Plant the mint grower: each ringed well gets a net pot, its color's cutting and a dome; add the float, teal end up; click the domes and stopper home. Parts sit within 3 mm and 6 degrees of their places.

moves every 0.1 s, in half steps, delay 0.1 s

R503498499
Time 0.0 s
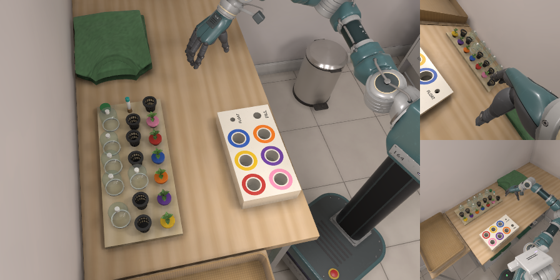C557 R510706461500600500418500443096t515488623i521606624m504606625r487607622l472604602e604679499

R503496499
R503488499e498492499
R501480498e498480499
R503470499e498470499
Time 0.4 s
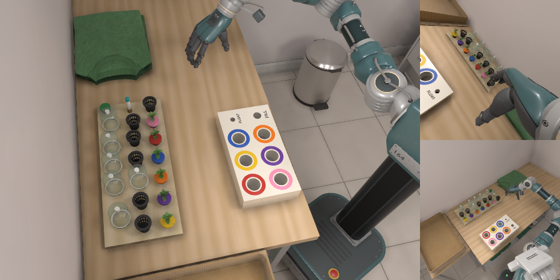C557 R510704461500600500418500442096t515488623i521606624m504606625r487607622l472604602e604678499

R503460497e498466499
R503452497e494466498
R501458498e494470500
R501462498e497466501
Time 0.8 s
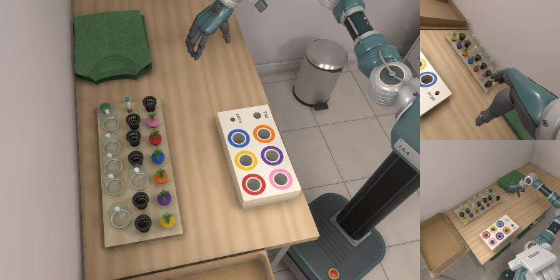C557 R510697461500600500418500442096t515488623i521606624m504606625r487607622l472604602e604671499

R503458499e500458500
R503458499e498458499
R503458499e498460499
R503460499e498462499
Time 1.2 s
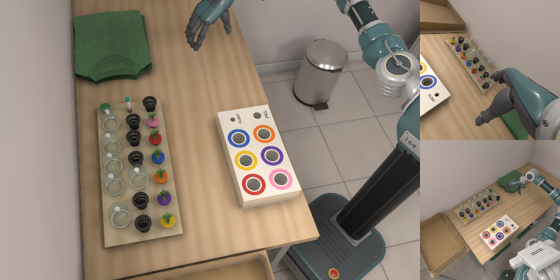C557 R510688461500600500418500442096t515488623i521606624m504606625r487607622l472604602e604662499

R503462499e498466499
R503462499e498468499
R503466497e498468499
R503468497e498470499
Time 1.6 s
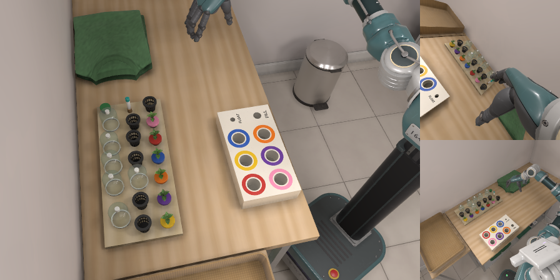C557 R510678461500600500418500443096t515488623i521606624m504606625r487607622l472604602e604654499

R501470498e497472501
R501464498e497466501
R503458499e498458499
R503460499e498460499
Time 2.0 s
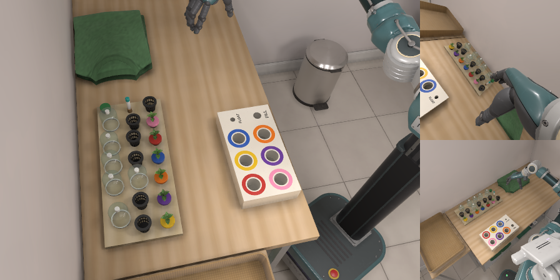C557 R510672461500600500418499442096t515488623i521606624m504606625r487607622l472604602e603647499

R503460499e498464499
R503462497e498466499
R503466499e498468499
R503466499e498470499
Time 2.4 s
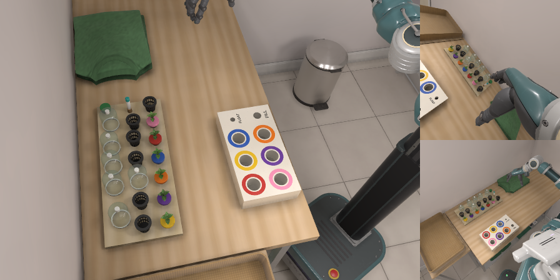C557 R510663461500600500418500442096t515488623i521606624m504606625r487607622l472604602e604638499

R503466499e498472499
R503470497e497472501
R501464496e497466501
R501460496e498458499
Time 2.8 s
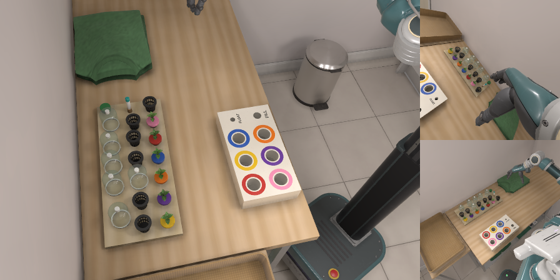C557 R510656461500600500418500442096t515488623i521606624m504606625r487607622l472604602e604631499

R503464499e500460500
R503472499e502464501
R503482499e500478500
hold
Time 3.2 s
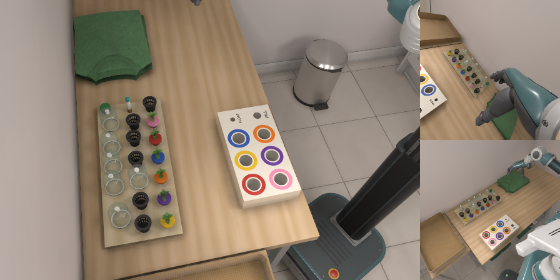C557 R510649461500600500418500443096t515488623i521606624m504606625r487607622l472604602e604622499

hold
hold
hold
R503496497
B498497506
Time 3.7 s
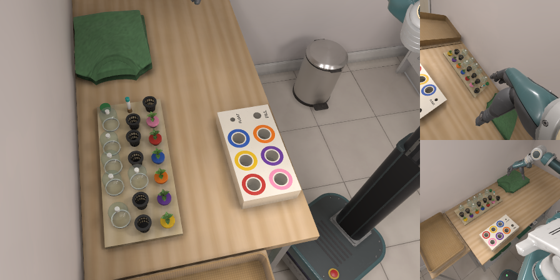C557 R510649461500600500418500443096t515488623i521606624m504606625r487607622l472604602e604622499

B495491516
B492484528
B490478539
B487472548
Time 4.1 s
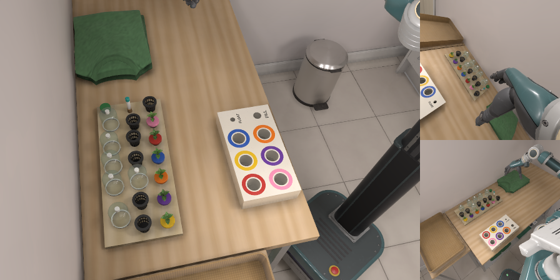C557 R506648457500600500422500438096t515488623i521606624m504606625r487607622l472604602e599622500

B485467556
B483463563
B483460569
B482459572
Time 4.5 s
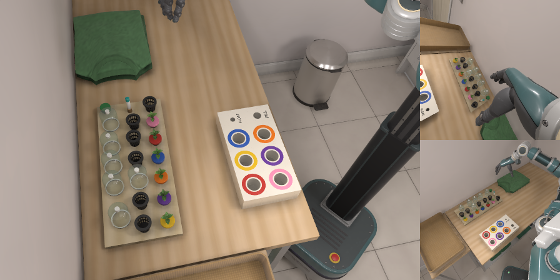C557 R493649444500600500434500425096t515488623i521606624m504606625r487607622l472604602e579622502

B482458574
B482458574
B482458572
B483461568
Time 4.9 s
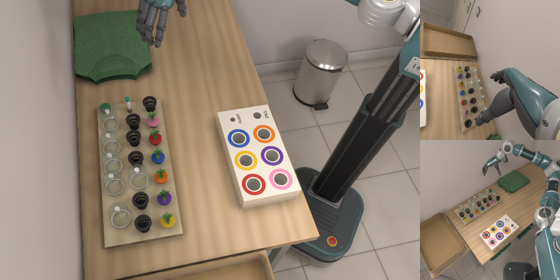C557 R483648426500600500450500413096t515488623i521606624m504606625r487607622l472604602e552622500

B484464562
B486468555
B487473547
B490479538
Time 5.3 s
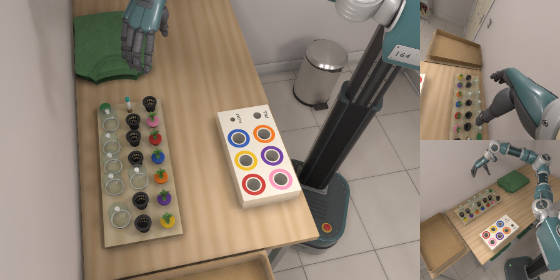C557 R475648405500600500470500405096t515488623i521606624m504606625r487607622l472604602e529621493

B493485527
B496492516
hold
hold
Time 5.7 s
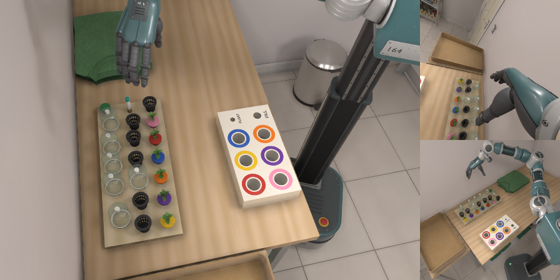C557 R474649398500600500476500403096t515488623i521606624m504606625r487607622l472604602e520621488

hold
hold
hold
hold
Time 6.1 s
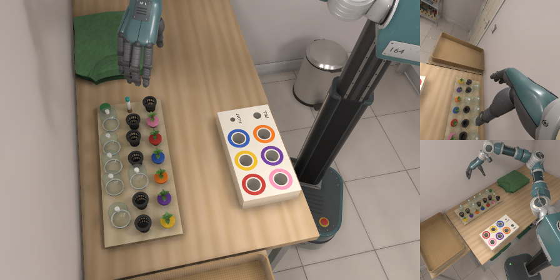C557 R474648398500600500476500403096t515488623i521606624m504606625r487607622l472604602e520621488

Rr500497501
Ri501500500m501500500r500476499l501488505
Ri502500500m502500500r501442481l505457504
Rr502440455l507437481
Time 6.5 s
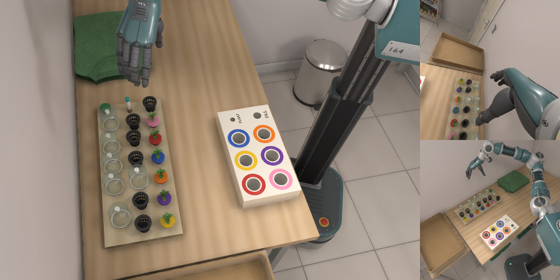C557 R474649398500600500476500403096t515488623i521606624m504606625r487600623l472602604e520621488

Ri502500500r502461451l505450456
Rr502488467l503477458
Rr501499488
Rr501500497l500501491
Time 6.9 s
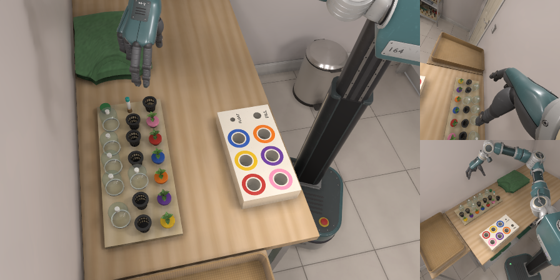C557 R474648398500600500476500403096t515488623i524605624m506606625r490539572l479538566e520621488

Rr500500498l500501496
R502498494499500502500r500501496l500501497
R499496485501498504500
R496494469501496509500r500500498
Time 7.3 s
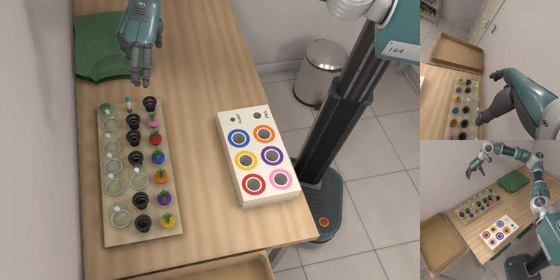C557 R474648397499600499477499403096t515488623i524605624m506606625r490540568l479539560e520622488

R490494454501494511500r500500499
R487494438498492512500
R487494428497492516500
R486496419496492518500
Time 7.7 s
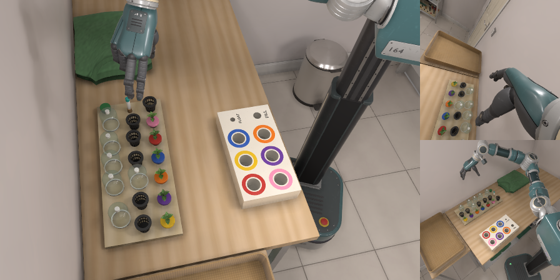C557 R470647386491600499482497402096t515488623i524605624m506606625r490540566l479539560e515624480

R488500411494492517500
R488510407493494514500
R488518407492496512500
R487528409490498509500
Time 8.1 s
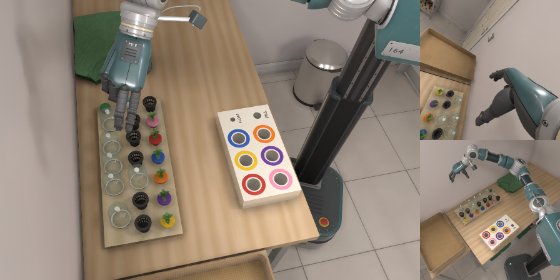C557 R467649366480598494487492401096t515488623i524605624m506606625r490540566l479539560e509632464

R487542415489500507500
R487558428491504501500e502594416
R487574440492508497500e511618413
R482610449494514492500e524632417
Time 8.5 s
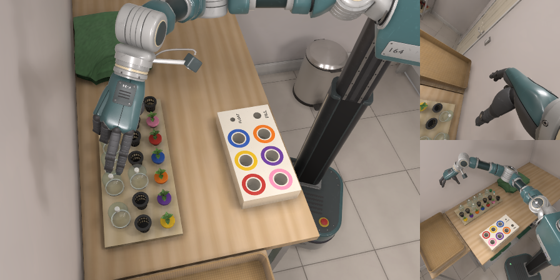C557 R464657348477596488488485402096t515488623i524605624m506606625r490540566l479539560e507643448

R481624464498516489500e531610435
R490618480500516487500e536592451
R498626493503518486500e542586459
R505628504506518487500e543580466
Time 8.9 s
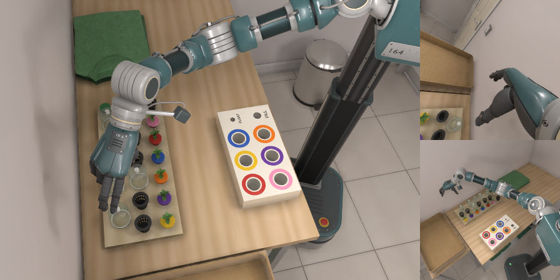C557 R460685340485598489475486404096t515488623i524605624m506606625r490540566l479539560e513668434

R509626511509516486500e543570473
R513618517509514486500e541560478
R514602520508512488500e537548485
R516584520508510490500e531538490
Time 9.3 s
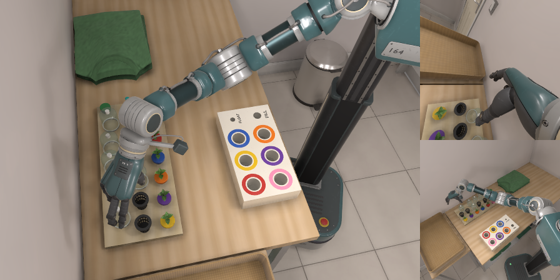C557 R461709342494600495464494407096t515488623i524605624m506606625r490540566l479539560e522684429

R515560518506506494500e522526493
R511536512503504497500e513514494
R506514506
hold
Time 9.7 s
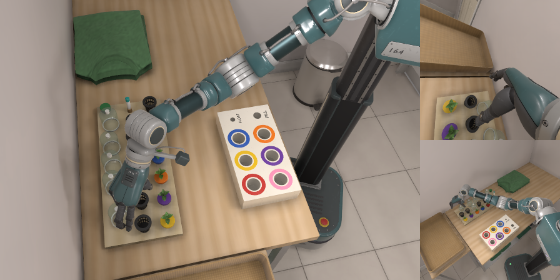C557 R464724346500600500458500409096t515488623i524605624m506606625r490540566l479539560e528691428

R504498501500500500500
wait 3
R503496503
R505494504
hold
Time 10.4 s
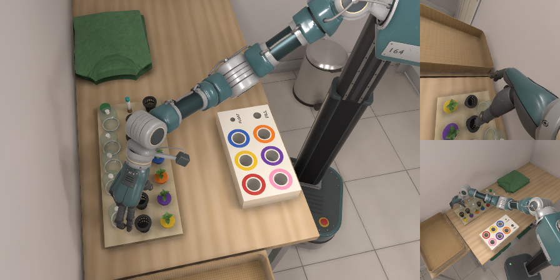C557 R464724346500600500458500409096t515488623i524605624m506606625r490540566l479539560e528691428

R505496504
hold
hold
R502510501t500502501i500495501m500498500
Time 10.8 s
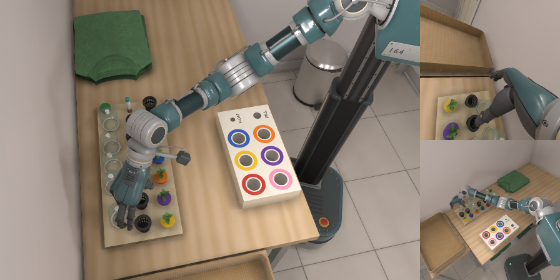C557 R465724346500600500458500409096t515488623i524605624m506606625r490540566l479539560e528691428

R502524501t500507501i500489501m500492500
R504542501t500511501i500486501m500488500
R504556501t500512501i500488500m500488500
R504554501t500512500i500489500m500488500
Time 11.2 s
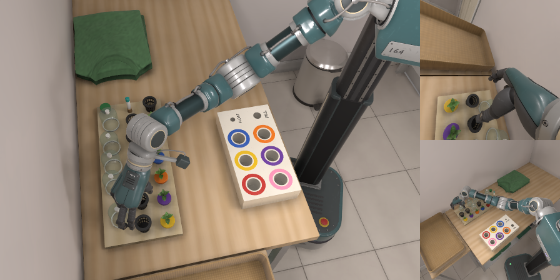C557 R464729346500600500458500409087t515495624i524595626m506599625r490540566l479539560e529692428

R504540501t500512500i500490500m500488500
R504522501t500511500i500496500m500490500
R504508501t500505500i500497500m500495500
Rt500501500i500499500m501500500
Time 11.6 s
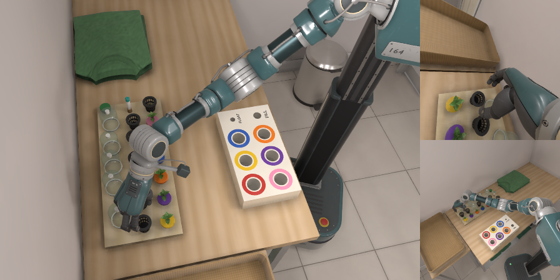C557 R464738346500600500458500409062t515507624i524583626m506586625r490540566l479539560e531694427

Rt500506500i500495500m500497500r500500499l500500499
Rt500501500i500499500m500498500r499500500
Rt500506500i500497500m500496500r500500499
R503500503t500498500i500502500m501500500r500500501
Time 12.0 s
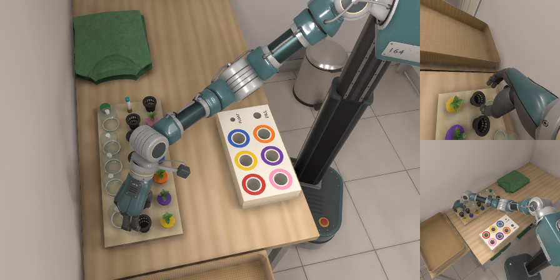C557 R464739346500600500458500409051t515514625i524580626m506581625r490540566l478539559e531694427

R503520503m500501500r500500501l501500501
R504544501502500501500r500500501
R504554501t500499500
R504552501r500500499
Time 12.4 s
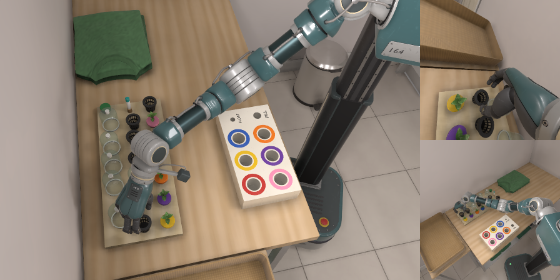C557 R464745346500600501458501409054t515512625i524581626m506581625r490540567l479539560e532694426

R506538502
R506522502
hold
hold
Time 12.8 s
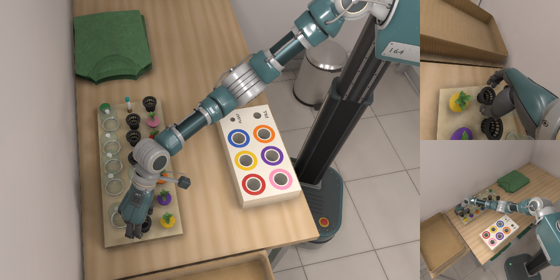C557 R465753346500600501458501409054t515512625i524581626m506581625r490540566l479539560e533695424

hold
Rt500505500i500495500m500495500
hold
Rt500505500i500495500m500495500
Rt500504500i500494500m500495500
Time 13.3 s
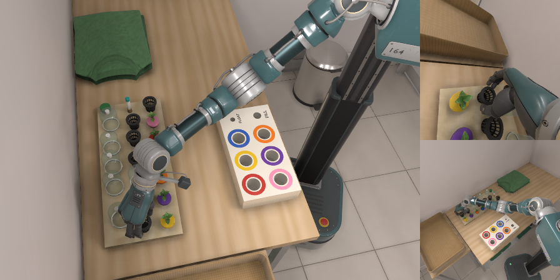C557 R465753346500600501458501409047t515515625i524578626m506578625r490540566l479539560e533695424

Rt500504500i500494500m500495500
Rt500499500i500494500m500499500
Rt500502499i500499499m500499499
Rt500506499i500499499m500498499r500500498l500500498
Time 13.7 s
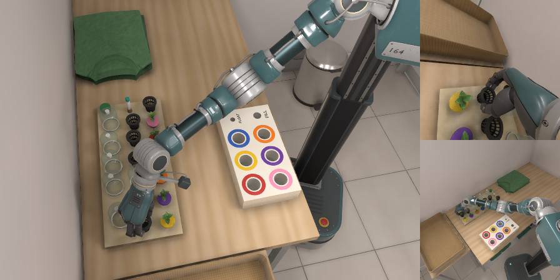C557 R465753346500600501458501409041t515517625i524572626m506574626r490540566l479539560e533695424

R503490503r500500497
R503476503i499498500r500500497l500500497
R503456503r500500497
R505432504499498502500t500504500r500501498l500500498
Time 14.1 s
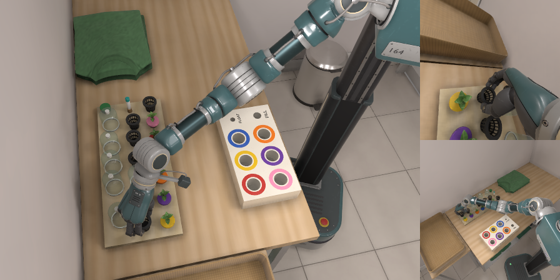C557 R465752346500600501458501409041t515518624i524573625m506575625r490540564l479539558e533695425

R521420512500496500500r500501498l500501498
R544422526500492500500
R563436539500488500500
R579454547500488500500
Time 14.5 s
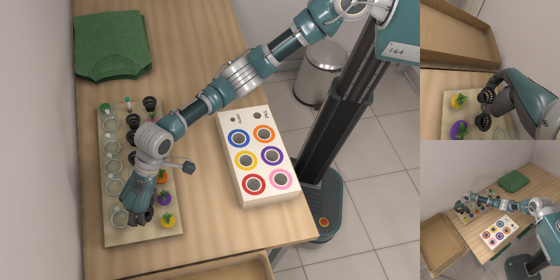C557 R469736349499600501461500408041t515518625i523573625m506575625r490541561l479540555e532696433

R588472552501488498500e528528565
R592486553501486498500
R590494552501486498500
R592500553501486498500
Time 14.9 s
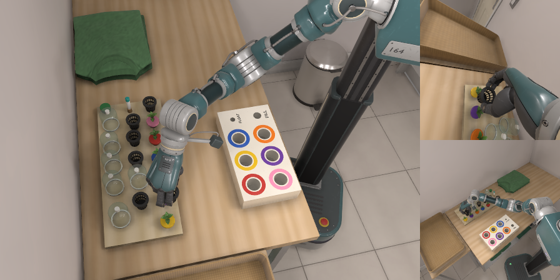C557 R484729358499600500469500405041t515518625i523573625m506575625r490541561l479540555e537702448

R592500553501486498500
R592502553501486498500
R592500553501486498500
R591500555501486498500
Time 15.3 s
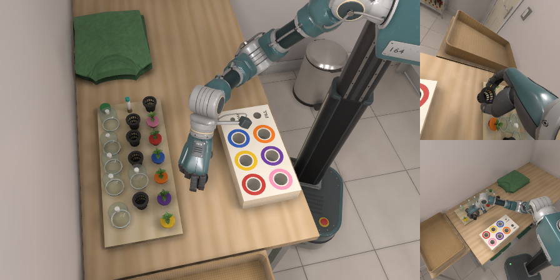C557 R506728371499600500480500402041t515518625i523573625m506575625r490541561l479540555e546706463

R589500554500486500500
R590502552500488500500
R590504550501488498500e558502558
R590506552501486498500e561498557
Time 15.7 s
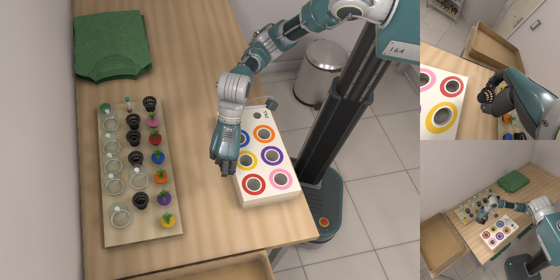C557 R525729382499600500490500400041t515518625i523573625m506575625r490541561l479540555e557707477

R588508552500486500500
R589510550500486500500
R589518550501486498500
R587528549501486498500
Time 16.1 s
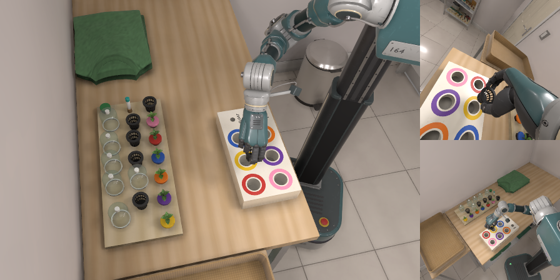C557 R545730394499600500501500400041t515518625i523573625m506575625r490541561l479540555e571705491

R571534539500490500500
R545540524500492500500
R524534510e508482520
R508518503
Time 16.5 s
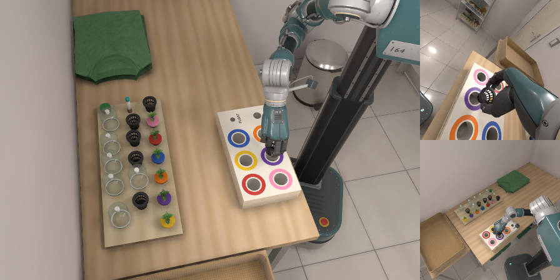C557 R559737403499600499509500400041t515518625i523573625m506575625r490541561l479540555e585700502

hold
R503500499
hold
hold
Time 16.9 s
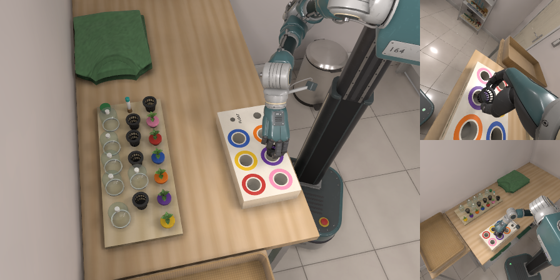C557 R560740403499600500509500400041t515518625i523573625m506575625r490541561l479540555e584698503

hold
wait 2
R500502494
hold
R501502496
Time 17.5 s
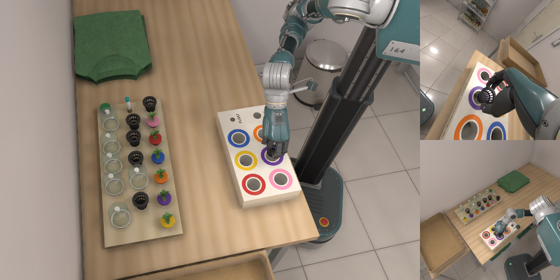C557 R560740403499600500509500400041t515518625i523573625m506575625r490541561l479540555e584698503

hold
hold
R507510498
R509522499
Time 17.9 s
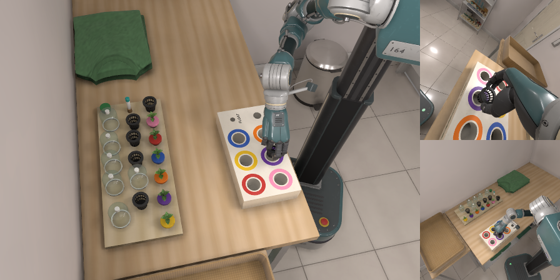C557 R560740402499600500509500400041t515518625i523573625m506575625r490541561l479540555e584699502

R509528499
R504530499e490494503
R501530498
R500528500
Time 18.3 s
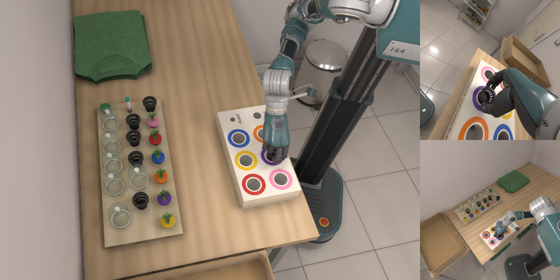C557 R562746402500600500509500400041t515518625i523573625m506575625r490541561l479540555e585698503

R503520499
R503512499
R501506496
hold
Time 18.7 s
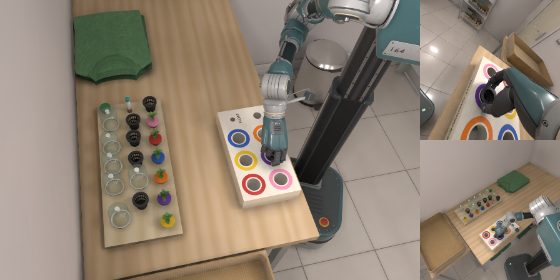C557 R561751403499600500509500400041t515517625i523573625m506575625r490541561l479540555e585698503

hold
Rt501504500i500499500
Rt500501500m500499500
Rt500499500i500501500m500501500
Rt500498500i500501500m500502500
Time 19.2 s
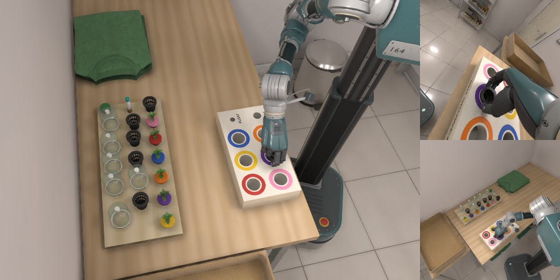C557 R561750402499600500509500400041t515517625i524573626m506575625r490541561l479540555e585699503

Rt500498500i500502500m500502500
Rt500497500i500503500m500503500
Rt500494500i500508500m500505500r500500501l500500501
Rt500493500i500509500r500500502l500500502
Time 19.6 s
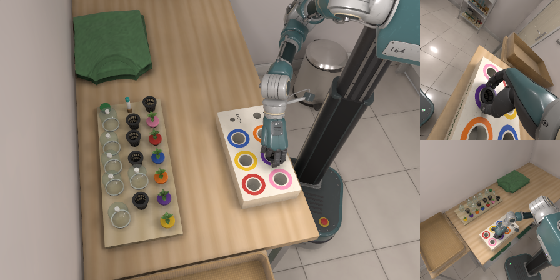C557 R561751402499600500509500400045t515516625i524575626m506577625r490541561l479540555e585699503

Ri500508500
Rr500500502l500500502
R503498499r500500502
R502486501t500501500i500500499r500499503l501499503
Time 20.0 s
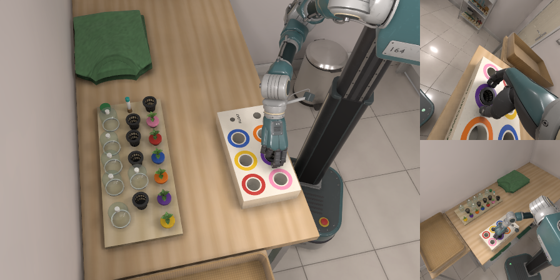C557 R561751402499600500509500400057t515510625i524584626m506581625r490541563l478540557e585699503

R494470500t500504500i500499500m500499500l501499501
R467462503502506501500t500506500i500498500m500498500r500500499l501499499
R438462508501510503500t500501500m500499500r500500501l500499500
R414470510499512502500t500503500i500496500m500499500r500501499l500500499
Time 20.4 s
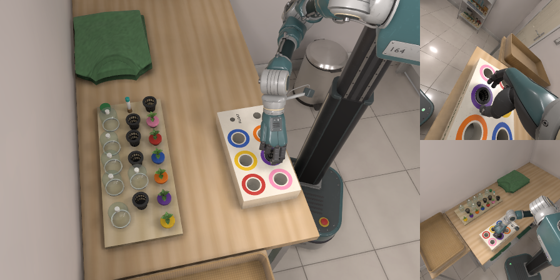C557 R558745403499600500507500400054t515512625i524583625m506580625r490540565l479539559e582698503

R400478514501514503500t500499500i500499500m500502500r500500501l500500501e454492497
R394486514501514503500i500499500e456496491
R395492515501514503500
R394494514501514503500
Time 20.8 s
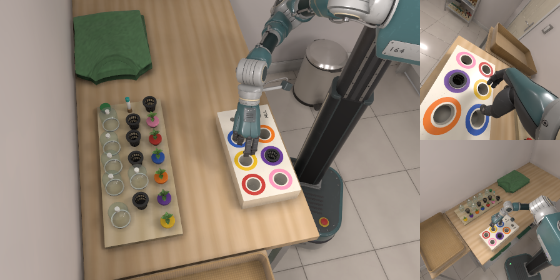C557 R537740406498600500497500400052t515513625i524581625m506581625r490540565l479539559e572696503

R394496514501514504500
R394498514501514504500
R395498515501514503500
R394498514501514503500
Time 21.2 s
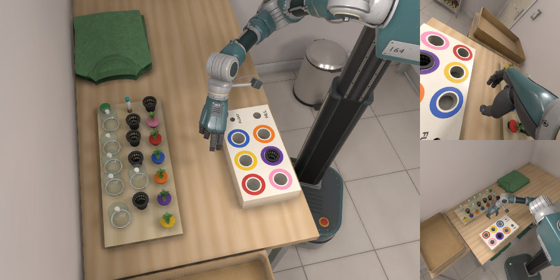C557 R513739409496600501487501401053t515513625i524581625m506582625r490540566l479539559e562694500

R394500514501516504500
R394500514501514504500
R395498515501514503500
R395498515501514503500
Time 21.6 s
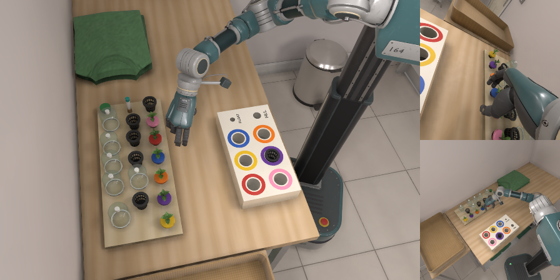C557 R492739412495600502477501403053t515513625i524581625m506582625r490540566l479539559e551693495

R394498514501514504500
R394498514501514504500
R400498514501514504500
R418498512501512504500
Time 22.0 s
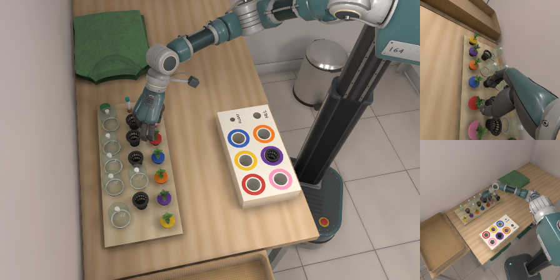C557 R467739416494600503467501406053t515513625i524581625m506582625r490540566l479539559e540690486

R442498508501510503500
R471498505501506503500
R493500502
hold
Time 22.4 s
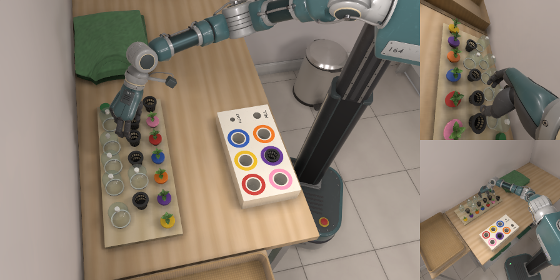C557 R451739418493600504459501409053t515513625i524581625m506582625r490540566l479539559e533687480

hold
hold
hold
R504498501
R506496502
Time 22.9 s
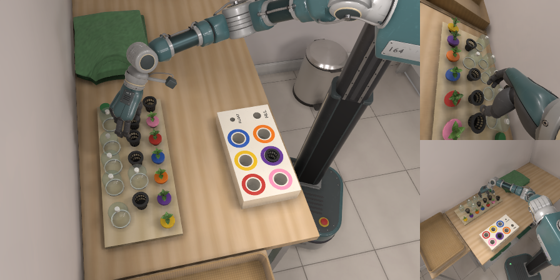C557 R450739418492600504459500409053t515513625i524581625m506582625r490540566l479539559e533687480

hold
hold
hold
R501522498
R499546497
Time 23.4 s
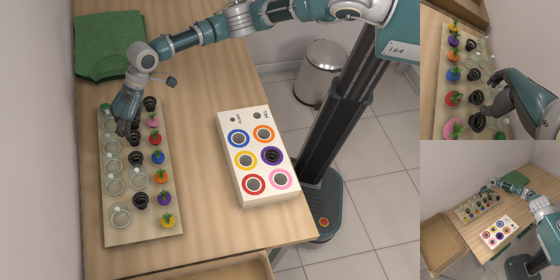C557 R450739418492600504459500409053t515513625i524581625m506582625r490540566l479539559e533687481

R499554497497500501500
R501552498
R504538499
R504520499
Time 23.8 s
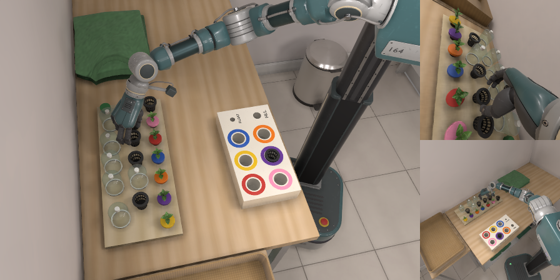C557 R450748418492600503459499409053t515513625i524581625m506582625r490540566l479539559e534690476

R503508499
hold
hold
hold
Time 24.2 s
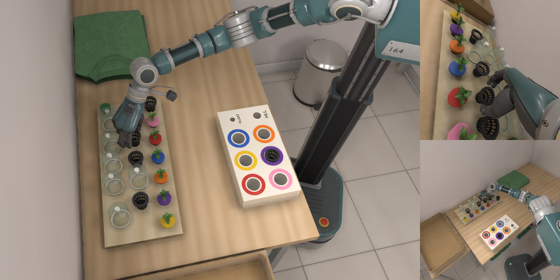C557 R450753417492600503459499409053t515513625i524581625m506582625r490540566l479539559e534691475

hold
R504498501
R504496501
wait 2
R502498501
hold
Rt500503500i500497500m500497500
Rt500505500i500495500m500495500
Ri500495500
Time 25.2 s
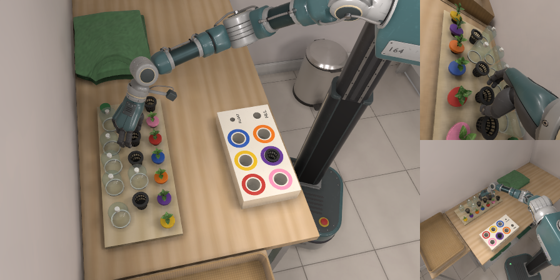C557 R450753418492600503459499409052t515513625i524581625m506581625r490540566l479539559e534691475

Rt500504500i500495500m500495500
Rt500504500i500495500m500495500
Rt500499500i501500500m500495500
Rt500501500i500499500m501500500
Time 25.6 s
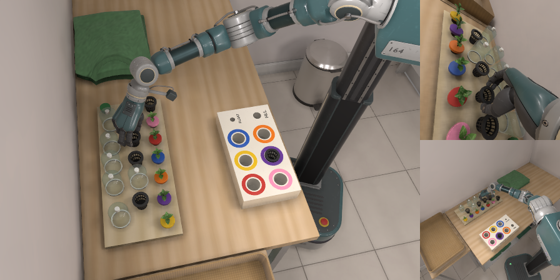C557 R450753418492600503459499409043t515517625i524575625m506575625r490540566l479539559e534691475

Rt500505499i500498500m500499500r500500499l500500499
R504496501t500507499r500500498l500501498
R504484501i499497499m500498499r500500497l500500497
R502468501i499496499m500497499l500500498
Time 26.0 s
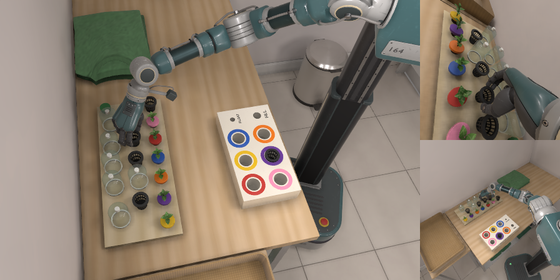C557 R450752418492600503459499409042t515518625i524575626m506575626r490540565l479539558e534691476

R502442501r500501498l500500498
R508424501i500497500r499501498
R534424493
R562438486500496500500
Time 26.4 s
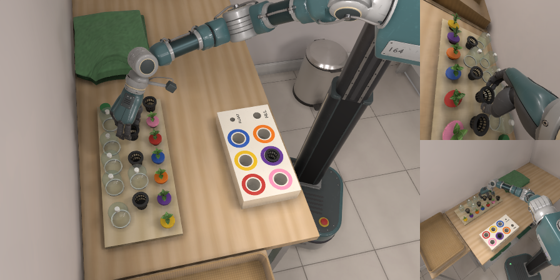C557 R450741418491600503459499409041t515518624i524574625m506574625r490541562l478540556e534688480

R586460483
R598482479500496500500
R603496477501494498500
R604500475501494498500
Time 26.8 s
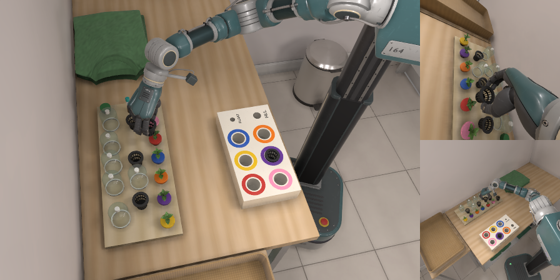C557 R467732414491600503461499408041t515518624i524574626m506574625r490541561l478540555e541689489

R601500476500494500500
R603500477500494500500
R603502477501494498500
R603500477499494497500
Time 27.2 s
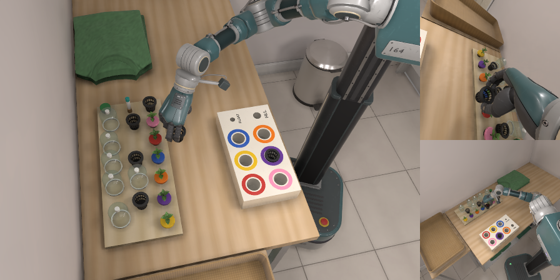C557 R489732409491600503465499406041t515518624i524574626m506574625r490541561l478540555e552693494

R603502477498494499500
R602502474500496500500
R602504474500496500500e544522501
R601508476501494498500e547522499
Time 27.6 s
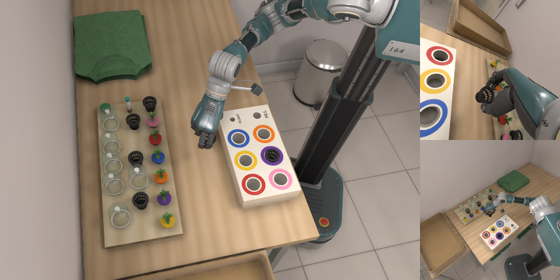C557 R512733404491600502469499405041t515518624i524574626m506574625r490541561l478540555e562697497

R601514476501494498500t502505499
R597520477500494500500
R574528483
R546530489500498500500
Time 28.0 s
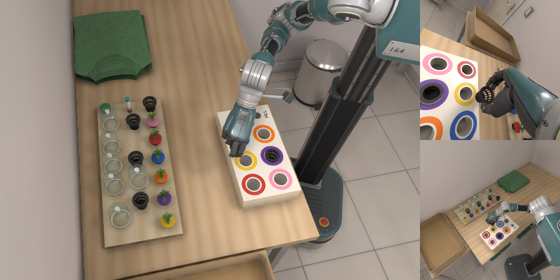C557 R534736399491600502473499404041t516518624i524575626m506574625r490541561l478540555e573701497

R522522493
Rt499505500
hold
R502500501
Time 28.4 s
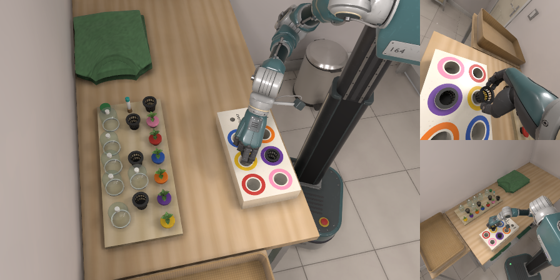C557 R540740397491600502474499403041t516518624i524575626m506574625r490541561l478540555e578703496

hold
hold
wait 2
R501500498
R501502496
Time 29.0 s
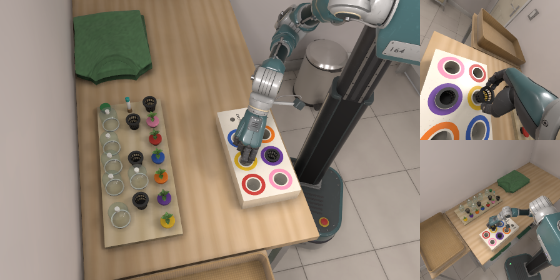C557 R540740398491600502474499403041t515518625i524574626m506574625r490541561l478540555e578703496

hold
hold
hold
R501510498
R499520497
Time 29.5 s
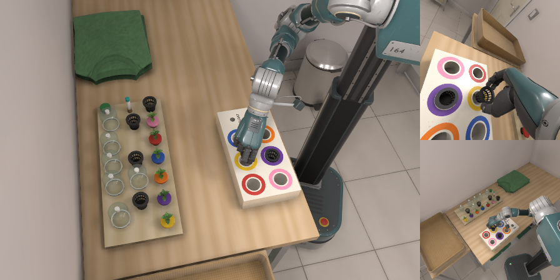C557 R540741397491600502474499403041t515518625i524574626m506574625r490541561l478540555e578703496

R499526497500498500500
R501530498
R503528499500500500500
R504526499
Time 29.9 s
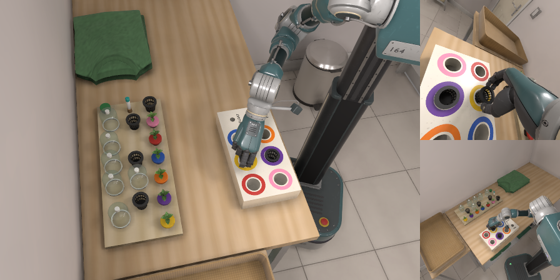C557 R539745397491600502475500403041t515518625i524574626m506574625r490541561l478540555e578703496

R503518499
R500512500
hold
R503502499
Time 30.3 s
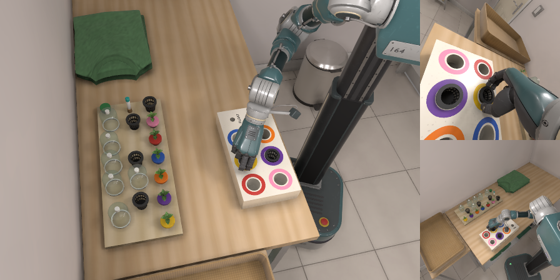C557 R539750397491600502474500403041t515518625i524574626m506574625r490541561l478540555e580704495

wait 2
Rt501503500i500499500m500499500
Rt501500500i500500501m500500501
Rt500499500i500501500m500501500
Rt500498500i500502500m500502500
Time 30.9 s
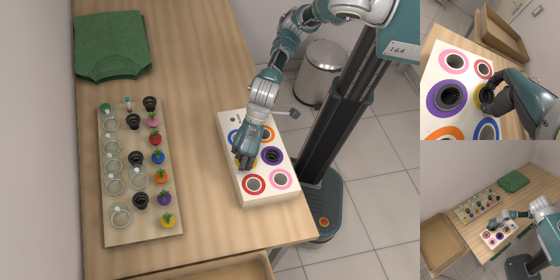C557 R539750397491600501474499403042t515517625i524574625m506574625r490541561l478540555e580704495

Rt500498500i500503500m500503500
Rt500497500i500504500m500504500
Rt500495500i500508500m500505500r500500502l500500502
Rt500497500i500509500
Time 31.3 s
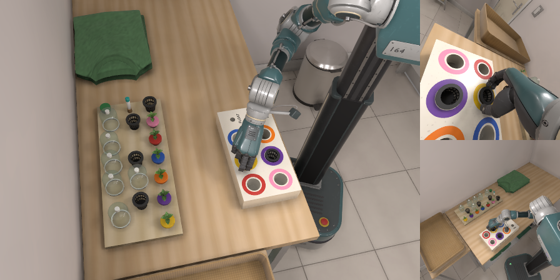C557 R539750397491600501474499403047t515514625i524575625m506577626r490541561l478540555e580704495

Ri500508500r500499503
Ri500505500r500500502l501500502
R500494500r500500502
R500480500r500500502
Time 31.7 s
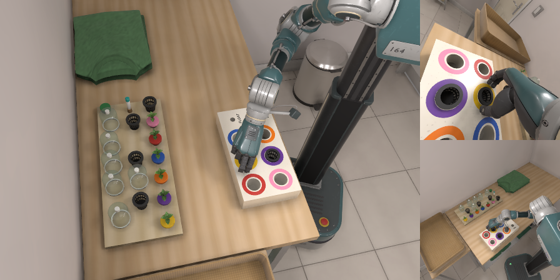C557 R539750397491600502474499403055t515512625i524583625m506581626r490540564l478540557e580704495

R485468512500504500500t500501500i500498500l500500501
R460466531499508497500i500497500
R436472545499512497500i500497500e476474526
R422480555499514497500i500498500e478472526
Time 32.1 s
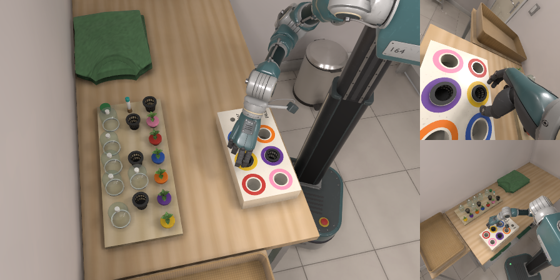C557 R535745400492600502472499404055t515512625i524583625m506581626r490540566l478539559e577701498

R418486558499512497500
R416492560501512498500
R415494562500514500500
R415496562500514500500
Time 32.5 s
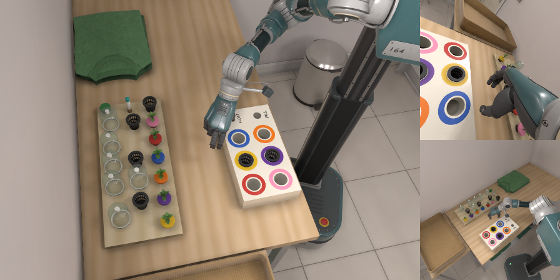C557 R517742413495600501462499407054t515512625i524582625m506581626r490540566l478539559e572695504

R416496560499512497500
R416498560499512497500
R416500560501514498500
R416500560501514498500
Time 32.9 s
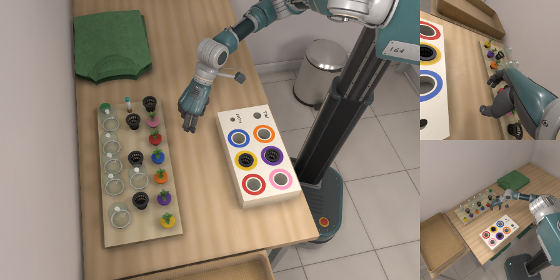C557 R497741427497600501453499412054t515512625i524581625m506581626r490540566l478539559e566689507

R416498560500512500500
R416498560498512499500e466494488
R416498560499514497500
R416498560501514498500
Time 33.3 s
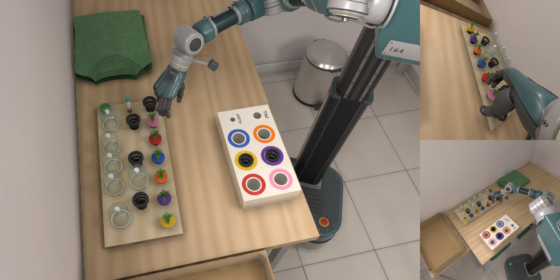C557 R481741438498600501446499416054t515512625i524581625m506581626r490540566l478539559e559686506

R425498552501512498500
R442498539500510500500
R464498524500508500500
R486498510
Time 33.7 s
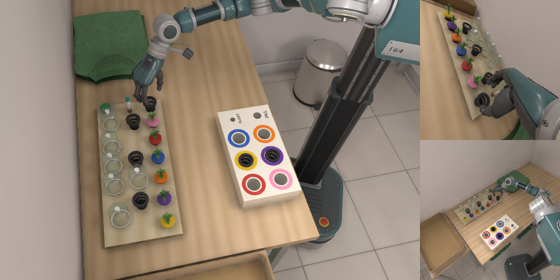C557 R463740451500600500438500422054t515512625i524581625m506581626r490540566l478539559e551684503

R499500502
hold
hold
R503520499501500503500
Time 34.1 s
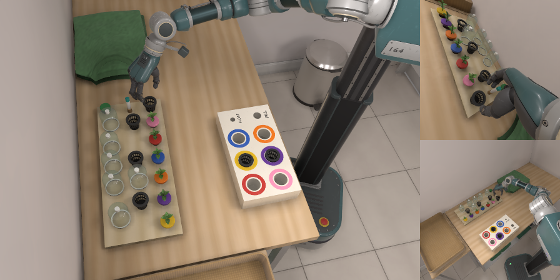C557 R459740453500600500436500423054t515512625i524581625m506581626r490540566l478539559e550684502

R501542498501498503500
R501550498501498503500
R501546498
R503536499
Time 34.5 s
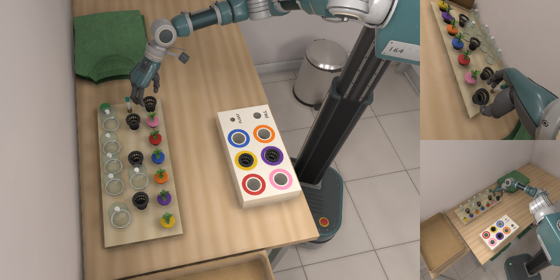C557 R459748453499600500437500423054t515512625i524581625m506581626r490540566l478539559e550686500

R503520497
R503508497
hold
hold
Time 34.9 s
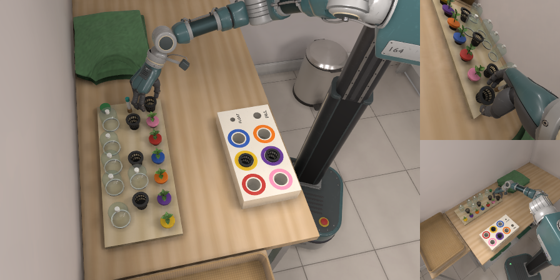C557 R459753453499600500437499423054t515512625i524581625m506581626r490540566l478539559e550689498

hold
hold
hold
R503496499
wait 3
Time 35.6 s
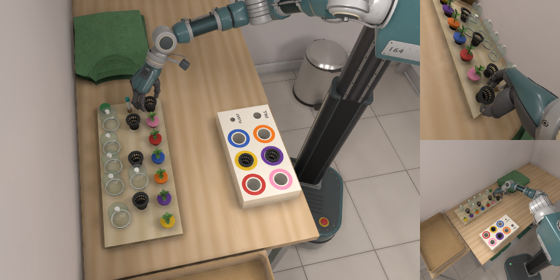C557 R459753453499600500437499423054t515512625i524581625m506581626r490540566l478539559e550689498

Rt500505500i500495500m500495500
hold
Ri500495500m500494500
Rt500504500i500495500m500494500
Rt500504500i500495500m500494500
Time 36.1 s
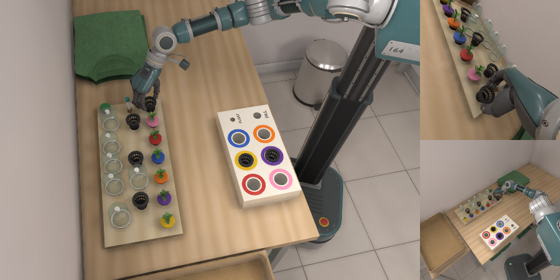C557 R459753453499600500437499423045t515516625i524577625m506576626r490540566l478539559e550689498

Rt500500499i500495500m500499500
Rt500504499i500499500m500498499
Rt500506499r500500497l501500498
R501490498t501507499i500499499m500497499
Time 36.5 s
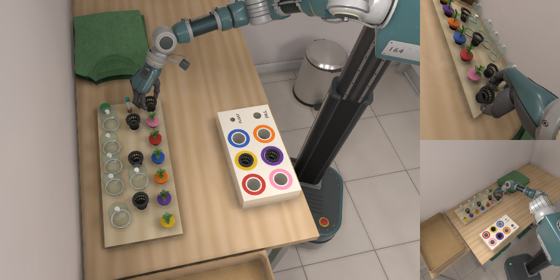C557 R459753453499600500437499423042t515516624i524574626m506573626r490540566l478539559e550689498

R501476498r500500497l501500497
R506454496r500501497
R512430489500498500500
R527422476500496500500
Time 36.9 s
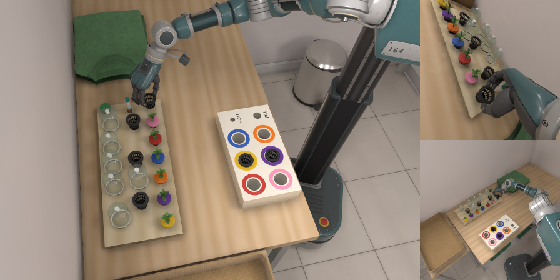C557 R459748453498600500437499423041t516517624i524575625m506573626r490540562l479539556e550687500

R549430456500492500500
R568450439500490500500
R578474428500488500500t499504500i499497500l500501499
R584492423500488500500
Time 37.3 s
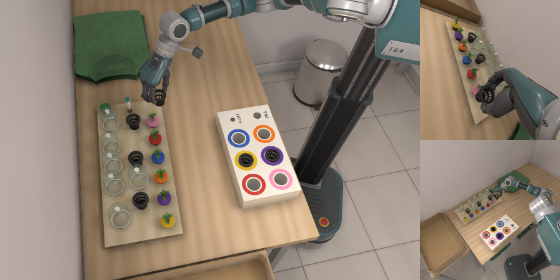C557 R469733445498600500441499419041t516517624i524575625m506573625r490541561l479539556e554683506

R584500421501488498500
R584500421501488498500
R584500423500488500500
R584500423498488499500
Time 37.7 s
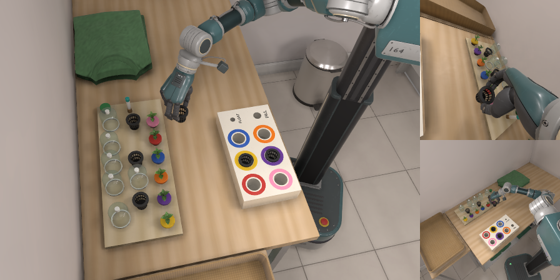C557 R487733428498600501449500414042t515517624i524574625m506573625r490541561l479540555e558685506

R584500423498488499500
R584500423500488500500
R584500423500488500500
R584500423498490499500
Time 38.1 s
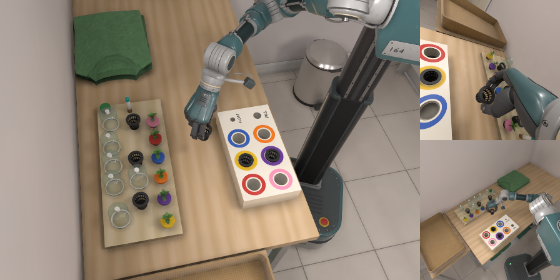C557 R508733410498600501458500409042t515517624i524574625m506573625r490541561l479540555e560690503

R584500423498490499500
R584502423500488500500
R583504425501488498500
R583508425501488498500
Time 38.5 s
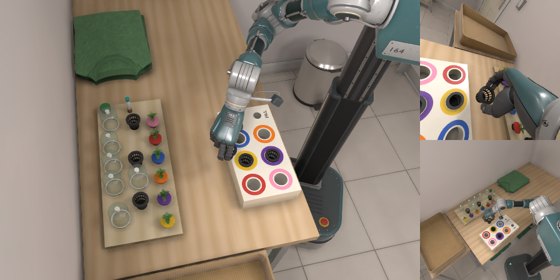C557 R526733393498600500465499406042t515517624i524574625m506573625r490541561l479540555e558697495

R583516425500488500500
R571524436500490500500
R549530456498492499500t501506500i500498500
R529526476498494499500
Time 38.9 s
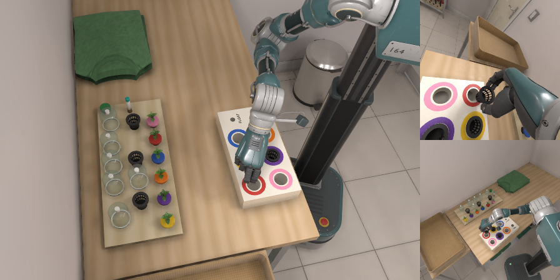C557 R542737378498600500473500404041t515517624i524574625m506573625r490541561l479540555e558705483

R513514492
hold
hold
hold
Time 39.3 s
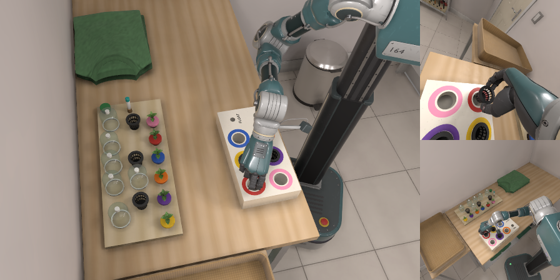C557 R544740376498600500475499403041t515517625i524574626m506573625r490541561l479540555e559707481

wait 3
R502500501
hold
hold
R502500501
hold
R502500501
R501510503
R500520506t499505499
R501526504
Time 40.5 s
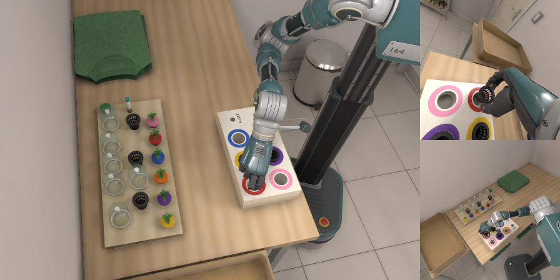C557 R544741377498600500475499403041t515517625i524574626m506573625r490541561l479540555e560707481

R502528501
R503528499
R502526501
R502520501
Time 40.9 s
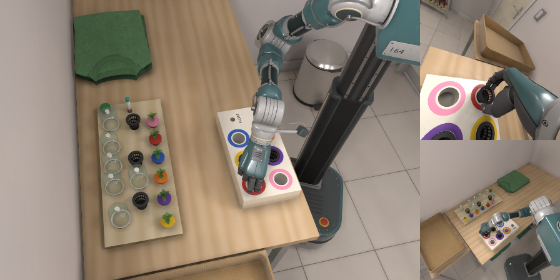C557 R544748377499600500475499403041t515517624i524574626m506573625r490541561l479540555e562707482

R502512501
hold
hold
Rt501504500i500498500m500498500
Rt500501500i500499500m500499500
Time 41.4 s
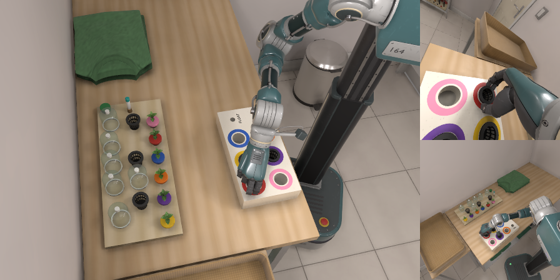C557 R544750377498600500475499403041t514517624i524574626m506573625r490541561l479540555e562707482

Rt500499500i500501500m500501500
Rt500499500m500501500
Rt500498500i500502500m500502500
Rt500497500i500503500m500503500
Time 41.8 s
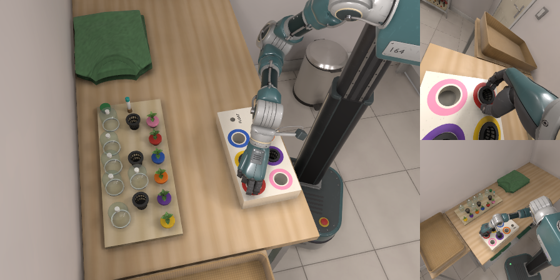C557 R544750377498600500475499403044t514516625i524575626m506574626r490541561l479540555e562707482

Rt500494500i500506500m500507500r500500501l500500501
Rt500496500r500500502l500500502
Rt500499500r500499503
Rr500499503l500500502
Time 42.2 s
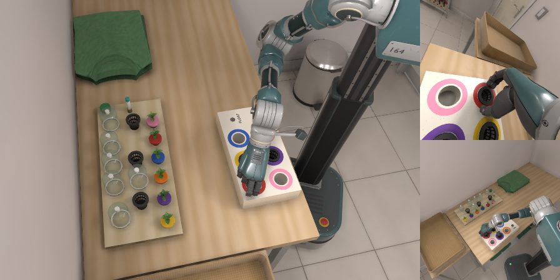C557 R544750377498600500475499403054t514511625i524580626m506580626r490541562l478540556e562707482

R502498501r500500502
R502486501r500500502
R496470505l500499501
R473462518500502500500
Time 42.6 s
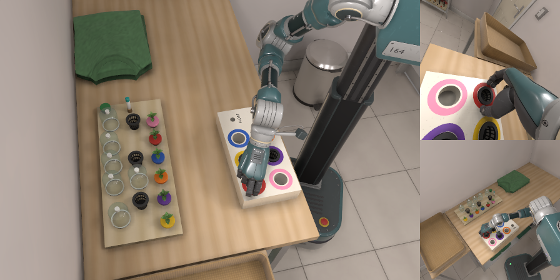C557 R544750377498600500475499403054t514512625i524581626m506582626r490540565l478540558e562707482

R446460534500504500500
R425468546500504500500l501500501
R414478553500504500500t501500500
R409486555500506500500l501500501
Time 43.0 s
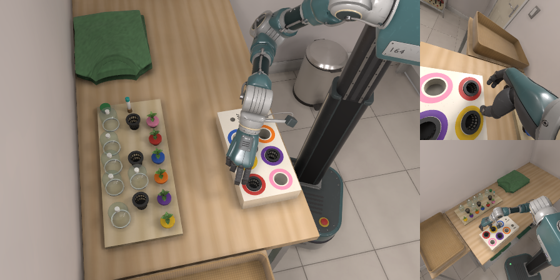C557 R533742384499600500473499404054t514512625i524581626m506582626r490540566l478539559e556701488

R409490555500506500500e478458533
R409494555502504501500e480462527
R408496557502504501500e480464521
R406496556500504500500e480468516
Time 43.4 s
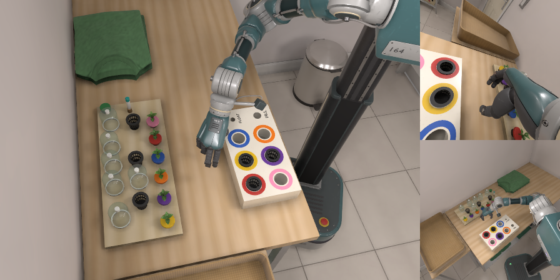C557 R515739395499600499469499405054t515512625i524581626m506582626r490540566l479539560e550691495

R409498555500506500500
R409500555500506500500
R409500555
R409498555502504501500
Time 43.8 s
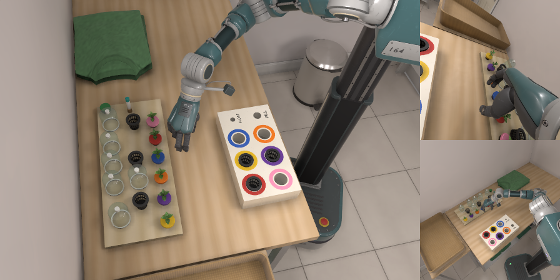C557 R494739407500600500466499406054t515512625i524581626m506582626r490540566l479539560e546685498

R409498555502506501500
R409500555500506500500
R409500555500504500500
R409500555502504501500
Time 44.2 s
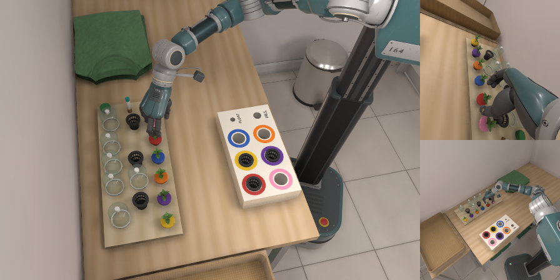C557 R470739421500600500462500407054t515512625i524581626m506582626r490540566l479539560e541682496

R412498552502506501500
R428498543
R449498531500504500500
R475498517
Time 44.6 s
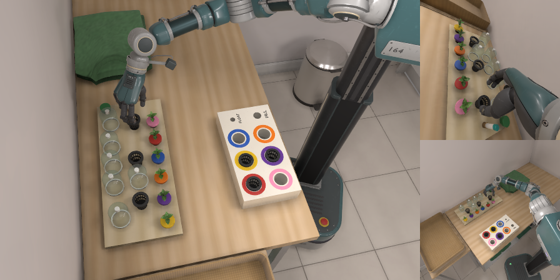C557 R453739431501600500459500409054t515512625i524581626m506582626r490540566l479539560e533679489

R494498504
R502498501501500503500
hold
hold
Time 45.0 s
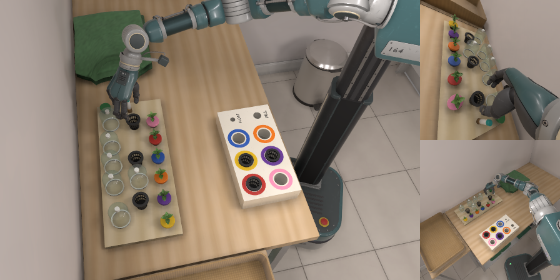C557 R447739434501600500458500409054t515512625i524581626m506582626r490540566l479539560e531679487

hold
R503522497
R505544498499498502500
R505554498
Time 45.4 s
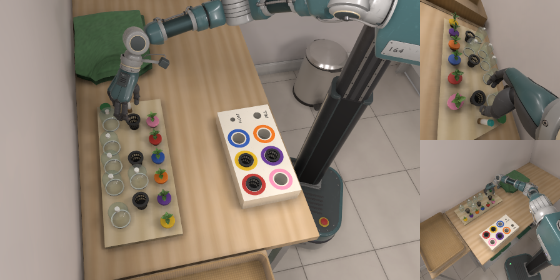C557 R447741434500600500458500409054t515512625i524581626m506582626r490540566l479539560e531680486

R503552497501500503500
R503540499501500503500
R504522499
R504508499
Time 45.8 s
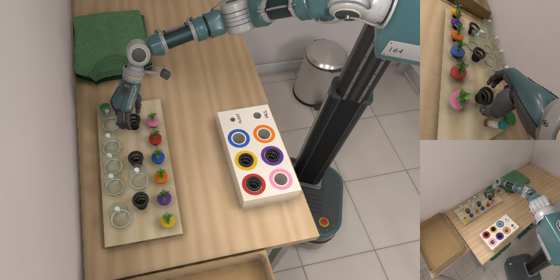C557 R447752434499600500459500409054t515512625i524581626m506582626r490540566l479539560e532684482

hold
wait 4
R504496499
hold
hold
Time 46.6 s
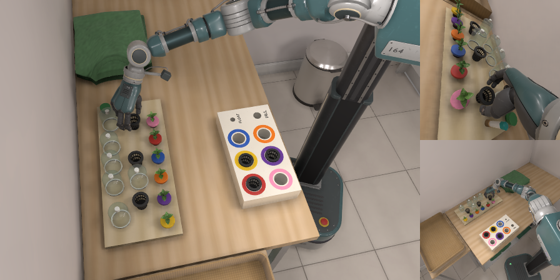C557 R448753434498600500459500409054t515512625i524581626m506582626r490540566l479539560e532685482

hold
Rt500505500i500495500m500494500
hold
Ri500495500m500494500
Rt500504500i500494500m500494500
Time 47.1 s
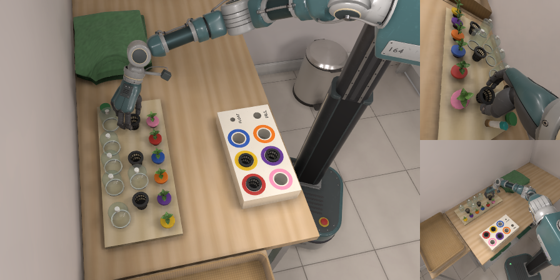C557 R448753434498600500459500409047t515515625i524578626m506577626r490540566l479539560e532685482

Rt500504500i500494500m500494500
Rt500499500i500494500m500499500
Rt500503500i500498500m500498499
Rt500506499i499499499m500497498r500500498l500500498
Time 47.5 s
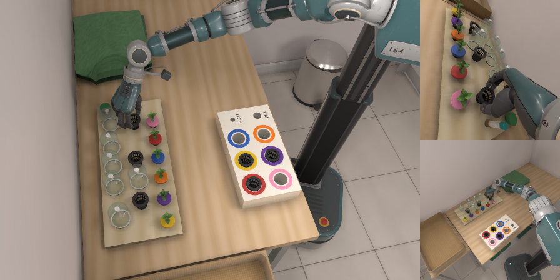C557 R448753434498600500459500409042t515516625i524572626m506573626r490540566l479539560e532685482

R502490501m500497499r500500497
R502476501t500507499i500498499m500497499l500500497
R503454499i500497500r500500497
R504428499e491468525
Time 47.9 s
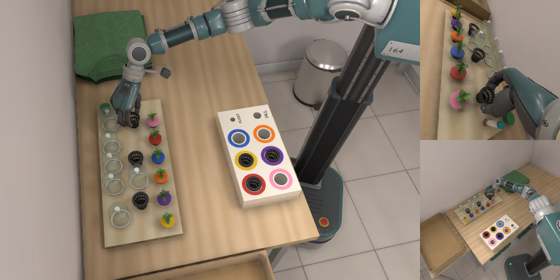C557 R447751434498600500459500409041t515517624i524573625m506573625r490540563l479539557e532684483

R522420493r500501498l500501498
R549426481500498500500
R574444469500496500500
R590462461500496500500
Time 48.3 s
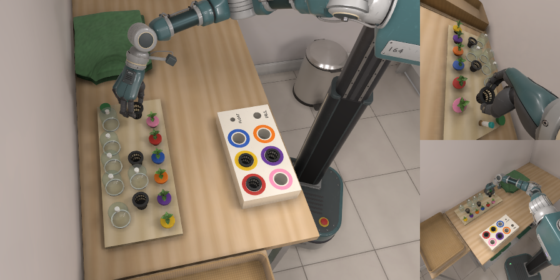C557 R454734431498600500460499408041t515517624i524572626m506573625r490541561l478540555e534678492

R595478457500496500500
R598486456
R599492454501496498500e529502525
R599494454501496498500e525502519
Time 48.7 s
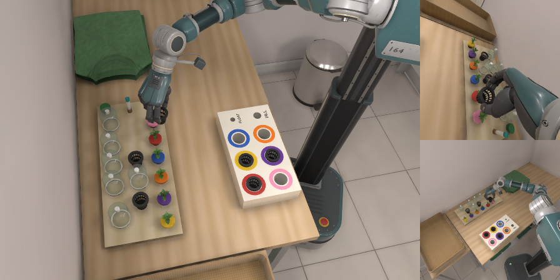C557 R475729422498600500462499407041t515517624i524572626m506573625r490541561l478541555e543679500

R600496454498496499500e524506515
R600498454498496499500e525512509
R600500456501496498500
R599500454500496500500
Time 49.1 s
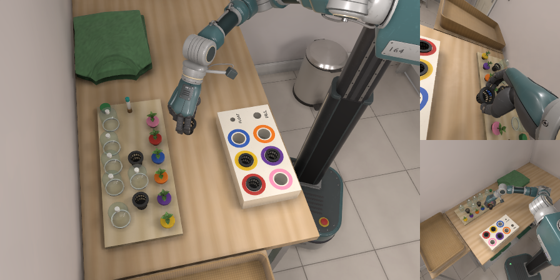C557 R494728414498600500465499406041t515517624i524572626m506573625r490541561l478541555e549680504

R599500454500496500500
R599500454501496498500
R599500454498496499500
R598500456498496499500
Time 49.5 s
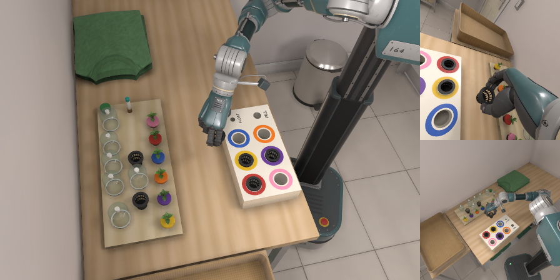C557 R518729403498600500468500405041t515517624i524572626m506573625r490541561l478541555e553685503

R598502456500496500500
R599504454500496500500
R599508454501496498500
R598512456501496498500
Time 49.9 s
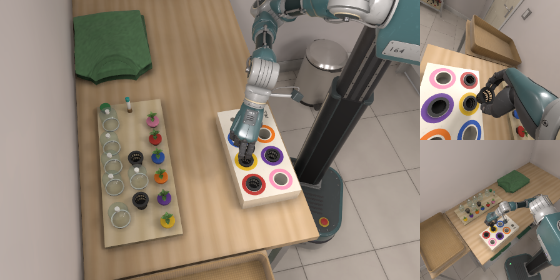C557 R537729395498600500470499405041t515517624i524572626m506573625r490541561l478541555e557693498

R598518456500494500500
R595526457
R578534464498496499500
R552540478
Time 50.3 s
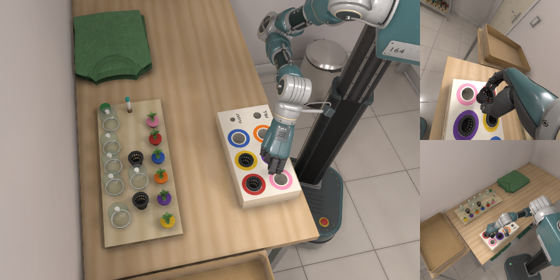C557 R560734384498600500474500404041t515517624i524572626m506573625r490541561l478541555e563704489

R527534488
R512518496
hold
hold
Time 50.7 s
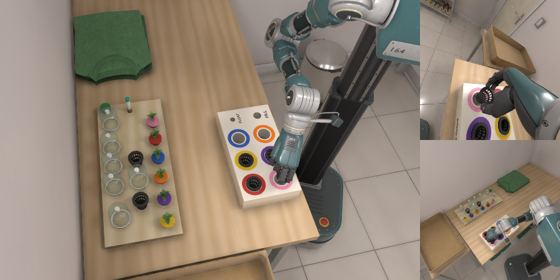C557 R565740382498600500474499403041t515517624i524572626m506573625r490541561l478541555e569707486

hold
hold
hold
R500502500
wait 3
R503510499
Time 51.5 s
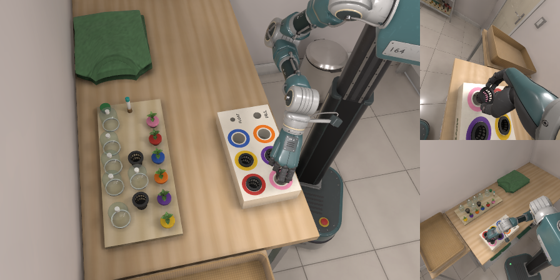C557 R565740382498600500474499403041t515517624i524572626m506573625r490541561l478541555e569707487

R504520499
R504528499
R503532499
R503530499
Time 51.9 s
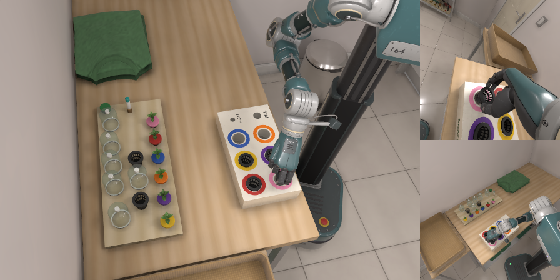C557 R565743382498600500474499403041t515517624i524572626m506573625r490541561l478541555e570707487

R502526501
R502520501
R503512499
R503506499
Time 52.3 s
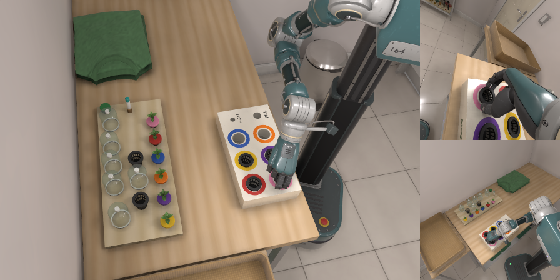C557 R565750382498600500474499403041t515517624i524572626m506573625r490541561l478541555e572707488

hold
hold
Rt501503500i500499500m500498500
Rt500499500i500499500m500499500
Ri500501500m500501500
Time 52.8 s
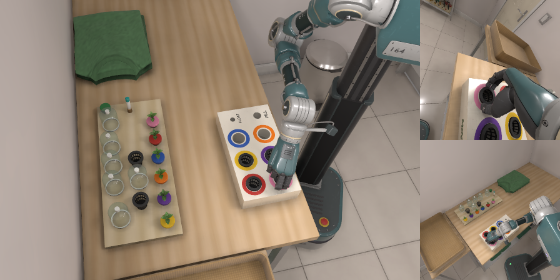C557 R565751382498600500474499403041t515517624i524573626m506573625r490541561l478541555e572707488

Rt500498500i500502500m500502500
Rt500498500i500503500m500503500
Rt500497500i500503500m500503500
Rt500493500i500509500m500506500r500500502l500500502
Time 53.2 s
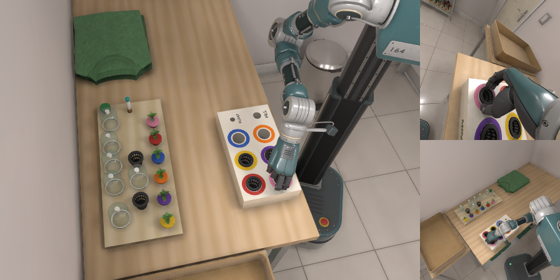C557 R565751382498600500474499403045t515515624i524575626m506576626r490541561l478541555e572707488

Rt500493500i500507500r500499503l500499503
Rt500493500i500504500l501498503
Rr500500502l501499503
R500492500r500500502
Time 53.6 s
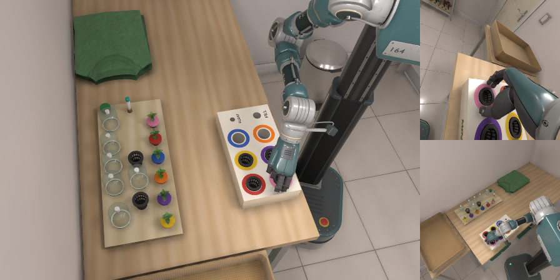C557 R565751382498600500474499403057t515509624i524582626m506581626r490540564l478539558e572707488

R500478500t501499500r500500502
R485468507500502500500t501502500m500500499
R459464522500506500500t500506500i499498499m500498499r500500499l500500499
R437468535500510500500t500503500i500500499m500500499r500500501l500500501
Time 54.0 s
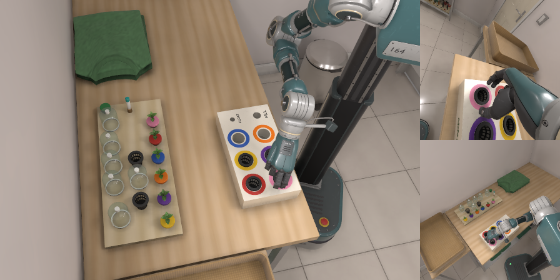C557 R563746383498600500473499404058t515508624i524581626m506581625r490540566l479539559e570706488

R421476545500510500500t500503500i500499500m500499500r499500500l500499500
R413484548500510500500t500501500i500501500m500501500r500500501l500500501
R413490548502510501500m500501501
R413492548502512501500
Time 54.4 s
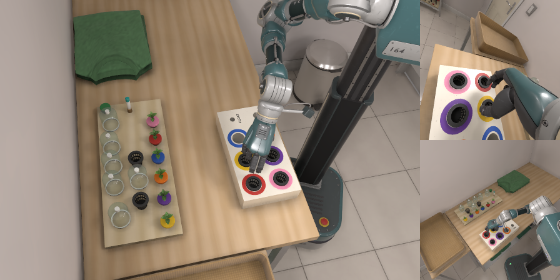C557 R544741393499600500466499406054t515512624i524581625m506581625r490540566l479539560e563697497

R412494548500512500500
R412498548500510500500
R412498548500510500500
R412498548500510500500
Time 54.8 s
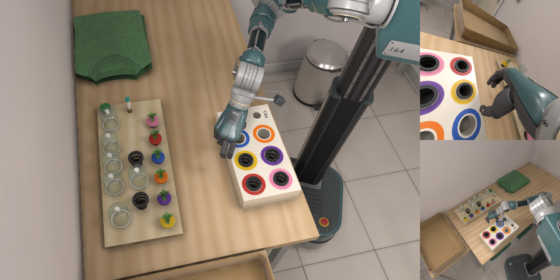C557 R527740402500600500459500409054t515512624i524581625m506582626r490540566l479539560e558687504

R412500548502510501500e496484511
R412500548502512501500e504502501
R412500548500512500500e506510496
R412500548500510500500e499512491
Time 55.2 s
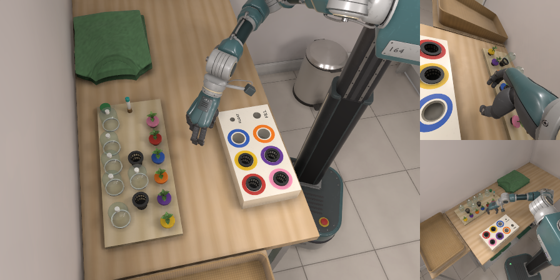C557 R504740414500600500451500413054t515512624i524581625m506582626r490540566l479539560e556683507

R413500548502510501500
R414500546502510501500
R412502548501510503500
R412502548499512502500
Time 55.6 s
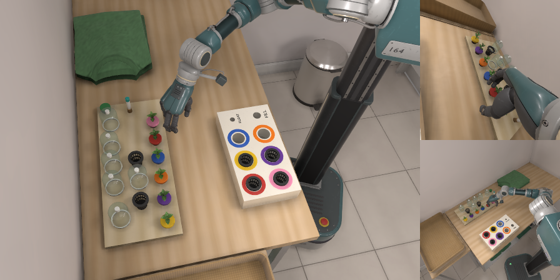C557 R485740425500600500444500417054t515512624i524581625m506582626r490540566l479539560e553682506

R412502546500512500500
R422506541500510500500
R441508530502508501500
R466508518502506501500
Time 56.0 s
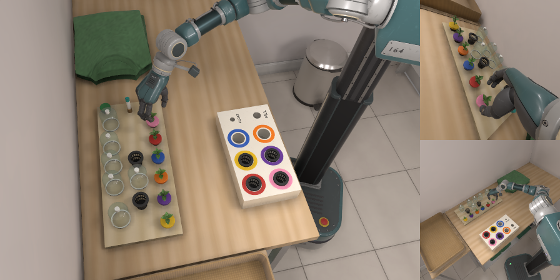C557 R466741435501600500438500422054t515512624i524581625m506582626r490540566l479539560e547680502

R487504508
hold
hold
hold
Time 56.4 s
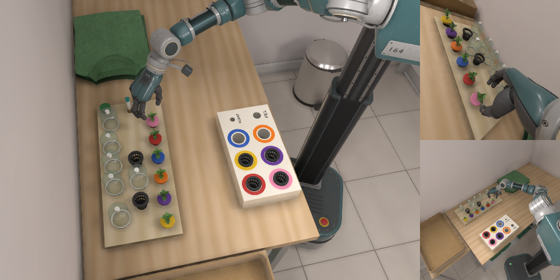C557 R463742436501600500436501423054t515512624i524581625m506582626r490540566l479539560e545680501

hold
R503514497499500502500t500501500i500499500m500499499
R505530498t500505500i500498500m500497499r500500498l500500498
R504544499499500502500t500502500m500498500r499500500l500500499
R505552498t500503500
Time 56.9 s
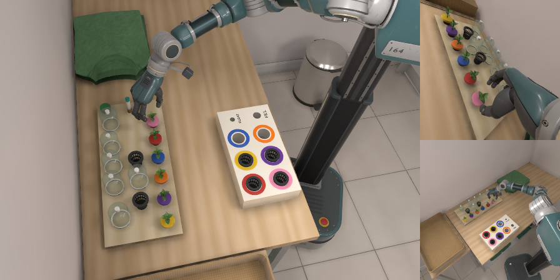C557 R463744436500600500436500423053t515512624i524581625m506581625r490540566l479539560e545682500

R503548497499500502500t500504500i500497500m500498500r500500499l501500499
R503538499t500502500i500499500m500499500r501500500l501500500
R503524499t500499500l500500501
R503512499r500500501l500500501
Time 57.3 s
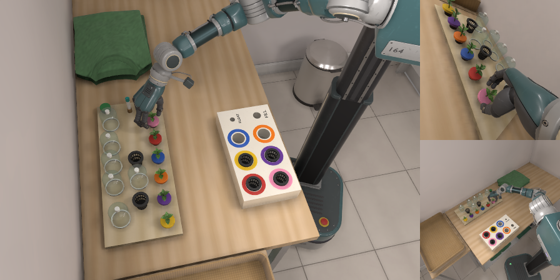C557 R463756436499600500436499423045t515517624i523578625m506578625r490540565l479539558e546686497

R503504499
hold
hold
Rt500503500i500498500m500497500
Rt500505500i500495500m500495500
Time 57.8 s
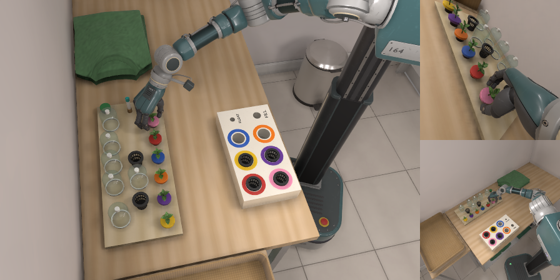C557 R463757436499600500436499423048t515515624i524578625m506578625r490540566l479539559e546687496

Rt500505500m500495500
Rt500505500i500495500m500495500
Rt500504500i500496500m500495500
Rt500499500i500496500m500499500
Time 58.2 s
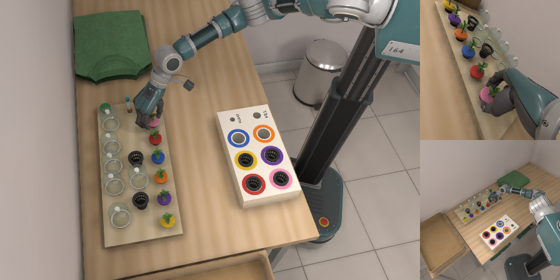C557 R463757436499600500436499423039t515519625i523573625m506573625r490540566l479539559e546687496

Rt500501500i500501500m500499500
Rt500505499i500500499m500499499r500500499l500500499
R503496499i500501500r500500497l500500498
R503484499i500498500m500498499l500500497
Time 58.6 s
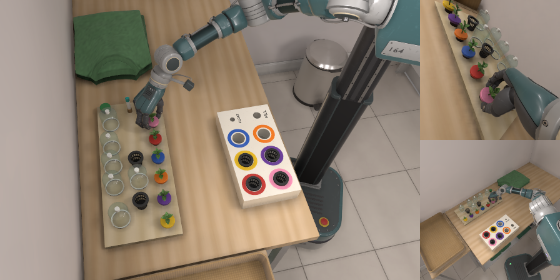C557 R463757436499600500436499423037t515520624i524572625m506572625r490540565l479539559e546687496

R503466497
R510442495t500503500m500497500r500501498l501501498
R520426490500498500500
R547430474500496500500
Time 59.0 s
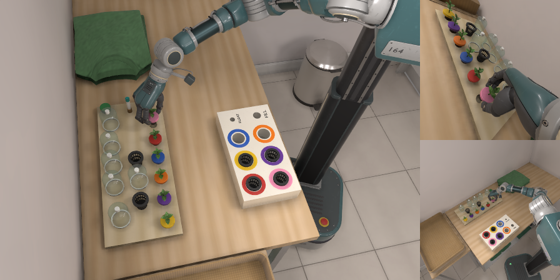C557 R464748436499600500437499423036t515521624i524572625m506572625r490540562l479540556e547684499

R575444460500494500500
R591464451500494500500
R597480447500494500500
R597492447500492500500
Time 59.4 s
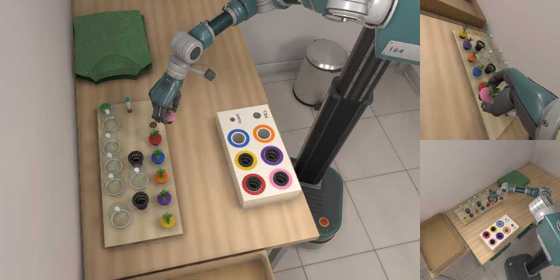C557 R478738429498600500439499420036t515521625i524571625m506572626r490541562l479540556e552682505

R597498447500492500500
R597500445500492500500
R599500446501494498500
R599500446501494498500
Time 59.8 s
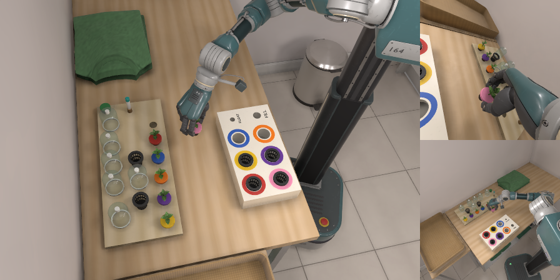C557 R502737416498600500445499417035t515521625i524571625m506572626r490541562l479540556e559686506

R597500447498492499500
R597500447498492499500
R599500447500494500500
R599500446500494500500
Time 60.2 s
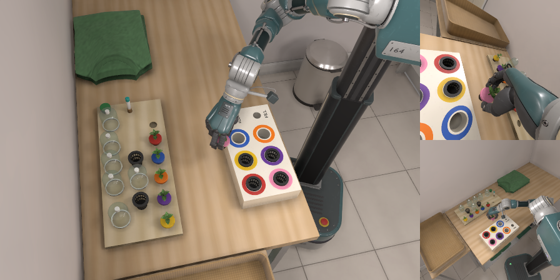C557 R521737406498600499448499414035t515521625i524571625m506571626r490541562l479540556e566693503

R597502447501492498500
R597502447501492498500
R597502447500494500500
R599504447500494500500
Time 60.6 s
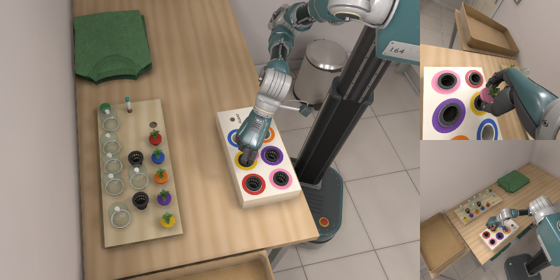C557 R542738394498600500453499412035t515521625i524571625m506571626r490541562l479540556e572702496

R596506449500492500500t501504499i500498499m500497499
R576508459
R555510470499496497500
R529508485499496497500
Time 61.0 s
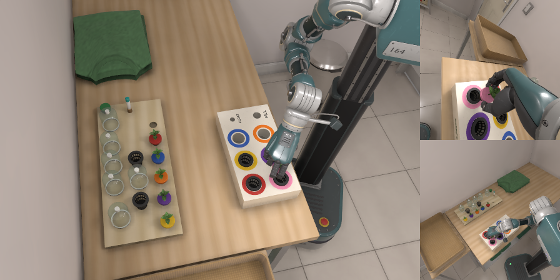C557 R563739383498600500457499410035t516521624i524571625m506571625r490541562l479540556e581710486

R510504495
hold
hold
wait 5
R502510501
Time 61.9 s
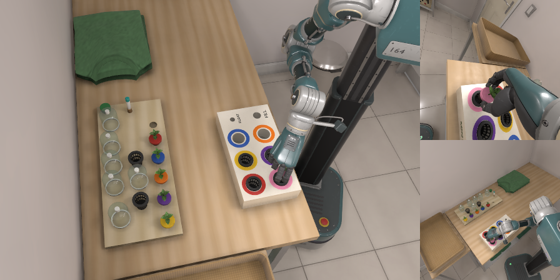C557 R565740382499600499459499409034t516521624i524571625m506571625r490541562l479540556e583711485

R503520503
R503526503t499504500i500499501e496492511
R502526501e487492508
R500528500e489494507
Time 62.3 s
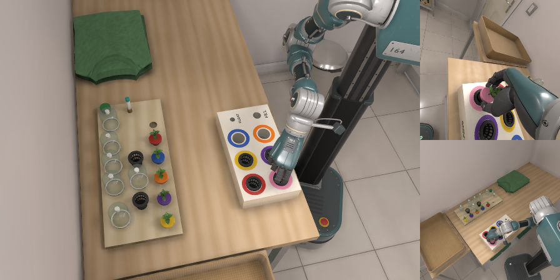C557 R565744382499600499459499409034t516521624i524571625m506571625r490541562l479540556e583710486

R503526499e499498504
R503518499e501498503
R503510499e502500501
R503506499
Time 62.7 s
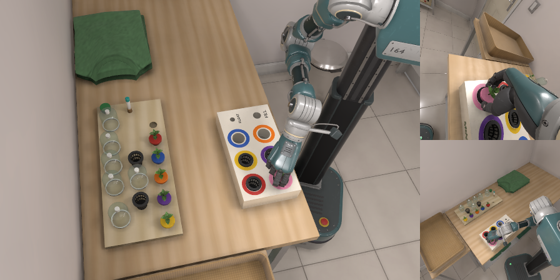C557 R565749382499600499459499409034t515521625i524571626m506571625r490541562l479540556e582710487

hold
hold
Rt500502499m500499500
Rt500501500i500501500m500500501
Rt500499500m500501500
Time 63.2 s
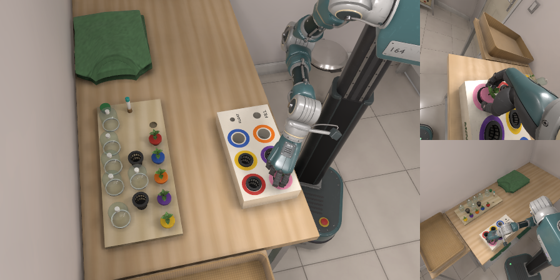C557 R565750382499600499459498409034t515521624i524571626m506570625r490541562l479540556e582710487

Rt500498500i500502500m500502500
Rt500498500i500503500m500503500
Rt500497500i500503500m500504500
Rt500495500i500506500m500509501r500500502l500500501
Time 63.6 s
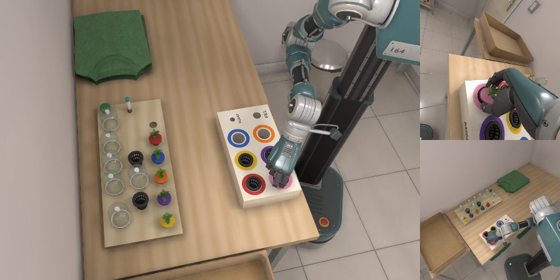C557 R565750382499600499459499409038t515519625i524573626m506571624r490541562l479540556e582710487

Rt500497500m500510502l500500502
Rm500507501l500499503
Rm500501500r500500502
R502490501m500498500
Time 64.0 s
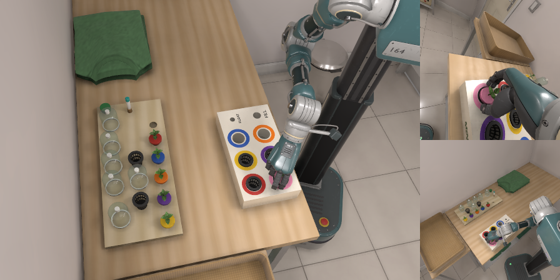C557 R565750382499600499459499409049t515515625i524578626m506581625r490541564l479540558e582710487

R502476501r500500502l500500501
R503454499
R503430499
R486416497
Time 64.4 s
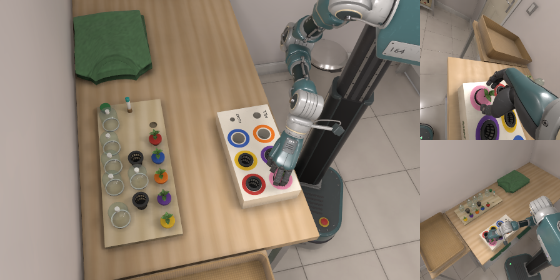C557 R565743382499600499459499409048t515515625i524578626m506579626r490541566l479539559e582710486

R462416493
R434430488
R412454484
R398472482
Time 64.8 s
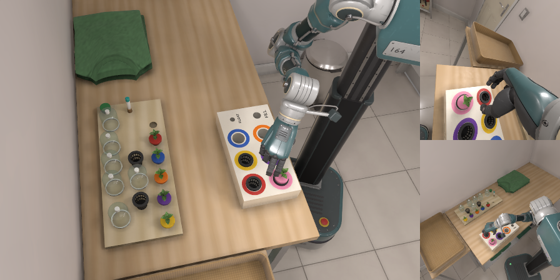C557 R554726380499600499459499409048t515515625i524579626m506579626r490541566l479539559e571712479

R395484480
R395490480
R394492482
R394496482502500501500
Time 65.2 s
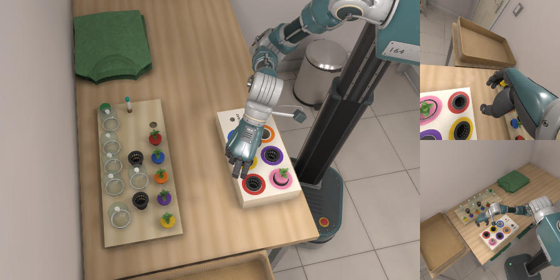C557 R533723377499600499459499409048t515515625i524579626m506579626r490541566l479539559e557709473

R394500482
R394504482
R396508483
R396516483
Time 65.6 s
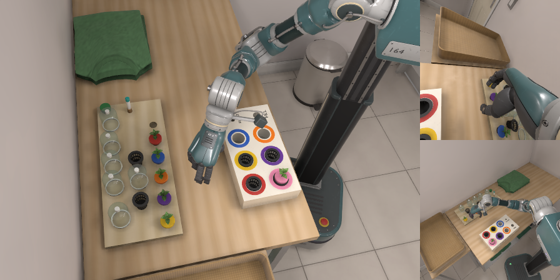C557 R506723372500600501459500409048t515515625i524579626m506579626r490541566l479539559e545704467

R398526482500502500500
R406540484
R418558486
R440566490
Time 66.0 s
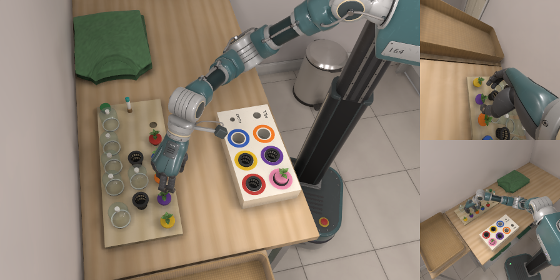C557 R484731368500600501458501409048t515515625i524579626m506579626r490541566l479539559e536700459

R470562496
R492544499
R502522501
hold
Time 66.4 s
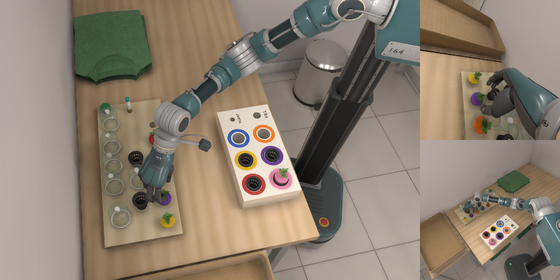C557 R477742367500600501458501409048t515515625i524579626m506579626r490541566l479539559e535700455

hold
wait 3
R505496504
hold
hold
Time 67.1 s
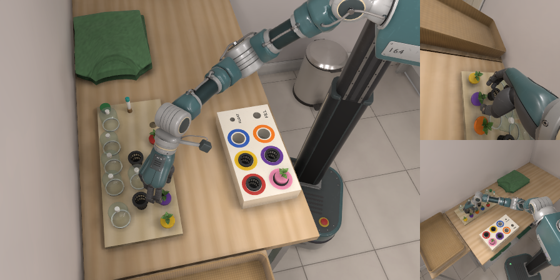C557 R477742367500600501458500409048t515515625i524579626m506579626r490541566l479539559e536700455

hold
R502514501500498500500
R502528501
R502542501497498501500
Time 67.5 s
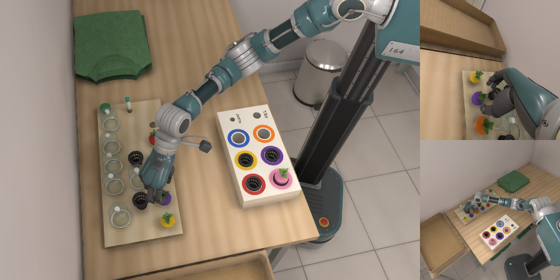C557 R477745367500600501458500409048t515515625i524579626m506579626r490541566l479539559e536700455

R504550501
R503546503
R502534501
R504522501
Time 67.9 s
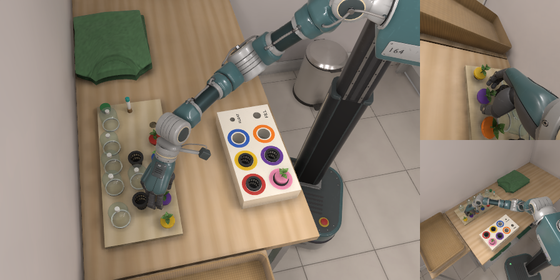C557 R477754367499600500459499409048t515515625i524579626m506579626r490541566l479539559e538702453

R504512501
hold
R502500501
hold
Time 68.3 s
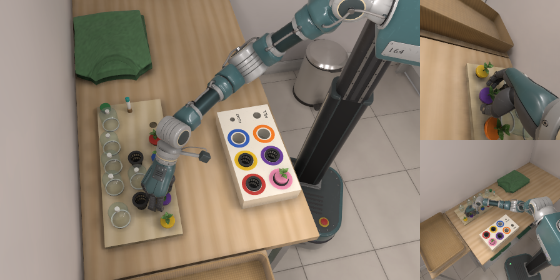C557 R477757367499600500459499409048t515515625i524579626m506579626r490541566l479539559e539703453

hold
Rt500503500i500497500m500497500
Rt500505500i500494500m500495500
R503498503t500505500m500495500
Rt500505500i500494500m500495500
Rt500505500i500494500m500495500
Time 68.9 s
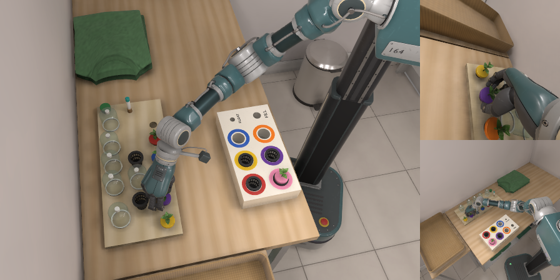C557 R477757367499600500459499409040t515519625i524574626m506574626r490541566l479539559e539703452

Rt500500499i500499500m500494500
Rt500503499i500498499m500499499
Rt501505499i499497499m500499499r500500498l500500499
R504496501m500500499r500500497l500500498
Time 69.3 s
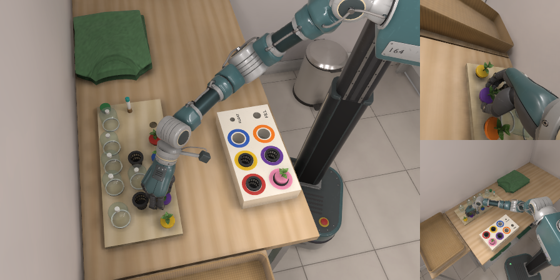C557 R477757367499600500459499409037t515519624i524571626m506570626r490541566l479539559e539703453

R504482501l500500497
R504466501r500500498
R511444506500498500500
R526428511500496500500e496492524
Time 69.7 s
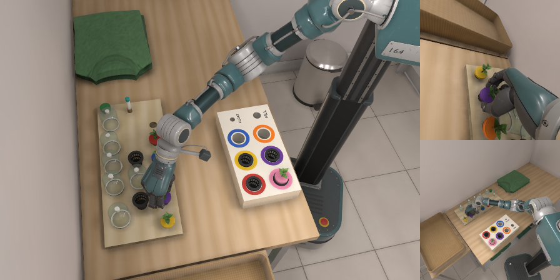C557 R477754367499600500459499409036t515520624i524571625m506571625r490541563l478539557e538703453

R553432525500492500500
R581448536500490500500
R596466542500490500500
R599480543500488500500
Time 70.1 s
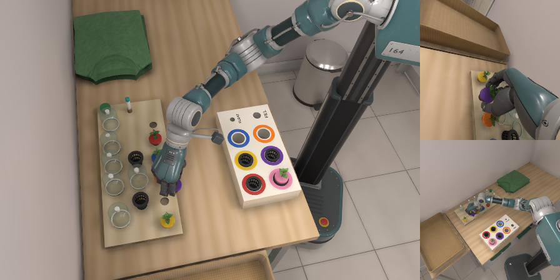C557 R485742370499600499463499407035t515521624i524571625m506571625r490541562l478539556e540702463

R601488544501488498500
R602494542501488498500
R601498544501488498500t499503500i500498500m500499500r499500499
R601500544501490498500
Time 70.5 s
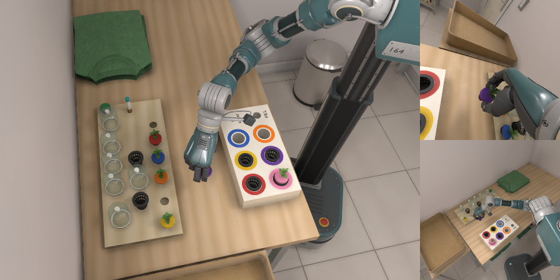C557 R509737381499600499472499404035t515521624i524571625m506571625r490541562l478539556e550703477

R602500542500490500500e562500553
R602500542500488500500t500504499i500497499m500498499l501501499e564496554
R602502542501488498500
R602504542501488498500
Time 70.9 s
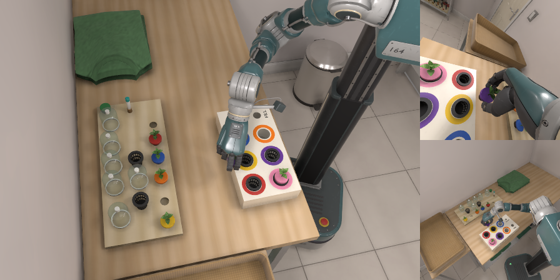C557 R531737390499600499480499402035t514521624i524570626m506571625r490541562l478540556e564703490

R600504541500488500500
R596506540500488500500
R578510531502490501500
R556512522503494499500
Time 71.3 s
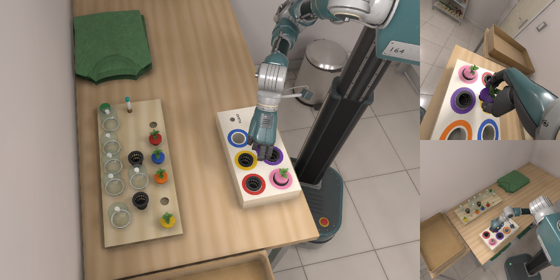C557 R550738398499600499488499401034t514521624i524570625m506571625r490541561l479540555e579698502

R530508510501496498500
hold
hold
hold
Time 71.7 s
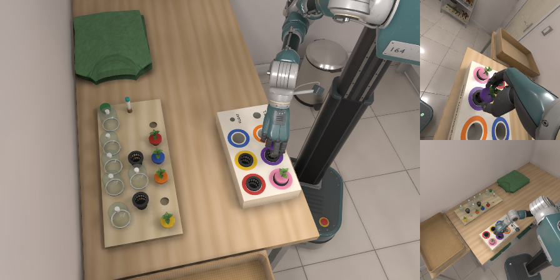C557 R560740403499600499492499400034t514521624i524570625m506571625r490541561l479540555e584696506

R503500499
hold
Rt501504500m500499500
hold
R501502496
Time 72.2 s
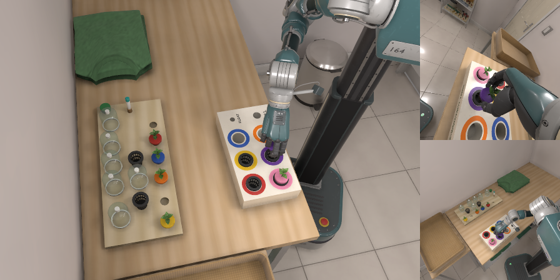C557 R560740403500600499492499400034t514521624i524570625m506571625r490541561l479540555e584695506

R500502494
hold
hold
hold
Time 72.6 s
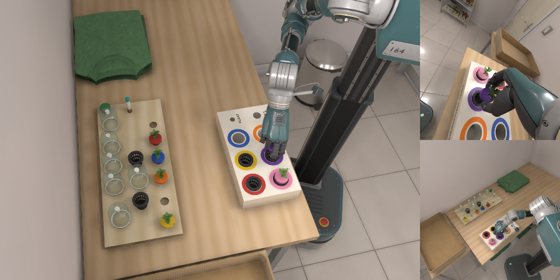C557 R560740402500600499492499400034t515521624i524570625m506571625r490541561l479540555e583696505

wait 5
R501510498
R501522498
R501526498
R503526499
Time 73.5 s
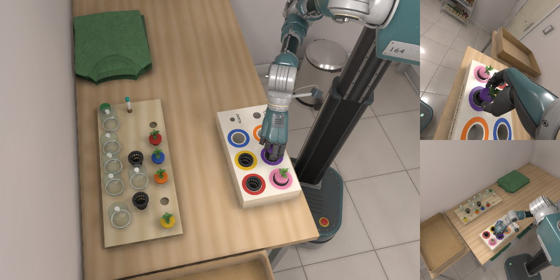C557 R560742402500600499492499400034t515521624i524570625m506571625r490541561l479540555e584696505

R503526499
R503526499
R501520498
R501512498
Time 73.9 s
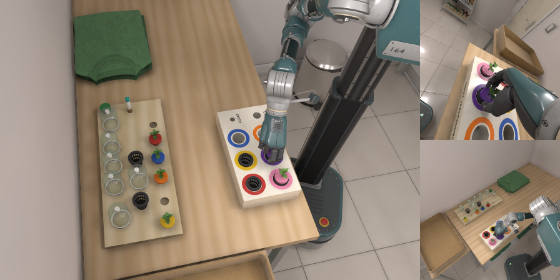C557 R560749402500600499492499400034t515521624i524570625m506571625r490541561l479540555e585697505

hold
hold
Ri500498500
Rt500501500i500499500
Rt500499500i500501500m500501500
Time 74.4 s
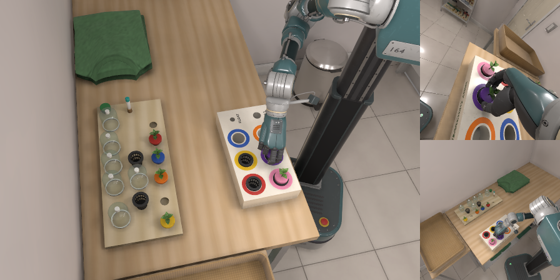C557 R560749402499600499492499400034t515521625i524570625m506570625r490541561l479540555e585697505

Rt500498500m500502500
Rt500498500i500502500m500503500
Rt500497500i500503500m500503500
Rt500495500i500506500m500507501r500500501l500500501
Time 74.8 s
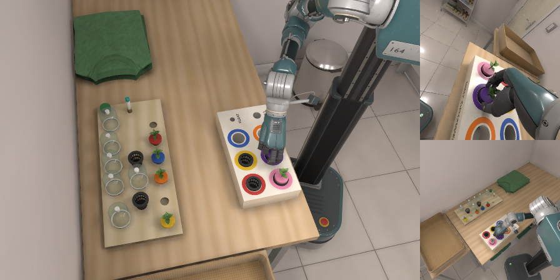C557 R560750402500600499492499400037t515519625i524571625m506571624r490541561l479540555e585697505

Rt500496500i500506500m500508501r500500502l500500502
Rm500505501l500499503
Rt501500500m500501500r500500502
R503498499r500500502
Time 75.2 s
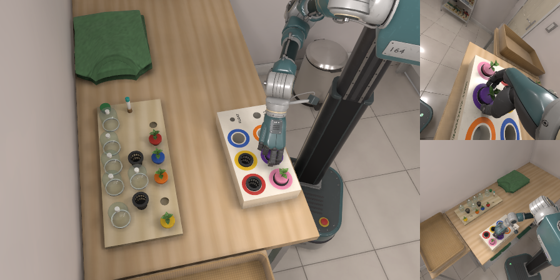C557 R560750402500600499492499400048t514515625i524578625m506579625r490541563l478540558e585697505

R500486500r500500502l501500501e502500501
R494472500
R469466504500504500500
R439468511500508500500l500500501
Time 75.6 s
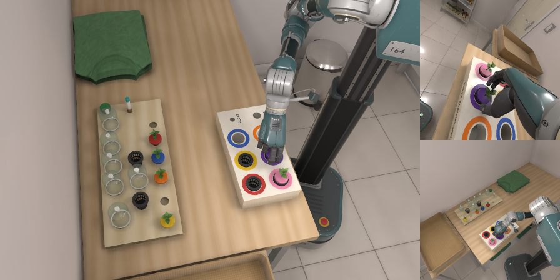C557 R559746403500600499492499400048t515515625i524578625m506578625r490541565l479539559e585697505

R414476515500510500500
R404484515502512501500
R401488517502512501500
R401492517500510500500e453486496
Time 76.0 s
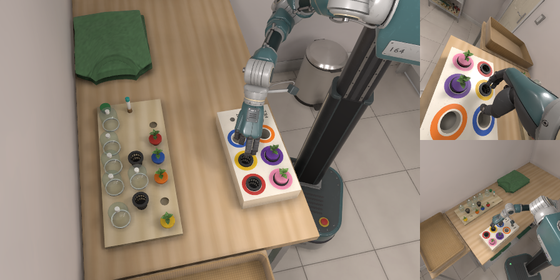C557 R539741406500600500483500401048t515515625i524578625m506578625r490541566l478539560e574693506

R399496518500510500500e456488493
R399496518500510500500
R401498517501510503500
R401500517501510503500
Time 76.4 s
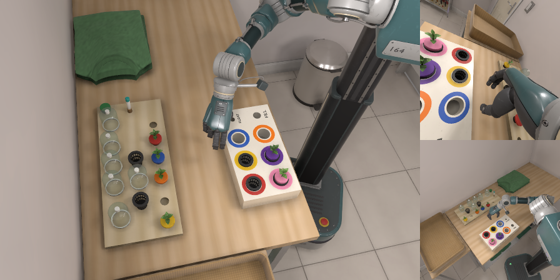C557 R516740410500600500476500403048t515515625i524578625m506578625r490541566l478539560e564690505

R399500518500512500500
R399500518500512500500
R401500517501510503500
R401502517501510503500
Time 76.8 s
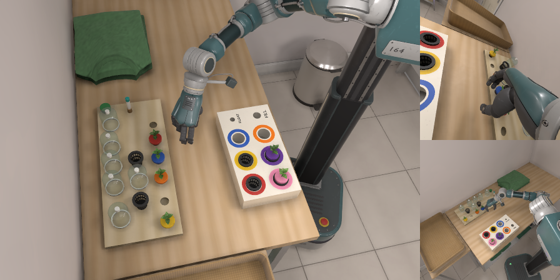C557 R494740414500600500468500405048t515515625i524578625m506578625r490541566l478539560e554688501

R400502518500512500500
R405504518500510500500
R423508514502508501500
R446510509501508503500
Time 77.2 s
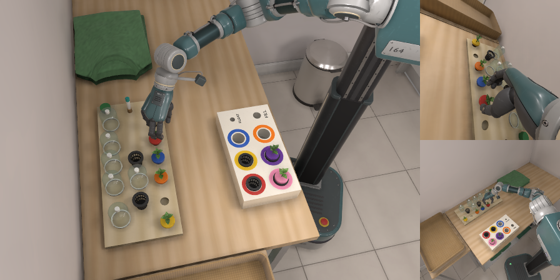C557 R472741418501600500461500408048t515515625i524578625m506578625r490541566l478539560e544687494

R473506503
R493500502
hold
hold
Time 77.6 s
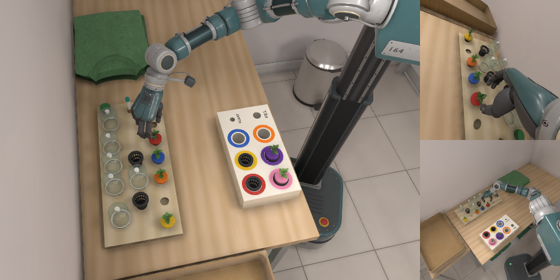C557 R466742419500600500458500409048t515515625i524578625m506578625r490541566l478539560e540686491

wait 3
R504500501
hold
R504498499
hold
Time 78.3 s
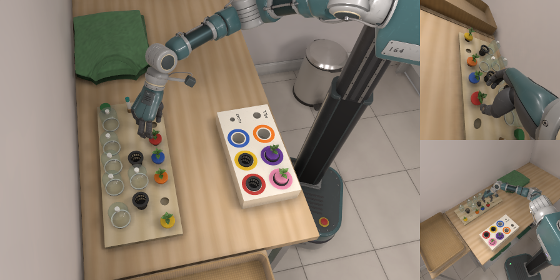C557 R466742419500600500458500409048t515515625i524578625m506578625r490541566l478539560e540686491

hold
R503514499
R503530499
R501544496
R501548496
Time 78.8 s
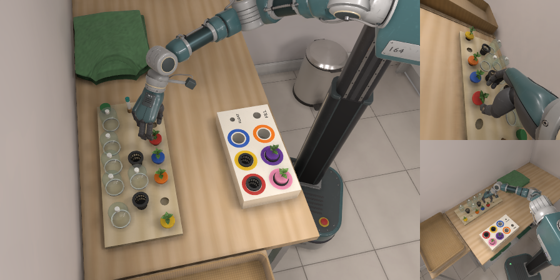C557 R467745419500600500458500409048t515515625i524578625m506578625r490541566l478539560e541688490

R503546497
R504536499
R503524499
R503514499
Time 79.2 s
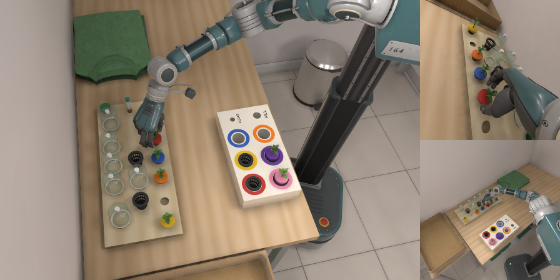C557 R467755419500600500458500409048t515515625i524578625m506578625r490541566l478539560e541691487

hold
hold
hold
hold
hold
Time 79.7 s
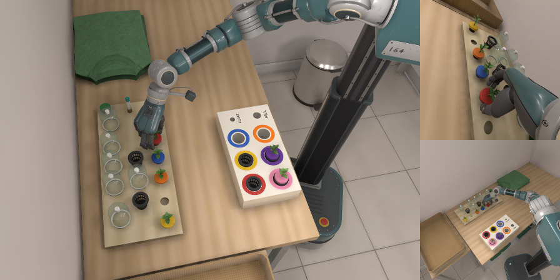C557 R467757419500600500458500409048t515515625i524578625m506578625r490541566l478539560e542692486

R502498501
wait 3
Rt500505500i500495500m500495500
hold
Rt500505500i500495500
Rt500505500i500495500m500496500
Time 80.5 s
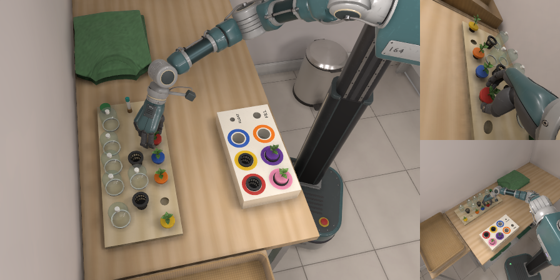C557 R467757419500600500458500409040t515519625i524574625m506574625r490541566l478539560e542692486

R503498499t500499499i500495500m500496500
Ri499500500m500496500
Rt500504499i499499500m499500500
Rt500507500m500501500r500500498l500500498
R503490499r500500497
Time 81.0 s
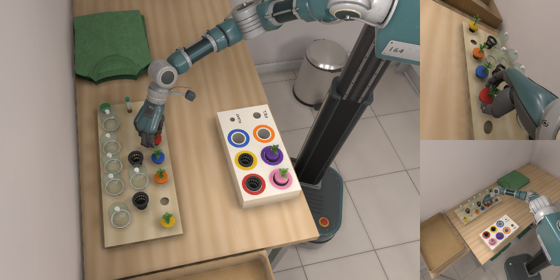C557 R467757419500600500458500409038t515518624i523571625m506571625r490541566l478539560e542692486

R502476501i500498500l501500497
R502454501t500503499i500497499m500498499r500500498
R505430498
R525424488500498500500l500501499
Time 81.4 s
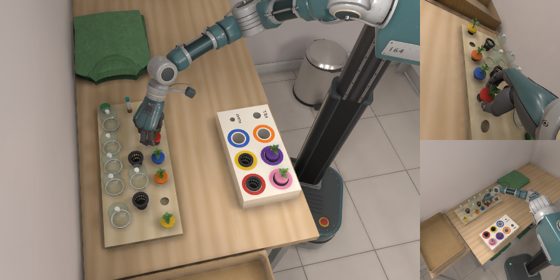C557 R466754419500600500458500409036t515521625i524572626m506573625r490541563l479539557e541690488

R557436471498496499500
R583456457500494500500
R594476450500494500500
R594488448500494500500
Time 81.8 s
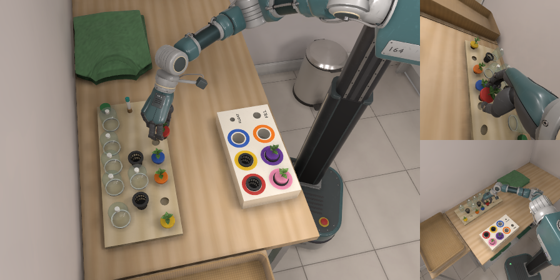C557 R477738413499600500461500408035t515521624i524571625m506572625r490541562l478540556e544687494

R594496448500494500500
R597498447500494500500
R599500447499494497500
R596500449499494497500
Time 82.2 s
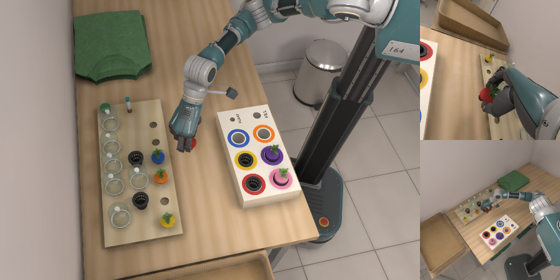C557 R495737403499600500465500407035t515521624i524571625m506572625r490541562l478540556e549690495

R596500449500494500500
R597502447500494500500
R597502447498494499500
R596502449500494500500
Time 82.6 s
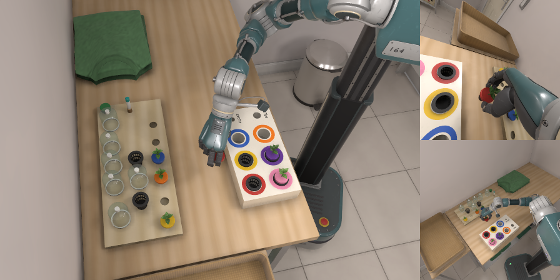C557 R519737391499600500469500405035t515521624i524571625m506571625r490541562l478540556e553696491

R596504449500494500500
R584508453500494500500
R566510463
R541508478499498497500
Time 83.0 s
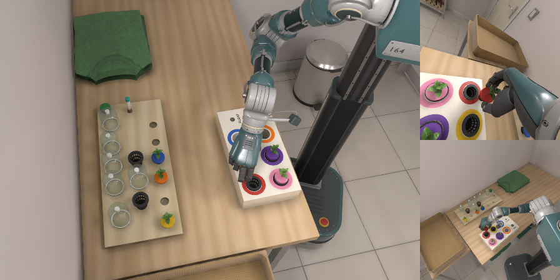C557 R539739380499600500474500404035t515521624i524571625m506571625r490541562l478540556e557704484

R520504492499498497500
hold
hold
hold
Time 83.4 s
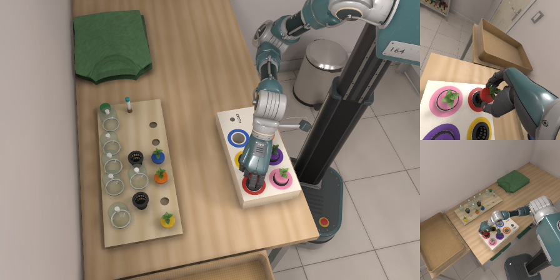C557 R544740377500600500475500403035t515521624i524571625m506571625r490541562l478540556e559706481

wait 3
Rt501503500r500500499
hold
hold
R502510501
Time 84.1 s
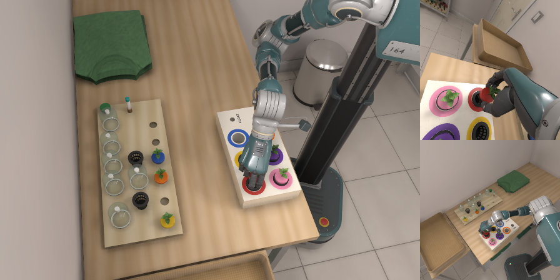C557 R544740377500600500475500403035t515521624i524571625m506571625r490541562l478540556e559706481

R499522502
R501526503
R501526503
R502526501
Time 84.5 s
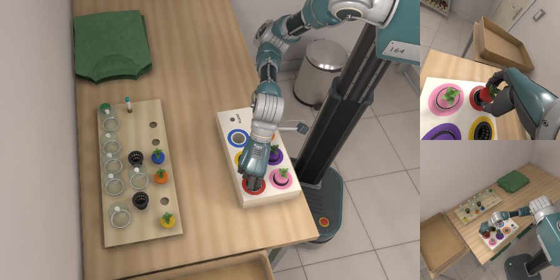C557 R544744377500600500475500403035t516521624i524571625m506571625r490541561l478540556e560706482

R503526499
R503520499
R502512501
hold
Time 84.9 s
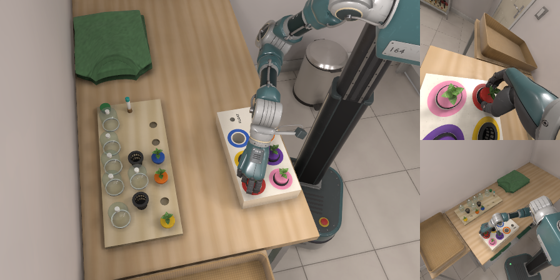C557 R544749377500600500475500403035t516521624i524571625m506571625r490541561l478540556e562707482

hold
Rt500502500
Rt500501500i500499500m500499500
Rt500499500i500501500m500501500
Rt500498500i500502500m500502500
Rt500497500i500502500m500503500
Rt500497500i500503500m500503500
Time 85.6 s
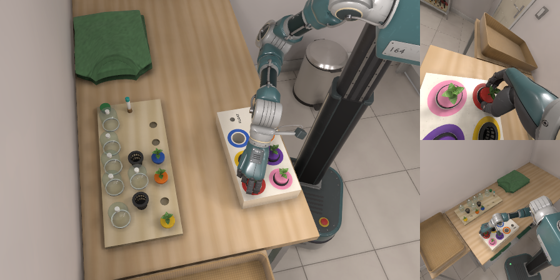C557 R544750377500600500475500403037t515520624i524572625m506572625r490541561l478540556e562707482

Rt500495500i500504500m500504500
hold
Rt500498500i500503500r500500502l500500501
Rm500501500l500500502
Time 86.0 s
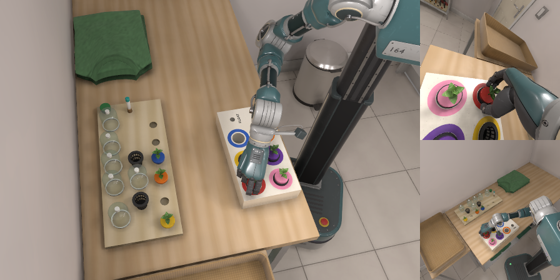C557 R544750377500600500475500403044t515516624i524575625m506576625r490541561l478540556e562707482

R503498499r500500502
R503484499i500501500m500501500r500500502
R502468501r500500502l500500501
R502444501r500500502
R500422500e476496490
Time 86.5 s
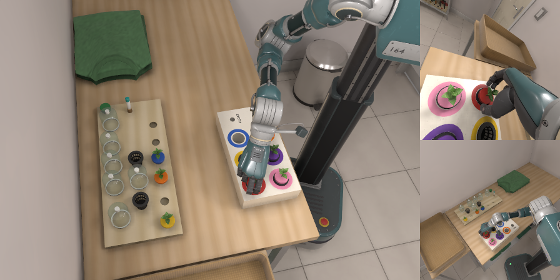C557 R544747377500600500475500403047t515515624i524578625m506578625r490541564l478540558e561706482

R489408494500502500500l501499501
R473410486502504501500
R445432475502506501500
R421458464500510500500
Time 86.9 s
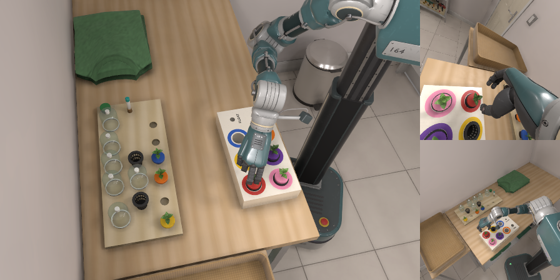C557 R542730376500600499474499404048t515515624i524578625m506578625r490540566l478540559e553705477

R410480460500512500500
R406492459500510500500
R406498459499510502500
R407500457499510502500
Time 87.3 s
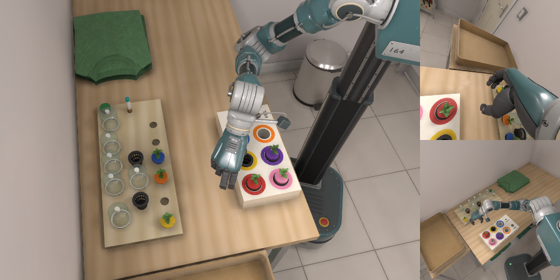C557 R524722369500600500467500406048t515515624i524578625m506578625r490540566l479539559e542703466

R407506457499510502500
R408510460500510500500
R410520460500512500500
R414532462499512502500
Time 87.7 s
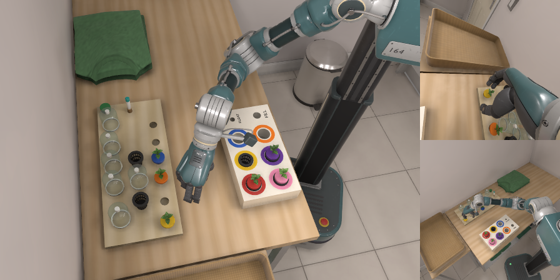C557 R500724358500600501459501409048t515515624i524578625m506578625r490540566l479539559e535699455

R424552467499510502500
R441568475499508502500
R465568484499506502500
R487554494
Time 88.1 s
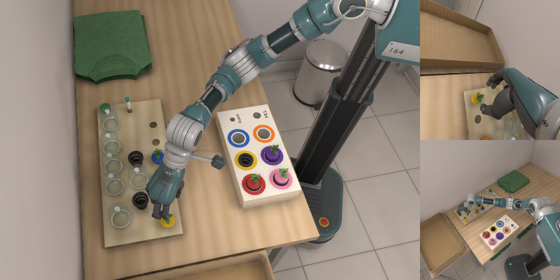C557 R484732351501600501452501412048t515515624i524578625m506578625r490540566l479539559e532698443

R500532500
hold
R504502501499500502500
hold
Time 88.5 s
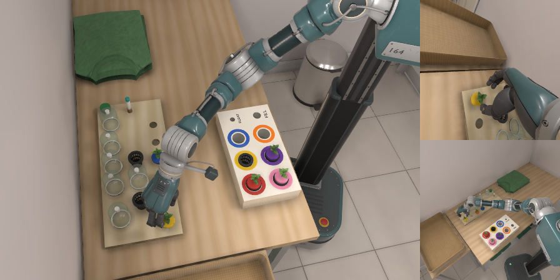C557 R480742349500600501451501413048t515515624i524578625m506578625r490540566l479539559e534699441

hold
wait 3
R503496503
hold
R503498503
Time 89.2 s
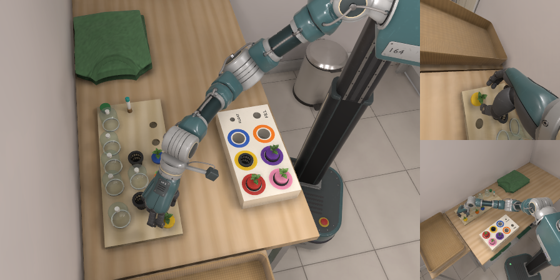C557 R480742349500600501451500413048t515515624i524578625m506578625r490540566l479539559e534699442

hold
hold
R504512501
R504528501
R503544499
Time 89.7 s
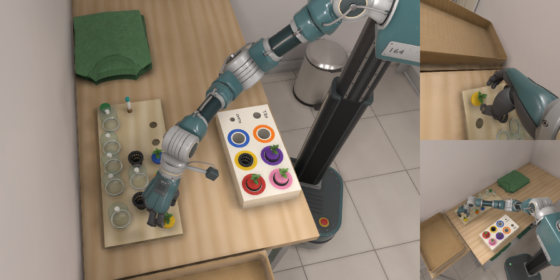C557 R481743350500600501451500413048t515515624i524578625m506578625r490540566l479539559e534699442

R503550499
R504546501
R503536503
R503524503
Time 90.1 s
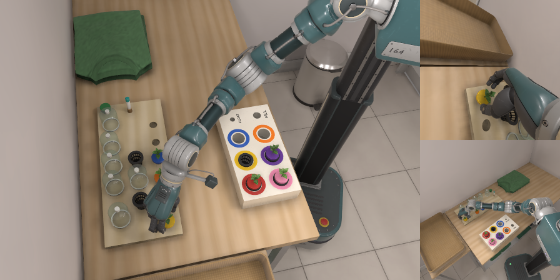C557 R481754349500600501451501413048t515515624i524578625m506578625r490540566l479539559e536701440

R502512501
R502504501
hold
hold
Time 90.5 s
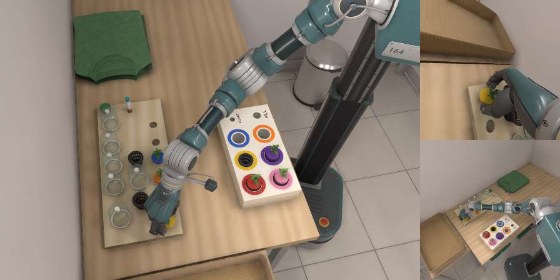C557 R481757349500600501451500413048t515515624i524578625m506578625r490540566l479539559e537702439

hold
Rt500505500i500495500m500496500
hold
Rt500505500m500496500
Rt499500500i500496500m500496500
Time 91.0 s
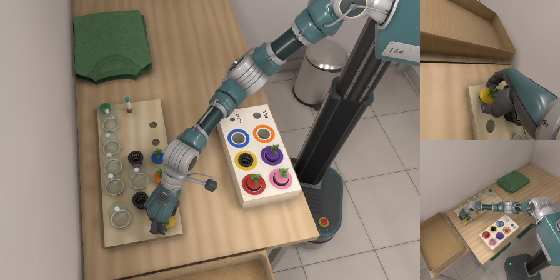C557 R481757349500600501451500413040t515519624i524574625m506575625r490540566l479539559e537702439

Rt500499500i500496500m500496500
Ri500496500m500496500
Ri500496500m500496500
Ri500501500m500496500
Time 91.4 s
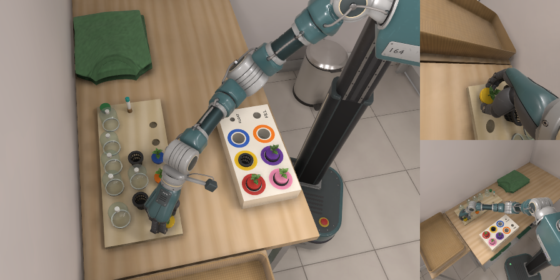C557 R481757349500600501451500413038t515517624i524570625m506571625r490540566l479539559e537702439

Rt500504500i499500500m500501500
Rt500506500i500499500m500501500r500500498l500500498
R503490503i500498500r500500497
R503478503i500497500m500498500l500500498
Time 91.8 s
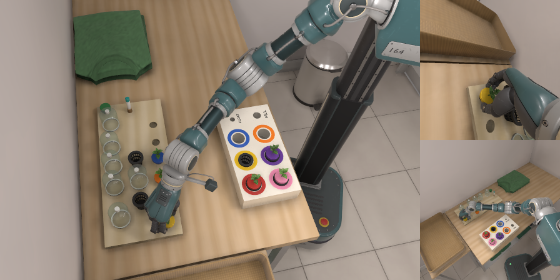C557 R481757349500600501451500413037t515518625i523570625m506571625r490540565l479539559e537702439

R508458507m500497499r500501498l500501498
R518436515
R534430529t500504499r500500499
R556440545e511506561
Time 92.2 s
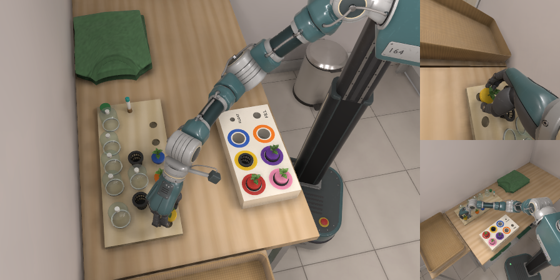C557 R483747351499600500451500413036t515519625i524570626m506570625r490541562l478540556e536701443

R571454558e524512572
R578470563
R581482566500500500500
R583490567
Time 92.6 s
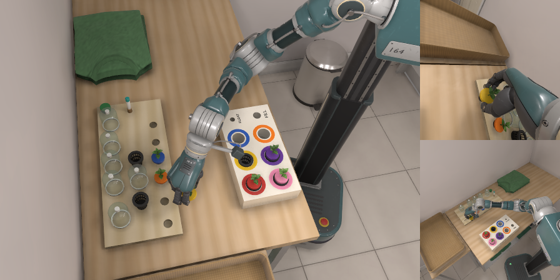C557 R496739362499600500451500413035t515519624i524569626m506570625r490541562l478540556e540703458

R583496567
R583500567
R583500567
R583502567
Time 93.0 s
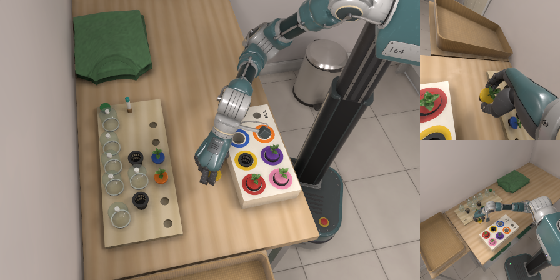C557 R516737378499600500451499413035t515519624i524569626m506570625r490541562l478540556e551705475

R581504566
R581504564
R571506557
R555512542
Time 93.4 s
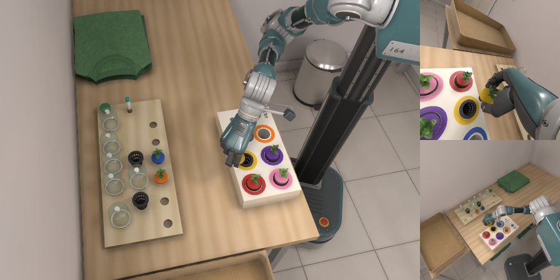C557 R533738393499600500451499413035t515519624i524569626m506570625r490541562l478540556e566703491

R535512527
R516506510
R504502501
hold
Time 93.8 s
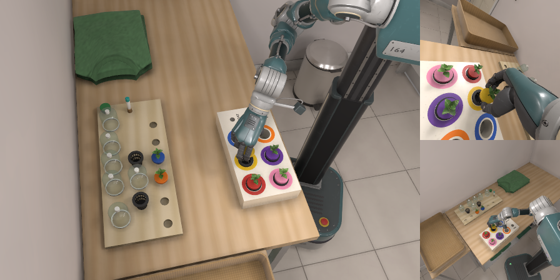C557 R539740398499600500451500413035t515519624i524569626m506570625r490541562l478540556e575701498

hold
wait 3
R501500496
R502502494
R501502496
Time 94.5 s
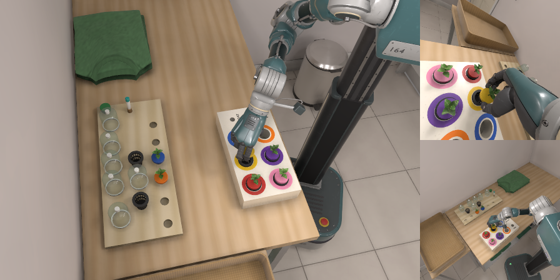C557 R539740398499600500451500413035t515519624i524569626m506570625r490541562l478540556e574701498

hold
hold
hold
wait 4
R503510499
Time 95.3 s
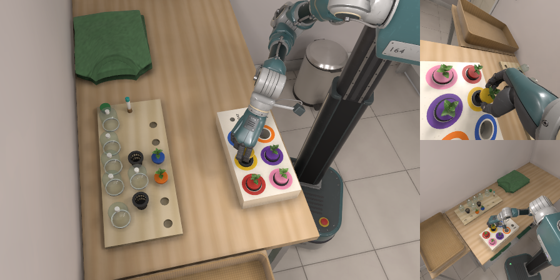C557 R539740397499600500451500413035t515519624i524569626m506570625r490541562l478540556e574701497

R503520499
R503526499
R503526497
R503526499
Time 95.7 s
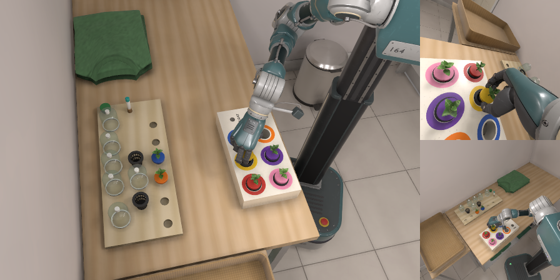C557 R539745397499600500451500413035t515519624i524569626m506570625r490541562l478540556e576702497

R503524499
R503518499
R501510498
hold
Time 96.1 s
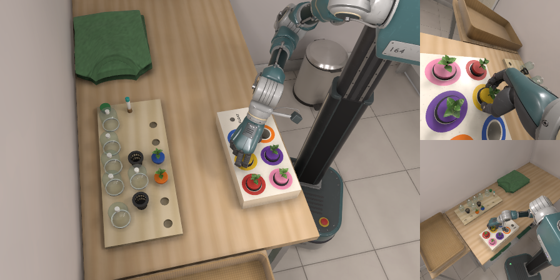C557 R539749397499600500451500413035t515519624i524569626m506570625r490541562l478540556e577702497

R503502499
hold
hold
Rt500502500m500500501
Rt500501500i500499500m500500501
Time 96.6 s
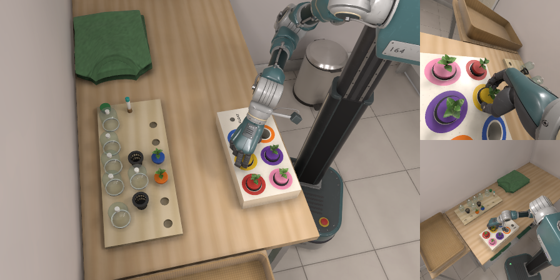C557 R539749397499600500451500413035t515519624i524569626m506569624r490541562l478540556e577702497

Rt500499500i500501500m500501500
R502502501t500499500i500502500m500502500
Rt500498500i500503500m500503500
Rt500497500i500503500m500503500
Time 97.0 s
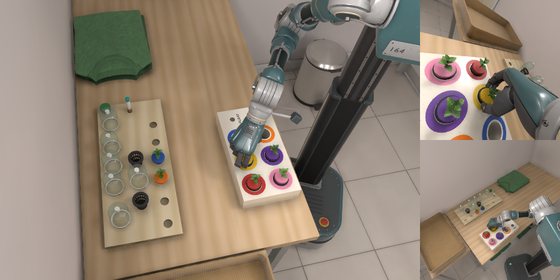C557 R539749397499600500451500413037t515518624i524570626m506570624r490541562l478540556e577702497

Rt500495500i500507500m500508501r500500501l500500501
Rt500490500i500513500m500515501r500500502
Ri500513500m500515501l501499503
Rt500495500i500508500m500508500r500500502
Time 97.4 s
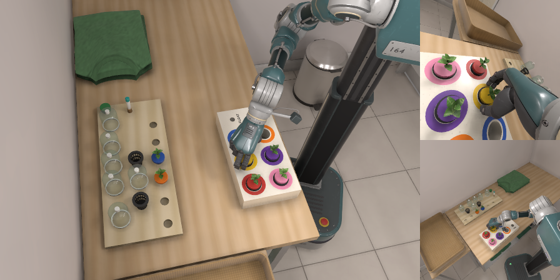C557 R539750397499600500451500413055t515511624i524581626m506581625r490541563l478540557e577702497

Rm500502500r500500502
hold
R503496499l500500501
R503484499
R501468498
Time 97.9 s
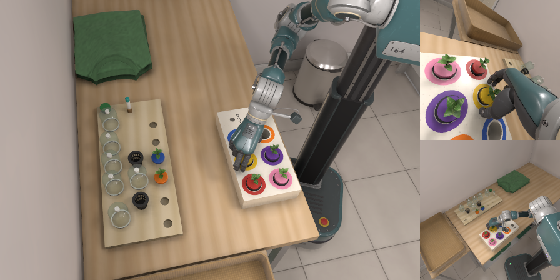C557 R539749397499600500451500413063t515508624i524586626m506586625r490541565l479539559e577702497

R501444498
R497426497500502500500
R477426488500504500500
R450436474500506500500
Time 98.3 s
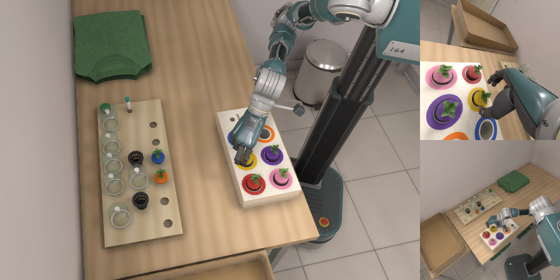C557 R539738397499600500450500413063t515508624i524586626m506586625r490541566l479539560e574701497

R426456462500508500500
R412478455500510500500
R408490453500512500500
R408494453500510500500
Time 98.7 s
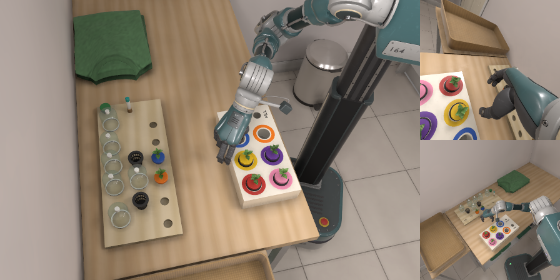C557 R523728390500600500445500416063t515508624i524586626m506586625r490541566l479539560e559703487

R408498453500510500500
R408498453500510500500
R409498456499510502500
R409498456499510502500
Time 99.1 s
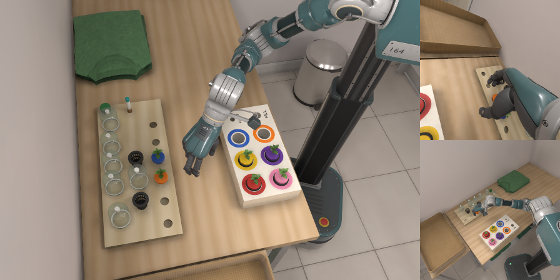C557 R503728379501600500439501421063t515508624i524586626m506586625r490541566l479539560e546703473

R408500455499510502500
R408500453499510502500
R409502456499510502500
R409504456499510502500
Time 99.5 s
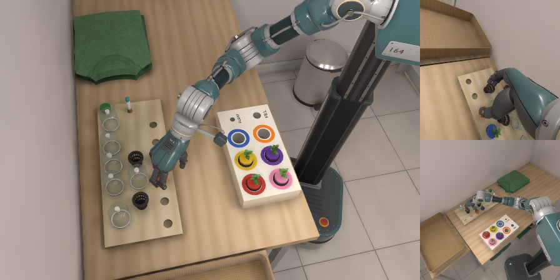C557 R482728369500600500433501426063t515508624i524586626m506586625r490541566l479539560e535699458

R409508456499510502500
R410512454499510502500
R412522455499510502500
R419530459499510502500
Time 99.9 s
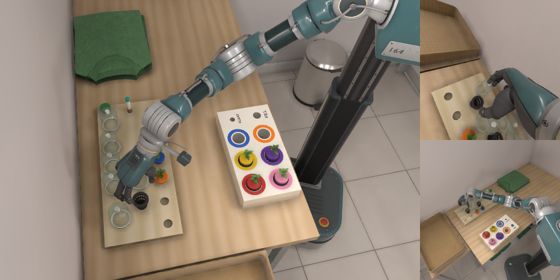C557 R461730359501600501427501431063t515508624i524586626m506586625r490541566l479539560e528693441

R444538472
R470538483499504502500
R492526493
R501508498
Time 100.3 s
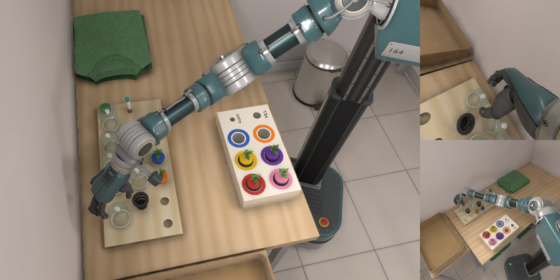C557 R447737353501600501424501435063t515508624i524586626m506586625r490541566l479539560e525686426

hold
hold
hold
hold
R505498504
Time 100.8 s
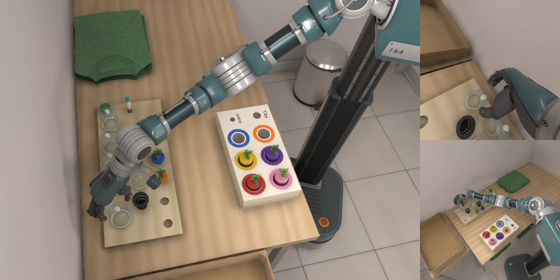C557 R446739352500600500424501436063t515508624i524586626m506586625r490541566l479539560e525686424

R506496506
hold
hold
hold
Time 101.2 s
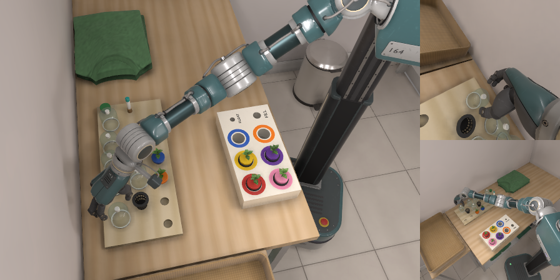C557 R447739352500600500424500435063t515508624i524586626m506586625r490541566l479539560e526687425

R503520503499500502500
R502542505
R505540504499498502500
R506522502
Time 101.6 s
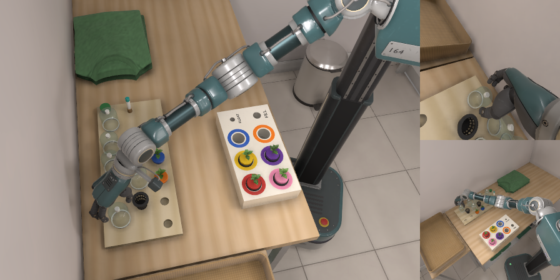C557 R446744353500600500424500435063t515508624i524586626m506586625r490541566l479539560e526687424

hold
hold
hold
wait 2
R501496503
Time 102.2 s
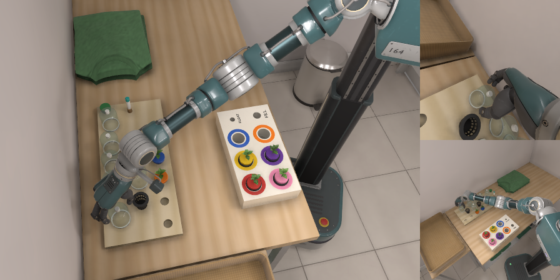C557 R447747353499600500424499435063t515508624i524586626m506586625r490541566l479539560e527688424

hold
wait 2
Rt500505500i500497500m500495500
hold
Rt500505500i500497500m500495500
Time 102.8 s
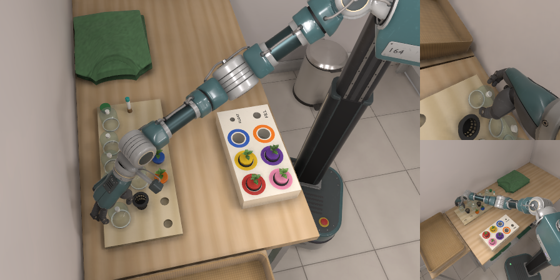C557 R446747353499600500424499435062t515508624i524585626m506585625r490541566l479539560e527688424

Rt500504500i500496500m500495500
Rt500504500i500496500m500495500
Rt500504500i500496500m500495500
Rt500499500i500495500m500501500
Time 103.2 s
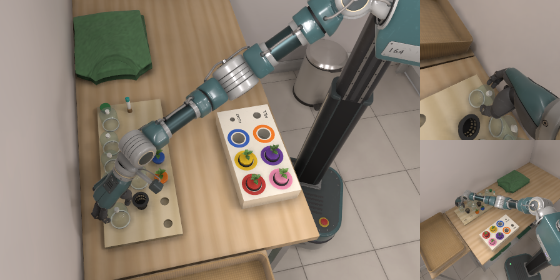C557 R446747353499600500424499435051t515513625i524580626m506579625r490541566l479539560e527688424

Rt500504499i500499499m500498499l500500499
Rt500507499i500499499m500497499r500500497l500500497
hold
R506490502i499497500r500500497
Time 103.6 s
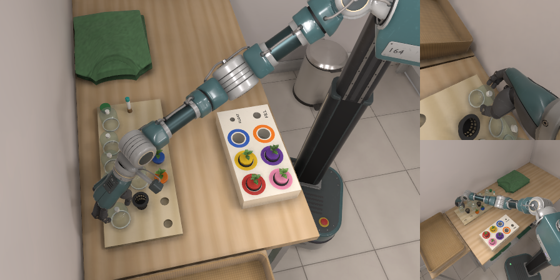C557 R446747353499600500424499435051t515513624i524580625m506578625r490541565l479539559e527688424

R506474502r500500497l501501498
R509452505l501501498
R516432510500498500500r500501497l500501498
R528418516500494500500
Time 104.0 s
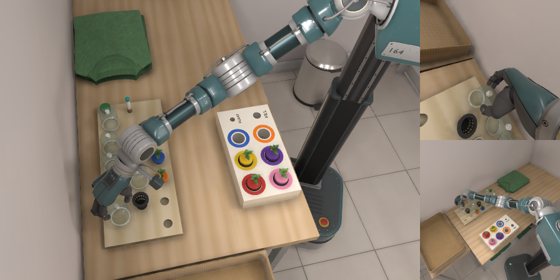C557 R447740353499600500424499435050t515514624i523579625m506578625r490541561l479540555e526688426

R543412523500490500500
R561420532500484500500
R574432536501482498500
R583448541501480498500
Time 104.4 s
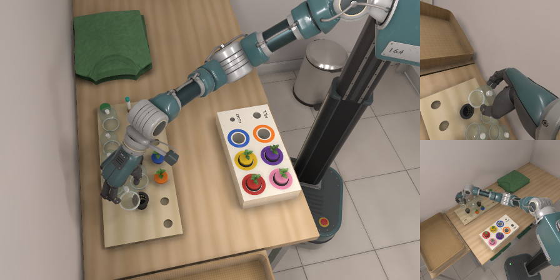C557 R457722358498600500431499428050t515514624i523579625m506578625r490541559l478541554e525689439

R591460544501480498500
R594472545501480498500
R596482546499482497500
R598490547499482497500
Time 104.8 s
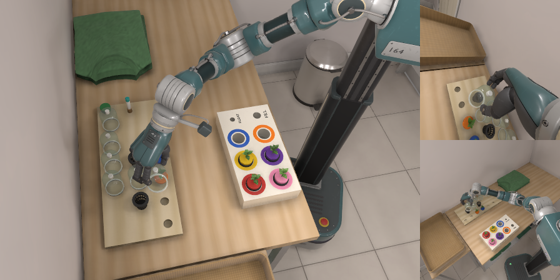C557 R476714367499600499442499419050t515514624i523579625m506578625r490541559l478541554e528692455

R598494547501480498500
R598498547501480498500
R597502549500480500500
R597502549501480498500
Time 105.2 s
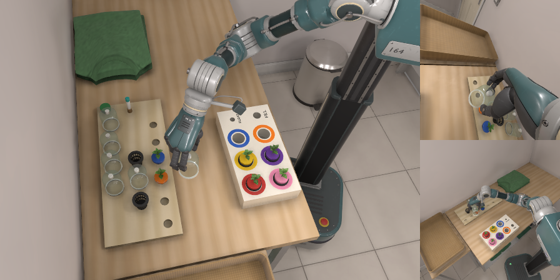C557 R497713377499600499454498411050t515514624i523579625m506578625r490541559l478541554e536697468

R598504547501480498500
R599506545501480498500
R596508546500482500500
R596512546500482500500e564506554
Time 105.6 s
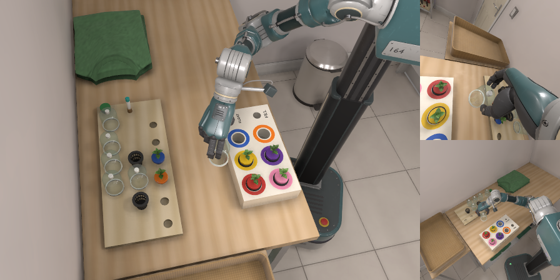C557 R518714388499600499468499405050t515514624i523579625m506578625r490541559l478541554e547699481

R596516546501480498500e568502555
R582522537501482498500
R557528526503488499500
R531526513502492501500
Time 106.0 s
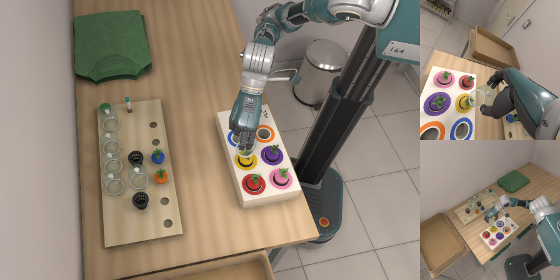C557 R536718396499600499479498402050t515514624i523579625m506578625r490541559l478541554e562700493

R514514503501496498500
R504504499
hold
hold
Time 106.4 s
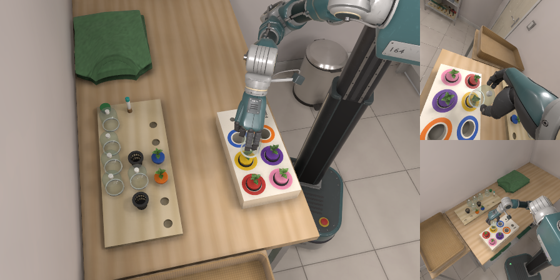C557 R539721398500600499483499401050t515514624i523579625m506578625r490541559l478541554e565699496

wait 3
R501502496
hold
R501502496499500502500
hold
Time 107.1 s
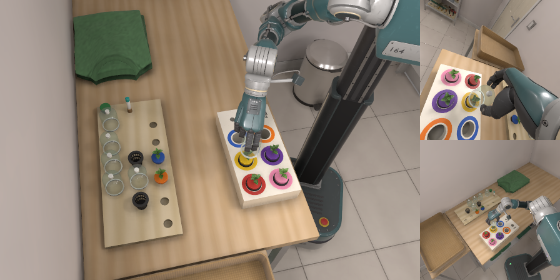C557 R539721398500600499483499402050t515514624i523579625m506578625r490541559l478541554e565699496

hold
R500514500
R500530500
R499542502
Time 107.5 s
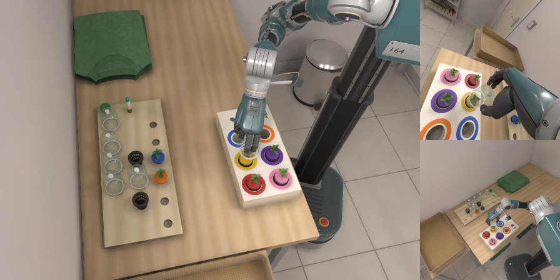C557 R539724397499600499483499402050t515514624i523579625m506578625r490541559l478541554e566700496

R499546502
R500544500
R501536498
R503526499
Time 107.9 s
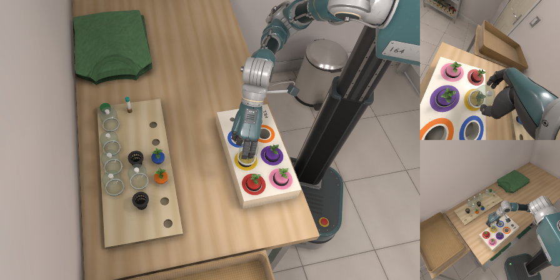C557 R539732398500600499483499402050t515514624i523579625m506578625r490541559l478541554e570700497

R503516499
R503508499
hold
hold
Rt500503500i500499500m500498500
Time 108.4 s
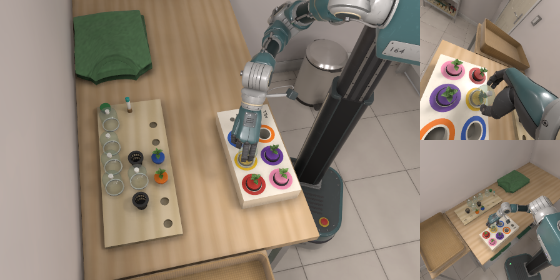C557 R539736398499600499483499402052t515512624i523580625m506579625r490541559l478541554e572701497

Rt500501500i500499500m500499500
Rt500499500i500501500m500501500
Rt500498500i500502500m500502500
Rt500498500i500503500m500503500
Rt500497500i500503500m500503500
Rt500496500i500504500m500505500r500500502l500500502
Rr500498503
Rm500503500r500498503
Ri500501500r500499503l500500502
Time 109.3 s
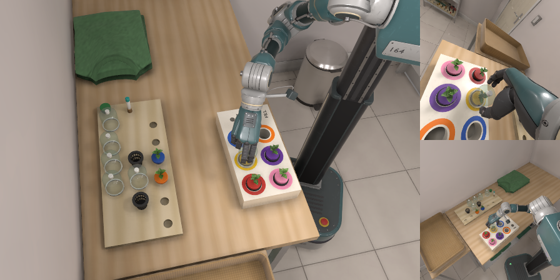C557 R539737398499600499483499402061t514508624i524585625m506584625r490541561l478540556e572701497

R503490499
R503476499r500500502
R491460497500502500500r500501502l501499502
R470448494500506500500
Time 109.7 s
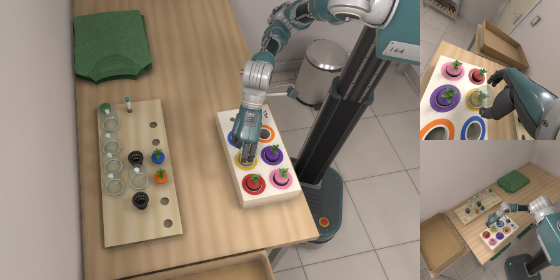C557 R539735398499600499483499402063t515508624i524586625m506585625r490540564l478540558e571700497

R443452487500510500500
R415470481502512501500e441502463
R400486478503514499500e441504456
R394496476500516500500
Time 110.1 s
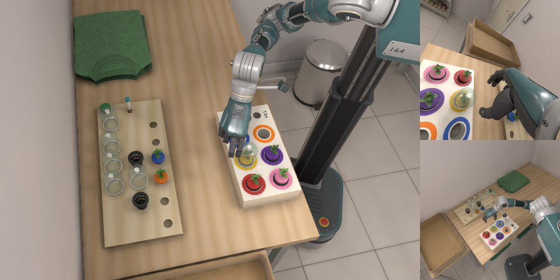C557 R529725396499600499477499403063t515507624i524586625m506585625r490540566l479539559e561700492

R393498478500516500500
R395498478500514500500
R397498479499514502500
R397498479499516502500
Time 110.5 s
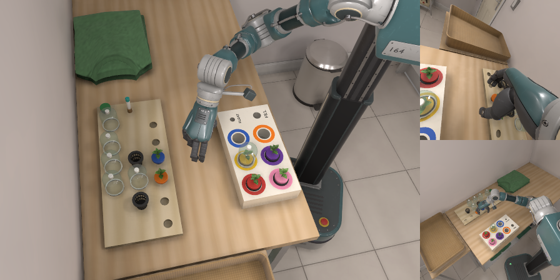C557 R506724391501600500466500406063t515507624i524586625m506586625r490541566l479539559e548699482

R395500478500516500500
R395500478502516501500
R395500478501516503500
R397500479499516502500
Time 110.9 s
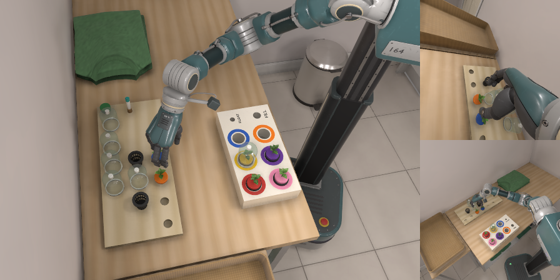C557 R482724386501600500456500410063t515507624i524586625m506586625r490541566l479539559e536695472

R397506479499516502500
R397512479499514502500
R402524479499514502500
R407540481501516503500
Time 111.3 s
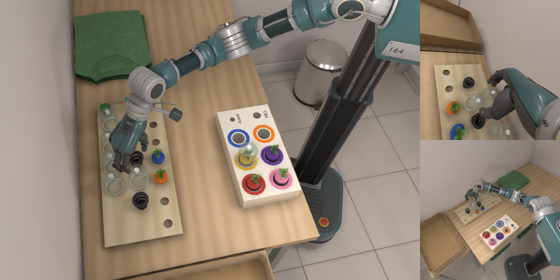C557 R455726381501600500444501417063t515507624i524586625m506586625r490541566l479539559e526689458

R429550486501514503500
R461552491
R487540495499502502500
R500520500
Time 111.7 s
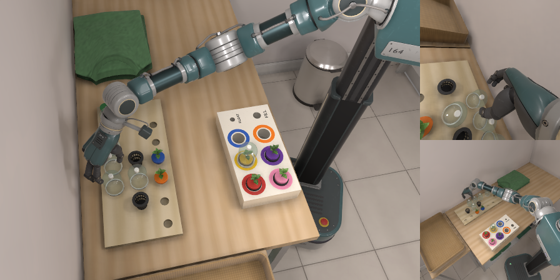C557 R439736377501600500437501422063t515507624i524586625m506586625r490541566l479539559e521684443

hold
hold
hold
hold
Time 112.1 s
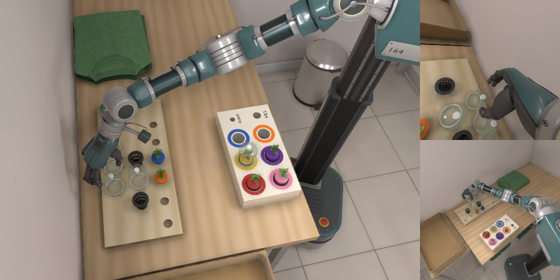C557 R438739377501600500437501423063t515507624i524586625m506586625r490541566l479539559e521684442

hold
R505496504
R507496505
hold
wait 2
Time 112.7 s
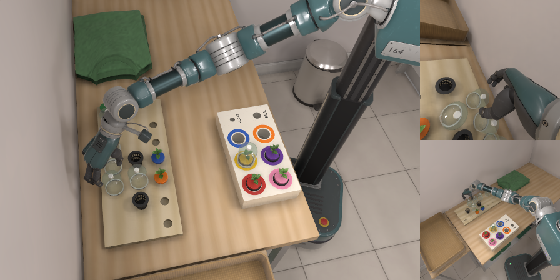C557 R439738378501600500437501423063t515507624i524586625m506586625r490541566l479539559e521685442

R504510501499502502500
R505524504
R505532504499500502500
R504530501499500502500
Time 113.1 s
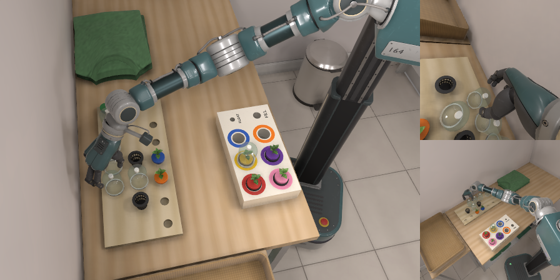C557 R439742378500600500436500423063t515507624i524586625m506586625r490541566l479539559e522686442

R504522501
R506512502
hold
hold
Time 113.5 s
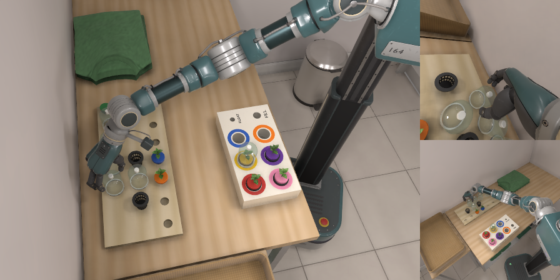C557 R439747378500600500436499423063t515507624i524586625m506586625r490541566l479539559e523687440

R503498503
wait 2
Rt500504500i500497500m500497500
Rt500506500i500495500m500495500
Rm500495500
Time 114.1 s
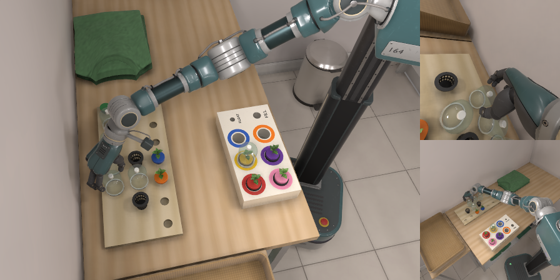C557 R439747378500600500436499423060t515509624i524584625m506584625r490541566l479539559e523687440

Rt500505500i500495500m500495500
Rt500504500i500495500m500495500
Rt500499500i500495500m500495500
Rt500502500i500499500m500499500
Rt501507500i500499500m500499500r500500498l500500498
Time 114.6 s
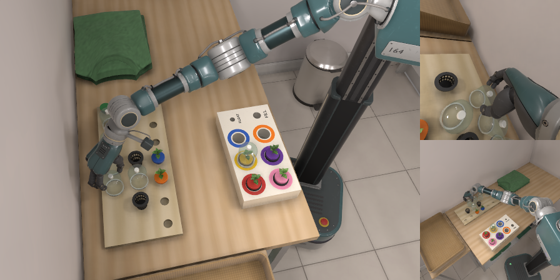C557 R439747378500600500436499423051t515513624i524579626m506579625r490541566l479539559e523687440

R506494502r500500497
R506482502t501508500i500498500m500498500l500500497
R503464503i500496499m500497499r500500497
R503438503m500496499r500500497l500500498
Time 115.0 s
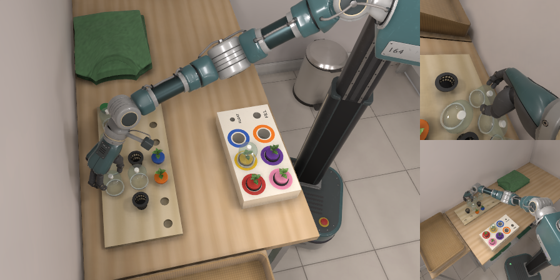C557 R439746378500600500436499423050t515514624i524579626m506579626r490540563l479540558e523687441

R508416503l500501498
R525404502500496500500
R546406503500494500500t500506499r499501498l500501498
R573422504500492500500
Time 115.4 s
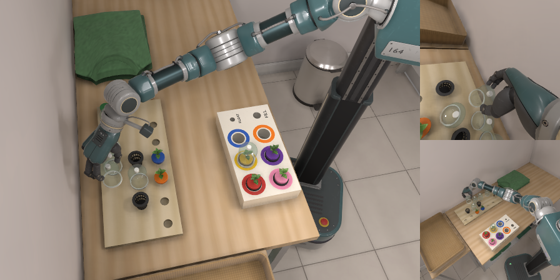C557 R440729378499600500437499422049t515514625i524578625m506578625r491540560l478540555e521684447

R594442503500488500500
R606462501500486500500
R610472500500488500500
R613482499501488498500
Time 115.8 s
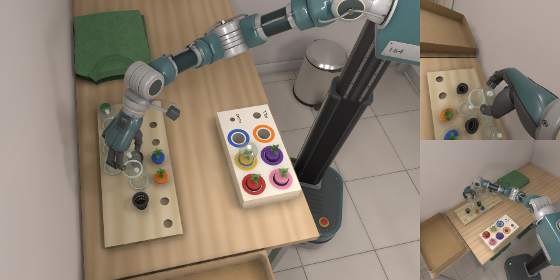C557 R459716378498600500443499418049t515514624i524578625m506578625r490541559l478541553e525687459

R614490499499486497500
R614494501499486497500
R614498501501488498500e536530523
R614500499501488498500
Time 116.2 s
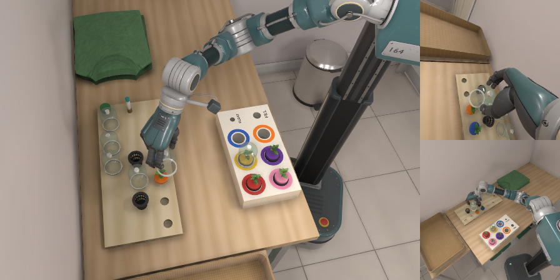C557 R483713378498600499451498413049t515514624i524578625m506578625r490541559l478541553e532693468

R614502499501486498500
R613502499501486498500
R613504499501488498500
R613506499500488500500
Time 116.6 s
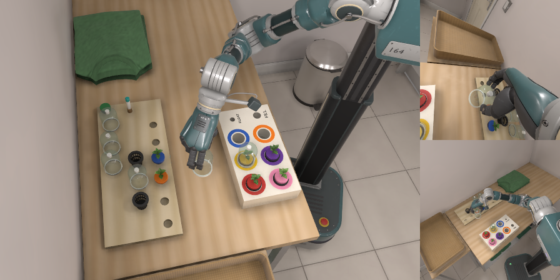C557 R507714377499600500460499408049t515514624i524578625m506578625r490541559l478541553e539698472

R612508501500486500500
R610512500499486497500
R606518499499488497500
R583526499500490500500
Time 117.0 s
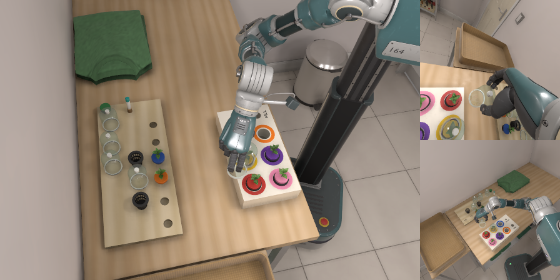C557 R531716377499600499469499405049t515514624i524578625m506578625r490541559l478541553e546702475

R553528499500492500500
R527520501
R510508501
hold
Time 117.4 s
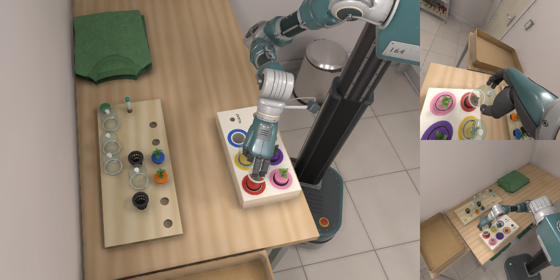C557 R544721377499600499475499403049t515514624i524578625m506578625r490541559l478541553e551704478

hold
hold
R503500499
R501500498
R501500498
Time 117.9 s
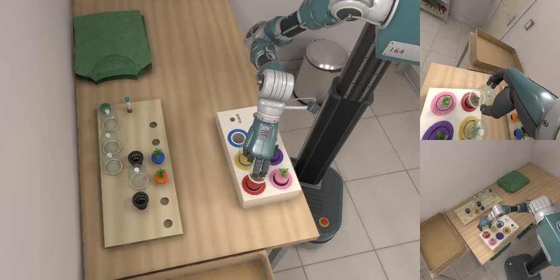C557 R544721377499600499475499403049t515514624i524578625m506578625r490541559l478541553e552704477

hold
hold
R502514501502500501500
R502530501
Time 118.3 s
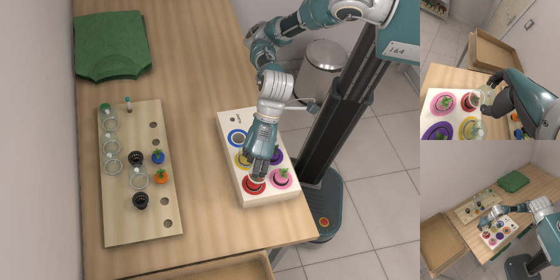C557 R544722377499600499475499403049t515514624i524578625m506578625r490541559l478541553e552704477

R502542501501500503500
R499546502501500503500
R501538503
R502528501
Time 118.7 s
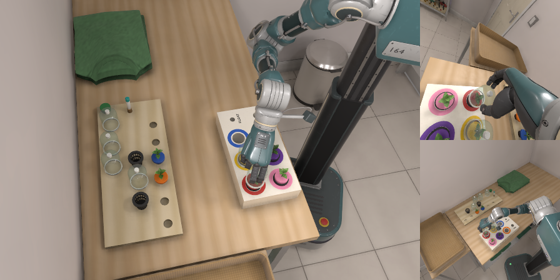C557 R543731377498600501475500403049t515514624i524578625m506578625r490541559l478541553e555705479

R503522499
R502520501
R504516501
R504510501
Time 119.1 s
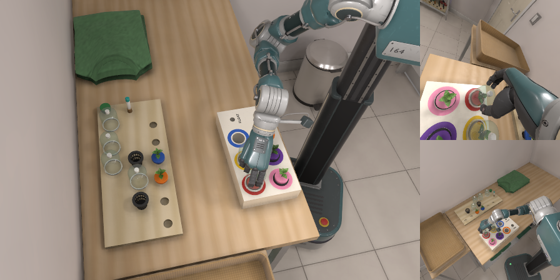C557 R543736377498600500475500403049t515514624i524578625m506578625r490541559l478541553e557706480

R502508501502500501500
R502506501
R503500499
hold
Rt501505500i499498501m500498500
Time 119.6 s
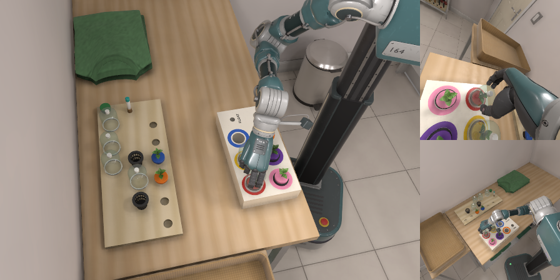C557 R543737377498600501475501403049t515514624i524579625m506578625r490541559l478541553e557706480

Rt500502500i500499500m500499500
Rt500499500i500501500m500501500
Rt500499500m500501500
Rt500498500i500502500m500502500
Rt500498500i500503500m500503500
Rt500495500i500505500m500506500r500500501l500500501
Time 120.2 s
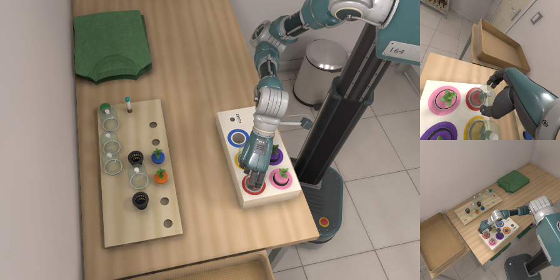C557 R544737377498600501475501403053t515512624i524580625m506580625r490541559l478541553e557706480

Rt500496500i500505500r500499504l501498503
Rl501499504
Rr500500504l501499504
R502496501r500501503l500500502
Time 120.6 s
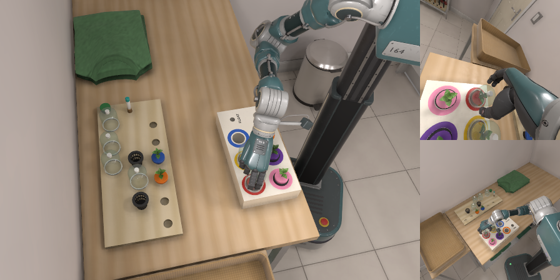C557 R544737377498600501475501403062t515508624i524585625m506585625r490540562l479539556e557706480

R502486501r500500502l500500502
R496474501r500500502
R470466502500504500500
R441466505500506500500
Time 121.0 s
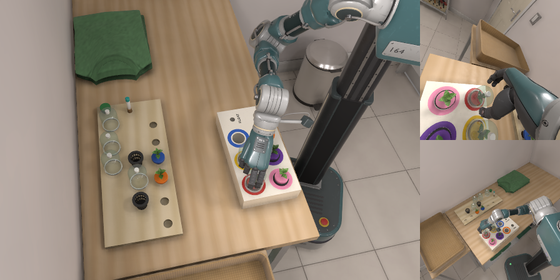C557 R543734377498600501475500403063t515507624i524586625m506585625r490540565l478539559e556705480

R420474506500508500500
R407484506500508500500
R403490506498508499500
R403492506498508499500
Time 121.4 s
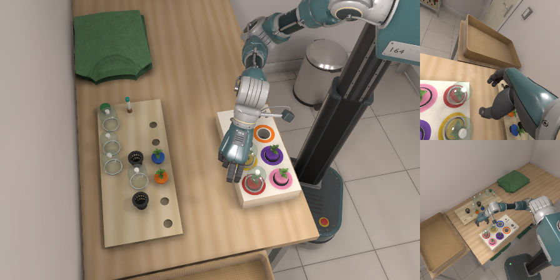C557 R526728378498600501469501405063t515507624i524586625m506585625r490541566l478539559e548701479

R404494509500508500500
R404496509500508500500
R403498506500508500500e473488480
R403500506499508502500
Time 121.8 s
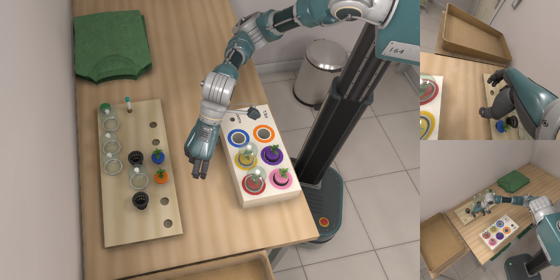C557 R504727380500600500464500407063t515507624i524586625m506585625r490541566l478539559e541697477

R404502507499508502500
R404504509500510500500
R404508507500510500500
R404512507499508502500
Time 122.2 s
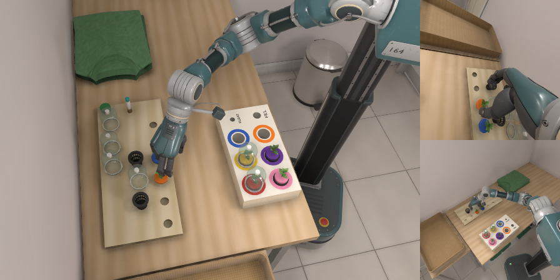C557 R482728381500600500458500409063t515507624i524586625m506585625r490541566l478539559e535694472

R409522506499508502500
R415532507500508500500
R441538505500506500500
R469538504
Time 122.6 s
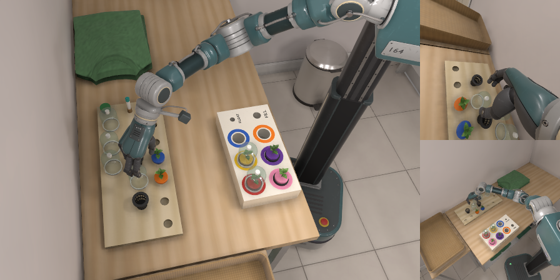C557 R461733382501600500452501412063t515507624i524586625m506585625r490541566l478539559e528690464

R490524503
hold
hold
hold
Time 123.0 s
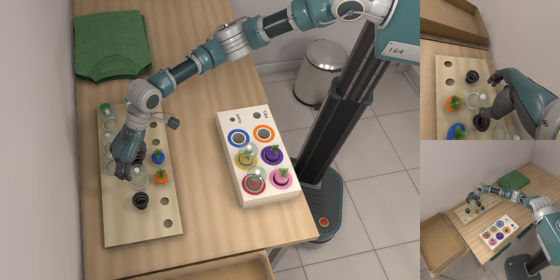C557 R456738383500600500451500413063t515507624i524586625m506585625r490541566l478539559e527690460

hold
hold
R503498503
R505498504
hold
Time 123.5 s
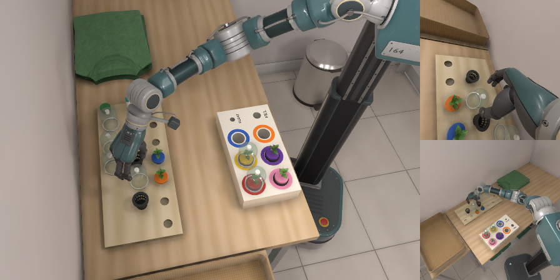C557 R457738383500600500451500413063t515507624i524586625m506585625r490541566l478539559e527690461

R504498501
hold
R502506501
R502520501499502502500
R504530501
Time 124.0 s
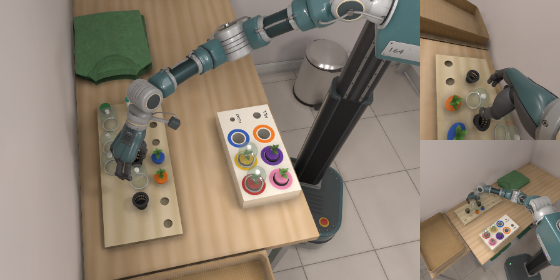C557 R457739383500600500451500413063t515507624i524586625m506585625r490541566l478539559e528690461

R504532501
R504526501
R504518501
R502508501
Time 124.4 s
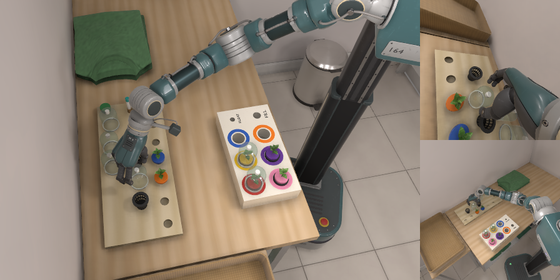C557 R457745383500600500450500413063t515507624i524586625m506585625r490541566l478539559e529693459

R504502501
hold
R504498501
hold
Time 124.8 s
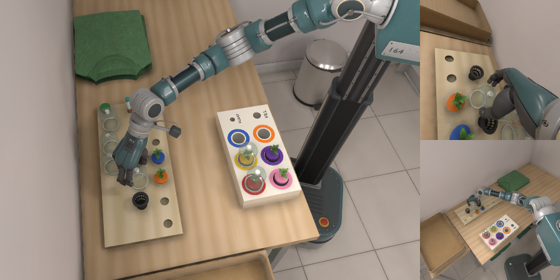C557 R457747383499600500450500413063t515507624i524586625m506585625r490541566l478539559e529693459

Rt500505500i500495500m500495500
hold
Rt500505500i500495500m500495500
Rt500505500i500495500m500495500
Ri500495500m500495500
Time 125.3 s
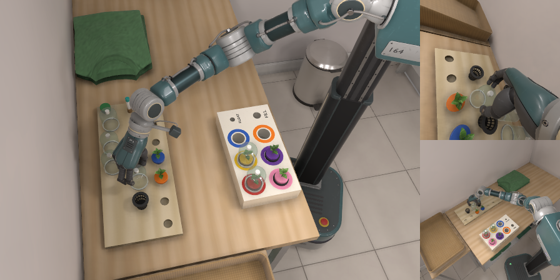C557 R457747383499600500450500413052t515512624i524580625m506580625r490541566l478539559e529693459

Rt500499500i500495500m500499500
Rt500503500i499499500m500499499
Rt501507500i499499500m500498499r500500498l500500498
R504490501r500500497
R504476501i500498500m500497500l501500497
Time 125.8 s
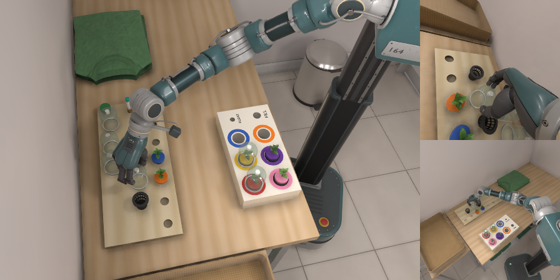C557 R457747383499600500450500413051t515512624i524578625m506578625r490541566l478539559e529693459

R503454503i500497500m500496500r500500497
R504430501499498502500t500506499r500500497l501501498
R514412503500496500500l500501498
R531404502500492500500
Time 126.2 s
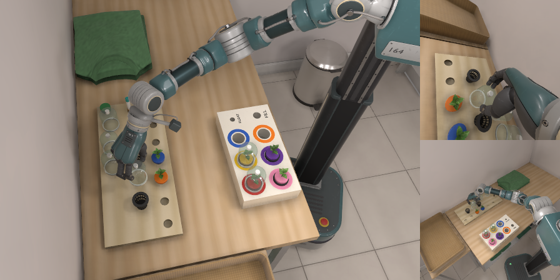C557 R457738383499600500451499413049t515514625i524578626m506578626r490541562l479540556e528690461

R550410503500486500500r500501498l500500498
R571422501500480500500
R587438500500478500500
R595452501501478498500
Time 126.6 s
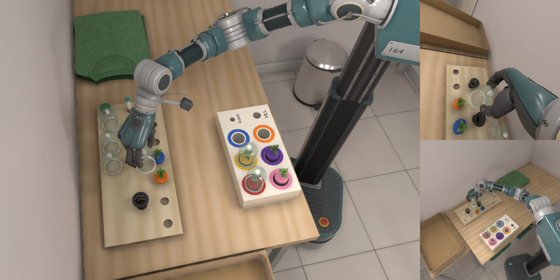C557 R467719383499600500459499409049t515514624i524578626m506578626r490541559l479540554e527687468

R601466501501476498500
R606476501501476498500
R608484499499476497500
R608490499499476497500
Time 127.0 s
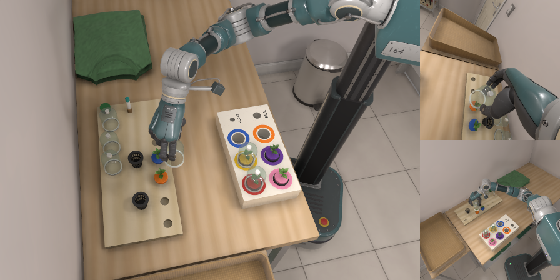C557 R485712383498600500474499403049t515514624i524578626m506578626r490541559l479540553e531688475

R608496499500476500500
R609500498500476500500
R608500499501478498500
R606500499501478498500
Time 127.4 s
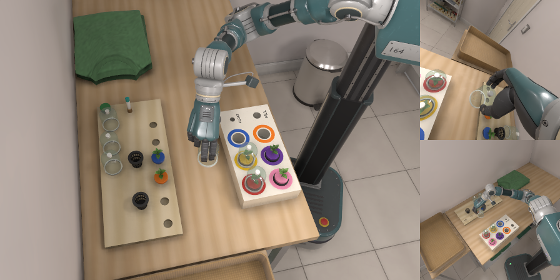C557 R511710382499600499494499400049t515514624i524578626m506578626r490541559l479540553e536691479

R606502499501476498500
R606504499500476500500
R608508499500478500500
R608512499499478497500
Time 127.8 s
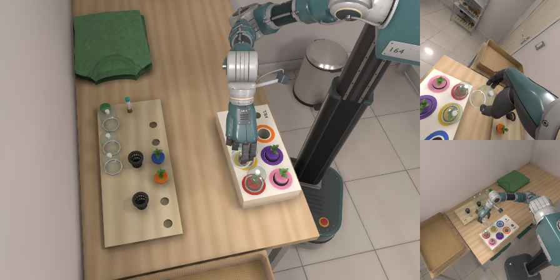C557 R534711382499600499511500401049t515514624i524578626m506578626r490541559l479540553e539692482

R604518498499476497500t499506500
R602526497500476500500
R585534498500480500500e518518496
R556540498501486498500
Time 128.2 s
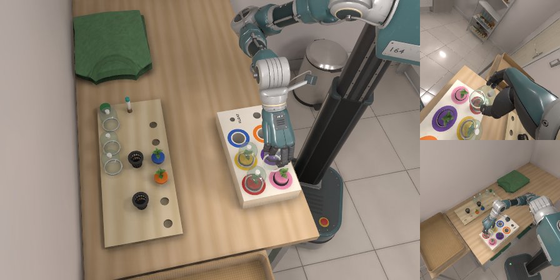C557 R554714382499600499526499404049t515514624i524578626m506578626r490541559l479540553e541695481

R530532500
R512516502498498499500
hold
hold
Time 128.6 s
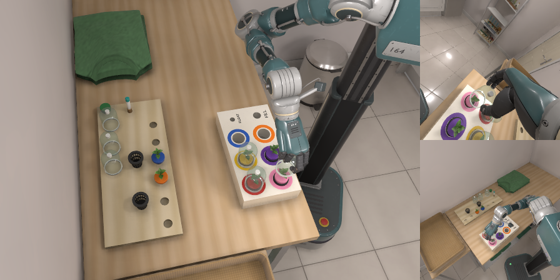C557 R565721382500600499535499406049t514514625i524578626m506578626r490541559l479540553e545697482

R503500499
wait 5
R503500499
hold
hold
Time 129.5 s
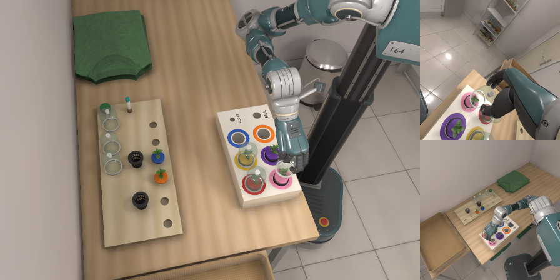C557 R565721382500600499535499406049t514514625i524578626m506578626r490541559l479540553e545697482

hold
R503514499504500499500
R503532499507500498500t501506499
R501542496506500496500
R501544496506500496500
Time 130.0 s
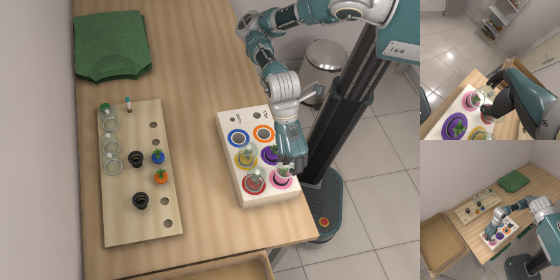C557 R565724382500600501535501406049t514514625i524578626m506578626r490541559l479540553e545698481

R503538499
R503528499
R502524501
R504522501
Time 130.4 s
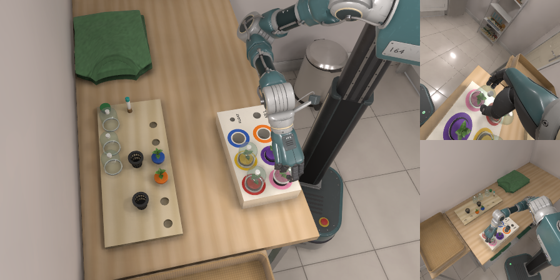C557 R565733382503600504535503406049t515514624i524578626m506578626r490541559l479540553e546699481

R504516501
R502510501
R501506498
hold
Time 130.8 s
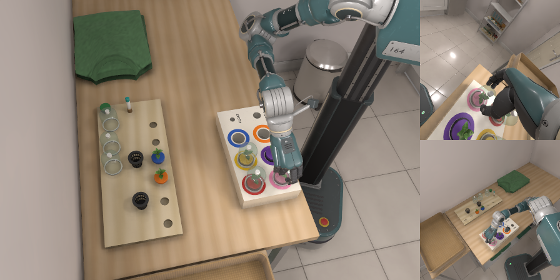C557 R565737382503600504535503406049t515513624i524578626m506578626r490541559l479540553e548699482

R502502501
hold
Rt500505500i500498499m500498499
Rt500502500i500499500m500499500
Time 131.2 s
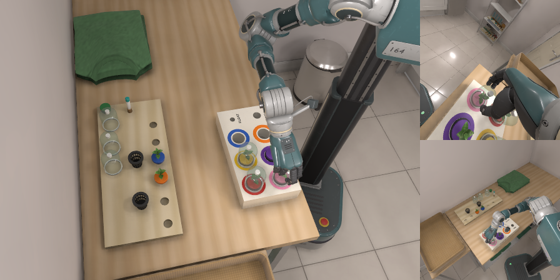C557 R565737382503600504535503406050t515513624i524578626m506578626r490541559l479540553e548699482

Rt500499500i500501500m500501500
Rt500499500i500502500
Rt500498500i500502500m500502500
Rt500498500i500503500m500503500
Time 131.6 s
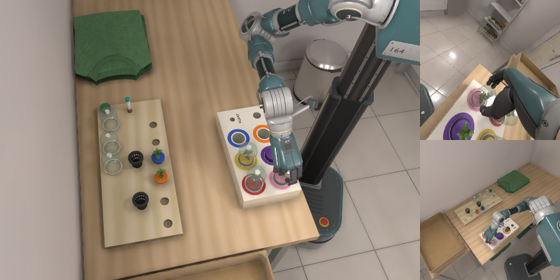C557 R565737382503600504535503406052t515512624i524579625m506579625r490541559l479540553e548699482

Rt500495500i500507500m500507500r500500501l500500501
Ri500506500r500499503l500499502
Rt500498500r500498503l501498503
Ri500501500r500498503l501498503
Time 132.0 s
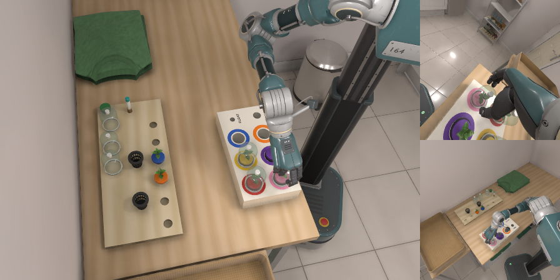C557 R565737382503600504535503406062t515507624i524585625m507585625r490541560l478540554e548699482

R502496501r500499503
R502484501l500500502
R500470500r500500502
R492454497e484494490
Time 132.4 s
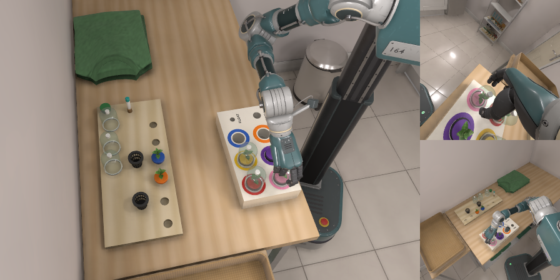C557 R565737382503600504535503406064t515507624i524586625m507586625r490539564l479538557e547699482

R480446495500502500500r500501501l500500501
R450460487500508500500r500501501
R418482480499510502500l500501501
R403494479499512502500
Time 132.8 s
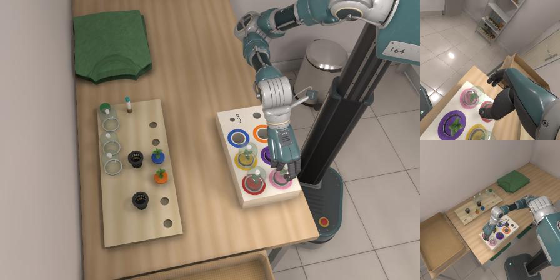C557 R561727381503600504533503406064t515507624i524586625m507586625r490540565l479538558e543697479

R402496479500512500500
R404496477500512500500
R404498477499512502500e479494476
R404498477499512504500
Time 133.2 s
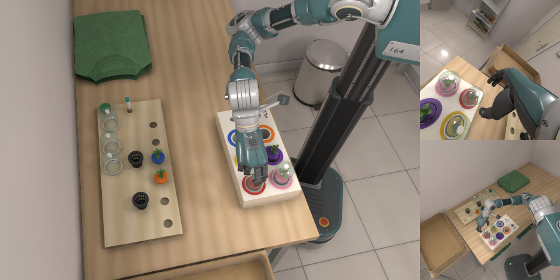C557 R540725376503600503525503403064t515507624i524586625m507586625r490540566l478539559e536694476

R406498478499512502500
R403498479499512502500
R403500479497510501500
R405500480497510501500
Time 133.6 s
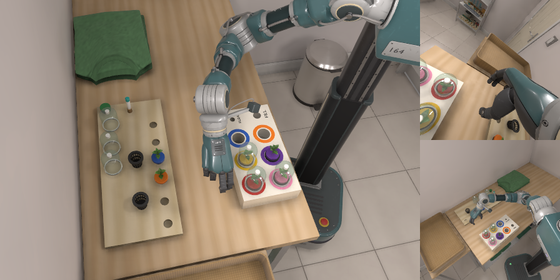C557 R515725370502600503515502401064t515507624i524586625m507586625r490540566l478539559e531691469

R405500480499512504500
R406500478499512504500
R406504478499512502500
R405506480499512502500
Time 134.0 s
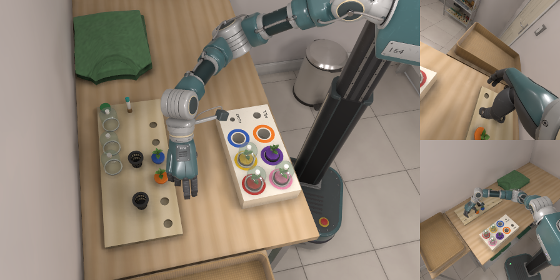C557 R493726365502600501506501400064t515507624i524586625m507586625r490540566l478539559e525688460

R405510480499512502500
R408516479499512504500
R414524481499512504500
R439532485499508502500
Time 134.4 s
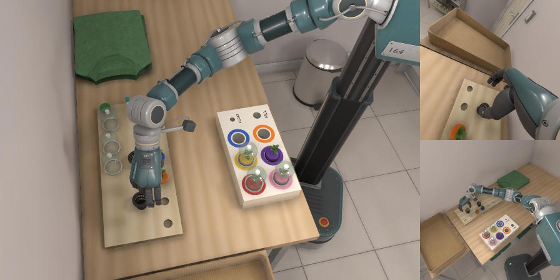C557 R474728361502600501498501400064t515507624i524586625m507586625r490540566l478539559e521684447

R465532492499506502500
R488520498
R499506502
hold
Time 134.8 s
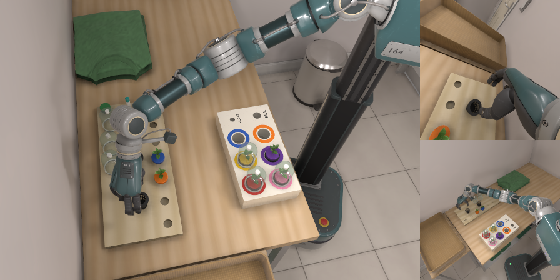C557 R461734358501600501492501400064t515507624i524586625m507586625r490540566l478539559e520683438

hold
hold
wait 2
R506496502
hold
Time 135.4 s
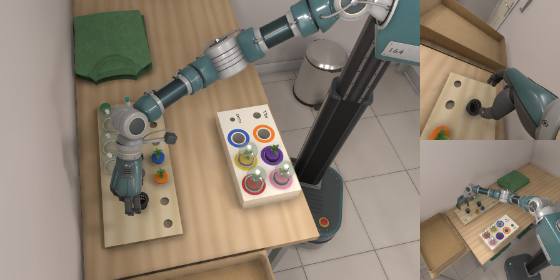C557 R461735358500600501492501400064t515507624i524586625m507586625r490540566l478539559e521683437

hold
hold
B497499500
B487494499
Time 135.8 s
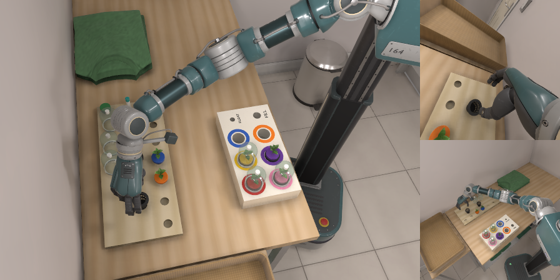C557 R462735358500600501492501400064t515507624i524586625m507586625r490540566l478539559e521683438

B473488499
R502496511 B460482499
B451478499
B448476499
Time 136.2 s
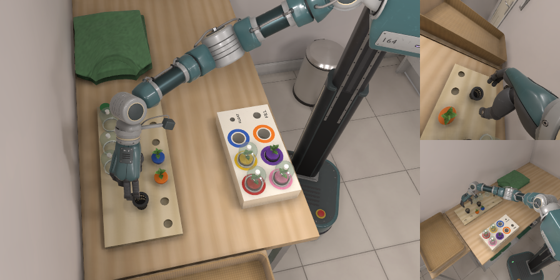C557 R459735372500600501492501400064t515507624i524586625m507586625r490540566l478539559e518683450

B450477500
B457480500
B467485500
B481491500
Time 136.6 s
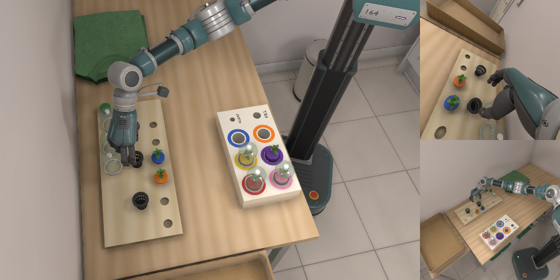C557 R454735396500600500492500400064t515507624i524586625m507586625r490540566l478539559e514683473

hold
hold
R503518497t500502500i500499500m500499500 B500500500
R502536507
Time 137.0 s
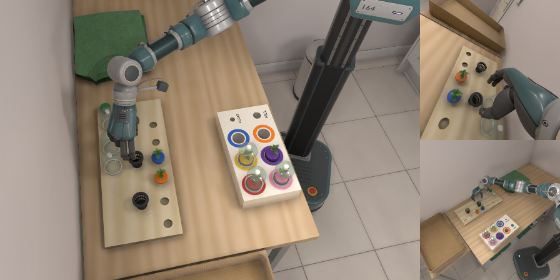C557 R454735398500600501492501400064t515507624i524586625m507586625r490540566l478539559e513683478

R499552516497500501500t501506500i499497500m500497500r500500499l501500499
R499558515t500503500i500498500r500500501l501500500
R504558506i500499500m500499500r500500501
R504544499t500506500i500497500m500497500r500500499l500500499
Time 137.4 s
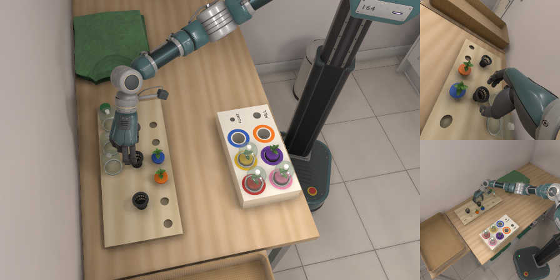C557 R453747401500600500492500400057t515511624i524584625m506583625r490540566l479539559e515686476

R504528501t500501500i500499500m500499500r499500500l500500501
R503514503t500505500i500497500m500497500r500500499l500500499
Rt500498500i500499500m500499500r500500501l500500501
hold
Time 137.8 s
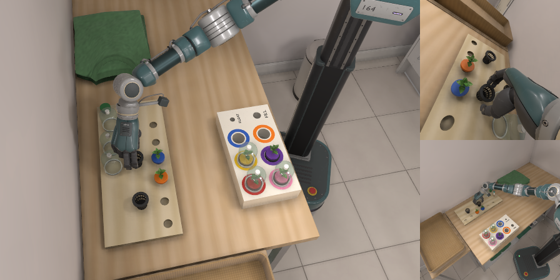C557 R453753400500600500492500400051t515515624i524582625m506581625r490540566l479539559e516687473

hold
hold
Rt500505500i500495500m500495500
hold
Ri500495500m500495500
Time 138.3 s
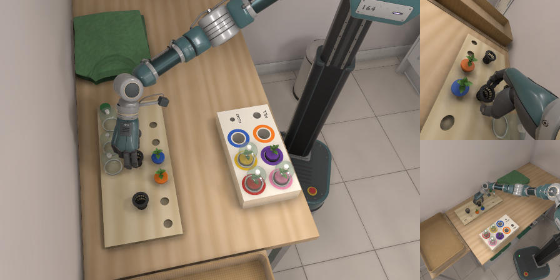C557 R453753400500600500492500400049t515515624i524579626m506579625r490540566l479539560e516687473

Rt500504500i500495500m500495500
Ri500495500m500495500
Rt500499500i500499500m500495500
Rt500503500i500499500m500499500r500500499
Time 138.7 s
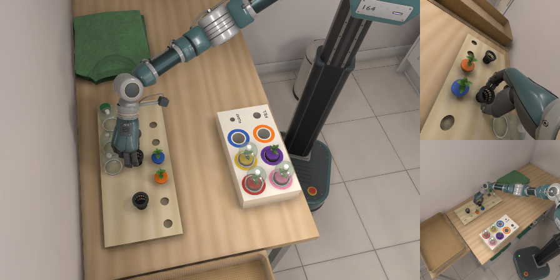C557 R453753400500600500492500400042t515517624i524575626m506573626r490540566l479539560e516687473

Rt500505499i500498499m500500499r500500497l500500498
R504490501t501507499i500497499m500499499
R504476501r500500497l500500497
R503454503m500497500r500501498
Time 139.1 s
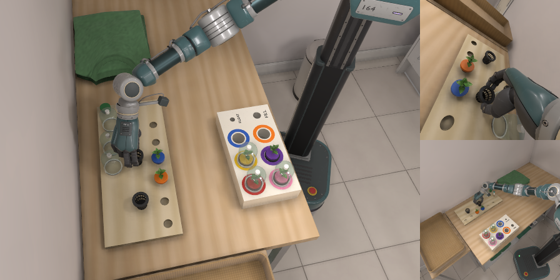C557 R453752400500600500492500400041t515518624i524575625m506574625r490540564l478539558e516687473

R502428505t500504500r500501498l501501498
R518418508499502502500r500501498
R548426514500508500500
R578446521500510500500
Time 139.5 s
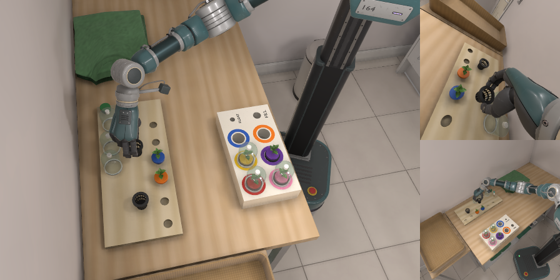C557 R455738401499600500490500400041t515517624i524574625m506573626r490541561l479540555e514686481

R597470525500512500500
R605488528501512498500
R605496526501512498500
R603498525500512500500
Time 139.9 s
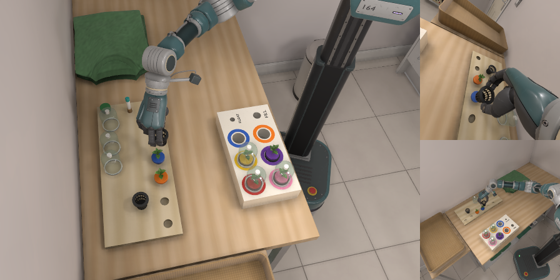C557 R476732407499600500482500402041t515517624i524574625m506573626r490541561l479540555e518688500

R603498525500512500500
R605498528501512498500
R605500528501512498500
R605498526500512500500
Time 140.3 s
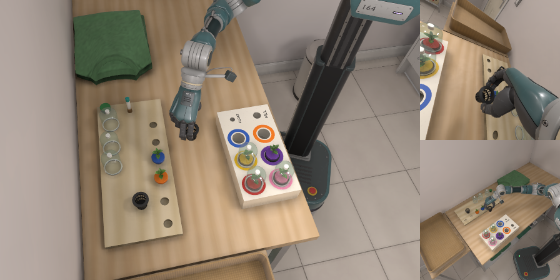C557 R498732412499600500473500404041t515517624i524574625m506573626r490541561l479540555e527694512

R605498526500512500500e559532531
R603500525500512500500
R603502525501512498500
R603502525501512498500
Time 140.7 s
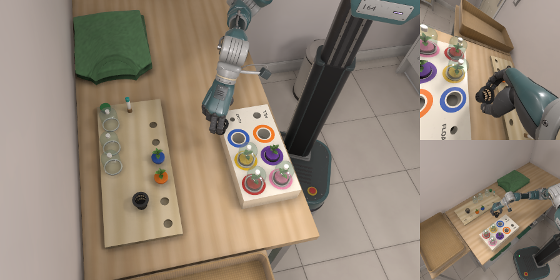C557 R521732418499600500464500407041t515517624i524574625m506573626r490541561l479540555e539701520

R603504525500512500500
R603510525500512500500
R602516525500512500500
R586524521500510500500
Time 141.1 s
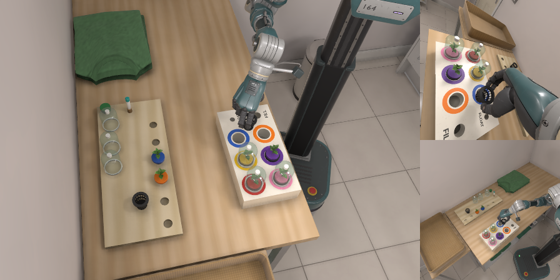C557 R543734424499600500455499411041t515517624i524574625m506573626r490541561l479540555e555706525

R561530515500508500500
R533528507
hold
R503506499503500499500t501506499m500498499
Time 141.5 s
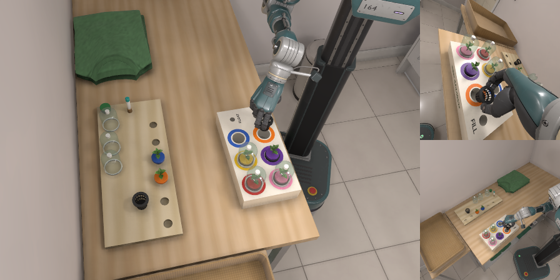C557 R554739426499600500451499413041t515517624i524574625m506573626r490541561l479540555e569708529

hold
hold
hold
hold
hold
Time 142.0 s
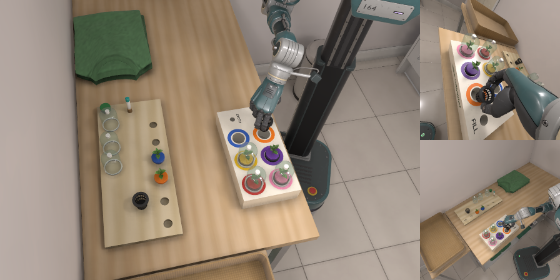C557 R554739426500600501451500413041t515518624i524574625m507573625r490541561l479540555e569708528

R501500498
hold
R501500498
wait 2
R505510493
R505522485
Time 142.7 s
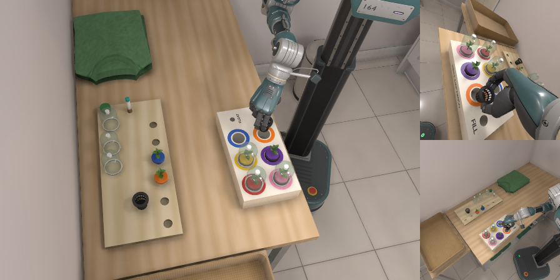C557 R554740426500600501451500413041t515518624i524574625m507573625r490541561l479540555e569708528

R506530487
R504532495
R502532501
R502528501
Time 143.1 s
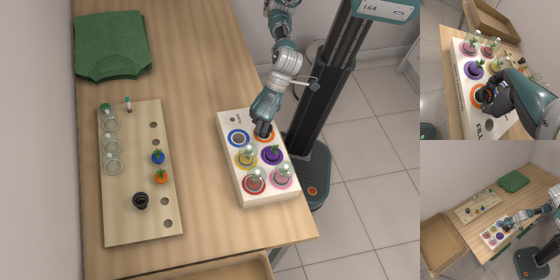C557 R555746424500600501451501413041t515518624i524574625m507573625r490541561l479540555e571709527

R502522501
R502514501
hold
R502502501
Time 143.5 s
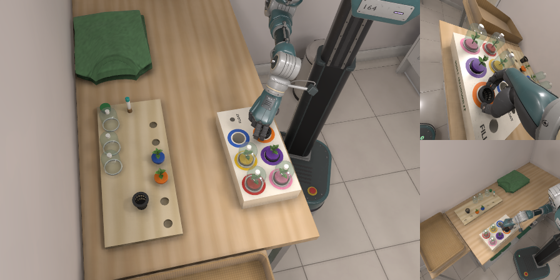C557 R555750424500600501451500413041t516518624i524575625m507573625r490541561l479540555e572709528

hold
hold
Rt500503500i499497500
Rt500501500i500499500m500499500
Rt500499500i500501500m500501500
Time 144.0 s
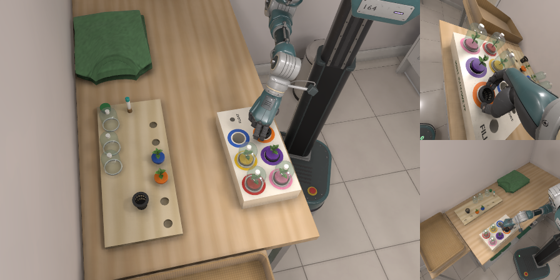C557 R555751424500600501451500413041t516518624i524575625m507573625r490541561l479540555e572709528

Rt500499500i500501500m500502500
Rt500498500i500502500m500502500
Rt500497500i500502500m500503500
Rt500495500i500505500m500506500r500500501l500500501
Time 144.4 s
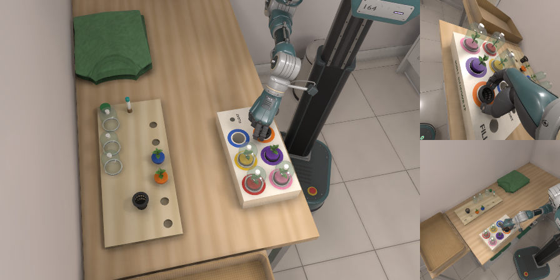C557 R555751424500600501451500413044t516517624i524577625m507575625r490541561l479540555e572709528

Ri500504500m500507500r500500502l500500502
Rt499498500r500499503l500499503
Rm500502500r500499503
R503498499i499500500r500500502
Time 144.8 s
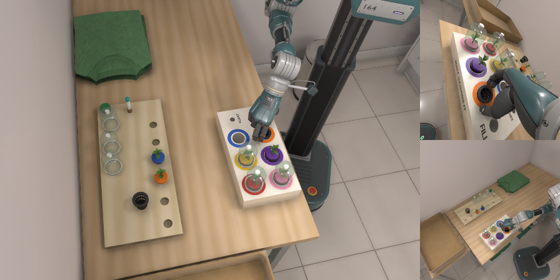C557 R555751424500600501451500413054t516513624i524581625m507582625r490541563l479540557e572709528

R503486499m500499500r500500502l500500501
R501468498l500500501
R493446495500502500500
R482430490498504499500
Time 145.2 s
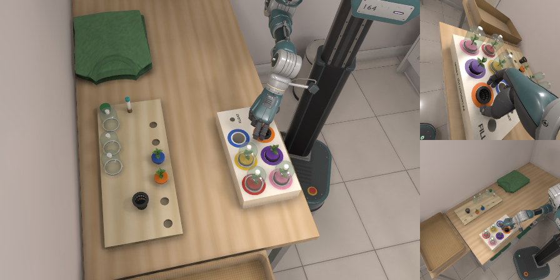C557 R555747424500600501451500413054t515512624i524581625m507582625r490540566l479539559e571709527

R464426477498508499500
R444432466498510499500
R430450457501512498500
R422468452501514498500e443512427
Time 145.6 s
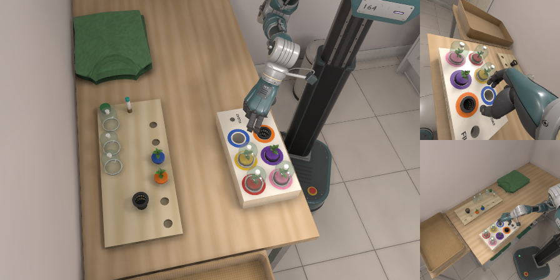C557 R549734421500600499447499415054t515512624i523581625m507581625r490540566l479539559e564713518

R418482448498514499500
R417490448498512499500
R416496450498512499500
R414498449498514499500
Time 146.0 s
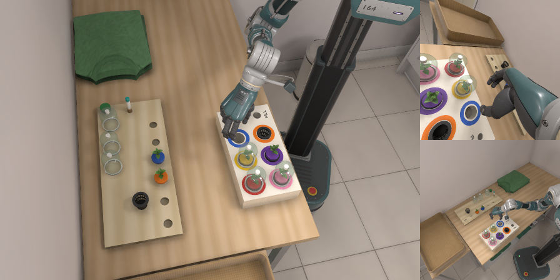C557 R531728410501600499439500421054t515512624i523581625m507581625r490540566l479539559e553714502

R416498450496514499500
R416498450496512501500
R416498450497512501500
R416498450498514499500
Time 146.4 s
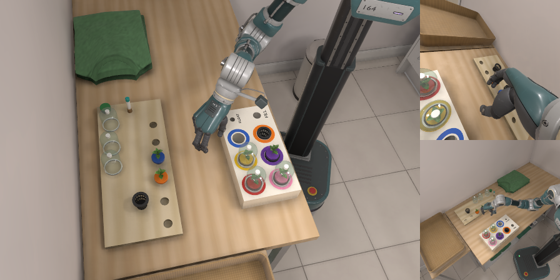C557 R509727396503600497430500428054t515513624i523581625m507581625r490540566l479539559e546713489

R418500450498514499500
R418502450498512499500
R418504450497512501500
R418508450497514501500
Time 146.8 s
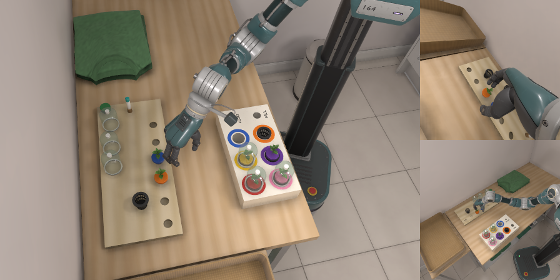C557 R490728385504600496424500435054t515513624i523581625m507581625r490540566l479539559e538708474

R418514450498514499500
R418520450497512501500
R423532454497512501500
R432542459497512501500
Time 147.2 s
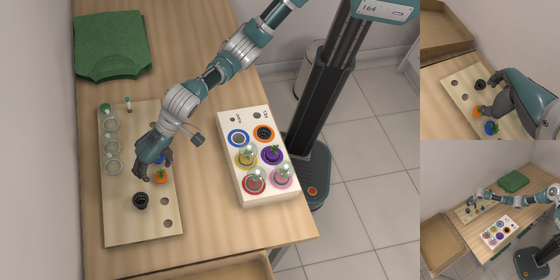C557 R471731374505600494418501443054t515513624i523581625m507581625r490540566l479539559e533700460

R455546472497510501500
R479544486
R495528496
hold
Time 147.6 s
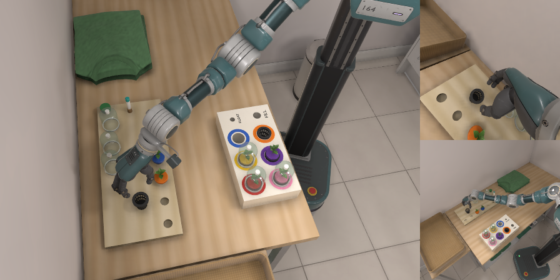C557 R460740367505600493414501449054t515513624i523581625m507581625r490540566l479539559e531692449

R504500501
hold
hold
hold
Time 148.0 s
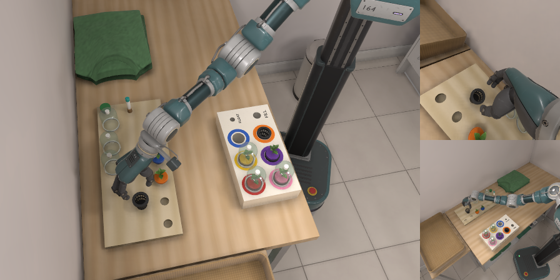C557 R459742367504600493414500449054t515513624i523581625m507581625r490540566l479539559e531692448

hold
R503496503
R504496506
R504496506
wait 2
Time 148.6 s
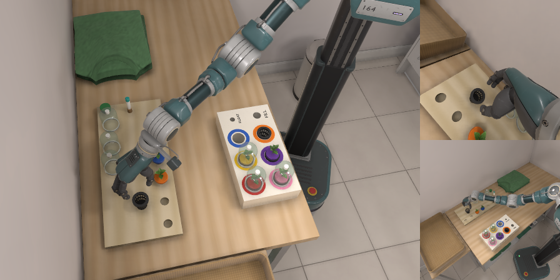C557 R459742367504600493414500449054t515513624i523581625m507581625r490540566l479539559e531693449

hold
R504512495
R506528487499500502500
R507542486
R508544490
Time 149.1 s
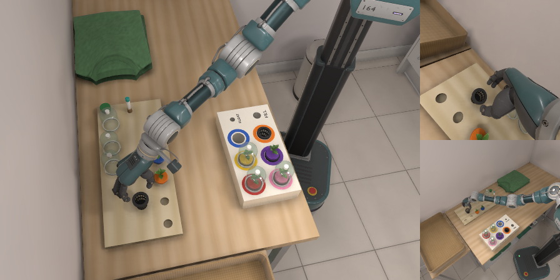C557 R460744366504600493414500449054t515513624i523581625m507581625r490540566l479539559e531692447

R506534496
R504518501
R502506505
R503500503
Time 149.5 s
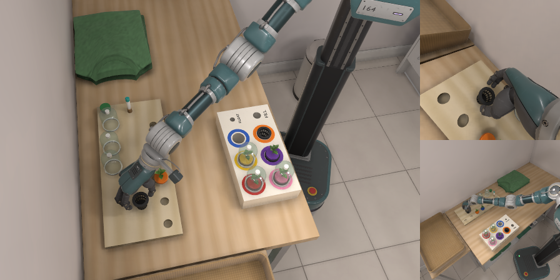C557 R460753364504600493414499449054t515513624i523581625m507581625r490540566l479539559e532690444

hold
hold
Rt500503500i500497500m500497500
Rt500505500i500495500m500495500
Rt500505500i500495500m500495500
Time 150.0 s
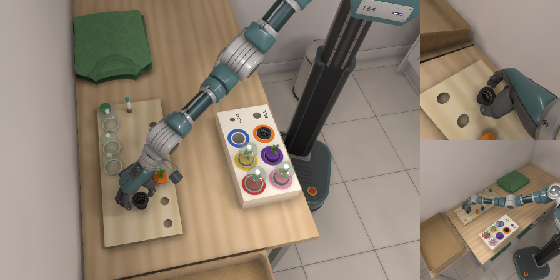C557 R460753364503600492414499449051t515514624i523580625m507580625r490540566l479539559e532690444

Rt500504500i500495500m500495500
Rt500504500i500495500m500495500
Rt500499500i500495500m500495500
Rt500502500i500499500m500499500
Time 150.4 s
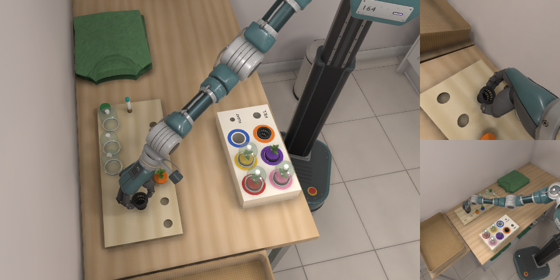C557 R460753364503600492414499449042t515517624i524574625m507575626r490540566l479539559e532690444

Rt500505499m500499499r500500498l500500498
R503494503t501507499i500499500m500498499r500500497
R505482504l501500497
R506464506t500505500r500500497
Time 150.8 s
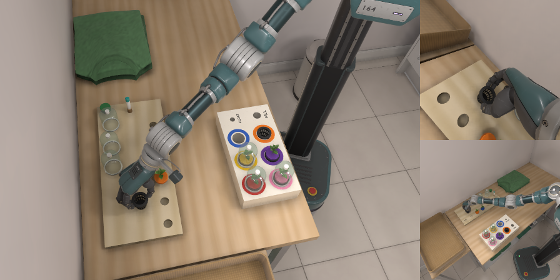C557 R460753364504600493414499449042t515518624i524574626m507575625r491540564l478539558e532690444

R516442514500498500500l500501498
R530426523500496500500r499501498
R552430539500494500500
R573442553500492500500
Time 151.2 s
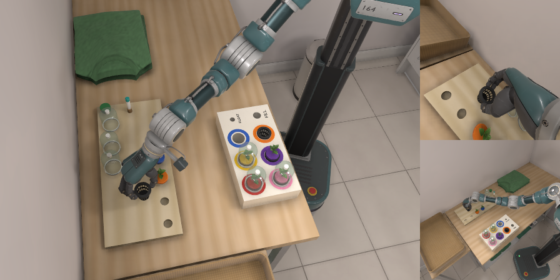C557 R464740367503600492415499448042t515518625i524574626m507574625r490541561l478540555e533695450

R585460561500492500500
R590478563501492498500
R592492566501492498500
R592498566501492498500
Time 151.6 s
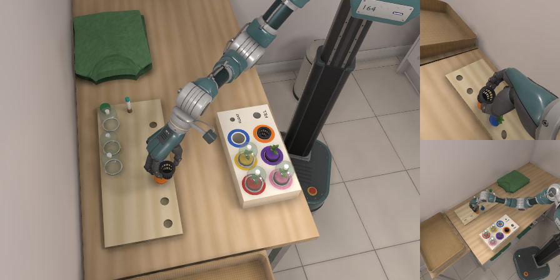C557 R482732380503600492418498443042t515518625i524574626m507574625r490541561l478540555e538706467

R593500566501490498500
R593500566501490498500
R593502566501492498500e536518578
R593506566500492500500
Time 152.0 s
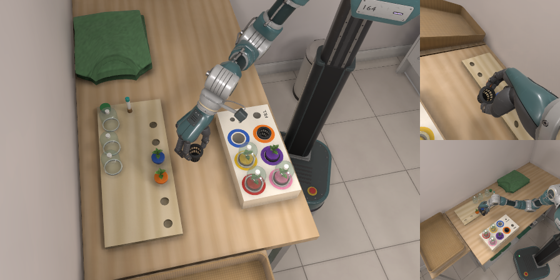C557 R502732395504600492422498437042t515518625i524574626m507574625r490541561l478540555e546713485

R592508566500490500500
R592510564503490499500
R592514564503492499500
R587520562501492498500
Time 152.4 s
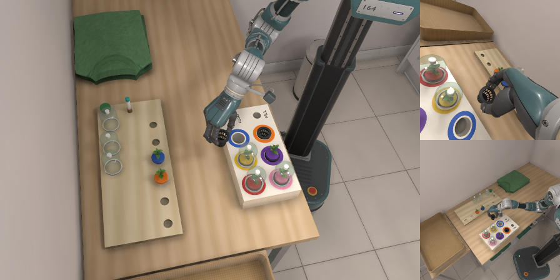C557 R519734407504600493426498433042t515518625i524574626m507574625r490541561l478540555e556716502

R566526548501492498500
R545528530
R523520514500498500500
hold
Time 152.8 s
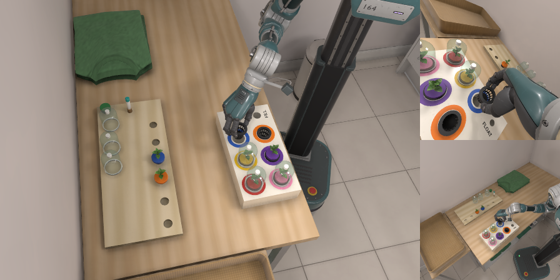C557 R534739418505600493429499429042t515518625i524574626m507574625r490541561l478540555e567714516

R503502499
hold
hold
hold
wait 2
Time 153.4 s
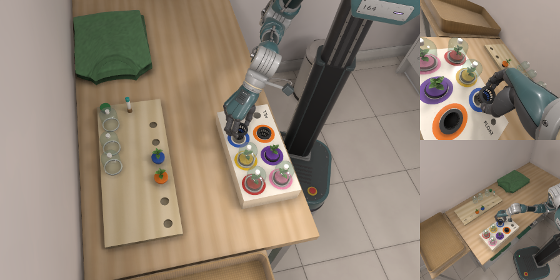C557 R534740418505600493430499429042t515518625i524574626m507574625r490541561l478540555e568714517

R501502498
hold
hold
hold
R502508501
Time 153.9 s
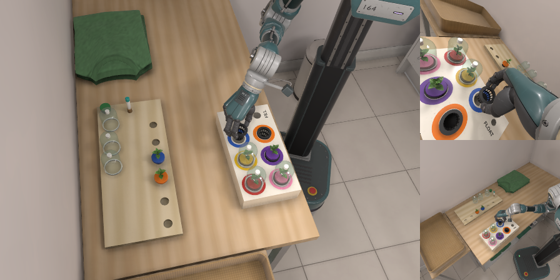C557 R534740418505600493430499429042t515518625i524574626m507574625r490541561l478540555e568714517

R504520501
R504528501
R502530501
R502530501
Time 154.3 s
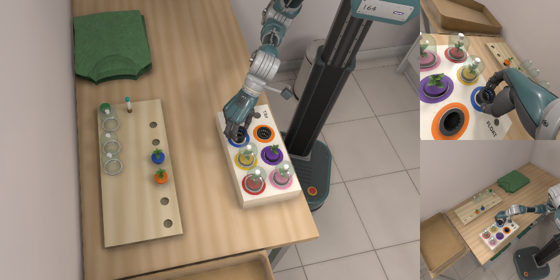C557 R534745418505600493430499429042t515518625i524574626m507574625r490541561l478540555e569714518

R502528501
R502520501
R503512499
hold
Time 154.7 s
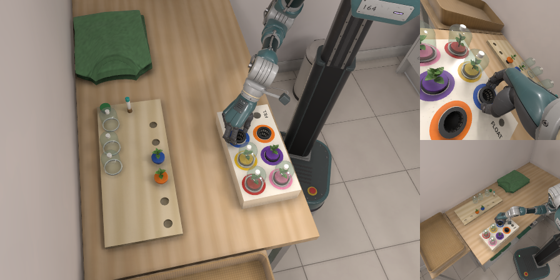C557 R534750418505600493430499429042t515518625i524574626m507574625r490541561l478540555e571714518

hold
Rt500504499m500499500
Rt500501500i500499500
Rt500499500i500501500m500501500
Rt500499500i500502500
Rt500498500i500503500m500503500
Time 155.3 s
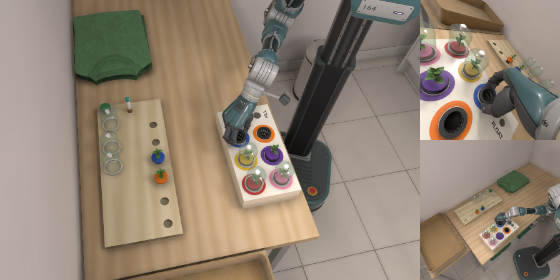C557 R534751418505600493429499429043t515516625i524574626m507574625r490541561l478540555e571714518

Rt500497500i500503500m500503500
Rt500494500i500506500m500507500r500500501l500500501
Rm500507500r500500502l500500502
Rt500495500r500499503
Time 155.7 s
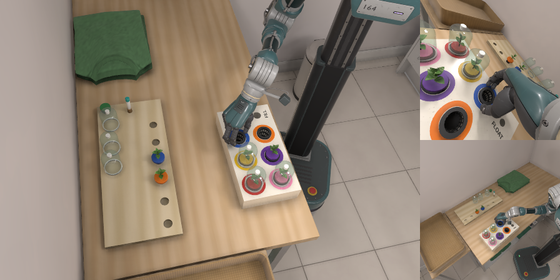C557 R534751418505600493429499429047t515515624i524577626m507577625r490541561l478540555e571714518

Ri500501500m500504501r500499503l500500502
R502498501r500500502
R500486500r500500502
R497472497t500503500i500499500m500499500l501499502
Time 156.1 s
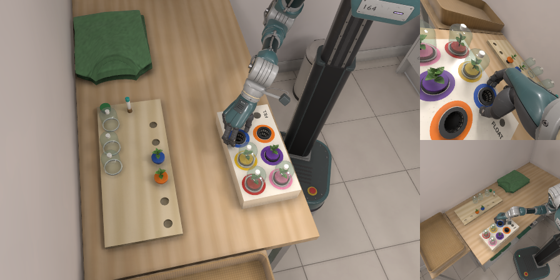C557 R534750418505600493430499429058t515509624i524582626m507583625r490540564l478540558e571714518

R476464485502496501500t500506500i500498500m500497500r500500499l501499500
R450462472502494501500t500502500i500500499r500500501l501499501
R430470459501494503500t500503500i500499500m500498500r501500500
R419480453503492503500t500499500i500501500r500500501
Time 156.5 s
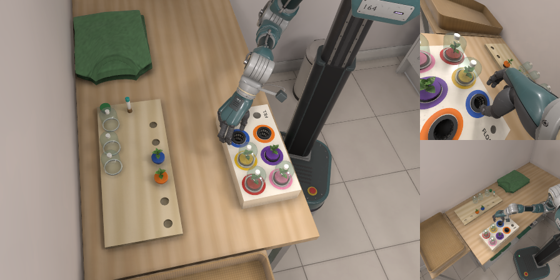C557 R528743415505600494431499428053t515513625i524580626m507582626r490540565l479539559e564714514

R415488452503492503500
R413492451501494503500
R415494452501494503500
R415496452501492503500
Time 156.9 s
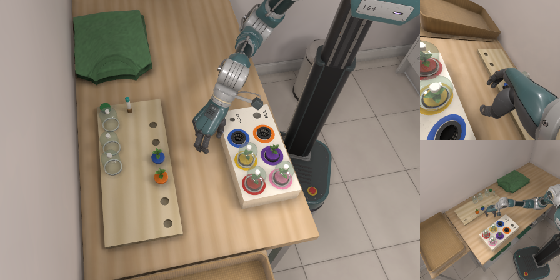C557 R509741404503600497435499424053t515513625i524581626m507581626r490540566l479539559e548712502

R415498452501492503500
R415500453501494503500
R415500453503494503500
R418502455502494505500
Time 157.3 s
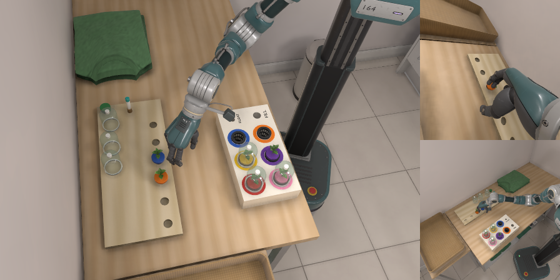C557 R490741393502600499439500420053t515512625i524581626m507581626r490540566l479539559e536707489

R435506463501494504500
R455510476
R481506489499498502500
R497500497
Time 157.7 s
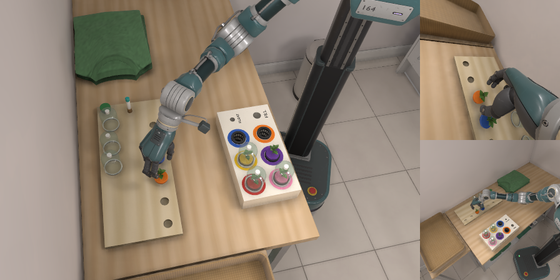C557 R474742385501600500443501418053t515512625i524581626m507581626r490540566l479539559e529701477

hold
hold
hold
hold
hold
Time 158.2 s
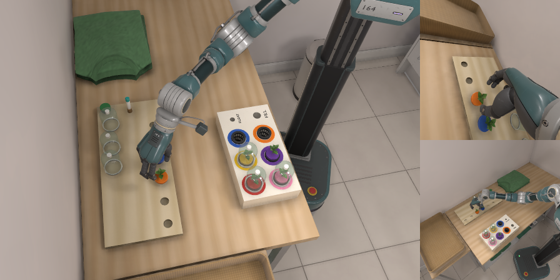C557 R473743384500600500443500418053t515512625i524581626m507581626r490540566l479539559e529701476

R503498503
hold
R503498503
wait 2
R502512501t500503500i500497500m500498500
R502528501500498500500t500504500i500498500r500500499
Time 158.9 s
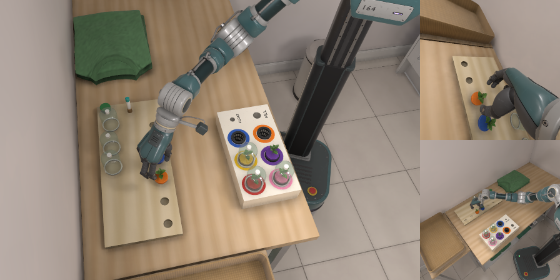C557 R473743385500600500443500418053t515512625i524581626m507581626r490540566l479539559e529701476

R503544499t500502500i500498500r500500501
R503552499499500502500t500503500i500498500m500497500r500500499
R504548499t500500499i500499500m500499500r500500501
R504536501t500500499
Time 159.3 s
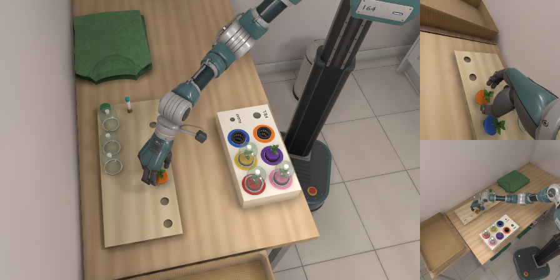C557 R473752384500600500443500418048t515515625i524579626m507579626r490540566l479539559e530702475

R504522501t500499500
R502512501
R501504503
hold
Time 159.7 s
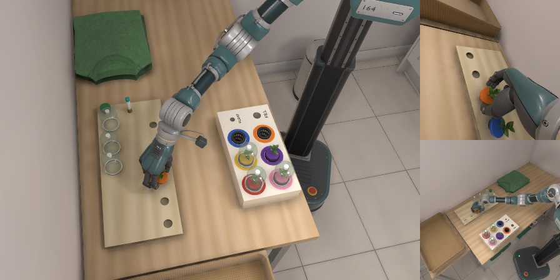C557 R473758384499600500443500418048t515515624i524578626m507578626r490540566l479539559e532703474

hold
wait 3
Rt500505500i500495500m500494500
hold
Rt500505500i500495500m500494500
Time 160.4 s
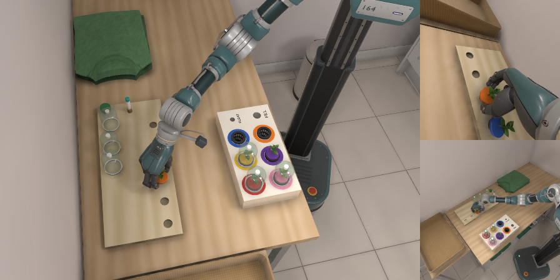C557 R473758384499600500443500418043t515517624i524576626m507575626r490540566l479539559e532703474

Rt500499500i500494500m500494500
Rt500499500i500494500m500497500
Ri500494500m500500499
Rt500504500i500499500m500498499r500500499
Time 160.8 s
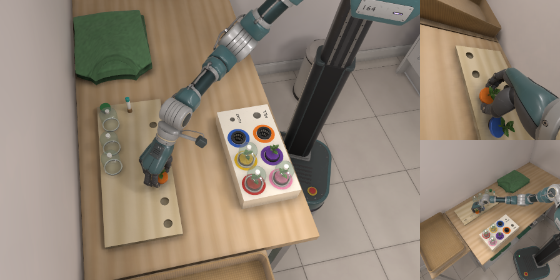C557 R473758384499600500443500418038t515516625i524569626m507570626r490540566l479539559e532703474

Rt501506499m500497499r500500498l500500499
R504490501t501507499i500499499r500500497l500500498
R504476501r500500497
R505456504i499497499l500501498
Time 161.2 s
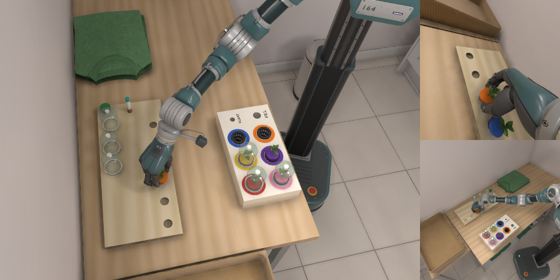C557 R473757384499600500443500418036t515519624i524570626m507570625r490540564l479539558e532703474

R513434506500498500500t500504500r500501498
R529420514
R547418523500496500500
R565428533
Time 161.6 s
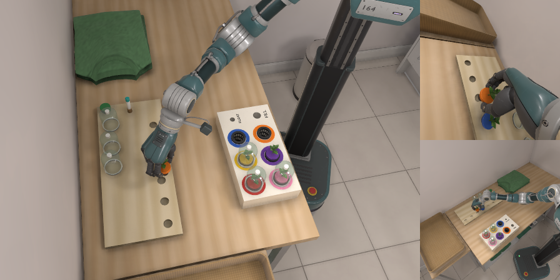C557 R477742386499600500444499417035t515519625i523569625m507569625r490541562l478540556e530702478

R580444538502494501500
R589460542502494501500
R593472543501494498500
R594482545501494498500
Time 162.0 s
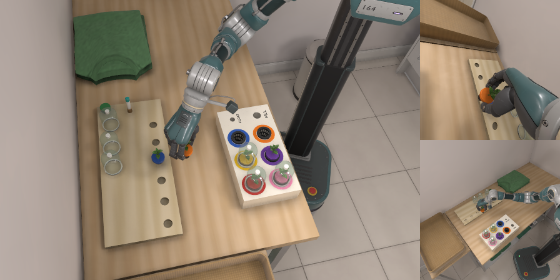C557 R495731394498600500448499415035t515519625i523569625m507569625r490541562l478540556e532704490

R596490546501494498500
R599494545501496498500
R599498545501496498500
R597502544500494500500
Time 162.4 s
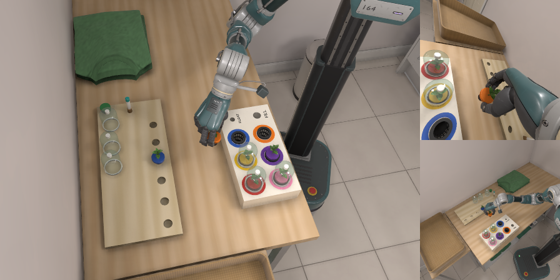C557 R515729404499600500451499413035t515519625i523569625m507569625r490541562l478540556e539708501

R596504546500494500500
R596506546501494498500
R595510544501494498500
R593518543502494501500t499504499i500499500m500497499l501500499
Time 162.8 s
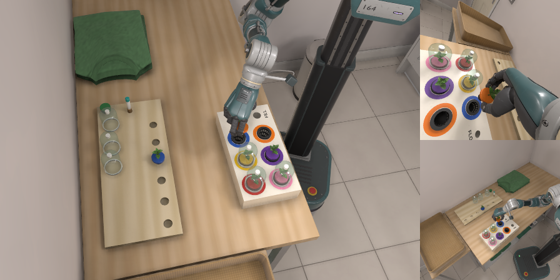C557 R536730414499600500455499411035t515519625i523569625m507569625r490541562l478540556e549710512

R591528542502494501500
R575536534
R550542521501498498500
R526534509
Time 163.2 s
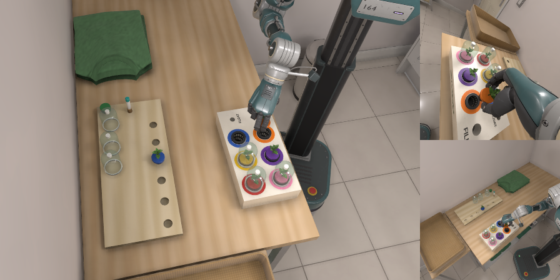C557 R553737422499600500458500409034t515519624i523569625m507569625r490541562l479540556e562710523

R509518503500498500500
hold
hold
hold
hold
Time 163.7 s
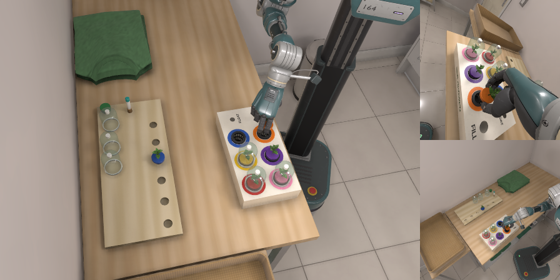C557 R555740423499600500459500409034t514519624i523569625m507569625r490541562l479540556e565709526

hold
R501500496
hold
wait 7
R502510501
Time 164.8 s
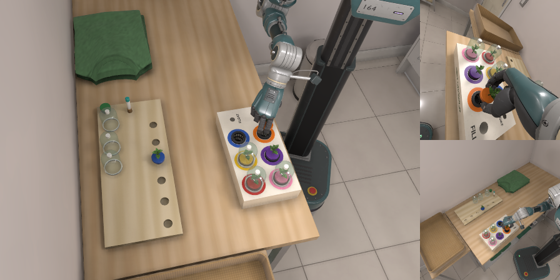C557 R555740423499600500459500409034t514519624i523569625m507569625r490541562l479540556e565709526

R502522501
R502526501
R502528501
R502528501
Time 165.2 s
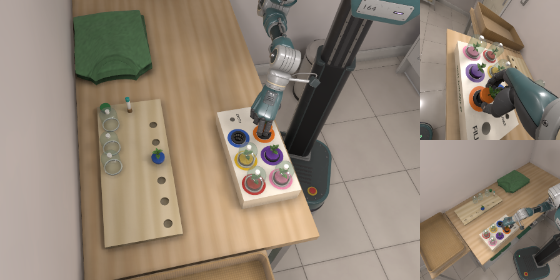C557 R555744423499600500459500409034t514519624i523569625m507569625r490541562l479540556e566709527

R502526501
R503518499
R503512499
hold
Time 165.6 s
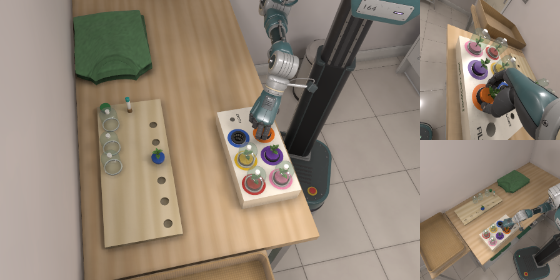C557 R555749423499600500459500409034t514519624i523569625m507568625r490541562l479540556e567709528

hold
Rt500503500m500499500
Rt500501500
Rt500499500i500501500m500501500
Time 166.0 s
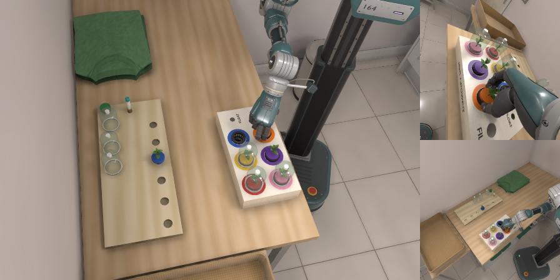C557 R555750423499600500459499409034t514519624i523569625m507568624r490541562l479540556e567709528

Rt500499500i500502500m500502500
Rt500498500i500503500m500503500
Rt500497500i500503500m500503501
Rt500495500i500507500m500509501r500500501l500500501
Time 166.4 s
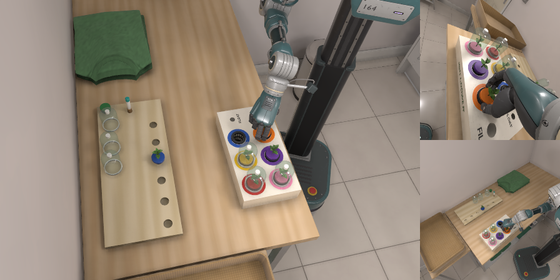C557 R555750423499600500459500409037t514517624i523570625m506568623r490541562l479540556e567709528

Rt500495500i500507500m500511502r500500502l500500502
Rt501498500m500511502l500499502
Rt501502500m500503501r500500502l500499502
R503498499r500500502
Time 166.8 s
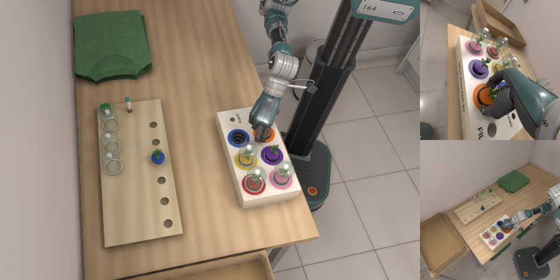C557 R555750423499600500459500409051t514512624i523578625m507579625r490541563l479540557e567709528

R503484499l500500502
R502466501
R502442501r500500501
R498422499
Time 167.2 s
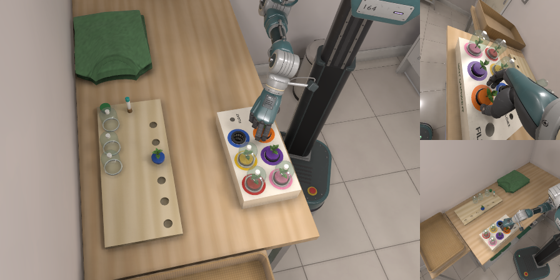C557 R555748423499600500459500409048t515515624i523578625m506579626r490541565l478539559e566709527

R477414494500502500500
R451422487
R424442480500502500500
R407464476
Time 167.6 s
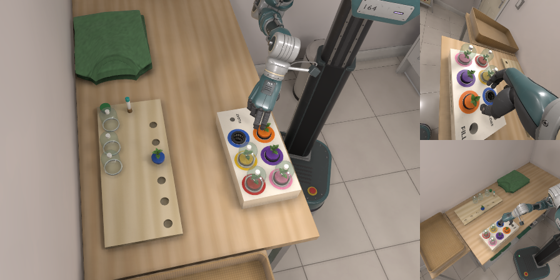C557 R550729421499600500458499409048t515515624i523578625m506579626r490541566l478539560e559709522

R398480475502504501500
R397486475
R397490475500504500500
R397496475
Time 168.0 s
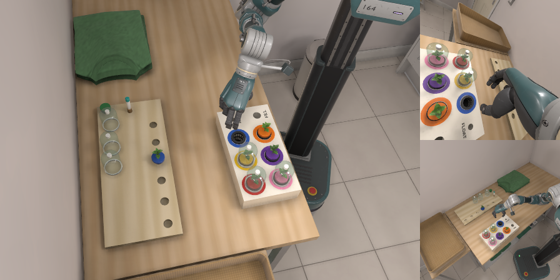C557 R530724417499600501456500410048t515515624i523578625m506579626r490541566l478539560e545707514

R398500475500504500500
R398502475
R397506475499504502500
R398512475
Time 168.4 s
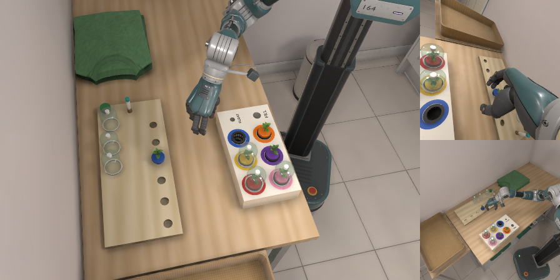C557 R507723411500600501454501411048t515515624i523578625m506579626r490541566l478539560e535703506

R400520476497502501500
R404532477497504501500
R415550481
R429566484500502500500
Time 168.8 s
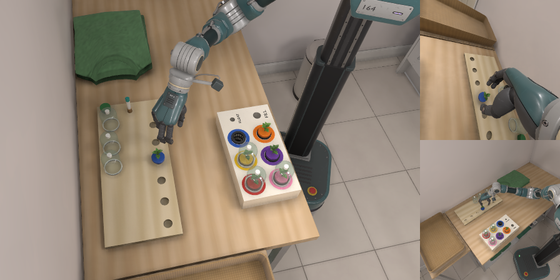C557 R481728404501600500452500412048t515515624i523578625m506579626r490541566l478539560e527699498

R457566489
R482554496
R500532500
R504512501
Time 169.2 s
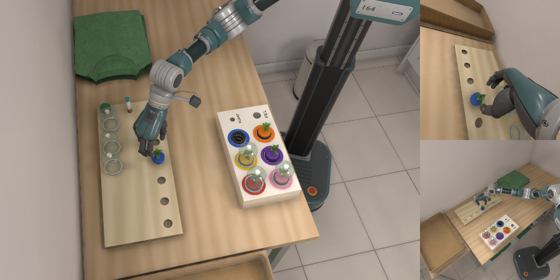C557 R470741402501600500451501413048t515515624i523578625m506579626r490541566l478539560e526699492

hold
hold
hold
hold
hold
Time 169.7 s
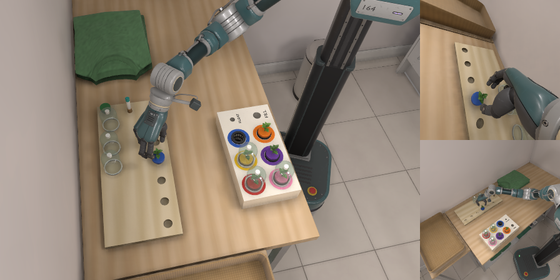C557 R470743402501600500451500413048t515515624i523578625m506579626r490541566l478539560e527699492

R505496504
hold
hold
hold
R502522501499502502500
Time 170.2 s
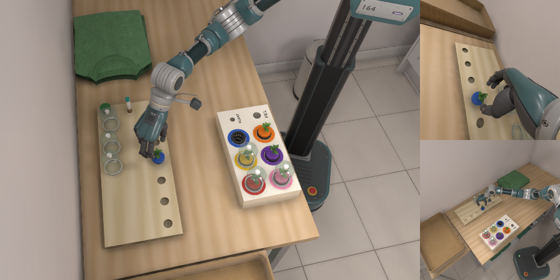C557 R470743402501600500451500413048t515515624i523578625m506579626r490541566l478539560e527700492

R502546501
R504558501499500502500
R502552501
R504538501
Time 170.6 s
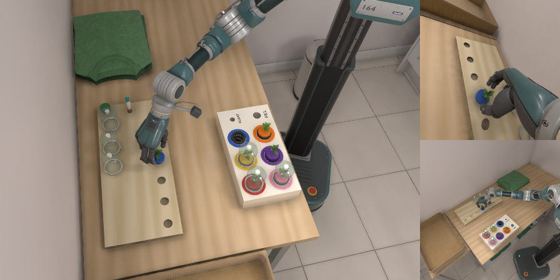C557 R470753402500600500450500413048t515515624i523578625m506579626r490541566l478539560e529702491

R504522501
R504510501
hold
hold
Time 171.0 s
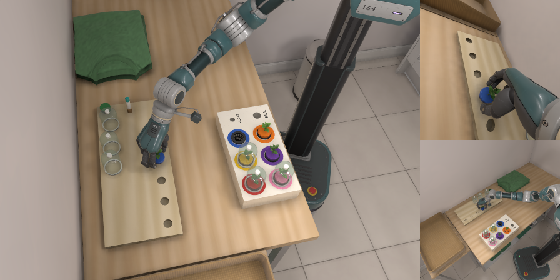C557 R470758402499600500450499413048t515515624i523578625m506579626r490541566l478539560e530703490

Rt500503500i500497500m500497500
Rt500505500i500495500m500495500
Rm500495500
Rt500504500i500495500m500494500
Rt500504500i500495500m500494500
Rt500499500i500495500m500494500
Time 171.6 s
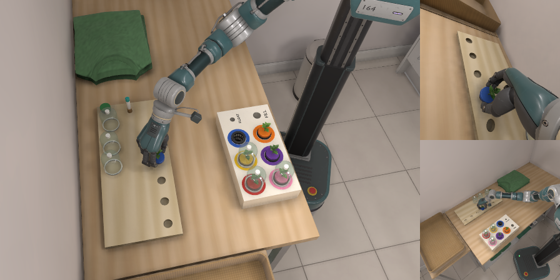C557 R470757402499600500450499413038t515519624i524573625m506572626r490541566l478539560e530703490

Rt500503499i500499499m500499499
Rt500504499r500500498l501500498
R502496501t500507499i500499500m500499499r500500497
R502482501t500505500l501500497
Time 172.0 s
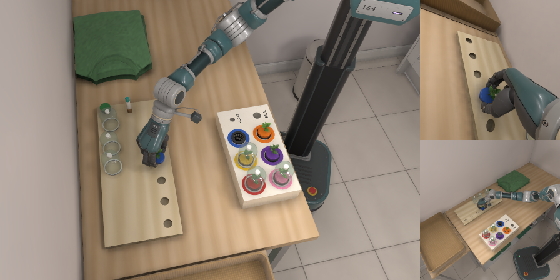C557 R470757402499600500450499413037t515519624i524572625m507571625r490541565l479539559e530703490

R506466502r500500498
R515444505
R530430510
R555432517
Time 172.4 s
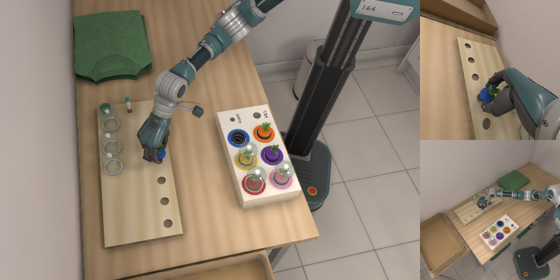C557 R471751402499600500450499413036t515520624i524572626m507571625r490541563l479539557e529702492

R581444522
R597462525
R603478525
R605490526
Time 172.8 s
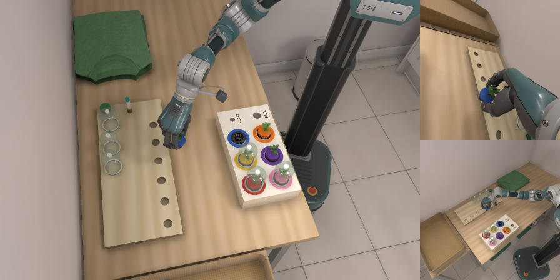C557 R490738407499600499450499413035t515521624i524571626m507571625r490540562l479539557e533703502

R605496526
R605500526
R605500526
R605504526
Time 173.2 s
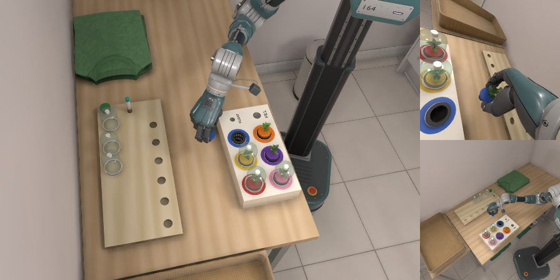C557 R509737412499600500450499413035t515521624i524571626m507571625r490540562l479539557e544707511

R602506525
R582510520
R557512513
R532508507
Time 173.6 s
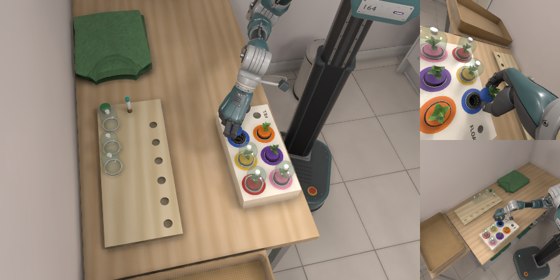C557 R532739417499600500450499413035t515521624i524571626m507571625r490540562l479539557e556710518

R512504502
hold
hold
hold
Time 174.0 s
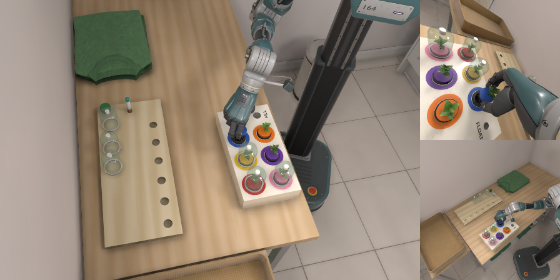C557 R534740418499600500451500413035t515521624i524571626m507571625r490540562l479539557e559711519

hold
hold
R500500500
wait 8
R502510501
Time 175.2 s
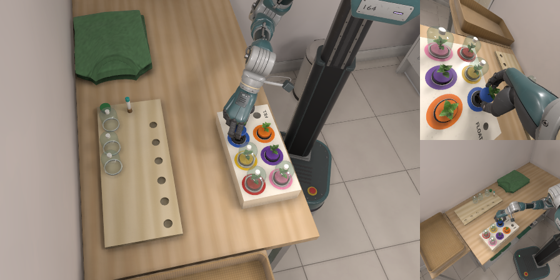C557 R534740418499600500451500413035t515521624i524571626m507571625r490540562l479539557e559711519

R504520501
R503526503
R502526501
R502526501
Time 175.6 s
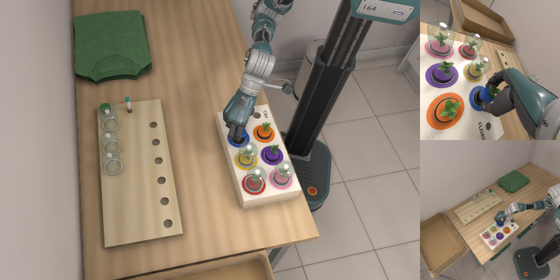C557 R534744418500600500451500413035t515521624i524571626m507571625r490540562l479539557e560711520

R502524501
R502518501
R503512499
hold
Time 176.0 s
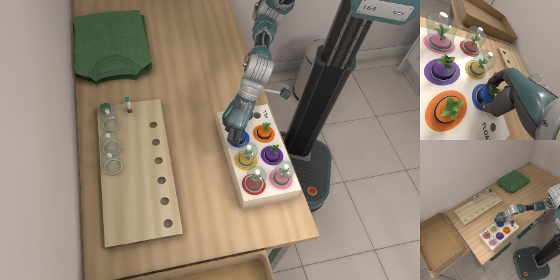C557 R534749418500600500451500413035t515521624i524571626m507571625r490540562l479539557e562711520

hold
hold
Rt501502500i500499500m500499500
Rt501500500i500499500m500499500
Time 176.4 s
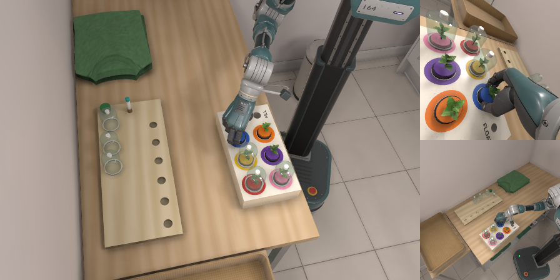C557 R534750418500600500451500413035t515521624i524571626m507571625r490540562l479539557e562711520

Rt500499500i500501500m500501500
Rt500498500i500502500m500502500
Rt500497500i500503500m500503500
Rt500497500i500503500m500503500
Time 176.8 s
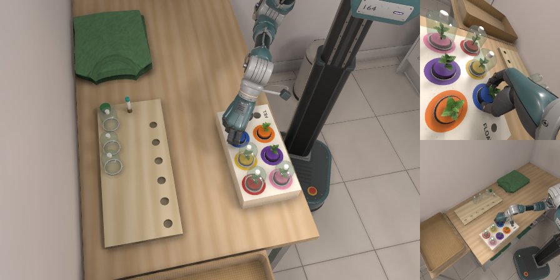C557 R534750418500600500451500413038t515520624i524573626m507572625r490540562l479539557e562711520

Rt500490500i500509500m500509500r500500501l500500501
Rt500485500i500512500m500512500r500500502l500500502
R502500501
Rt500496500r500500502l500500502
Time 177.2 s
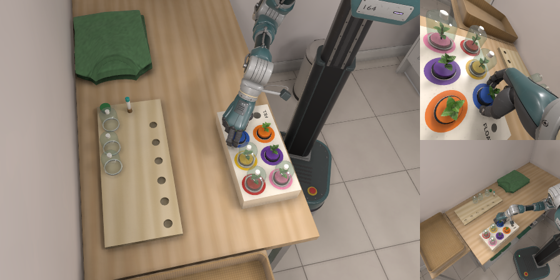C557 R534750418500600500451500413060t515508625i524583626m507583626r490540564l479539558e562711520

Rt500501500
Rt500503500r500500501
R502492501
R502478501
R502456501
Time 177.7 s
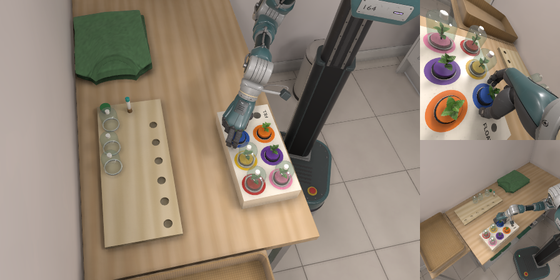C557 R534749418500600500451500413063t515507625i524586626m507586625r490540565l479539559e562711520

R502434501
R485428499500502500500
R454440497502504501500
R427462496502506501500
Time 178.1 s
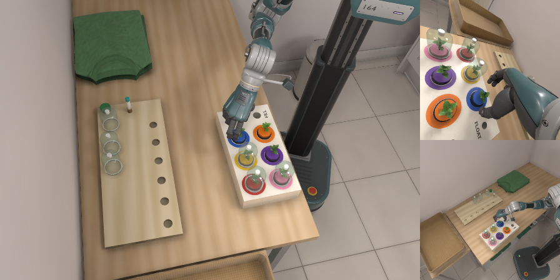C557 R533737418499600500450499413063t515508625i524586626m507586625r490540566l479539559e557711518

R409482494500508500500
R401494493500508500500
R400496495499506502500
R400498495499506502500
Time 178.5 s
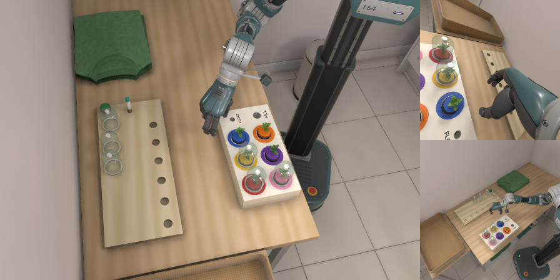C557 R516732417499600500446500416063t515508625i524586626m507586625r490540566l479539559e547708514

R400500495500508500500
R400498495500508500500
R400498495499508502500
R402498496499506502500
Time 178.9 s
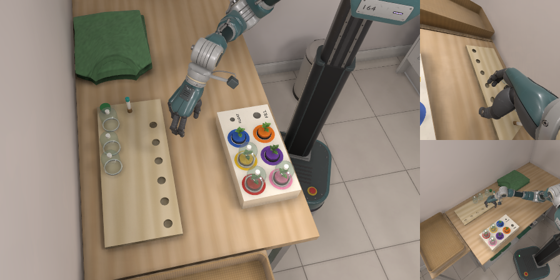C557 R491732415500600501441500419063t515508625i524586626m507586625r490540566l479539559e537704508

R401498498499506502500
R399498497499508502500
R402500496500508500500
R402502496500508500500
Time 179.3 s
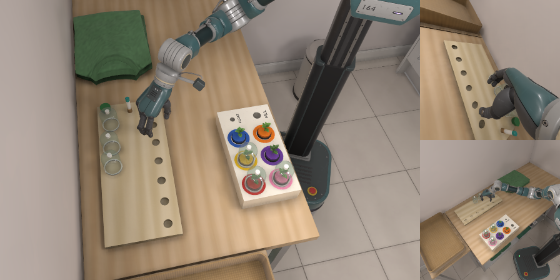C557 R468732414500600500437500422063t515508625i524586626m507586625r490540566l479539559e528699501

R402504496499508502500
R402508496499506502500
R402514496499506502500
R419520495499506502500
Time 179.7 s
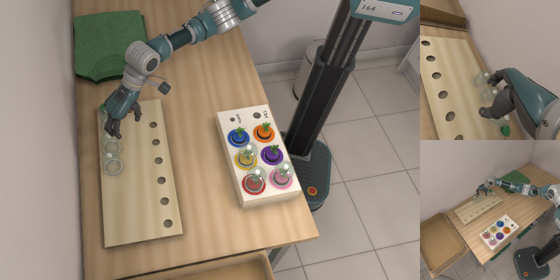C557 R445733413500600500433500426063t515508625i524586626m507586625r490540566l479539559e519692490

R448528497499506502500
R475524500
R494512500
R502502501
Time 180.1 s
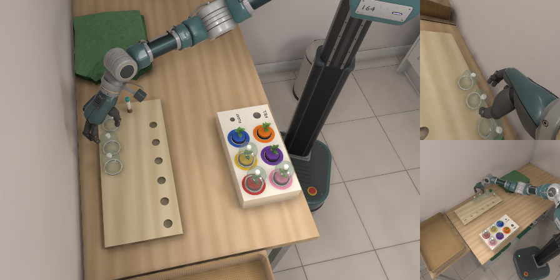C557 R432738412500600500430500429063t515508625i524586626m507586625r490540566l479539559e515686479

hold
hold
hold
hold
R507496505
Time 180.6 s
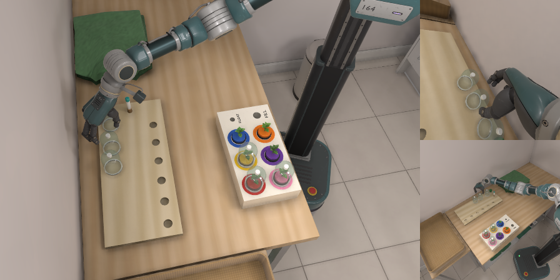C557 R431739412500600500430500429063t515508625i524586626m507586625r490540566l479539559e515686478

hold
hold
hold
R504510501
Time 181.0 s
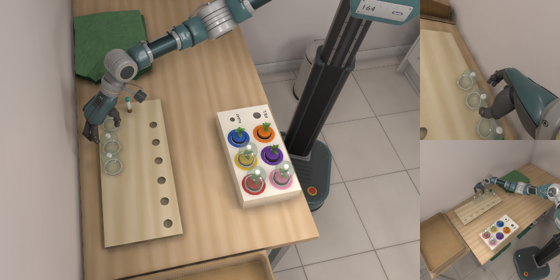C557 R432739412500600500430500429063t515508625i524586626m507586625r490540566l479539559e515687479

R504524501
R504532501
R504530501
R505520504
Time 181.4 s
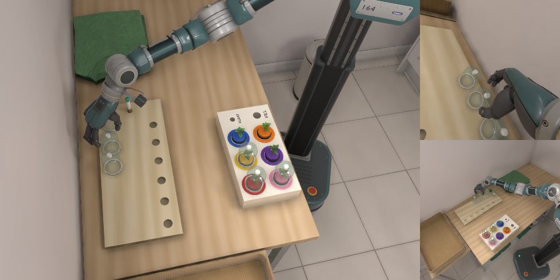C557 R432745412500600500430500429063t515508625i524586626m507586625r490540566l479539559e516687477

R505510504
hold
hold
hold
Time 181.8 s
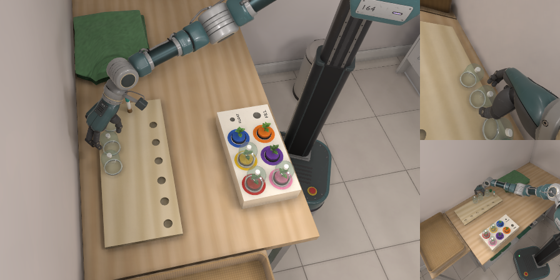C557 R432747413500600500430500429063t515508625i524586626m507586625r490540566l479539559e516688476

hold
hold
R503496503
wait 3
Rt500504500i500496500m500495500
hold
Rt500504500m500495500
Rt500504500i500496500m500495500
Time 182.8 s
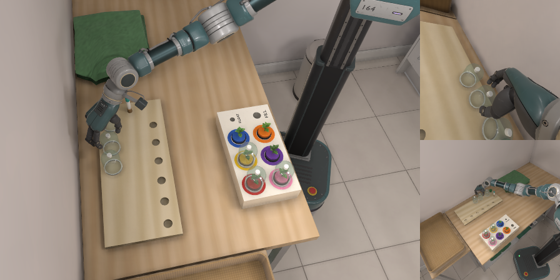C557 R432747413500600500430500429056t515511625i524583626m507581626r490540566l479539559e516688476

Rt500504500i500496500m500495500
Rt500504500i500495500m500495500
Rt500499500i500495500m500500499
Ri500498500
Rt500505499i500498499m500497499
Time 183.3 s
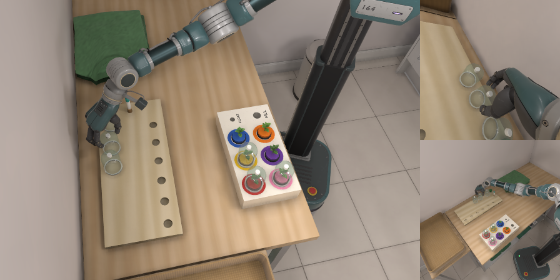C557 R432747413500600500430500429051t515512625i524578626m507578626r490540566l479539559e516688476

Rt500508499r500500497l500500498
R504490501m500496500
R504476501i499497500l501500497
R509454503r500500497
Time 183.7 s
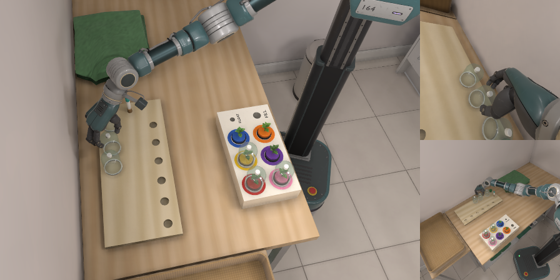C557 R432747412500600500430500429049t515513624i524578625m507577625r490540563l479539558e516688477

R517430506500496500500l501501498
R530416506500490500500
R547412506500486500500r499501498l500501498
R565420508500482500500
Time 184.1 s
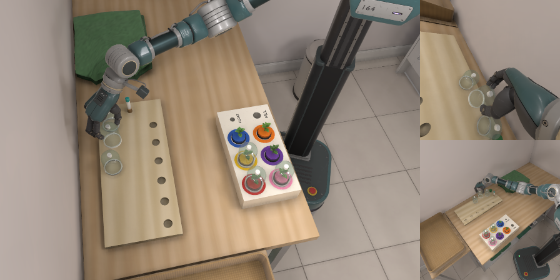C557 R435733413499600500432500426049t515513624i523578625m507577625r491540561l479540555e515687484

R580434509500476500500
R590448508500474500500
R597458508501474498500
R602470510501474498500
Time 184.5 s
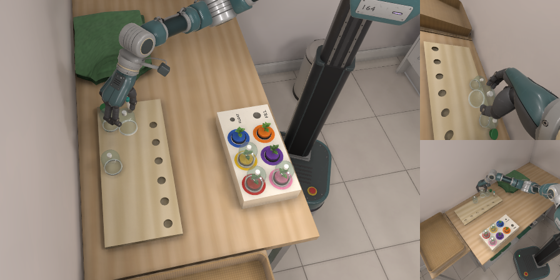C557 R448720414498600500443499418049t515513624i523578625m507577625r490541559l479540554e517688496

R604480511499474497500
R607488510499474497500e531524532
R607494510501474498500
R607498510501472498500
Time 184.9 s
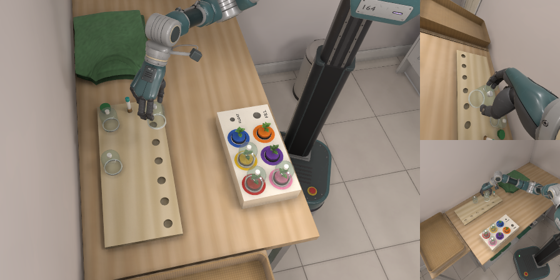C557 R470714416499600500460499408049t515513624i523578625m507577625r490541559l479540554e522692505

R605500509501472498500
R607500510501474498500
R607500510500474500500
R607500510498474499500
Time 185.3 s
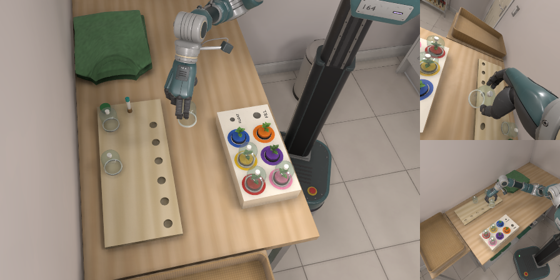C557 R495713418499600500482500402049t515513624i523578625m507577625r490541559l479540554e529696512

R605500509499474497500
R605502509501474498500
R606504507501474498500
R606504507500474500500
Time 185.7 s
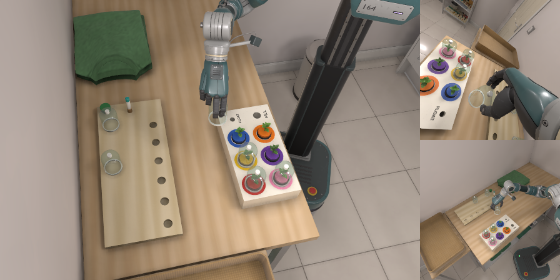C557 R518714420499600499502499400049t515513624i523578625m507577625r490541559l479540554e534698517

R605506509500474500500e521510512
R605510509501474498500t501506500i500497500m499496499
R603516508501474498500
R587522507500478500500
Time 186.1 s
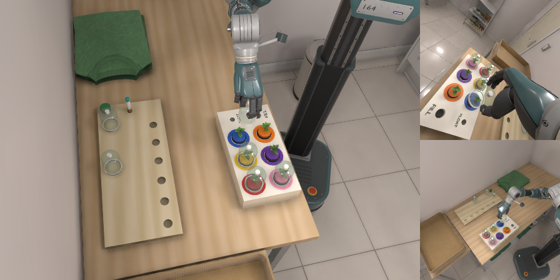C557 R541715422499600499521500402049t515513624i523578626m506577625r490541559l479540554e538700520

R562528505500484500500
R537524502501490498500
R516512501
R504504499500498500500
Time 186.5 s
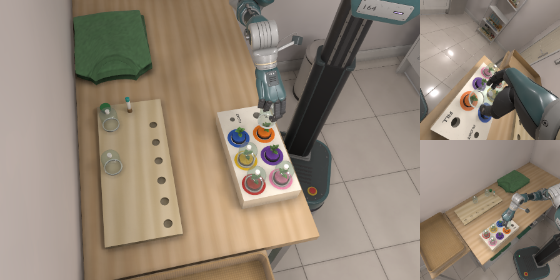C557 R555721423499600500534500406049t516513624i524578626m506577625r490541559l479540554e541701521

hold
hold
Rt499506499m501496499
hold
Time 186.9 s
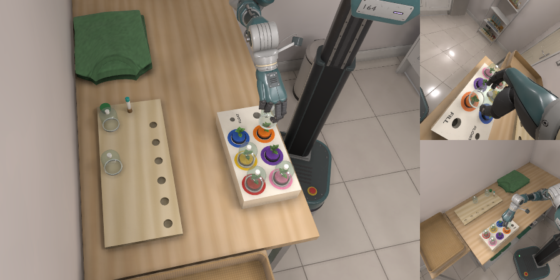C557 R555721423499600500535500406049t516513624i524578626m506577625r490541559l479540554e541701521

hold
hold
R501502498
hold
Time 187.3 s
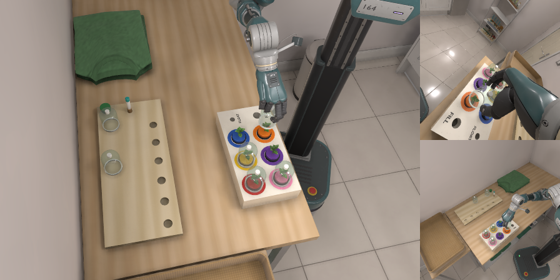C557 R555721423499600500534500406049t515513624i524577626m507577625r490541559l479540554e541701521

hold
hold
R503514499
R503532499501500498500
R503542499e522508510
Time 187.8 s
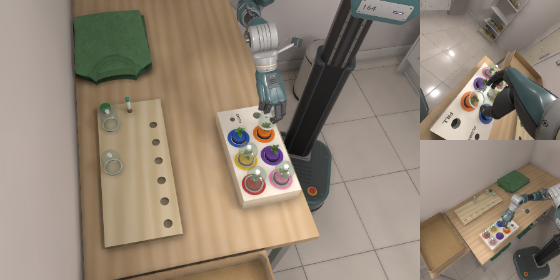C557 R555723423499600500534500406049t515513624i524577626m507577625r490541559l479540554e542701521

R501544498
R503538499500500500500
R503530499
R502526501
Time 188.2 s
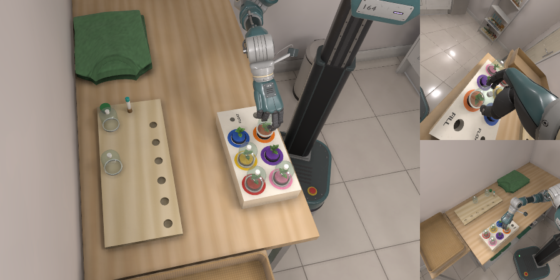C557 R555732422501600500534500406049t515513624i524577626m507577625r490541559l479540554e546703523

R502524501
R503518499
R503510499
R502506501t501506500
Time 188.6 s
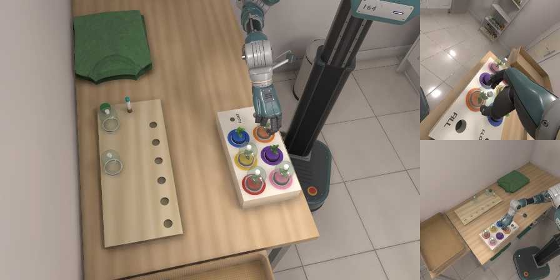C557 R555737422501600500534500406049t515513624i524577626m507576625r490541559l479540554e547703524

hold
hold
Rt500503500i500499500m500499500
Rt500501500i499500500m500500501
Rt500499500i500501500m500501500
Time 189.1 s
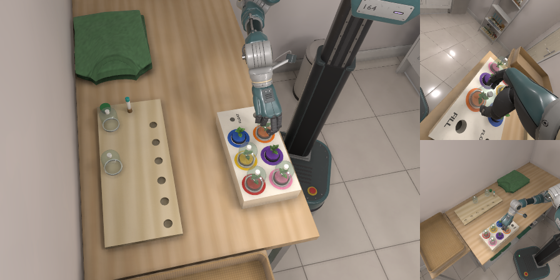C557 R555737422500600500535500406050t515512624i524577626m507576624r490541559l479540554e548703524

Rt500498500i500502500m500502500
Rt500498500i500502500m500502500
Rt500497500i500503500m500503500
Rt500496500i500507500m500507500r500500502l500500502
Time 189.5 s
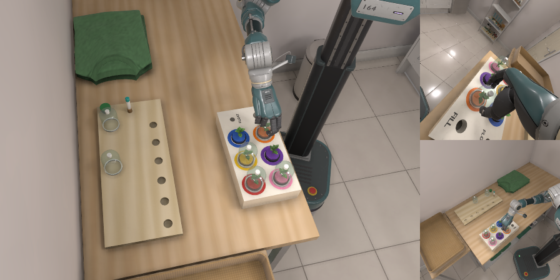C557 R555738422500600500535500406054t515510624i523579626m507578625r490541559l479540554e548703524

Rt500498500l500499504
Rm500505500
Rr500500502
R503492499r500500502l500500502
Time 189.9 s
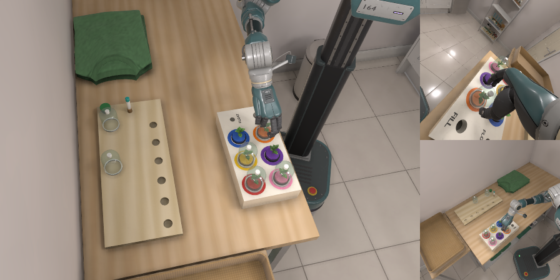C557 R555738422501600500534500406063t515507624i524586626m507585625r490541562l478539557e548703524

R503478499r500500502
R497458501500502500500r500500502
R489438502500506500500r500500502
R465440505500512500500e479492493
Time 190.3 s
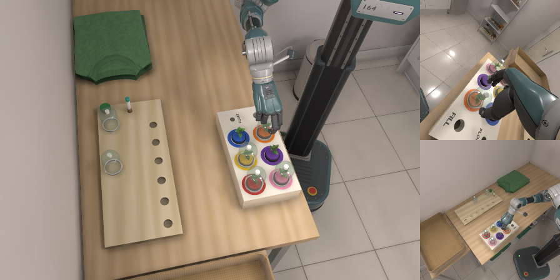C557 R555733422501600500534500406063t515507624i524586626m507586625r490541564l478539559e546703524

R432460508502522501500e489492502
R408478510502530501500r500499501
R399488511500532500500
R396492513500532500500
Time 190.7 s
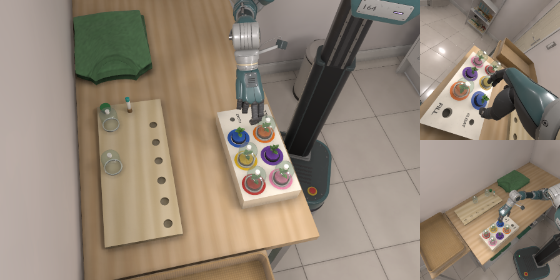C557 R538723424501600500516500401063t515507624i524586626m507586625r490540566l478540559e543701523

R399494511500532500500
R399496510501532503500
R399498510501532503500
R397498511499532502500
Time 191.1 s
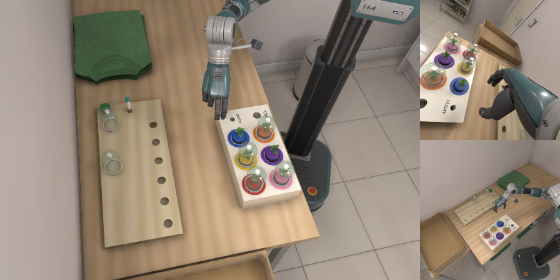C557 R515722426501600500492500400063t515507624i524586626m507586625r490540566l478540559e541699524

R399498511500532500500e485502482
R399498511502532501500
R399500511501532503500
R399498511499532502500
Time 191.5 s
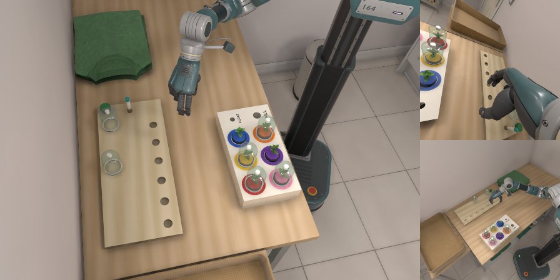C557 R492722429502600500468501405063t515507624i524586626m507586625r490540566l478540559e537699520

R399498511499532502500
R399500511501532503500
R399502511501532503500
R399506510499532502500
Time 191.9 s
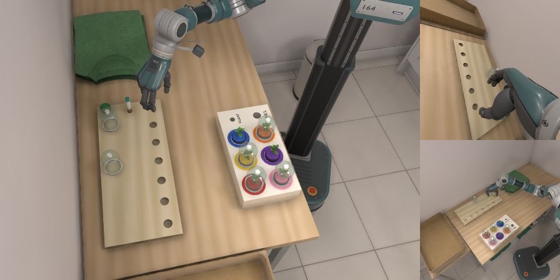C557 R468722431501600500446501416063t515507624i524586626m507586625r490540566l478540559e531697514

R401510510499532502500
R401514510501532503500
R401520510501530503500
R408532510499530502500
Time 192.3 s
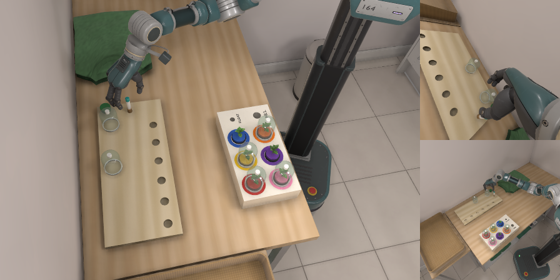C557 R448724433501600500429501430063t515507624i524586626m507586625r490540566l478540559e524693506

R416548509499532502500
R436556507501526503500
R465554505501516503500
R489538502
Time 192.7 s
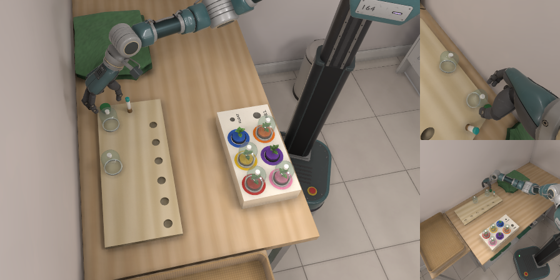C557 R429735435501600500415501448063t515507624i524586626m507586625r490540566l478540559e518690495

R502518501499502502500
R504504501
hold
hold
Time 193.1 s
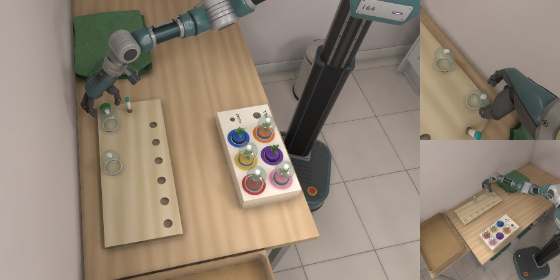C557 R428739435501600500414500450063t515507624i524586626m507586625r490540566l478540559e518691493

hold
hold
hold
R505496504
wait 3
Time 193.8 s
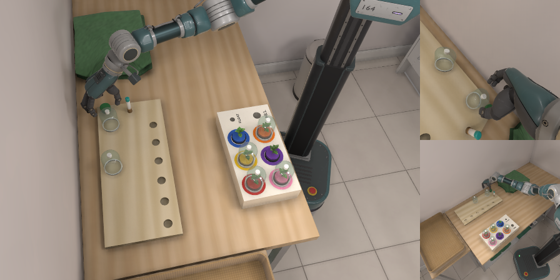C557 R428739435500600500414500449063t515507624i524586626m507586625r490540566l478540559e518691493

R504520501
R506542502501500503500
R506538502
R504520501
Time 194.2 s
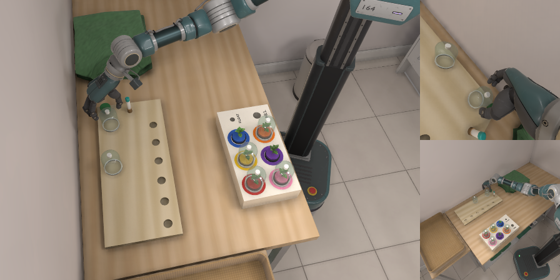C557 R428745436500600500414500449063t515507624i524586626m507586625r490540566l478540559e519692492

R503508503
hold
R504496501
hold
Rt500504501i500498500m499497501
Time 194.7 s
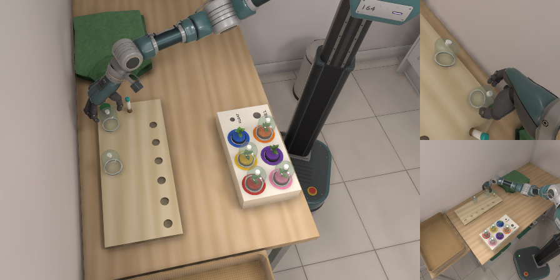C557 R428747436499600500414500450063t515507624i524586626m507586625r490540566l478540559e520693492

Rt500507501i500496500m499495501
Rt500506500m500495500
Ri500496500m500495500
Rt500503500i500495500m500495500
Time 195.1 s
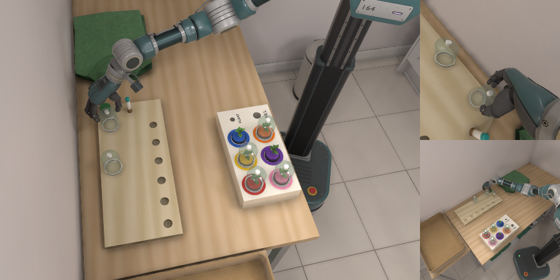C557 R428747436499600500414500450053t515513625i524582626m506581625r490540566l478540559e520693492

Rt500499500i500495500m500495500
Ri500495500m500501500
Rt500504499i500499499m500499499
R504496501t501509499m500497499r500500497l501500498
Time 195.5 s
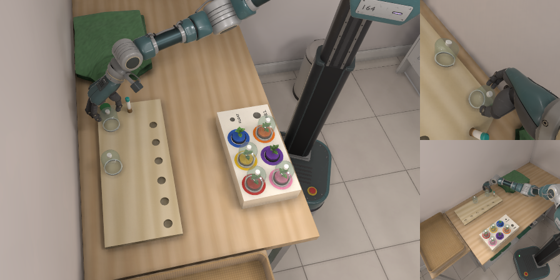C557 R428747436499600500414500450052t515511624i524578626m506579626r490540566l478540559e520693492

R504484501
R506466502t500506500i500497500r500500497l501500497
R510440501500498500500r500500497
R517420500l500500498
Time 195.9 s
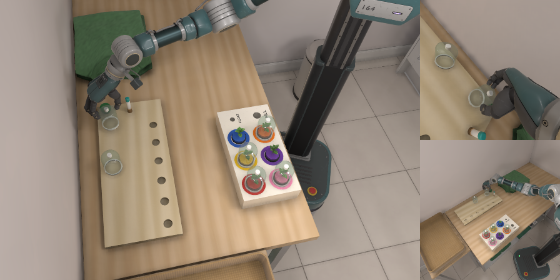C557 R428742435499600500414500449050t515514624i524579625m506578625r490540563l479540557e520692493

R532408494500496500500r500501498l500500498
R548408489500494500500
R566416487500492500500
R580430483500492500500r500501498l500501499
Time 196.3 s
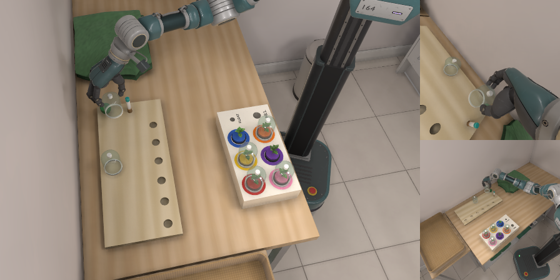C557 R436723434499600500416499446049t515514624i524579625m506578625r490541561l479540555e519691499

R592446479501492498500
R597458477501490498500
R601470476499490497500
R606480475499490497500
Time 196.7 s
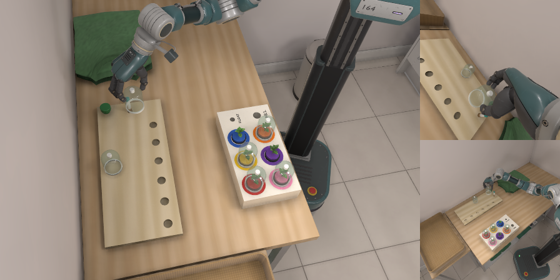C557 R453713429499600500419499441049t515514624i524579625m506578625r490541559l478541554e523693504

R607488473500490500500
R607494473500490500500
R607498473501490498500
R607500473501490498500
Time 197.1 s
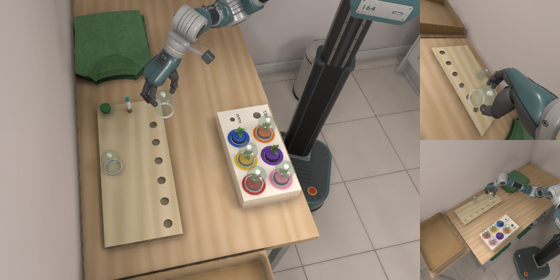C557 R478710423498600500424499435049t515514624i524579625m506578625r490541559l478541554e528698506

R607500473501490498500
R607500473499490497500
R607500473498490499500
R607500473500492500500
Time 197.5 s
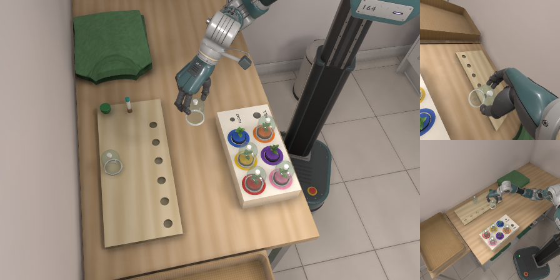C557 R501710417499600500429499430049t515514624i524579625m506578625r490541559l478541554e533702505

R607500473501492498500
R605500473501490498500e510512478
R604502475500490500500e511512474
R606504475498490499500
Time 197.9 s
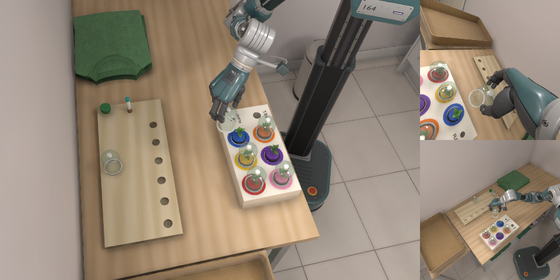C557 R521710412499600500433500425049t515514624i524579625m506578625r490541559l478541554e536706501

R607510473499490497500
R604514475501490498500
R602522474500490500500
R597530477500490500500
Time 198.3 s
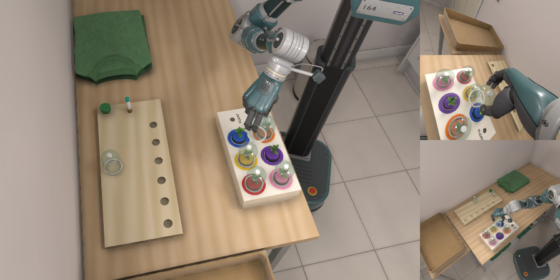C557 R547713405499600500440499420049t515514624i524579625m506578625r490541559l478541554e542710492

R571536484
R541538493500496500500
R520526498
hold
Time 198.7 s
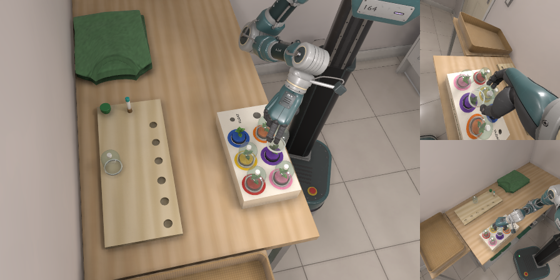C557 R560721402499600500443500418049t515514624i524579625m506578625r490541559l478541554e549714490

R502500501499500497500
hold
hold
hold
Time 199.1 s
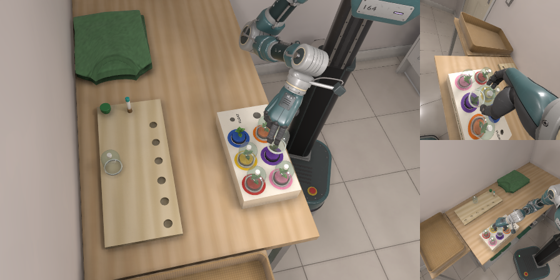C557 R560722402500600500443500418049t515514624i524579625m506578625r490541559l478541554e549714490

hold
hold
R501500503
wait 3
R503514503501500503500
R503532503
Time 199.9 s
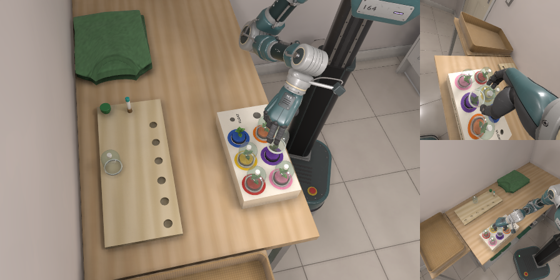C557 R560722402500600500443500418049t515514624i524579625m506578625r490541559l478541554e549714491

R504542506501500503500
R504544506
R503538503e497496522
R502528501
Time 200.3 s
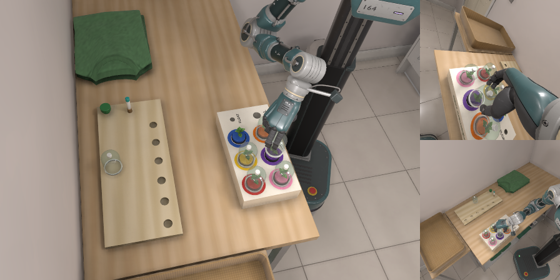C557 R560730403498600501443500418049t515514624i524579625m506578625r490541559l478541554e550714496

R502522501
R504520501
R504516501
R502510501
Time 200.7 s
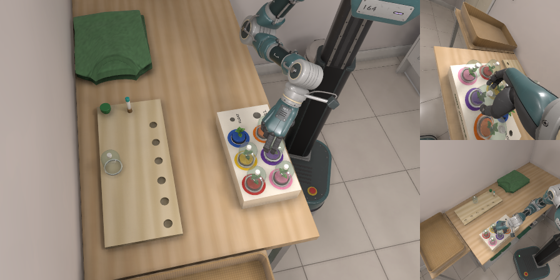C557 R560735403498600501443500418049t515514624i524579625m506578625r490541559l478541554e550714498

hold
hold
Rt501505500i499498500
Rt500502500i500499500m500499500
Rt500499500i500501500m500501500
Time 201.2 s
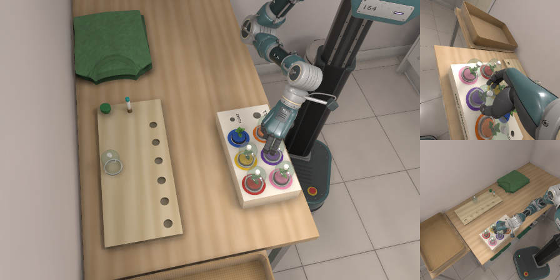C557 R560737403498600501443500418050t515513624i524579625m506578625r490541559l478541554e550714499

Rt500499500i500501500m500502500
Rt500498500i500502500m500502500
Rt500498500i500503500m500503500
Rt500495500i500505500m500506500r500500501l500500501
Rt500496500r500499504l500500502
Rt500498500i500503500r500499505
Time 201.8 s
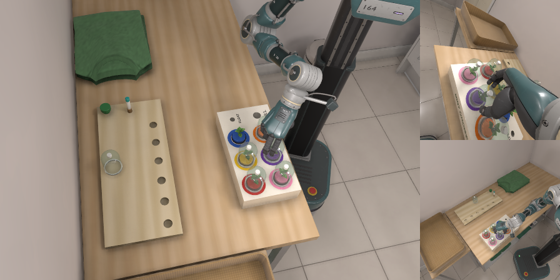C557 R560737403498600501443500418056t515511624i524582625m506581625r490541559l478541554e550714499

Rr500499505
R504496501r500500502l500500502
R503484503r500500502
R499468502
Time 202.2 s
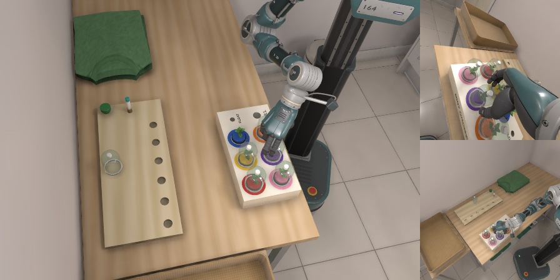C557 R560737403498600501443500418062t515508624i524585625m506585625r490540564l478541556e550714499

R487454500500502500500l500500501
R471446498500504500500l501499502
R437460497500508500500
R408482496500512500500
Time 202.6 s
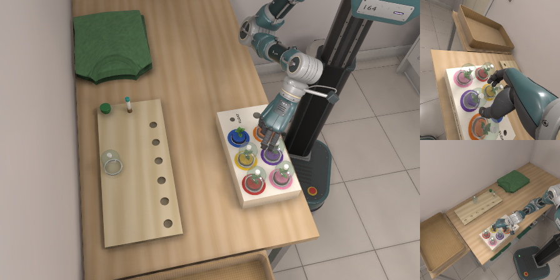C557 R556728403498600501442500418062t515508624i524586625m506585625r490540566l478540558e548713495

R394494495500512500500
R393496497499512502500e459476509
R394496495499514502500e460476505
R394496495500514500500
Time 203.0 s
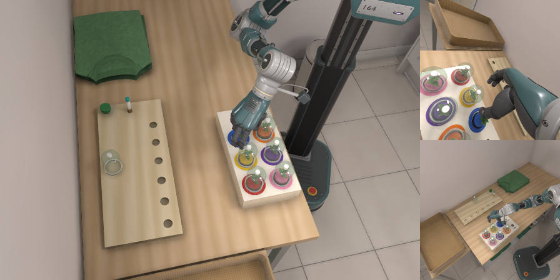C557 R534725402499600501435500424062t515508624i524586625m506586625r490540566l479540559e540709496

R394498495500512500500
R396498496499512502500
R394498495499514502500
R394498495499514502500
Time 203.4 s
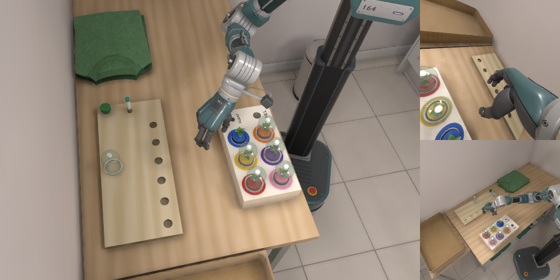C557 R513725400499600501429500430062t515508624i524586625m506586625r490540566l479540559e533705495

R394498495499514502500
R396498496497512501500
R396498496498512499500
R394500495500514500500
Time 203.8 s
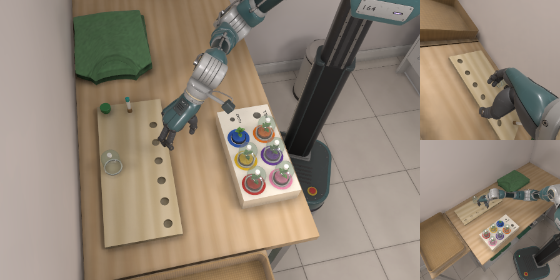C557 R489725398499600501422500438062t515508624i524586625m506586625r490540566l479540559e528701490

R394502493499514502500
R396506494499512502500
R398510496499512502500
R398518494499512502500
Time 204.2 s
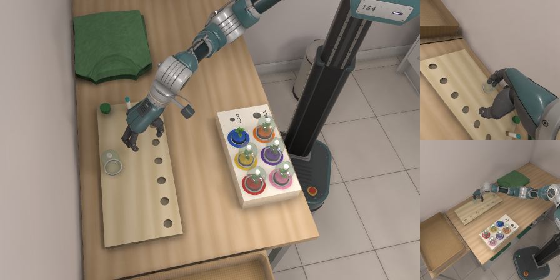C557 R465726397500600501416500446062t515508624i524586625m506586625r490540566l479540559e522695482

R400528495499514502500
R409538494499512502500
R440546496499508502500
R471544498499506502500
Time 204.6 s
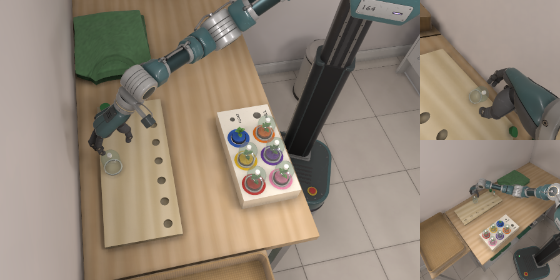C557 R439732396501600500411501455062t515508624i524586625m506586625r490540566l479540559e517687469

R491528501
hold
hold
hold
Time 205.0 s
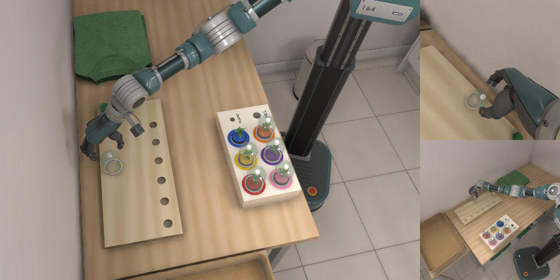C557 R435739395501600500410501457062t515508624i524586625m506586625r490540566l479540559e517686464

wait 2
R504498501
R506496502
R506496502
hold
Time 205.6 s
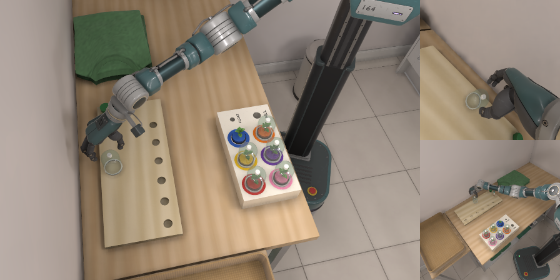C557 R435739395500600500410500457062t515508624i524586625m506586625r490540566l479540559e518686464

hold
R504512501
R504526501499498502500
R505532504
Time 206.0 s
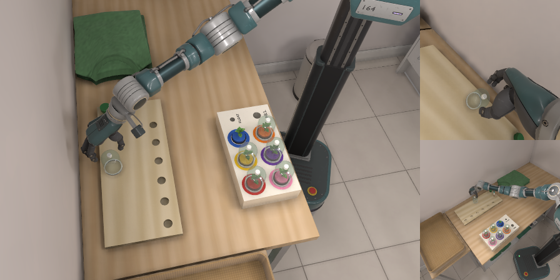C557 R435740395500600500410500457062t515508624i524586625m506586625r490540566l479540559e518686464

R505530504
R503522503
R504512501
hold
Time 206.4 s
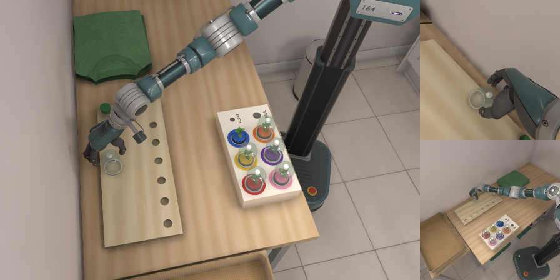C557 R435747395499600500410499457062t515508624i524586625m506586625r490540566l479540559e519687462

hold
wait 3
R502496505
hold
hold
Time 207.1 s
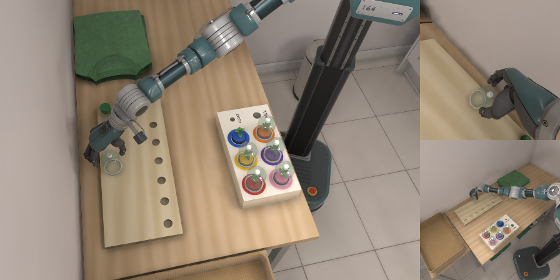C557 R435747395499600500410499457062t515508624i524586625m506586625r490540566l479540559e519687462

hold
Rt500505500i500495500m500495500
hold
Rt500505500i500495500m500495500
Rt500504500i500495500m500495500
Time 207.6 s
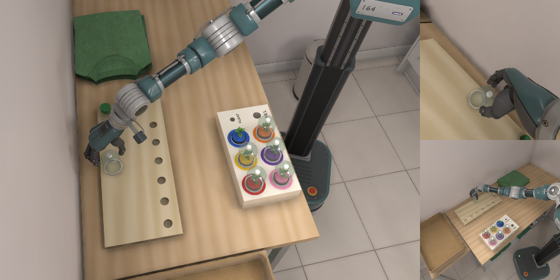C557 R435747395499600500410499457056t515511624i524582625m506582625r490540566l479540559e519687462

Rt500504500i500495500m500495500
Rt500499500i499500500m500495500
Rt500502500i500499500m500499500
Rt500507499i500498499m500499499r500500498l500500499
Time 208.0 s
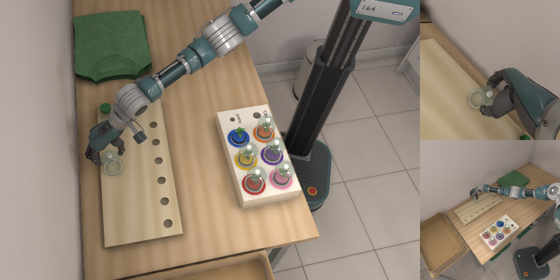C557 R435747395499600500410499457051t515512625i524579625m506578626r490540566l479540559e519687462

R506490502r500500497l500500497
R506476502i500497500m500498500
R509452505m500496500r500500497
R514428507i499496500r500500497l500500498
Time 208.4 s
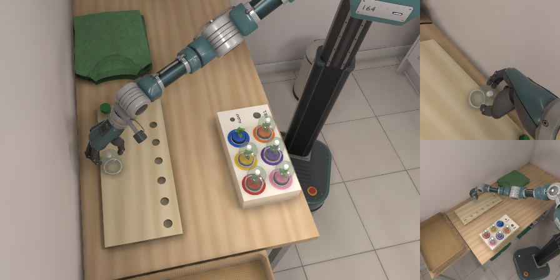C557 R435745395499600500410499456050t515514624i524579625m506579625r490540563l479540557e519687463

R526412509500498500500t501505500l500501498
R541406510500494500500
R559410514500492500500t501506500r500501499l500501499e491500552
R576422520500492500500
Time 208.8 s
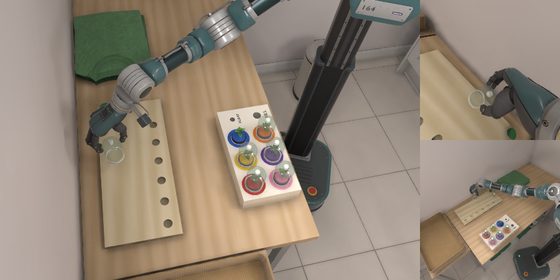C557 R440728397499600500411499455049t515513624i523578625m506577626r490540560l478540554e517688471

R588438522500492500500
R596452523501490498500m500498499r499501499
R602464525501490498500
R606476524501490498500
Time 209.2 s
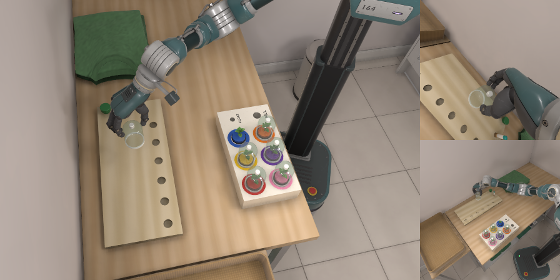C557 R458714401498600500414498449049t515513624i523578625m506577626r490541560l478541554e518690484

R608486525501490498500
R608492525501490498500
R608496525501490498500
R610500525501490498500
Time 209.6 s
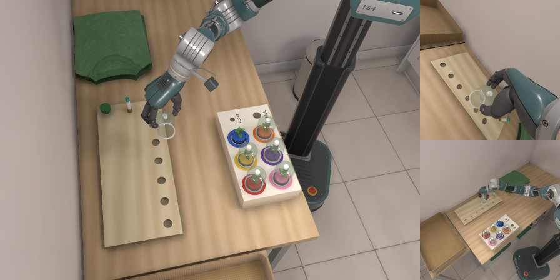C557 R478710405498600500417498444049t515513624i523578625m506578625r490542559l478541554e523696494

R610504525501490498500
R608506525501490498500
R609510523501490498500e527516531
R609512523500490500500
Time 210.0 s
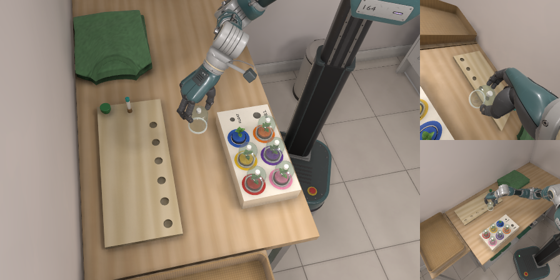C557 R501710411498600499422498438049t515513624i523578625m506578625r490542559l478541554e530701501

R606518524501490498500
R604526523501490498500
R586536519500492500500
R557540513500494500500
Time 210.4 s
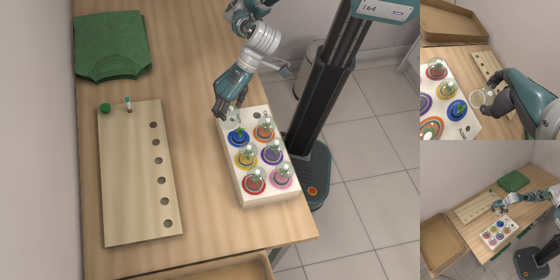C557 R524714416499600500427499432049t515513624i523578625m506578625r490542559l478541554e537705507

R530534506501496498500
R512518502
hold
hold
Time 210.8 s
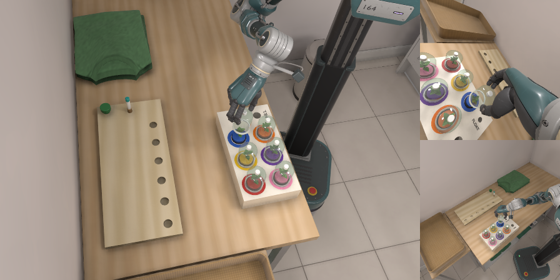C557 R534722418499600500430499429049t515514624i523578625m506578625r490542559l478541554e542706512

hold
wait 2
R501500498
hold
R503500499
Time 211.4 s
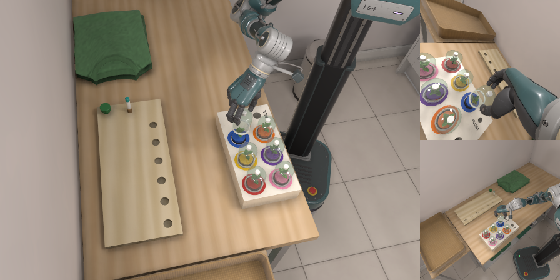C557 R534722418499600500429499429049t515514624i523578625m506578625r490542559l478541554e542706512

hold
hold
R504514501t499506500i500497500
R503532503
R503542503
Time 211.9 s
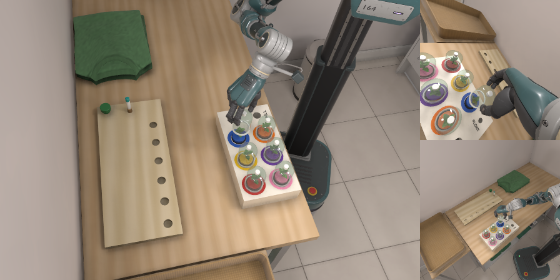C557 R534723418499600500429499429049t515513624i523578625m506578625r490542559l478541554e543706512

R503544503
R503536503e506494519
R501528503
R502522501
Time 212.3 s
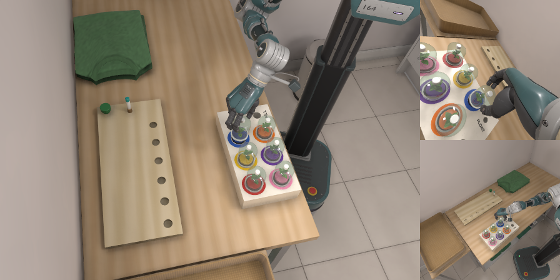C557 R534731418499600500430499429050t514513625i524578625m506578625r490542559l478541554e546706516

R503520499t502506500
R503514499
R502510501
hold
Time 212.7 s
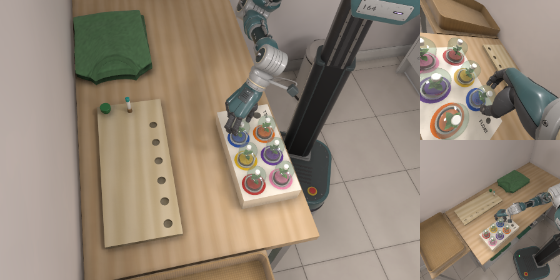C557 R534736418499600500430499429050t515513625i524578625m506578625r490542559l478541554e547706518

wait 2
Rt500503500i500498500m500499500
Rt501500500i500500501m500499500
Rt500499500i500501500m500501500
Rt500498500i500502500m500502500
Rt500498500i500502499m500503500
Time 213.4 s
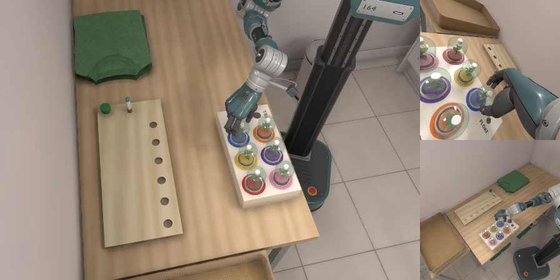C557 R534737418499600500429499429052t515512625i524579626m506579625r490542559l478541554e547706518

Rt500497500i500503500m500503500
Rt500496500i500505500m500506500r500500502l500500502
hold
hold
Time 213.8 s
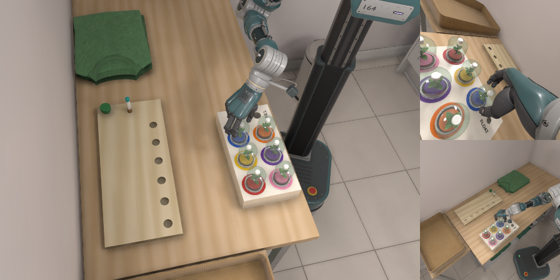C557 R534737418499600500430499429060t515509625i524584626m506584625r490541560l478541555e547706518

Rr500500502l500500502
R503490499r500500502
R502476501r500500502
R494458504r500500502l501500501
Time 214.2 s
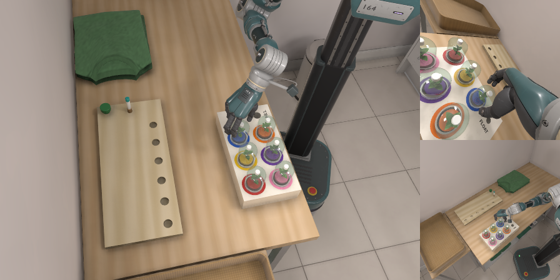C557 R534736418499600500430499429063t515507625i524585626m506586625r490541563l478541557e547706518

R482440509r500500502
R456440517
R427456528502502501500r500499501l500499501
R407472536r500499501
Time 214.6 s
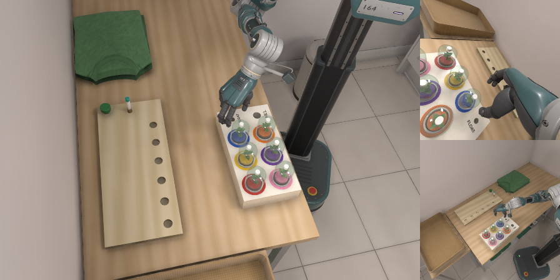C557 R529725420499600500429499429063t515507625i524585626m506586625r490541565l478541558e542704517

R402484538500504500500
R402492538
R400496537r500500501l501499501e485470531
R400498537499502502500e485470524
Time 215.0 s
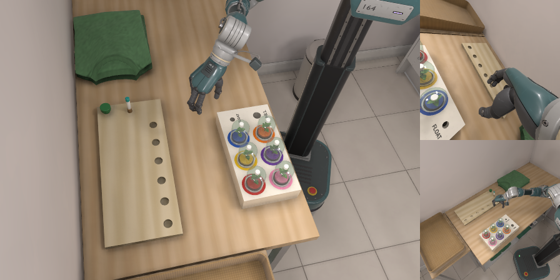C557 R505721429500600500428500431063t515507625i524585626m506586625r490540565l478540559e538697524

R400500537499504502500
R402500538
R403502536502502501500
R401504535502504501500
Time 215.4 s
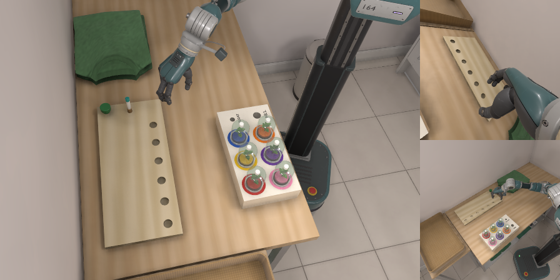C557 R482721437500600500427500432063t515507625i524585626m506586625r490540566l479539560e534691528

R401508535
R403514536
R405522537500502500500
R410534534500504500500
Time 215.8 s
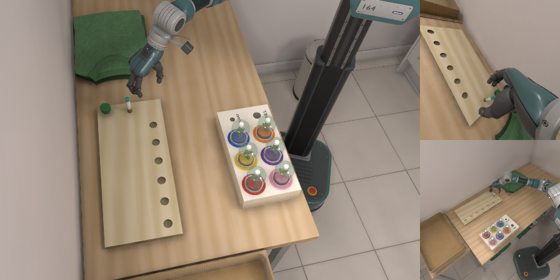C557 R463723444500600500426500433063t515507625i524585626m506586625r490540566l479539560e529687527

R417548531
R439558523
R466556512499502502500
R488542504
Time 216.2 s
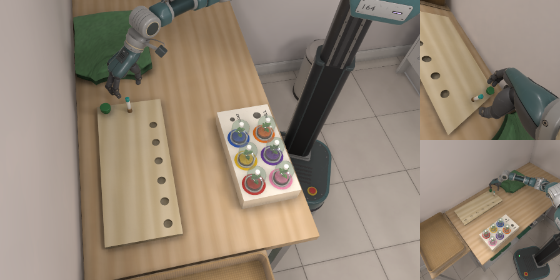C557 R443735451501600500424501435063t515507625i524585626m506586625r490540566l479539560e524686522

R499518502
hold
R504500501
hold
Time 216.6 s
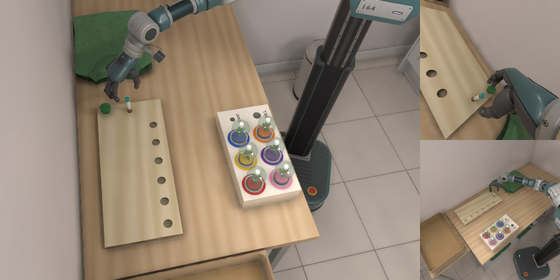C557 R442739451500600500424500435063t515507625i524585626m506586625r490540566l479539560e525687520

hold
hold
R503522497t500503500i500495500m500494500
R502542494t500509500i500489500m500489500
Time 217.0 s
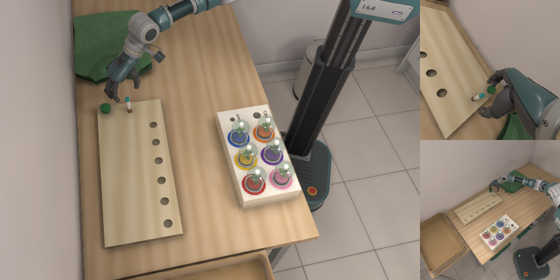C557 R442739451500600500424500435063t515507625i524585626m506586625r490540566l479539560e525687520

R501538496i500489500m500488500
R501522498t500509500i500488500m500488500
Rt500510500i500494500m500493500
R504500501499498502500t500510500i500494500m500495500
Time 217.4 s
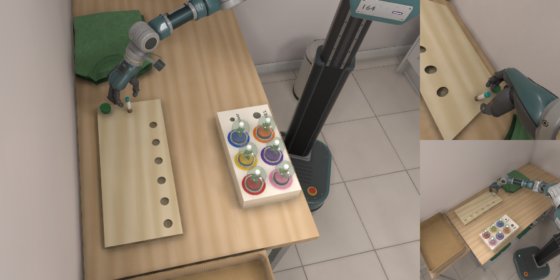C557 R442747451500600500424500435039t515517625i524572626m506571625r490540566l479539560e525690517

Rt500501499
Rt500504498i499494499m500495499r500500498l500500498
R503498499t500505500i500495500m500495500r500500499l501500500
Rt500504500i500495500m500495500r501500500l500500501
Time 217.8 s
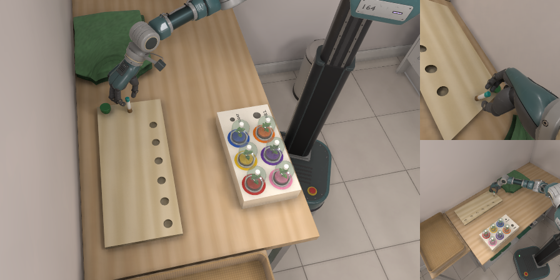C557 R442747451499600500424499434027t515524624i524566625m506566625r490540565l479539559e525690518

Rt500503500i500496500m500496500r500500501l500500501
Rt500504500i500494500m500495500
Ri500495500m500495500
Rt500504500i500495500m500495500
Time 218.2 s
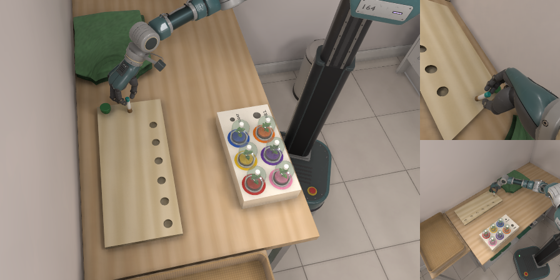C557 R442747451499600500424499435016t515529624i524560626m506561625r490540566l479539560e525690517

Rt500504500i500494500m500495500
Rt499505500i500494500m500495500
Rt499500500i500497500m500495500
Rt500502500i499497499m500499500
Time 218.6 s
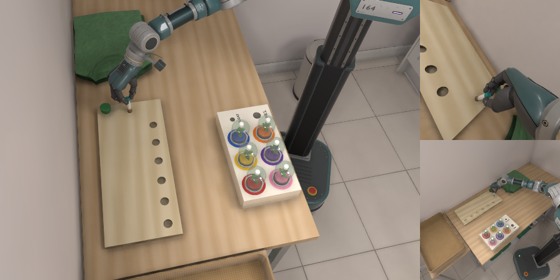C557 R442747451499600500424499435008t515532625i524555626m506556625r490540566l478539560e525690517

Rt501507498i499496498m500498498r500500499l500500499
Rt501511497r500500497l501500497
R504496501m500498498
R504484501i499495499m500496499r500500497
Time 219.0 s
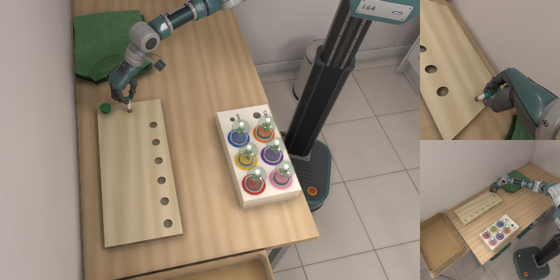C557 R442747451499600500424499435006t515533624i524554626m507555625r490540564l479539558e525690517

R506470500r500500497l501500497
R522452497i498494498m499495498
R544442494502496501500t502509498r500500497e504484531
R569448490502494501500r500501497l500500498
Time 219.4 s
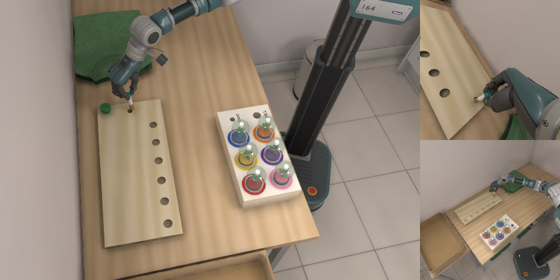C557 R445739450499600500425499434006t515533624i524554626m506555625r490540561l479539555e526688520

R589462488500492500500
R598474485498492499500t502510497r500501498l500501498
R601482484501492498500
R603490483501492498500r500501498
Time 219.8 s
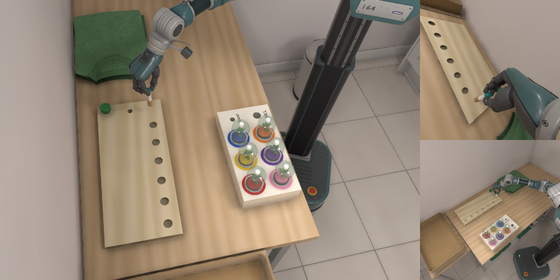C557 R464732447499600500429499430006t515533624i524554626m506554625r490541558l479540553e532689529

R603494483501492498500
R603496483500492500500l500501499
R603500483500492500500r499501499
R601500482501492498500
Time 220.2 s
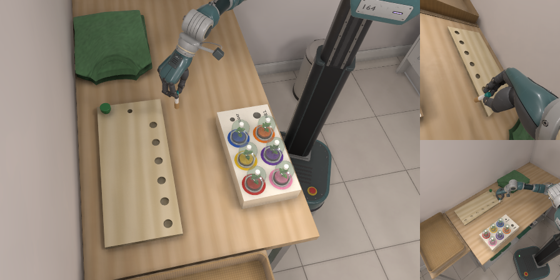C557 R486730444499600500433499426006t515533624i524554626m506554625r490542557l479541552e541692534

R601500482501492498500
R601500482500492500500
R603500483498492499500
R603500483499492497500
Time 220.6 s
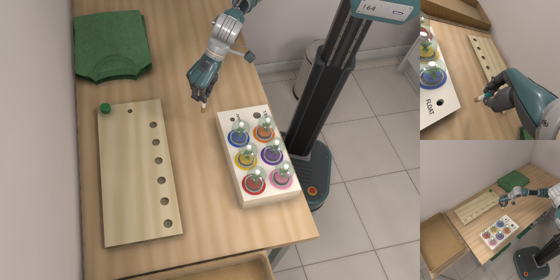C557 R508731440499600500437499422006t515533624i524554626m506554625r490542556l478541551e550696536

R599500483501492498500e528510504
R579500485500492500500
R557500488500494500500
R532500494
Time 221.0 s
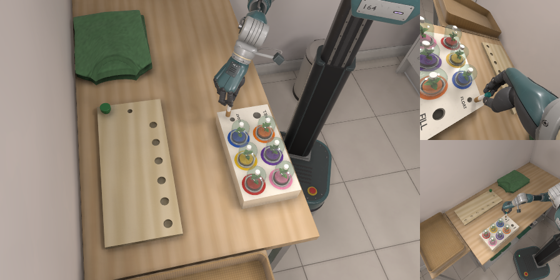C557 R527731437499600500442499419006t515533624i524554626m506554625r490542556l478541551e557699537

R513500498
hold
hold
hold
hold
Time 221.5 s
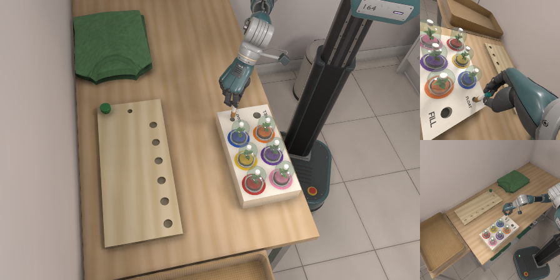C557 R530731437499600500442499418006t515533624i524554626m506554625r490542556l478541551e559699537

hold
R501500496
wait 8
R503504499499500502500
R501510498497500503500
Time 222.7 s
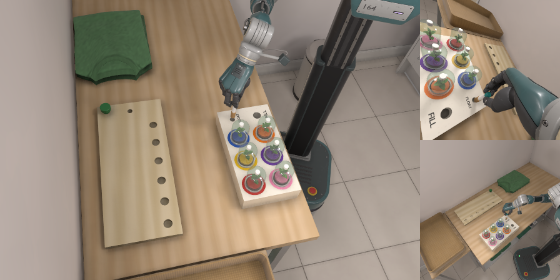C557 R530731436499600500443499418006t515533624i524554626m506554625r490542556l478541551e559700537

R503512499
R503514499
R503516499t500510497r500501499l500501500
R503518499
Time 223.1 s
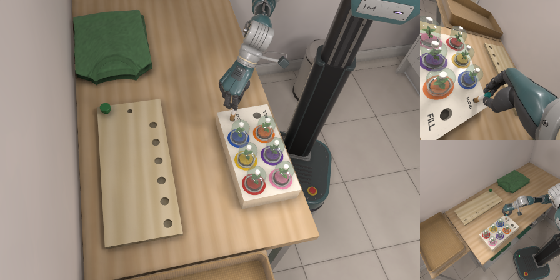C557 R530734436498600498442498418006t515533624i524554626m506554625r490542556l478541551e561700537

R503526499
R502534501
R503536499
R503534499
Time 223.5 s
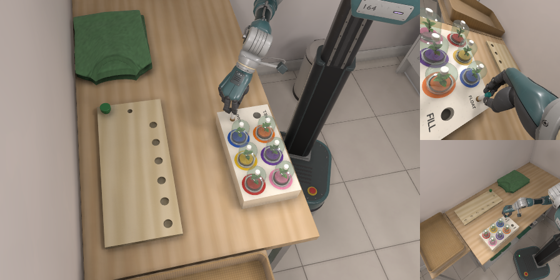C557 R530740436498600498442498418006t514533624i524554626m506555625r490543556l478542551e563700538

R501526498
R501516498
R503508499
hold
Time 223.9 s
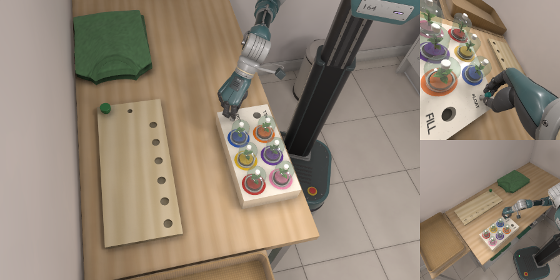C557 R530745436498600498443498418006t514533624i524554626m506555625r490543556l478542551e565701537

hold
Rt502509497
Rt502507499i499496499m500497499
Rt500502500i500499500m500499500
Rt499500500i500501500m500501500
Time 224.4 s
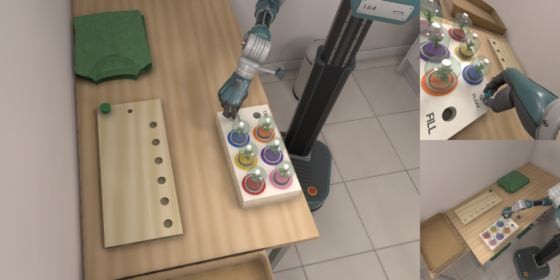C557 R530745436498600498443497418006t515533624i524554626m506555625r490543556l478542551e566701537

Rt500499500m500501500
Rt500498499i500502499m500502499
Rt500498500i500503500m500503500
Rt500495500i500508500m500508500r500499501l500499501
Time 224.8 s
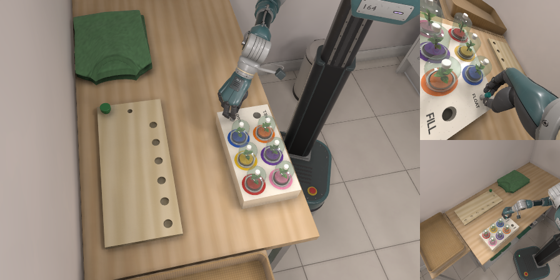C557 R530745436498600498442498418009t514531625i524555626m506556625r490543556l478542551e566701537

Rt500494500i500511500m500509500r500499502l500500503
Rt501497500i500508500r500498506l500499504
Rt501500500r500499504l501498506
Ri500501500r500497504
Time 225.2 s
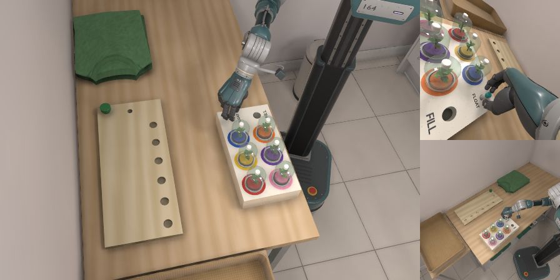C557 R530745436498600498443498418024t514526624i524565626m506565625r490542558l478541554e566701537

Rr500498503l501500502
R502496501r500499503l500500502
R502482501
R501464496r500500502
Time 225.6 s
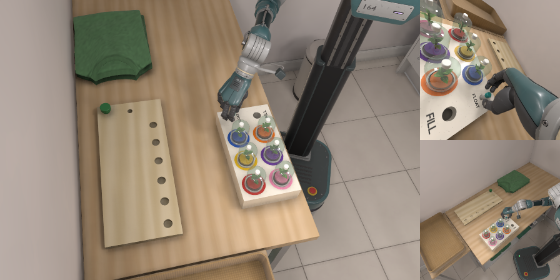C557 R530745436498600498442498418024t515527625i524566626m506566625r490539563l478540558e566701538

R502442488500496500500r500501502l501499501
R504428476500492500500
R506438451502488501500
R508456429503486499500
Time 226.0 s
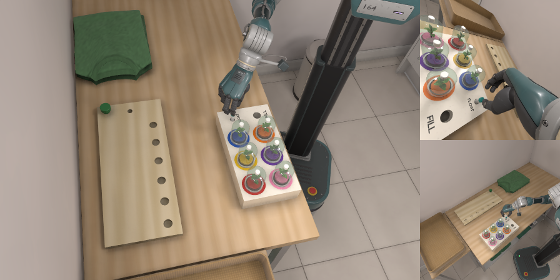C557 R530735435498600498444497417024t515527625i524566626m506566625r490540565l478539560e559701535

R509478420503484499500
R507494424503484499500
R506500445501488498500
R505500466501492498500
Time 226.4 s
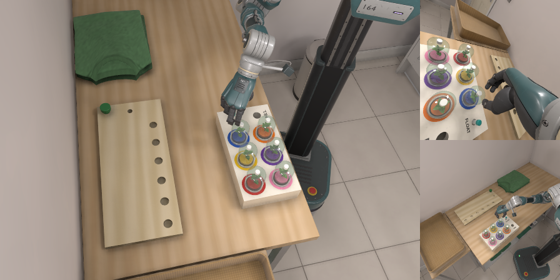C557 R531728418499600500455499411024t515527625i524566626m506566625r490540566l479539560e546705519

R505504485500494500500
R505508498
R504512501
R504514501
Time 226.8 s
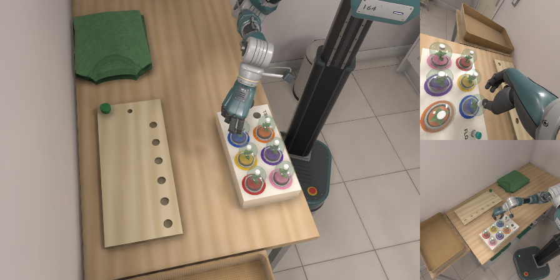C557 R532728413499600500459500409024t515527625i524566626m506566625r490540566l479539560e544706514

R504518501
R503522503
R502530505
R501536504
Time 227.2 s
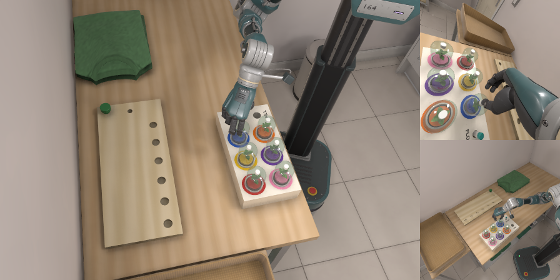C557 R532730414499600500459499409022t515529624i524566626m506566625r490540566l479539560e545706515

R499540502t501497501
R500544500t501495502
R501546498
R500544500t501494503
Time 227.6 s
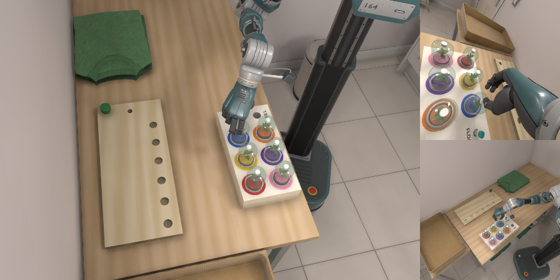C557 R533731414499600499459499409020t514531622i524566626m506566625r490540566l479539560e545706515

R498528499t501493503
R499510497
R499494497t501492503
R502480501
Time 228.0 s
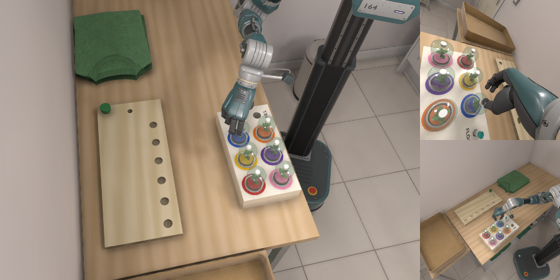C557 R532731414500600501459501409023t515528624i524566626m506566625r490540566l479539560e544706514

R506478502
Rt500503499
Rt499504499
Rt499504499
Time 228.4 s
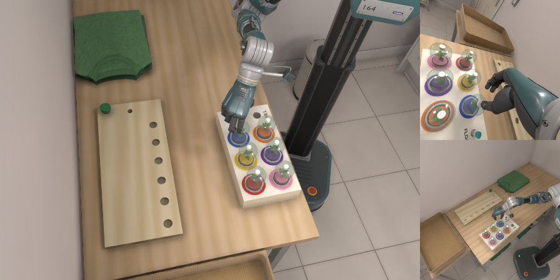C557 R532728413499600500459500409029t516522626i524566626m506566625r490540566l479539560e543706514

R504500501
R518498504500490500500t500501499
R538498507500480500500
R557500511500472500500
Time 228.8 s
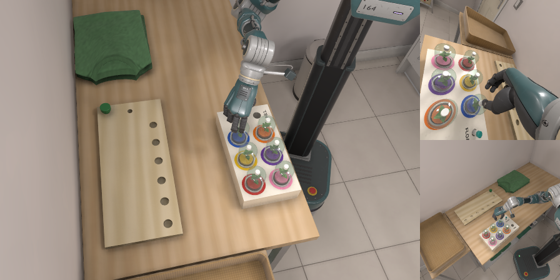C557 R534727414499600500463500407024t515527625i524566626m506566625r490540566l479539560e543705515

R573500515499466497500
R575500515501464498500
R569500513500464500500
R552500509500470500500
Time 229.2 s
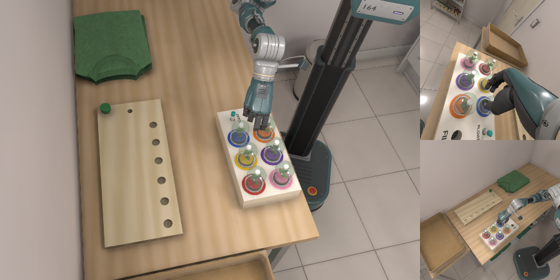C557 R549728417500600500488500401024t515527624i524566626m506566625r490540566l479539560e542703519

R534500505498480499500
R518504502
R506510500501498498500
R503514499
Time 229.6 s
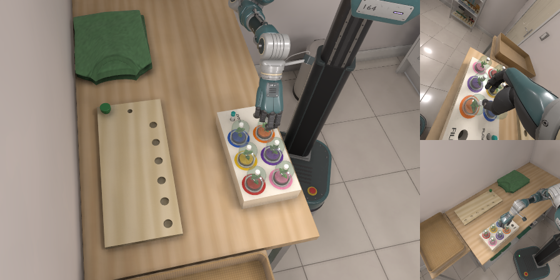C557 R555728418500600499500499400024t515527624i524566626m506566625r490540566l479539560e541701521

R502516501
R504518501
R503520503
R501530503
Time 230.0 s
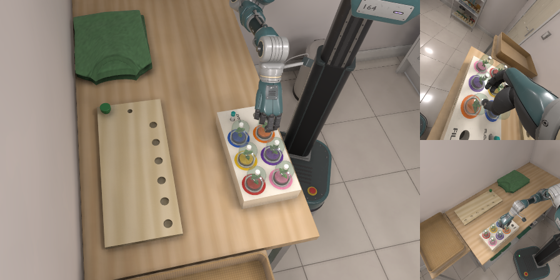C557 R555730418501600499500499400023t515528624i524566626m506566625r490540566l479539560e541701521

R499536502t500499501
R500540500t501498502
R498544499
Rt502496503
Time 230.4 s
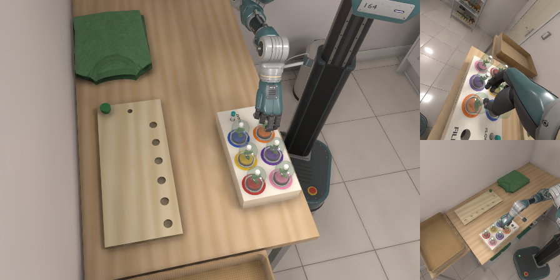C557 R556731419501600499501499400021t514530623i524566626m506566625r490540566l479539560e542701522

hold
R501528496t501495503
R501510496t501495503
R501494496t501494503
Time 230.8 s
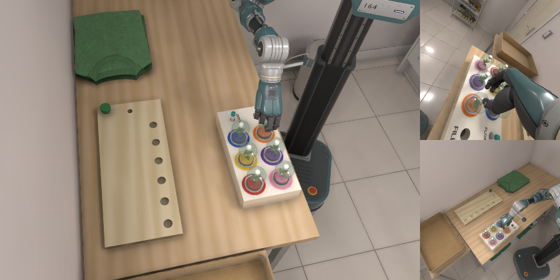C557 R555731419501600501501501400022t515529624i524566626m506566625r490540566l479539560e541701521

R503480499t501495502
R506478502t500498500
R506488502497500501500t499502499
Rt499503498
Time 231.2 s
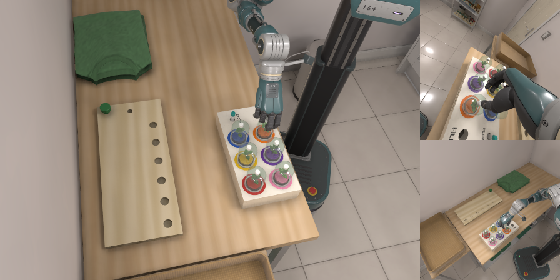C557 R555728418501600500500500400027t516524626i524566626m506566625r490540566l479539560e540701520

hold
R501500496
R505500485500498500500
R510500470500496500500
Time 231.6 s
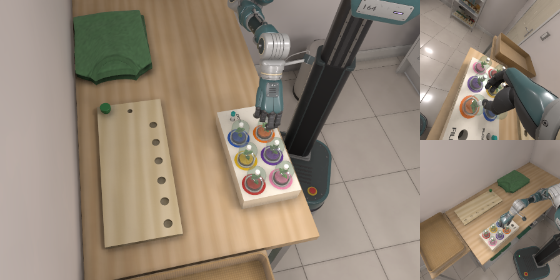C557 R555727418501600500500500400024t515527624i524566626m506566625r490540566l479539560e540701520

R516500448499494502500
R519500434499492502500
R519500433500492500500
R517500440500494500500
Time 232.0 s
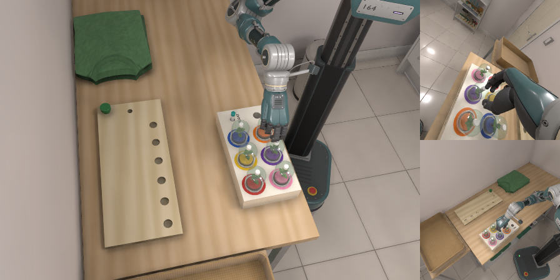C557 R558728406500600500506500400024t515527624i524566626m506566625r490540566l479539560e538705508

R513500458499494502500
R509500474
R506504489498498499500
R504508499
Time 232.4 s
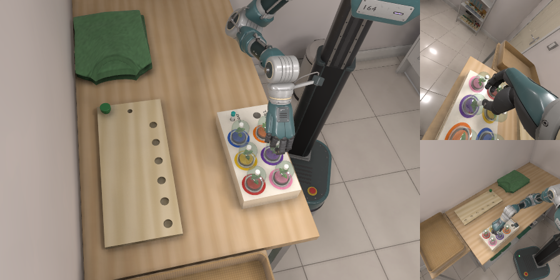C557 R560728397499600500509500400024t515527624i524566626m506566625r490540566l479539560e538707496

R503514503
R502516501
R502518501
R503522503
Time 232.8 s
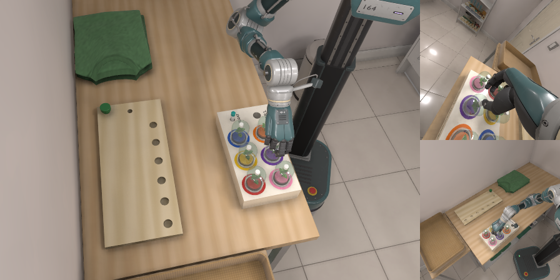C557 R560730397500600499509499400024t515527624i524566626m506566625r490540566l479539560e539708497

R502530505t500501500
R501538504
R501542503
R500546500t501498502
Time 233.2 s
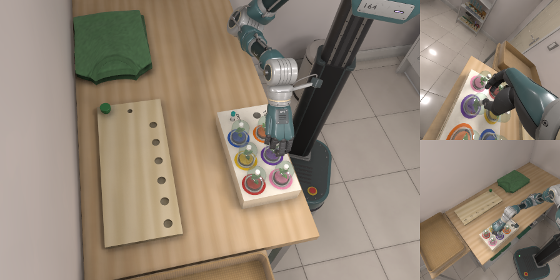C557 R560731398500600499509499400022t514529623i524566626m506566625r490540566l479539560e539708498

R501546498
R501544498t501496503
R501530498
R501512498t501496503
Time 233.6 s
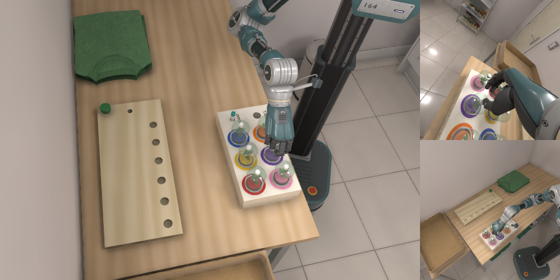C557 R560731398500600499509499400022t515529623i524566626m506566625r490540566l479539560e539708497

R503494499
R504480499t501496502
R506480502t500498500
Rt500501499
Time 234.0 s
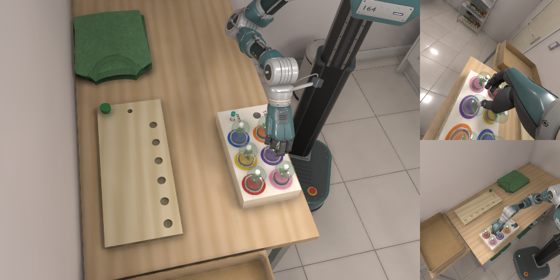C557 R560728397500600500509500400026t516525626i524566626m506566625r490540566l479539560e538708496

R503496503t499502498
Rt499502499
hold
hold
hold
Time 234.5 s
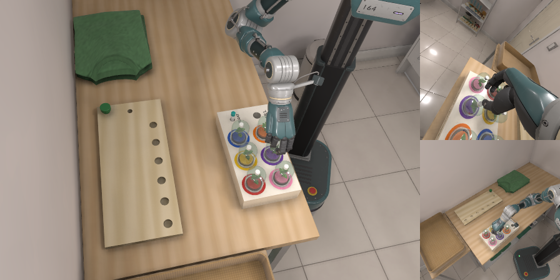C557 R560728397500600500509500400024t515527625i524566626m506566625r490540566l479539560e538707496

R503500503
hold
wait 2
R505498487500502500500
R509498469500504500500
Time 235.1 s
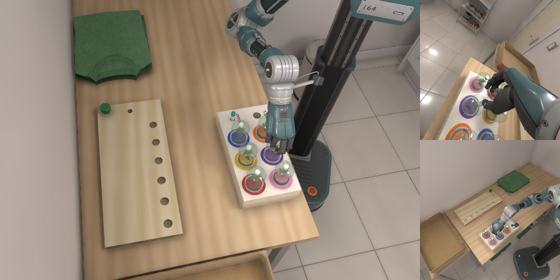C557 R560728398500600499509500400024t515527625i524566626m506566625r490540566l479539560e538707496

R515500450502506501500
R517500438502506501500
R518498436500508500500
R515498444500508500500
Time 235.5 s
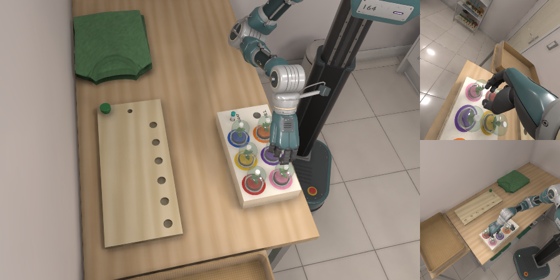C557 R562728389500600500506500400024t515527625i524566626m506566625r490540566l479539560e541710485

R512498460
R509498475498504499500
R506504489
R503510497
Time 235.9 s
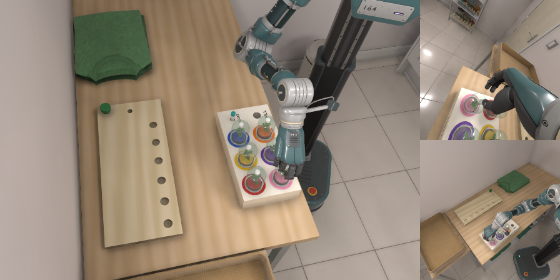C557 R565728378500600501501501400024t515527625i524566626m506566625r490540566l479539560e544711475

R504514501
R503514503
R503518503
R501520503
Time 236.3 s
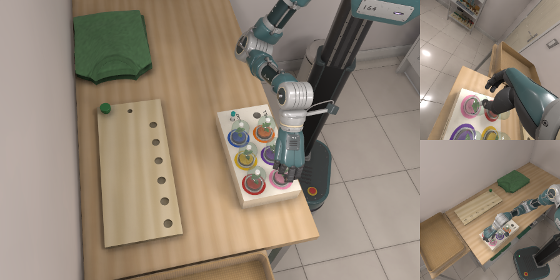C557 R565730377500600500500500400024t515527625i524566626m506566625r490540566l479539560e545712476

R501530504
R501536504
R501540503
R502544501
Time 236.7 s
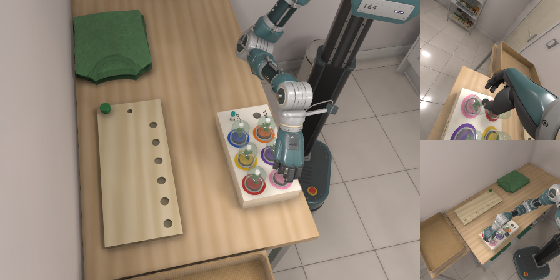C557 R565731378500600499500499400023t515528624i524566626m506566625r490540566l479539560e545712476

R500546500
R500544500t501498502
R500528500t501497502
R501510498
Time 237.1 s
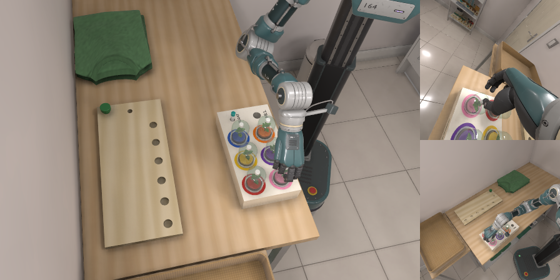C557 R565731378501600500500500400022t515529623i524566626m506566625r490540566l479539560e545712476

R501492496
R502478501t500498501
R503478503
R505488504t499501499
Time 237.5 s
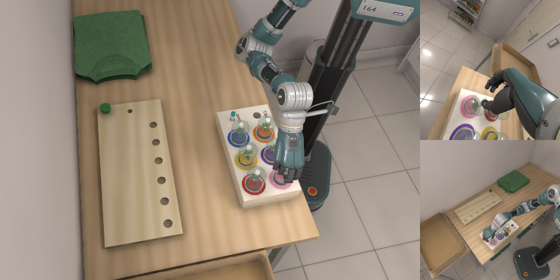C557 R565729377500600501500501400025t516526625i524566626m506566625r490540566l479539560e545712474

hold
hold
R486500497499508502500
R468500495499516502500
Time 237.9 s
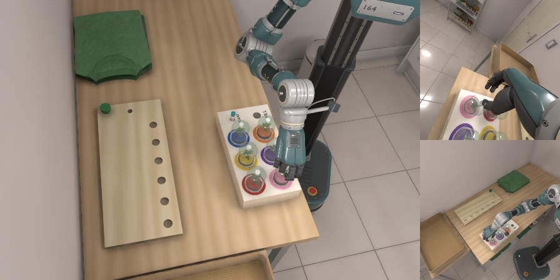C557 R565728377500600500500500400024t515527624i524566626m506566625r490540566l479539560e545711474

R448498491500524500500
R432500487500528500500
R431500487500530500500
R436498488499528502500
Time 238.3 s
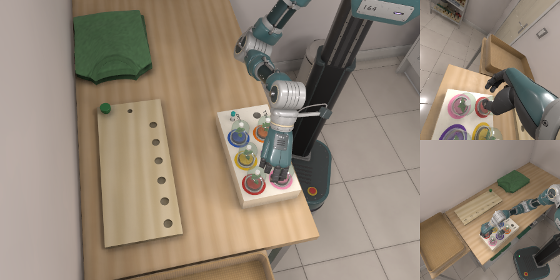C557 R554728375500600500484500401024t515527624i524566626m506566625r490540566l479539560e544711474

R454498492499522502500
R472500496499516502500
R490504499
R497510501500502500500
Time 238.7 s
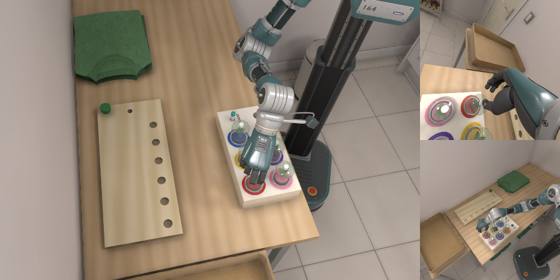C557 R543728373500600500467500405024t515527624i524566626m506566625r490540566l479539560e543710472

R501514503
R504514501
R506516502
R505520504
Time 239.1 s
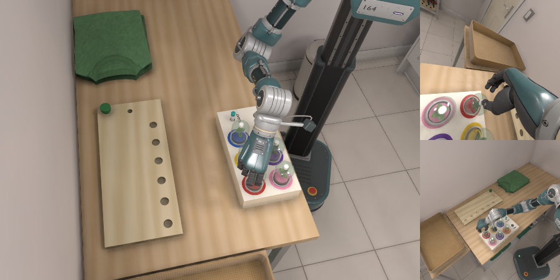C557 R542730373500600500467500406024t515527624i524566626m506566625r490540566l479539560e544711473

R503528503
R503536503t501499501
R503540503
R501544503
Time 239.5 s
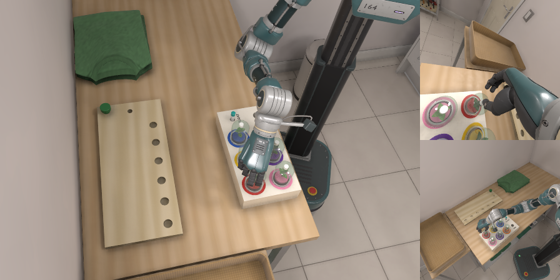C557 R542731373500600499467499406023t514528623i524566626m506566625r490540566l479539560e544711473

R502546501t502498502
R502544501
R503528499t502497503
R501510496t502496503
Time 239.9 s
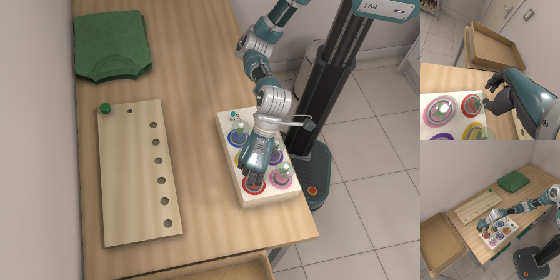C557 R542731373500600499467500406022t514529623i524566626m506566625r490540566l479539560e544711473

R501494496
R504480501
R505478504
Rt499501499
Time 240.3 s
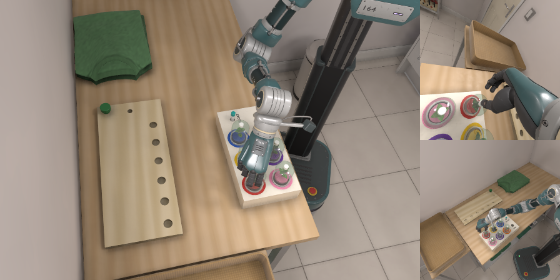C557 R542729372500600501467501406025t516526626i524566626m506566625r490540566l479539560e544711472

hold
Rt499502499
R501498503500502500500
R499498516500508500500
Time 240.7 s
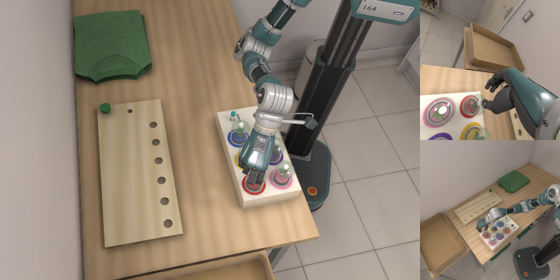C557 R542728373500600500467500406024t515527625i524566626m506566625r490540566l479539560e543710472

R495498532500516500500
R488500553500524500500
R483500568499528502500
R482500570499530502500
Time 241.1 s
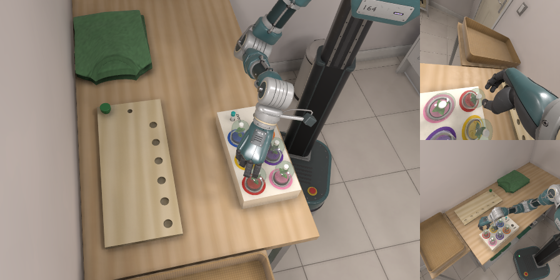C557 R541727377500600500459500409024t515527625i524566626m506566625r490540566l479539560e545712477

R483498562500530500500
R489500545502522501500
R495500528502514501500
R499504515500508500500
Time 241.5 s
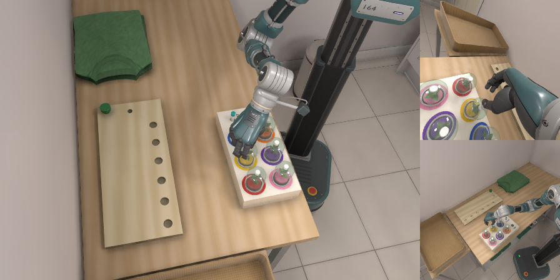C557 R536727392500600500439500421024t515527625i524566626m506566625r490540566l479539560e547713487

R501510504
R501514503
R504514501
R504516501
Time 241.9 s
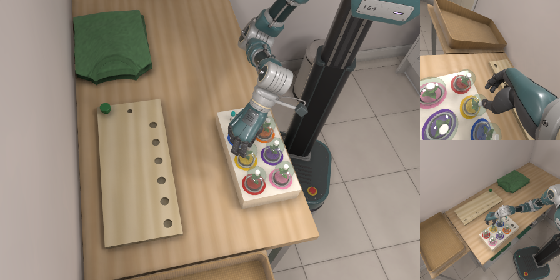C557 R536729394500600500436500423024t515527625i524566626m506566625r490540566l479539560e549714489

R503520503
R503530503
R503538503t500499500
R501542503t500497500
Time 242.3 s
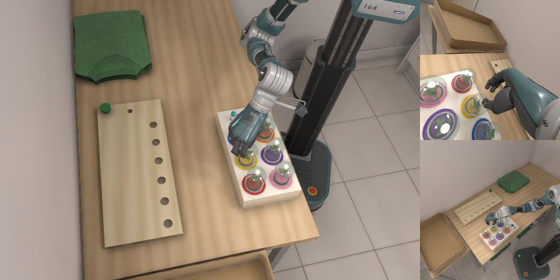C557 R536730394500600499436499423021t515530624i524566626m506566625r490540566l479539560e549714490

R502544501t500497501
R500544500t500496502
R500542500t500495503
R499526497t500494503
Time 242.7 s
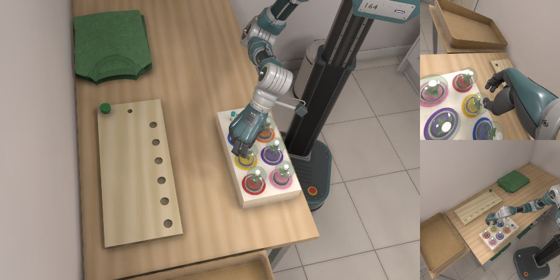C557 R536731394500600498436499423021t515530622i524566626m506566625r490540566l479539560e549714490

R499508497
R499492497t500494502
R502478501t500495502
R506476502t500499500
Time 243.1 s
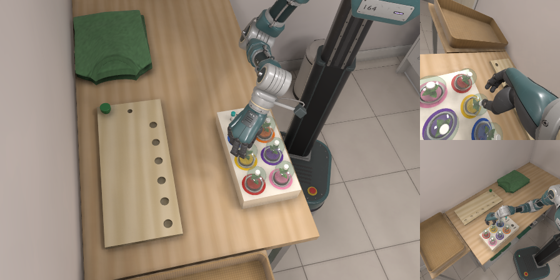C557 R535730394501600501436501423025t515526625i524566626m506566625r490540566l479539560e549714489

Rt500502499
Rt500504499
hold
R499500502t500499500i500502500m500503501
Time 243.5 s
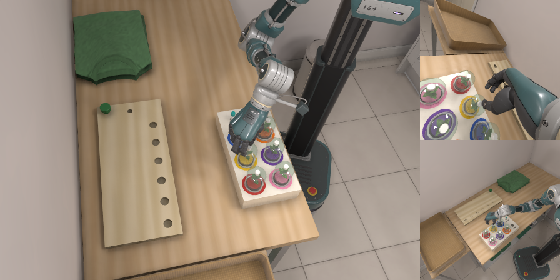C557 R536727394500600500436500423025t515526625i524566626m506566625r490540566l479539560e548714488

R489500509500504500500t500492500i500508500m500508501
R473500516500508500500t500491500i500509500m500509500
R452498528500514500500
R432498538500518500500
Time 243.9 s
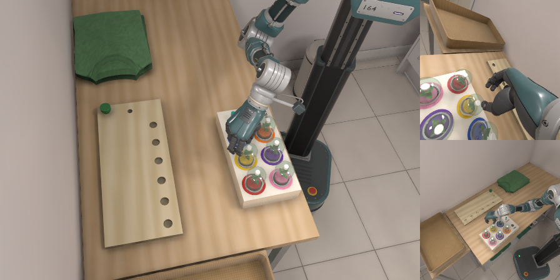C557 R534728395500600500435500424033t515523625i524571626m506571626r490540566l479539560e548714490

R417500543500520500500
R410500547500520500500
R406498550501520503500
R406498550501520503500
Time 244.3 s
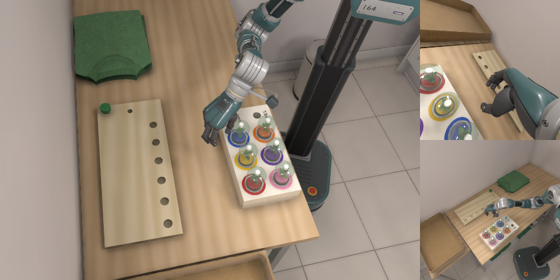C557 R517728403500600500425500434042t515518625i524576626m506576625r490540566l479539560e545711496

R409498549500520500500
R409498549500520500500
R407498548499520502500e477482517
R407500548501520503500
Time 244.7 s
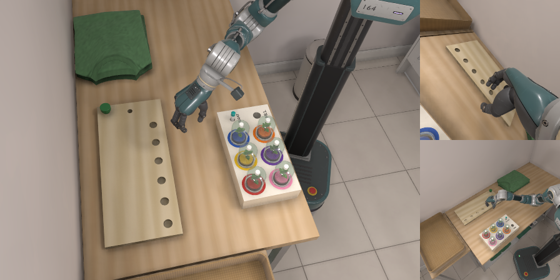C557 R494727415501600500415500448042t515518625i524576626m506576625r490540566l479539560e541708501

R406498550502520501500
R408498551500520500500
R409498549499520502500
R409500549499520502500
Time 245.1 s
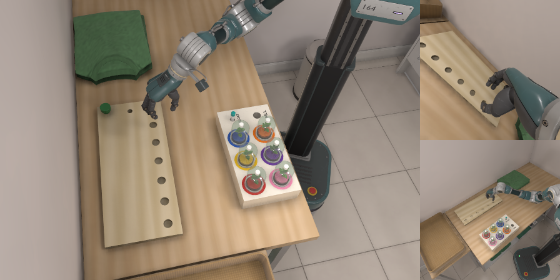C557 R472727425501600500408501461042t515518625i524576626m506576625r490540566l479539560e536705503

R407502548499520502500
R408506546502520501500
R410510547502520501500
R410516547499520502500e467474486
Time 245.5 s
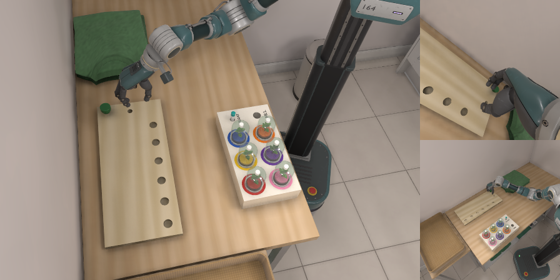C557 R451728435501600500403501476042t515518625i524576626m506576625r490540566l479539560e530701501

R412528546499520502500e468474483
R417538545499520502500e469474474
R427554538501520503500
R440568532501518503500
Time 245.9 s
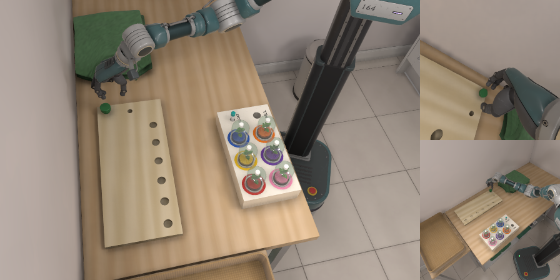C557 R431734445501600500400501490042t515518625i524576626m506576625r490540566l479539560e523695497

R466566520
R487554508501504503500
R499530502
R504510501
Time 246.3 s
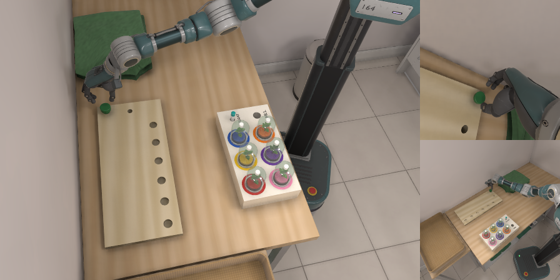C557 R422747450501600500400501499042t515518625i524576626m506576625r490540566l479539560e520693490

hold
hold
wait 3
R506496502
hold
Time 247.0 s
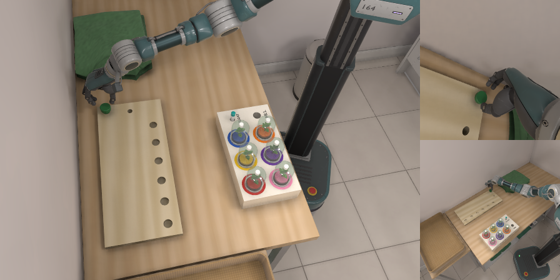C557 R422750450500600501400500499042t515518625i524576626m506576625r490540566l479539560e521693490

hold
hold
R504520501498500499500
R504540501
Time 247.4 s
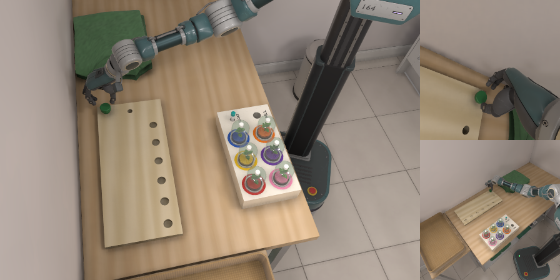C557 R422750450500600500400500499042t515518625i524576626m506576625r490540566l479539560e521694490

R506538502
R504520501499500502500
R504506501
hold
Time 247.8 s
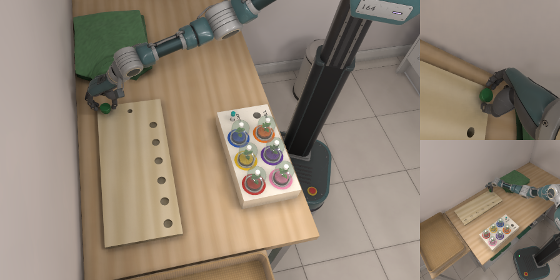C557 R422757450500600500400500499042t515518625i524576626m506576625r490540566l479539560e521694488

hold
hold
hold
R503498503
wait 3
Rt500507500i500494500m500495500
hold
Ri500494500m500495500
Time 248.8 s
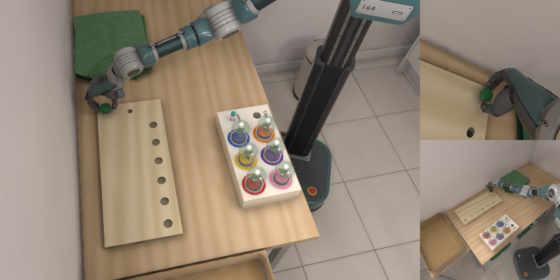C557 R422757450500600500400500499040t515519625i524575626m506575625r490540566l479539560e521694488

Rt500506500i500493500m500495500
Rt500501499i500498499m500495500
Rm500495500
Rt500507498i499495499m500499499
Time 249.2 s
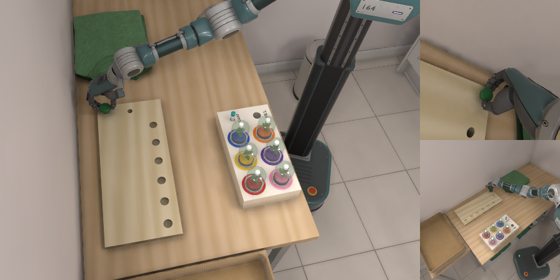C557 R422757450500600500400500499031t515523625i525569626m506569625r490540566l479539560e521694488

Rt501514498i499493499m500498499r500500498l500501498
Rt501515497i499493499r500500497l501500497
Rt501513498m500496499l501500497
R504488501i499492498m500495498r500500497l501500497
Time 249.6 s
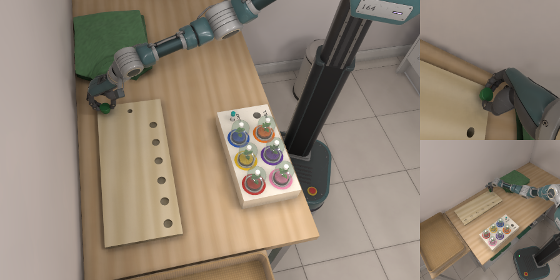C557 R422757450500600500400500499029t515525624i524569626m506569625r490540564l479539558e521694488

R504474501r500500497
R508454503500498500500t502513497l500500498
R518434502500496500500r500500497l500500498
R539426499500492500500t502514497l500500498
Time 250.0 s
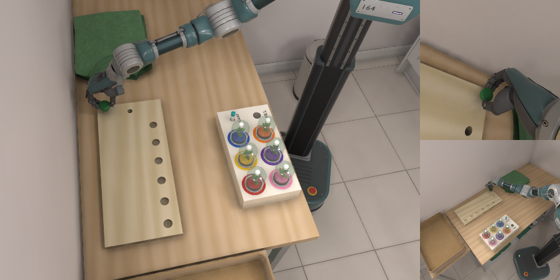C557 R422752450500600500400500499029t514524625i525569626m506568625r490540561l479539555e521694490

R566430498500486500500t502515496i498491498r500501497l500501498
R588444497500484500500t502516496m500494498l500501498
R599460496500482500500i498490498
R604472494499482497500r500501499l500501499
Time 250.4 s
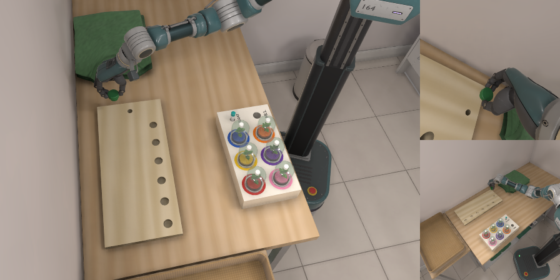C557 R435738449499600500400499490028t515525625i524569626m506568625r490540558l479540553e528698502

R606482494501482498500l500501499
R606488494501482498500e547518548
R608494493499482497500r499501499l500501499e548514546
R608498493499482497500
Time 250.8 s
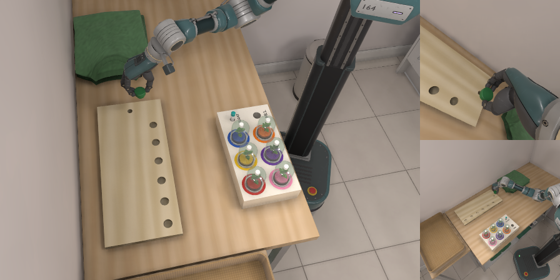C557 R457733448499600500403499477028t515525625i524569626m506568625r490541557l478541551e539703513

R608498493500482500500
R609500491500482500500
R607502491501482498500
R604502492501482498500
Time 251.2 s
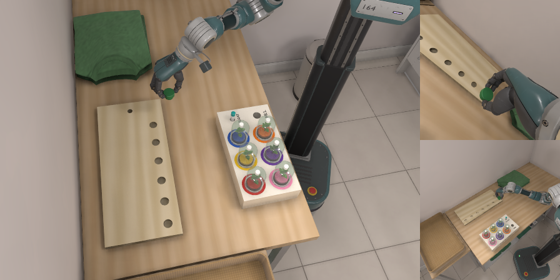C557 R480732447499600499407499464028t515525625i524569626m506568625r490542556l478542551e551706521

R604502492501482498500
R606500492501482498500e548496533
R606500492500482500500e548494533
R606504492498482499500e551492530
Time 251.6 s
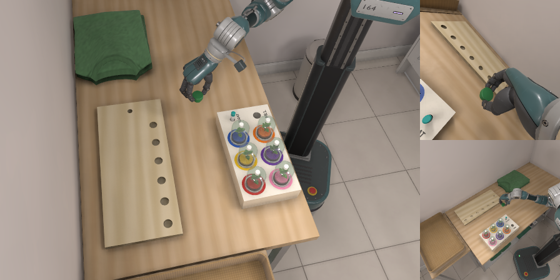C557 R500733445500600500412500453028t515525625i524569626m506568625r490542556l478542551e563707528

R605506490499484497500e552494527
R605508490501484498500e546490526
R604510492500482500500e524476536
R603518491500482500500e516474539
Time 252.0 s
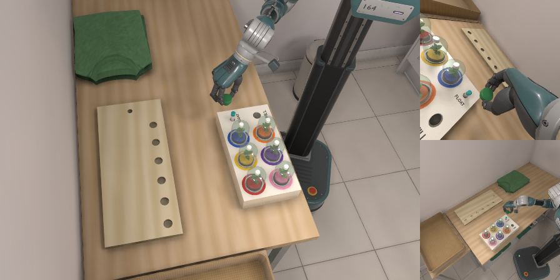C557 R524734444500600499419499442028t515525625i524569626m506568625r490542556l478542551e574705534

R600528492500482500500e505474534
R583536493501484498500e508480526
R554540496501490498500e514488515
R529534495501494498500
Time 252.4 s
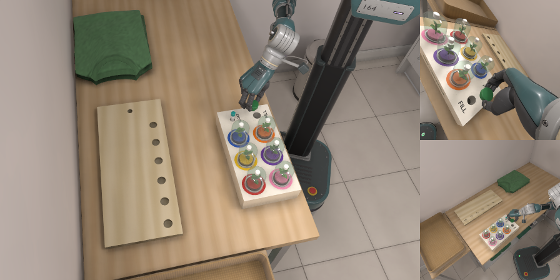C557 R547739442500600500428499431028t515525625i524569626m506568625r490542556l478542551e577700541

R512518496
hold
hold
hold
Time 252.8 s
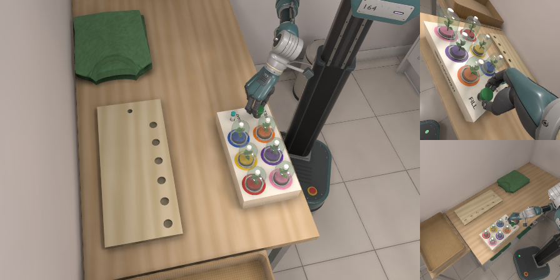C557 R551744442500600500430500429028t515525625i524569626m506568625r490542556l478542551e579700542

hold
hold
R501500498
R499502496
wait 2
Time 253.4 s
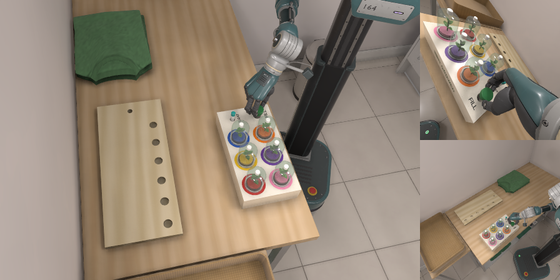C557 R551744441500600500430500429028t515525625i524569626m506568625r490542556l478542551e579700542

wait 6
R504506501
R506510502
R504510501e495494507
R503512499e485494506
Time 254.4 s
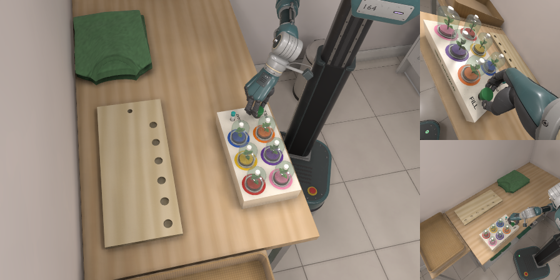C557 R551746442501600500430500429028t515525625i524569626m506568625r490542556l478542551e579700542

R503516499e488496504
R501516498e496500505
R501514498e501500503
R503512499e502500501
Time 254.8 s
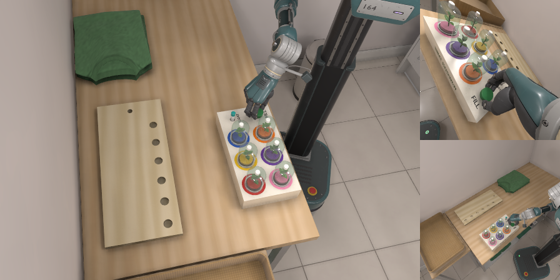C557 R551749442500600500430500429028t515525625i524569626m506568625r490542556l478542551e577699543

R503506499e499500502
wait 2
Rt501512497i499492498m500495498r500501500
Rt500504499i500497499m500498499
Rt500499500i500501500m500501500r500499500
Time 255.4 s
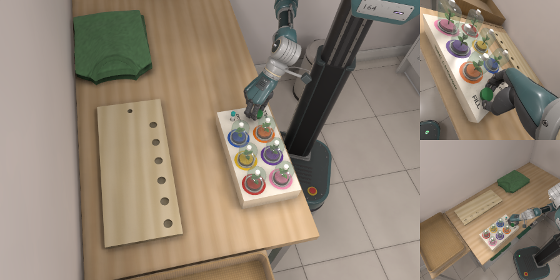C557 R551750442500600500430500429028t515525625i524569626m506568625r490542556l478542551e578699542

Rt500499500i500502500m500502500r500499500
Rt500499500i500502500m500502500
Rt500498500i500503500m500503500
Rt500496500i500504500m500504500
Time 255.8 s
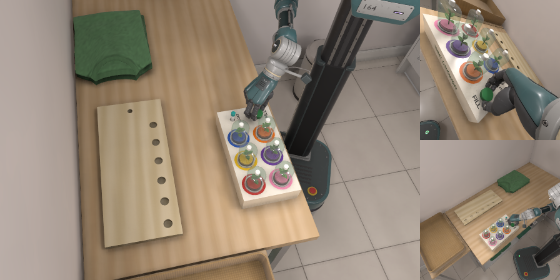C557 R551750442500600500430500429033t514523625i524571626m506570625r490542556l478542551e578699542

Rm500502500r500500501l500500501
Rt501498500i499501500r500500503l500498504
Rt501500500r500499503l500499503
R503498499r500499507l501499504
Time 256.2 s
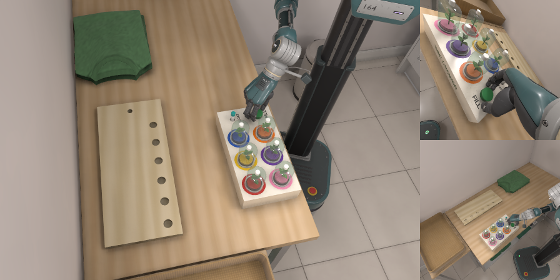C557 R551750442500600500430500429039t514519625i524575626m506573625r490542557l478542551e578699542

R503486499499502502500t500501500i500499500r500499505
R499472497499506502500r500500504l501498504
R486464485500510500500r500500502
R473464474500510500500r500500502l501499503
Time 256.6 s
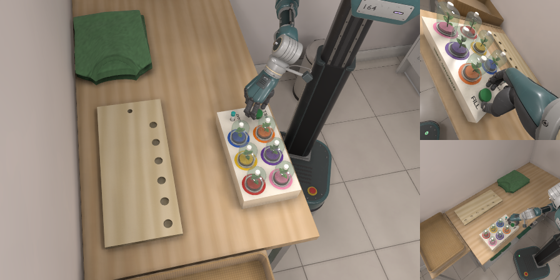C557 R551748442500600499429500429038t515520625i524574626m506573625r490540563l478540556e579700542

R477486475502508501500r500500502l500500502
R486506485502506501500
R494510492500504500500
hold
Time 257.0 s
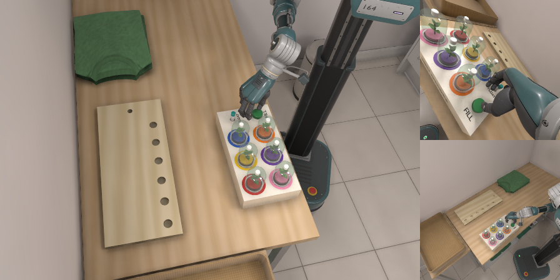C557 R546744437500600500424500435038t515520625i524574626m506573625r490540566l478539559e577705536

hold
hold
hold
R503506499
R502512501
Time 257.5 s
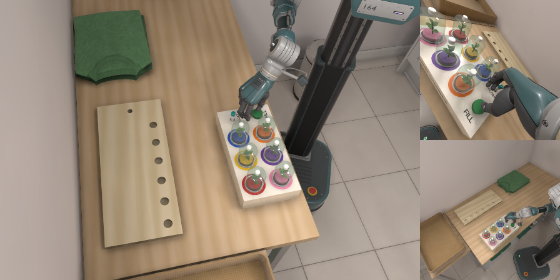C557 R546744437500600500424500435038t515520625i524574626m506573625r490540566l478539560e577705535

R502514501
R503516499
R503518499
R502522501e495498502
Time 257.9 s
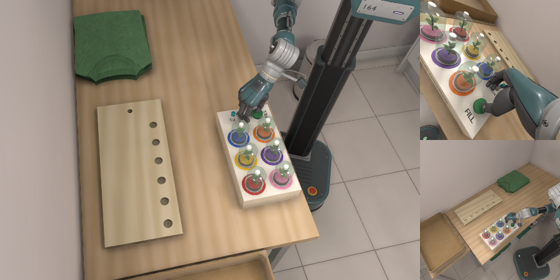C557 R546747437500600500424500435038t515520625i524574626m506573625r490540566l478539560e578705536

R502530501e490496505
R504538501e489494507
R502542501
R501546503t503500501
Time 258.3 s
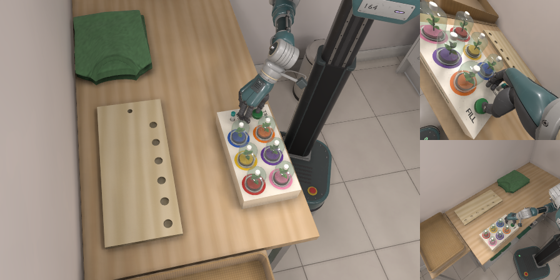C557 R546747437500600499424500435038t513520624i524574626m506573625r490540566l478539560e575704536

R501548503
R499546502t504499502
R497530501501502504500
R497510501t505499503
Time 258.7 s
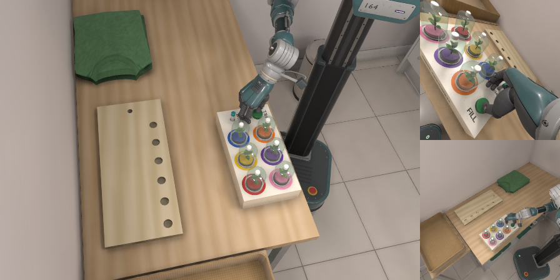C557 R547748437502600500424501435037t512521623i524574626m506573625r490540566l478539560e573705535

R498492499t505498503
R500478500
R504478501t502500500
Rt498501499
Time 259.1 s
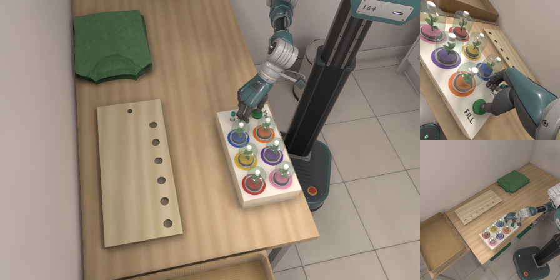C557 R545745437501600501424501435039t517519626i524574626m506573625r490540566l478539560e574705535

hold
hold
R497488501t499499499i500501499m500502500
R492476506t499493499i500507499m500508500
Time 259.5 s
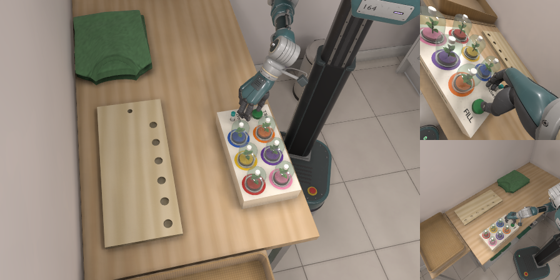C557 R546744437500600500424500435038t516520625i524574626m506573625r490540566l478539560e575705536

R478468507t499488500i500512500m500512501
R463466504m500510500e457490502
R443468499
R429472497
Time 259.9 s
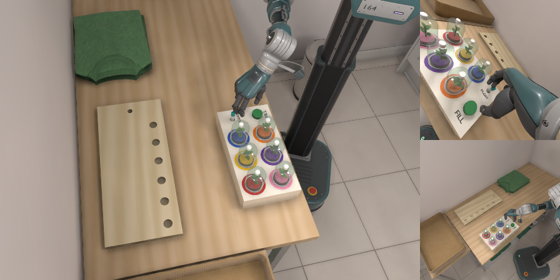C557 R541738439500600500424500435058t515510625i524584626m506584626r490540566l478539560e569703536

R421474502
R416474509
R419472519
R424468529
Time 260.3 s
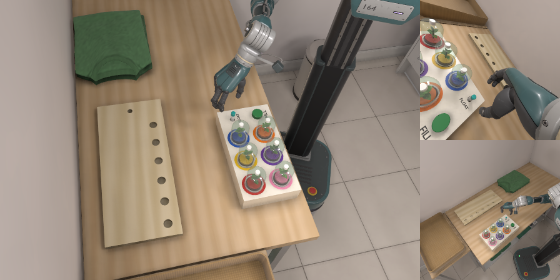C557 R523732439500600500424500435062t515508625i524585626m506585625r490540566l478539560e557700536

R429464539
R436462545
R446462547
R455464544
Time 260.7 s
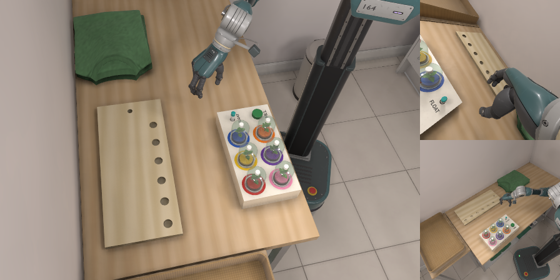C557 R509725446500600500424500435062t515508625i524585626m506585625r490540566l478539560e551692541

R465470539e493468525
R475476529502500501500e495474520
R488486517e499486510
hold
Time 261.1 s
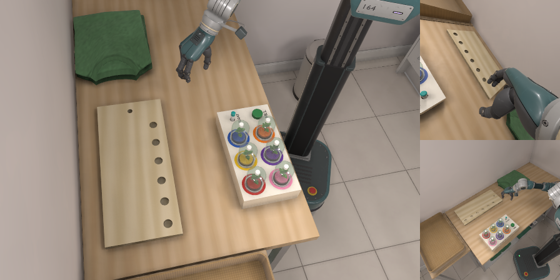C557 R498717456500600500424500435062t515508625i524585626m506585625r490540566l478539560e550686546

hold
hold
hold
hold
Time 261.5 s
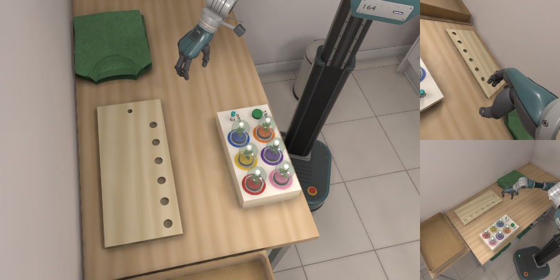C557 R498717457500600500424500435062t515508625i524585626m506585625r490540566l478539560e550685547

hold
hold
hold
hold
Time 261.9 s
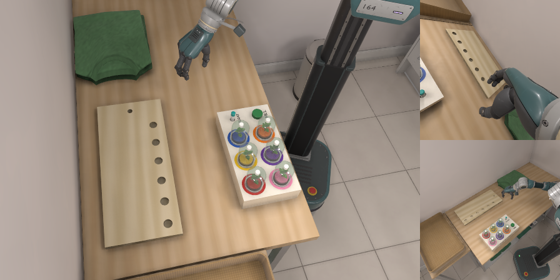C557 R498717457500600500424500436062t515508625i524585626m506585625r490540566l478539560e550685547

hold
hold
hold
hold
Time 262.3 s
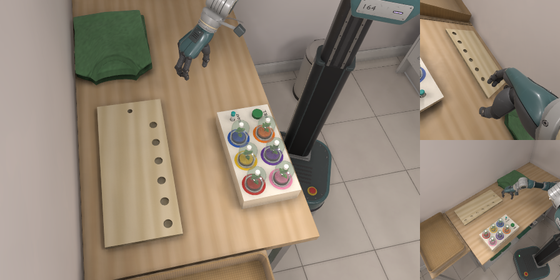C557 R498717457500600500424500436062t515508625i524585626m506585625r490540566l478539560e550685547

done
